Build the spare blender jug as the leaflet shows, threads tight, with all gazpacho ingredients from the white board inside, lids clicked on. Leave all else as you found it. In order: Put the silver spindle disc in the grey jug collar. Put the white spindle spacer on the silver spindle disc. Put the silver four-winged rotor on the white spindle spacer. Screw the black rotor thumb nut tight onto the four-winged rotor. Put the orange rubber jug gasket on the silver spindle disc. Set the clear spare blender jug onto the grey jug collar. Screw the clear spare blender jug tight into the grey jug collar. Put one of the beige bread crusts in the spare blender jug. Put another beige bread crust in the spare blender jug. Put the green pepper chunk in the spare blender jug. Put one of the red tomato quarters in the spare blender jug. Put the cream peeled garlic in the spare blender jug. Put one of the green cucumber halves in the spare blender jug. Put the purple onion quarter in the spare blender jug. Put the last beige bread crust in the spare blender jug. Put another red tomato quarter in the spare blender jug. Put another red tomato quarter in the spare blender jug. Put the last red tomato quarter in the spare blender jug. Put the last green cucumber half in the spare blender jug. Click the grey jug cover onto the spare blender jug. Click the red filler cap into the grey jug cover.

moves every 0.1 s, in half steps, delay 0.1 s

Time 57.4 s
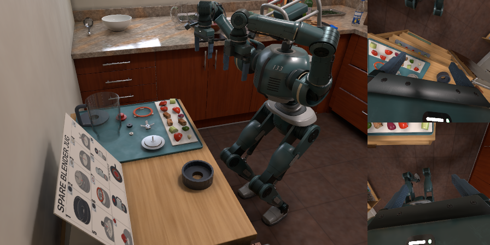C533 R527627596500600500453500588110e545590667 L553621520501600501548500412110e623579495

hold
R500496500 L500496500
R500486500e500486500 L500486500e500486500
R500472500e500470500 L500472500e500470500
R500460500e500458500 L500460500e500458500
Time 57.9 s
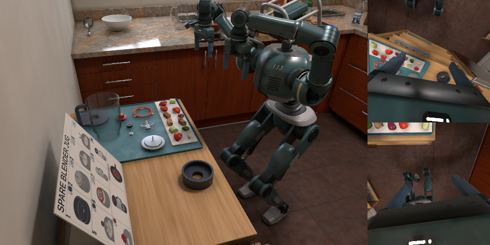C533 R526625596500600500453500588110e545589666 L553619520501600501548500412110e623578495

R500450500e501456499 L500450500e499456501
R500446500e500456497 L500448500e499456501
R500452500e501456499 L500452500e500456500
R500458500e500456500 L500458500e500456500
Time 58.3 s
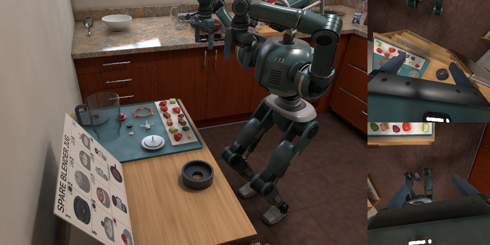C533 R526614596500600500453500588110e545580666 L553608520501600501548500412110e623569495

R500456500e500456500 L500456500e500456500
R500456500e500456500 L500456500e500456500
R500458500e500458500 L500456500e500456500
R500460500e500458500 L500460500e500458500
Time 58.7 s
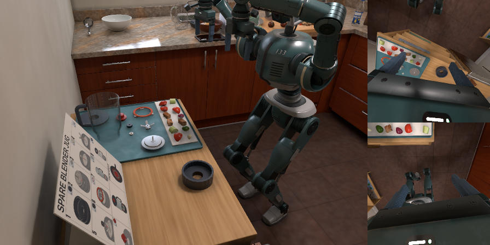C533 R526605596500600500453500588110e545571666 L553599520501600501548500412110e623560495

R500458500e500458500 L500460500e500458500
R500458500e500458500 L500458500e500458500
R500460500e500458500 L500458500e500458500
R500462500e499458501 L500460500e500458500
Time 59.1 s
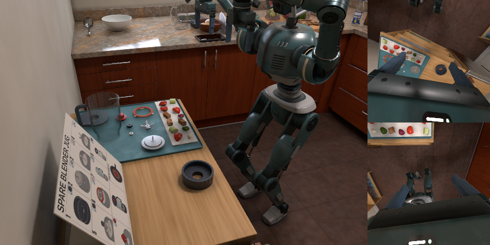C533 R526597596500600500453500588110e545562666 L553591520501600501548500412110e623551495

R500470500e498462504 L500470500e500460497
R500480500e498474504 L500482500e502472496
hold
R500500500
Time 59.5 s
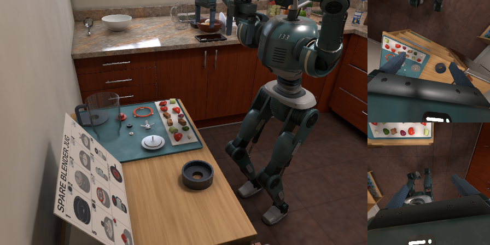C533 R527591596500600500453500588110e545554667 L553585520501600501548500412110e623543495

hold
hold
hold
B503500505
B509500516
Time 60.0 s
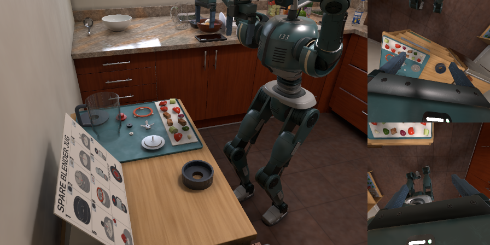C533 R527591596500600500453500588110e545554667 L553585520501600501548500412110e623543495

B516499529
B524499541
B530500551
B535500560
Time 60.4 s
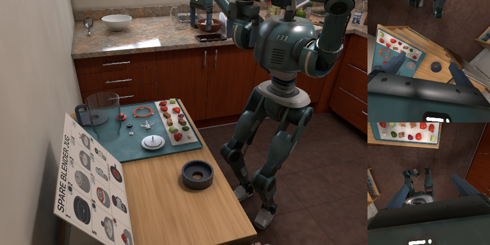C533 R520591583500600499445500583110e534554657 L554585509500600500556500417110e625543492

B538500567
B542500573
B545501578
B545501579
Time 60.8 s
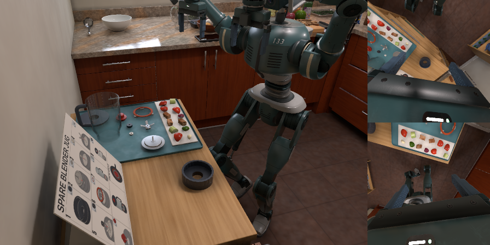C533 R509591552500600500429500570110e509554629 L557585487500600501571500430110e630543484

B545501579
B544501578
B541500572
B538500566
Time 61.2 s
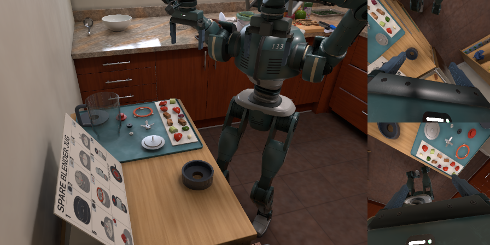C533 R505591515500600500415500552110e487554590 L566585462500600501585500448110e638543477

B533500558
B527500548
B521500537
B515500526
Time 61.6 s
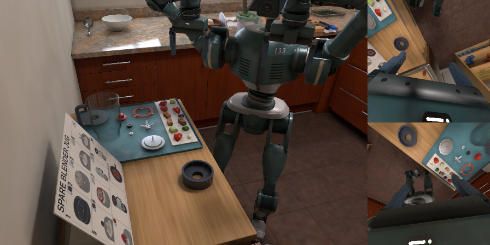C533 R507591488500600500407500538110e477554557 L576585447500600501593500463110e645543473

B508500513
hold
hold
hold
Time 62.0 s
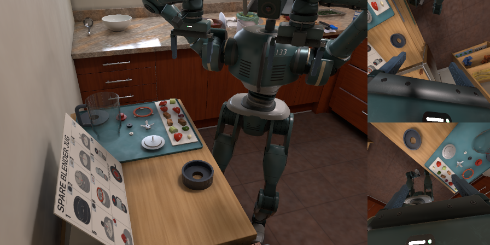C533 R508591483500600500406500535110e475554548 L579585444500600501594500466110e648543471

hold
hold
hold
hold
R489512503500508500460e487514501 L497514494509488497500
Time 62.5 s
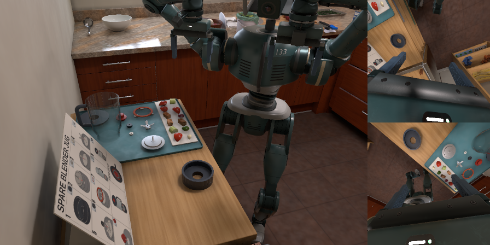C533 R508591483500600500406500535110e475554548 L579585444500600501594500466110e647543472

R476530506500518500460e473532504 L493528484517476495500
R457566510500528500460e463546516 L486544477527466494500
R445596511500536500460e454562524 L484552474534458495500
R442614514500540500460e450576526 L484554474535454497500
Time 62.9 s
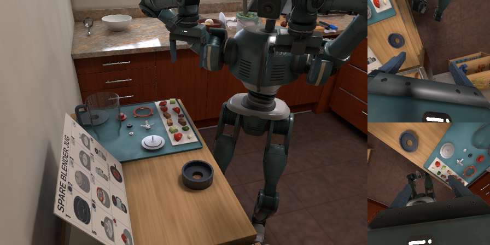C533 R503597484500600500411500545088e470560550 L577590441502599512598500480110e643545468

R443618513500540500460e457576527 L484554471537454498500
R444618514500540500460e464576529 L481552471535454502500
R444618514500540500464e467580529 L480554470537454507500e500558450
R444620514500538500500e471586528 L478552471535454511500e513564449
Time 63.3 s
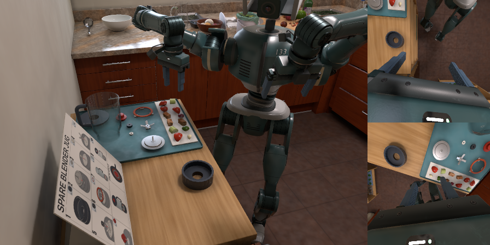C533 R491622487500600500428500569052e461576555 L574601435495592538599500514110e638554458

R446620513500538500500e480580528 L478552468534454512500
R446620513500538500500e487572527 L477550467534454515500
R446620513499538501500e491564525 L474550467534454518500e529564464
R450620512500534503500e495552521 L474550464531454521500e540570467
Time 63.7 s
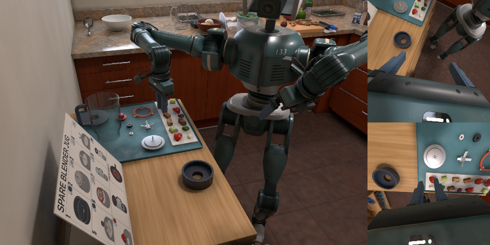C533 R480648490501600500450500587025e456592561 L569612429472579554589500546110e641567449

R456614512501530501500e497538514 L475548463528454523500
R467590509500522500500e498528507 L475548463526454525500
R480562505500514500500 L475546463523456527500
R492528500499506501500 L480538467518462524500
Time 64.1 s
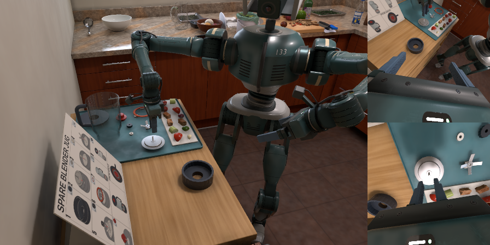C533 R471669492500600501469499595025e455601564 L564621422445563555571500570110e650580443

L487532471512470519500
L492516486507484510500
L496504496
R500500500 L499500499
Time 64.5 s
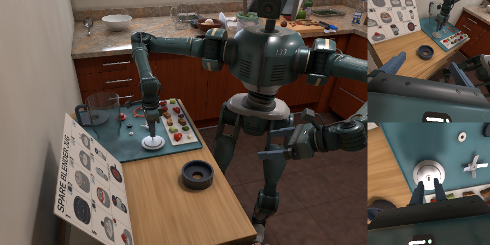C533 R469675492500600500473500596025e455602564 L561629416423546545551500586110e656589442

hold
L500500500500500500500
hold
R500506500
R500514500500502497500
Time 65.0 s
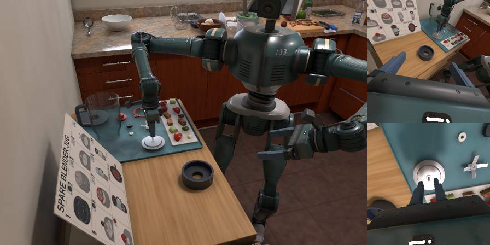C533 R469675492500600500473500596025e455602564 L560629415423545545550500586110e656589442

R500518500
R500516500
R500522500
R500532500
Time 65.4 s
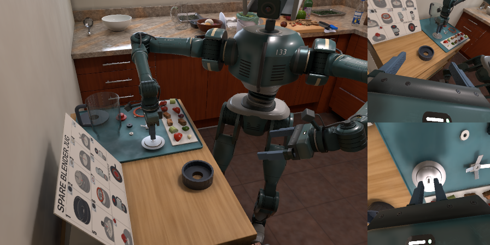C533 R469678492501600500474500596025e455602563 L560629415423545545551500586110e656589442

R500532500
hold
hold
R500500500
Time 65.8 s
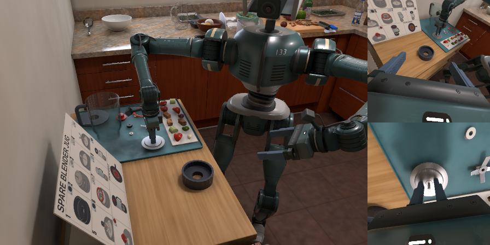C533 R469683492501600500474500596025e455603562 L560629415423545545551500586110e656589442

hold
R500500500500500500474
hold
hold
hold
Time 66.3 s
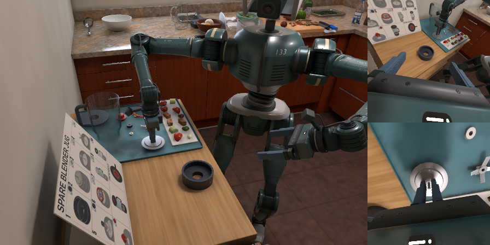C533 R469683492501600500474500596014e455603562 L560629415423545545551500586110e656589442

hold
hold
R500492500
R500476500
R507462487
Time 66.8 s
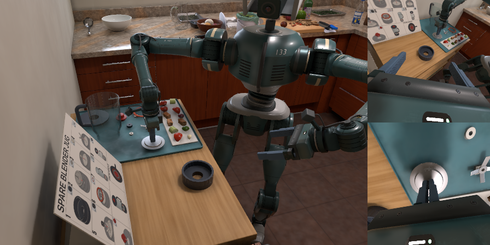C533 R469683492501600500474500596004e455603562 L560629415423545545551500586110e656589442

R522454465
R538454436
R553456411
R560462401
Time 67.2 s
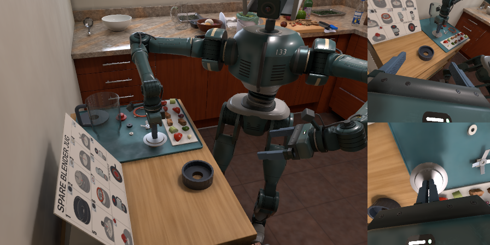C533 R474674486501600500474500596004e455600556 L560629416423545545551500586110e656589442

R563466395
R563470395
R565474394
R563482395
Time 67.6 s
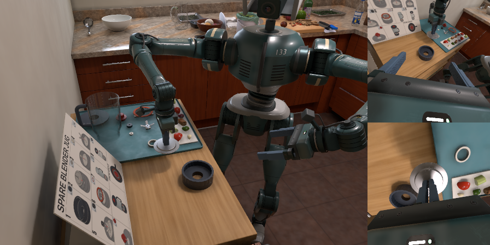C533 R485668467501600500474500596004e459594532 L560629415423545545551500586110e656589442

R563488395499498501500
R553498414e553498414
R535510439e540502443
R516514468
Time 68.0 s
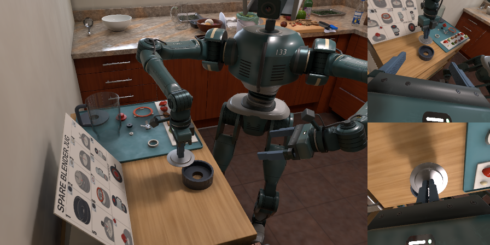C533 R500664443500600501473499596004e470593510 L560629415423545545551500586110e656589442

hold
R500500497
hold
hold
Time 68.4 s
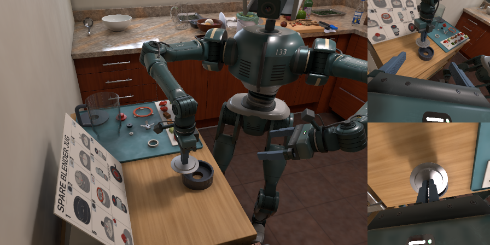C533 R502666439500600500473500596004e473594506 L560629416423545545551500586110e656589442

R513504505
R525510509
R538516511501500499500
R544520514
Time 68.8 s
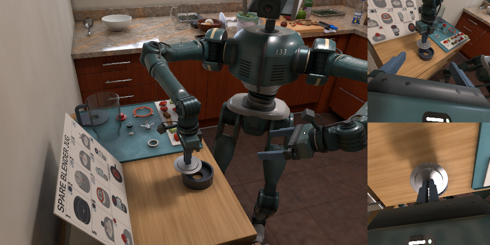C533 R506668440500600500473500596004e474594506 L560629415423545545551500586110e656589442

R542518512
R534514509
R518512505
R506514503
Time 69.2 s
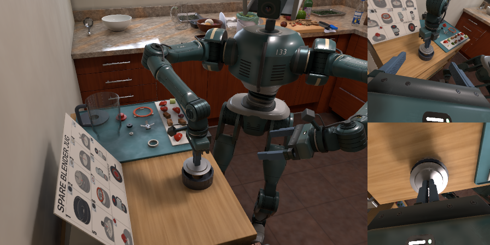C533 R514671442501600501473500596004e475596504 L560629415423545545551500586110e656589442

R500526500
R500540500
R500550500
R500546500
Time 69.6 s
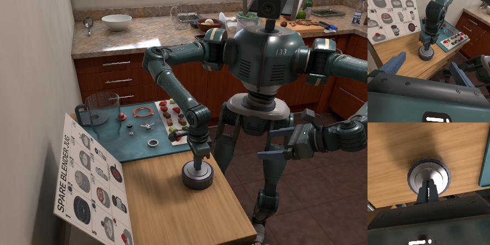C533 R514678442501600501473500596004e476598503 L560629415423545545551500586110e656589442

R500528500
hold
R499502501
hold
R499502501501500501524
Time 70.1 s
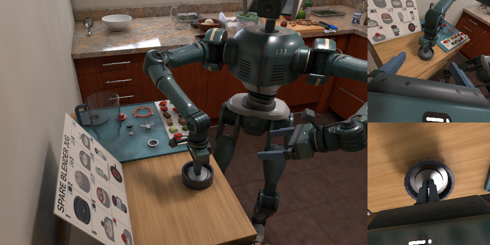C533 R514683442501600500473500596004e476602502 L560629415423545545551500586110e656589442

hold
R500500500
hold
R500494500
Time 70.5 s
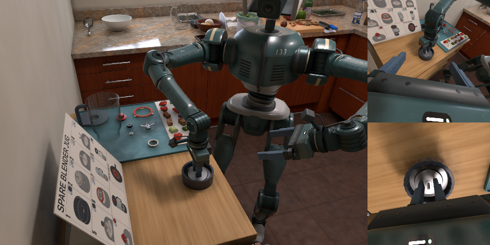C533 R514683443501600501473499596027e476602502 L560629415423545545551500586110e656589442

R500482500
R497468503e497478506
R487460512499500501500
R470460529498500504500
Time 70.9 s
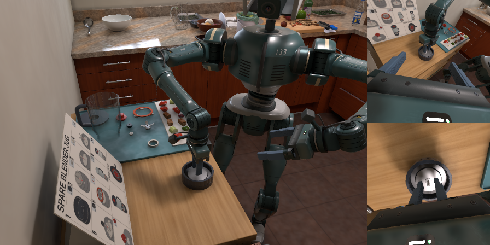C533 R513678443501600501473499596028e476599502 L560629415423545545551500586110e656589442

R445468552498500507500
R425480575498500510500
R414488587498500510500
R413494588498500510500e451492599
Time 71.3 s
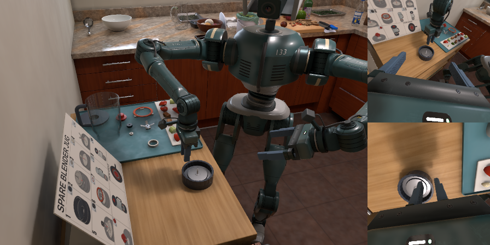C533 R501672455495600499473500596028e468595514 L560629415423545545551500586110e656589442

R412500587497500511500e458498604
R412502587497500511500e466504607
R413506588498500513500
R413506588498500513500
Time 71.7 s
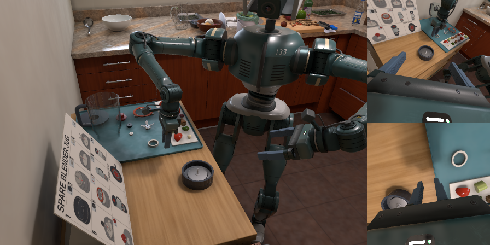C533 R484672471488599496473500596028e458594536 L560629415423545545551500586110e656589442

R412510587497500511500e489544621 L500500500
R410510588497500511500
R410514588497502511500
R413516586497502511500
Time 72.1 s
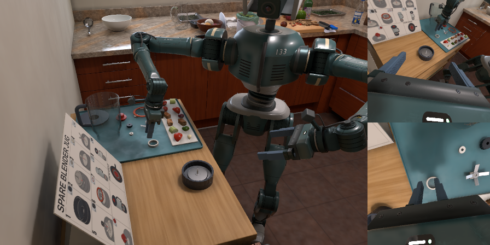C533 R463674492479598494473500596028e455602562 L560629415423545545551500586110e656589442

R417520581498500510500
R423524576498500510500
R441526559500500508500
R465522536500500506500
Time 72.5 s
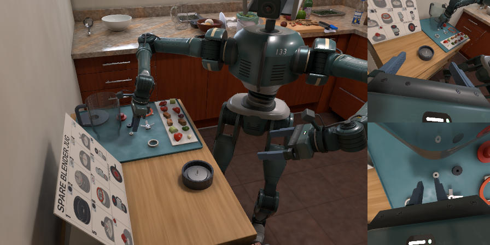C533 R446679509472596492473501596028e460609585 L560629416423545545551500586110e656589442

R483514517
hold
hold
hold
R503512497
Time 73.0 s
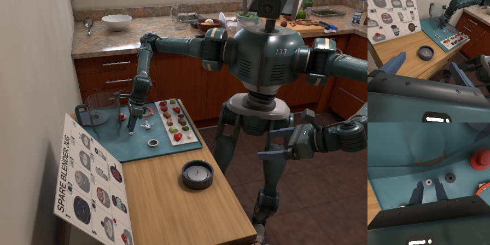C533 R443681512471595492473500596028e462611589 L560629415423545545551500586110e656589442

R503522497
R500522497499502501500
R500516497
R500518500500500500500
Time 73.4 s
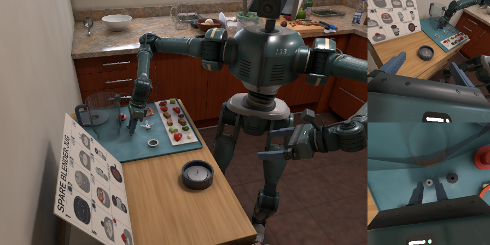C533 R443684511470595492473500596028e462610587 L560629415423545545551500586110e656589442

R500520500
R500516500
hold
hold
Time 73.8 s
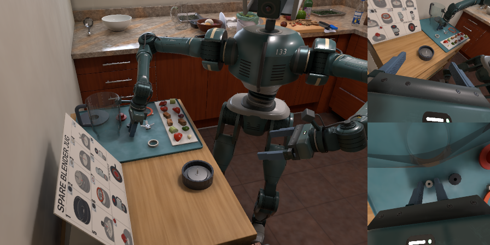C533 R443688511470595492473500596028e461610586 L560629415423545545551500586110e656589442

R501500501500500500483
hold
R500500500
hold
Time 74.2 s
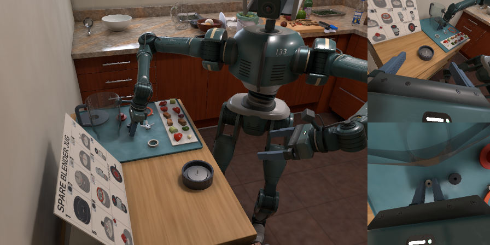C533 R444688511470595492473500596017e461610586 L560629415423545545551500586110e656589442

R500498500
R501486499
R506474492500500500493
R528464471
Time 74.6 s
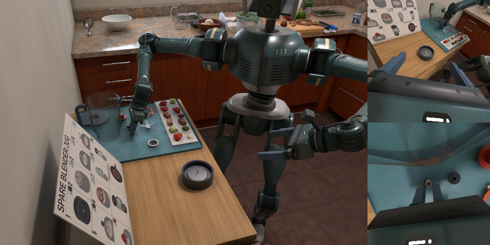C533 R444686511470595492473500596017e461610586 L560629415423545545551500586110e656589442

R552462448
R572464428
R583468419
R587470414
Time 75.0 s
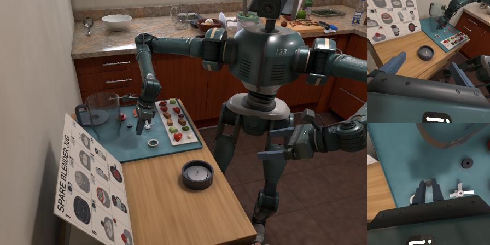C533 R456679499470595492473500596017e458607577 L560629415423545545551500586110e656589442

R590474414500500500500e486468375
R588476413e496468371
R588476410e509468367
R588480413e520474373
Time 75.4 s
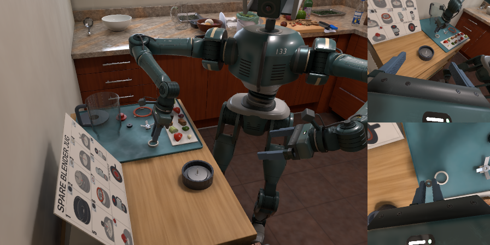C533 R474673481470595492474500596017e455601552 L560629415423545545551500586110e656588442

R591480410e533478372
R591482410e544484375
R591486410e552488384
R591488410e564494387
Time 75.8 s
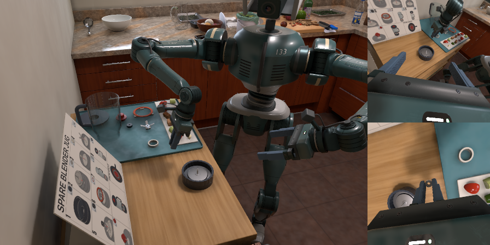C533 R491670465470595492474500596017e461596525 L560629415423545545551500586110e656589442

R590492412e569500396
R578500423e566500415
R562512441e555510436
R533522465
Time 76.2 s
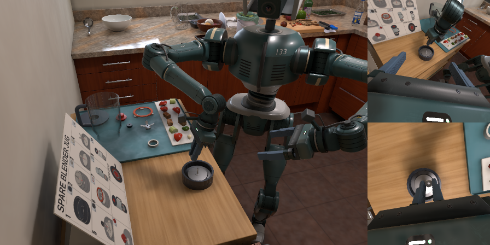C533 R511669446470595492474500596017e475595503 L560630415423545545551500586110e656589442

R510526488
R500520500
hold
hold
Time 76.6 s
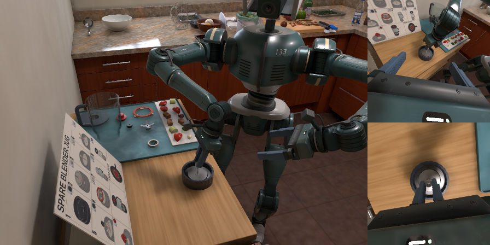C533 R514673443470595492473500596017e480598498 L560629415423545545551500586110e656589442

hold
R499506499
R499514496499500501500
R499516496
R499514499
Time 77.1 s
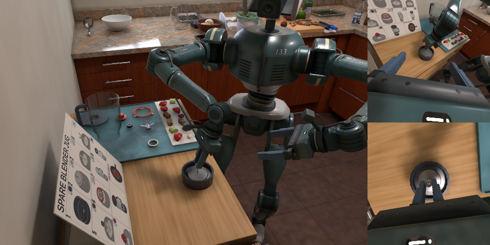C533 R514674443470595491473500596017e480599498 L560629415423545545551500586110e656589442

R500516500
R500520500
R500514500
hold
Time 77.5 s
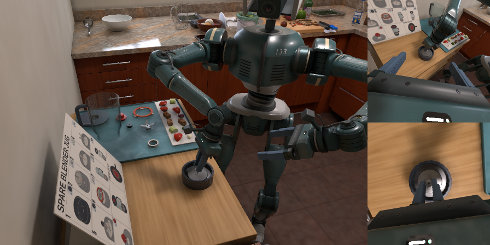C533 R514677442470595491473501596017e480601498 L560629416423545545551500586110e656589442

hold
hold
R500508500
R500518500
R500522500
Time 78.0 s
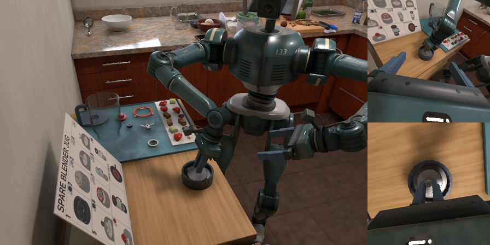C533 R514678442470595491473501596017e480602498 L560629415423545545551500586110e656589442

R501520499
R500514500
hold
hold
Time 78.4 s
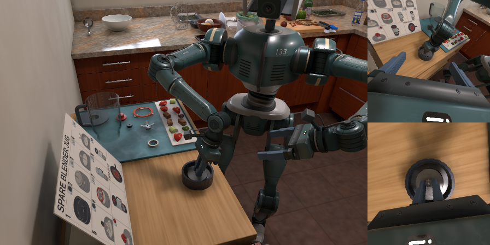C533 R514682442470595491473501596017e481604497 L560629415423545545551500586110e656589442

R500502500500500500540
R500500500500500500540
R500500500500500500540
R499494501500500500540
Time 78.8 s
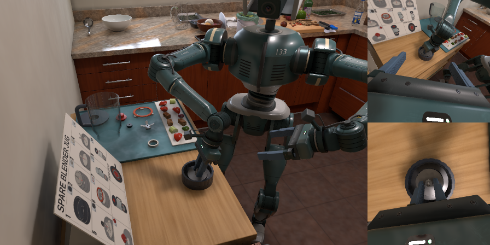C533 R514683442470595491473501596028e481604497 L560629415423545545551500586110e656589442

R499482501500500500538
R497466503
R491460517501500499500
R478460535502500496500
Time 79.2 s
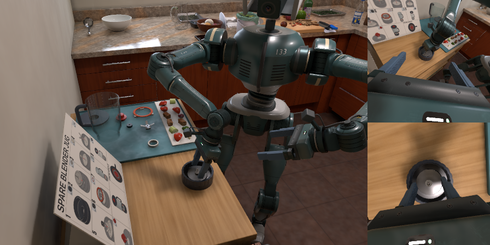C533 R514679443470595491473501596064e480602498 L560629415423545545551500586110e656589442

R457470565502500493500
R441480589503500492500
R435488600504500490500
R434494604505500487500
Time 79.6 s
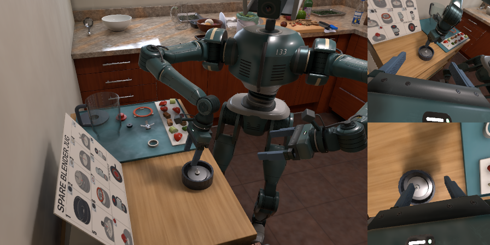C533 R506672455474596492473501596075e469598510 L560629415423545545551500586110e656589442

R434500604505500487500e444500630
R434504604504500490500
R434504604504500490500
R434506604504500490500
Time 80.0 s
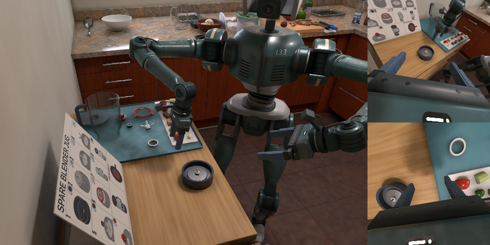C533 R492672477482598494473501596075e457599537 L560629415423545545551500586110e656589442

R434510604503500489500
R435512603503500489500
R435514603506500489500
R434516602506500489500
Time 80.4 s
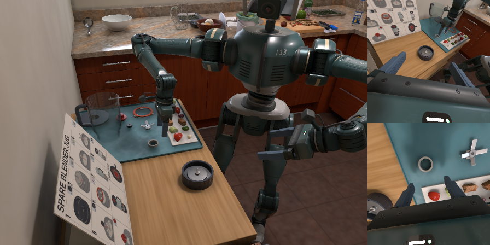C533 R478673499490599496473501596075e456605570 L560629415423545545551500586110e656589442

R434520599504502490500
R440524593503502492500
R457526571502500493500
R472524543502500496500
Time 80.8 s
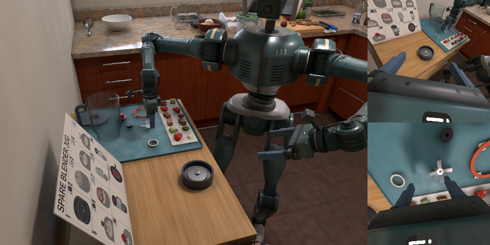C533 R465677517497600499473500596075e465611594 L560629415423545545551500586110e656589442

R487514518e510508513
hold
hold
hold
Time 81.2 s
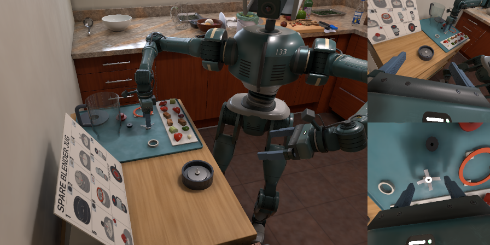C533 R460681525500600499473500596075e468613599 L560629415423545545551500586110e656589442

R501510499501500499500
R501520499
R499520499
R499516499
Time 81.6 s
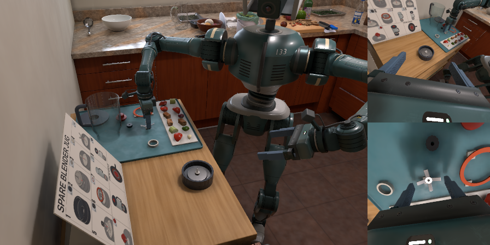C533 R460682525500600500473500596075e468612598 L560629415423545545551500586110e656589442

R500518500
R500520500
R500514500
R500506500
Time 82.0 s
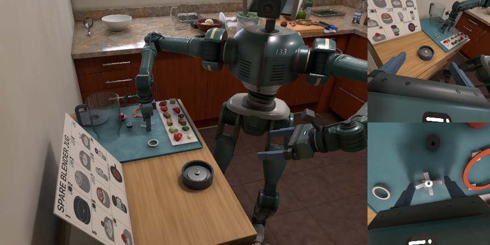C533 R460686525500600500473500596075e467612597 L560629415423545545551500586110e656589442

hold
hold
R500500500500500500483
hold
hold
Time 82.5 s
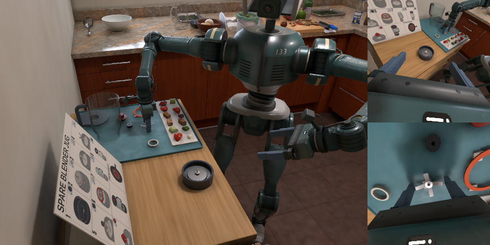C533 R460687525500600500473500596073e467611596 L560629415423545545551500586110e656589442

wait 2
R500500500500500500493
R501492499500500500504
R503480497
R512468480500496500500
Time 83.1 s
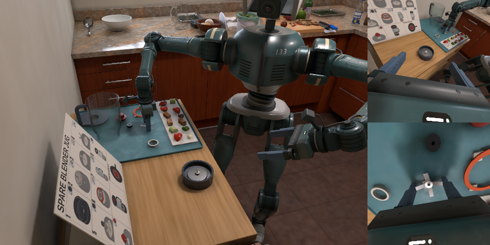C533 R460687525500600500473500596063e467611597 L560629415423545545551500586110e656589442

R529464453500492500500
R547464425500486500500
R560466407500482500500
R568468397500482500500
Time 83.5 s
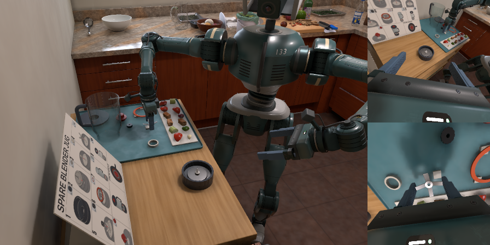C533 R466680516500600500468500595064e463610589 L560629416423545545551500586110e656589442

R568472394500482500500
R566476396500480500490e478464366
R568480394500480500504
R566480396499482501500
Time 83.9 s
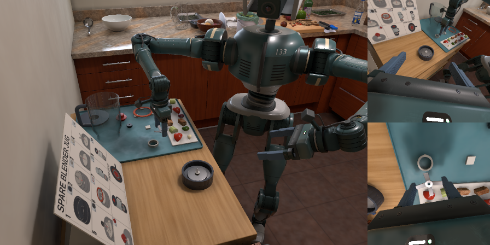C533 R480674494500600501455499589063e455603562 L560629415423545545550500586110e656589442

R569482393499480499500
R571482391499480499500
R569486393499480499500
R568488394499480501500e547484384
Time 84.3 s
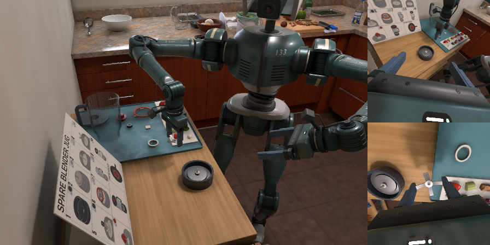C533 R495670472500600501443499582063e458598534 L560629416423545545551500586110e656589442

R568492394500480500500e555488390
R563498401499482499500
R553508419499486499500
R535516444497490500500
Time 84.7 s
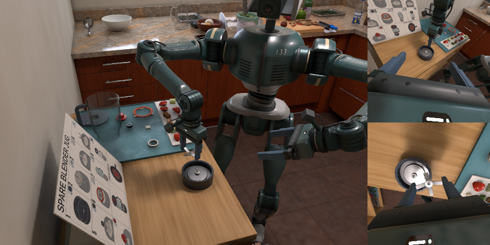C533 R508668452500600501433499575063e469596511 L560629415423545545551500586110e656589442

R516526474
R503526494
R499514501500500500500
hold
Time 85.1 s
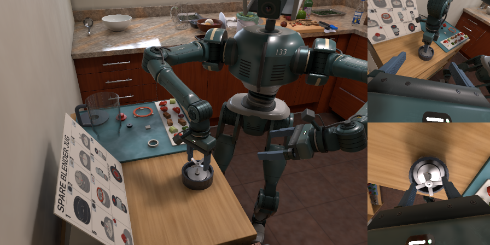C533 R514672443500600500429500571063e475599503 L560629415423545545551500586110e656589442

hold
R494508497
R493516496
R494516497
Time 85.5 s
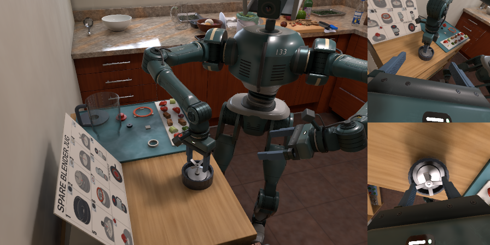C533 R514674442500600500429500570063e475599503 L560629415423545545551500586110e656589442

R499512499
R500516500
R500520500
R500516500
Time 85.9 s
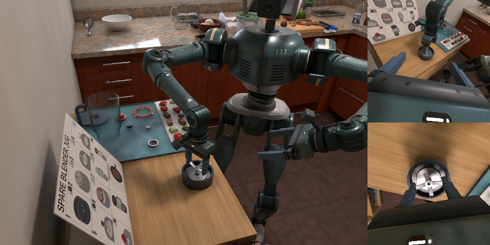C533 R513677442500600500429500570064e475601503 L560629416423545545551500586110e656589442

hold
hold
hold
R501506501
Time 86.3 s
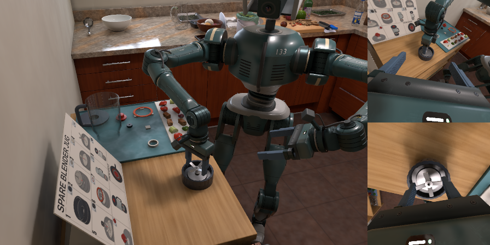C533 R513677442500600500429500571064e475601503 L560629416423545545551500586110e656589442

R501498501
R501488501
R500482500
R500486500
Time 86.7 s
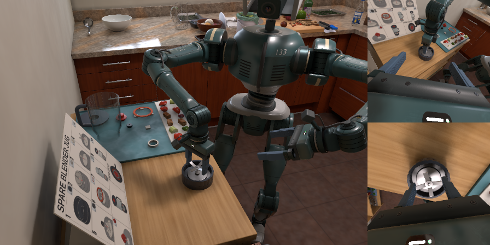C533 R513676442500600500429500570063e475601503 L560629415423545545551500586110e656589442

R500494500
hold
hold
R500502500
R500506500
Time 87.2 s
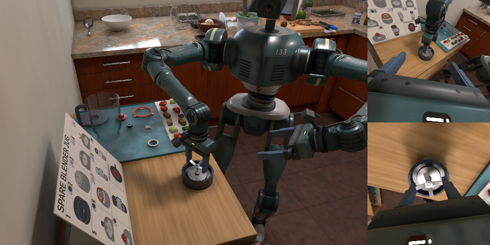C533 R513675442500600500429500570063e475600503 L560629415423545545551500586110e656589442

R500510500
R500512500
R500516500
R501520501
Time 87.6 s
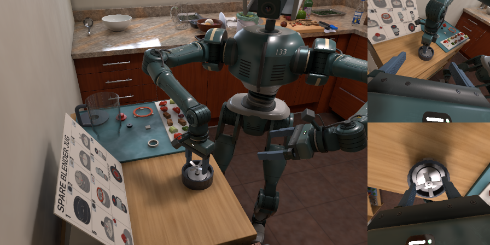C533 R513676442500600500429500571063e475601503 L560629415423545545551500586110e656589442

hold
R501514501
hold
hold
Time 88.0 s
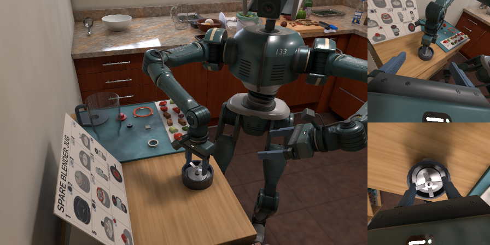C533 R513677442500600500429500571064e475601503 L560629416423545545551500586110e656589442

R501502501
R503494500
R501484499
R500478500
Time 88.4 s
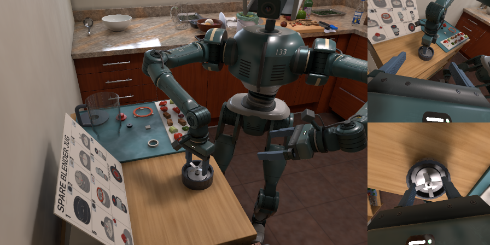C533 R513678442500600500429500571063e475602503 L560630415423545545551500586110e656589442

R500486500
hold
hold
hold
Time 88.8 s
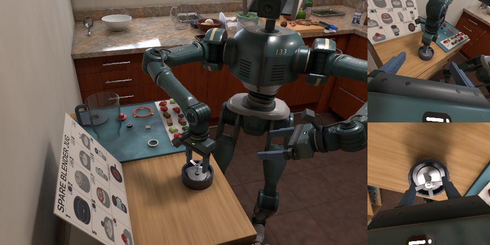C533 R513675442500600500429500570063e475600503 L560629415423545545551500586110e656589442

R500502503
R500506503
R501510501500500503500
R500512500
R500516500e503498497
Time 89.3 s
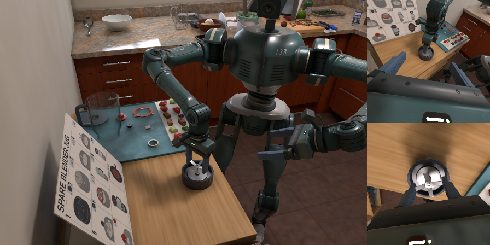C533 R513676442499600500429499571063e475601503 L560629415423545545551500586110e656589442

R500520500
hold
R500506500
hold
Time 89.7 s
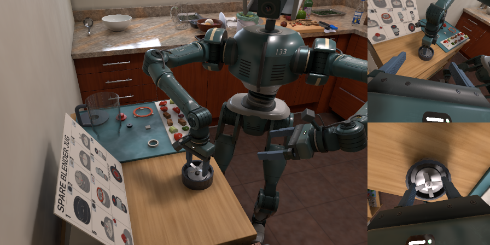C533 R514679442499600500429499570063e476601502 L560629415423545545551500586110e656589442

hold
R500510500
R500520500
R500516500
hold
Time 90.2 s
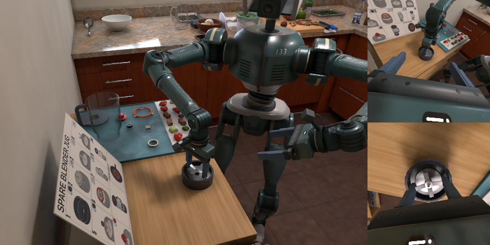C533 R513681442499600500429499570063e476602502 L560629415423545545551500586110e656589442

R500502500
hold
R500502500501500499510
R500500500501500499509
hold
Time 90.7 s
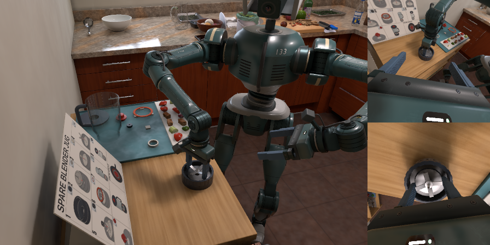C533 R513682442499600500429499570068e476603502 L560629416423545545551500586110e656589442

hold
R500496500
R500482500
R500468503
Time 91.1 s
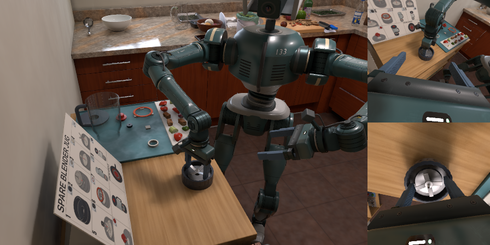C533 R514682442499600501429499570072e476602502 L560629415423545545551500586110e656589442

R491464517499500501500
R479470536
R460478566497500503500
R447486589497500503500
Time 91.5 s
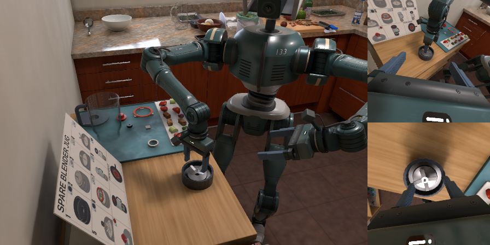C533 R512675446499600500429499570072e472599506 L560629415423545545551500586110e656589442

R438492606497500503500
R434494607497500503500
R431498604496500504500
R431500602e467508628
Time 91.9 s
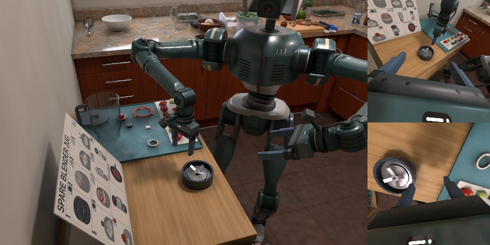C533 R499672466496600497429500570072e460598528 L560629415423545545551500586110e656589442

R425502601498500504500e478512634
R421502597498500504500
R418504594496500504500
R414506593
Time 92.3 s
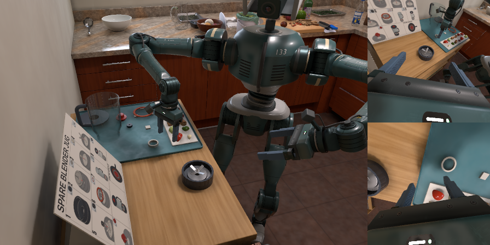C533 R484672487494600494429500570072e455601556 L560629415423545545551500586110e656589442

R410508588498500504500
R407510585497500506500
R406512581496500504500
R406512578497500503500e547532587
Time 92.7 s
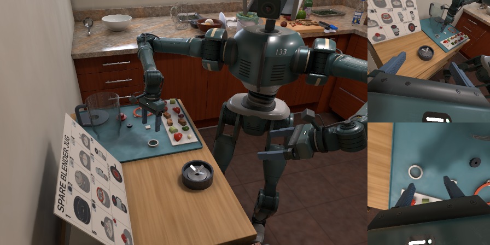C533 R465674506491599491429500570072e460609585 L560629415423545545551500586110e656589442

R403516575498500504500e544528569
R409520570498500504500e537518553
R434522552497500503500e526512533
R458520532
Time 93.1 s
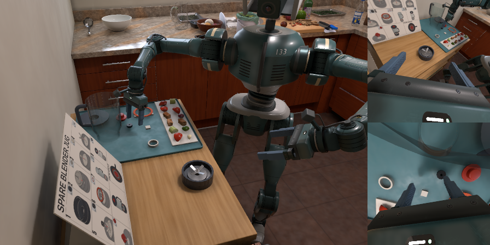C533 R445677522489599489429500570072e469615600 L560629415423545545551500586110e656589442

R481512512
R493504504
R500500500
hold
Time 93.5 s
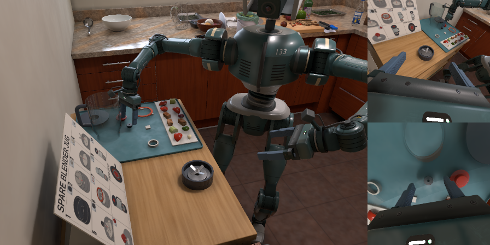C533 R439680526489599488429500570072e471615602 L560629415423545545551500586110e656589442

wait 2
R500510497499500501465
R502520496
R501522499
R501516499
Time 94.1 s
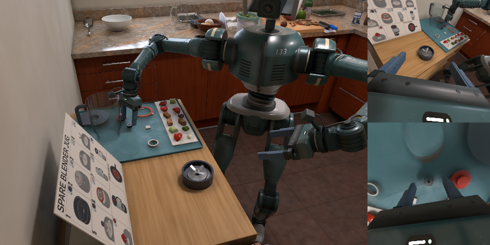C533 R439681526488598487429500570066e471615602 L560629415423545545551500586110e656589442

R500518500
R500522500
hold
R500504500
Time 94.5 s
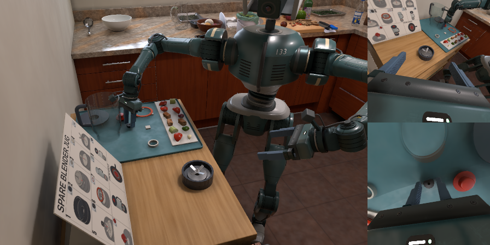C533 R439686526488598487429500570037e470615601 L560629415423545545551500586110e656589442

hold
hold
R500500500500500500480
hold
hold
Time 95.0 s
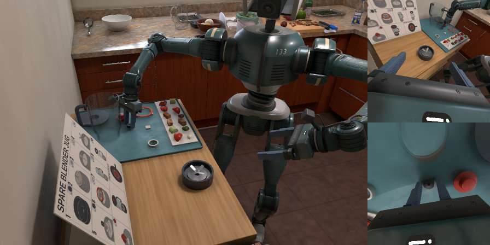C533 R439687526488598487429500570031e470614601 L560629415423545545551500586110e656589442

hold
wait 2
R500494500
R501480499
R516470482500494500500
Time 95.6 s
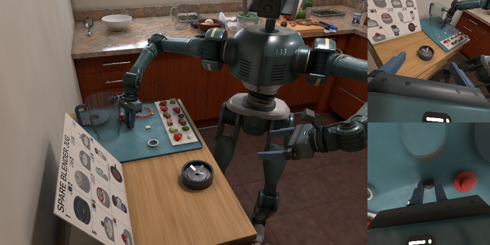C533 R439686526488598487429500570026e470614601 L560629415423545545551500586110e656589442

R536464457500486500500e486498483
R557464432501480501500e473494463
R573466417501476501500e462486442
R581470409500472500500e456476428
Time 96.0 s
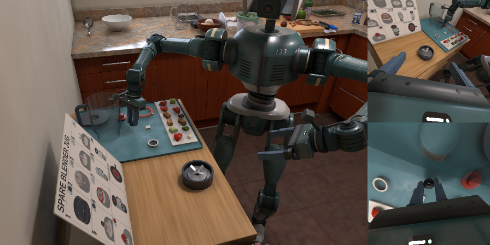C533 R446679518489598486423500564026e468614598 L560629415423545545551500586110e656589442

R584476406499472499500
R582478406499472499500
R584478406500472500500
R584478406500472500500
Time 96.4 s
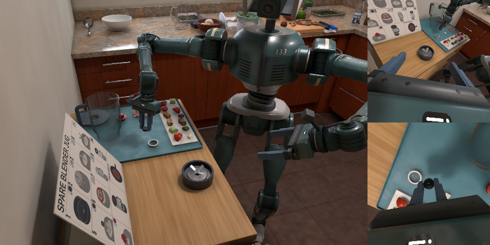C533 R464674498491598485412500547026e459608580 L560629416423545545551500586110e656589442

R583480407500472500500
R582482406499472499500e495458375
R583484404499470499500e506458373
R583484404500470500500
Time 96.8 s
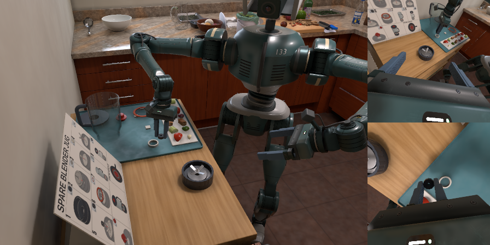C533 R482670479495598483404500528026e455600555 L560629415423545545551500586110e656589442

R586486404500472500500
R584490406499472499500
R586492404499470499500
R579498411499474499500
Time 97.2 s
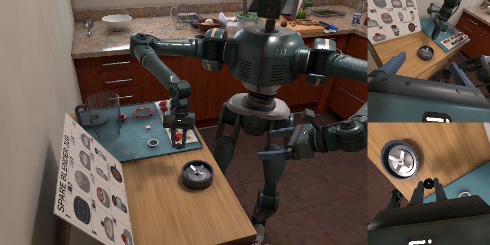C533 R499667459498599483400500508026e460594529 L560629415423545545551500586110e656589442

R565506427500478500500
R545516449499484501500
R520526478e516506474
R503524494499498499500
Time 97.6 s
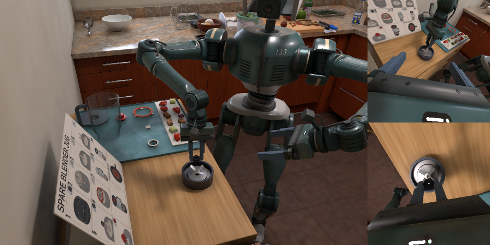C533 R514668443501599483400499491026e470595511 L560629415423545545551500586110e656589442

hold
hold
hold
hold
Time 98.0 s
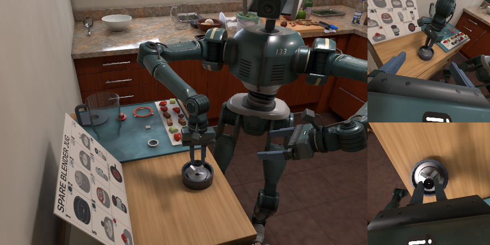C533 R514671442502598483400500490026e470596510 L560629415423545545551500586110e656589442

hold
R499508499
R499514496
R500516497
R500514500
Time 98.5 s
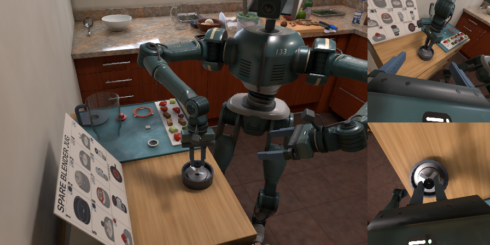C533 R514673442502598483400500490026e470597509 L560629415423545545551500586110e656589442

R499518501
R500520500
R500514500
R500512500
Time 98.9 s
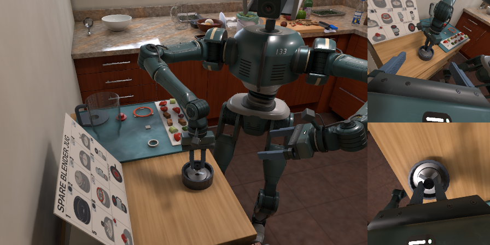C533 R514676442502598483400500490026e470598509 L560629416423545545551500586110e656589442

hold
hold
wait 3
R500496500
hold
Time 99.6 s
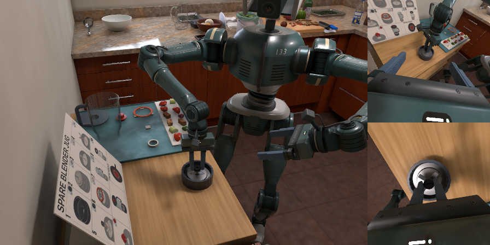C533 R514677442502598483400500490026e470599509 L560629415423545545551500586110e656589442

hold
hold
R500506500
R500512500500506500500
R500510500500532500500
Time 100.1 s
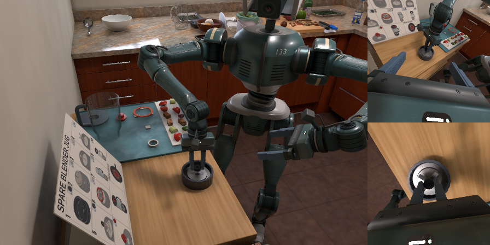C533 R514677442502598483400500490026e470599509 L560629415423545545551500586110e656589442

R500508500500560500500
R500508500500590500500
R500508500500608500500e523494472
R500508500500616500500
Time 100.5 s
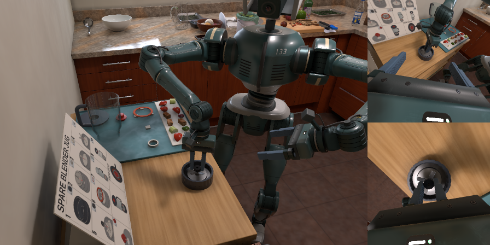C533 R514677442495598483404500529026e472599507 L560629416423545545551500586110e656589442

R500508500500616500500
R500508500500616500500
R500508500500618500500
R500508500500620500500
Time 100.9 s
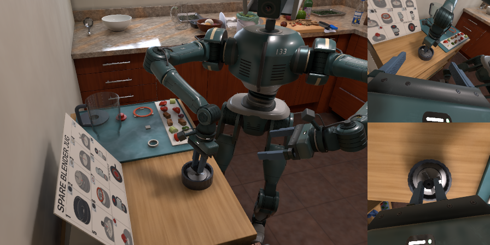C533 R514677442485598491447500585026e477598501 L560629416423545545551500586110e656589442

R500508500500618500500e522506479
R500508500500618500500e520506481
R500508500500618500500e514508486
R500508500499618501500
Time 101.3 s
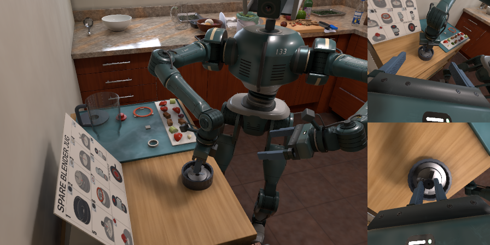C533 R514678442484598507539500592026e482599496 L560629416423545545551500586110e656589442

R500508500499618501500
R500508500500618500500
R500508500499618501500
R500508500499618501500
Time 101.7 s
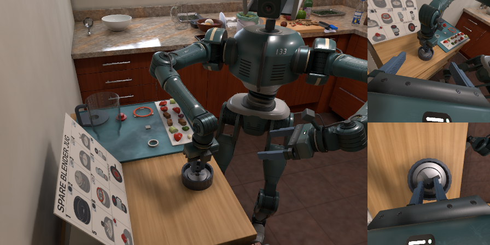C533 R514678442494598517595500532026e482601496 L560629416423545545551500586110e656589442

R499508499500618500500
R499508499500620500500e480498519
R497508500499616501500e478492521
R499508501500616500500e475490526
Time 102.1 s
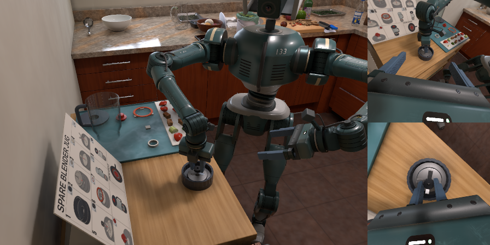C533 R514678442507598516591500459026e479602499 L560629416423545545551500586110e656589442

R499508501500618500500
R499508501500618500500
R497508503500616500500
R497508503500602500500
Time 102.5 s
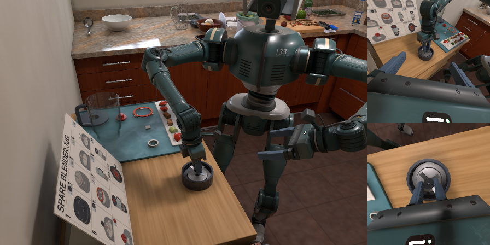C533 R514678442517599503520499402026e474599504 L560629416423545545551500586110e656589442

R497508503501582499500
R499508501501548499500
hold
hold
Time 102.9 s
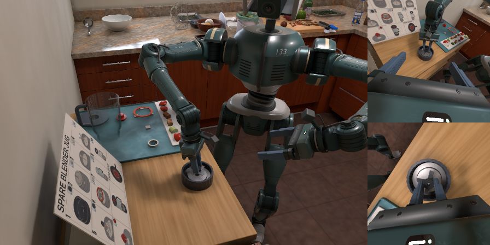C533 R514678442517598493465499406026e472597507 L560629416423545545551500586110e656589442

hold
R497504503501500501510
R497500503501500501509
R499498501
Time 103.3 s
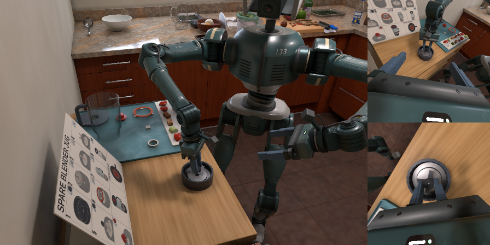C533 R514678442516598493462499407026e472597507 L560629416423545545551500586110e656589442

R501494501500496500500
R501496501501470501500
R500498500501440504500
R500500500501412504500
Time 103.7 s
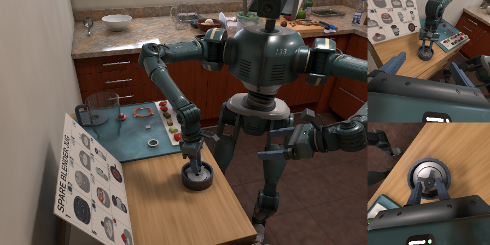C533 R514677442516599495470500405035e472597507 L560629416423545545551500586110e656589442

R500500500501396504500
R500500500498388504500e519508476
R500502500497384506500
R500502500496384504500
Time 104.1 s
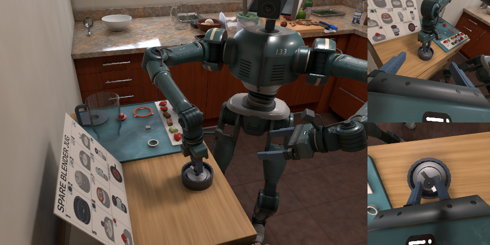C533 R514677442511599506549500413035e475599503 L560629415423545545551500586110e656589442

R500500500497386503500
R500500500497384503500
R500500500496386501500e507496493
R500500500494386500500
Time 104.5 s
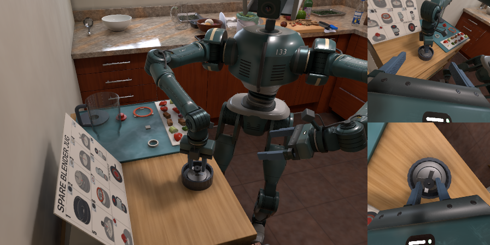C533 R514677442502600509597500478035e478600500 L560629415423545545551500586110e656589442

R500500500494384500500
R500500500496384498500
R500500500497386497500
R500500500496386496500e493500507
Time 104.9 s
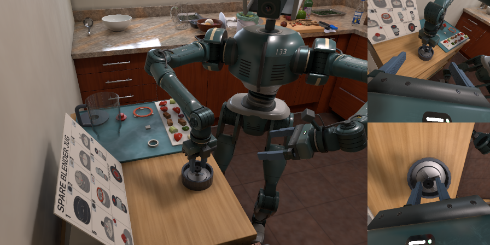C533 R514677442496600505587501549035e478600500 L560629415423545545551500586110e656589442

R500500500497384494500
R500500500499384496500
R500500500500384494500
R500500500502386496500
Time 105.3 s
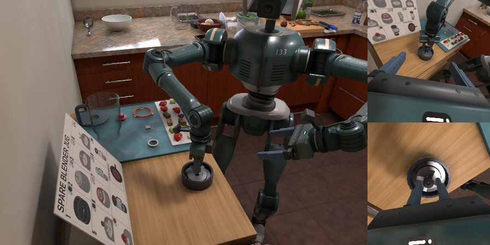C533 R514677442497600500523500597035e476601502 L560629415423545545551500586110e656589442

R500500500502384496500e497502503
R500500500500386497500
R499500499500390500500
R500504500500402500500
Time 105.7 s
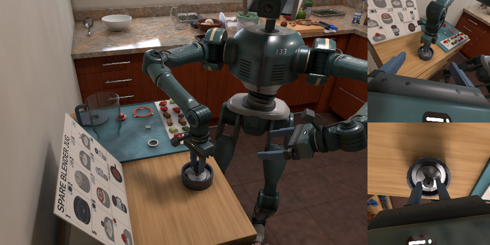C533 R514677442500600500435500576035e475602503 L560629415423545545551500586110e656589442

R500504500500420500500
R500504500500454500500
R500502500500482500500
hold
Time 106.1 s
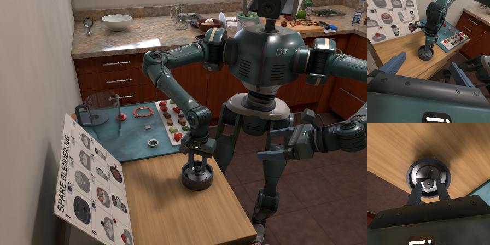C533 R514678442500600500408500538035e475603503 L560629415423545545551500586110e656589442

hold
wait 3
R499502501
hold
hold
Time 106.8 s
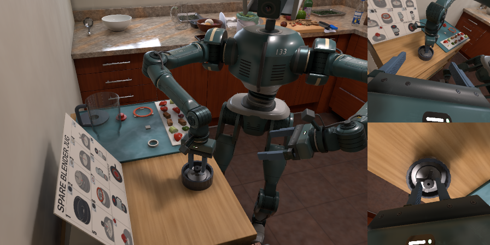C533 R514678442500600500408500538035e475603503 L560629415423545545551500586110e656589442

hold
R500500497500500500483
R499500496
hold
hold
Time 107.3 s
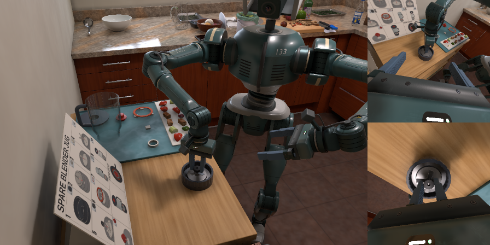C533 R514678442500600500408500538026e475603503 L560629415423545545551500586110e656589442

hold
R499500499501506501500
R499502499501532501500
R500504500500562500500e503492497
R500506500500592500500
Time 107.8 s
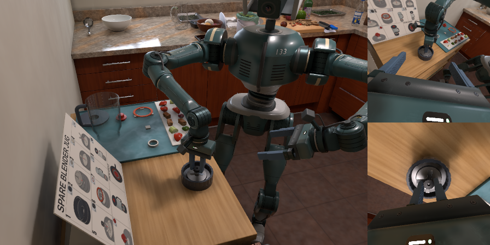C533 R514678442500600500414500552026e475603503 L560629416423545545551500586110e656589442

R500506500500612500500
R500506500500622500500
R500506500500622500500
R500506500500622500500
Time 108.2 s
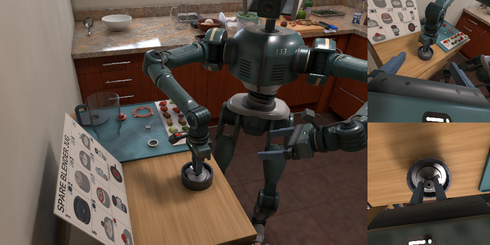C533 R514678442500600500477500597026e475602503 L560629416423545545551500586110e656589442

R500506500500622500500e501498499
R500508500500624500500
R500508500500622500500
R500508500500622500500e503494497
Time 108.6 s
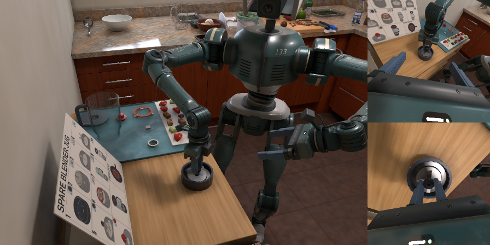C533 R514678442500600500560500580026e475601503 L560629416423545545551500586110e656589442

R500508500501622501500
R500508500501624501500
R500508500500622500500
R499508499499622501500
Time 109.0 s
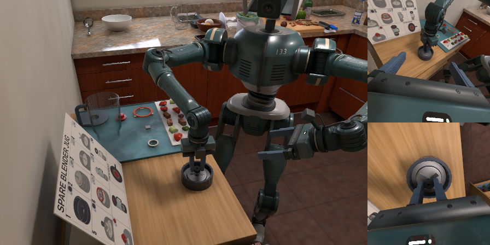C533 R514678442500600500600500504026e476600502 L560629416423545545551500586110e656589442

R499508499500622500500e504492496
R499508499500622500500
R499508499501622501500
R499508499501620501500
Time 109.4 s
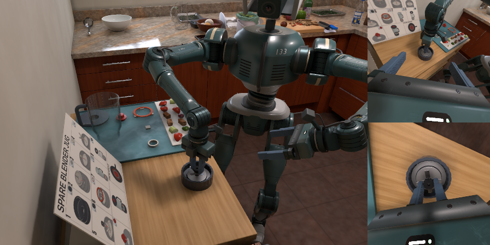C533 R514678442500600500567500426026e476599502 L560629416423545545551500586110e656589442

R499508499501622501500
R500508500501624501500
R500508500501620501500
R499508501501604501500
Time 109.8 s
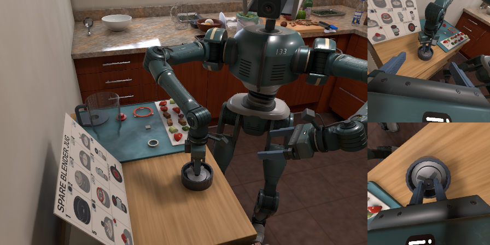C533 R514678442500600500485500401026e477598502 L560629416423545545551500586110e656589442

R499508501501584501500e506494494
R499508501500550500500e504494496
R499508501500518500500
hold
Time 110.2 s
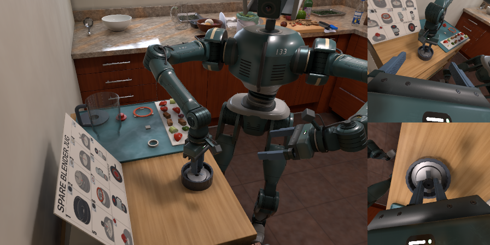C533 R514678442500600500440500420026e477596501 L560629416423545545551500586110e656589442

hold
R500504500501498501510
R499500501501498501509
R500494500
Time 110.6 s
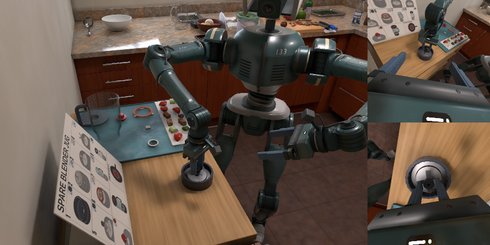C533 R514679442500600501440500420035e477596501 L560629415423545545551500586110e656589442

R500492500499494499500
R501496499500470500500
R501500499500440500500
R500500500500412500500
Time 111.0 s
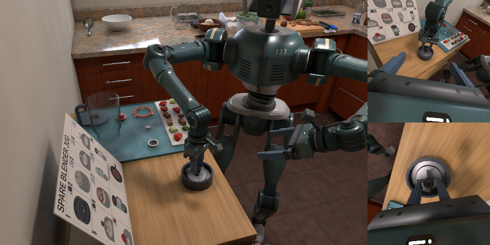C533 R514677442500600500452500412035e477596502 L560629415423545545551500586110e656589442

R499500501500394500500
R500500500500388500500
R500500500501384499500
R500500500501384499500e499504501
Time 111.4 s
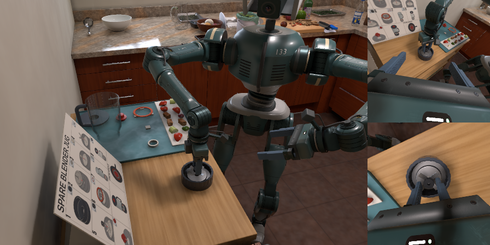C533 R514677442500600500515500401035e476598502 L560629415423545545551500586110e656589442

R500500500500384500500
R500500500500384500500
R500500500500384500500
R500502500500384500500
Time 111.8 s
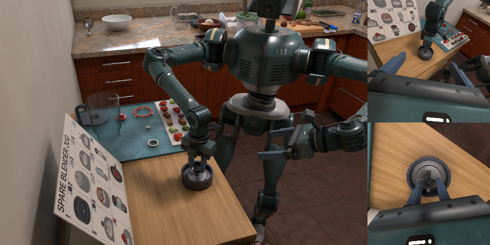C533 R514677442500600500589501454035e476599502 L560629415423545545551500586110e656589442

R500500500500386500500e499502501
R500500500501384499500
R500500500501384499500
R500502500501384499500
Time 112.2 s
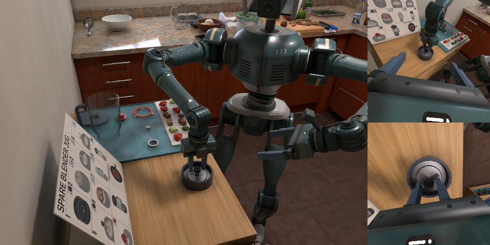C533 R514677442500600500597500524035e476600502 L560629415423545545551500586110e656589442

R500500500500384500500e500500500
R500500500499384499500
R500498500499384499500
R500502500501386499500
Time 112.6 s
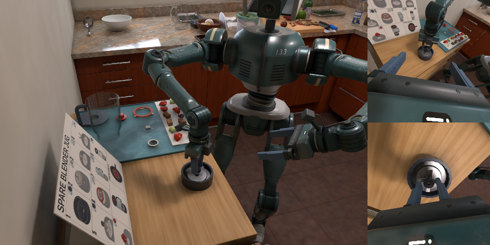C533 R514677442500600500537500593035e475601503 L560629415423545545551500586110e656589442

R500500500500386500500
R500500500500386500500e501496499
R500500500500386500500
R500502500500400500500
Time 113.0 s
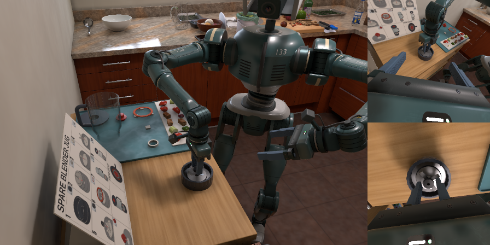C533 R514677442500600500467500594035e475602503 L560629415423545545551500586110e656589442

R500504500500420500500
R500504500500454500500
hold
hold
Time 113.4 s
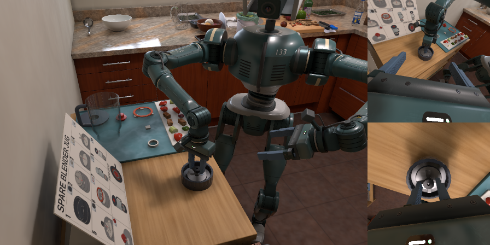C533 R514678442500600500420500560035e475603503 L560629415423545545551500586110e656589442

hold
R499500499500500500483
hold
R499500499
hold
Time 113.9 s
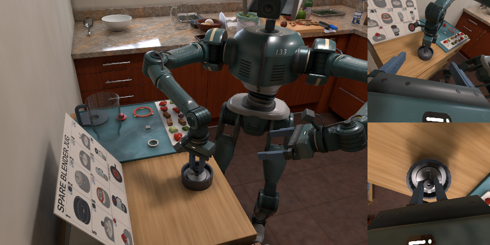C533 R513678441500600500420500560027e475603503 L560629415423545545551500586110e656589442

hold
R499500499500506500500
R499502499500530500500
R500504500500560500500
R500506500500588500500
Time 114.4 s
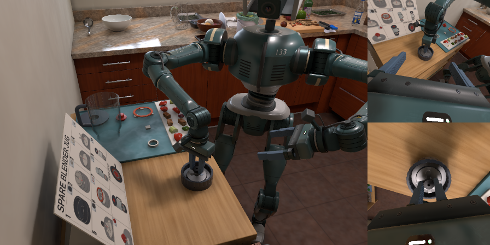C533 R513678441500600500426500567026e475603503 L560629415423545545551500586110e656589442

R500508500500606500500
R500508500500614500500e501498499
R500508500500616500500e503492497
R500508500500618500500
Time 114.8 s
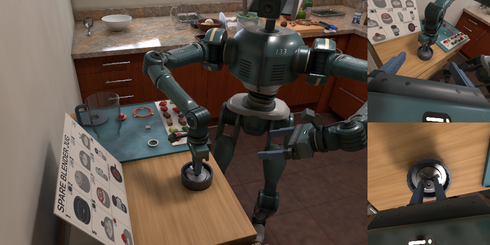C533 R513678441500600500487500599026e475603503 L560629416423545545551500586110e656589442

R501508499500618500500
R501508499500616500500
R499508499500614500500
R499508499500616500500
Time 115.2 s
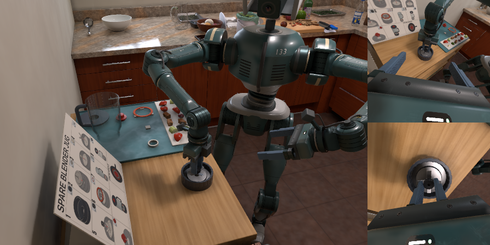C533 R513678441500600500565500576026e475602502 L560629416423545545551500586110e656589442

R499508499500616500500
R499508499501616501500e506492494
R499508499501618501500
R497508500500616500500
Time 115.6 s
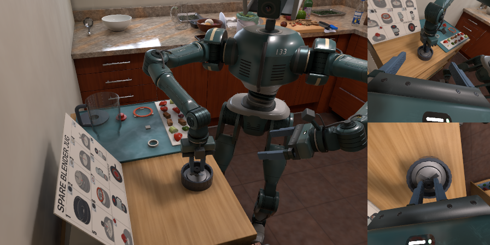C533 R514678441500600500599500513026e476601502 L560629416423545545551500586110e656589442

R497508500499614501500
R497508500501616501500
R497508500501616501500
R497508500501618501500e504494496
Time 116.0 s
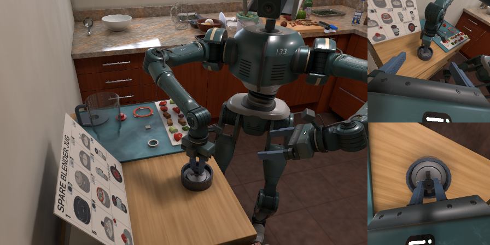C533 R514678441500600500570500428026e476600502 L560629416423545545551500586110e656589442

R496508501501618501500e504492496
R496508501501616501500e504494496
R497508503501614501500e504496496
R497508503501602501500e504496496
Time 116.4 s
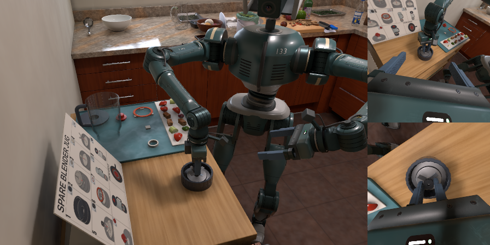C533 R514678441500600500493500400026e477598502 L560629416423545545551500586110e656589442

R497508503501580501500e503498497
R497508503501546501500e501500499
R497508503501518501500
hold
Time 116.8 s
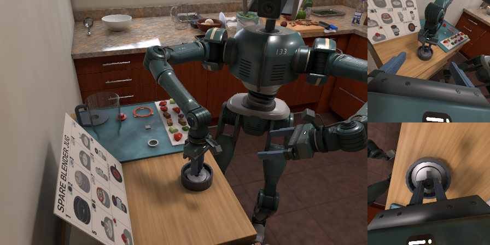C533 R514678441500600499440500420026e477597501 L560629416423545545551500586110e656589442

hold
R497504503503500500510
R497502503503500500509
R497498503
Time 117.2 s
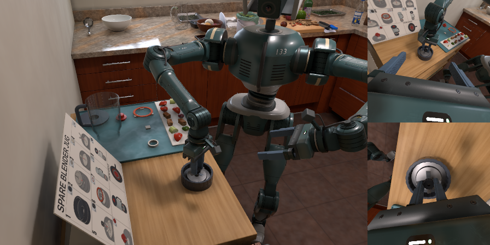C533 R514678441500600500439500421026e477597501 L560629416423545545551500586110e656589442

R499494501499494501500
R500494500499470501500
R500498500500440500500
R500500500501412499500
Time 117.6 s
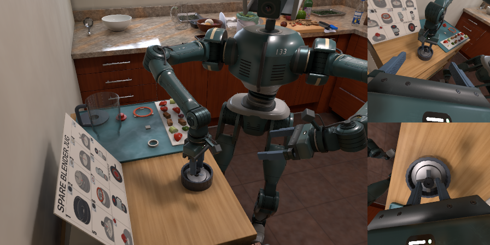C533 R513678441500600500446500416035e477597502 L560629416423545545551500586110e656589442

R500500500501396499500
R500500500500388500500
R500502500500384500500e500502500
R500502500500384500500
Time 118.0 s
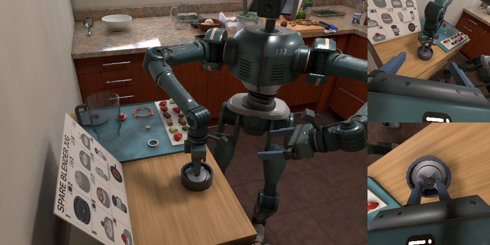C533 R513678441500600500513500401035e476599502 L560629415423545545551500586110e656589442

R500500500500384500500
R500500500500386500500
R500500500500384500500
R500500500500384497500
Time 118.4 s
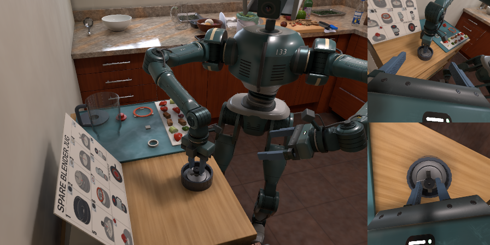C533 R513678441500600500582501443035e476600502 L560629415423545545551500586110e656589442

R500500500501384499500e500500500
R500500500500386500500
R501500499500384500500
R500500500500384500500
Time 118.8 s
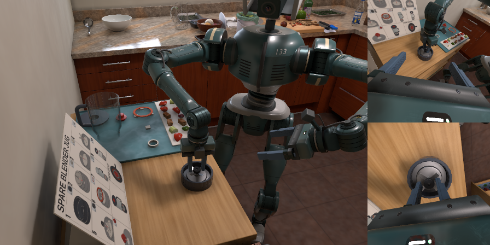C533 R513678441500600500597500523035e476600502 L560629415423545545551500586110e656589442

R499500501500384500500
R500500500500384500500
R500500500501384499500e500502500
R500500500501384499500
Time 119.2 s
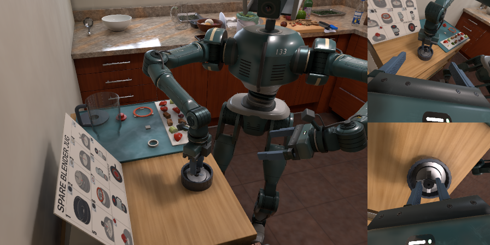C533 R513678441500600500548500588035e475602503 L560629415423545545551500586110e656589442

R500500500500384500500
R500500500500386500500
R500500500501388499500e500502500
R500504500501402499500
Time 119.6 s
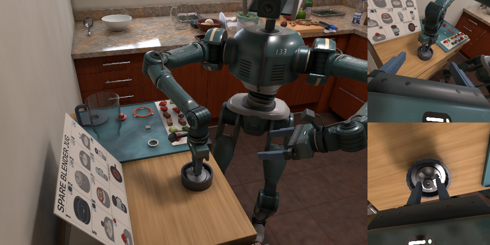C533 R513678441499600500477500597035e475603503 L560629415423545545551500586110e656589442

R500506500500422500500
R500504500500454500500
R500500500500482500500
hold
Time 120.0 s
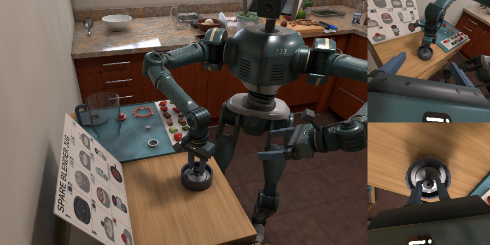C533 R513678441500600500423500564035e475604503 L560629415423545545551500586110e656589442

hold
R499500499499500499483
R497500497
hold
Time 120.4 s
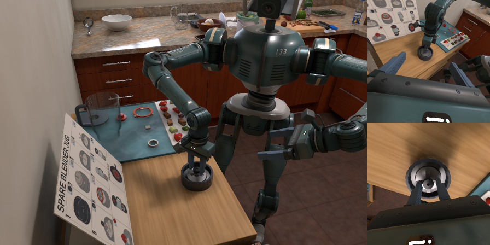C533 R513678441500600500421500561033e475604503 L560629415423545545551500586110e656589442

hold
hold
R500500500500506500500
R500504500500530500500
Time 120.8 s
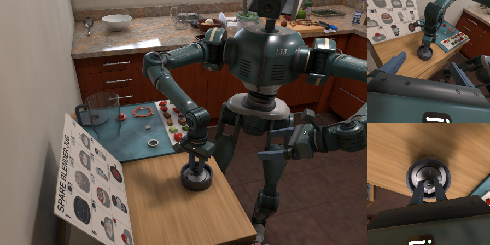C533 R513678441500600500421500561026e475604503 L560629415423545545551500586110e656589442

R500508500500558500500
R500512500500586500490e503496497
R501516499500602500500
R501516499500610500500
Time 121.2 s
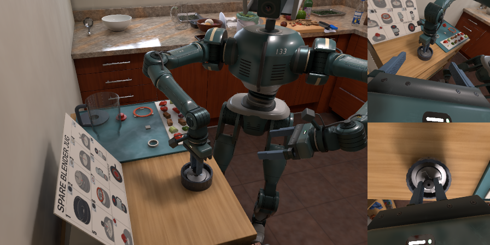C533 R513678441500600500457500590026e475603503 L560629416423545545551500586110e656589442

R501516499500612500500
R500516500500612500500
R499516499500614500500
R500516497500614500500
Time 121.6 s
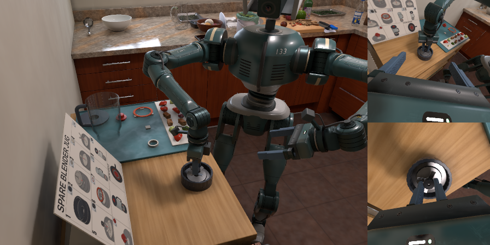C533 R513678441500600500536500593026e475603503 L560629416423545545551500586110e656589442

R500516497500612500500e503500497
R500516500500614500500e503498497
R500516500500614500500e501500499
R500516500500614500500e501502499
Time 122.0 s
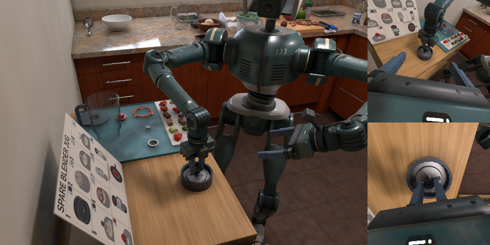C533 R513678441500600500592500539026e476602502 L560629416423545545551500586110e656589442

R499516499500612500500e501502499
R499516499500612500500e501502499
R499516499500614500500e501502499
R499516499500614500500e501502499
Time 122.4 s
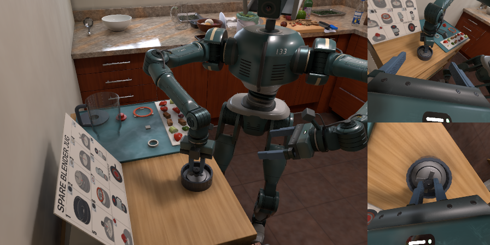C533 R513678441500600500592500460026e476601502 L560629416423545545551500586110e656589442

R497516500500614500500e501502499
R497516500499612499500e500500500
R497516500500614500500
R497516500500612500500
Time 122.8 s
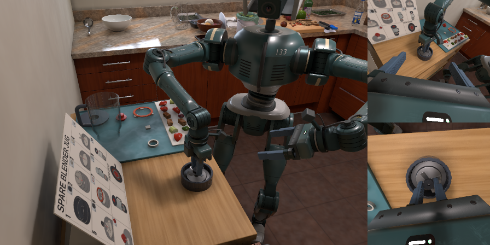C533 R513678441500600499534499406026e476600502 L560629416423545545551500586110e656589442

R497516500500610500500
R497516500500598500500
R496516501501580499500
R497516503500548500500
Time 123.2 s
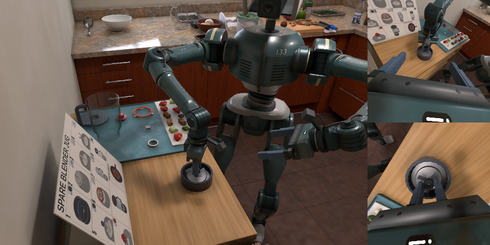C533 R513679441500600499463499407026e476599502 L560629416423545545551500586110e656589442

hold
hold
hold
R497508503501502499520
R497502503
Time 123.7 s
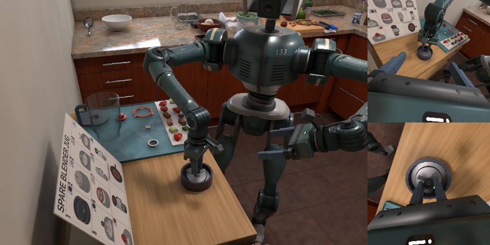C533 R513679441500600499451499413026e476599502 L560629416423545545551500586110e656589442

R499500501
R501492499
R501484501
R497474506500496500500
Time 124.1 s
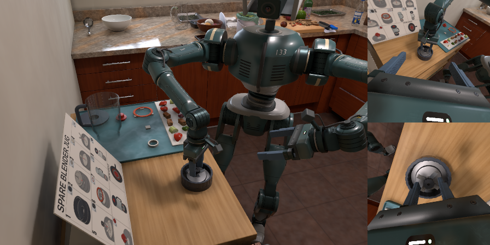C533 R513678441501600500450500413046e476599502 L560629416423545545551500586110e656589442

R485472528500476500500
R472478554500454500500e463478549
R458484578500436500500
R454490588501426501500
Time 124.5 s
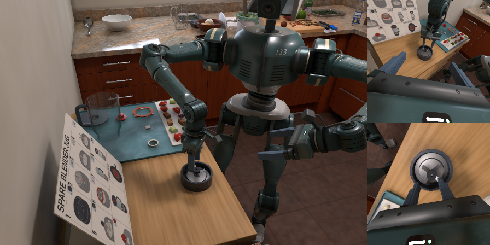C533 R510673447501600499465500406046e472596508 L560629415423545545551500586110e656589442

R452496592501424501500
R454496591500424500500
R454498591501424499500
R451498591503422500500
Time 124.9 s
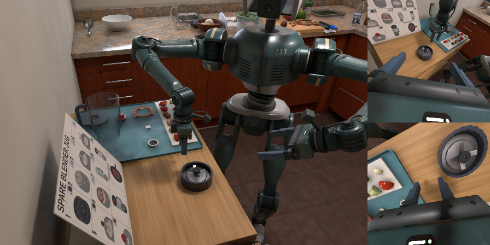C533 R500671465500600499519499402046e461595527 L560629415423545545551500586110e656589442

R451500591501422501500
R452502592501422501500
R454502591500424500500
R454502591500422500500
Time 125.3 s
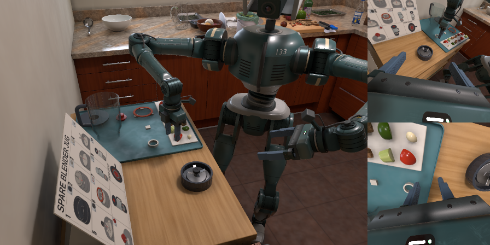C533 R490671485500600500568500427046e455599549 L560629415423545545551500586110e656589442

R453504589501422501500
R452506592503422500500
R452506592501422499500
R452506592500422500500e547544616
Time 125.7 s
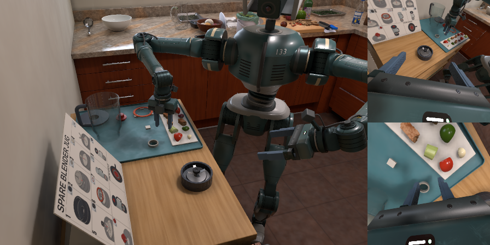C533 R481672501500600500595500468046e457606575 L560629415423545545551500586110e656589442

R452508592500422500500e557550612
R454508591500422500500
R452510592501420501500
R451512594501420501500
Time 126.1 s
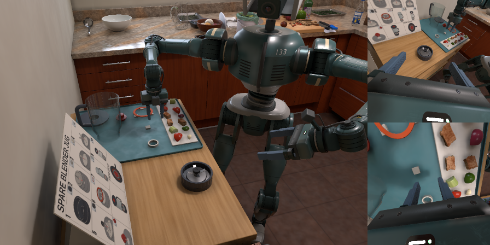C533 R471673521500600499597500523046e468615598 L560629415423545545551500586110e656589442

R453514589500422500500e568512568
R453516589500422500500e566512558
R453520589501422501500e561504550
R454524585501426501500e551494539
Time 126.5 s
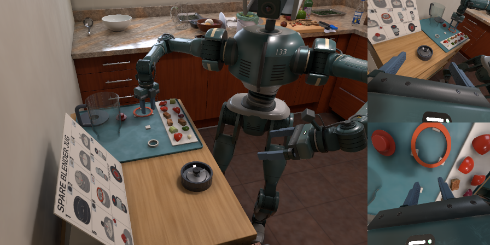C533 R459676542500600499565500576046e483618614 L560629415423545545551500586110e656589442

R466526566500444500500e535492525
R479526539500464500500e519494515
R491518517501482501500e507500504
R497508506
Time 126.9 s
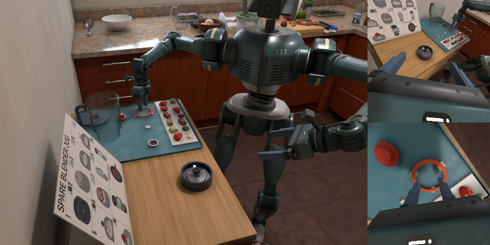C533 R452680556500600499531500595046e491617620 L560629416423545545551500586110e656589442

hold
R500500500500500500500
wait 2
R499508499
R497516497499500499500
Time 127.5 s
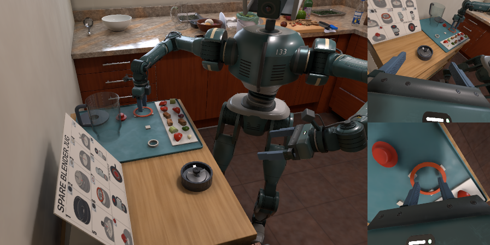C533 R452682557500600500526500597046e491617620 L560629415423545545551500586110e656589442

R499518499
R500514500
R500512500
R500512500
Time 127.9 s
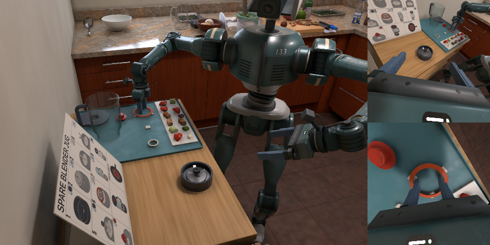C533 R451686557500600499526501597046e491618620 L560629415423545545551500586110e656589442

hold
hold
hold
R501500499500500500514
hold
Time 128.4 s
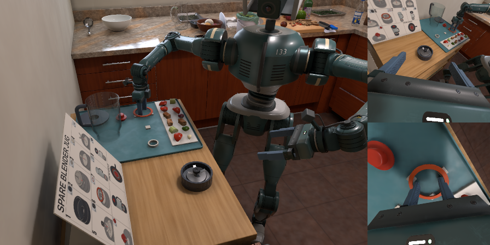C533 R451687557500600499526500597046e490618620 L560629415423545545551500586110e656589442

hold
hold
R500500506
hold
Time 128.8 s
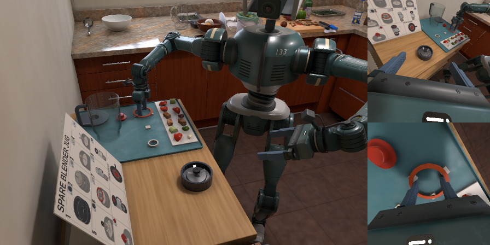C533 R451687556500600499525501597055e490618619 L560629415423545545551500586110e656589442

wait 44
R501494504
R503480503
R512468483503496500500e492500494
R530464450503484500500e471498481
R543470415500474500500e450496465
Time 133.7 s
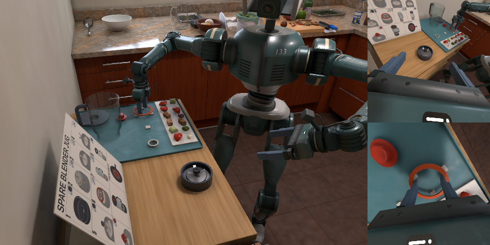C533 R452683555500600499524501597056e490617619 L560629416423545545551500586110e655589442

R553474397500468500500e431490445
R561476387500464500500e418486426
R561480384500464500500e413482409
R561482384500464500500e414472392
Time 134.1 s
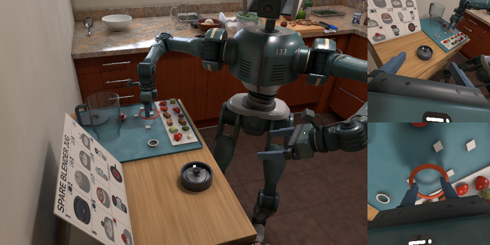C533 R463678535500600500502500600056e476615608 L560629416423545545551500586110e656589442

R562484383500464500500e418464376
R561484384500464500500
R561486384499462499500
R562486383499462499500
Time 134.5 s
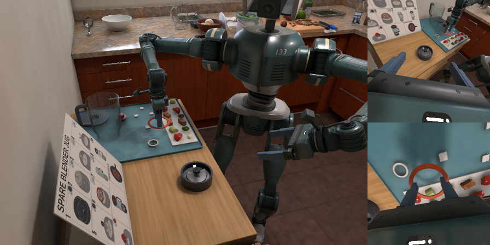C533 R476674511500600501476499597056e460608583 L560629415423545545551500586110e656589442

R562488383499464499500e480460348
R561488384500464500500e497462349
R561488381497462500500e512466356
R561492381497462500500e526476362
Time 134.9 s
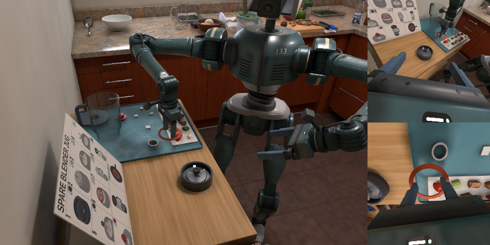C533 R489672486500600501451499587056e455600550 L560629415423545545551500586110e656588442

R561492384499464499500e537482371
R562494383500464500500
R562498383500464500500
R556502391499466499500
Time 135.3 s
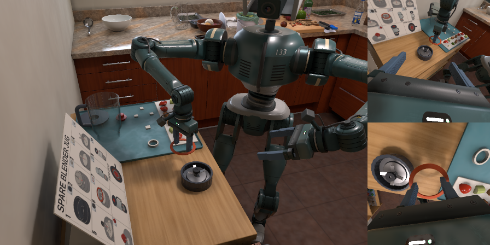C533 R503670462500600501430500571056e463596522 L560629416423545545551500586110e656589442

R549508406497470500500
R534518434497478500500
R516528468
R502526490
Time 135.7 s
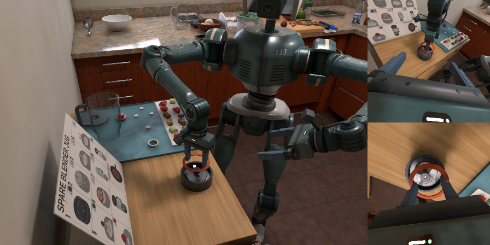C533 R513672442500600500416500555056e475598504 L560629415423545545551500586110e656589442

hold
hold
hold
R497508497
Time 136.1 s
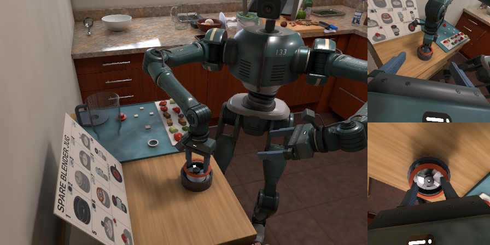C533 R514675441500600500416500554056e475600503 L560629415423545545551500586110e656589442

R496518496
R497520497500498500500
R499516499
R500516500
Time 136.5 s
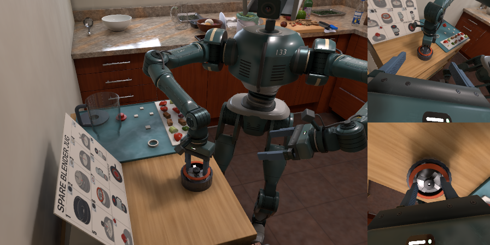C533 R513678440500600500415500553056e476602502 L560629415423545545551500586110e656589442

R499520501
R499522501
R500522500
R500514500
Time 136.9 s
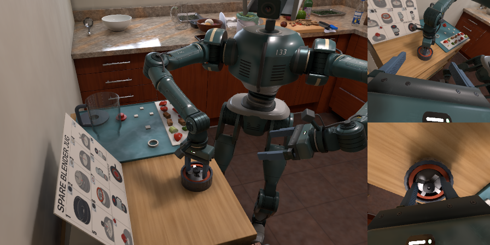C533 R513683441500600500415501553056e476604502 L560629415423545545551500586110e656589442

hold
hold
R500502500500500500490
R500502500500500500490
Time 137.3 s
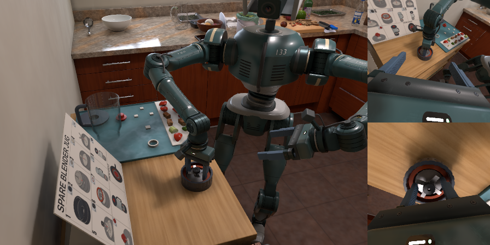C533 R513683440500600500415500553056e476605502 L560629416423545545551500586110e656589442

R500500500499500499497
R500498500
R499482501
R499466501
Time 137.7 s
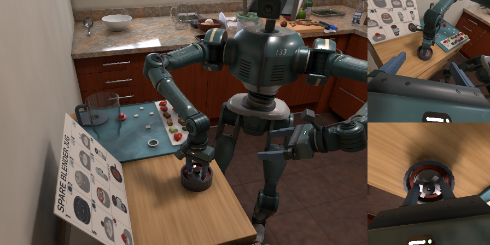C533 R513683441501600499415501553048e476605502 L560629415423545545551500586110e656589442

R496454504500502500500
R486450511e487468518
R460446530500506500500
R435446554501512499500
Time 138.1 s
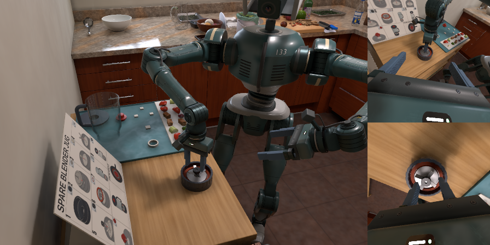C533 R511673442501600499416501554048e474600504 L560629415423545545551500586110e656589442

R419446569501514499500
R413446571500514500500
R410448574500514500500
R410452574500514500500
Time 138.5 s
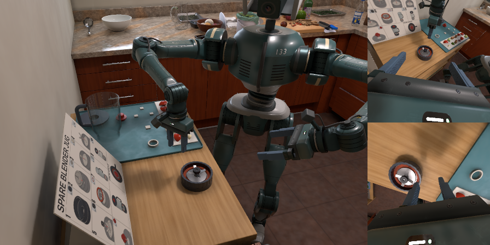C533 R494662456501600499422502562048e463595521 L560629415423545545551500586110e656589442

R409454573500514500500e472494601
R408454574500516500500e479498600
R408456577501516499500e485506597
R408458577501516499500
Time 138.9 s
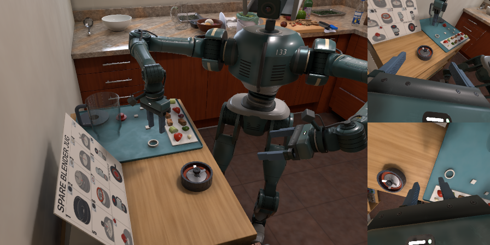C533 R474652472501600498429502570048e456594543 L560629415423545545551500586110e656589442

R408460574500514500500
R405460574500514500500
R405462577500516500500
R406464576500516500500
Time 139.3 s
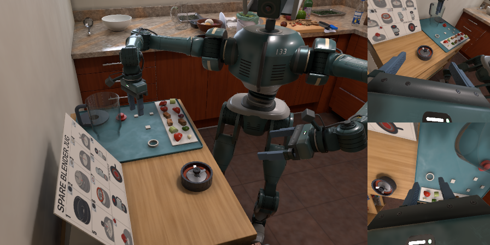C533 R454643488502600497437503578048e455598562 L560629415423545545551500586110e656589442

R406466576500516500500
R403468578500516500500
R403474578500514500500
R405480577500514500500
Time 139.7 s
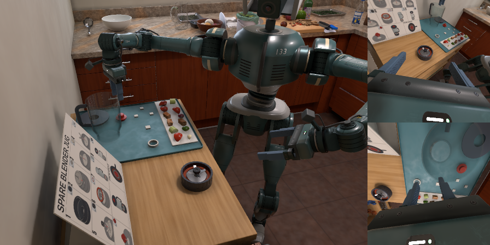C533 R437637502502600496445504584048e457602573 L560629415423545545551500586110e656589442

R405492574500516500500
R411506569499516501500
R437520549501510501500
R467528526501504501500
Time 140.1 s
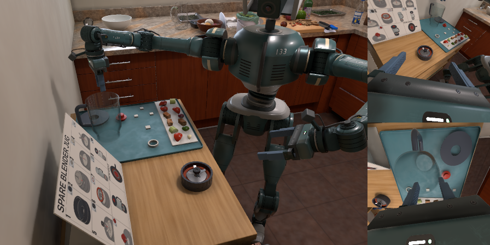C533 R415635519503600495456506590048e458604577 L560629415423545545551500586110e656589442

R487522507501502501500
hold
hold
hold
hold
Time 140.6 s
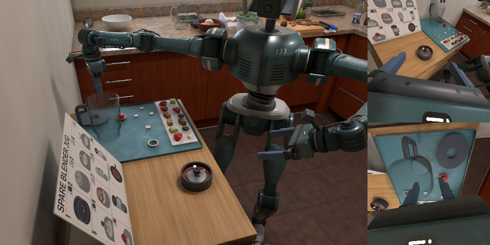C533 R413639521502600496457505590048e458605578 L560629415423545545551500586110e656589442

R494512508500500500474
R490522515
R491524514
R496518504
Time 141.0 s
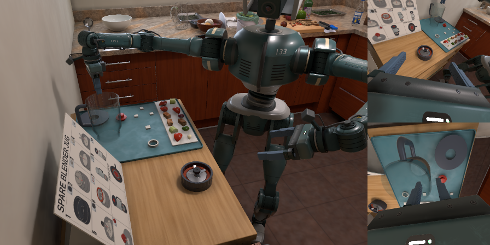C533 R411642523502600496457504590031e458605579 L560629415423545545551500586110e656589442

R499526499
R500538500
R500546500
R500544500
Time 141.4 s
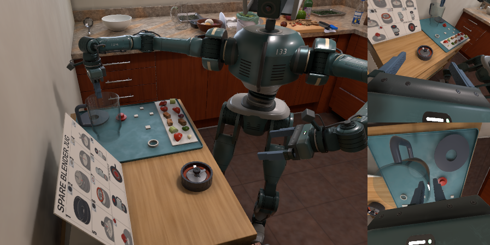C533 R411648523502600496457504590022e459606580 L560629415423545545551500586110e656589442

R500526500
hold
R501500499
hold
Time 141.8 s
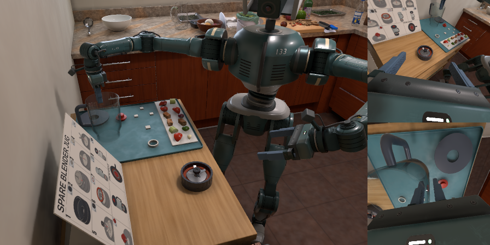C533 R411653523502600496457504590022e459607581 L560629415423545545551500586110e656589442

R500500500500500500478
hold
hold
hold
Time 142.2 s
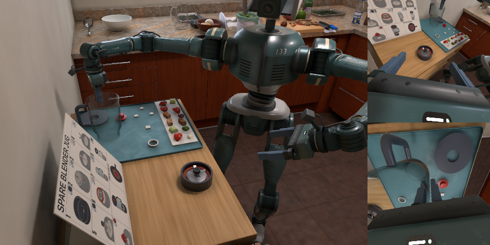C533 R411653523502600496457504590012e459607581 L560629415423545545551500586110e656589442

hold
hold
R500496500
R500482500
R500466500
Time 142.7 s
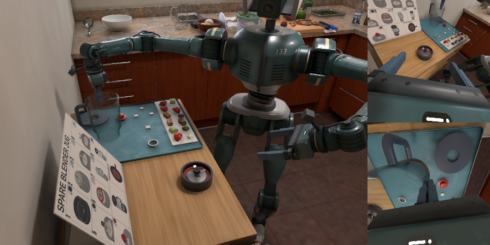C533 R411653523502600496457504590002e459607581 L560629415423545545551500586110e656589442

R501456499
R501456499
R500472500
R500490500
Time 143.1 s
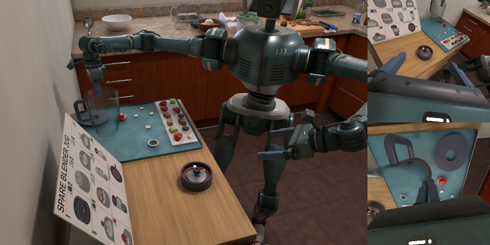C533 R411645523502600497457504590008e459606580 L560629415423545545551500586110e656589442

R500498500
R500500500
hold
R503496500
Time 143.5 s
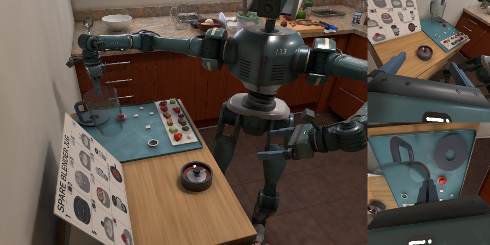C533 R411644523502600496457504590003e459606580 L560629415423545545551500586110e656589442

R513488490497498500500
R527478479
R552474459497494500500
R572474442499492499500
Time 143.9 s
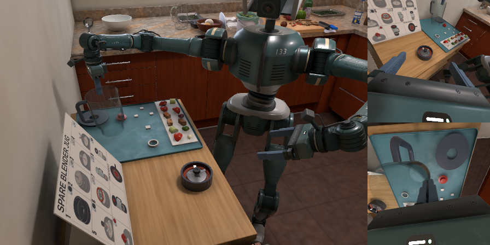C533 R413642521502600496456504590002e459605580 L560629415423545545551500586110e656589442

R586480434500492500500
R588482433500492500500
R588484433499492499500
R585486433499492499500
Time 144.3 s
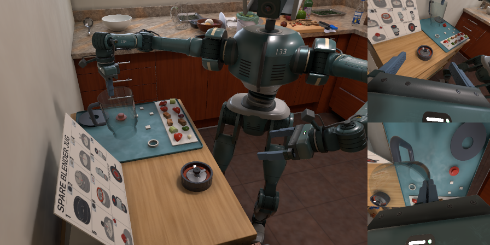C533 R430638508501600496451504587002e458604577 L560629415423545545551500586110e656589442

R587488431499492499500
R588490433499492499500e494476453
R588490433499492499500
R587490431497492500500
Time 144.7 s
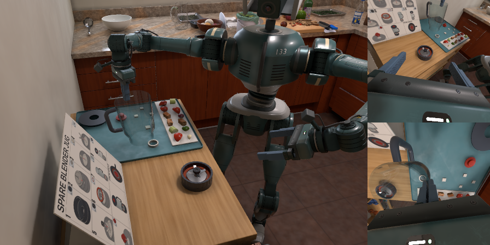C533 R449636494502600497446504584002e456601568 L560629415423545545551500586110e656589442

R588492433499492499500
R588494433499490499500
R587494431499490499500
R587496431499492499500e509472422
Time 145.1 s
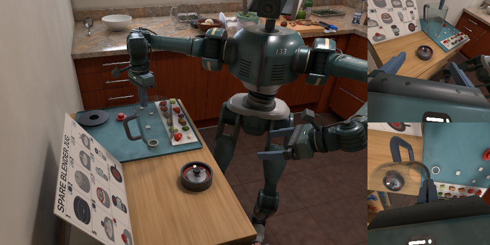C533 R467635480502600497441504581002e455596555 L560629415423545545551500586110e656589442

R585496433499492499500e515470420
R588496433497492500500e520472417
R588500433497492500500
R584504434499492499500
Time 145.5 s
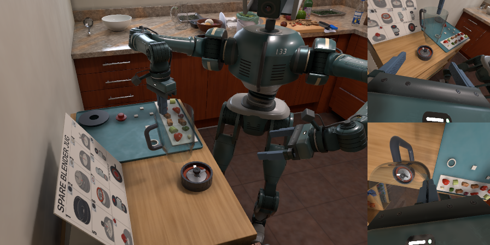C533 R486635466503600497436504577002e458590538 L560629415423545545551500586110e656589442

R574510441499492499500
R558518456499494499500
R533524474
R510526490
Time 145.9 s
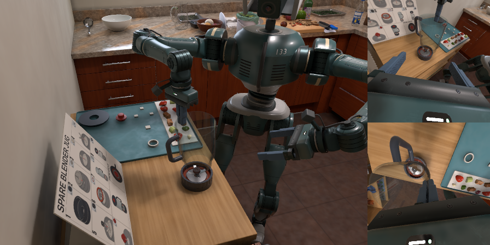C533 R501637454503600497432504574002e464588522 L560629415423545545551500586110e656589442

R500518500
hold
hold
hold
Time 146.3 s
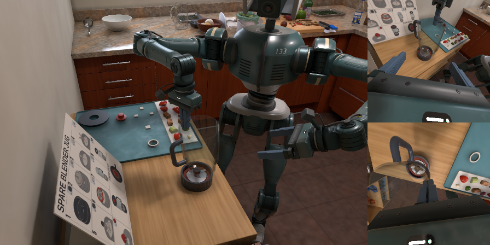C533 R503640453504600495432506573002e465589521 L560629416423545545551500586110e656589442

R497520497504500502500
R496528496
R496532496
R494536497
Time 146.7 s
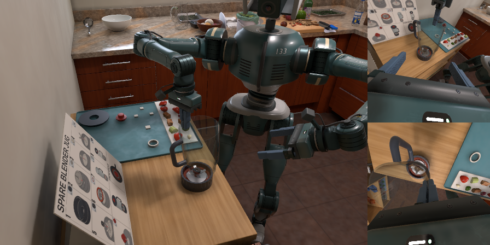C533 R503640453504600495432506573002e465590520 L560629416423545545551500586110e656589442

R496544498
R496550498
R496550498508500503500
hold
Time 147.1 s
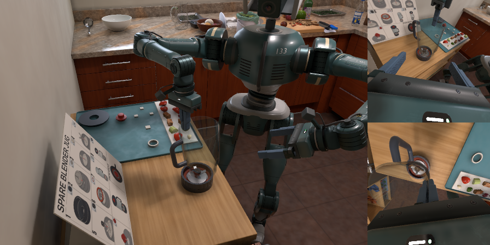C533 R503640452505600493432508573003e464590521 L561629416423545545551500586110e656589442

hold
R494542500
R494534500
R494528500
R496522501e507496487
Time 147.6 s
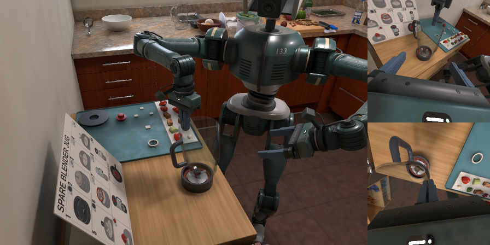C533 R503640452505600493432508573003e464590521 L561629416423545545551500586110e656589442

hold
R497522503
hold
hold
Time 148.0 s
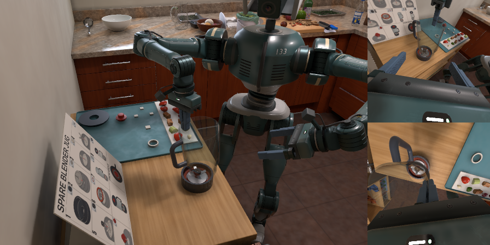C533 R503640452505600494432508573003e465589521 L560629416423545545551500586110e656589442

R496528498513500505500
R496532496515500505500
R496538496
R496546498
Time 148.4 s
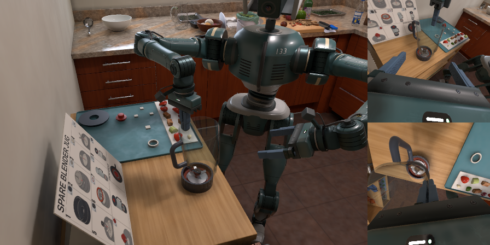C533 R503640451504600496432506573003e465589519 L560629416423545545551500586110e656589442

R496554501
R496560501
R494562500
hold
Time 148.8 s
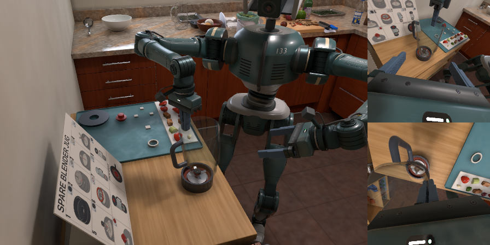C533 R503640451505600495432507573003e465589519 L561629417423545545551500586110e656589442

R494558497
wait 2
R494550497
R494544497
R496536498
R496532498
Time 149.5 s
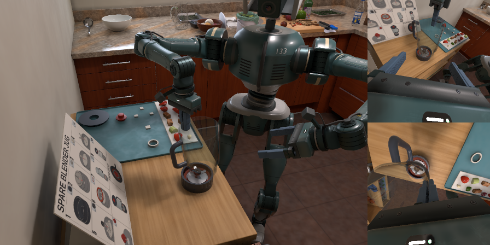C533 R503640451505600496432506573003e465590519 L561629416423545545551500586110e656589442

R496530498
hold
hold
hold
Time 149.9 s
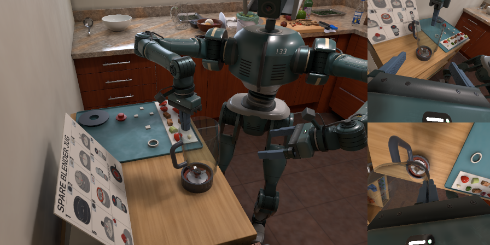C533 R503640451505600497432506573003e466589519 L561629416423545545551500586110e656589442

R496536501510502507500
R494542500510502510500
R493548501
R492552500
R492560500
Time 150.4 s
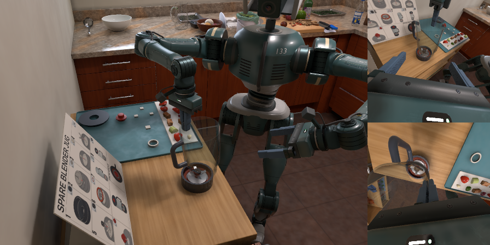C533 R504640451504600496432505573003e466589518 L561629416423545545551500586110e656589442

R492566497
R492568497
R496504490500500500500
R496502493501500499500
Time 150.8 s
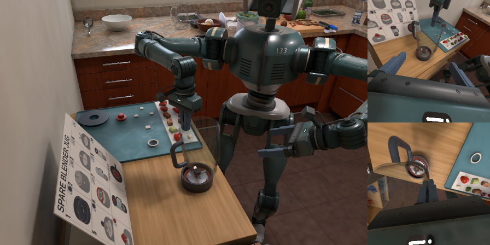C533 R503641452503600496432505573003e466590519 L561628417423545545551501586110e656589442

hold
hold
R498506504
hold
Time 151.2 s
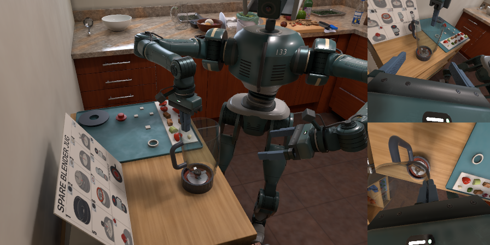C533 R503640450504600494432507573002e466590519 L561629416423545545550500586110e656589442

R497498503
R497492503
R496492501500500506500
R497494500496500510500
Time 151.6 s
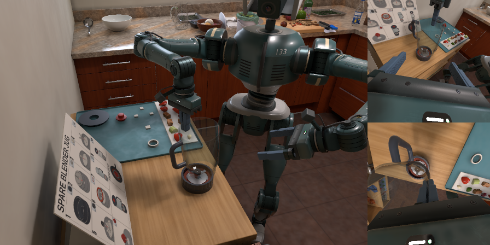C533 R503640450504600495432506573002e466589519 L560629415423545545551500586110e656589442

R497498500493500513500
R496500498494500511500
R499500499494498506500
hold
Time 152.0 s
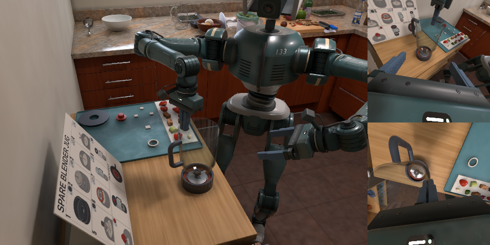C533 R502640450495600493432502573002e466588519 L560629415423545545551500586110e656589442

R500498500
hold
hold
R502500496497502500500
R503500494494502500500
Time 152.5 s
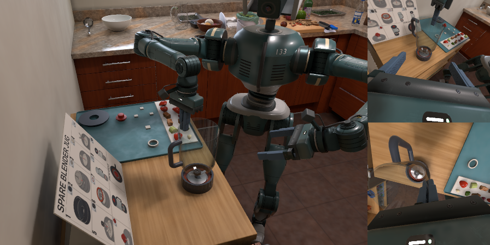C533 R502640450495600492431502572002e466588519 L560629415423545545551500586110e656589442

R502504496
R501508499
R500514500
R500516500
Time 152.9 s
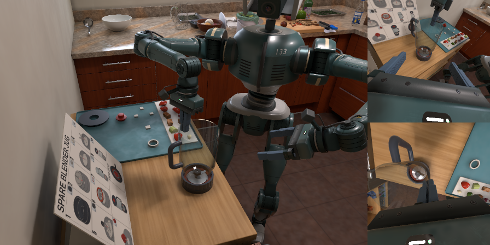C533 R502641449495599490432504573002e466589519 L560629415423545545551500586110e656589442

R499512501
hold
hold
hold
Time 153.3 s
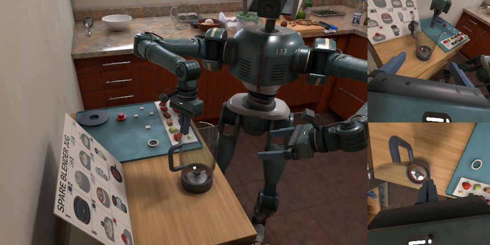C533 R502643450495599490432504573002e465590519 L560629415423545545551500586110e656589442

R500502500
R501506501500504500500
R510508507500520500500
R521508513500542500500
R532508516500562500500e512484486
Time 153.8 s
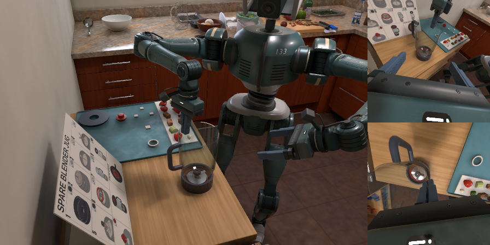C533 R503644451494599490439504579002e465590519 L560629416423545545551500586110e656589442

R541508517500574500500
R545508510500578500500
R547508505500580500500
R548508498500580500500
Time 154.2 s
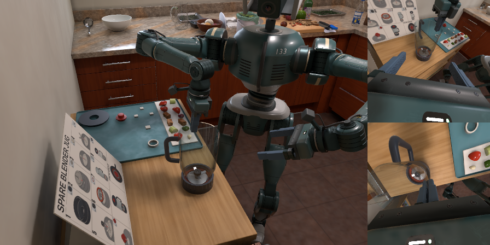C533 R511644454490599494488504599002e468587515 L560629416423545545551500586110e656589442

R547508491500580500500
R546508484500580500500
R542508480500580500500e538490458
R539508474500580500500e539492460
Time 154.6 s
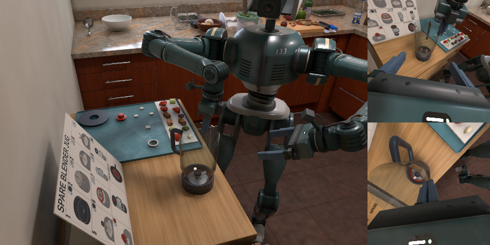C533 R521644452489599501545504589002e475585507 L560629416423545545551500586110e656589442

R536508468500580500500e541496461
R531508463500580500500e539500463
R524508458500580500500e539500466
R517510457500580500500
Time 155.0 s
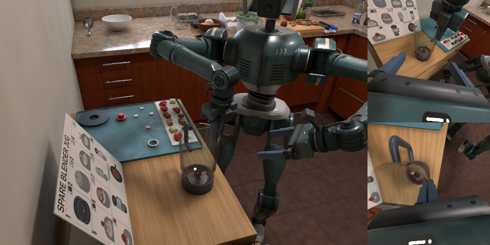C533 R528644445491599507587504550002e483583499 L560629416423545545551500586110e656589442

R512510455499580501500
R503510453499578501500
R497510453500578500500
R490510454499578501500
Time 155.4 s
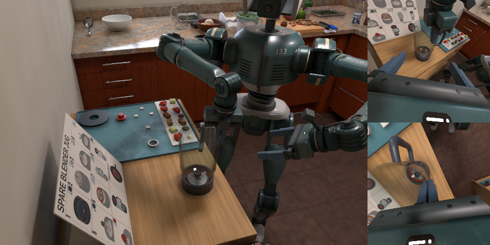C533 R530644436497599511600504494002e490584494 L560629416423545545551500586110e656589442

R484510454499582501500
R476510457499580501500
R471510461499578501500
R468510470499568501500
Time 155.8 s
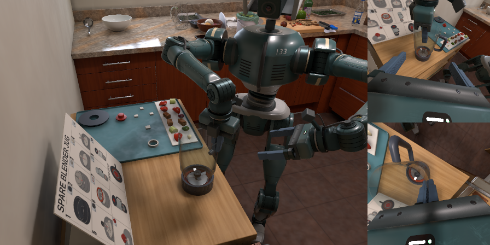C533 R527644427503599511580504440002e495585490 L560629416423545545551500586110e656589442

R471510478499556501500
R479510487499532501500
hold
hold
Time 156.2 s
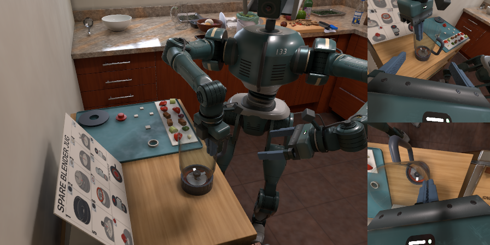C533 R523644424507599509556504417002e495586490 L560629416423545545551500586110e656589442

hold
R496508498501500501540
R496504498501500501540
R500500500499498501540
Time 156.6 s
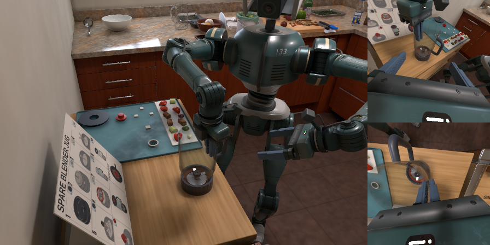C533 R522645423507599510555505417011e495587490 L560629416423545545551500586110e656589442

R501492501497498500540
R500478500500500500540
R500460500500498500540
R501450499500492500540
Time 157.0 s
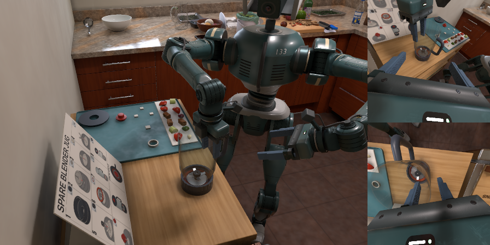C533 R522642423506599509556504417047e495586490 L560629415423545545551500586110e656589442

R499452501500480500536
R494468506499446499500
R490484510497412500500
R490492512497394500500e491492508
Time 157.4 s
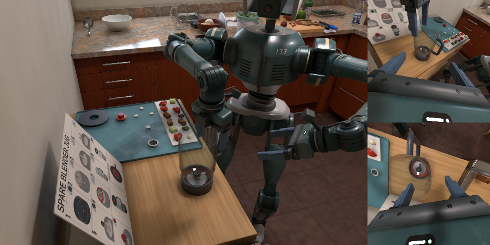C533 R522634424505599510571503429079e497582490 L560629415423545545551500586110e656589442

R490494512497388497500e488490511
R490496512497386497500e483498511
R490500512497386497500e478504512
R490500512499386496500e477504514
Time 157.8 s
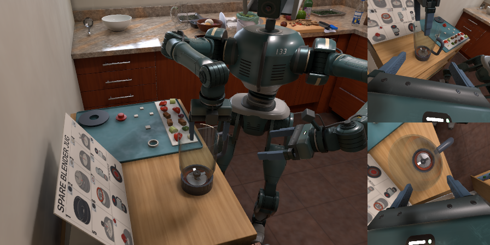C533 R519632427498600508599502512088e494581492 L560629415423545545551500586110e656589442

R490500512499386496500
R491500511500384494500
R491502511500386494500
R491502511500386494500
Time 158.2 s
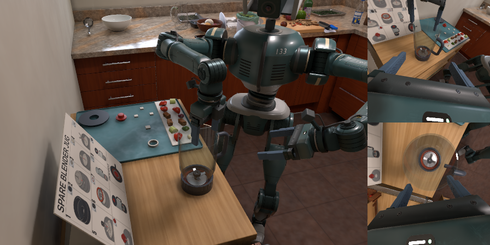C533 R517632429496600504558499581088e489582495 L560629415423545545551500586110e656589442

R491502511502386493500
R493502513503388494500
R493504513503386494500
R491504514503386494500e484506512
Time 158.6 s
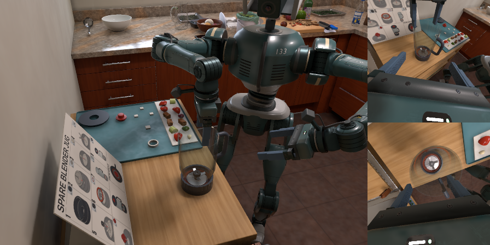C533 R516632431497600502490498599088e485585497 L560629415423545545551500586110e656589442

R491504514503384494500
R493506513503386497500
R493510513503392497500
R494520508503420497500
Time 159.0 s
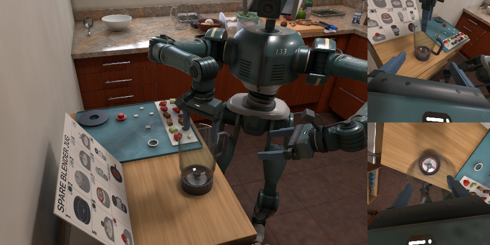C533 R514634434498600502414497552088e481587499 L560629415423545545551500586110e656589442

R496532507501448499500
R497540503500476500500
R500540503
R500526500
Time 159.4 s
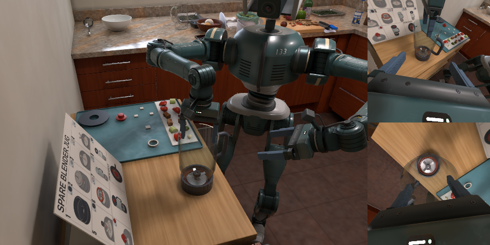C533 R513641436498600503402498520088e479591500 L560629415423545545551500586110e656589442

hold
R500500500
hold
R500498500500500500522 L499502501
R500498500499500499500 L493518501
R500498500496500496500 L487534501
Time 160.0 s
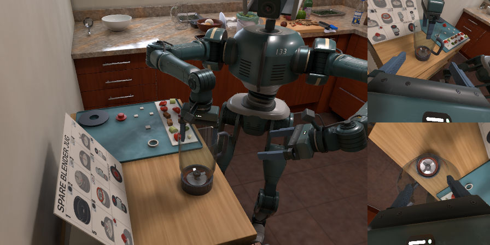C533 R513643436498600503402498521088e479593500 L560629416423545545550500586110e656589442

R499500501 L482552504
L477560505
L474568505
R500500500500504500500 L474566505e473532492
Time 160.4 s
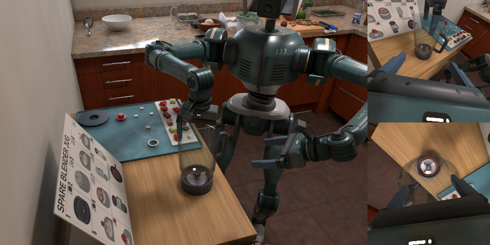C533 R513642436500600501402500521107e478593501 L557639416423545545551500586110e653594440

R500502500500530500500 L473568506e472534494
R500504500500562500500 L474568508e469534494
R500506500500590500500 L474568505
R500508500500606500500 L476566504
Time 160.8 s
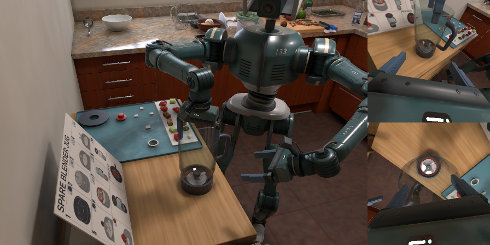C533 R513642436500600501409499541107e478592501 L551653418423545545551500586110e647601439

R500508500499616501500 L473568506
R501510499500614503500e503492500 L473564506
R501510499501616501500e504490499 L470562509
R500510497501616501500e504490499 L470556509
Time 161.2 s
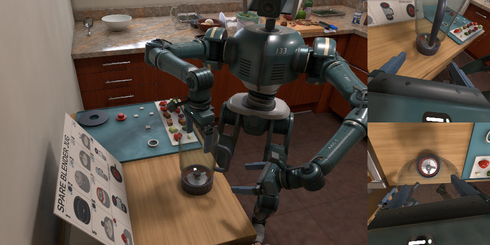C533 R513642436500600501457499590107e478591502 L546665419423545545551500586110e640611439

R499510499500616503500 L469548511
R496510498500618503500 L467544515
R496510498500616503500 L466538516
R496510498501616504500 L464534518
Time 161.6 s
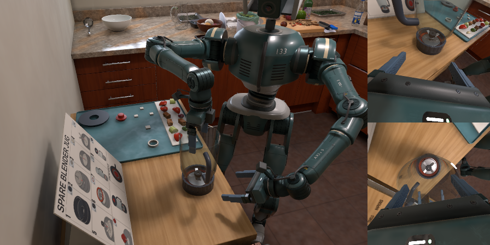C533 R514643436501600501548499588107e478589502 L539678422423545545551500586110e633618440

R497510500503616503500 L467530518
R496510498503616503500 L471522513
R496510498503618503500e506486500 L483514508
R494510500503616503500
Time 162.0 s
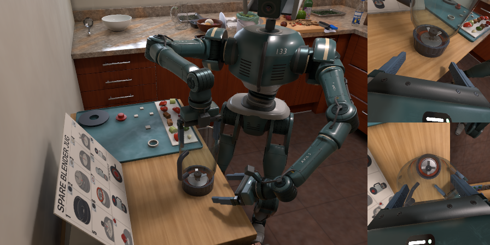C533 R514643436501600500597499522107e478588502 L533684426423545545551500586110e627623442

R494510500503614503500
R496510501503616503500 L499500499
R496510501503618503500
R494510503503616503500
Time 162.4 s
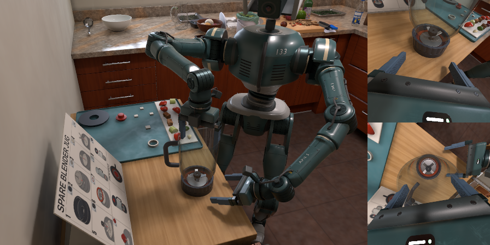C533 R514643436501600500581499442107e479585503 L532684426423545545550500586110e626624442

R494510503503618503500
R494510503504616504500e508482500
R496510504506614503500
R496510504506614503500
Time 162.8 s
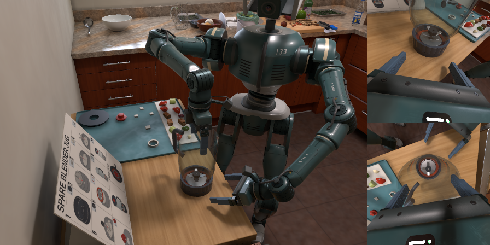C533 R514643435501600499521499402107e480582503 L532684426423545545551500586110e626623442

R497510506504600502500
R497510506506580500500
R498510504506544500500
R500510506506516500500
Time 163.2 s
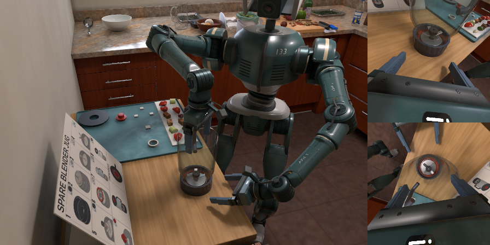C533 R513643435500600499442499419107e481579503 L532684426423545545551500586110e626623442

hold
hold
R500506506506498500490
R501502504506498500490
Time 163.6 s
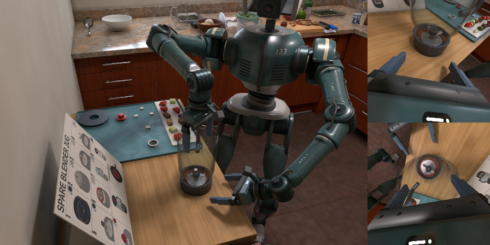C533 R513643435500600499436499423107e481579503 L532684426423545545551500586110e626623442

R500496500503498500489
R500496500501494499500
R500498500501470499500
R499500501500440500500
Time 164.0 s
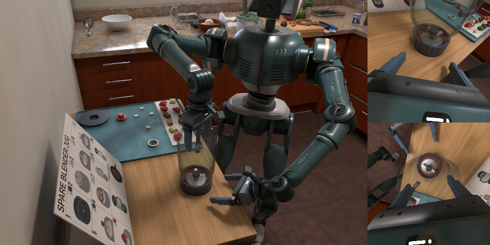C533 R513643436500600501437501422089e481579503 L532684426423545545551500586110e626623442

R500500500500410500500
R500500500499392499500
R500500500500384497500e496510498
R500500500501384499500
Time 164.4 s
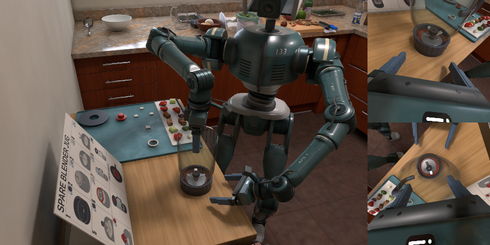C533 R513643436500600501481501402089e480581503 L532684426423545545551500586110e626623442

R501500499500384500500
R500500500499384499500
R499500501500384497500
R500500500500384497500
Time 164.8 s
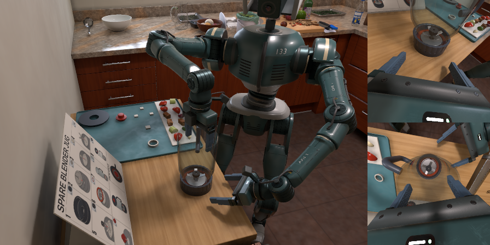C533 R513643436500600501568501427089e480584502 L532684426423545545551500586110e626623442

R500502500499382499500
R500500500499382499500e497506500
R500500500500382500500
R500500500500382500500
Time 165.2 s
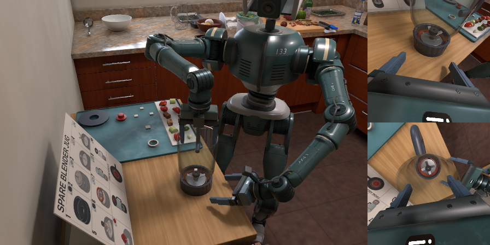C533 R513643436500600501600500502089e479587502 L532684426423545545551500586110e626623442

R500502500500384497500
R500500500500384497500
R500500500499384499500
R500500500500382500500
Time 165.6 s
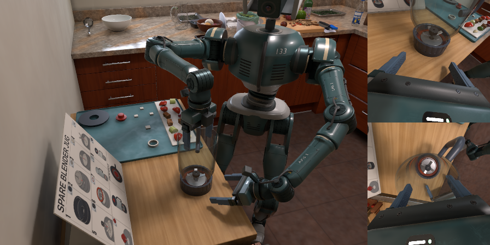C533 R513643436500600501565499576089e478589502 L531684426423545545551500586110e626623442

R500500500501384499500e501502499
R501500499501384499500
R500500500499384499500
R500500500499382499500
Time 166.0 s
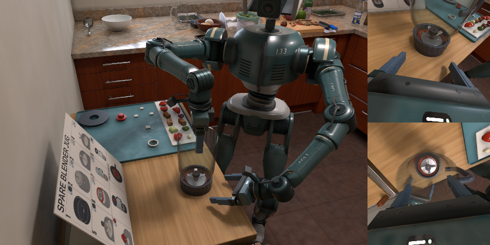C533 R513643436500600501496499600089e478590502 L531685426423545545551500586110e626623442

R500500500500384497500
R500500500501386499500
R500502500500400500500
R500502500500418500500
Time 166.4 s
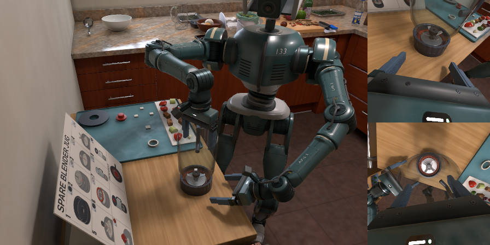C533 R513643436501600501423500564089e478593501 L532684426423545545551500586110e626623442

R500500500500454500500
hold
R500500500500498500500
hold
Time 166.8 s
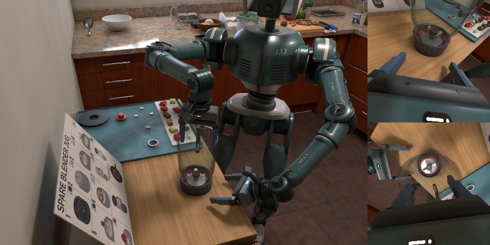C533 R513643436500600501402500521089e478594501 L532684426423545545551500586110e626623442

R500502500500500500520
R496502498499500499500
R492502497
hold
R497500497499502499500
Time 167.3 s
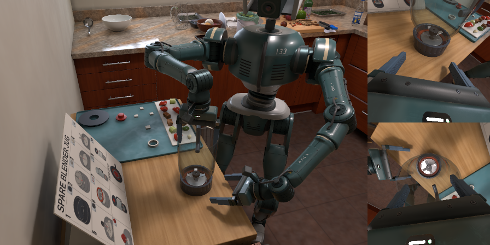C533 R512643436501600500402500520105e477594502 L532684426423545545551500586110e626623442

R499500499
R499500499499504499500
R499502499500530500500e500492503
R500504500500560500500
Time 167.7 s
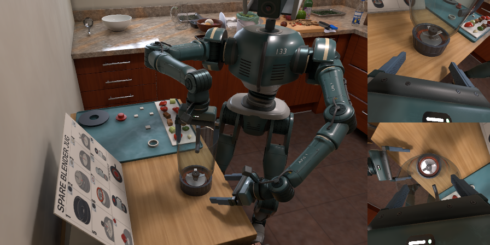C533 R512643436501600500402501522107e477594502 L532684426423545545551500586110e626623442

R501506501501588499500
R501508501501606499500
R501508501500612500500
R501508501501616499500
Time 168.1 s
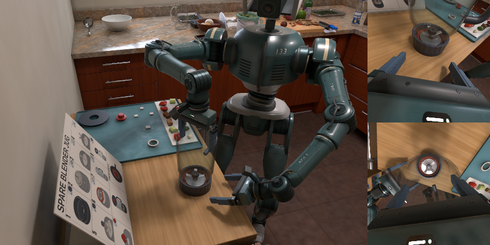C533 R512644435501600500430500572107e477593502 L532684426423545545551500586110e626623442

R501508501501616499500e500490503
R503508500501616499500
R503508500503614500500
R500508500503614500500
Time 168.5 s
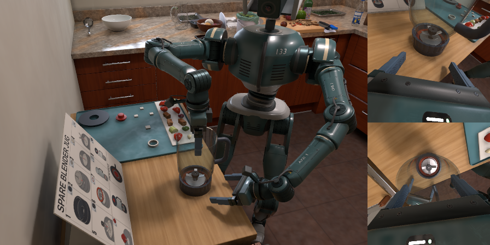C533 R512644435501600499507500600107e477590502 L532684426423545545551500586110e626624442

R500508500503614500500
R499508501503614500500
R499508501504616499500
R499508501504616499500
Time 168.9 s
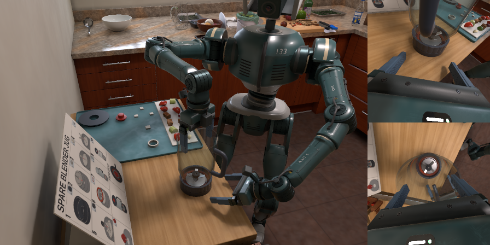C533 R512644435501600499578500562107e478589503 L532684426423545545551500586110e626624442

R499510501504616499500e503490500
R500510503504610499500e504488499
R499510501503598497500
R499510501501580499500
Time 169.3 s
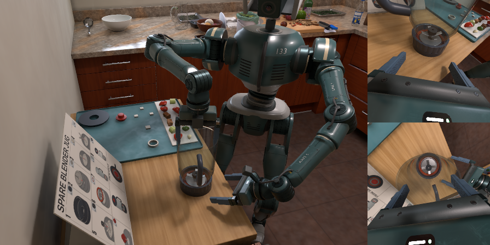C533 R512644435500600499599500484107e478587503 L532684426423545545551500586110e626623442

R499510501501546499500
R500508503503516497500
R500508503
hold
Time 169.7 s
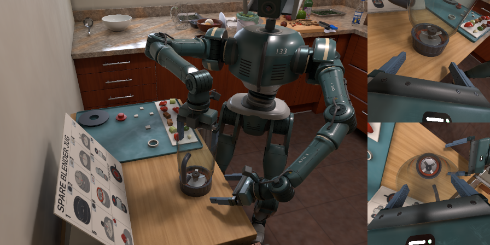C533 R512644435500600500586500449107e479586503 L532684426423545545551500586110e626623442

L497500500
L487502504
L474502511
L463502516
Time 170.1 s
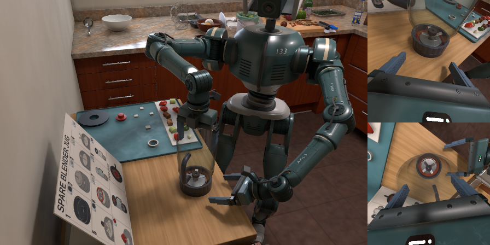C533 R512644435500600500586500449107e479586502 L531684426423545545551500586110e625624442

L459502517
L460502519
L463502519e473500509
L468500516e476496506
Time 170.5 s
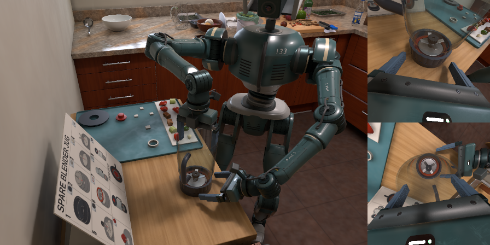C533 R512644435500600500586500449107e479586502 L523685430423545545551500586110e619625444

L476500512
L486500508
L496502504
L499500501
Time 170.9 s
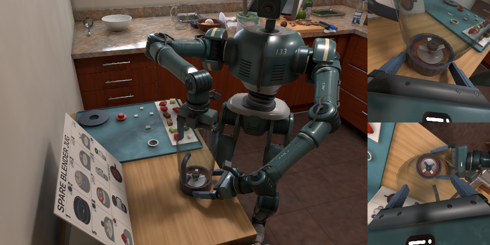C533 R512644435500600500586500449107e479586502 L518685432423545545551500586110e615625445

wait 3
R500512503 L500500500500500500488
R500516503
R500518503
R500522503500502497500
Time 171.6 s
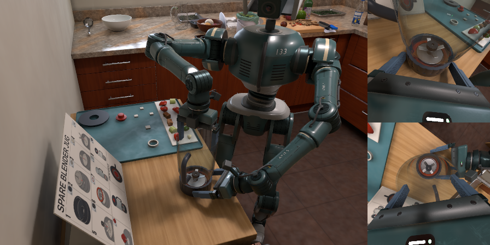C533 R512644435500600500586500449107e479586502 L518685433423545545551500586110e615625445

R498522504500514497500
R498522504501530499500
R497522503501546499500
R499522501501554499500
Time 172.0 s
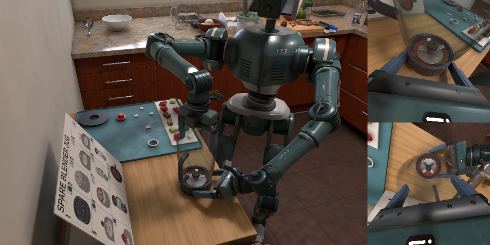C533 R512644435500600499578499437107e479586503 L518685433423545545551500586107e615625445

R499522501501558499500
R497522503501558499500
R497522503503558497500
R497522503503558497500e500498500
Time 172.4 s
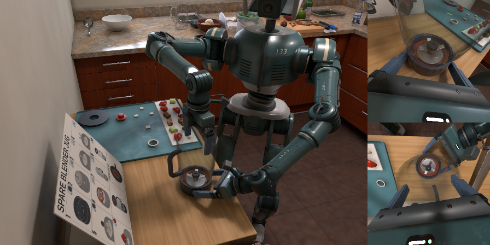C533 R512644435500600499545499411107e479585503 L518685433423545545551500586107e615625445

R497522503501560499500
R497522503503560500500
R497522503503552500500
R497520503503542500500
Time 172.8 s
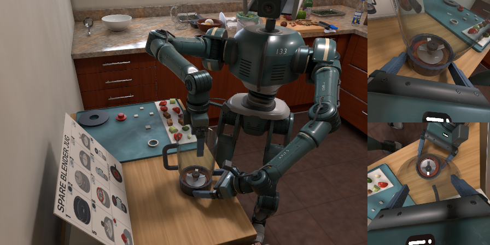C533 R512644435501600499510499401106e479583503 L518685433423545545551500586107e615625445

R497520503503528500500
hold
L493502501
hold
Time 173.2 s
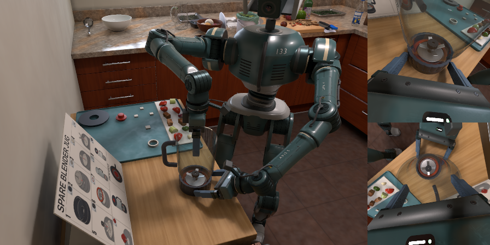C533 R512644436501600499492500400106e479583503 L518685433424546546551500586102e615625445

R501520499501506499500 L492502500500498500495
R501520499501518499500
R501520499501530499500
R501520499501536499500
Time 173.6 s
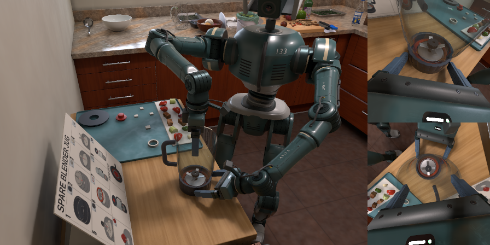C533 R512644436501600499486499401106e479583503 L519685432424546546552500586100e615625445

R503520497501536499500
R503520497501524499500
R503520497503512497500
L489502503
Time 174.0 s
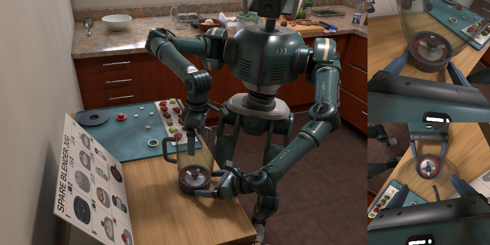C533 R512644436500600499469499405106e479582503 L519685432424546546552500585099e615625445

hold
R503520497501504499500
hold
R503518497501504499490 L490502501501496501511
R503514497501500499490 L494502497
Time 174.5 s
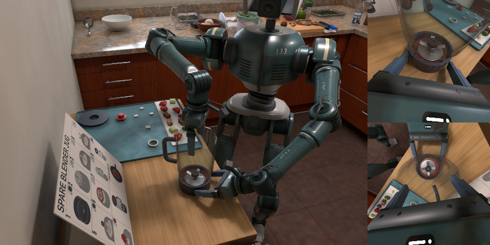C533 R512644436500600499468499405106e479582503 L519685433424546546552500586099e615625445

R502506496501498499490 L502502493
R500500497501498499460 L522498482500498500500
R500492497499498499460 L537490475
R500474500497500500460 L550482469
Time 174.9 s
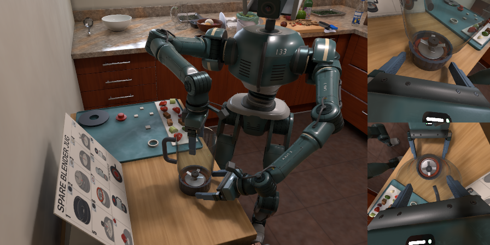C533 R512645435501600501469501405082e480582503 L521685430423546545551500586110e617625444

R498460504499500501461 L560476465
R487448518500502500500 L565468461
R472448538500504500500 L563462462
R449464568500508500500 L559450466e546460487
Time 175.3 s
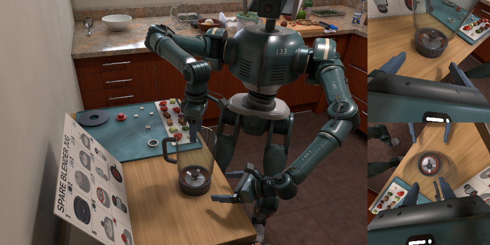C533 R510636438501600500468500405046e479579505 L534679423423545545550500586110e627620441

R431486593501512501500 L559438466e548452490
R424508603503512500500 L557426467e547446491
R425520604501512499500 L556418469
R425530601500512500500 L555414467
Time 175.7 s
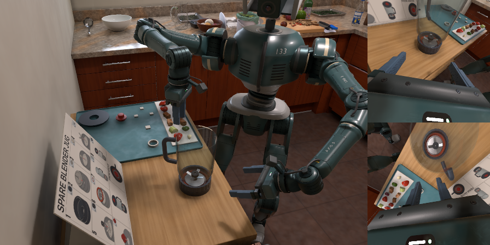C533 R496634457501600500461500408038e467578523 L546665416423546545550500587110e637611439

R424534603501512501500 L555412467
R427536600501510501500 L553412469
R425542601503510500500 L556412469
R427544600500512500500 L554414470
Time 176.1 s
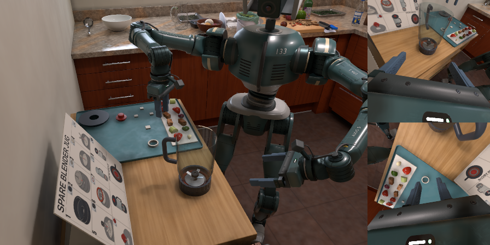C533 R480641478501600500453500412038e457587547 L558646409423545545550500586110e647601439

R428546599501512501500 L552416470e518458508
R430548597501512501500 L540434476e508466506
R428550596503510500500 L529454484e506482503
R430552594501510499500 L514478492
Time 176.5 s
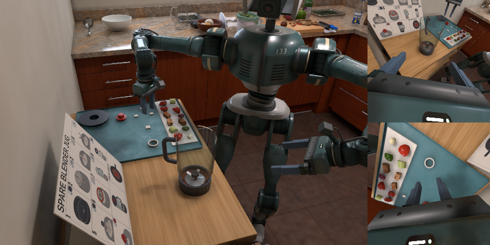C533 R465651499500600500446500416038e456601571 L567631404423546545550500586110e651593440

R430554594500512500500e536566587
R431556593501512501500e540562580
R434560590501510501500e542550568
R436566589501510501500e544544560
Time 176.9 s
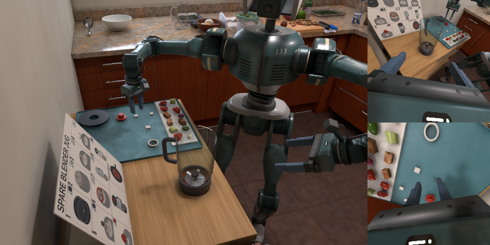C533 R450662519501600500439501420038e463614590 L569628403423545545550500586110e652592441

R440566582501510501500
R456558558
R475544535500504500500
R490524512
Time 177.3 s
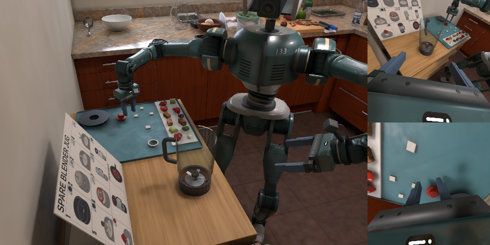C533 R440674533501600501435501424038e471621600 L569629403423545545550500586110e652592440

R496508504
hold
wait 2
B500503498
B500508495
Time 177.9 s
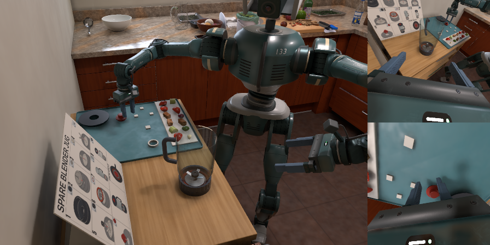C533 R438677535501600500435501424038e472621601 L569629403423545545550500586110e652592440

B500514492
B500519489
B501524487
B501528484
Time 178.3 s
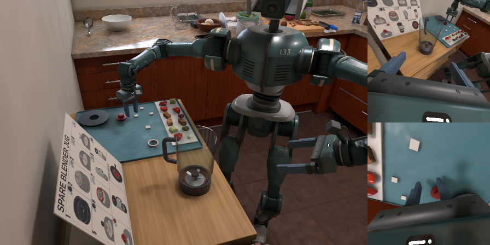C533 R443677536501600500433501426038e478621602 L570629402424545547552500585110e654592437

B501532482
B501535481
B501537480
B501537479
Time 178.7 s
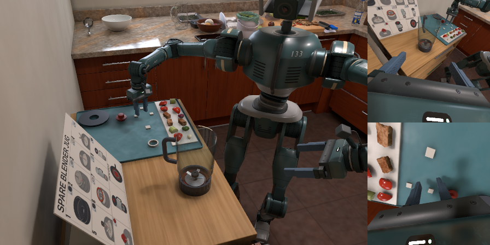C533 R455677539501600500429501429038e493621603 L575629398427545550556500583110e661592429

B501537479
B501536479
B501534481
B501531483
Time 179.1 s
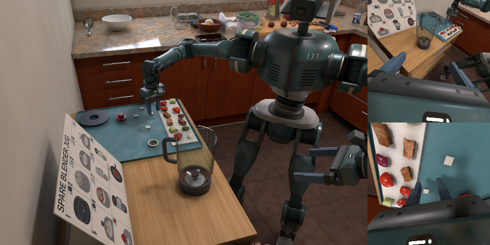C533 R469677541501600500425501434038e511621603 L580629393430545555561500579110e668592419

B501527485
B501522487
B500517490
B500512493
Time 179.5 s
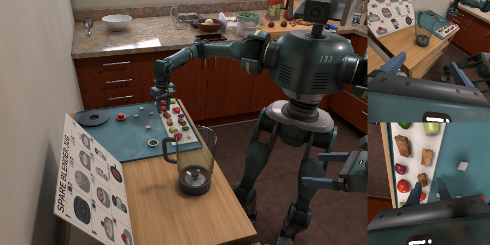C533 R480677542501600500422501437038e524621602 L584629389432545558565500576110e673592411

B500507496
hold
hold
hold
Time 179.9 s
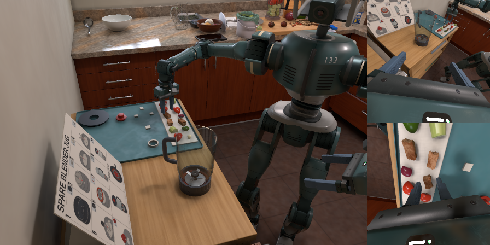C533 R483677542501600500421501438038e528621601 L585629388433545559566500575110e674592409

hold
hold
R500512511500492500500
R498526521499486501500
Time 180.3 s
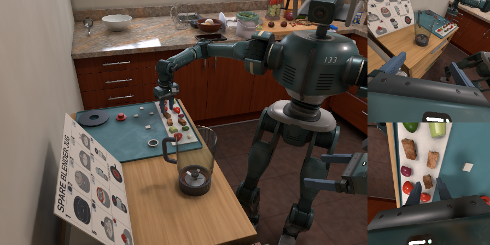C533 R483677542501600500422501438038e528621601 L585629388433545559566500575110e674592409

R498532518499488501500
R498530507
R500528500
R499528499
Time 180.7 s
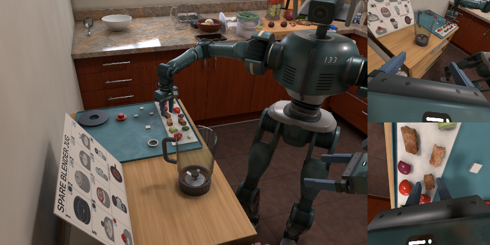C533 R482683546500600500426500433038e530622603 L585629388433545559566500575110e674592409

R500516500
R500506500
hold
hold
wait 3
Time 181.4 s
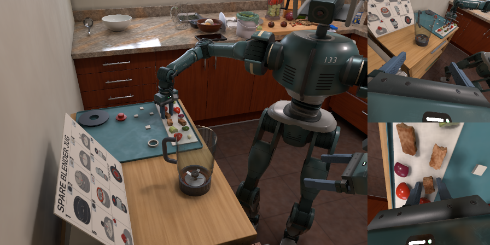C533 R482686545500600500426500433038e530621603 L585629388433545559566500575110e674592409

R499500499
hold
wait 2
R500500500500500500497
R500500500500500500496e501508499
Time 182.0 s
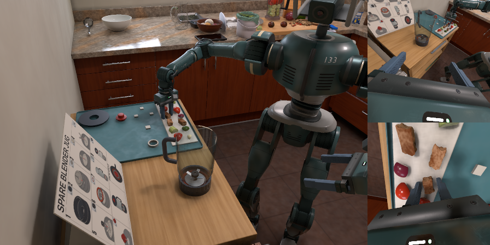C533 R482686545500600500426500433038e529621603 L585629388433545559566500575110e674592409

hold
R500500500500500500497
hold
R501500501500500500497
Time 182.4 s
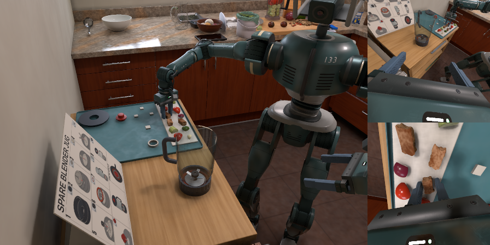C533 R482686545500600500426500433031e530622602 L585629388433545559566500575110e674592409

hold
R500500500500500500497
hold
R500500500500500500497
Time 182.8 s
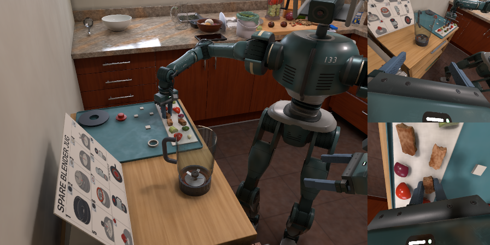C533 R482686545500600500426500433025e530622603 L585629388433545559566500575110e674592409

R500500500
hold
R500490500
R500470500500500500497
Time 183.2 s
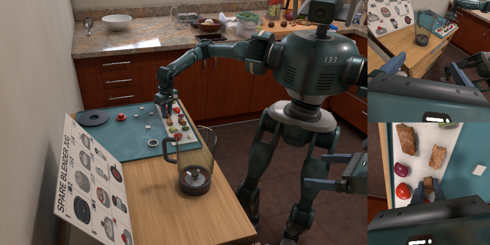C533 R482686545500600500426500433023e530622603 L585629388433545559566500575110e674592409

R503444492500500500496
R509422475500498500500e488496490
R514408451501494499500e472490480
R519406430500492500500
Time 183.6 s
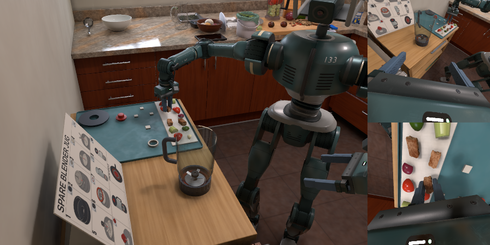C533 R483673542500600500427500432020e529621602 L585629388433545559566500575110e674592409

R525412413500490500500
R528418404500490500500
R528426402501490499500
R529428397500490500500
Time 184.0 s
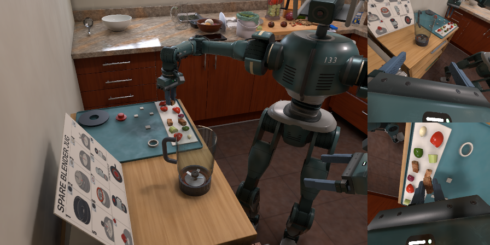C533 R489655523500600500432500427020e519615593 L585629388433545559566500575110e674592409

R531432396500490500500
R531436393500488500500
R531442393499488499500e464432407
R531446388499488499500e473428402
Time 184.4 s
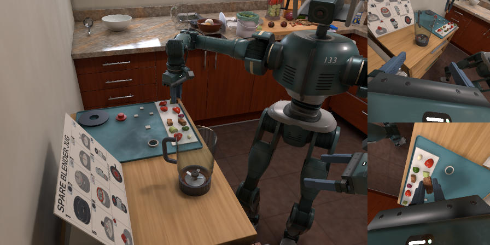C533 R494643504500600501437500423020e508602576 L585629388433545559566500575110e674592409

R532450386500490500500e481430396
R534456385500488500500e491438392
R534462382500488500500
R534470379497488500500
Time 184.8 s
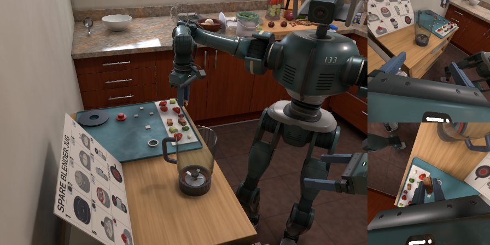C533 R502631477500600501445501417020e504587554 L585629388433545559566500575110e674592409

R536482378497488500500
R536498378499486501500
R534522382500488500500
R531548390500488500500
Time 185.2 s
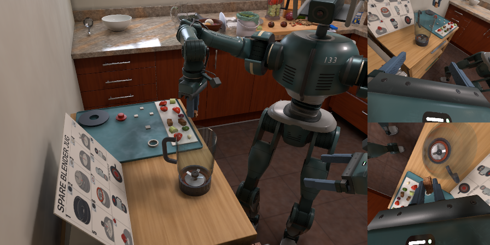C533 R510628452500600501452500412020e507580529 L585629388433545559566500575110e674592409

R523576411497490500500
R516600438
R508600465499496501500
R500576486e500528483
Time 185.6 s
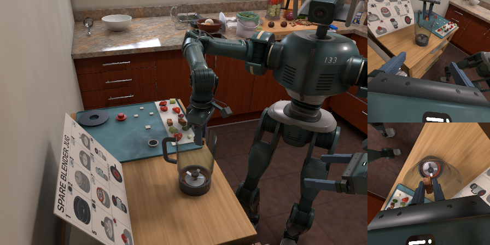C533 R515645435501600500457501410020e512585511 L585629388433545559566500575110e674592409

R499546496e499514496
R499520501e499504501
hold
hold
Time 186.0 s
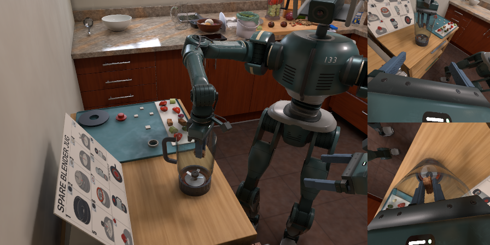C533 R515654434500600500458500409020e512589508 L585629388433545559566500575110e674592409

hold
hold
R500498500500500500516
hold
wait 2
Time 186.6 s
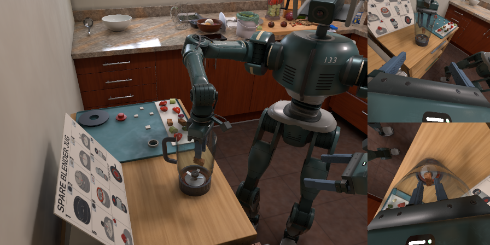C533 R515653434500600500458500409033e512589508 L585629388433545559566500575110e674592409

R500496500
R500480500
R501456501
R498424510500502500500
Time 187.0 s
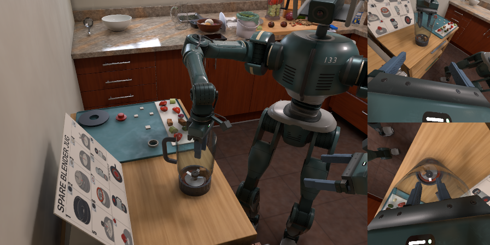C533 R515652434500600500458500409036e512588509 L585629388433545559566500575110e674592409

R492402524500506500500
R483414555500516500500
R475444584500524500500
R468482608500530500500
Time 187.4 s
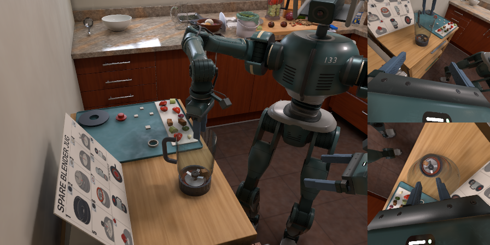C533 R514634439500600500453500412036e511581515 L585629388433545559566500575110e674592409

R463510621501532499500
R464530622501532499500
R466542618501532499500
R466550615501532499500
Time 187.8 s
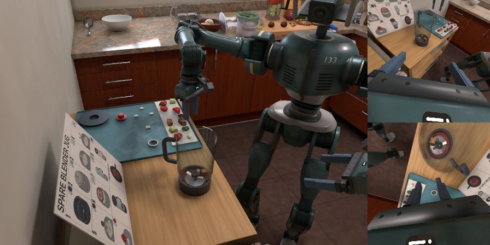C533 R506634463500600499435500424036e505584538 L585629388433545559566500575110e674592409

R465556614501532501500
R468558611501530501500
R468560608501528499500
R468566608501530499500
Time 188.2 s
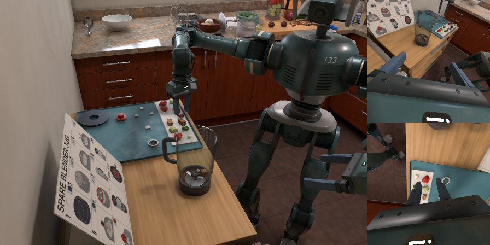C533 R499646487500600499419499441036e504594562 L585629388433545559566500575110e674592409

R471568605500528500500
R471570603500528500500
R469572601500528500500
R471578600503528500500e551550571
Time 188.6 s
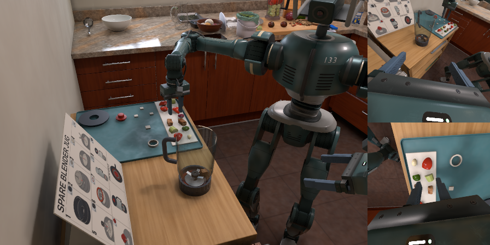C533 R492660510500600499409500459036e511607583 L585629388433545559566500575110e674592409

R474576588503524500500
R481564565500516500500
R488548539500510500500
R494524517
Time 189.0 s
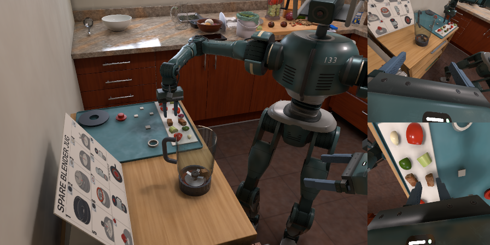C533 R487675528500600500403500475036e520615595 L585629388433545559566500575110e674592409

hold
hold
R501500499
R501502499
R501516499
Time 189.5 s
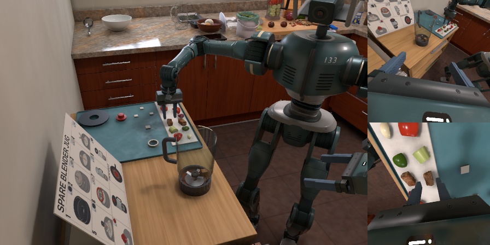C533 R486678530500600500403500477036e521615596 L585629388433545559566500575110e674592409

R500532497
R499540499
R499536499e492482494
R500522500
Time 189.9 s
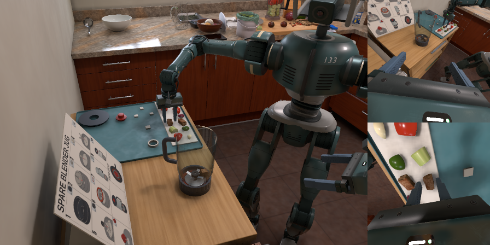C533 R486683530500600500403500477036e520614595 L585629388433545559566500575110e674592409

hold
hold
R500500500
R500500500500502500497
hold
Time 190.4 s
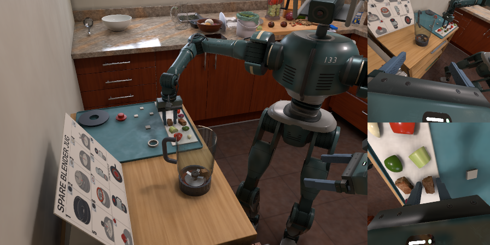C533 R486687530500600500403500477036e519613594 L585629388433545559566500575110e674592409

hold
R500500500500500500497
hold
R500500500500500500497
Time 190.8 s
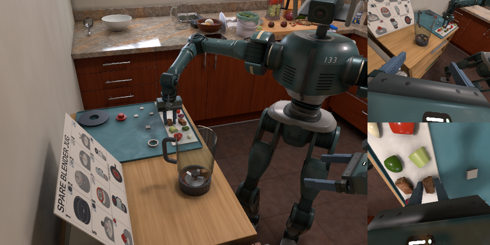C533 R486687530500600500402500478030e519613594 L585629388433545559566500575110e674592409

hold
R500500500500500500497
hold
R500500500500500500497
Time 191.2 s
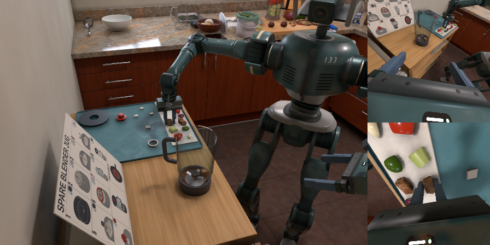C533 R486687530500600500402500478025e519613594 L585629388433545559566500575110e674592409

hold
hold
R500498500500500500497
R500480500
R502458496500498500500
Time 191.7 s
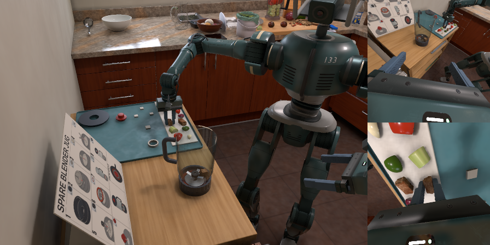C533 R486687530500600500402500478022e519613594 L585629388433545559566500575110e674592409

R505430482500494500500
R509410463500490500500
R516406435500484500500
R519410416501480501500
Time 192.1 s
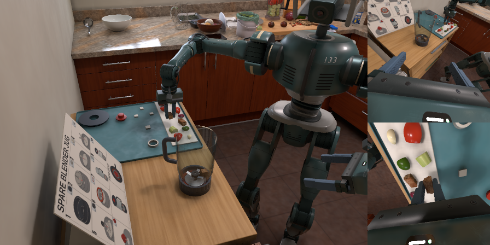C533 R487673526500600500403500474021e519612594 L585629388433545559566500575110e674592409

R524416403501476501500
R525422396500474500500
R527430395500474500500
R527434392500474500500e464442404
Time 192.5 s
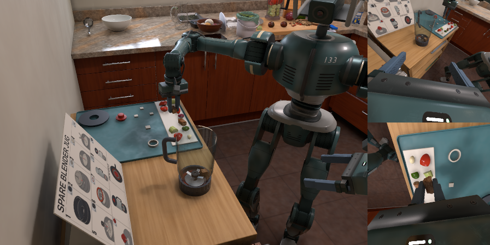C533 R492655507499600500409500459021e509605580 L585629388433545559566500575110e674592409

R525438390499472499500e473442402
R525440387499472499500
R528446385500472500500
R528450385500472500500
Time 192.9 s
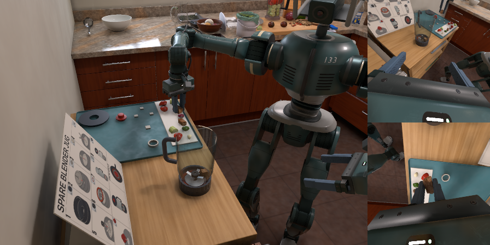C533 R498642483500600500419500441021e503593558 L585629388433545559566500575110e674592409

R528454382500470500500
R530460380500470500500
R530474380499470501500
R528488382497470500500
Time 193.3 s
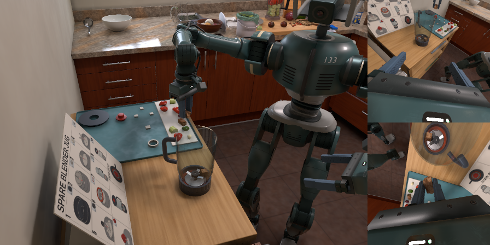C533 R504632459500600501433501426021e505585533 L585629388433545559566500575110e674592409

R522516404497476500500
R516544432499484501500
R506580466500492500500e506526469
R499602487
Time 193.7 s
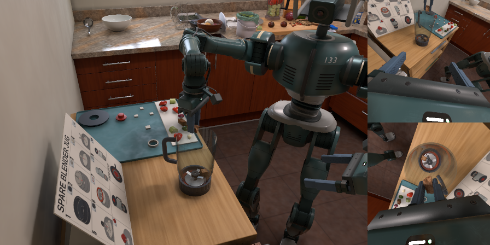C533 R509634438500600500447500415021e511585513 L585629388433545559566500575110e674592409

R497590500
R499562501
R500530500
hold
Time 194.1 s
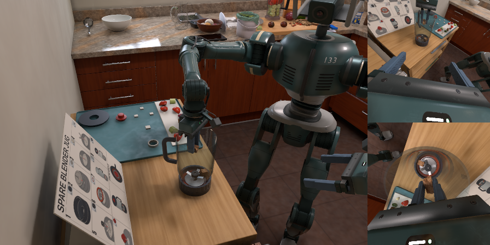C533 R509651437501600501448501414021e510592511 L585629388433545559566500575110e674592409

R499500501
hold
R500500500499500501523
hold
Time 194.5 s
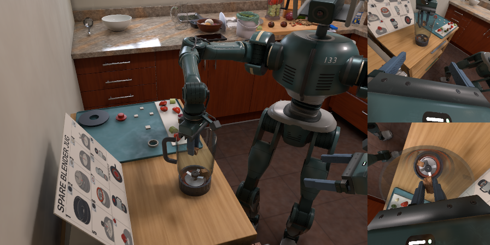C533 R509653437500600500448500414021e510592512 L585629388433545559566500575110e674592409

R500500500500500500500
hold
R500496500
R500480500
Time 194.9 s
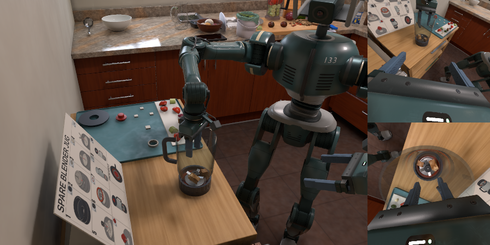C533 R509653437500600500448500414044e510592512 L585629388433545559566500575110e674592409

R500456500
R501424507500502500500
R500402520500504500500
R497412547500508500500
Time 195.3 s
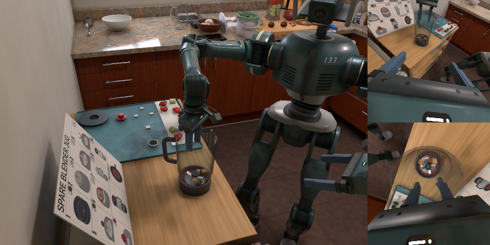C533 R509647437500600500448500414044e510589513 L585629388433545559566500575110e674592409

R495442576500514500500
R495482605500520500500
R494514619501522499500
R494540622501524499500e477524618
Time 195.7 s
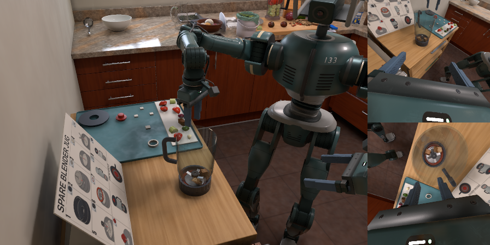C533 R509632452500600499440499420044e506584527 L585629388433545559566500575110e674592409

R493554614501522499500
R494564613501522499500
R494568610503522500500
R496572606501520501500
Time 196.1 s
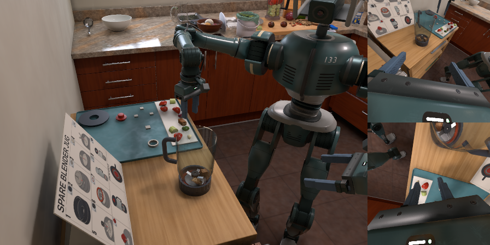C533 R507642476500600499428500431044e503591552 L585629388433545559566500575110e674592409

R496574600500518500500
R495580599501518499500
R493584597501520499500
R495586590500518500500
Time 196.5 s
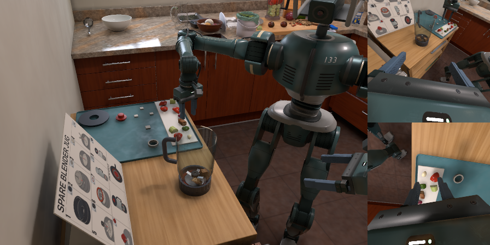C533 R506657498500600500419500442044e507602573 L585629388433545559566500575110e674592409

R497584581500516500500
R497568555500510500500
R499548531500506500500
R498526513
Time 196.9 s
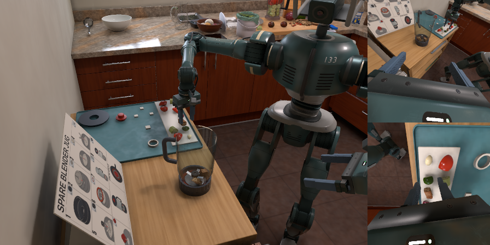C533 R505674515500600500413500451044e515609589 L585629388433545559566500575110e674592409

hold
R500500500
hold
R500500500e501506499
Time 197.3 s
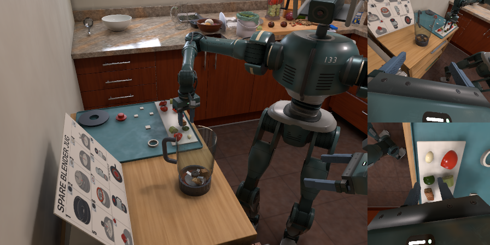C533 R505678517500600500412500452044e516609590 L585629388433545559566500575110e674592409

R496506507e504508504
R494512514501502499500e507508507
R495522513
R498526504
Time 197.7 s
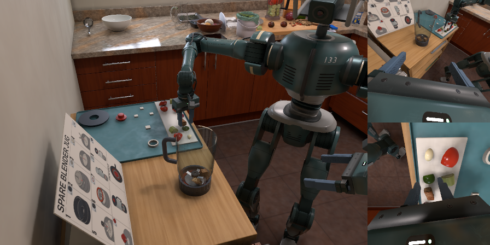C533 R504679518501600500412501453044e516610591 L585629388433545559566500575110e674592409

R500530500
R500528500
R500518500
hold
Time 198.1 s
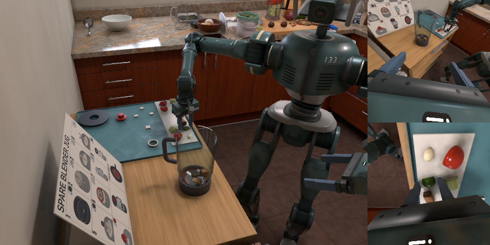C533 R504685519501600500412501453044e516610590 L585629388433545559566500575110e674592409

hold
R500500500501500501497
R500500500500500500496
R500500500500500500500
R500500500500500500497
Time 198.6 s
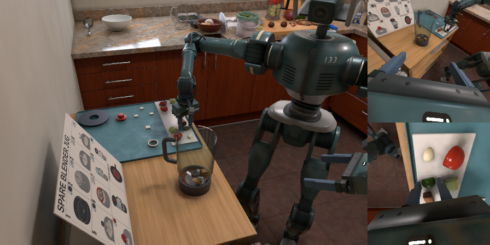C533 R504686518500600501412501453040e515610589 L585629388433545559566500575110e674592409

R500500500
R500500500500500500497
hold
R500500500500500500497
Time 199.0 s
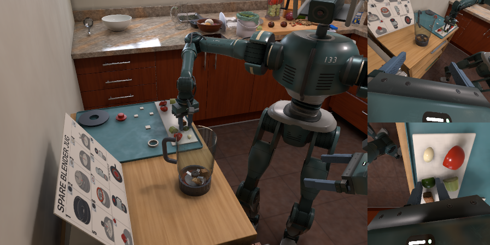C533 R504686518500600501412501453034e515610589 L585629388433545559566500575110e674592409

hold
hold
R500496500
R500480500
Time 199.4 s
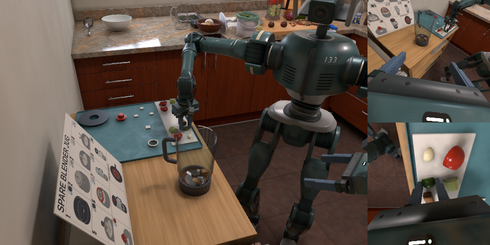C533 R504686518500600501412501453032e515610589 L585629388433545559566500575110e674592409

R500458497
R502428484499496501500
R504408466500490500500
R507400441500484500500
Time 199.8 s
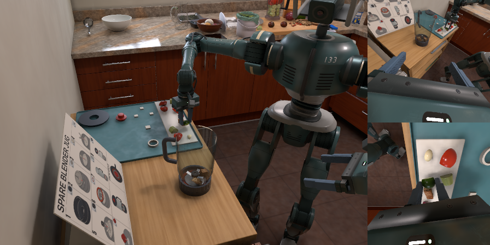C533 R504674516500600500413500451032e516610590 L585629388433545559566500575110e674592409

R509406422500480500500
R512412411500476500500
R514418404500474500500
R514422398500472500500e466444397
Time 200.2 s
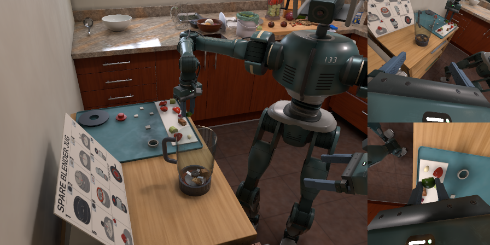C533 R506657502500600500420500440032e508604577 L585629388433545559566500575110e674592409

R512426394500470500500e476438393
R512432394500470500500
R514438390500470500500
R516446386500470500500
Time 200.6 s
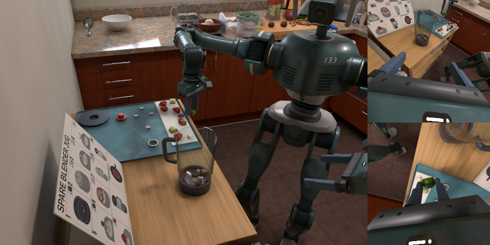C533 R509641480500600500434500425032e503592555 L585629388433545559566500575110e674592409

R516454383499468499500
R516466380499468499500
R514482379499468501500
R514512384499468501500
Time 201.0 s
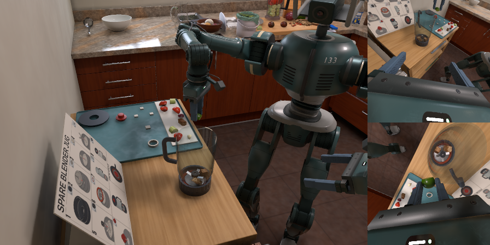C533 R513631453501600501455501410032e506584530 L585629388433545559566500575110e674592409

R512544403499472501500
R506582436497482500500
R501604466497492500500e502540470
R497592489499498501500e497530489
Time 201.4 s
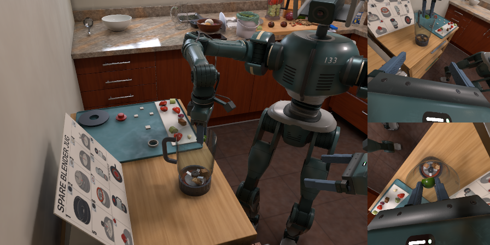C533 R516642435501600500471501404032e512587511 L585629388433545559566500575110e674592409

R497564497
R499530501
R499510501
hold
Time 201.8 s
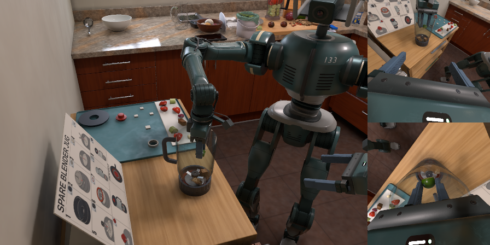C533 R515653434500600500472500404032e511592509 L585629388433545559566500575110e674592409

hold
R500500500500500500517
hold
hold
hold
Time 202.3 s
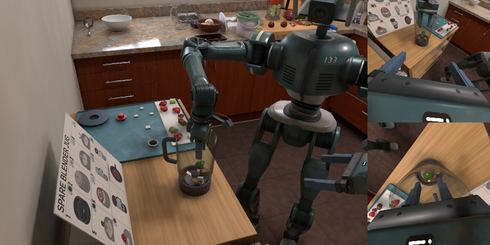C533 R515653434500600500472500404041e511592509 L585629388433545559566500575110e674592409

R500496500
R500480500
R500458503500498500500
R497424508500492500500
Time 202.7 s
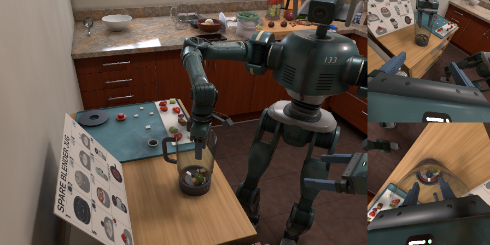C533 R515652434500600500472500404049e511591509 L585629388433545559566500575110e674592409

R494398520500486500500
R489394541500470500500
R484414562500454500500
R474454583500438500500
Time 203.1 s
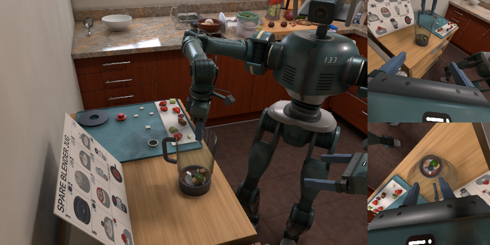C533 R514633439500600500483500401049e511584514 L585629388433545559566500575110e674592409

R471494597501428499500
R469532604501424499500
R471554600500424500500
R472572596500426500500
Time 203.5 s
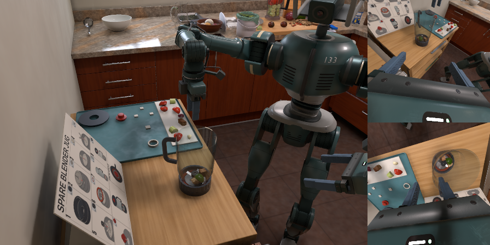C533 R508630458500600500532500405049e505586532 L585629388433545559566500575110e674592409

R472580593500430500500
R474586588501432499500
R475590587503434500500e505538584
R477594583500438500500e512532582
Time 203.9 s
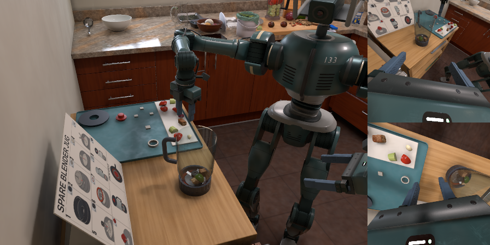C533 R503644475500600499570500429049e502596552 L585629388433545559566500575110e674592409

R478596576500442500500
R480598572500444500500
R481594565500450500500
R485576548500464500500
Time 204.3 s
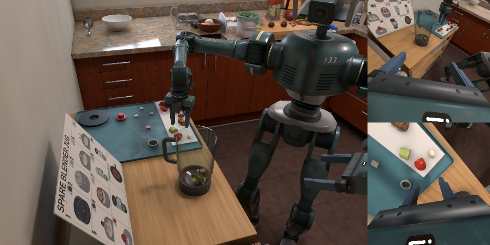C533 R498664492500600500594500466049e505603568 L585629388433545559566500575110e674592409

R491550528500478500500
R497526511
hold
R500500500500500500500
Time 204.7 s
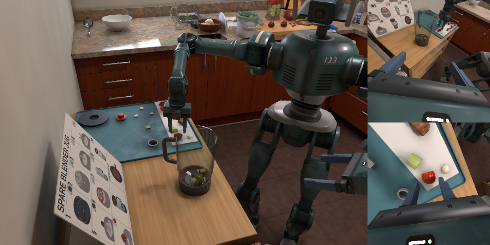C533 R496678501500600500599500489049e507606573 L585629388433545559566500575110e674592409

hold
hold
R501508499500502500500
R503516500
R504524502500502500500
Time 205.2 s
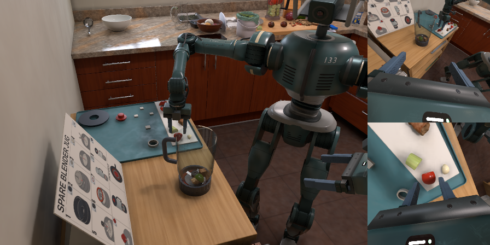C533 R496679501500600500599500489049e507606573 L585629388433545559566500575110e674592409

R501528501
R500530500
R500528500
R500518500
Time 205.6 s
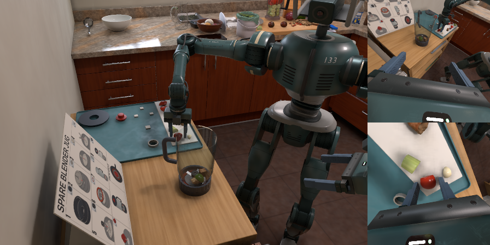C533 R496685501500600500599500488049e506606572 L585629388433545559566500575110e674592409

hold
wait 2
R500500500500500500497
R500500500500500500496
hold
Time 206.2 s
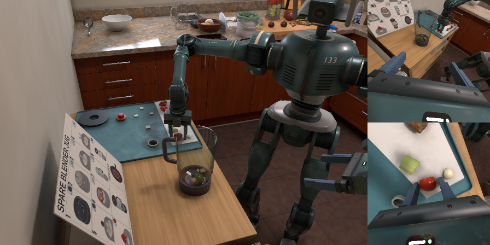C533 R496687501500600500599500488049e506607571 L585629388433545559566500575110e674592409

R500500500500500500497
hold
R500500500500500500497
hold
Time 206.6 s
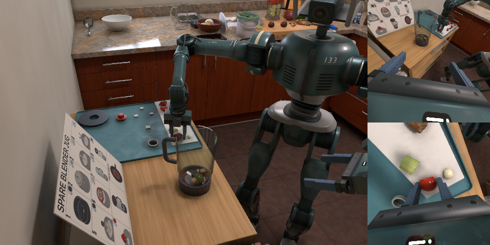C533 R496687501500600500599500488042e506607571 L585629388433545559566500575110e674592409

R500500500500500500497
hold
R500500500500500500497
hold
hold
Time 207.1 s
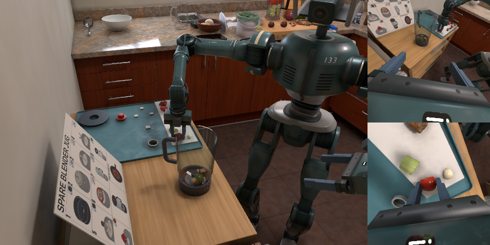C533 R496687501500600500599500488035e506607571 L585629388433545559566500575110e674592409

R500488500
R500468500
R500440494
R503410483
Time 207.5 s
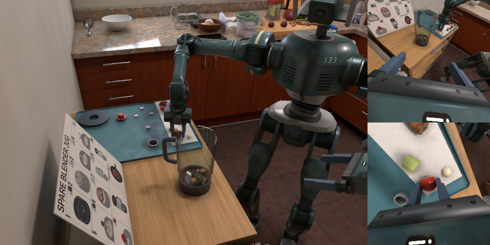C533 R496682501500600500599500488035e506606572 L585629388433545559566500575110e674592409

R508392468
R511386448
R514392431e482464437
R518400420e481458422
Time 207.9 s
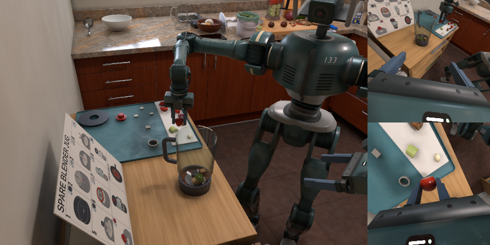C533 R498660493500600500599500488035e505604569 L585629388433545559566500575110e674592409

R519406413e485454412
R522414407
R522422399
R524430392
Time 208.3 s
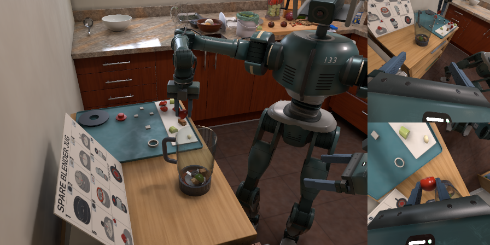C533 R502641474500600500599500488035e502594552 L585629388433545559566500575110e674592409

R525444387
R527460383
R527490380
R524526389
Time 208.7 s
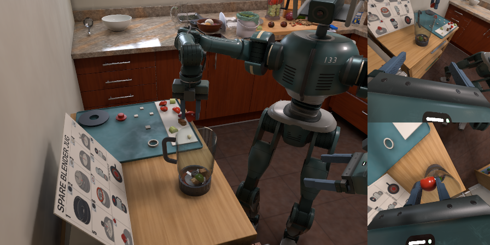C533 R508630450501600500599499488035e506587527 L585629388433545559566500575110e674592409

R518566408
R511600437
R505602465e506538472
R500582486
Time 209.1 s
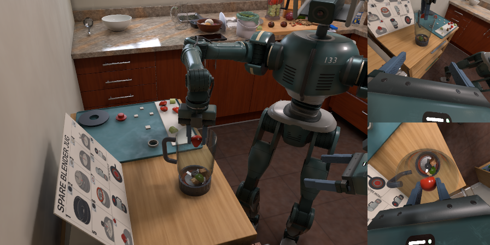C533 R512642434501600501599499488035e512591509 L585629388433545559566500575110e674592409

R500548497
hold
R499504501
hold
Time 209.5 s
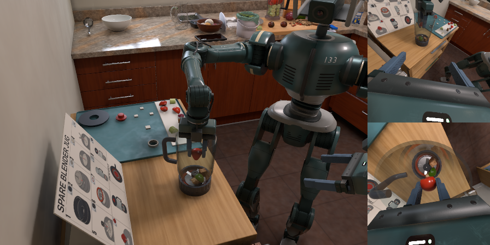C533 R512653432500600500599500488035e512595507 L585629388433545559566500575110e674592409

hold
R500500500500500500510
hold
R500498500
hold
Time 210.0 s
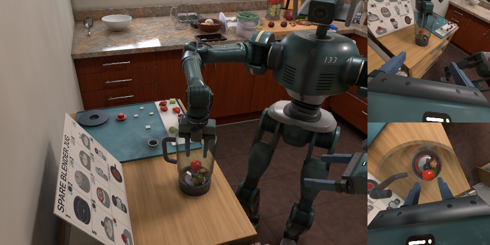C533 R512653432500600500599500488045e512595507 L585629388433545559566500575110e674592409

R500488500
R499468501
R498438513
R499408531500498500500
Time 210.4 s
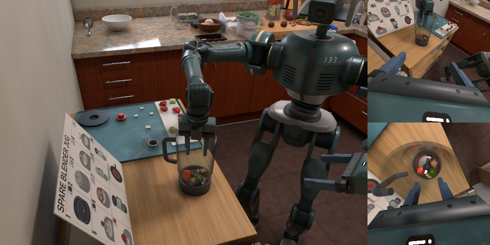C533 R512650432500600500599500488045e512594507 L585629388433545559566500575110e674592409

R499408559
R496432589500496500500
R494476613500494500500
R496510623501494499500
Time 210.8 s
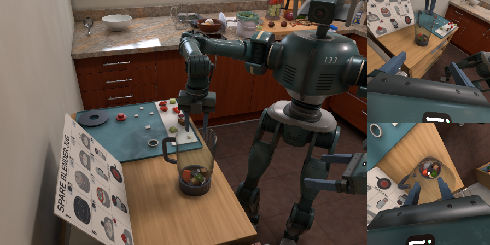C533 R511633444500600499599500490045e508587519 L585629388433545559566500575110e674592409

R496540623503494500500e476524620
R494558619503494500500e484534620
R496572614501494499500e494538613
R496580609501496499500
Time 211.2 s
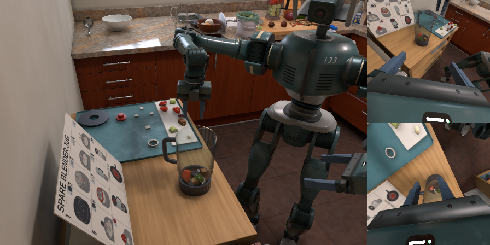C533 R510638466499600500600501493045e502592543 L585629388433545559566500575110e674592409

R496586600500496500500
R496592595500496500500
R496600589501496499500
R497602575501496499500
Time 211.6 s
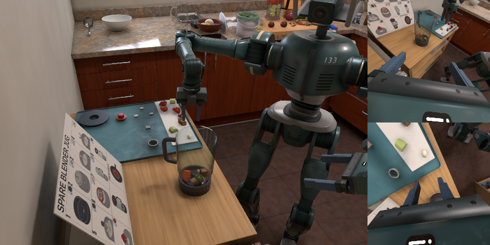C533 R509657491500600499600500497045e504601566 L585629388433545559566500575110e674592409

R499594557
R499572534500498500500
R500544514
hold
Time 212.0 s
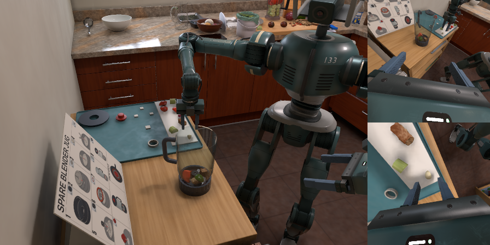C533 R509676503500600500600500499045e508606577 L585629388433545559566500575110e674592409

R499504499
hold
hold
R500506497
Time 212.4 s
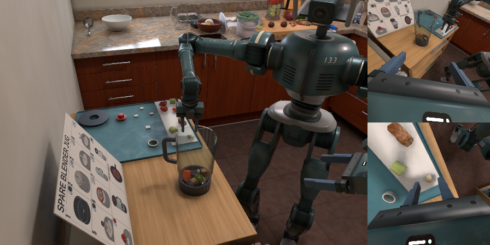C533 R508679504500600500600500500045e508607577 L585629388433545559566500575110e674592409

R502514496
R500522497
R500528497
R500530500
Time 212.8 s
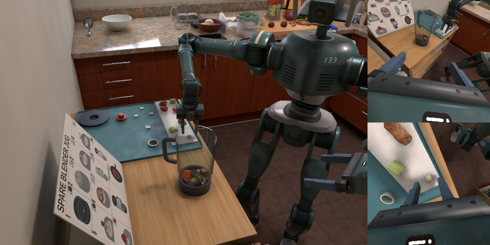C533 R508681503500600500600500500045e507607575 L585629388433545559566500575110e674592409

R500528500
R500516500
R500506500
hold
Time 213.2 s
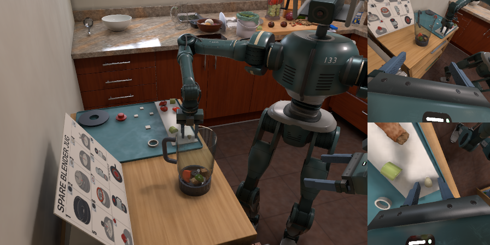C533 R508687503500600500600500499045e507607574 L585629388433545559566500575110e674592409

hold
R500500500500500500497
R500500500500500500496
hold
R500500500500500500497
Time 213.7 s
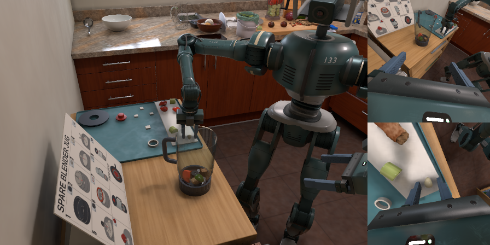C533 R508687503500600500600500500041e507607574 L585629388433545559566500575110e674592409

hold
R500500500500500500497
hold
R500500500500500500497
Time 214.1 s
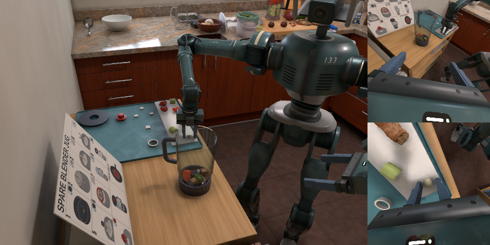C533 R508687503500600500600500499035e507607574 L585629388433545559566500575110e674592409

hold
R500500500500500500497
hold
R500500500500500500497
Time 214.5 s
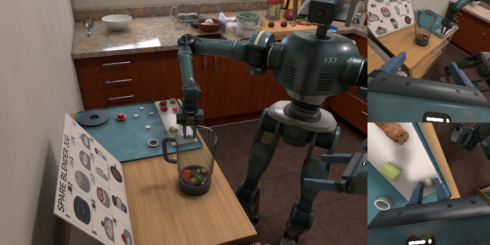C533 R508687503500600500600500499029e507607574 L585629388433545559566500575110e674592409

hold
R500500500500500500497
hold
R500500500500500500497
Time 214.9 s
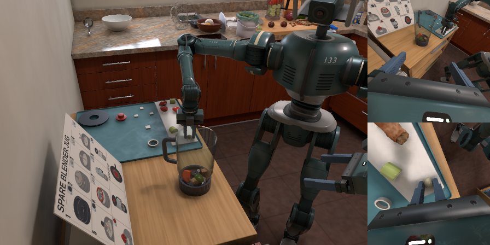C533 R508687503500600500600500499023e507607574 L585629388433545559566500575110e674592409

hold
R500500500500500500497
hold
hold
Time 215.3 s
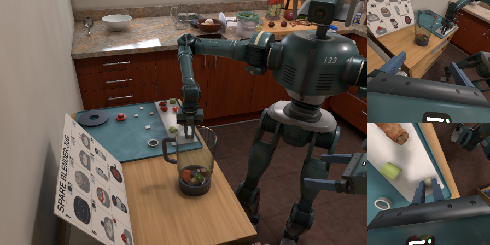C533 R508687503500600500600500499018e507607574 L585629388433545559566500575110e674592409

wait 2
R500480500
R500456497
R500426486
R502404473
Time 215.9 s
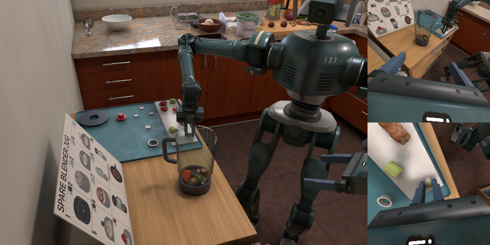C533 R508682503500600500600500500018e507607575 L585629388433545559566500575110e674592409

R503394453e487478463
R504396435e480468442
R505402421e476462420
R505408415e481460413
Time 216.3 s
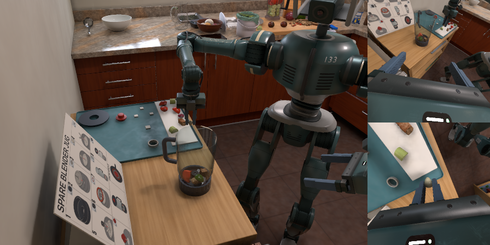C533 R509664496500600500600500499018e505603569 L585629388433545559566500575110e674592409

R504412408e487454405
R504418405
R505424398
R507432394
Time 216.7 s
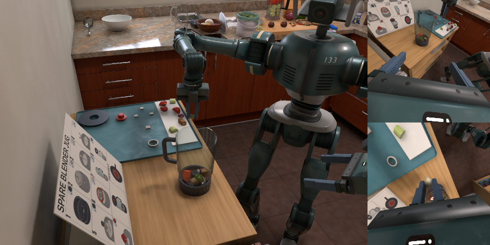C533 R510643475500600500600500499018e502593549 L585629388433545559566500575110e674592409

R506446387
R506464384
R505502395
R504540414
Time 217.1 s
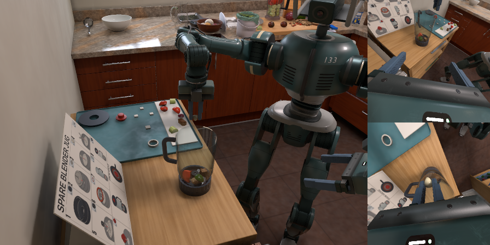C533 R511631452501600500600499499018e506586526 L585629388433545559566500575110e674592409

R500582448
R498604474e501534477
R497594491e496530496
R499564499e496524498
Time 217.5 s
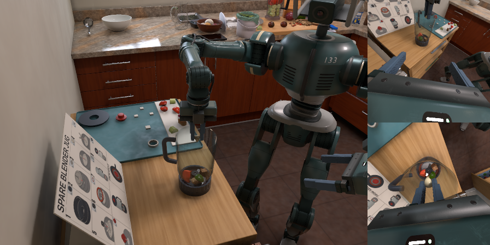C533 R512645439500600501600500499018e509591514 L585629388433545559566500575110e674592409

R500530500
hold
R500502500
hold
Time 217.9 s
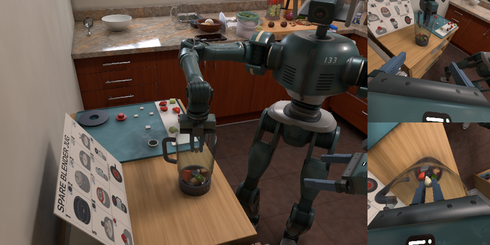C533 R512653438500600500600500499018e509594513 L585629388433545559566500575110e674592409

hold
hold
R499498501500500500524
hold
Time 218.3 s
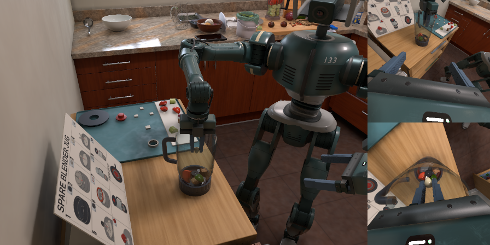C533 R512653438500600500600500499018e509594513 L585629388433545559566500575110e674592409

hold
hold
hold
hold
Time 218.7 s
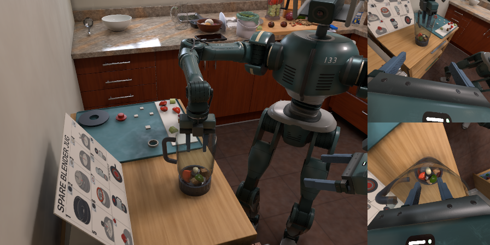C533 R512653439500600500600500499042e509594514 L585629388433545559566500575110e674592409

R500490500
R500472500
R500440503
R498410510500504500500
R492404530500512500500
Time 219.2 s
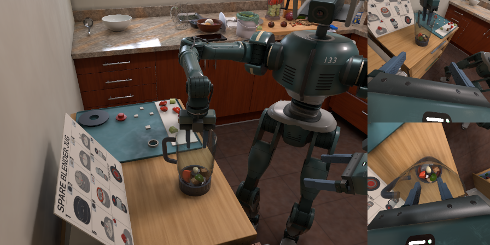C533 R512649439500600500600500499042e509592514 L585629388433545559566500575110e674592409

R484428559500522500500
R475466587500532500500
R471502605501538499500
R469530612501542499500
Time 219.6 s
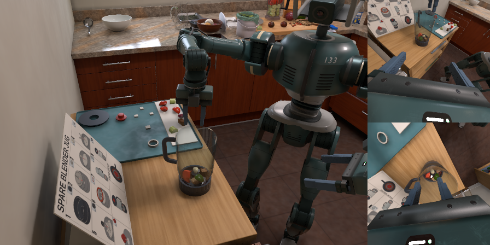C533 R509632450500600499599500484042e506586525 L585629388433545559566500575110e674592409

R469548612503542500500
R471560605501540501500
R471566603500538500500
R471572603501538499500
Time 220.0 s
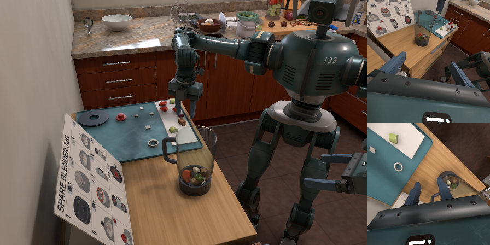C533 R502641473500600500590500456042e502593548 L585629388433545559566500575110e674592409

R474574600501538499500
R474578597500536500500
R474580594500536500500
R475582590500534500500
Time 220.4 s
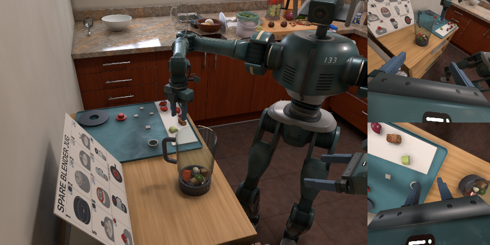C533 R496656494500600500574500433042e505602569 L585629388433545559566500575110e674592409

R478584584500532500500
R481576567500526500500
R488558545501516499500
R492536524501508501500
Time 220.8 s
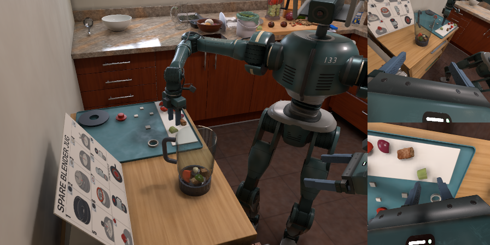C533 R492673512500600499557499418042e511607583 L585629388433545559566500575110e674592409

hold
R499502501500500500500
hold
hold
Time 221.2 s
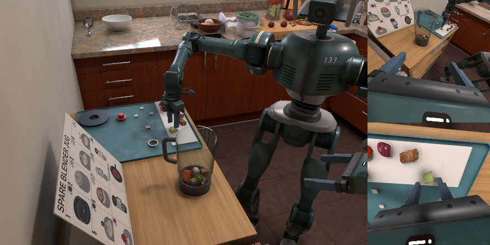C533 R491678515500600500554500416042e512607585 L585629388433545559566500575110e674592409

R503510500
R506520500500498500500
R504526502
R501528501
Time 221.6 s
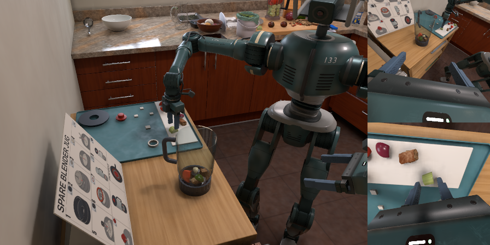C533 R491680515500600500554500416042e512607585 L585629388433545559566500575110e674592409

R501530501
R500528500
R500518500
hold
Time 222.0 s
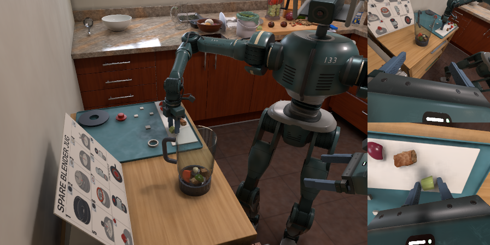C533 R491686515500600500555500416042e511608583 L585629388433545559566500575110e674592409

hold
R500500500500500500497
R500500500500500500496
hold
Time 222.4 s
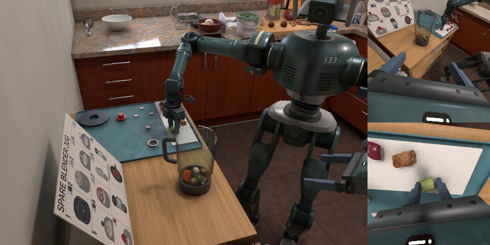C533 R491687515500600500555500416038e511608583 L585629388433545559566500575110e674592409

R500500500500500500497
hold
R500500500500500500497
hold
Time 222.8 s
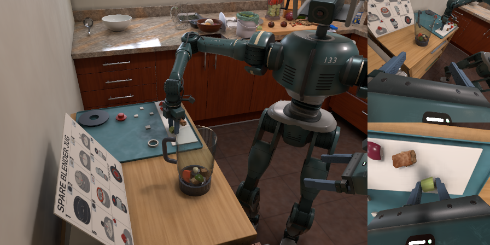C533 R491687515500600500555500416032e511608583 L585629388433545559566500575110e674592409

R500500500500500500497
hold
R500500500500500500497
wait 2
R500496500
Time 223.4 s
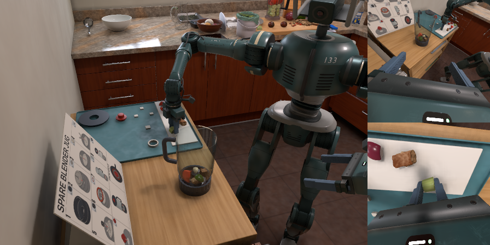C533 R491687515500600500555500416027e511608583 L585629388433545559566500575110e674592409

R500482497
R502460490
R506430472
R511408454
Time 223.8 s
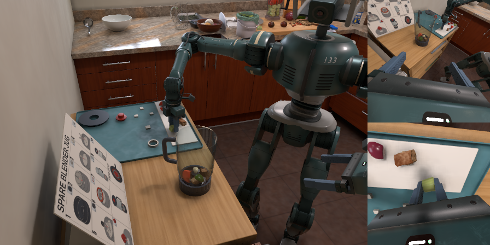C533 R491683514500600500555500416027e512607584 L585629388433545559566500575110e674592409

R514400437
R516402427e472474441 Le500502500
R518406420
R518408414
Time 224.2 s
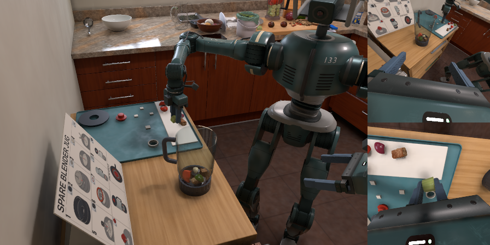C533 R494663502500600500555500416027e508605576 L585629388433545559566500575110e674592409

R521418411
R521418406
R522424402
R522428399
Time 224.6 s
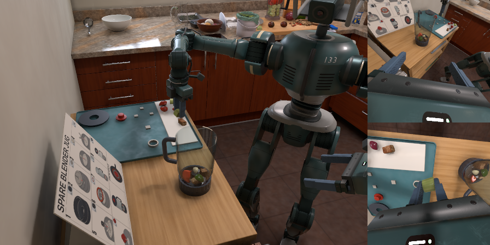C533 R498645484500600500555500416027e503596558 L585629388433545559566500575110e674592409

R522438393
R524448392
R525464385e524464386
R525486385e531474388
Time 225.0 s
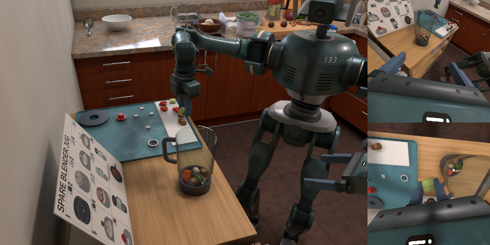C533 R503631461500600500555500416027e504588535 L585629388433545559566500575110e674592409

R522522393
R519558407
R512590434
R507604461
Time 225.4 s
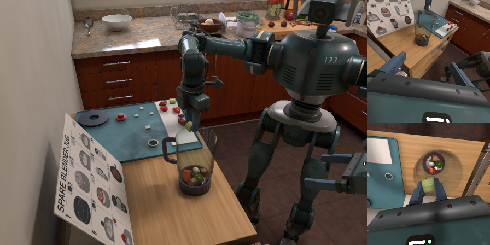C533 R509634439501600501555500416027e510586513 L585629388433545559566500575110e674592409

R500592483
R500562494
R500530500
hold
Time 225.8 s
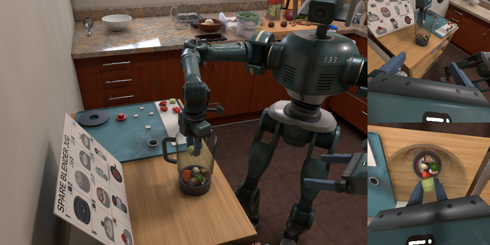C533 R509651433500600500555500416027e511594508 L585629388433545559566500575110e674592409

hold
hold
R499500499500500500513
hold
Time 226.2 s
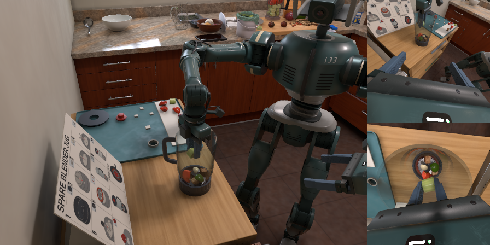C533 R510653434500600500555500416027e511594509 L585629388433545559566500575110e674592409

R500500500
hold
R500488500
R500470500
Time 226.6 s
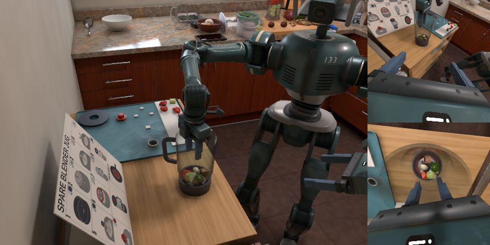C533 R509653433500600500555500416040e511594508 L585629388433545559566500575110e674592409

R500440506500498500500
R500410514500496500500
R498404538500490500500
R495424573500482500500
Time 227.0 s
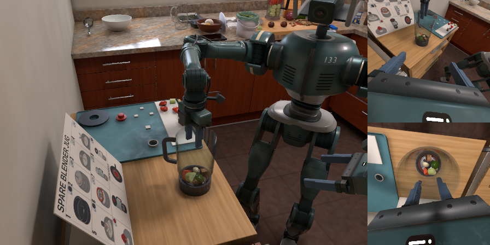C533 R509639435500600500556500417040e511590510 L585629388433545559566500575110e674592409

R490456603500474500500
R487486620500470500500e467498617
R488510624501468499500
R491524627501468499500
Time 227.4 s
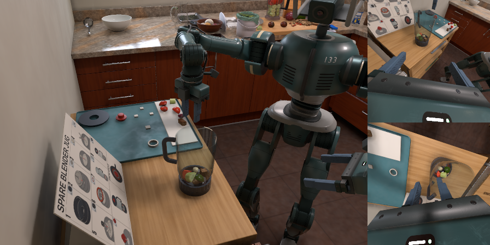C533 R507631457500600499571500429040e505586528 L585629388433545559566500575110e674592409

R490534626503468500500
R488542624503468500500
R490548620501468499500
R491550619500468500500
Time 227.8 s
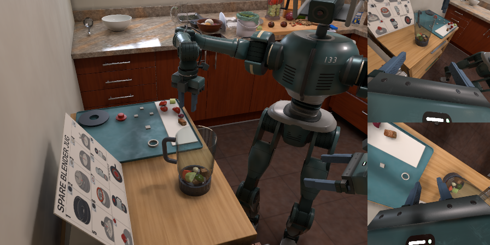C533 R505638483500600500585500448040e503593554 L585629388433545559566500575110e674592409

R492552616500470500500
R492556616501470499500
R492560613501472499500
R490562612501472499500
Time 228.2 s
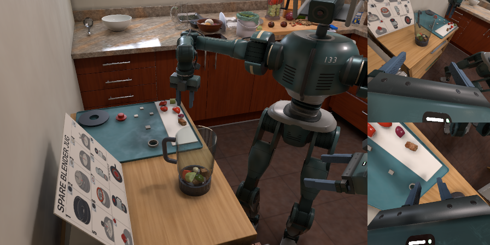C533 R503650507500600500595500468040e509604579 L585629388433545559566500575110e674592409

R492564610500472500500e573548591
R492566607500472500500
R492572602500472500500
R492576599503474500500
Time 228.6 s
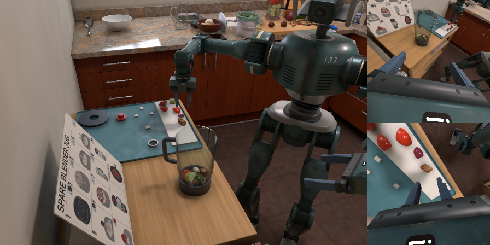C533 R501663530500600499599500488040e524614599 L585629388433545559566500575110e674592409

R494570578500480500500e564512547
R496556551500488500500e540512525
R498536524500494500500
hold
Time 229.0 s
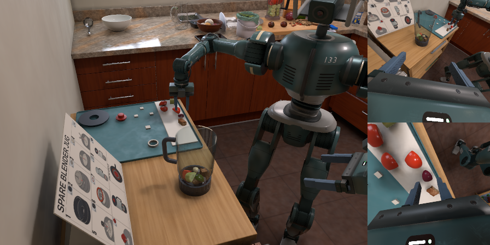C533 R500677545500600500600500500040e537617609 L585629388433545559566500575110e674592409

R499502501
hold
R500500500
R499504501
R497508506501498501500
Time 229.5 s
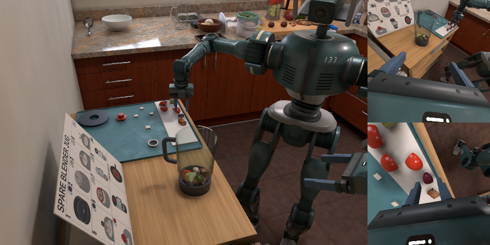C533 R500678545500600500600500501040e538617610 L585629388433545559566500575110e674592409

R496516507
R498524504
R500528500
R500530500
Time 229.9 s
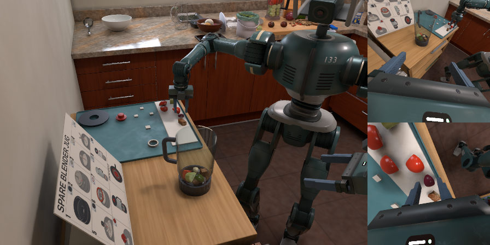C533 R499681546500600500600500502040e538616610 L585629388433545559566500575110e674592409

R500524500
hold
hold
hold
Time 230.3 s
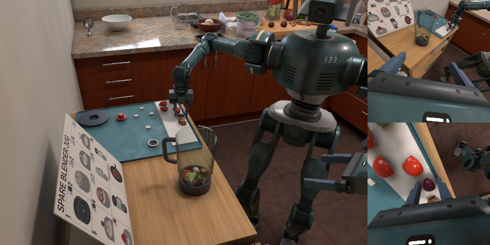C533 R499686546500600500600500502040e537616609 L585629388433545559566500575110e674592409

R500500500500500500497
R500500500500500500496
hold
R500500500500500500497
hold
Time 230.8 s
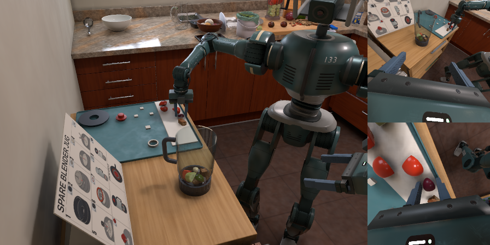C533 R499686546500600500600500502036e537616609 L585629388433545559566500575110e674592409

R500500500500500500497
hold
R500500500500500500497
hold
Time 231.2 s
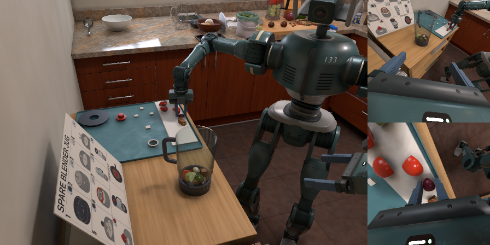C533 R499686546500600500600500502030e537616609 L585629388433545559566500575110e674592409

hold
R499490499500500500497e503504503
R499470499e504506502
R502446490e500502500
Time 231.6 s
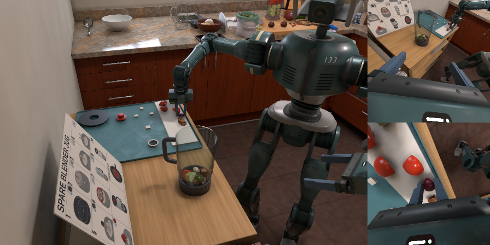C533 R499684546500600500600500502027e537616609 L585629388433545559566500575110e674592409

R504422472e483500488
R507414446
R508414421
R512424406
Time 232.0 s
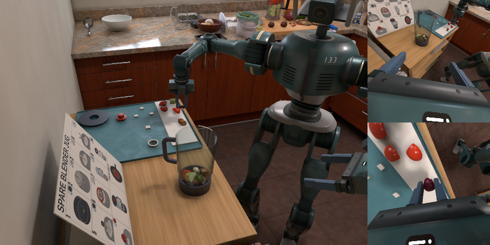C533 R500670540499600500600501501027e534616607 L585629388433545559566500575110e674592409

R512428394
R511434390
R513440389
R513444389
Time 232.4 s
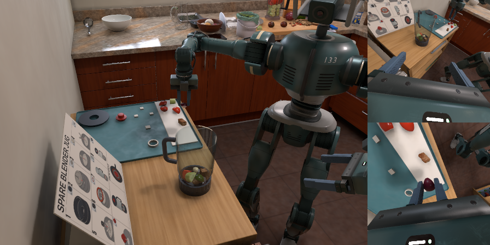C533 R502655519500600500600500502027e517609592 L585629388433545559566500575110e674592409

R513446386
R513450386e457446389
R514452382e467444385
R514454382
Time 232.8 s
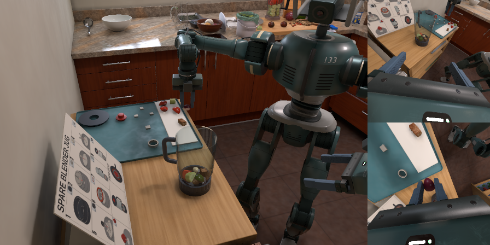C533 R505642492500600501600500501027e505600569 L585629388433545559566500575110e674592409

R514460379
R514464379
R513466377
R514474376
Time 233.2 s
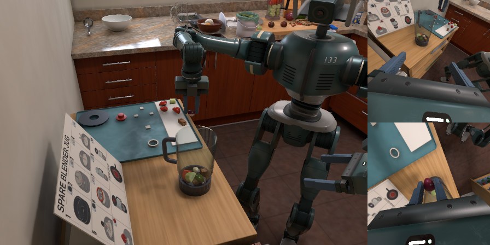C533 R509634466500600501600500501027e503590543 L585629388433545559566500575110e674592409

R516486374
R513506391
R508530421
R503560453
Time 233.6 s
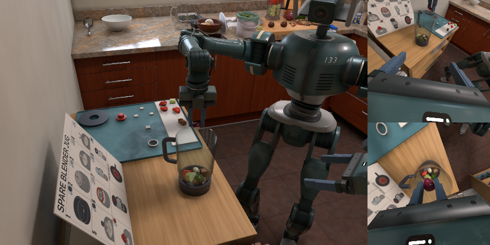C533 R512632444500600501600500501027e508586519 L585629388433545559566500575110e674592409

R499590482e497532489
R497594497e493532501
R497574503
R500544503
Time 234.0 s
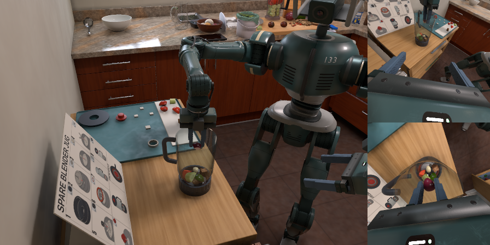C533 R512648438500600500600500501027e509592513 L585629388433545559566500575110e674592409

R500518500
hold
R500500500
hold
R500500500500500500510
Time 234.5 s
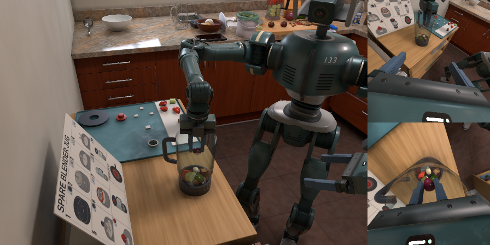C533 R512653439500600500600500502027e509594513 L585629388433545559566500575110e674592409

hold
hold
hold
R500490500
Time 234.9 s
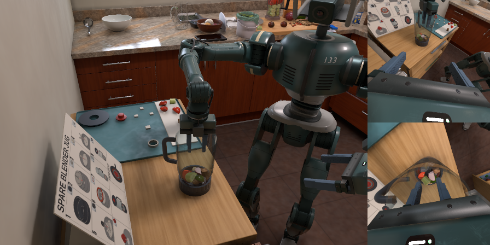C533 R512653439500600500600500502037e509594513 L585629388433545559566500575110e674592409

R500472500
R500442503
R498410510500498500500
R495406532500494500500
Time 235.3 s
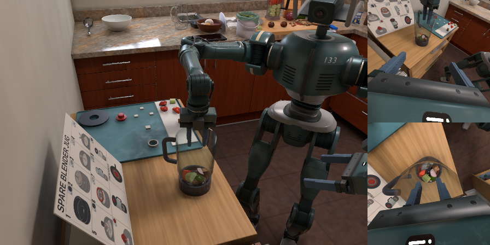C533 R512645439500600500600500502037e509592514 L585629388433545559566500575110e674592409

R493424562500488500500
R489458593500480500500
R487490611501476499500
R486516618501476499500
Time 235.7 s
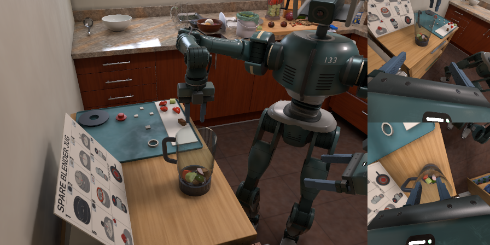C533 R510631453500600499599501512037e506587525 L585629388433545559566500575110e674592409

R486534618501476499500
R486546616500476500500e494532616
R486554613501476499500
R486556610501476499500
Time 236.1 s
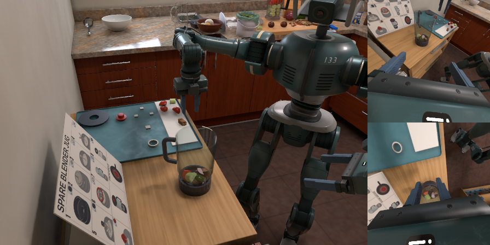C533 R507639478500600499596501530037e502593549 L585629388433545559566500575110e674592409

R486562610501476499500
R487566609500478500500
R489568604500478500500
R489568602503478500500
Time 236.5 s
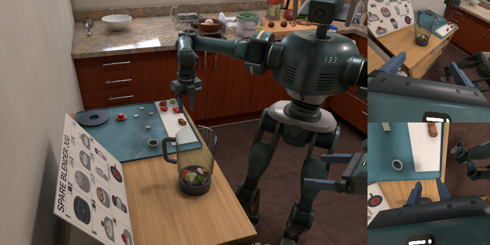C533 R504652501500600499589500545037e507602573 L585629388433545559566500575110e674592409

R488572597501480499500
R489576596500480500500
R489578593500480500500e562526574
R491568572500484500500e548520551
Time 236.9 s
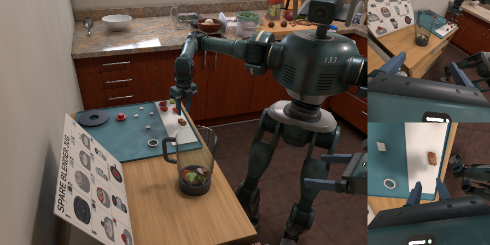C533 R502665519500600500582500557037e518609593 L585629388433545559566500575110e674592409

R493552545500490500500
R495534524
R498516510
hold
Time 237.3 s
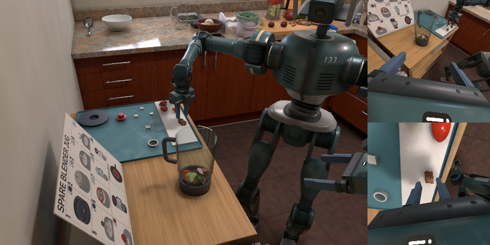C533 R500677530500600500577500564037e525611600 L585629388433545559566500575110e674592409

hold
hold
R500516500
R499532501500502500500
R499540501
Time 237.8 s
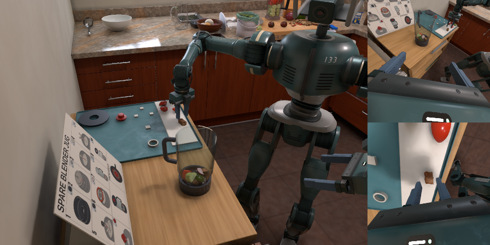C533 R500678531500600500577500563037e525611600 L585629388433545559566500575110e674592409

R499536501500504500500
R500522500
hold
R500500500
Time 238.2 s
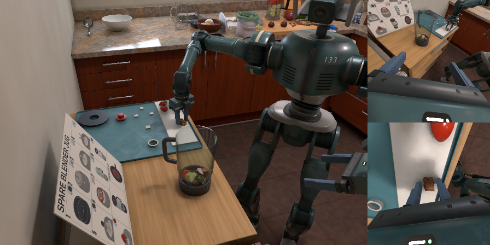C533 R500686531500600500579500562037e524610599 L585629388433545559566500575110e674592409

hold
R500500500500500500497
R500500500500500500496
hold
R500500500500500500497
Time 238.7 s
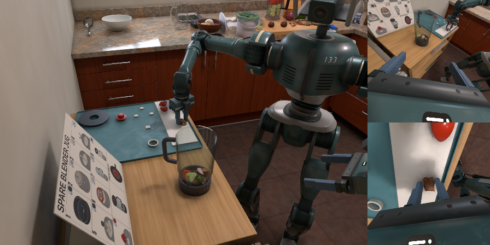C533 R500686531500600500579500562033e524610599 L585629388433545559566500575110e674592409

hold
R500500500500500500497
hold
R500500500500500500497
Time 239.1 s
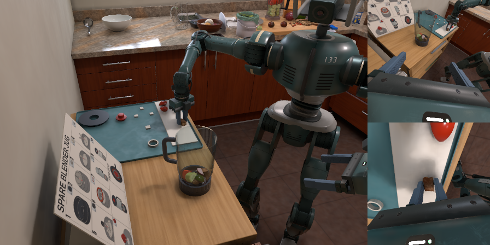C533 R500686531500600500579500562027e524610599 L585629388433545559566500575110e674592409

hold
hold
R500496500500500500497
R500480500
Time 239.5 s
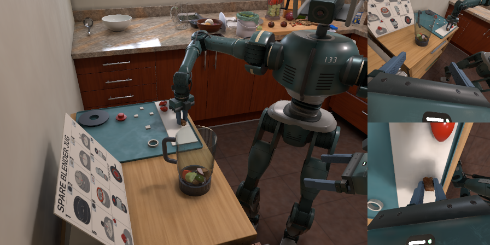C533 R500686531500600500579500562024e524610599 L585629388433545559566500575110e674592409

R500460497
R502432484e501508501
R505412468500500500497e486504486
R508404442500498500496e464496462
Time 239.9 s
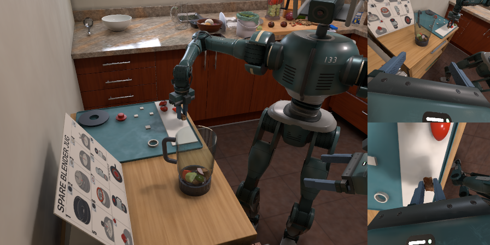C533 R500675529500600500579500562022e524611600 L585629388433545559566500575110e674592409

R510408424503500500508
R512412411
R512418406500500500500
R514424401
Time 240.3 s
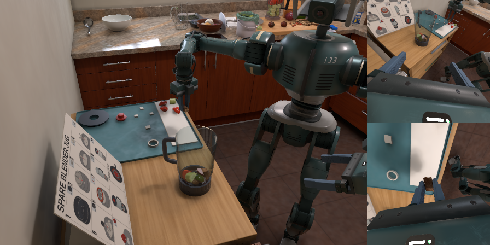C533 R503656513500600501579500562021e515608589 L585629388433545559566500575110e674592409

R514428398
R514432393
R515438391e472448392
R515444389
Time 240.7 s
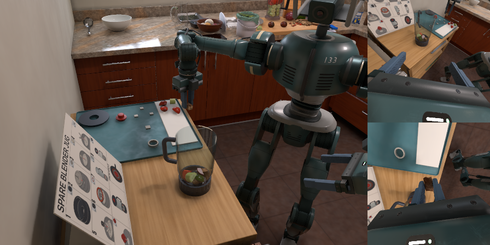C533 R506641491500600500579500562021e505600567 L585629388433545559566500575110e674592409

R514450387
R516458383
R516466380
R516482377
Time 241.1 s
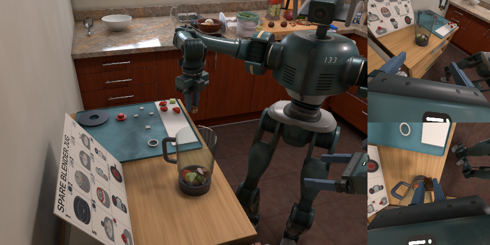C533 R509631467500600501579499562021e503590543 L585629388433545559566500575110e674592409

R516500377
R516528383
R514558396
R509586425
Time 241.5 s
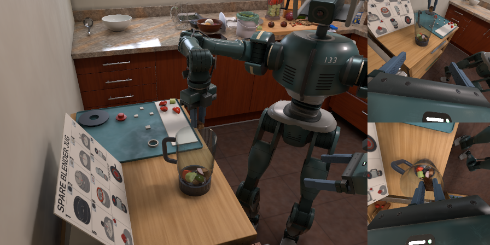C533 R513633442500600501579499562021e508587518 L585629388433545559566500575110e674592409

R504602452e511538459
R499588479e502534484
R499562493e499524496
R499532499
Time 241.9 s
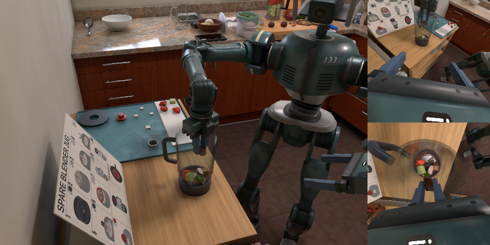C533 R514651433500600500579500562021e511594508 L585629388433545559566500575110e674592409

hold
hold
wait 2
R500500500500500500529
hold
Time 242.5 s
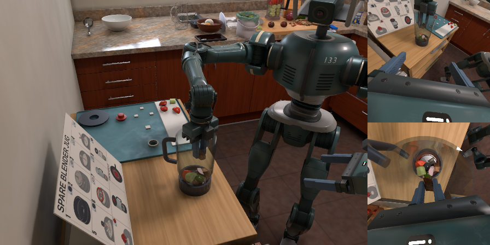C533 R514653433500600500579500562021e511596508 L585629388433545559566500575110e674592409

hold
hold
hold
hold
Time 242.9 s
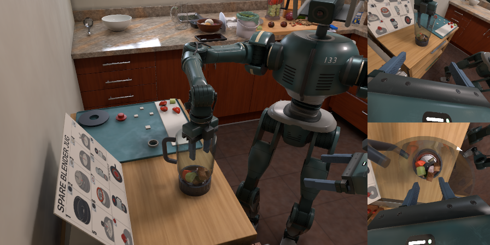C533 R514653433500600500579500562050e511596508 L585629388433545559566500575110e674592409

R500496500
R500480500
R500458503
R498426510
R497406525
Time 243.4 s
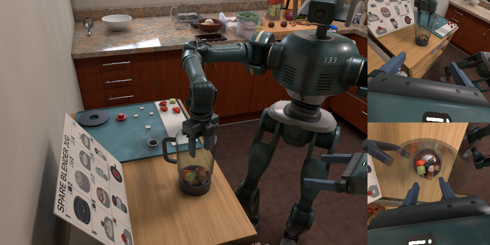C533 R514649433500600500579500562050e511594508 L585629388433545559566500575110e674592409

R492416558500502500500
R486442590
R480472616500504500500
R480496624501504499500
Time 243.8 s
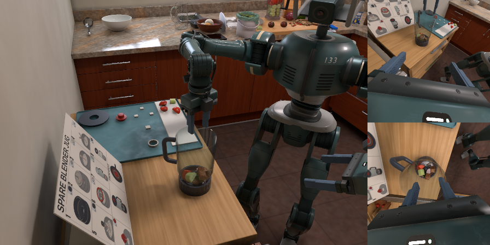C533 R513633444500600500579500561050e508587518 L585629388433545559566500575110e674593409

R480514627501504499500
R481524625501504499500e486524624
R480534624501504499500e496530623
R481538623503504500500e506538619
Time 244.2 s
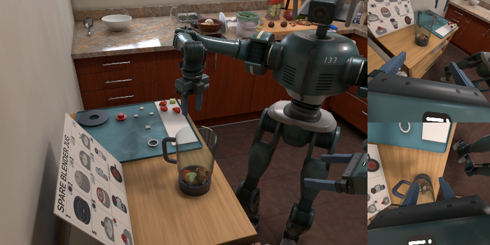C533 R508634470500600499581500559050e502591544 L585629388433545559566500575110e674592409

R480544624503504500500e517542622
R482544620500504500500
R483546618500504500500
R483550618
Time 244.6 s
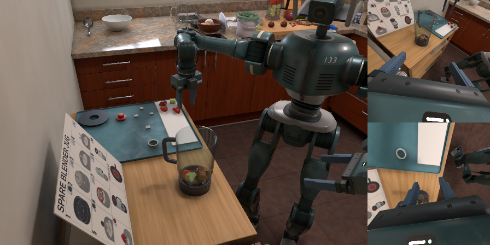C533 R504641492500600500582500557050e505600570 L585629388433545559566500575110e674592409

R482552617501504499500
R482552614501504499500
R483554613
R483558616500504500500
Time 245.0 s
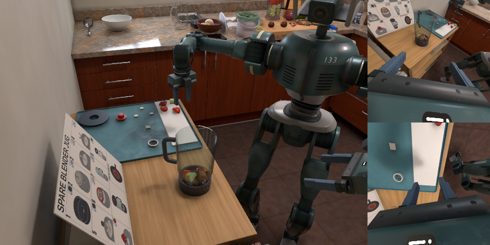C533 R500653520500600500584500554050e517610592 L585629388433545559566500575110e674592409

R483558613e586532573
R483560610500504500500e582532557
R483564604
R485564597503504500500
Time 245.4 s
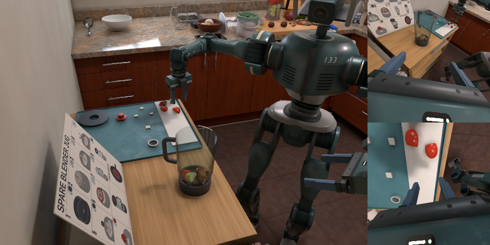C533 R496665544500600499585500552050e535617608 L585629388433545559566500575110e674592409

R490554573
R492538544e527506513
R495520521
R498506507
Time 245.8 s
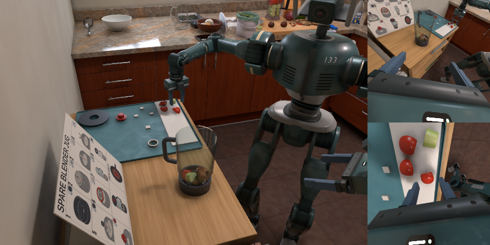C533 R494676560500600500586500551050e545618614 L585629388433545559566500575110e674593409

hold
hold
R500508486497502500500
R501518477
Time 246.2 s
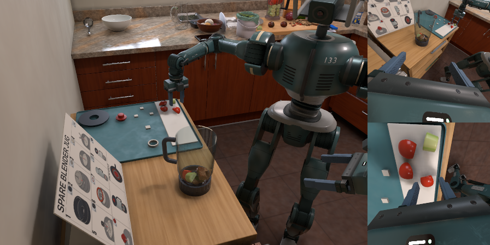C533 R493677561500600500586500551050e546618614 L585629388433545559566500575110e674593409

R500524483
R500528494
R500530500e497504497
R499528501e496506496
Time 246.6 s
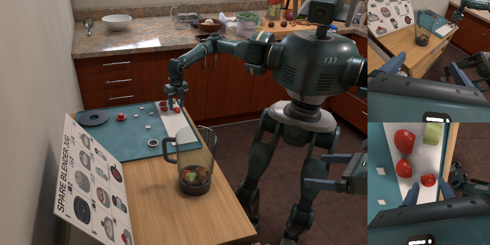C533 R494683558500600499587500550050e544618613 L585629388433545559566500575110e674593409

R499516499e499504499
Re499502499
R500500500
hold
hold
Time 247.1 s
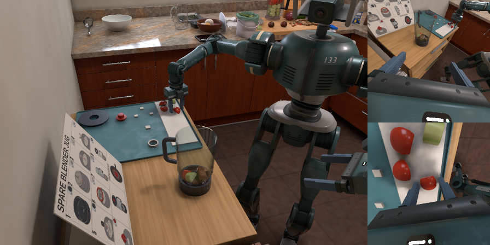C533 R493686558500600499587500550050e544619613 L585629388433545559566500575110e674592409

hold
R500500500500500500497
hold
R500500500500500500497
hold
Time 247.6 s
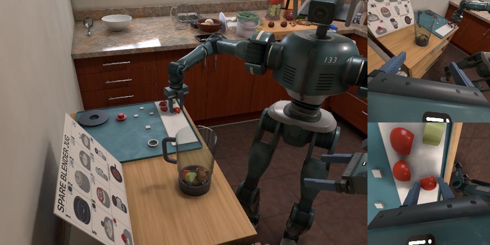C533 R493686558500600499587500550047e544619613 L585629388433545559566500575110e674592409

R500500500500500500497
hold
R500500500500500500497
hold
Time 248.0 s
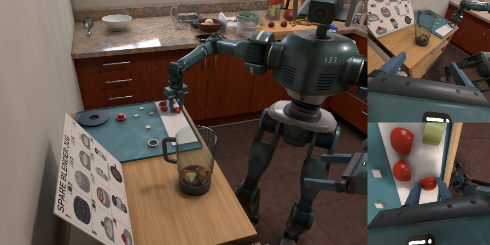C533 R493686558500600499587500550038e544619613 L585629388433545559566500575110e674592409

R500500500500500500497
hold
hold
R500500500500500500497
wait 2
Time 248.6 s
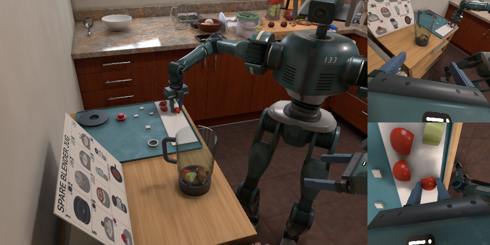C533 R493686558500600499587500550034e544619613 L585629388433545559566500575110e674592409

R500488500
R500470500
R502448490e499500499
R505428473e487500493
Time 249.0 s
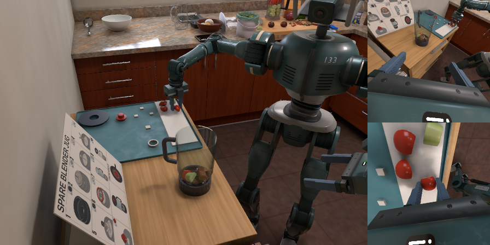C533 R493683558500600499587500550034e544619613 L585629388433545559566500575110e674592409

R507416446e465490484
R510420421e441488467
R514428404
R514432393
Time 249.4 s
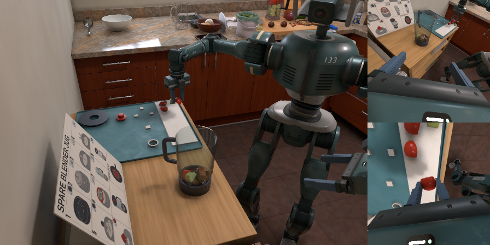C533 R495665545500600499587500550034e538617609 L585629388433545559566500575110e674593409

R515438391501500499500
R515442389
R515448389500500500500
R514450384
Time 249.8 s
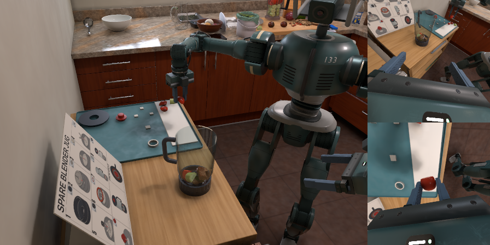C533 R499652522500600500587500550034e520611595 L585629388433545559566500575110e674592409

R514452384
R517454382
R517456382
R516458380e469450383
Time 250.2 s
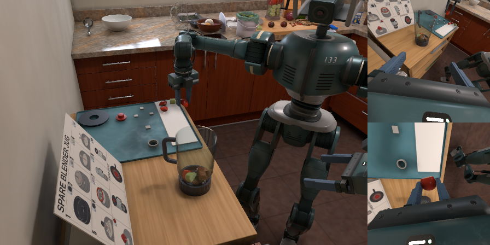C533 R502642497500600500587500550034e507602574 L585629388433545559566500575110e674592409

R516462383e482448385
R516464380
R517470379
R517474376
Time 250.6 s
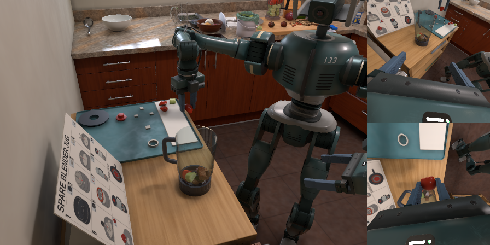C533 R506634472501600500587500550034e502592549 L585629388433545559566500575110e674592409

R517482376
R517490376
R514510393
R509532422
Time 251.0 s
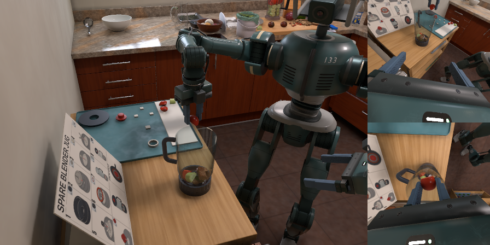C533 R510631446501600500587499550034e506587523 L585629388433545559566500575110e674592409

R502562456
R499590484
R499594499501500501500
R499574501
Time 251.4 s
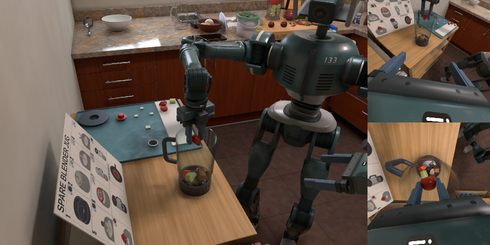C533 R511643438500600500587500550034e509592513 L585629388433545559566500575110e674592409

R500544500
hold
hold
hold
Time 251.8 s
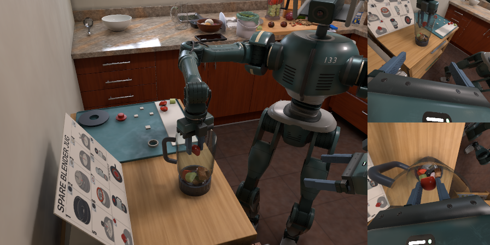C533 R511653438500600501587500550034e509596513 L585629388433545559566500575110e674592409

hold
R500500500500500500515
hold
hold
hold
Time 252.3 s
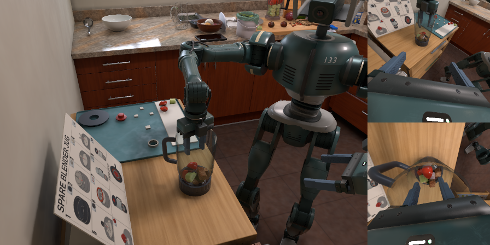C533 R511653438500600501587500550049e509596513 L585629388433545559566500575110e674592409

R500488500
R500470500e503480500
R498440504
R497410514
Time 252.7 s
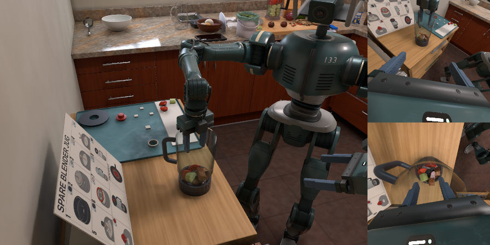C533 R510649438500600501587500550049e509595513 L585629388433545559566500575110e674592409

R491404537500502500500
R483420569500506500500
R474450600500508500500
R469480615500510500500
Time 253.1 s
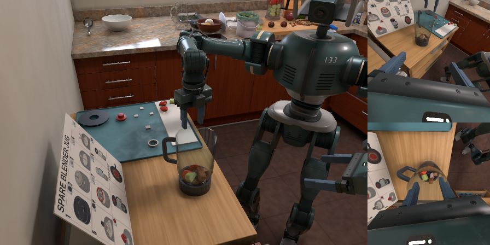C533 R509633446500600500588500548049e507587520 L585629388433545559566500575110e674592409

R467504622500510500500
R467518622501510499500
R467528622501510499500
R469534621501510499500
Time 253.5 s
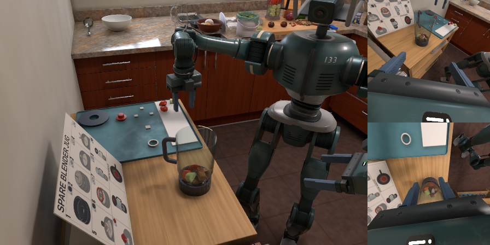C533 R501632474500600500591500541049e502591544 L585629388433545559566500575110e674592409

R470540620500510500500
R469544615500508500500
R469548615501508499500
R470550614501510499500
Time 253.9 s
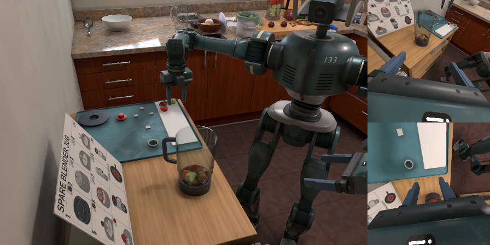C533 R494641499500600499594500535049e505600569 L585629388433545559566500575110e674592409

R472552612501510501500
R472554610501508501500e555540583
R472556610501508499500e556538576
R470558608500508500500e558534566
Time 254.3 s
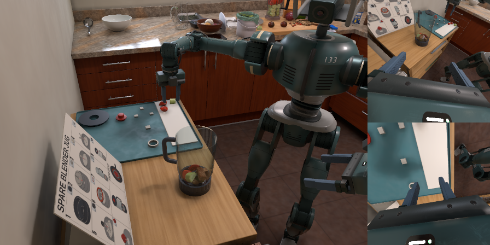C533 R488652522500600500596500529049e515608589 L585629388433545559566500575110e674592409

R472560607500510500500e558530558
R472564607500510500500
R472566601500508500500
R474570600501508501500
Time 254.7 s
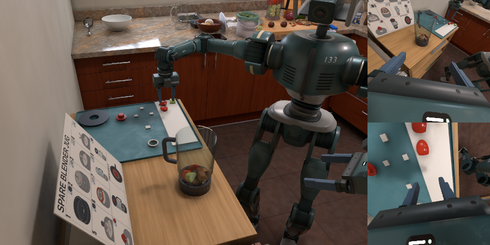C533 R482665545500600499597500522049e527615602 L585629388433545559566500575110e674592409

R478562582501506501500e533510523
R486548555500504500500e520512512
R492532530
R497514511
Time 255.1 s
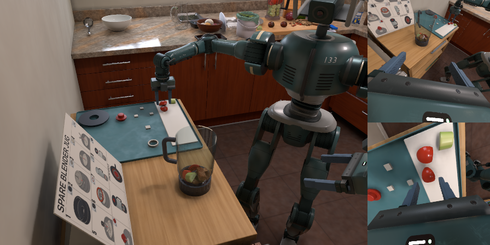C533 R478677560500600500598500519049e535617608 L585629388433545559566500575110e674592409

hold
hold
R500508503501502499500
R501518507
R501526507
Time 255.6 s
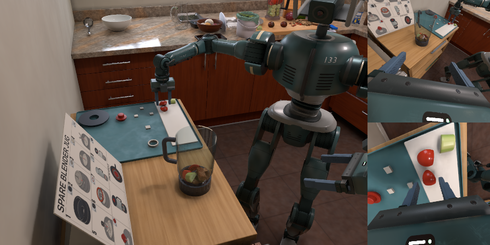C533 R477678561500600500598500518049e535617608 L585629388433545559566500575110e674592409

R501528504
R500530500
R499526499e497506497
R500516500
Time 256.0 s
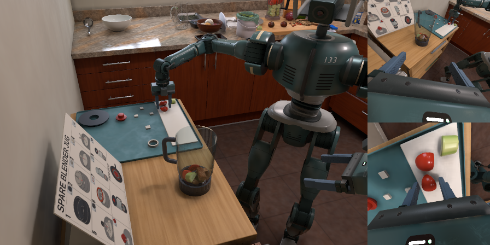C533 R478684562501600500598499518049e535617608 L585629388433545559566500575110e674592409

hold
R500500500
hold
R500500500500500500497
R500500500500500500496
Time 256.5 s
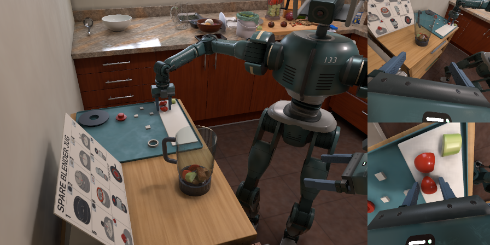C533 R478686562501600500598499518049e535618608 L585629388433545559566500575110e674592409

hold
R500500500500500500497
hold
R500500500500500500497
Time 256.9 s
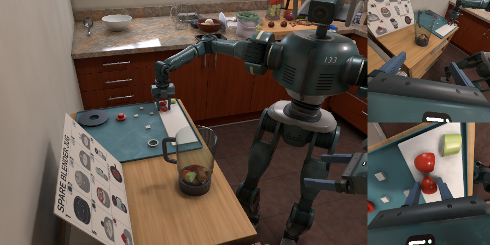C533 R478686562501600500598499518042e535618608 L585629388433545559566500575110e674592409

hold
R500500500500500500497
hold
R500500500500500500497
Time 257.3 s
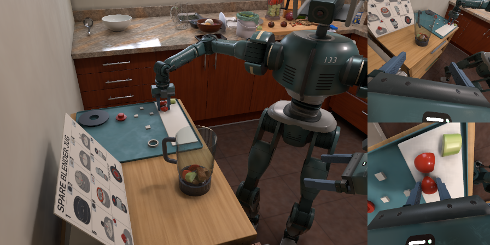C533 R478686562501600500598499518037e535618608 L585629388433545559566500575110e674592409

hold
hold
R500496500
R502482496
R503462486
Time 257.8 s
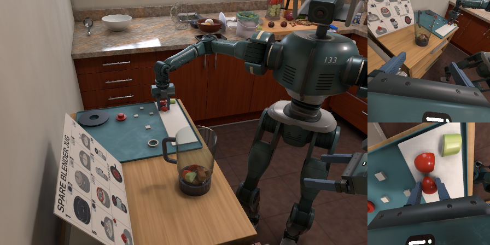C533 R478686562501600500598499518035e535618608 L585629388433545559566500575110e674592409

R509438461
R517422434e478494485
R523418414e465494475
R525424404e454492464
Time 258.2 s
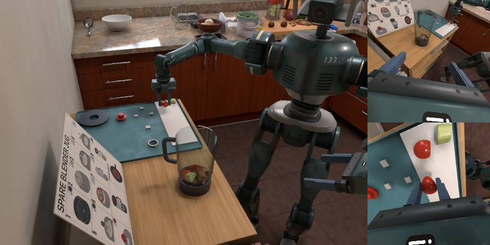C533 R480674554500600500598500518035e533616606 L585629388433545559566500575110e674592409

R527430397500500500500
R528434396
R530438392500500500500
R528442393
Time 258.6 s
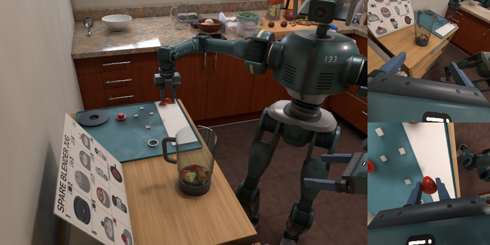C533 R485659533500600500598500518035e522613598 L585629388433545559566500575110e674592409

R528444390
R530446389
R530450386
R528454388
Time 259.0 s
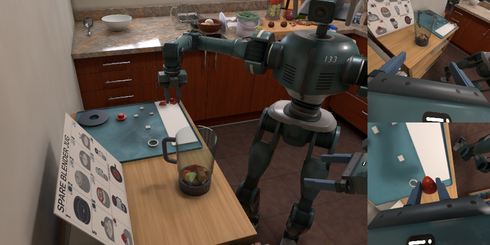C533 R492647510500600500598500518035e510604581 L585629388433545559566500575110e674592409

R530456386
R531458385
R531462382
R531466382e496456388
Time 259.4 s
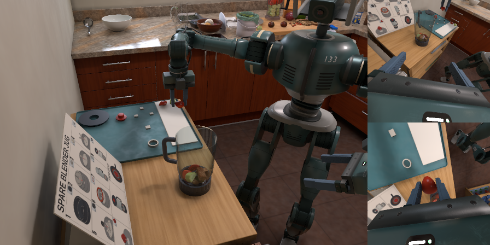C533 R498637486500600501598500518035e503596559 L585629388433545559566500575110e674592409

R531470379
R531474379
R533488381
R533502381
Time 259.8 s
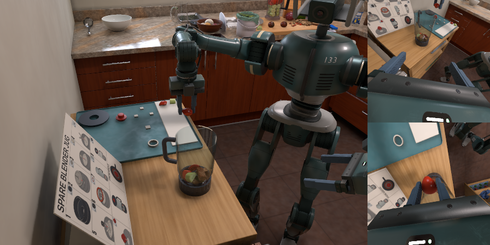C533 R505631461501600500598499518035e504588535 L585629388433545559566500575110e674592409

R530524386
R527546397
R514578431
R508598462
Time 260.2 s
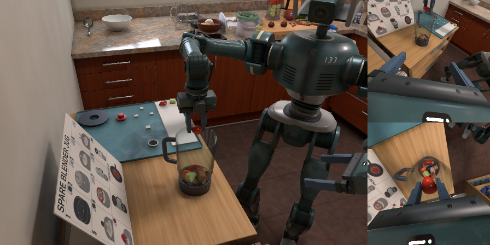C533 R512635437501600501598499518035e511587512 L585629388433545559566500575110e674592409

R499586487
R499560499
R499530501
R500510500
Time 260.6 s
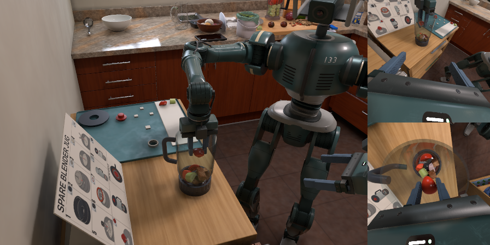C533 R513651432501600500598499518035e512595507 L585629388433545559566500575110e674592409

hold
hold
R499500501500500500514
hold
hold
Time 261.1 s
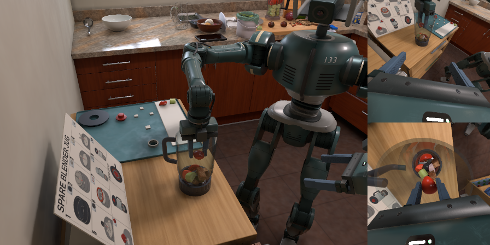C533 R513653432500600500598500518035e512596507 L585629388433545559566500575110e674592409

hold
R500496500
R500478500
R501454501e504472502
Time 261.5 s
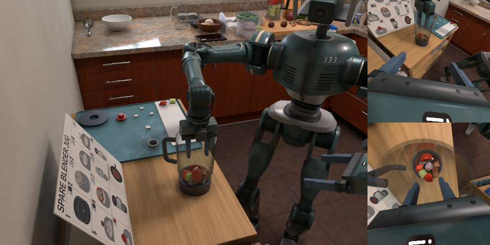C533 R513653432500600500598500518049e511596507 L585629388433545559566500575110e674592409

R498426510500504500500
R494408525500508500500
R484416562500520500500
R475442596500530500500
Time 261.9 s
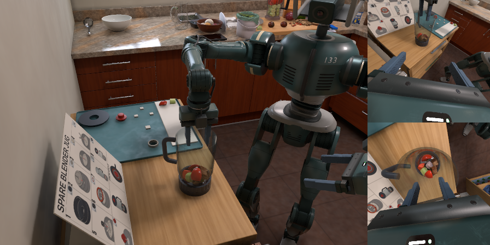C533 R512642433500600500599500516049e512589510 L585629388433545559566500575110e674592409

R469472618500536500500
R467494625501540501500
R469512627503540500500
R469520624501540499500
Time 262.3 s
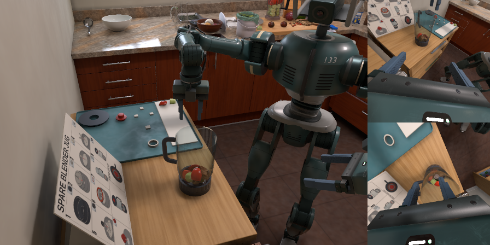C533 R506631457500600499600500490049e505587532 L585629388433545559566500575110e674592409

R469528624501540499500
R469532627501540499500
R469536624501538499500
R470538622500538500500
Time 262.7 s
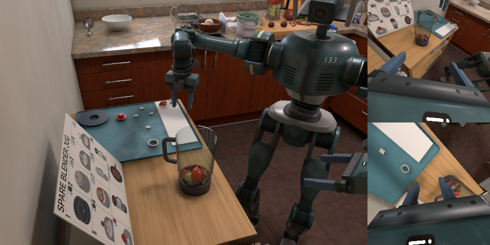C533 R500636480500600500594500465049e503594557 L585629388433545559566500575110e674592409

R470542622501538501500
R470542620503538500500
R469544618501538499500
R469546618500538500500e560552589
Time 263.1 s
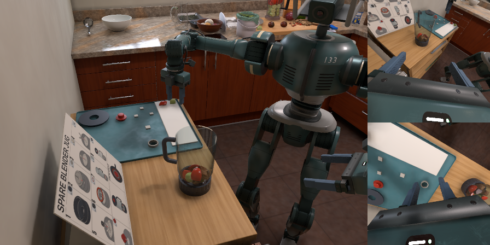C533 R494644506500600500581500441049e510605580 L585629388433545559566500575110e674592409

R472548615500536500500
R472550615501538499500
R470552617503538500500
R470552617501536501500e564530552
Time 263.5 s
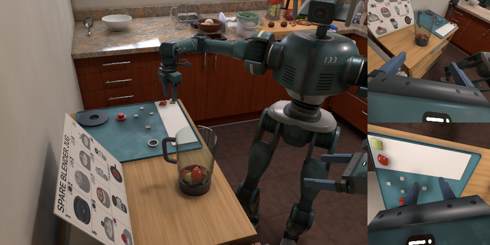C533 R486655534500600500558499419049e523614598 L585629388433545559566500575110e674592409

R470554614500536500500e560528542
R470556611500536500500e556524535
R472560610500534500500e549518528
R475562604501532501500e539516521
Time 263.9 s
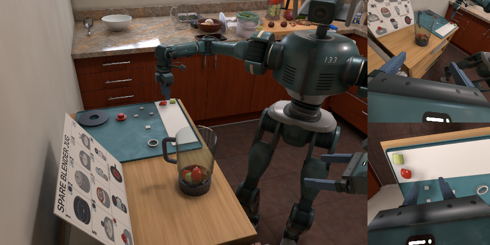C533 R480666558500600500535500406049e535620607 L585629388433545559566500575110e674592409

R481552576501524501500
R488538548500516500500
R494518520
R498506507501502501500
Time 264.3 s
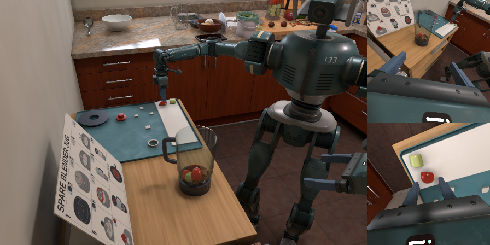C533 R476677575500600500517500401049e541622611 L585629388433545559566500575110e674592409

hold
hold
R502506493
R502514490499500499500
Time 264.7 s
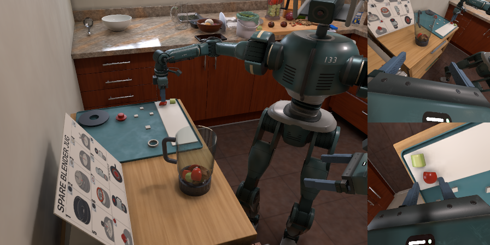C533 R476678576500600500516500401049e542623611 L585629388433545559566500575110e674592409

R500522492
R500526497
R500528500e501508499
R503528500e500510497
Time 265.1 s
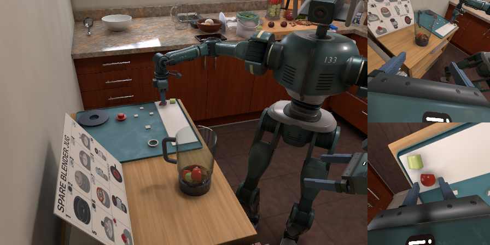C533 R476682574500600500516500401049e541623610 L585629388433545559566500575110e674592409

R501518499
R500506500
hold
hold
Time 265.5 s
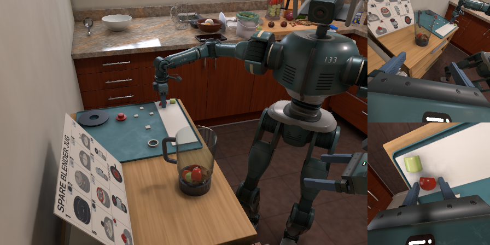C533 R476686574500600500516499401049e541624610 L585629388433545559566500575110e674592409

R500500500500500500497
R500500500500500500496
hold
R500500500500500500497
hold
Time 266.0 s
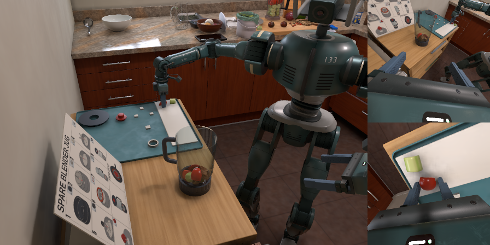C533 R476686574500600500516499401045e541624610 L585629388433545559566500575110e674592409

R500500500500500500497
hold
R500500500500500500497
hold
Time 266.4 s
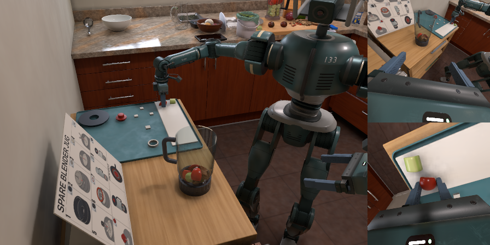C533 R476686574500600500516499401039e541624610 L585629388433545559566500575110e674592409

R500500500500500500497
hold
hold
R501490499
R502470493
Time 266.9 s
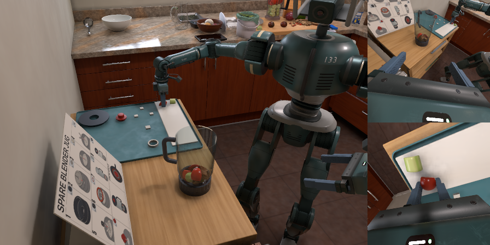C533 R476686574500600500516499401035e541624610 L585629388433545559566500575110e674592409

R508450473
R516430441e482490492
R522424416e472494485
R526428400e458488476
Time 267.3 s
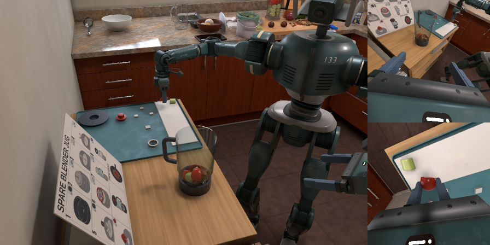C533 R478676568500600499516499401035e540622610 L585629388433545559566500575110e674592409

R531434393501500499500e450482470
R531442393e444482462
R531444390
R531446388
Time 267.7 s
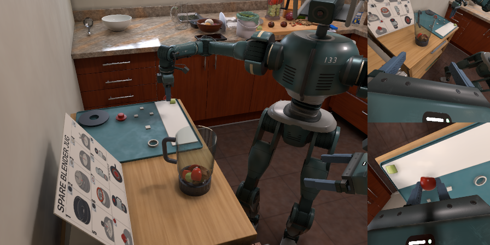C533 R485661543500600500516500401035e530619604 L585629388433545559566500575110e674592409

R531450388
R530452386
R533454383
R534454382500500500500
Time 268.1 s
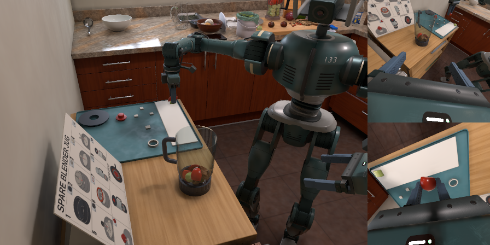C533 R491650520501600500516500401035e517611591 L585629388433545559566500575110e674592409

R533456381
R531460382
R533462383e469444397
R533464383
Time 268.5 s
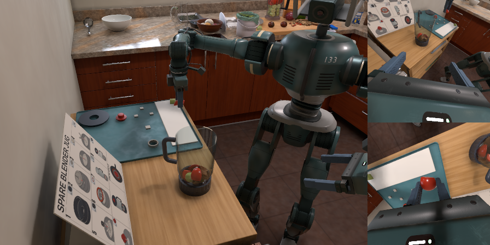C533 R499641495501600501516501401035e506600571 L585629388433545559566500575110e674592409

R533464381499500501500
R533468381
R533472381
R533476381
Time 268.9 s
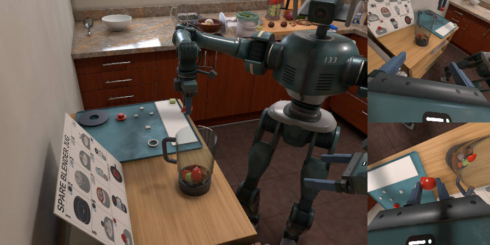C533 R506634470500600501516500401035e503589547 L585629388433545559566500575110e674592409

R536482378
R534490376
R530508392
R522532421
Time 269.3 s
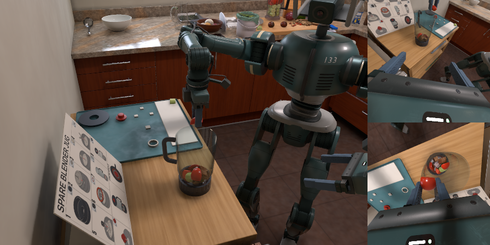C533 R512631447500600501516501401035e508584521 L585629388433545559566500575110e674592409

R511560456e512516461
R503590480
R499594496
R499576501
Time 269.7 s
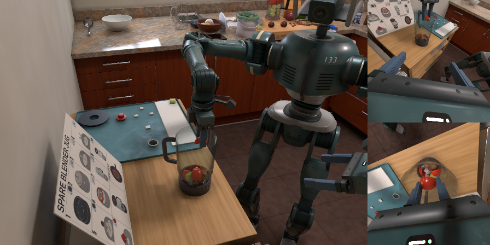C533 R516645436500600501516500401035e512587510 L585629388433545559566500575110e674592409

R499542501
R500518503
hold
R500500500
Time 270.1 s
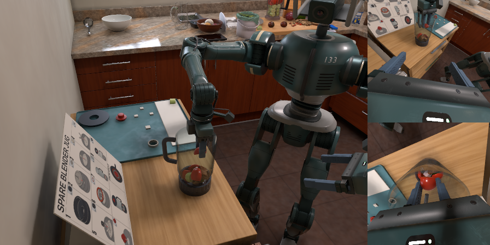C533 R515653436500600500516500401035e510592510 L585629388433545559566500575110e674592409

hold
R500500500500500500510
hold
R500498500
hold
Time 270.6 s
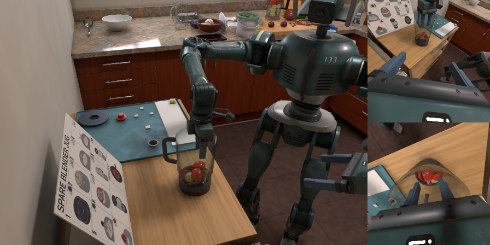C533 R515653436500600500516500401045e510592510 L585629388433545559566500575110e674592409

R500488500
R500468500
R500436506500498500500
R498404516500494500500
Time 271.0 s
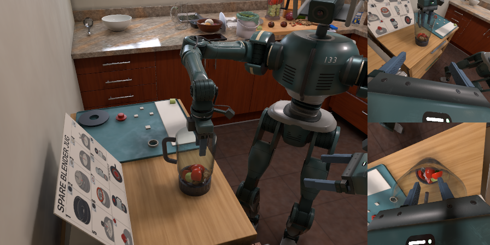C533 R515649436500600500516500401045e511591511 L585629388433545559566500575110e674592409

R493398542500488500500
R485418577500476500500
R478448607500468500500
R476474625500464500500
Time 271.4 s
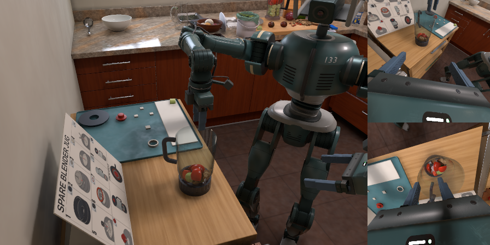C533 R514632444500600500525500403045e509584519 L585629388433545559566500575110e674592409

R476498631501462499500
R477512630503460500500e486528624
R477522630503460500500e496534626
R477530630501462499500
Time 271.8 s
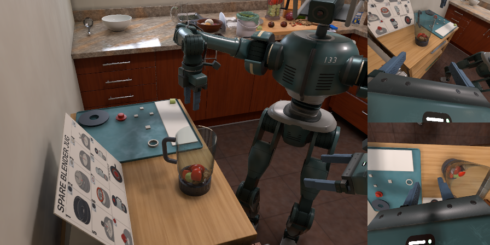C533 R508630474500600500554500416045e503587545 L585629388433545559566500575110e674592409

R477536627501462499500
R477540627501462499500
R477542627500462500500
R477544624500462500500
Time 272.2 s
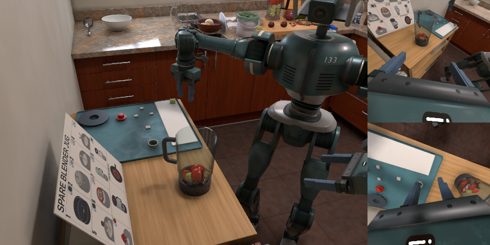C533 R503637501500600500575500433045e506598571 L585629388433545559566500575110e674592409

R477546624503462500500
R479548620503464500500
R480552618500464500500
R480552618500464500500e587520586
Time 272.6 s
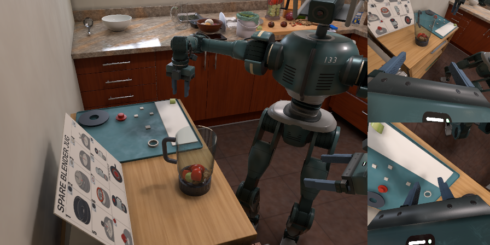C533 R499645524500600500588500453045e518612593 L585629388433545559566500575110e674592409

R479554620500464500500e590486577
R479554617500464500500e586478564
R479558617500464500500
R479560617501464501500
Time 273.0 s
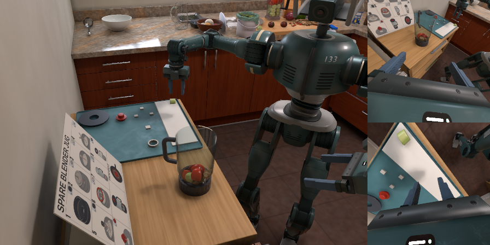C533 R494658552500600500598500480045e537612610 L585629388433545559566500575110e674592409

R477562613501464501500
R480566610500466500500e550506521
R484560593500472500500e538512514
R490548565500480500500e524510508
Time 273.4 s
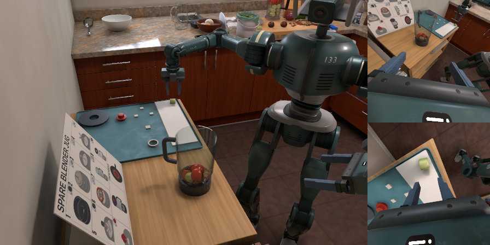C533 R489672576500600500600500504045e550613617 L585629388433545559566500575110e674592409

R494530534501488501500e511506503
hold
R499502501
R499498499500500500500
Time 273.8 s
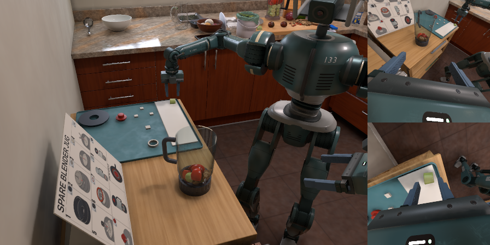C533 R488677582500600500599500512045e554614618 L585629388433545559566500575110e674592409

hold
R500508500
R500526500
R500538500499502499500
R499542499
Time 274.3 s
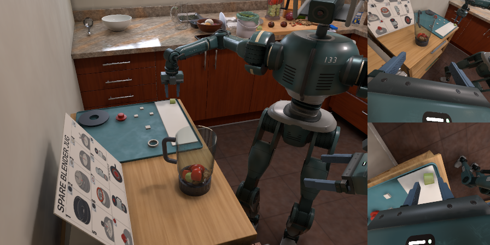C533 R488679582500600500599500512045e553614617 L585629388433545559566500575110e674592409

R500532500
hold
R500502500
hold
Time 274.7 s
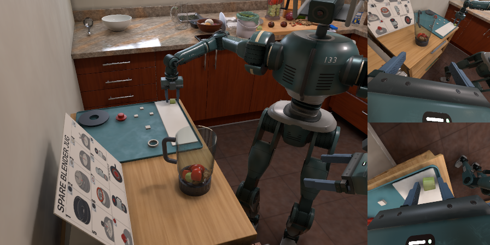C533 R488685582501600500599499511045e552615617 L585629388433545559566500575110e674592409

hold
R500500500500500500497
R500500500500500500496
hold
R500500500500500500497
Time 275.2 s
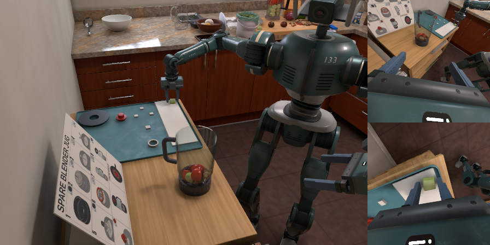C533 R488685582501600500599499511041e552615617 L585629388433545559566500575110e674592409

hold
R500500500500500500497
hold
R500500500500500500497
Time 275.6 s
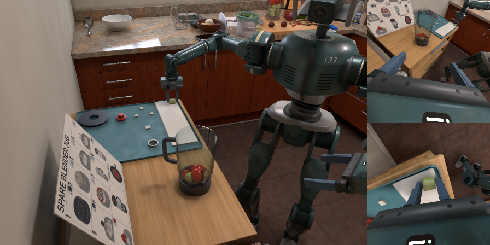C533 R488685582501600500599499511035e552615617 L585629388433545559566500575110e674592409

hold
R500500500500500500497
hold
R500500500500500500497
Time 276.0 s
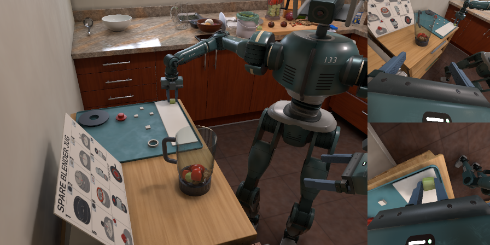C533 R488685582501600500599499511029e552615617 L585629388433545559566500575110e674592409

hold
hold
R500490500e504502502
R500470500e508502503
R503444489e506494503
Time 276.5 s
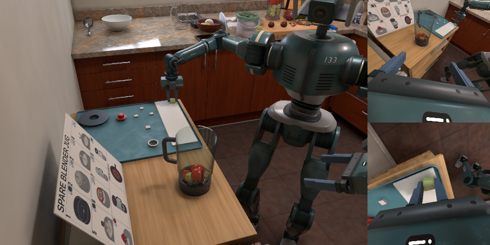C533 R488684582501600500599499511027e552615617 L585629388433545559566500575110e674592409

R506424469e493488498
R508416442
R512416417
R515422400
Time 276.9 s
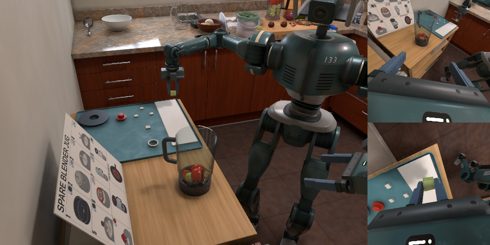C533 R489670576500600500599500511027e551613617 L585629388433545559566500575110e674592409

R517428393e437490472
R518434389e430494464
R517440387500500500500e422494453
R517442384e415488440
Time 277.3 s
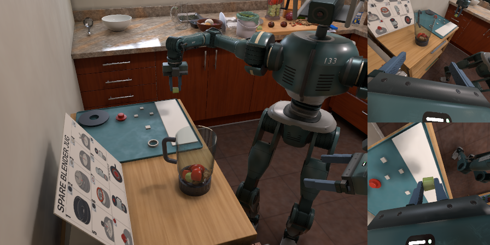C533 R493655554500600500599500511027e539611611 L585629388433545559566500575110e674593409

R518446383e413486429
R518448383500500500500
R518450380
R519454377
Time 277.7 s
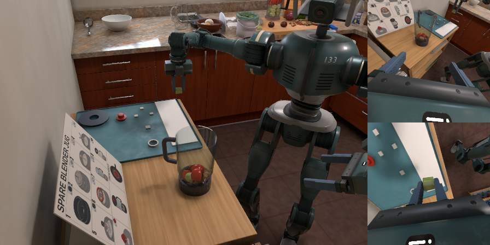C533 R497642526500600500599500511027e521608597 L585629388433545559566500575110e674592409

R519458377
R520460376
R521464375
R520468373
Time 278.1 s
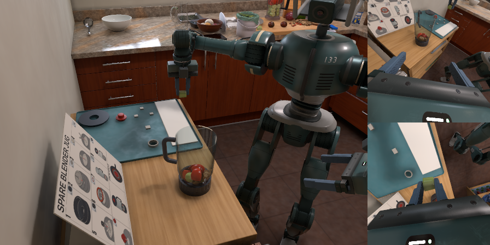C533 R501633500500600500599500511027e507602574 L585629388433545559566500575110e674592409

R519474372e476472374
R519480372e489470375
R520486370
R520496370
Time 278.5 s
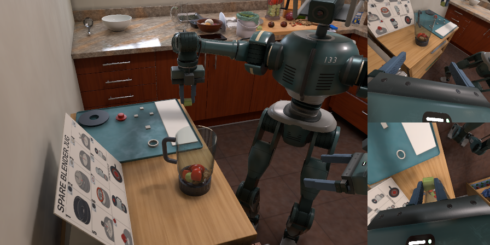C533 R506628473501600500599499511027e502597547 L585629388433545559566500575110e674592409

R520508373
R519528375
R518548380
R514574398
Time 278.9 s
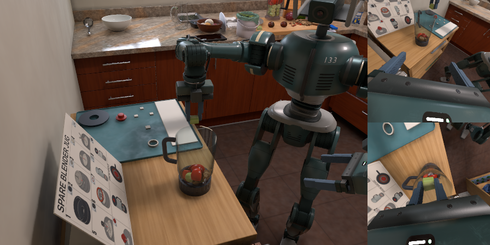C533 R510630449501600500599499511027e505594522 L585629388433545559566500575110e674592409

R510598424
R504598455
R499578479
R497548494
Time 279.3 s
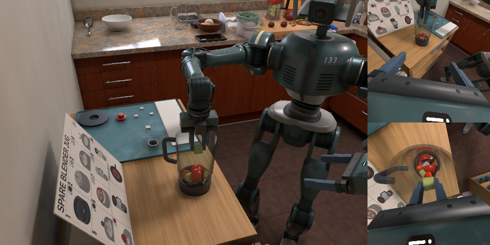C533 R513649432501600500599499511027e511601507 L585629388433545559566500575110e674592409

R497522500
hold
hold
hold
R500500500500500500510
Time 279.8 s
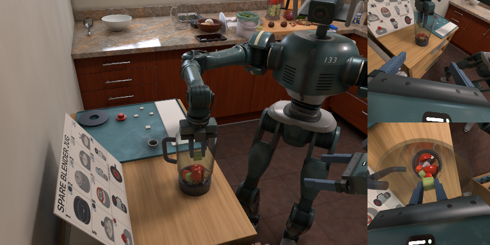C533 R513653432500600500599500511027e511604507 L585629388433545559566500575110e674592409

R500498500
hold
hold
R500490500
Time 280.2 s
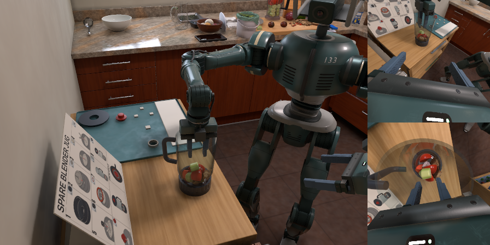C533 R512653432500600500599500511037e511604507 L585629388433545559566500575110e674592409

R500470500
R497440506
R493412513
R476408536
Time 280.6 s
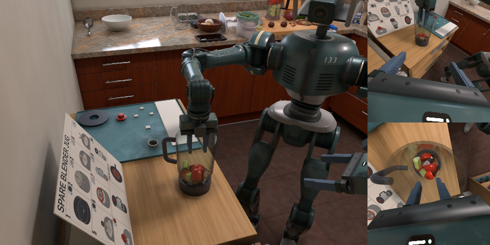C533 R512649432500600500599500511037e511601507 L585629388433545559566500575110e674592409

R459430567
R441458592
R434488604e466496598
R431508610503502500500
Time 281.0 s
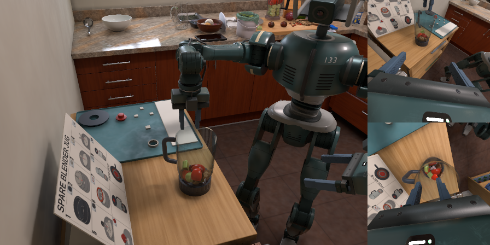C533 R506632442500600499599500511037e507595517 L585629388433545559566500575110e674592409

R432520609
R434528607
R434534607
R432540606500502500500
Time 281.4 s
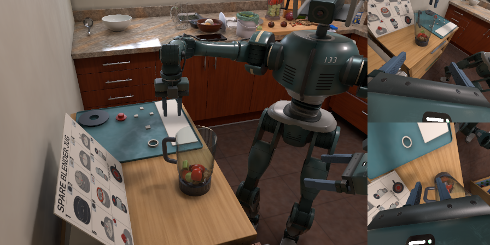C533 R492634464500600500599500510037e502598539 L585629388433545559566500575110e674592409

R434544604
R435546603
R435546603
R435550600
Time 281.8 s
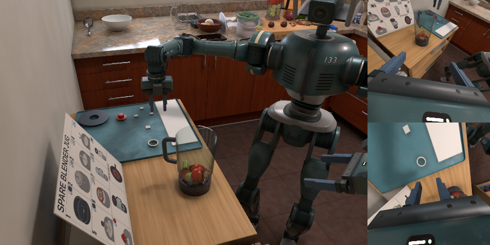C533 R476644489500600500600500509037e502602558 L585629388433545559566500575110e674592409

R437552599500502500500
R437554602
R437556599
R440558596
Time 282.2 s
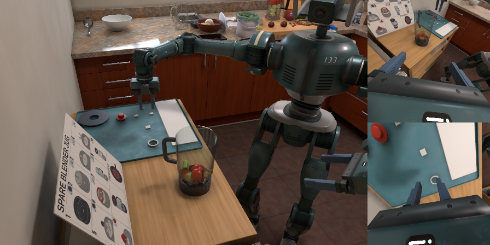C533 R462655511500600500600500509037e506605571 L585629388433545559566500575110e674592409

R438560598500502500500
R440562593
R443566591
R451560577
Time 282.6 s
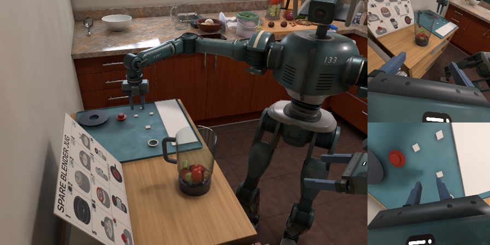C533 R449667531501600500600499508037e508606577 L585629388433545559566500575110e674592409

R466548552
R481530526
hold
R500502503
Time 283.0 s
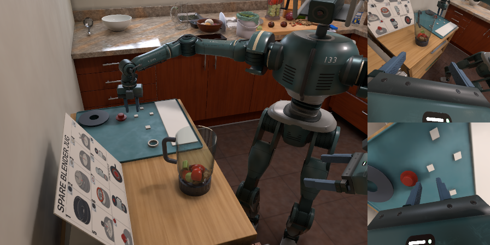C533 R442677543501600500600499508037e507608575 L585629388433545559566500575110e674592409

hold
R500500500
B500499501
B499495502
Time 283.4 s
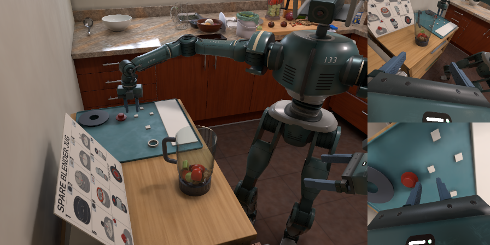C533 R441678543500600500600500508037e507608575 L585629388433545559566500575110e674592409

B498490504
B497485507
B496480510
B495475512
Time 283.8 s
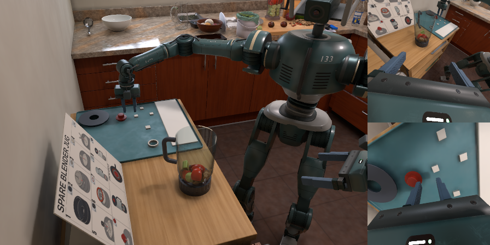C533 R438678544500600500600500509037e504608576 L584629391432545558565500576110e673592412

B495471514
B494469515
B494466517
B493464518
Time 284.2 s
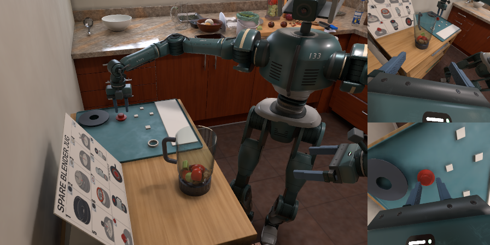C533 R427678544500600500599500514037e493608579 L580629397430545555562500579110e668592421

B493462518
B493462518
B493462519
B493464518
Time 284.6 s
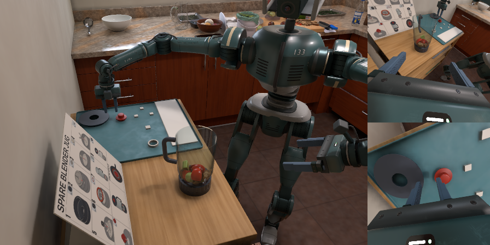C533 R415678543500600500598500519037e479608582 L575629405427545551557500582110e662592434

B493464517
B494467516
B495470515
B495474513
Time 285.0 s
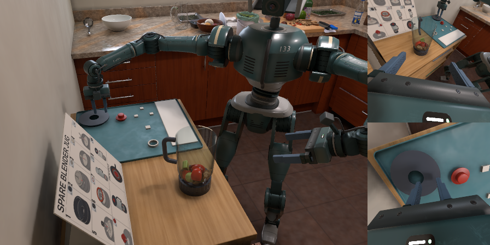C533 R403678542500600500597500524037e464608584 L570629412425545547553500585110e655592446

B496477511
B496482509
B497486506
B498492504
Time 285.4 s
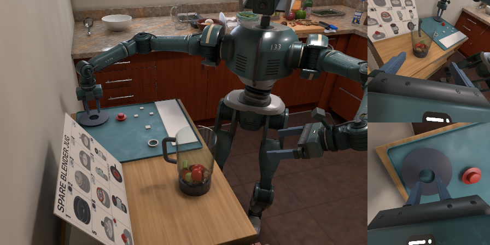C533 R395678541500600500596500527037e455608585 L566629416423545545550500586110e650592453

hold
hold
hold
hold
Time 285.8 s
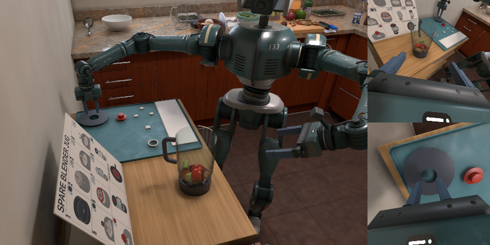C533 R394678541500600500596500527037e453608585 L566629417423545545550500587110e649592455

hold
R500500500500500500472
hold
hold
hold
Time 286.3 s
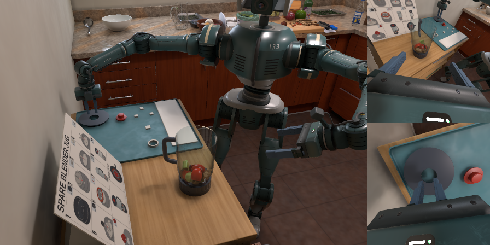C533 R395678541500600500596500527020e453608585 L566629417423545545550500587110e649592455

hold
hold
R500502500
R500512506
R500520508
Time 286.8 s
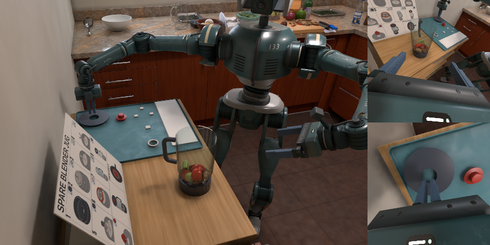C533 R394678541500600500596500527008e453608585 L566629417423545545550500587110e649592455

R500524511
R500524508
R500518506
R500516500
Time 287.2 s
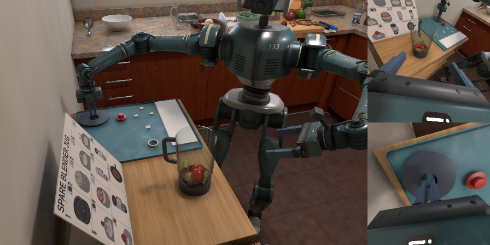C533 R394683543500600500596500527008e453609585 L566629417423545545550500587110e649592455

R501526499
R501534499
R500524500
hold
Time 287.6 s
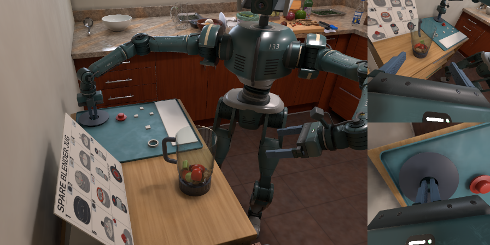C533 R395688543500600500596500527008e453610584 L566629417423545545550500587110e649592455

hold
hold
R500500500500500500516
hold
hold
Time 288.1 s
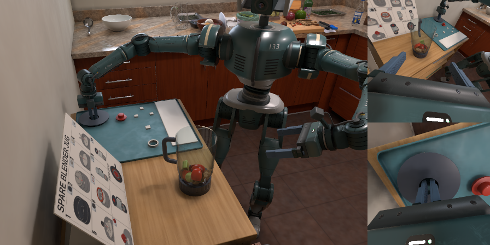C533 R395689543500600501596500527011e453610583 L566629417423545545550500587110e649592455

hold
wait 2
R500496500
R501482499
R509464492
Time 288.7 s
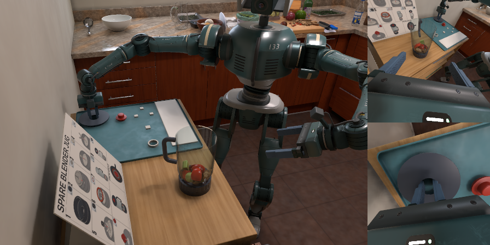C533 R395689543500600500596500527021e453610583 L566629417423545545550500587110e649592455

R533444471
R556434452
R572432437
R581436428
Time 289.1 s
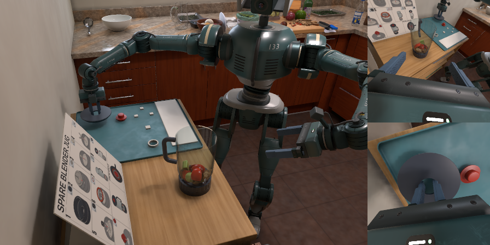C533 R401678537500600500596500527021e454607588 L566629417423545545550500587110e649592455

R587440423
R588444424
R588448424
R590450423
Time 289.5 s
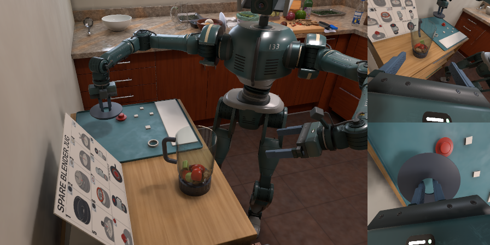C533 R419665522500600500596500527021e454606588 L566629417423545545550500587110e649592455

R588450422
R588452422
R590454420e492492436 Le500500500
R591456422
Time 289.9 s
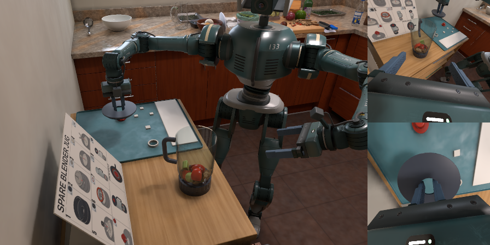C533 R437655506500600500596500527021e452607579 L566629417423545545550500587110e649592455

R590456423
R591458422500500500500
R591458419
R590460420
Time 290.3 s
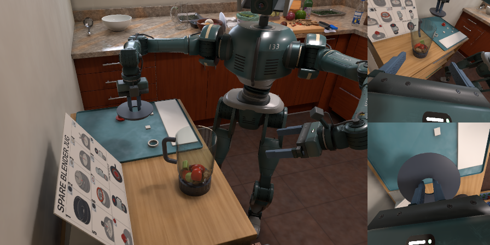C533 R457646489500600500596500527021e452605562 L566629417423545545550500587110e649592455

R591460419
R594462419500500500500e531478399
R594466419e538476403
R593468417e548462405
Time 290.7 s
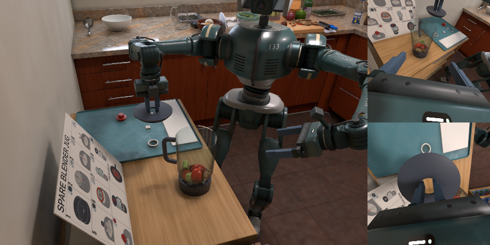C533 R476638472500600500596500527021e456601542 L566629417423545545550500587110e649592455

R591472419e554458412
R591472419
R592482420
R585494427
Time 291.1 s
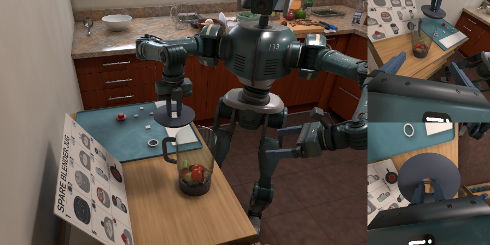C533 R496631455500600501596500527021e468594522 L566629417423545545550500587110e649592455

R562508446
R533516468
R513514488
R503506497
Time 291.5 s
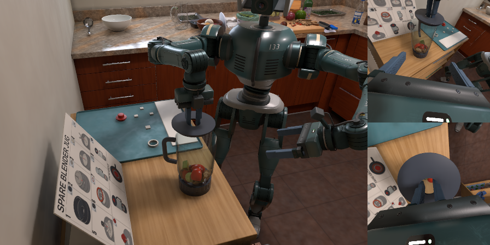C533 R509632444500600501596500527021e480593510 L566629417423545545550500587110e649592455

R500500500500500500500
hold
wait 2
R500500500
R502504487
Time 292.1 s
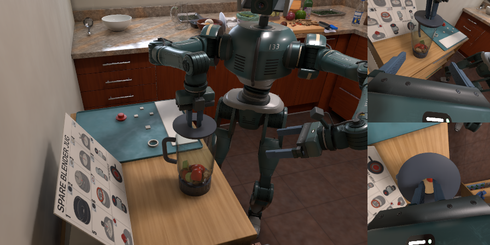C533 R510633443500600500596500527021e480593510 L566629417423545545550500587110e649592455

R505508476499500499500
R506510469
R505510470497500500500
R503510480
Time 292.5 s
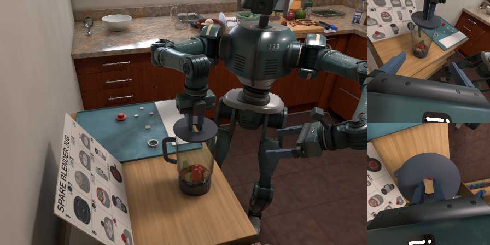C533 R511634439501600500596499527021e483594507 L566629417423545545550500587110e649592455

R502510493
R500510500
R500514500
R500516500
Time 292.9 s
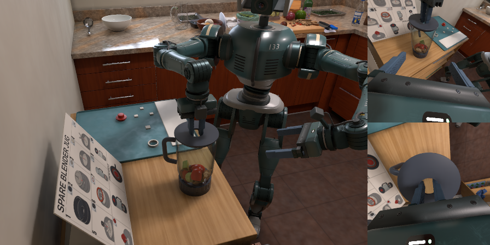C533 R511636436500600499596500527021e485595506 L566629417423545545550500587110e649592455

R500516500
R499516501
R500516500
hold
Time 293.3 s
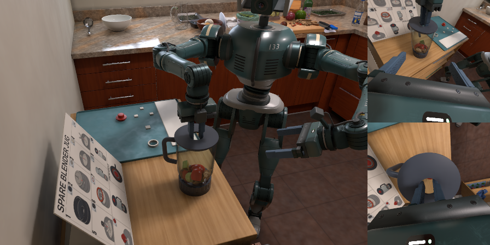C533 R511640436500600499596500527021e484596506 L566629417423545545550500587110e649592455

hold
hold
R499520501
R499528501
R499536501
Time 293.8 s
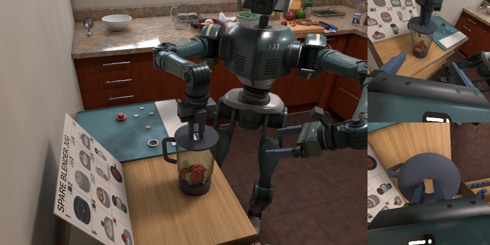C533 R511640436501600498596500527021e484596506 L566629417423545545550500587110e649592455

R499542501
R499548501
R498550504
R497546506
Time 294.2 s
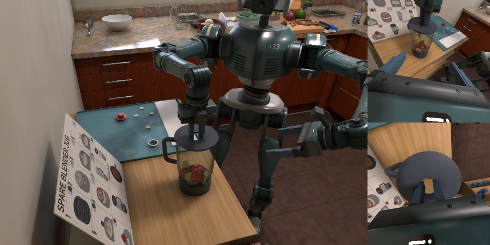C533 R512641436500600497596500527021e484597506 L566629417423545545550500587110e649592455

hold
hold
hold
R497526506
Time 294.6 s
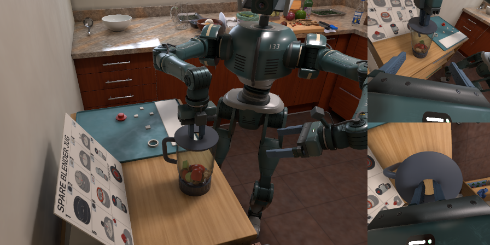C533 R512642436500600497596500527021e484598506 L566629417423545545550500587110e649592455

R497514506
R497502506
R497492506
R498488504
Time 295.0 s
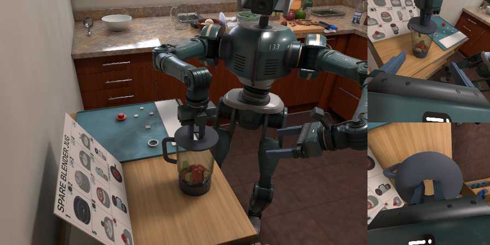C533 R511642436500600498596500527022e484598506 L566629417423545545550500587110e649593455

hold
hold
hold
hold
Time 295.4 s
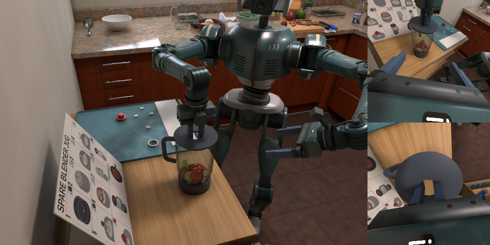C533 R511642436500600499596500527022e484597506 L566629416423545545550500587110e649592455

hold
R500496500500500500490
R500498500
R501498501
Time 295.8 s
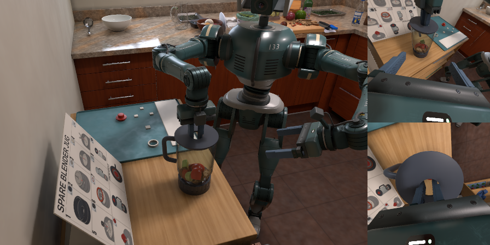C533 R511642436501600499596500527013e484597506 L566629416423545545550500587110e649592455

R501496501
R501482501
R501464501
R499446501
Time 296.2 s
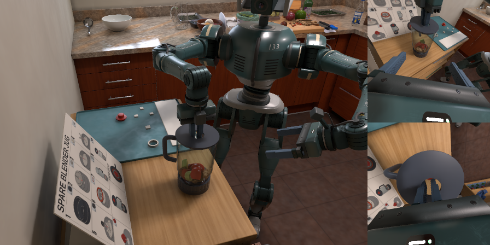C533 R511640436501600499596499527012e484597506 L566629416423545545550500587110e649592455

R494440508
R477456531
R455484557
R437506579
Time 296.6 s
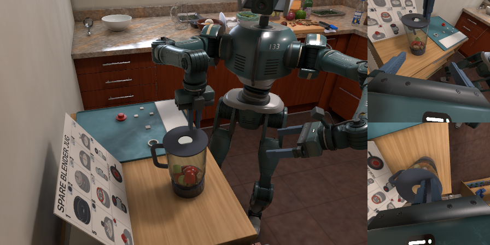C533 R508630440500600499596500527012e483592508 L566629417423545545550500587110e649592455

R430518592
R426530596
R426534596
R424538597
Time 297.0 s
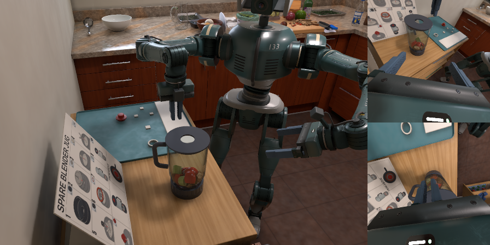C533 R493634459500600498596500527012e466595524 L566629417423545545550500587110e649592455

R426538596
R428540593
R427540594
R428540593
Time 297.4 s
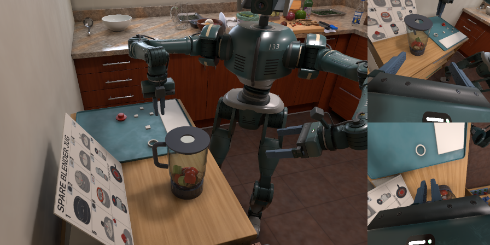C533 R478642479501600499596500527012e455601547 L566629417423545545550500587110e649592455

R427542594
R430544592
R430544592
R427546592
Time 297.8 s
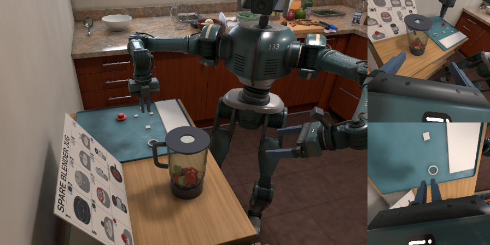C533 R464650496500600499596500527012e451605570 L566629417423545545550500587110e649592455

R427546592
R428546590
R430548592
R431550587
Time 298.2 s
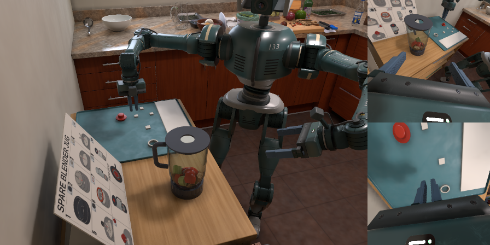C533 R447661518500600499596500527012e455605591 L566629417423545545550500587110e649592455

R431550587e523498559
R433552586e521500551
R439552578e519500537
R455546560
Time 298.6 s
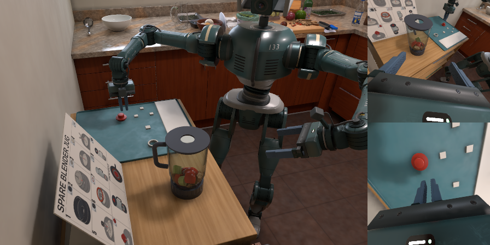C533 R434670534500600499596500527012e460605604 L566629417423545545550500587110e649593455

R472536538
R487518515
R496506504
hold
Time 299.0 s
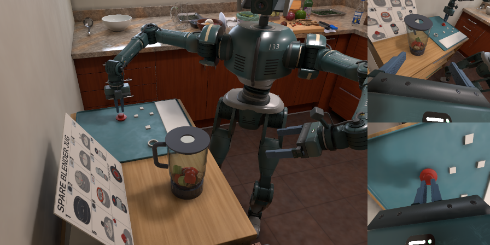C533 R427678543500600499596500527012e462604607 L566629417423545545550500587110e649592455

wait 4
R501500499
hold
R501500499
hold
hold
R500500500500500500534
hold
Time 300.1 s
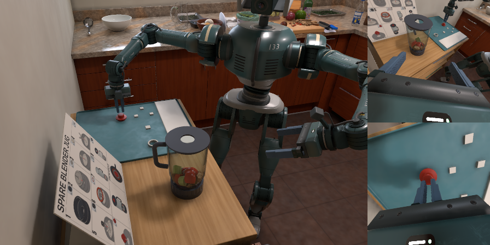C533 R427678543500600500596500527012e462604607 L566629417423545545550500587110e649592455

hold
hold
hold
hold
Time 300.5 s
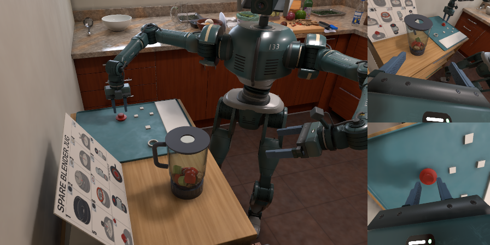C533 R427678543500600500596500527044e462604607 L566629417423545545550500587110e649592455

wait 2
R500506503
R498516504503502500500
R497520506
R499518501
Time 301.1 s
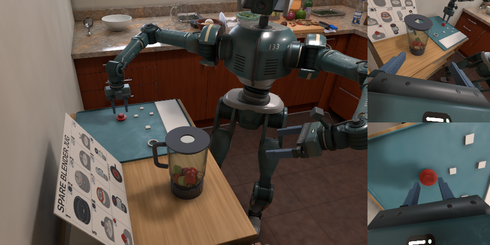C533 R427679543500600500596500527046e461604607 L566629417423545545550500587110e649592455

R500518500
R500526500
R500526500
hold
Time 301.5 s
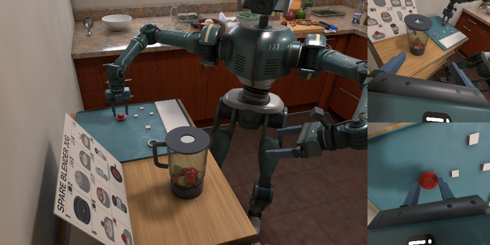C533 R427684544500600501597500526046e461604606 L566629417423545545550500587110e649592455

hold
hold
R500500500500500500471
hold
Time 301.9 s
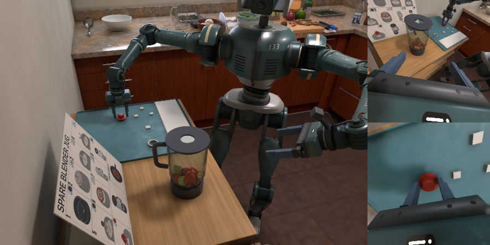C533 R427685544500600501597500526046e460604605 L566629417423545545550500587110e649592455

hold
hold
hold
hold
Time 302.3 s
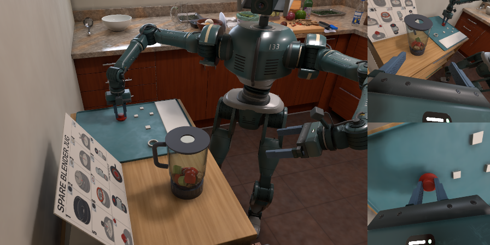C533 R427685544500600501597500526028e460604605 L566629417423545545550500587110e649592455

R501494499
R503480497
R515460481
R535446456
R554438429
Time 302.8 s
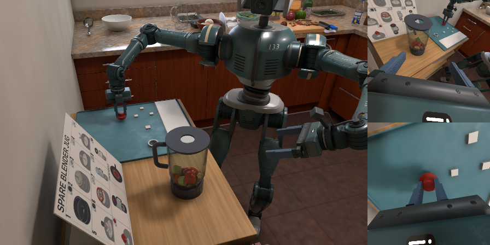C533 R428681542500600501597500526028e461604606 L566629417423545545550500587110e649592455

R564436414
R570436408
R572438407
R572440407
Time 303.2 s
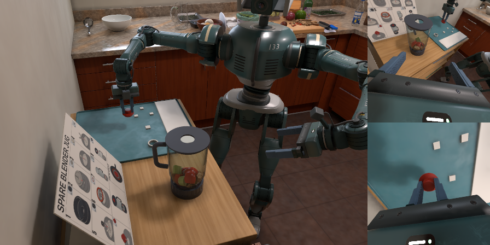C533 R439670528500600501597500526027e457605598 L566629417423545545550500587110e649592455

R573440406
R573442406500498500500e480494403 Le499500499
R574444404e487486396
R573444403
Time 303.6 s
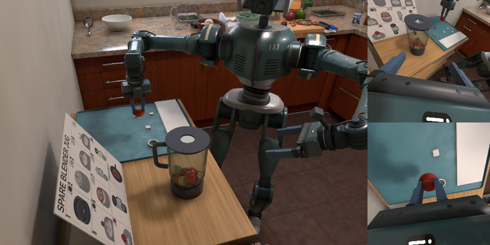C533 R457655506500600501596500527027e452606580 L566629417423545545550500587110e649592455

R573446406
R576446403
R574448404
R574448404
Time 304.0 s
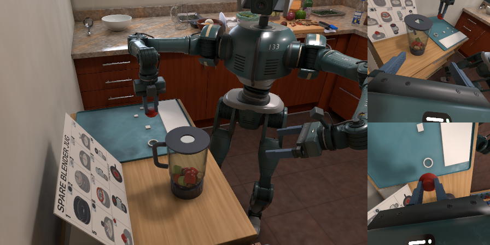C533 R470645488500600501596500527027e453602556 L566629417423545545550500587110e649592455

R574450404500500500500
R577452401
R576454403e562464397
R577458401e573448406
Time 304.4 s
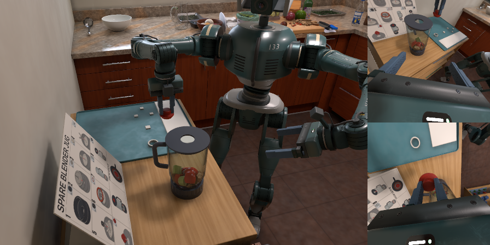C533 R489633465500600501596499527027e461596532 L566629417423545545550500587110e649592455

R577460399e586450410
R575470401e593466415
R567486414
R547506439
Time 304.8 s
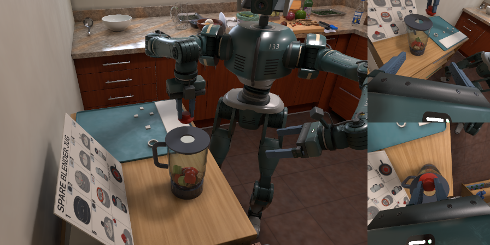C533 R505625444500600501596499527027e479587512 L566629417423545545550500587110e649592455

R523524467
R505528487
R499516499
hold
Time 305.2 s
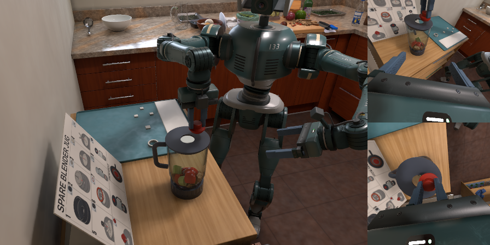C533 R512627436500600501596500527027e488588505 L566629417423545545550500587110e649592455

hold
hold
R490490496
R480482491
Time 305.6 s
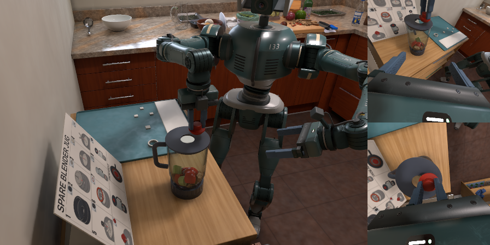C533 R512628436500600501596500527027e488588505 L566629417423545545550500587110e649592455

R469484485
R464494482
R473508487
R489518494
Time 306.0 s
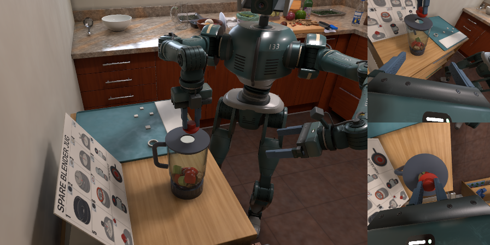C533 R506626433500600501596500527027e490587504 L566629417423545545550500587110e649592455

R497516500
hold
hold
hold
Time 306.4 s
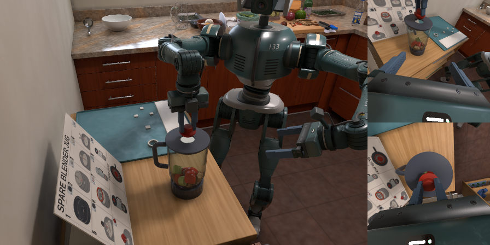C533 R504628433500600501596500527027e489588504 L566629417423545545550500587110e649592455

R501508499
R500516497
R500518497
R499514499
R500514500
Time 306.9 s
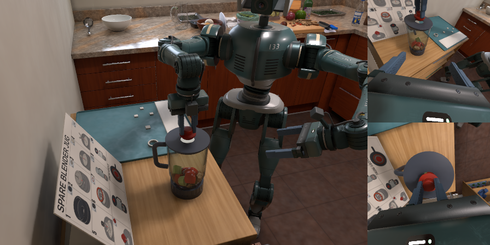C533 R504631432500600501596500527027e489590504 L566629417423545545550500587110e649592455

R500518500
R500520500
R500520500
hold
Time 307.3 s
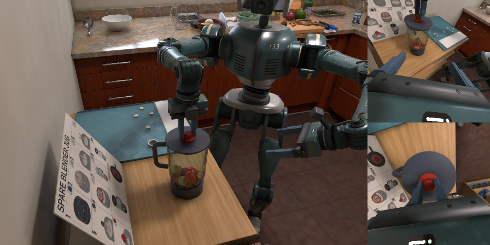C533 R504634432500600501596500527027e488591504 L566629417423545545550500587110e649592455

hold
hold
R500518500
R500526500
R500534500
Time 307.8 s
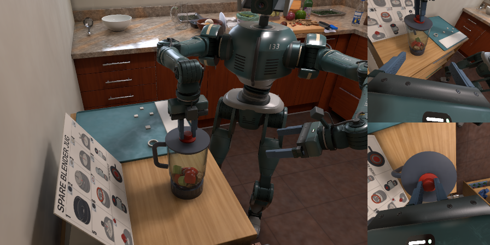C533 R504635432500600500596500527027e488592504 L566629417423545545550500587110e649592455

R500540500
R500540500
hold
hold
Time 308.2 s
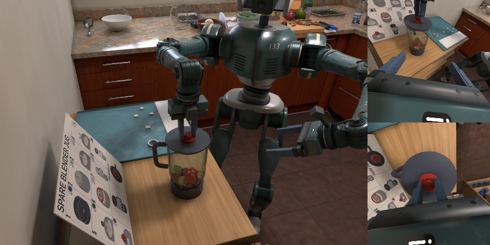C533 R504635432500600499596500527027e488592505 L566628417423545545550500587110e649592454

R500528500
R500516500
R500504500
R500494500
R500492500
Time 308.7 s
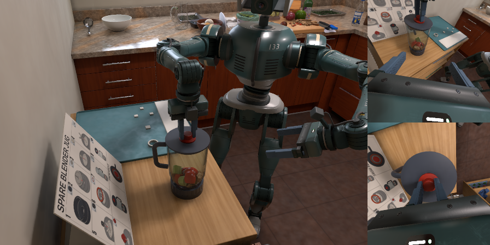C533 R504635432500600500596500527027e488592504 L566629417423545545550500587110e649593455

hold
hold
R501496501500500500540
R501498501500500500540
R500500500500500500540
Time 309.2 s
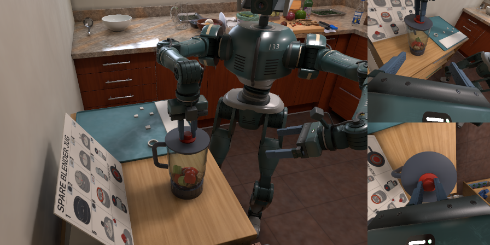C533 R504635432500600501596500527029e488592504 L566629417423545545550500587110e649592455

R500500500500500500540
R500486500500500500540
R501464501500500500534
R501444504
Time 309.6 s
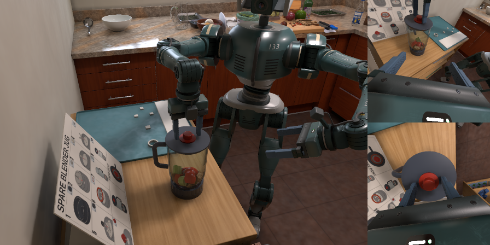C533 R504633432500600500596500527065e488591504 L566629417423545545550500587110e649592455

R503432511
R506440538
R513456565e451472544
R515474588e435472562
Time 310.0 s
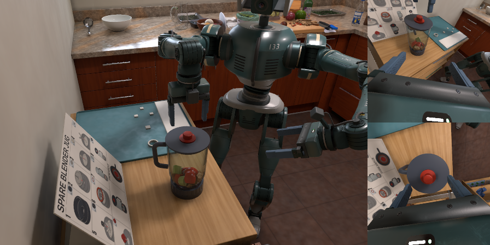C533 R505621436500600500596500527090e488585506 L566629417423545545550500587110e649592455

R518486594e438480562
R515494580e452482554
R511496555e472480540
R506500530e488484522
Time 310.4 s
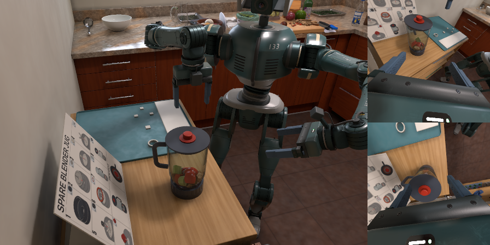C533 R508617452500600500596500527090e476580518 L566629417423545545550500587110e649592455

Re497496506
hold
hold
hold
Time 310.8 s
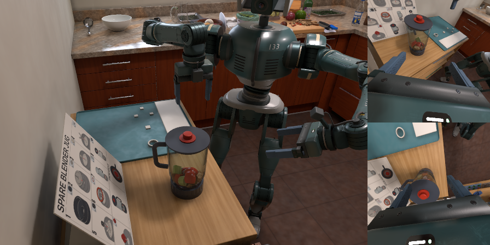C533 R509616457500600500596500527090e474578521 L566629417423545545550500587110e649592455

R500500500
hold
hold
hold
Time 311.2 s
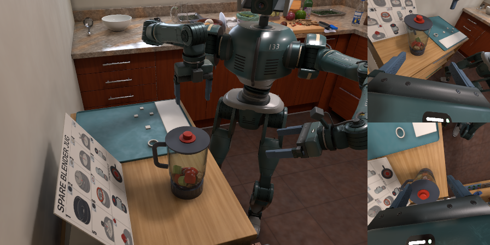C533 R509616457500600501596500527090e474578521 L566629417423545545550500587110e649592455

hold
hold
hold
hold
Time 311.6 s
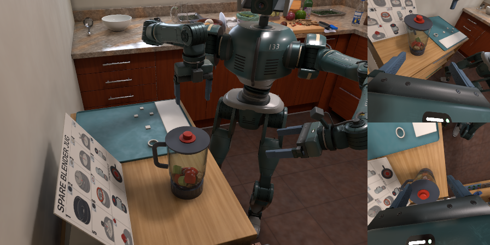C533 R509616457500600501596500527090e474578521 L566629417423545545550500587110e649592455

done
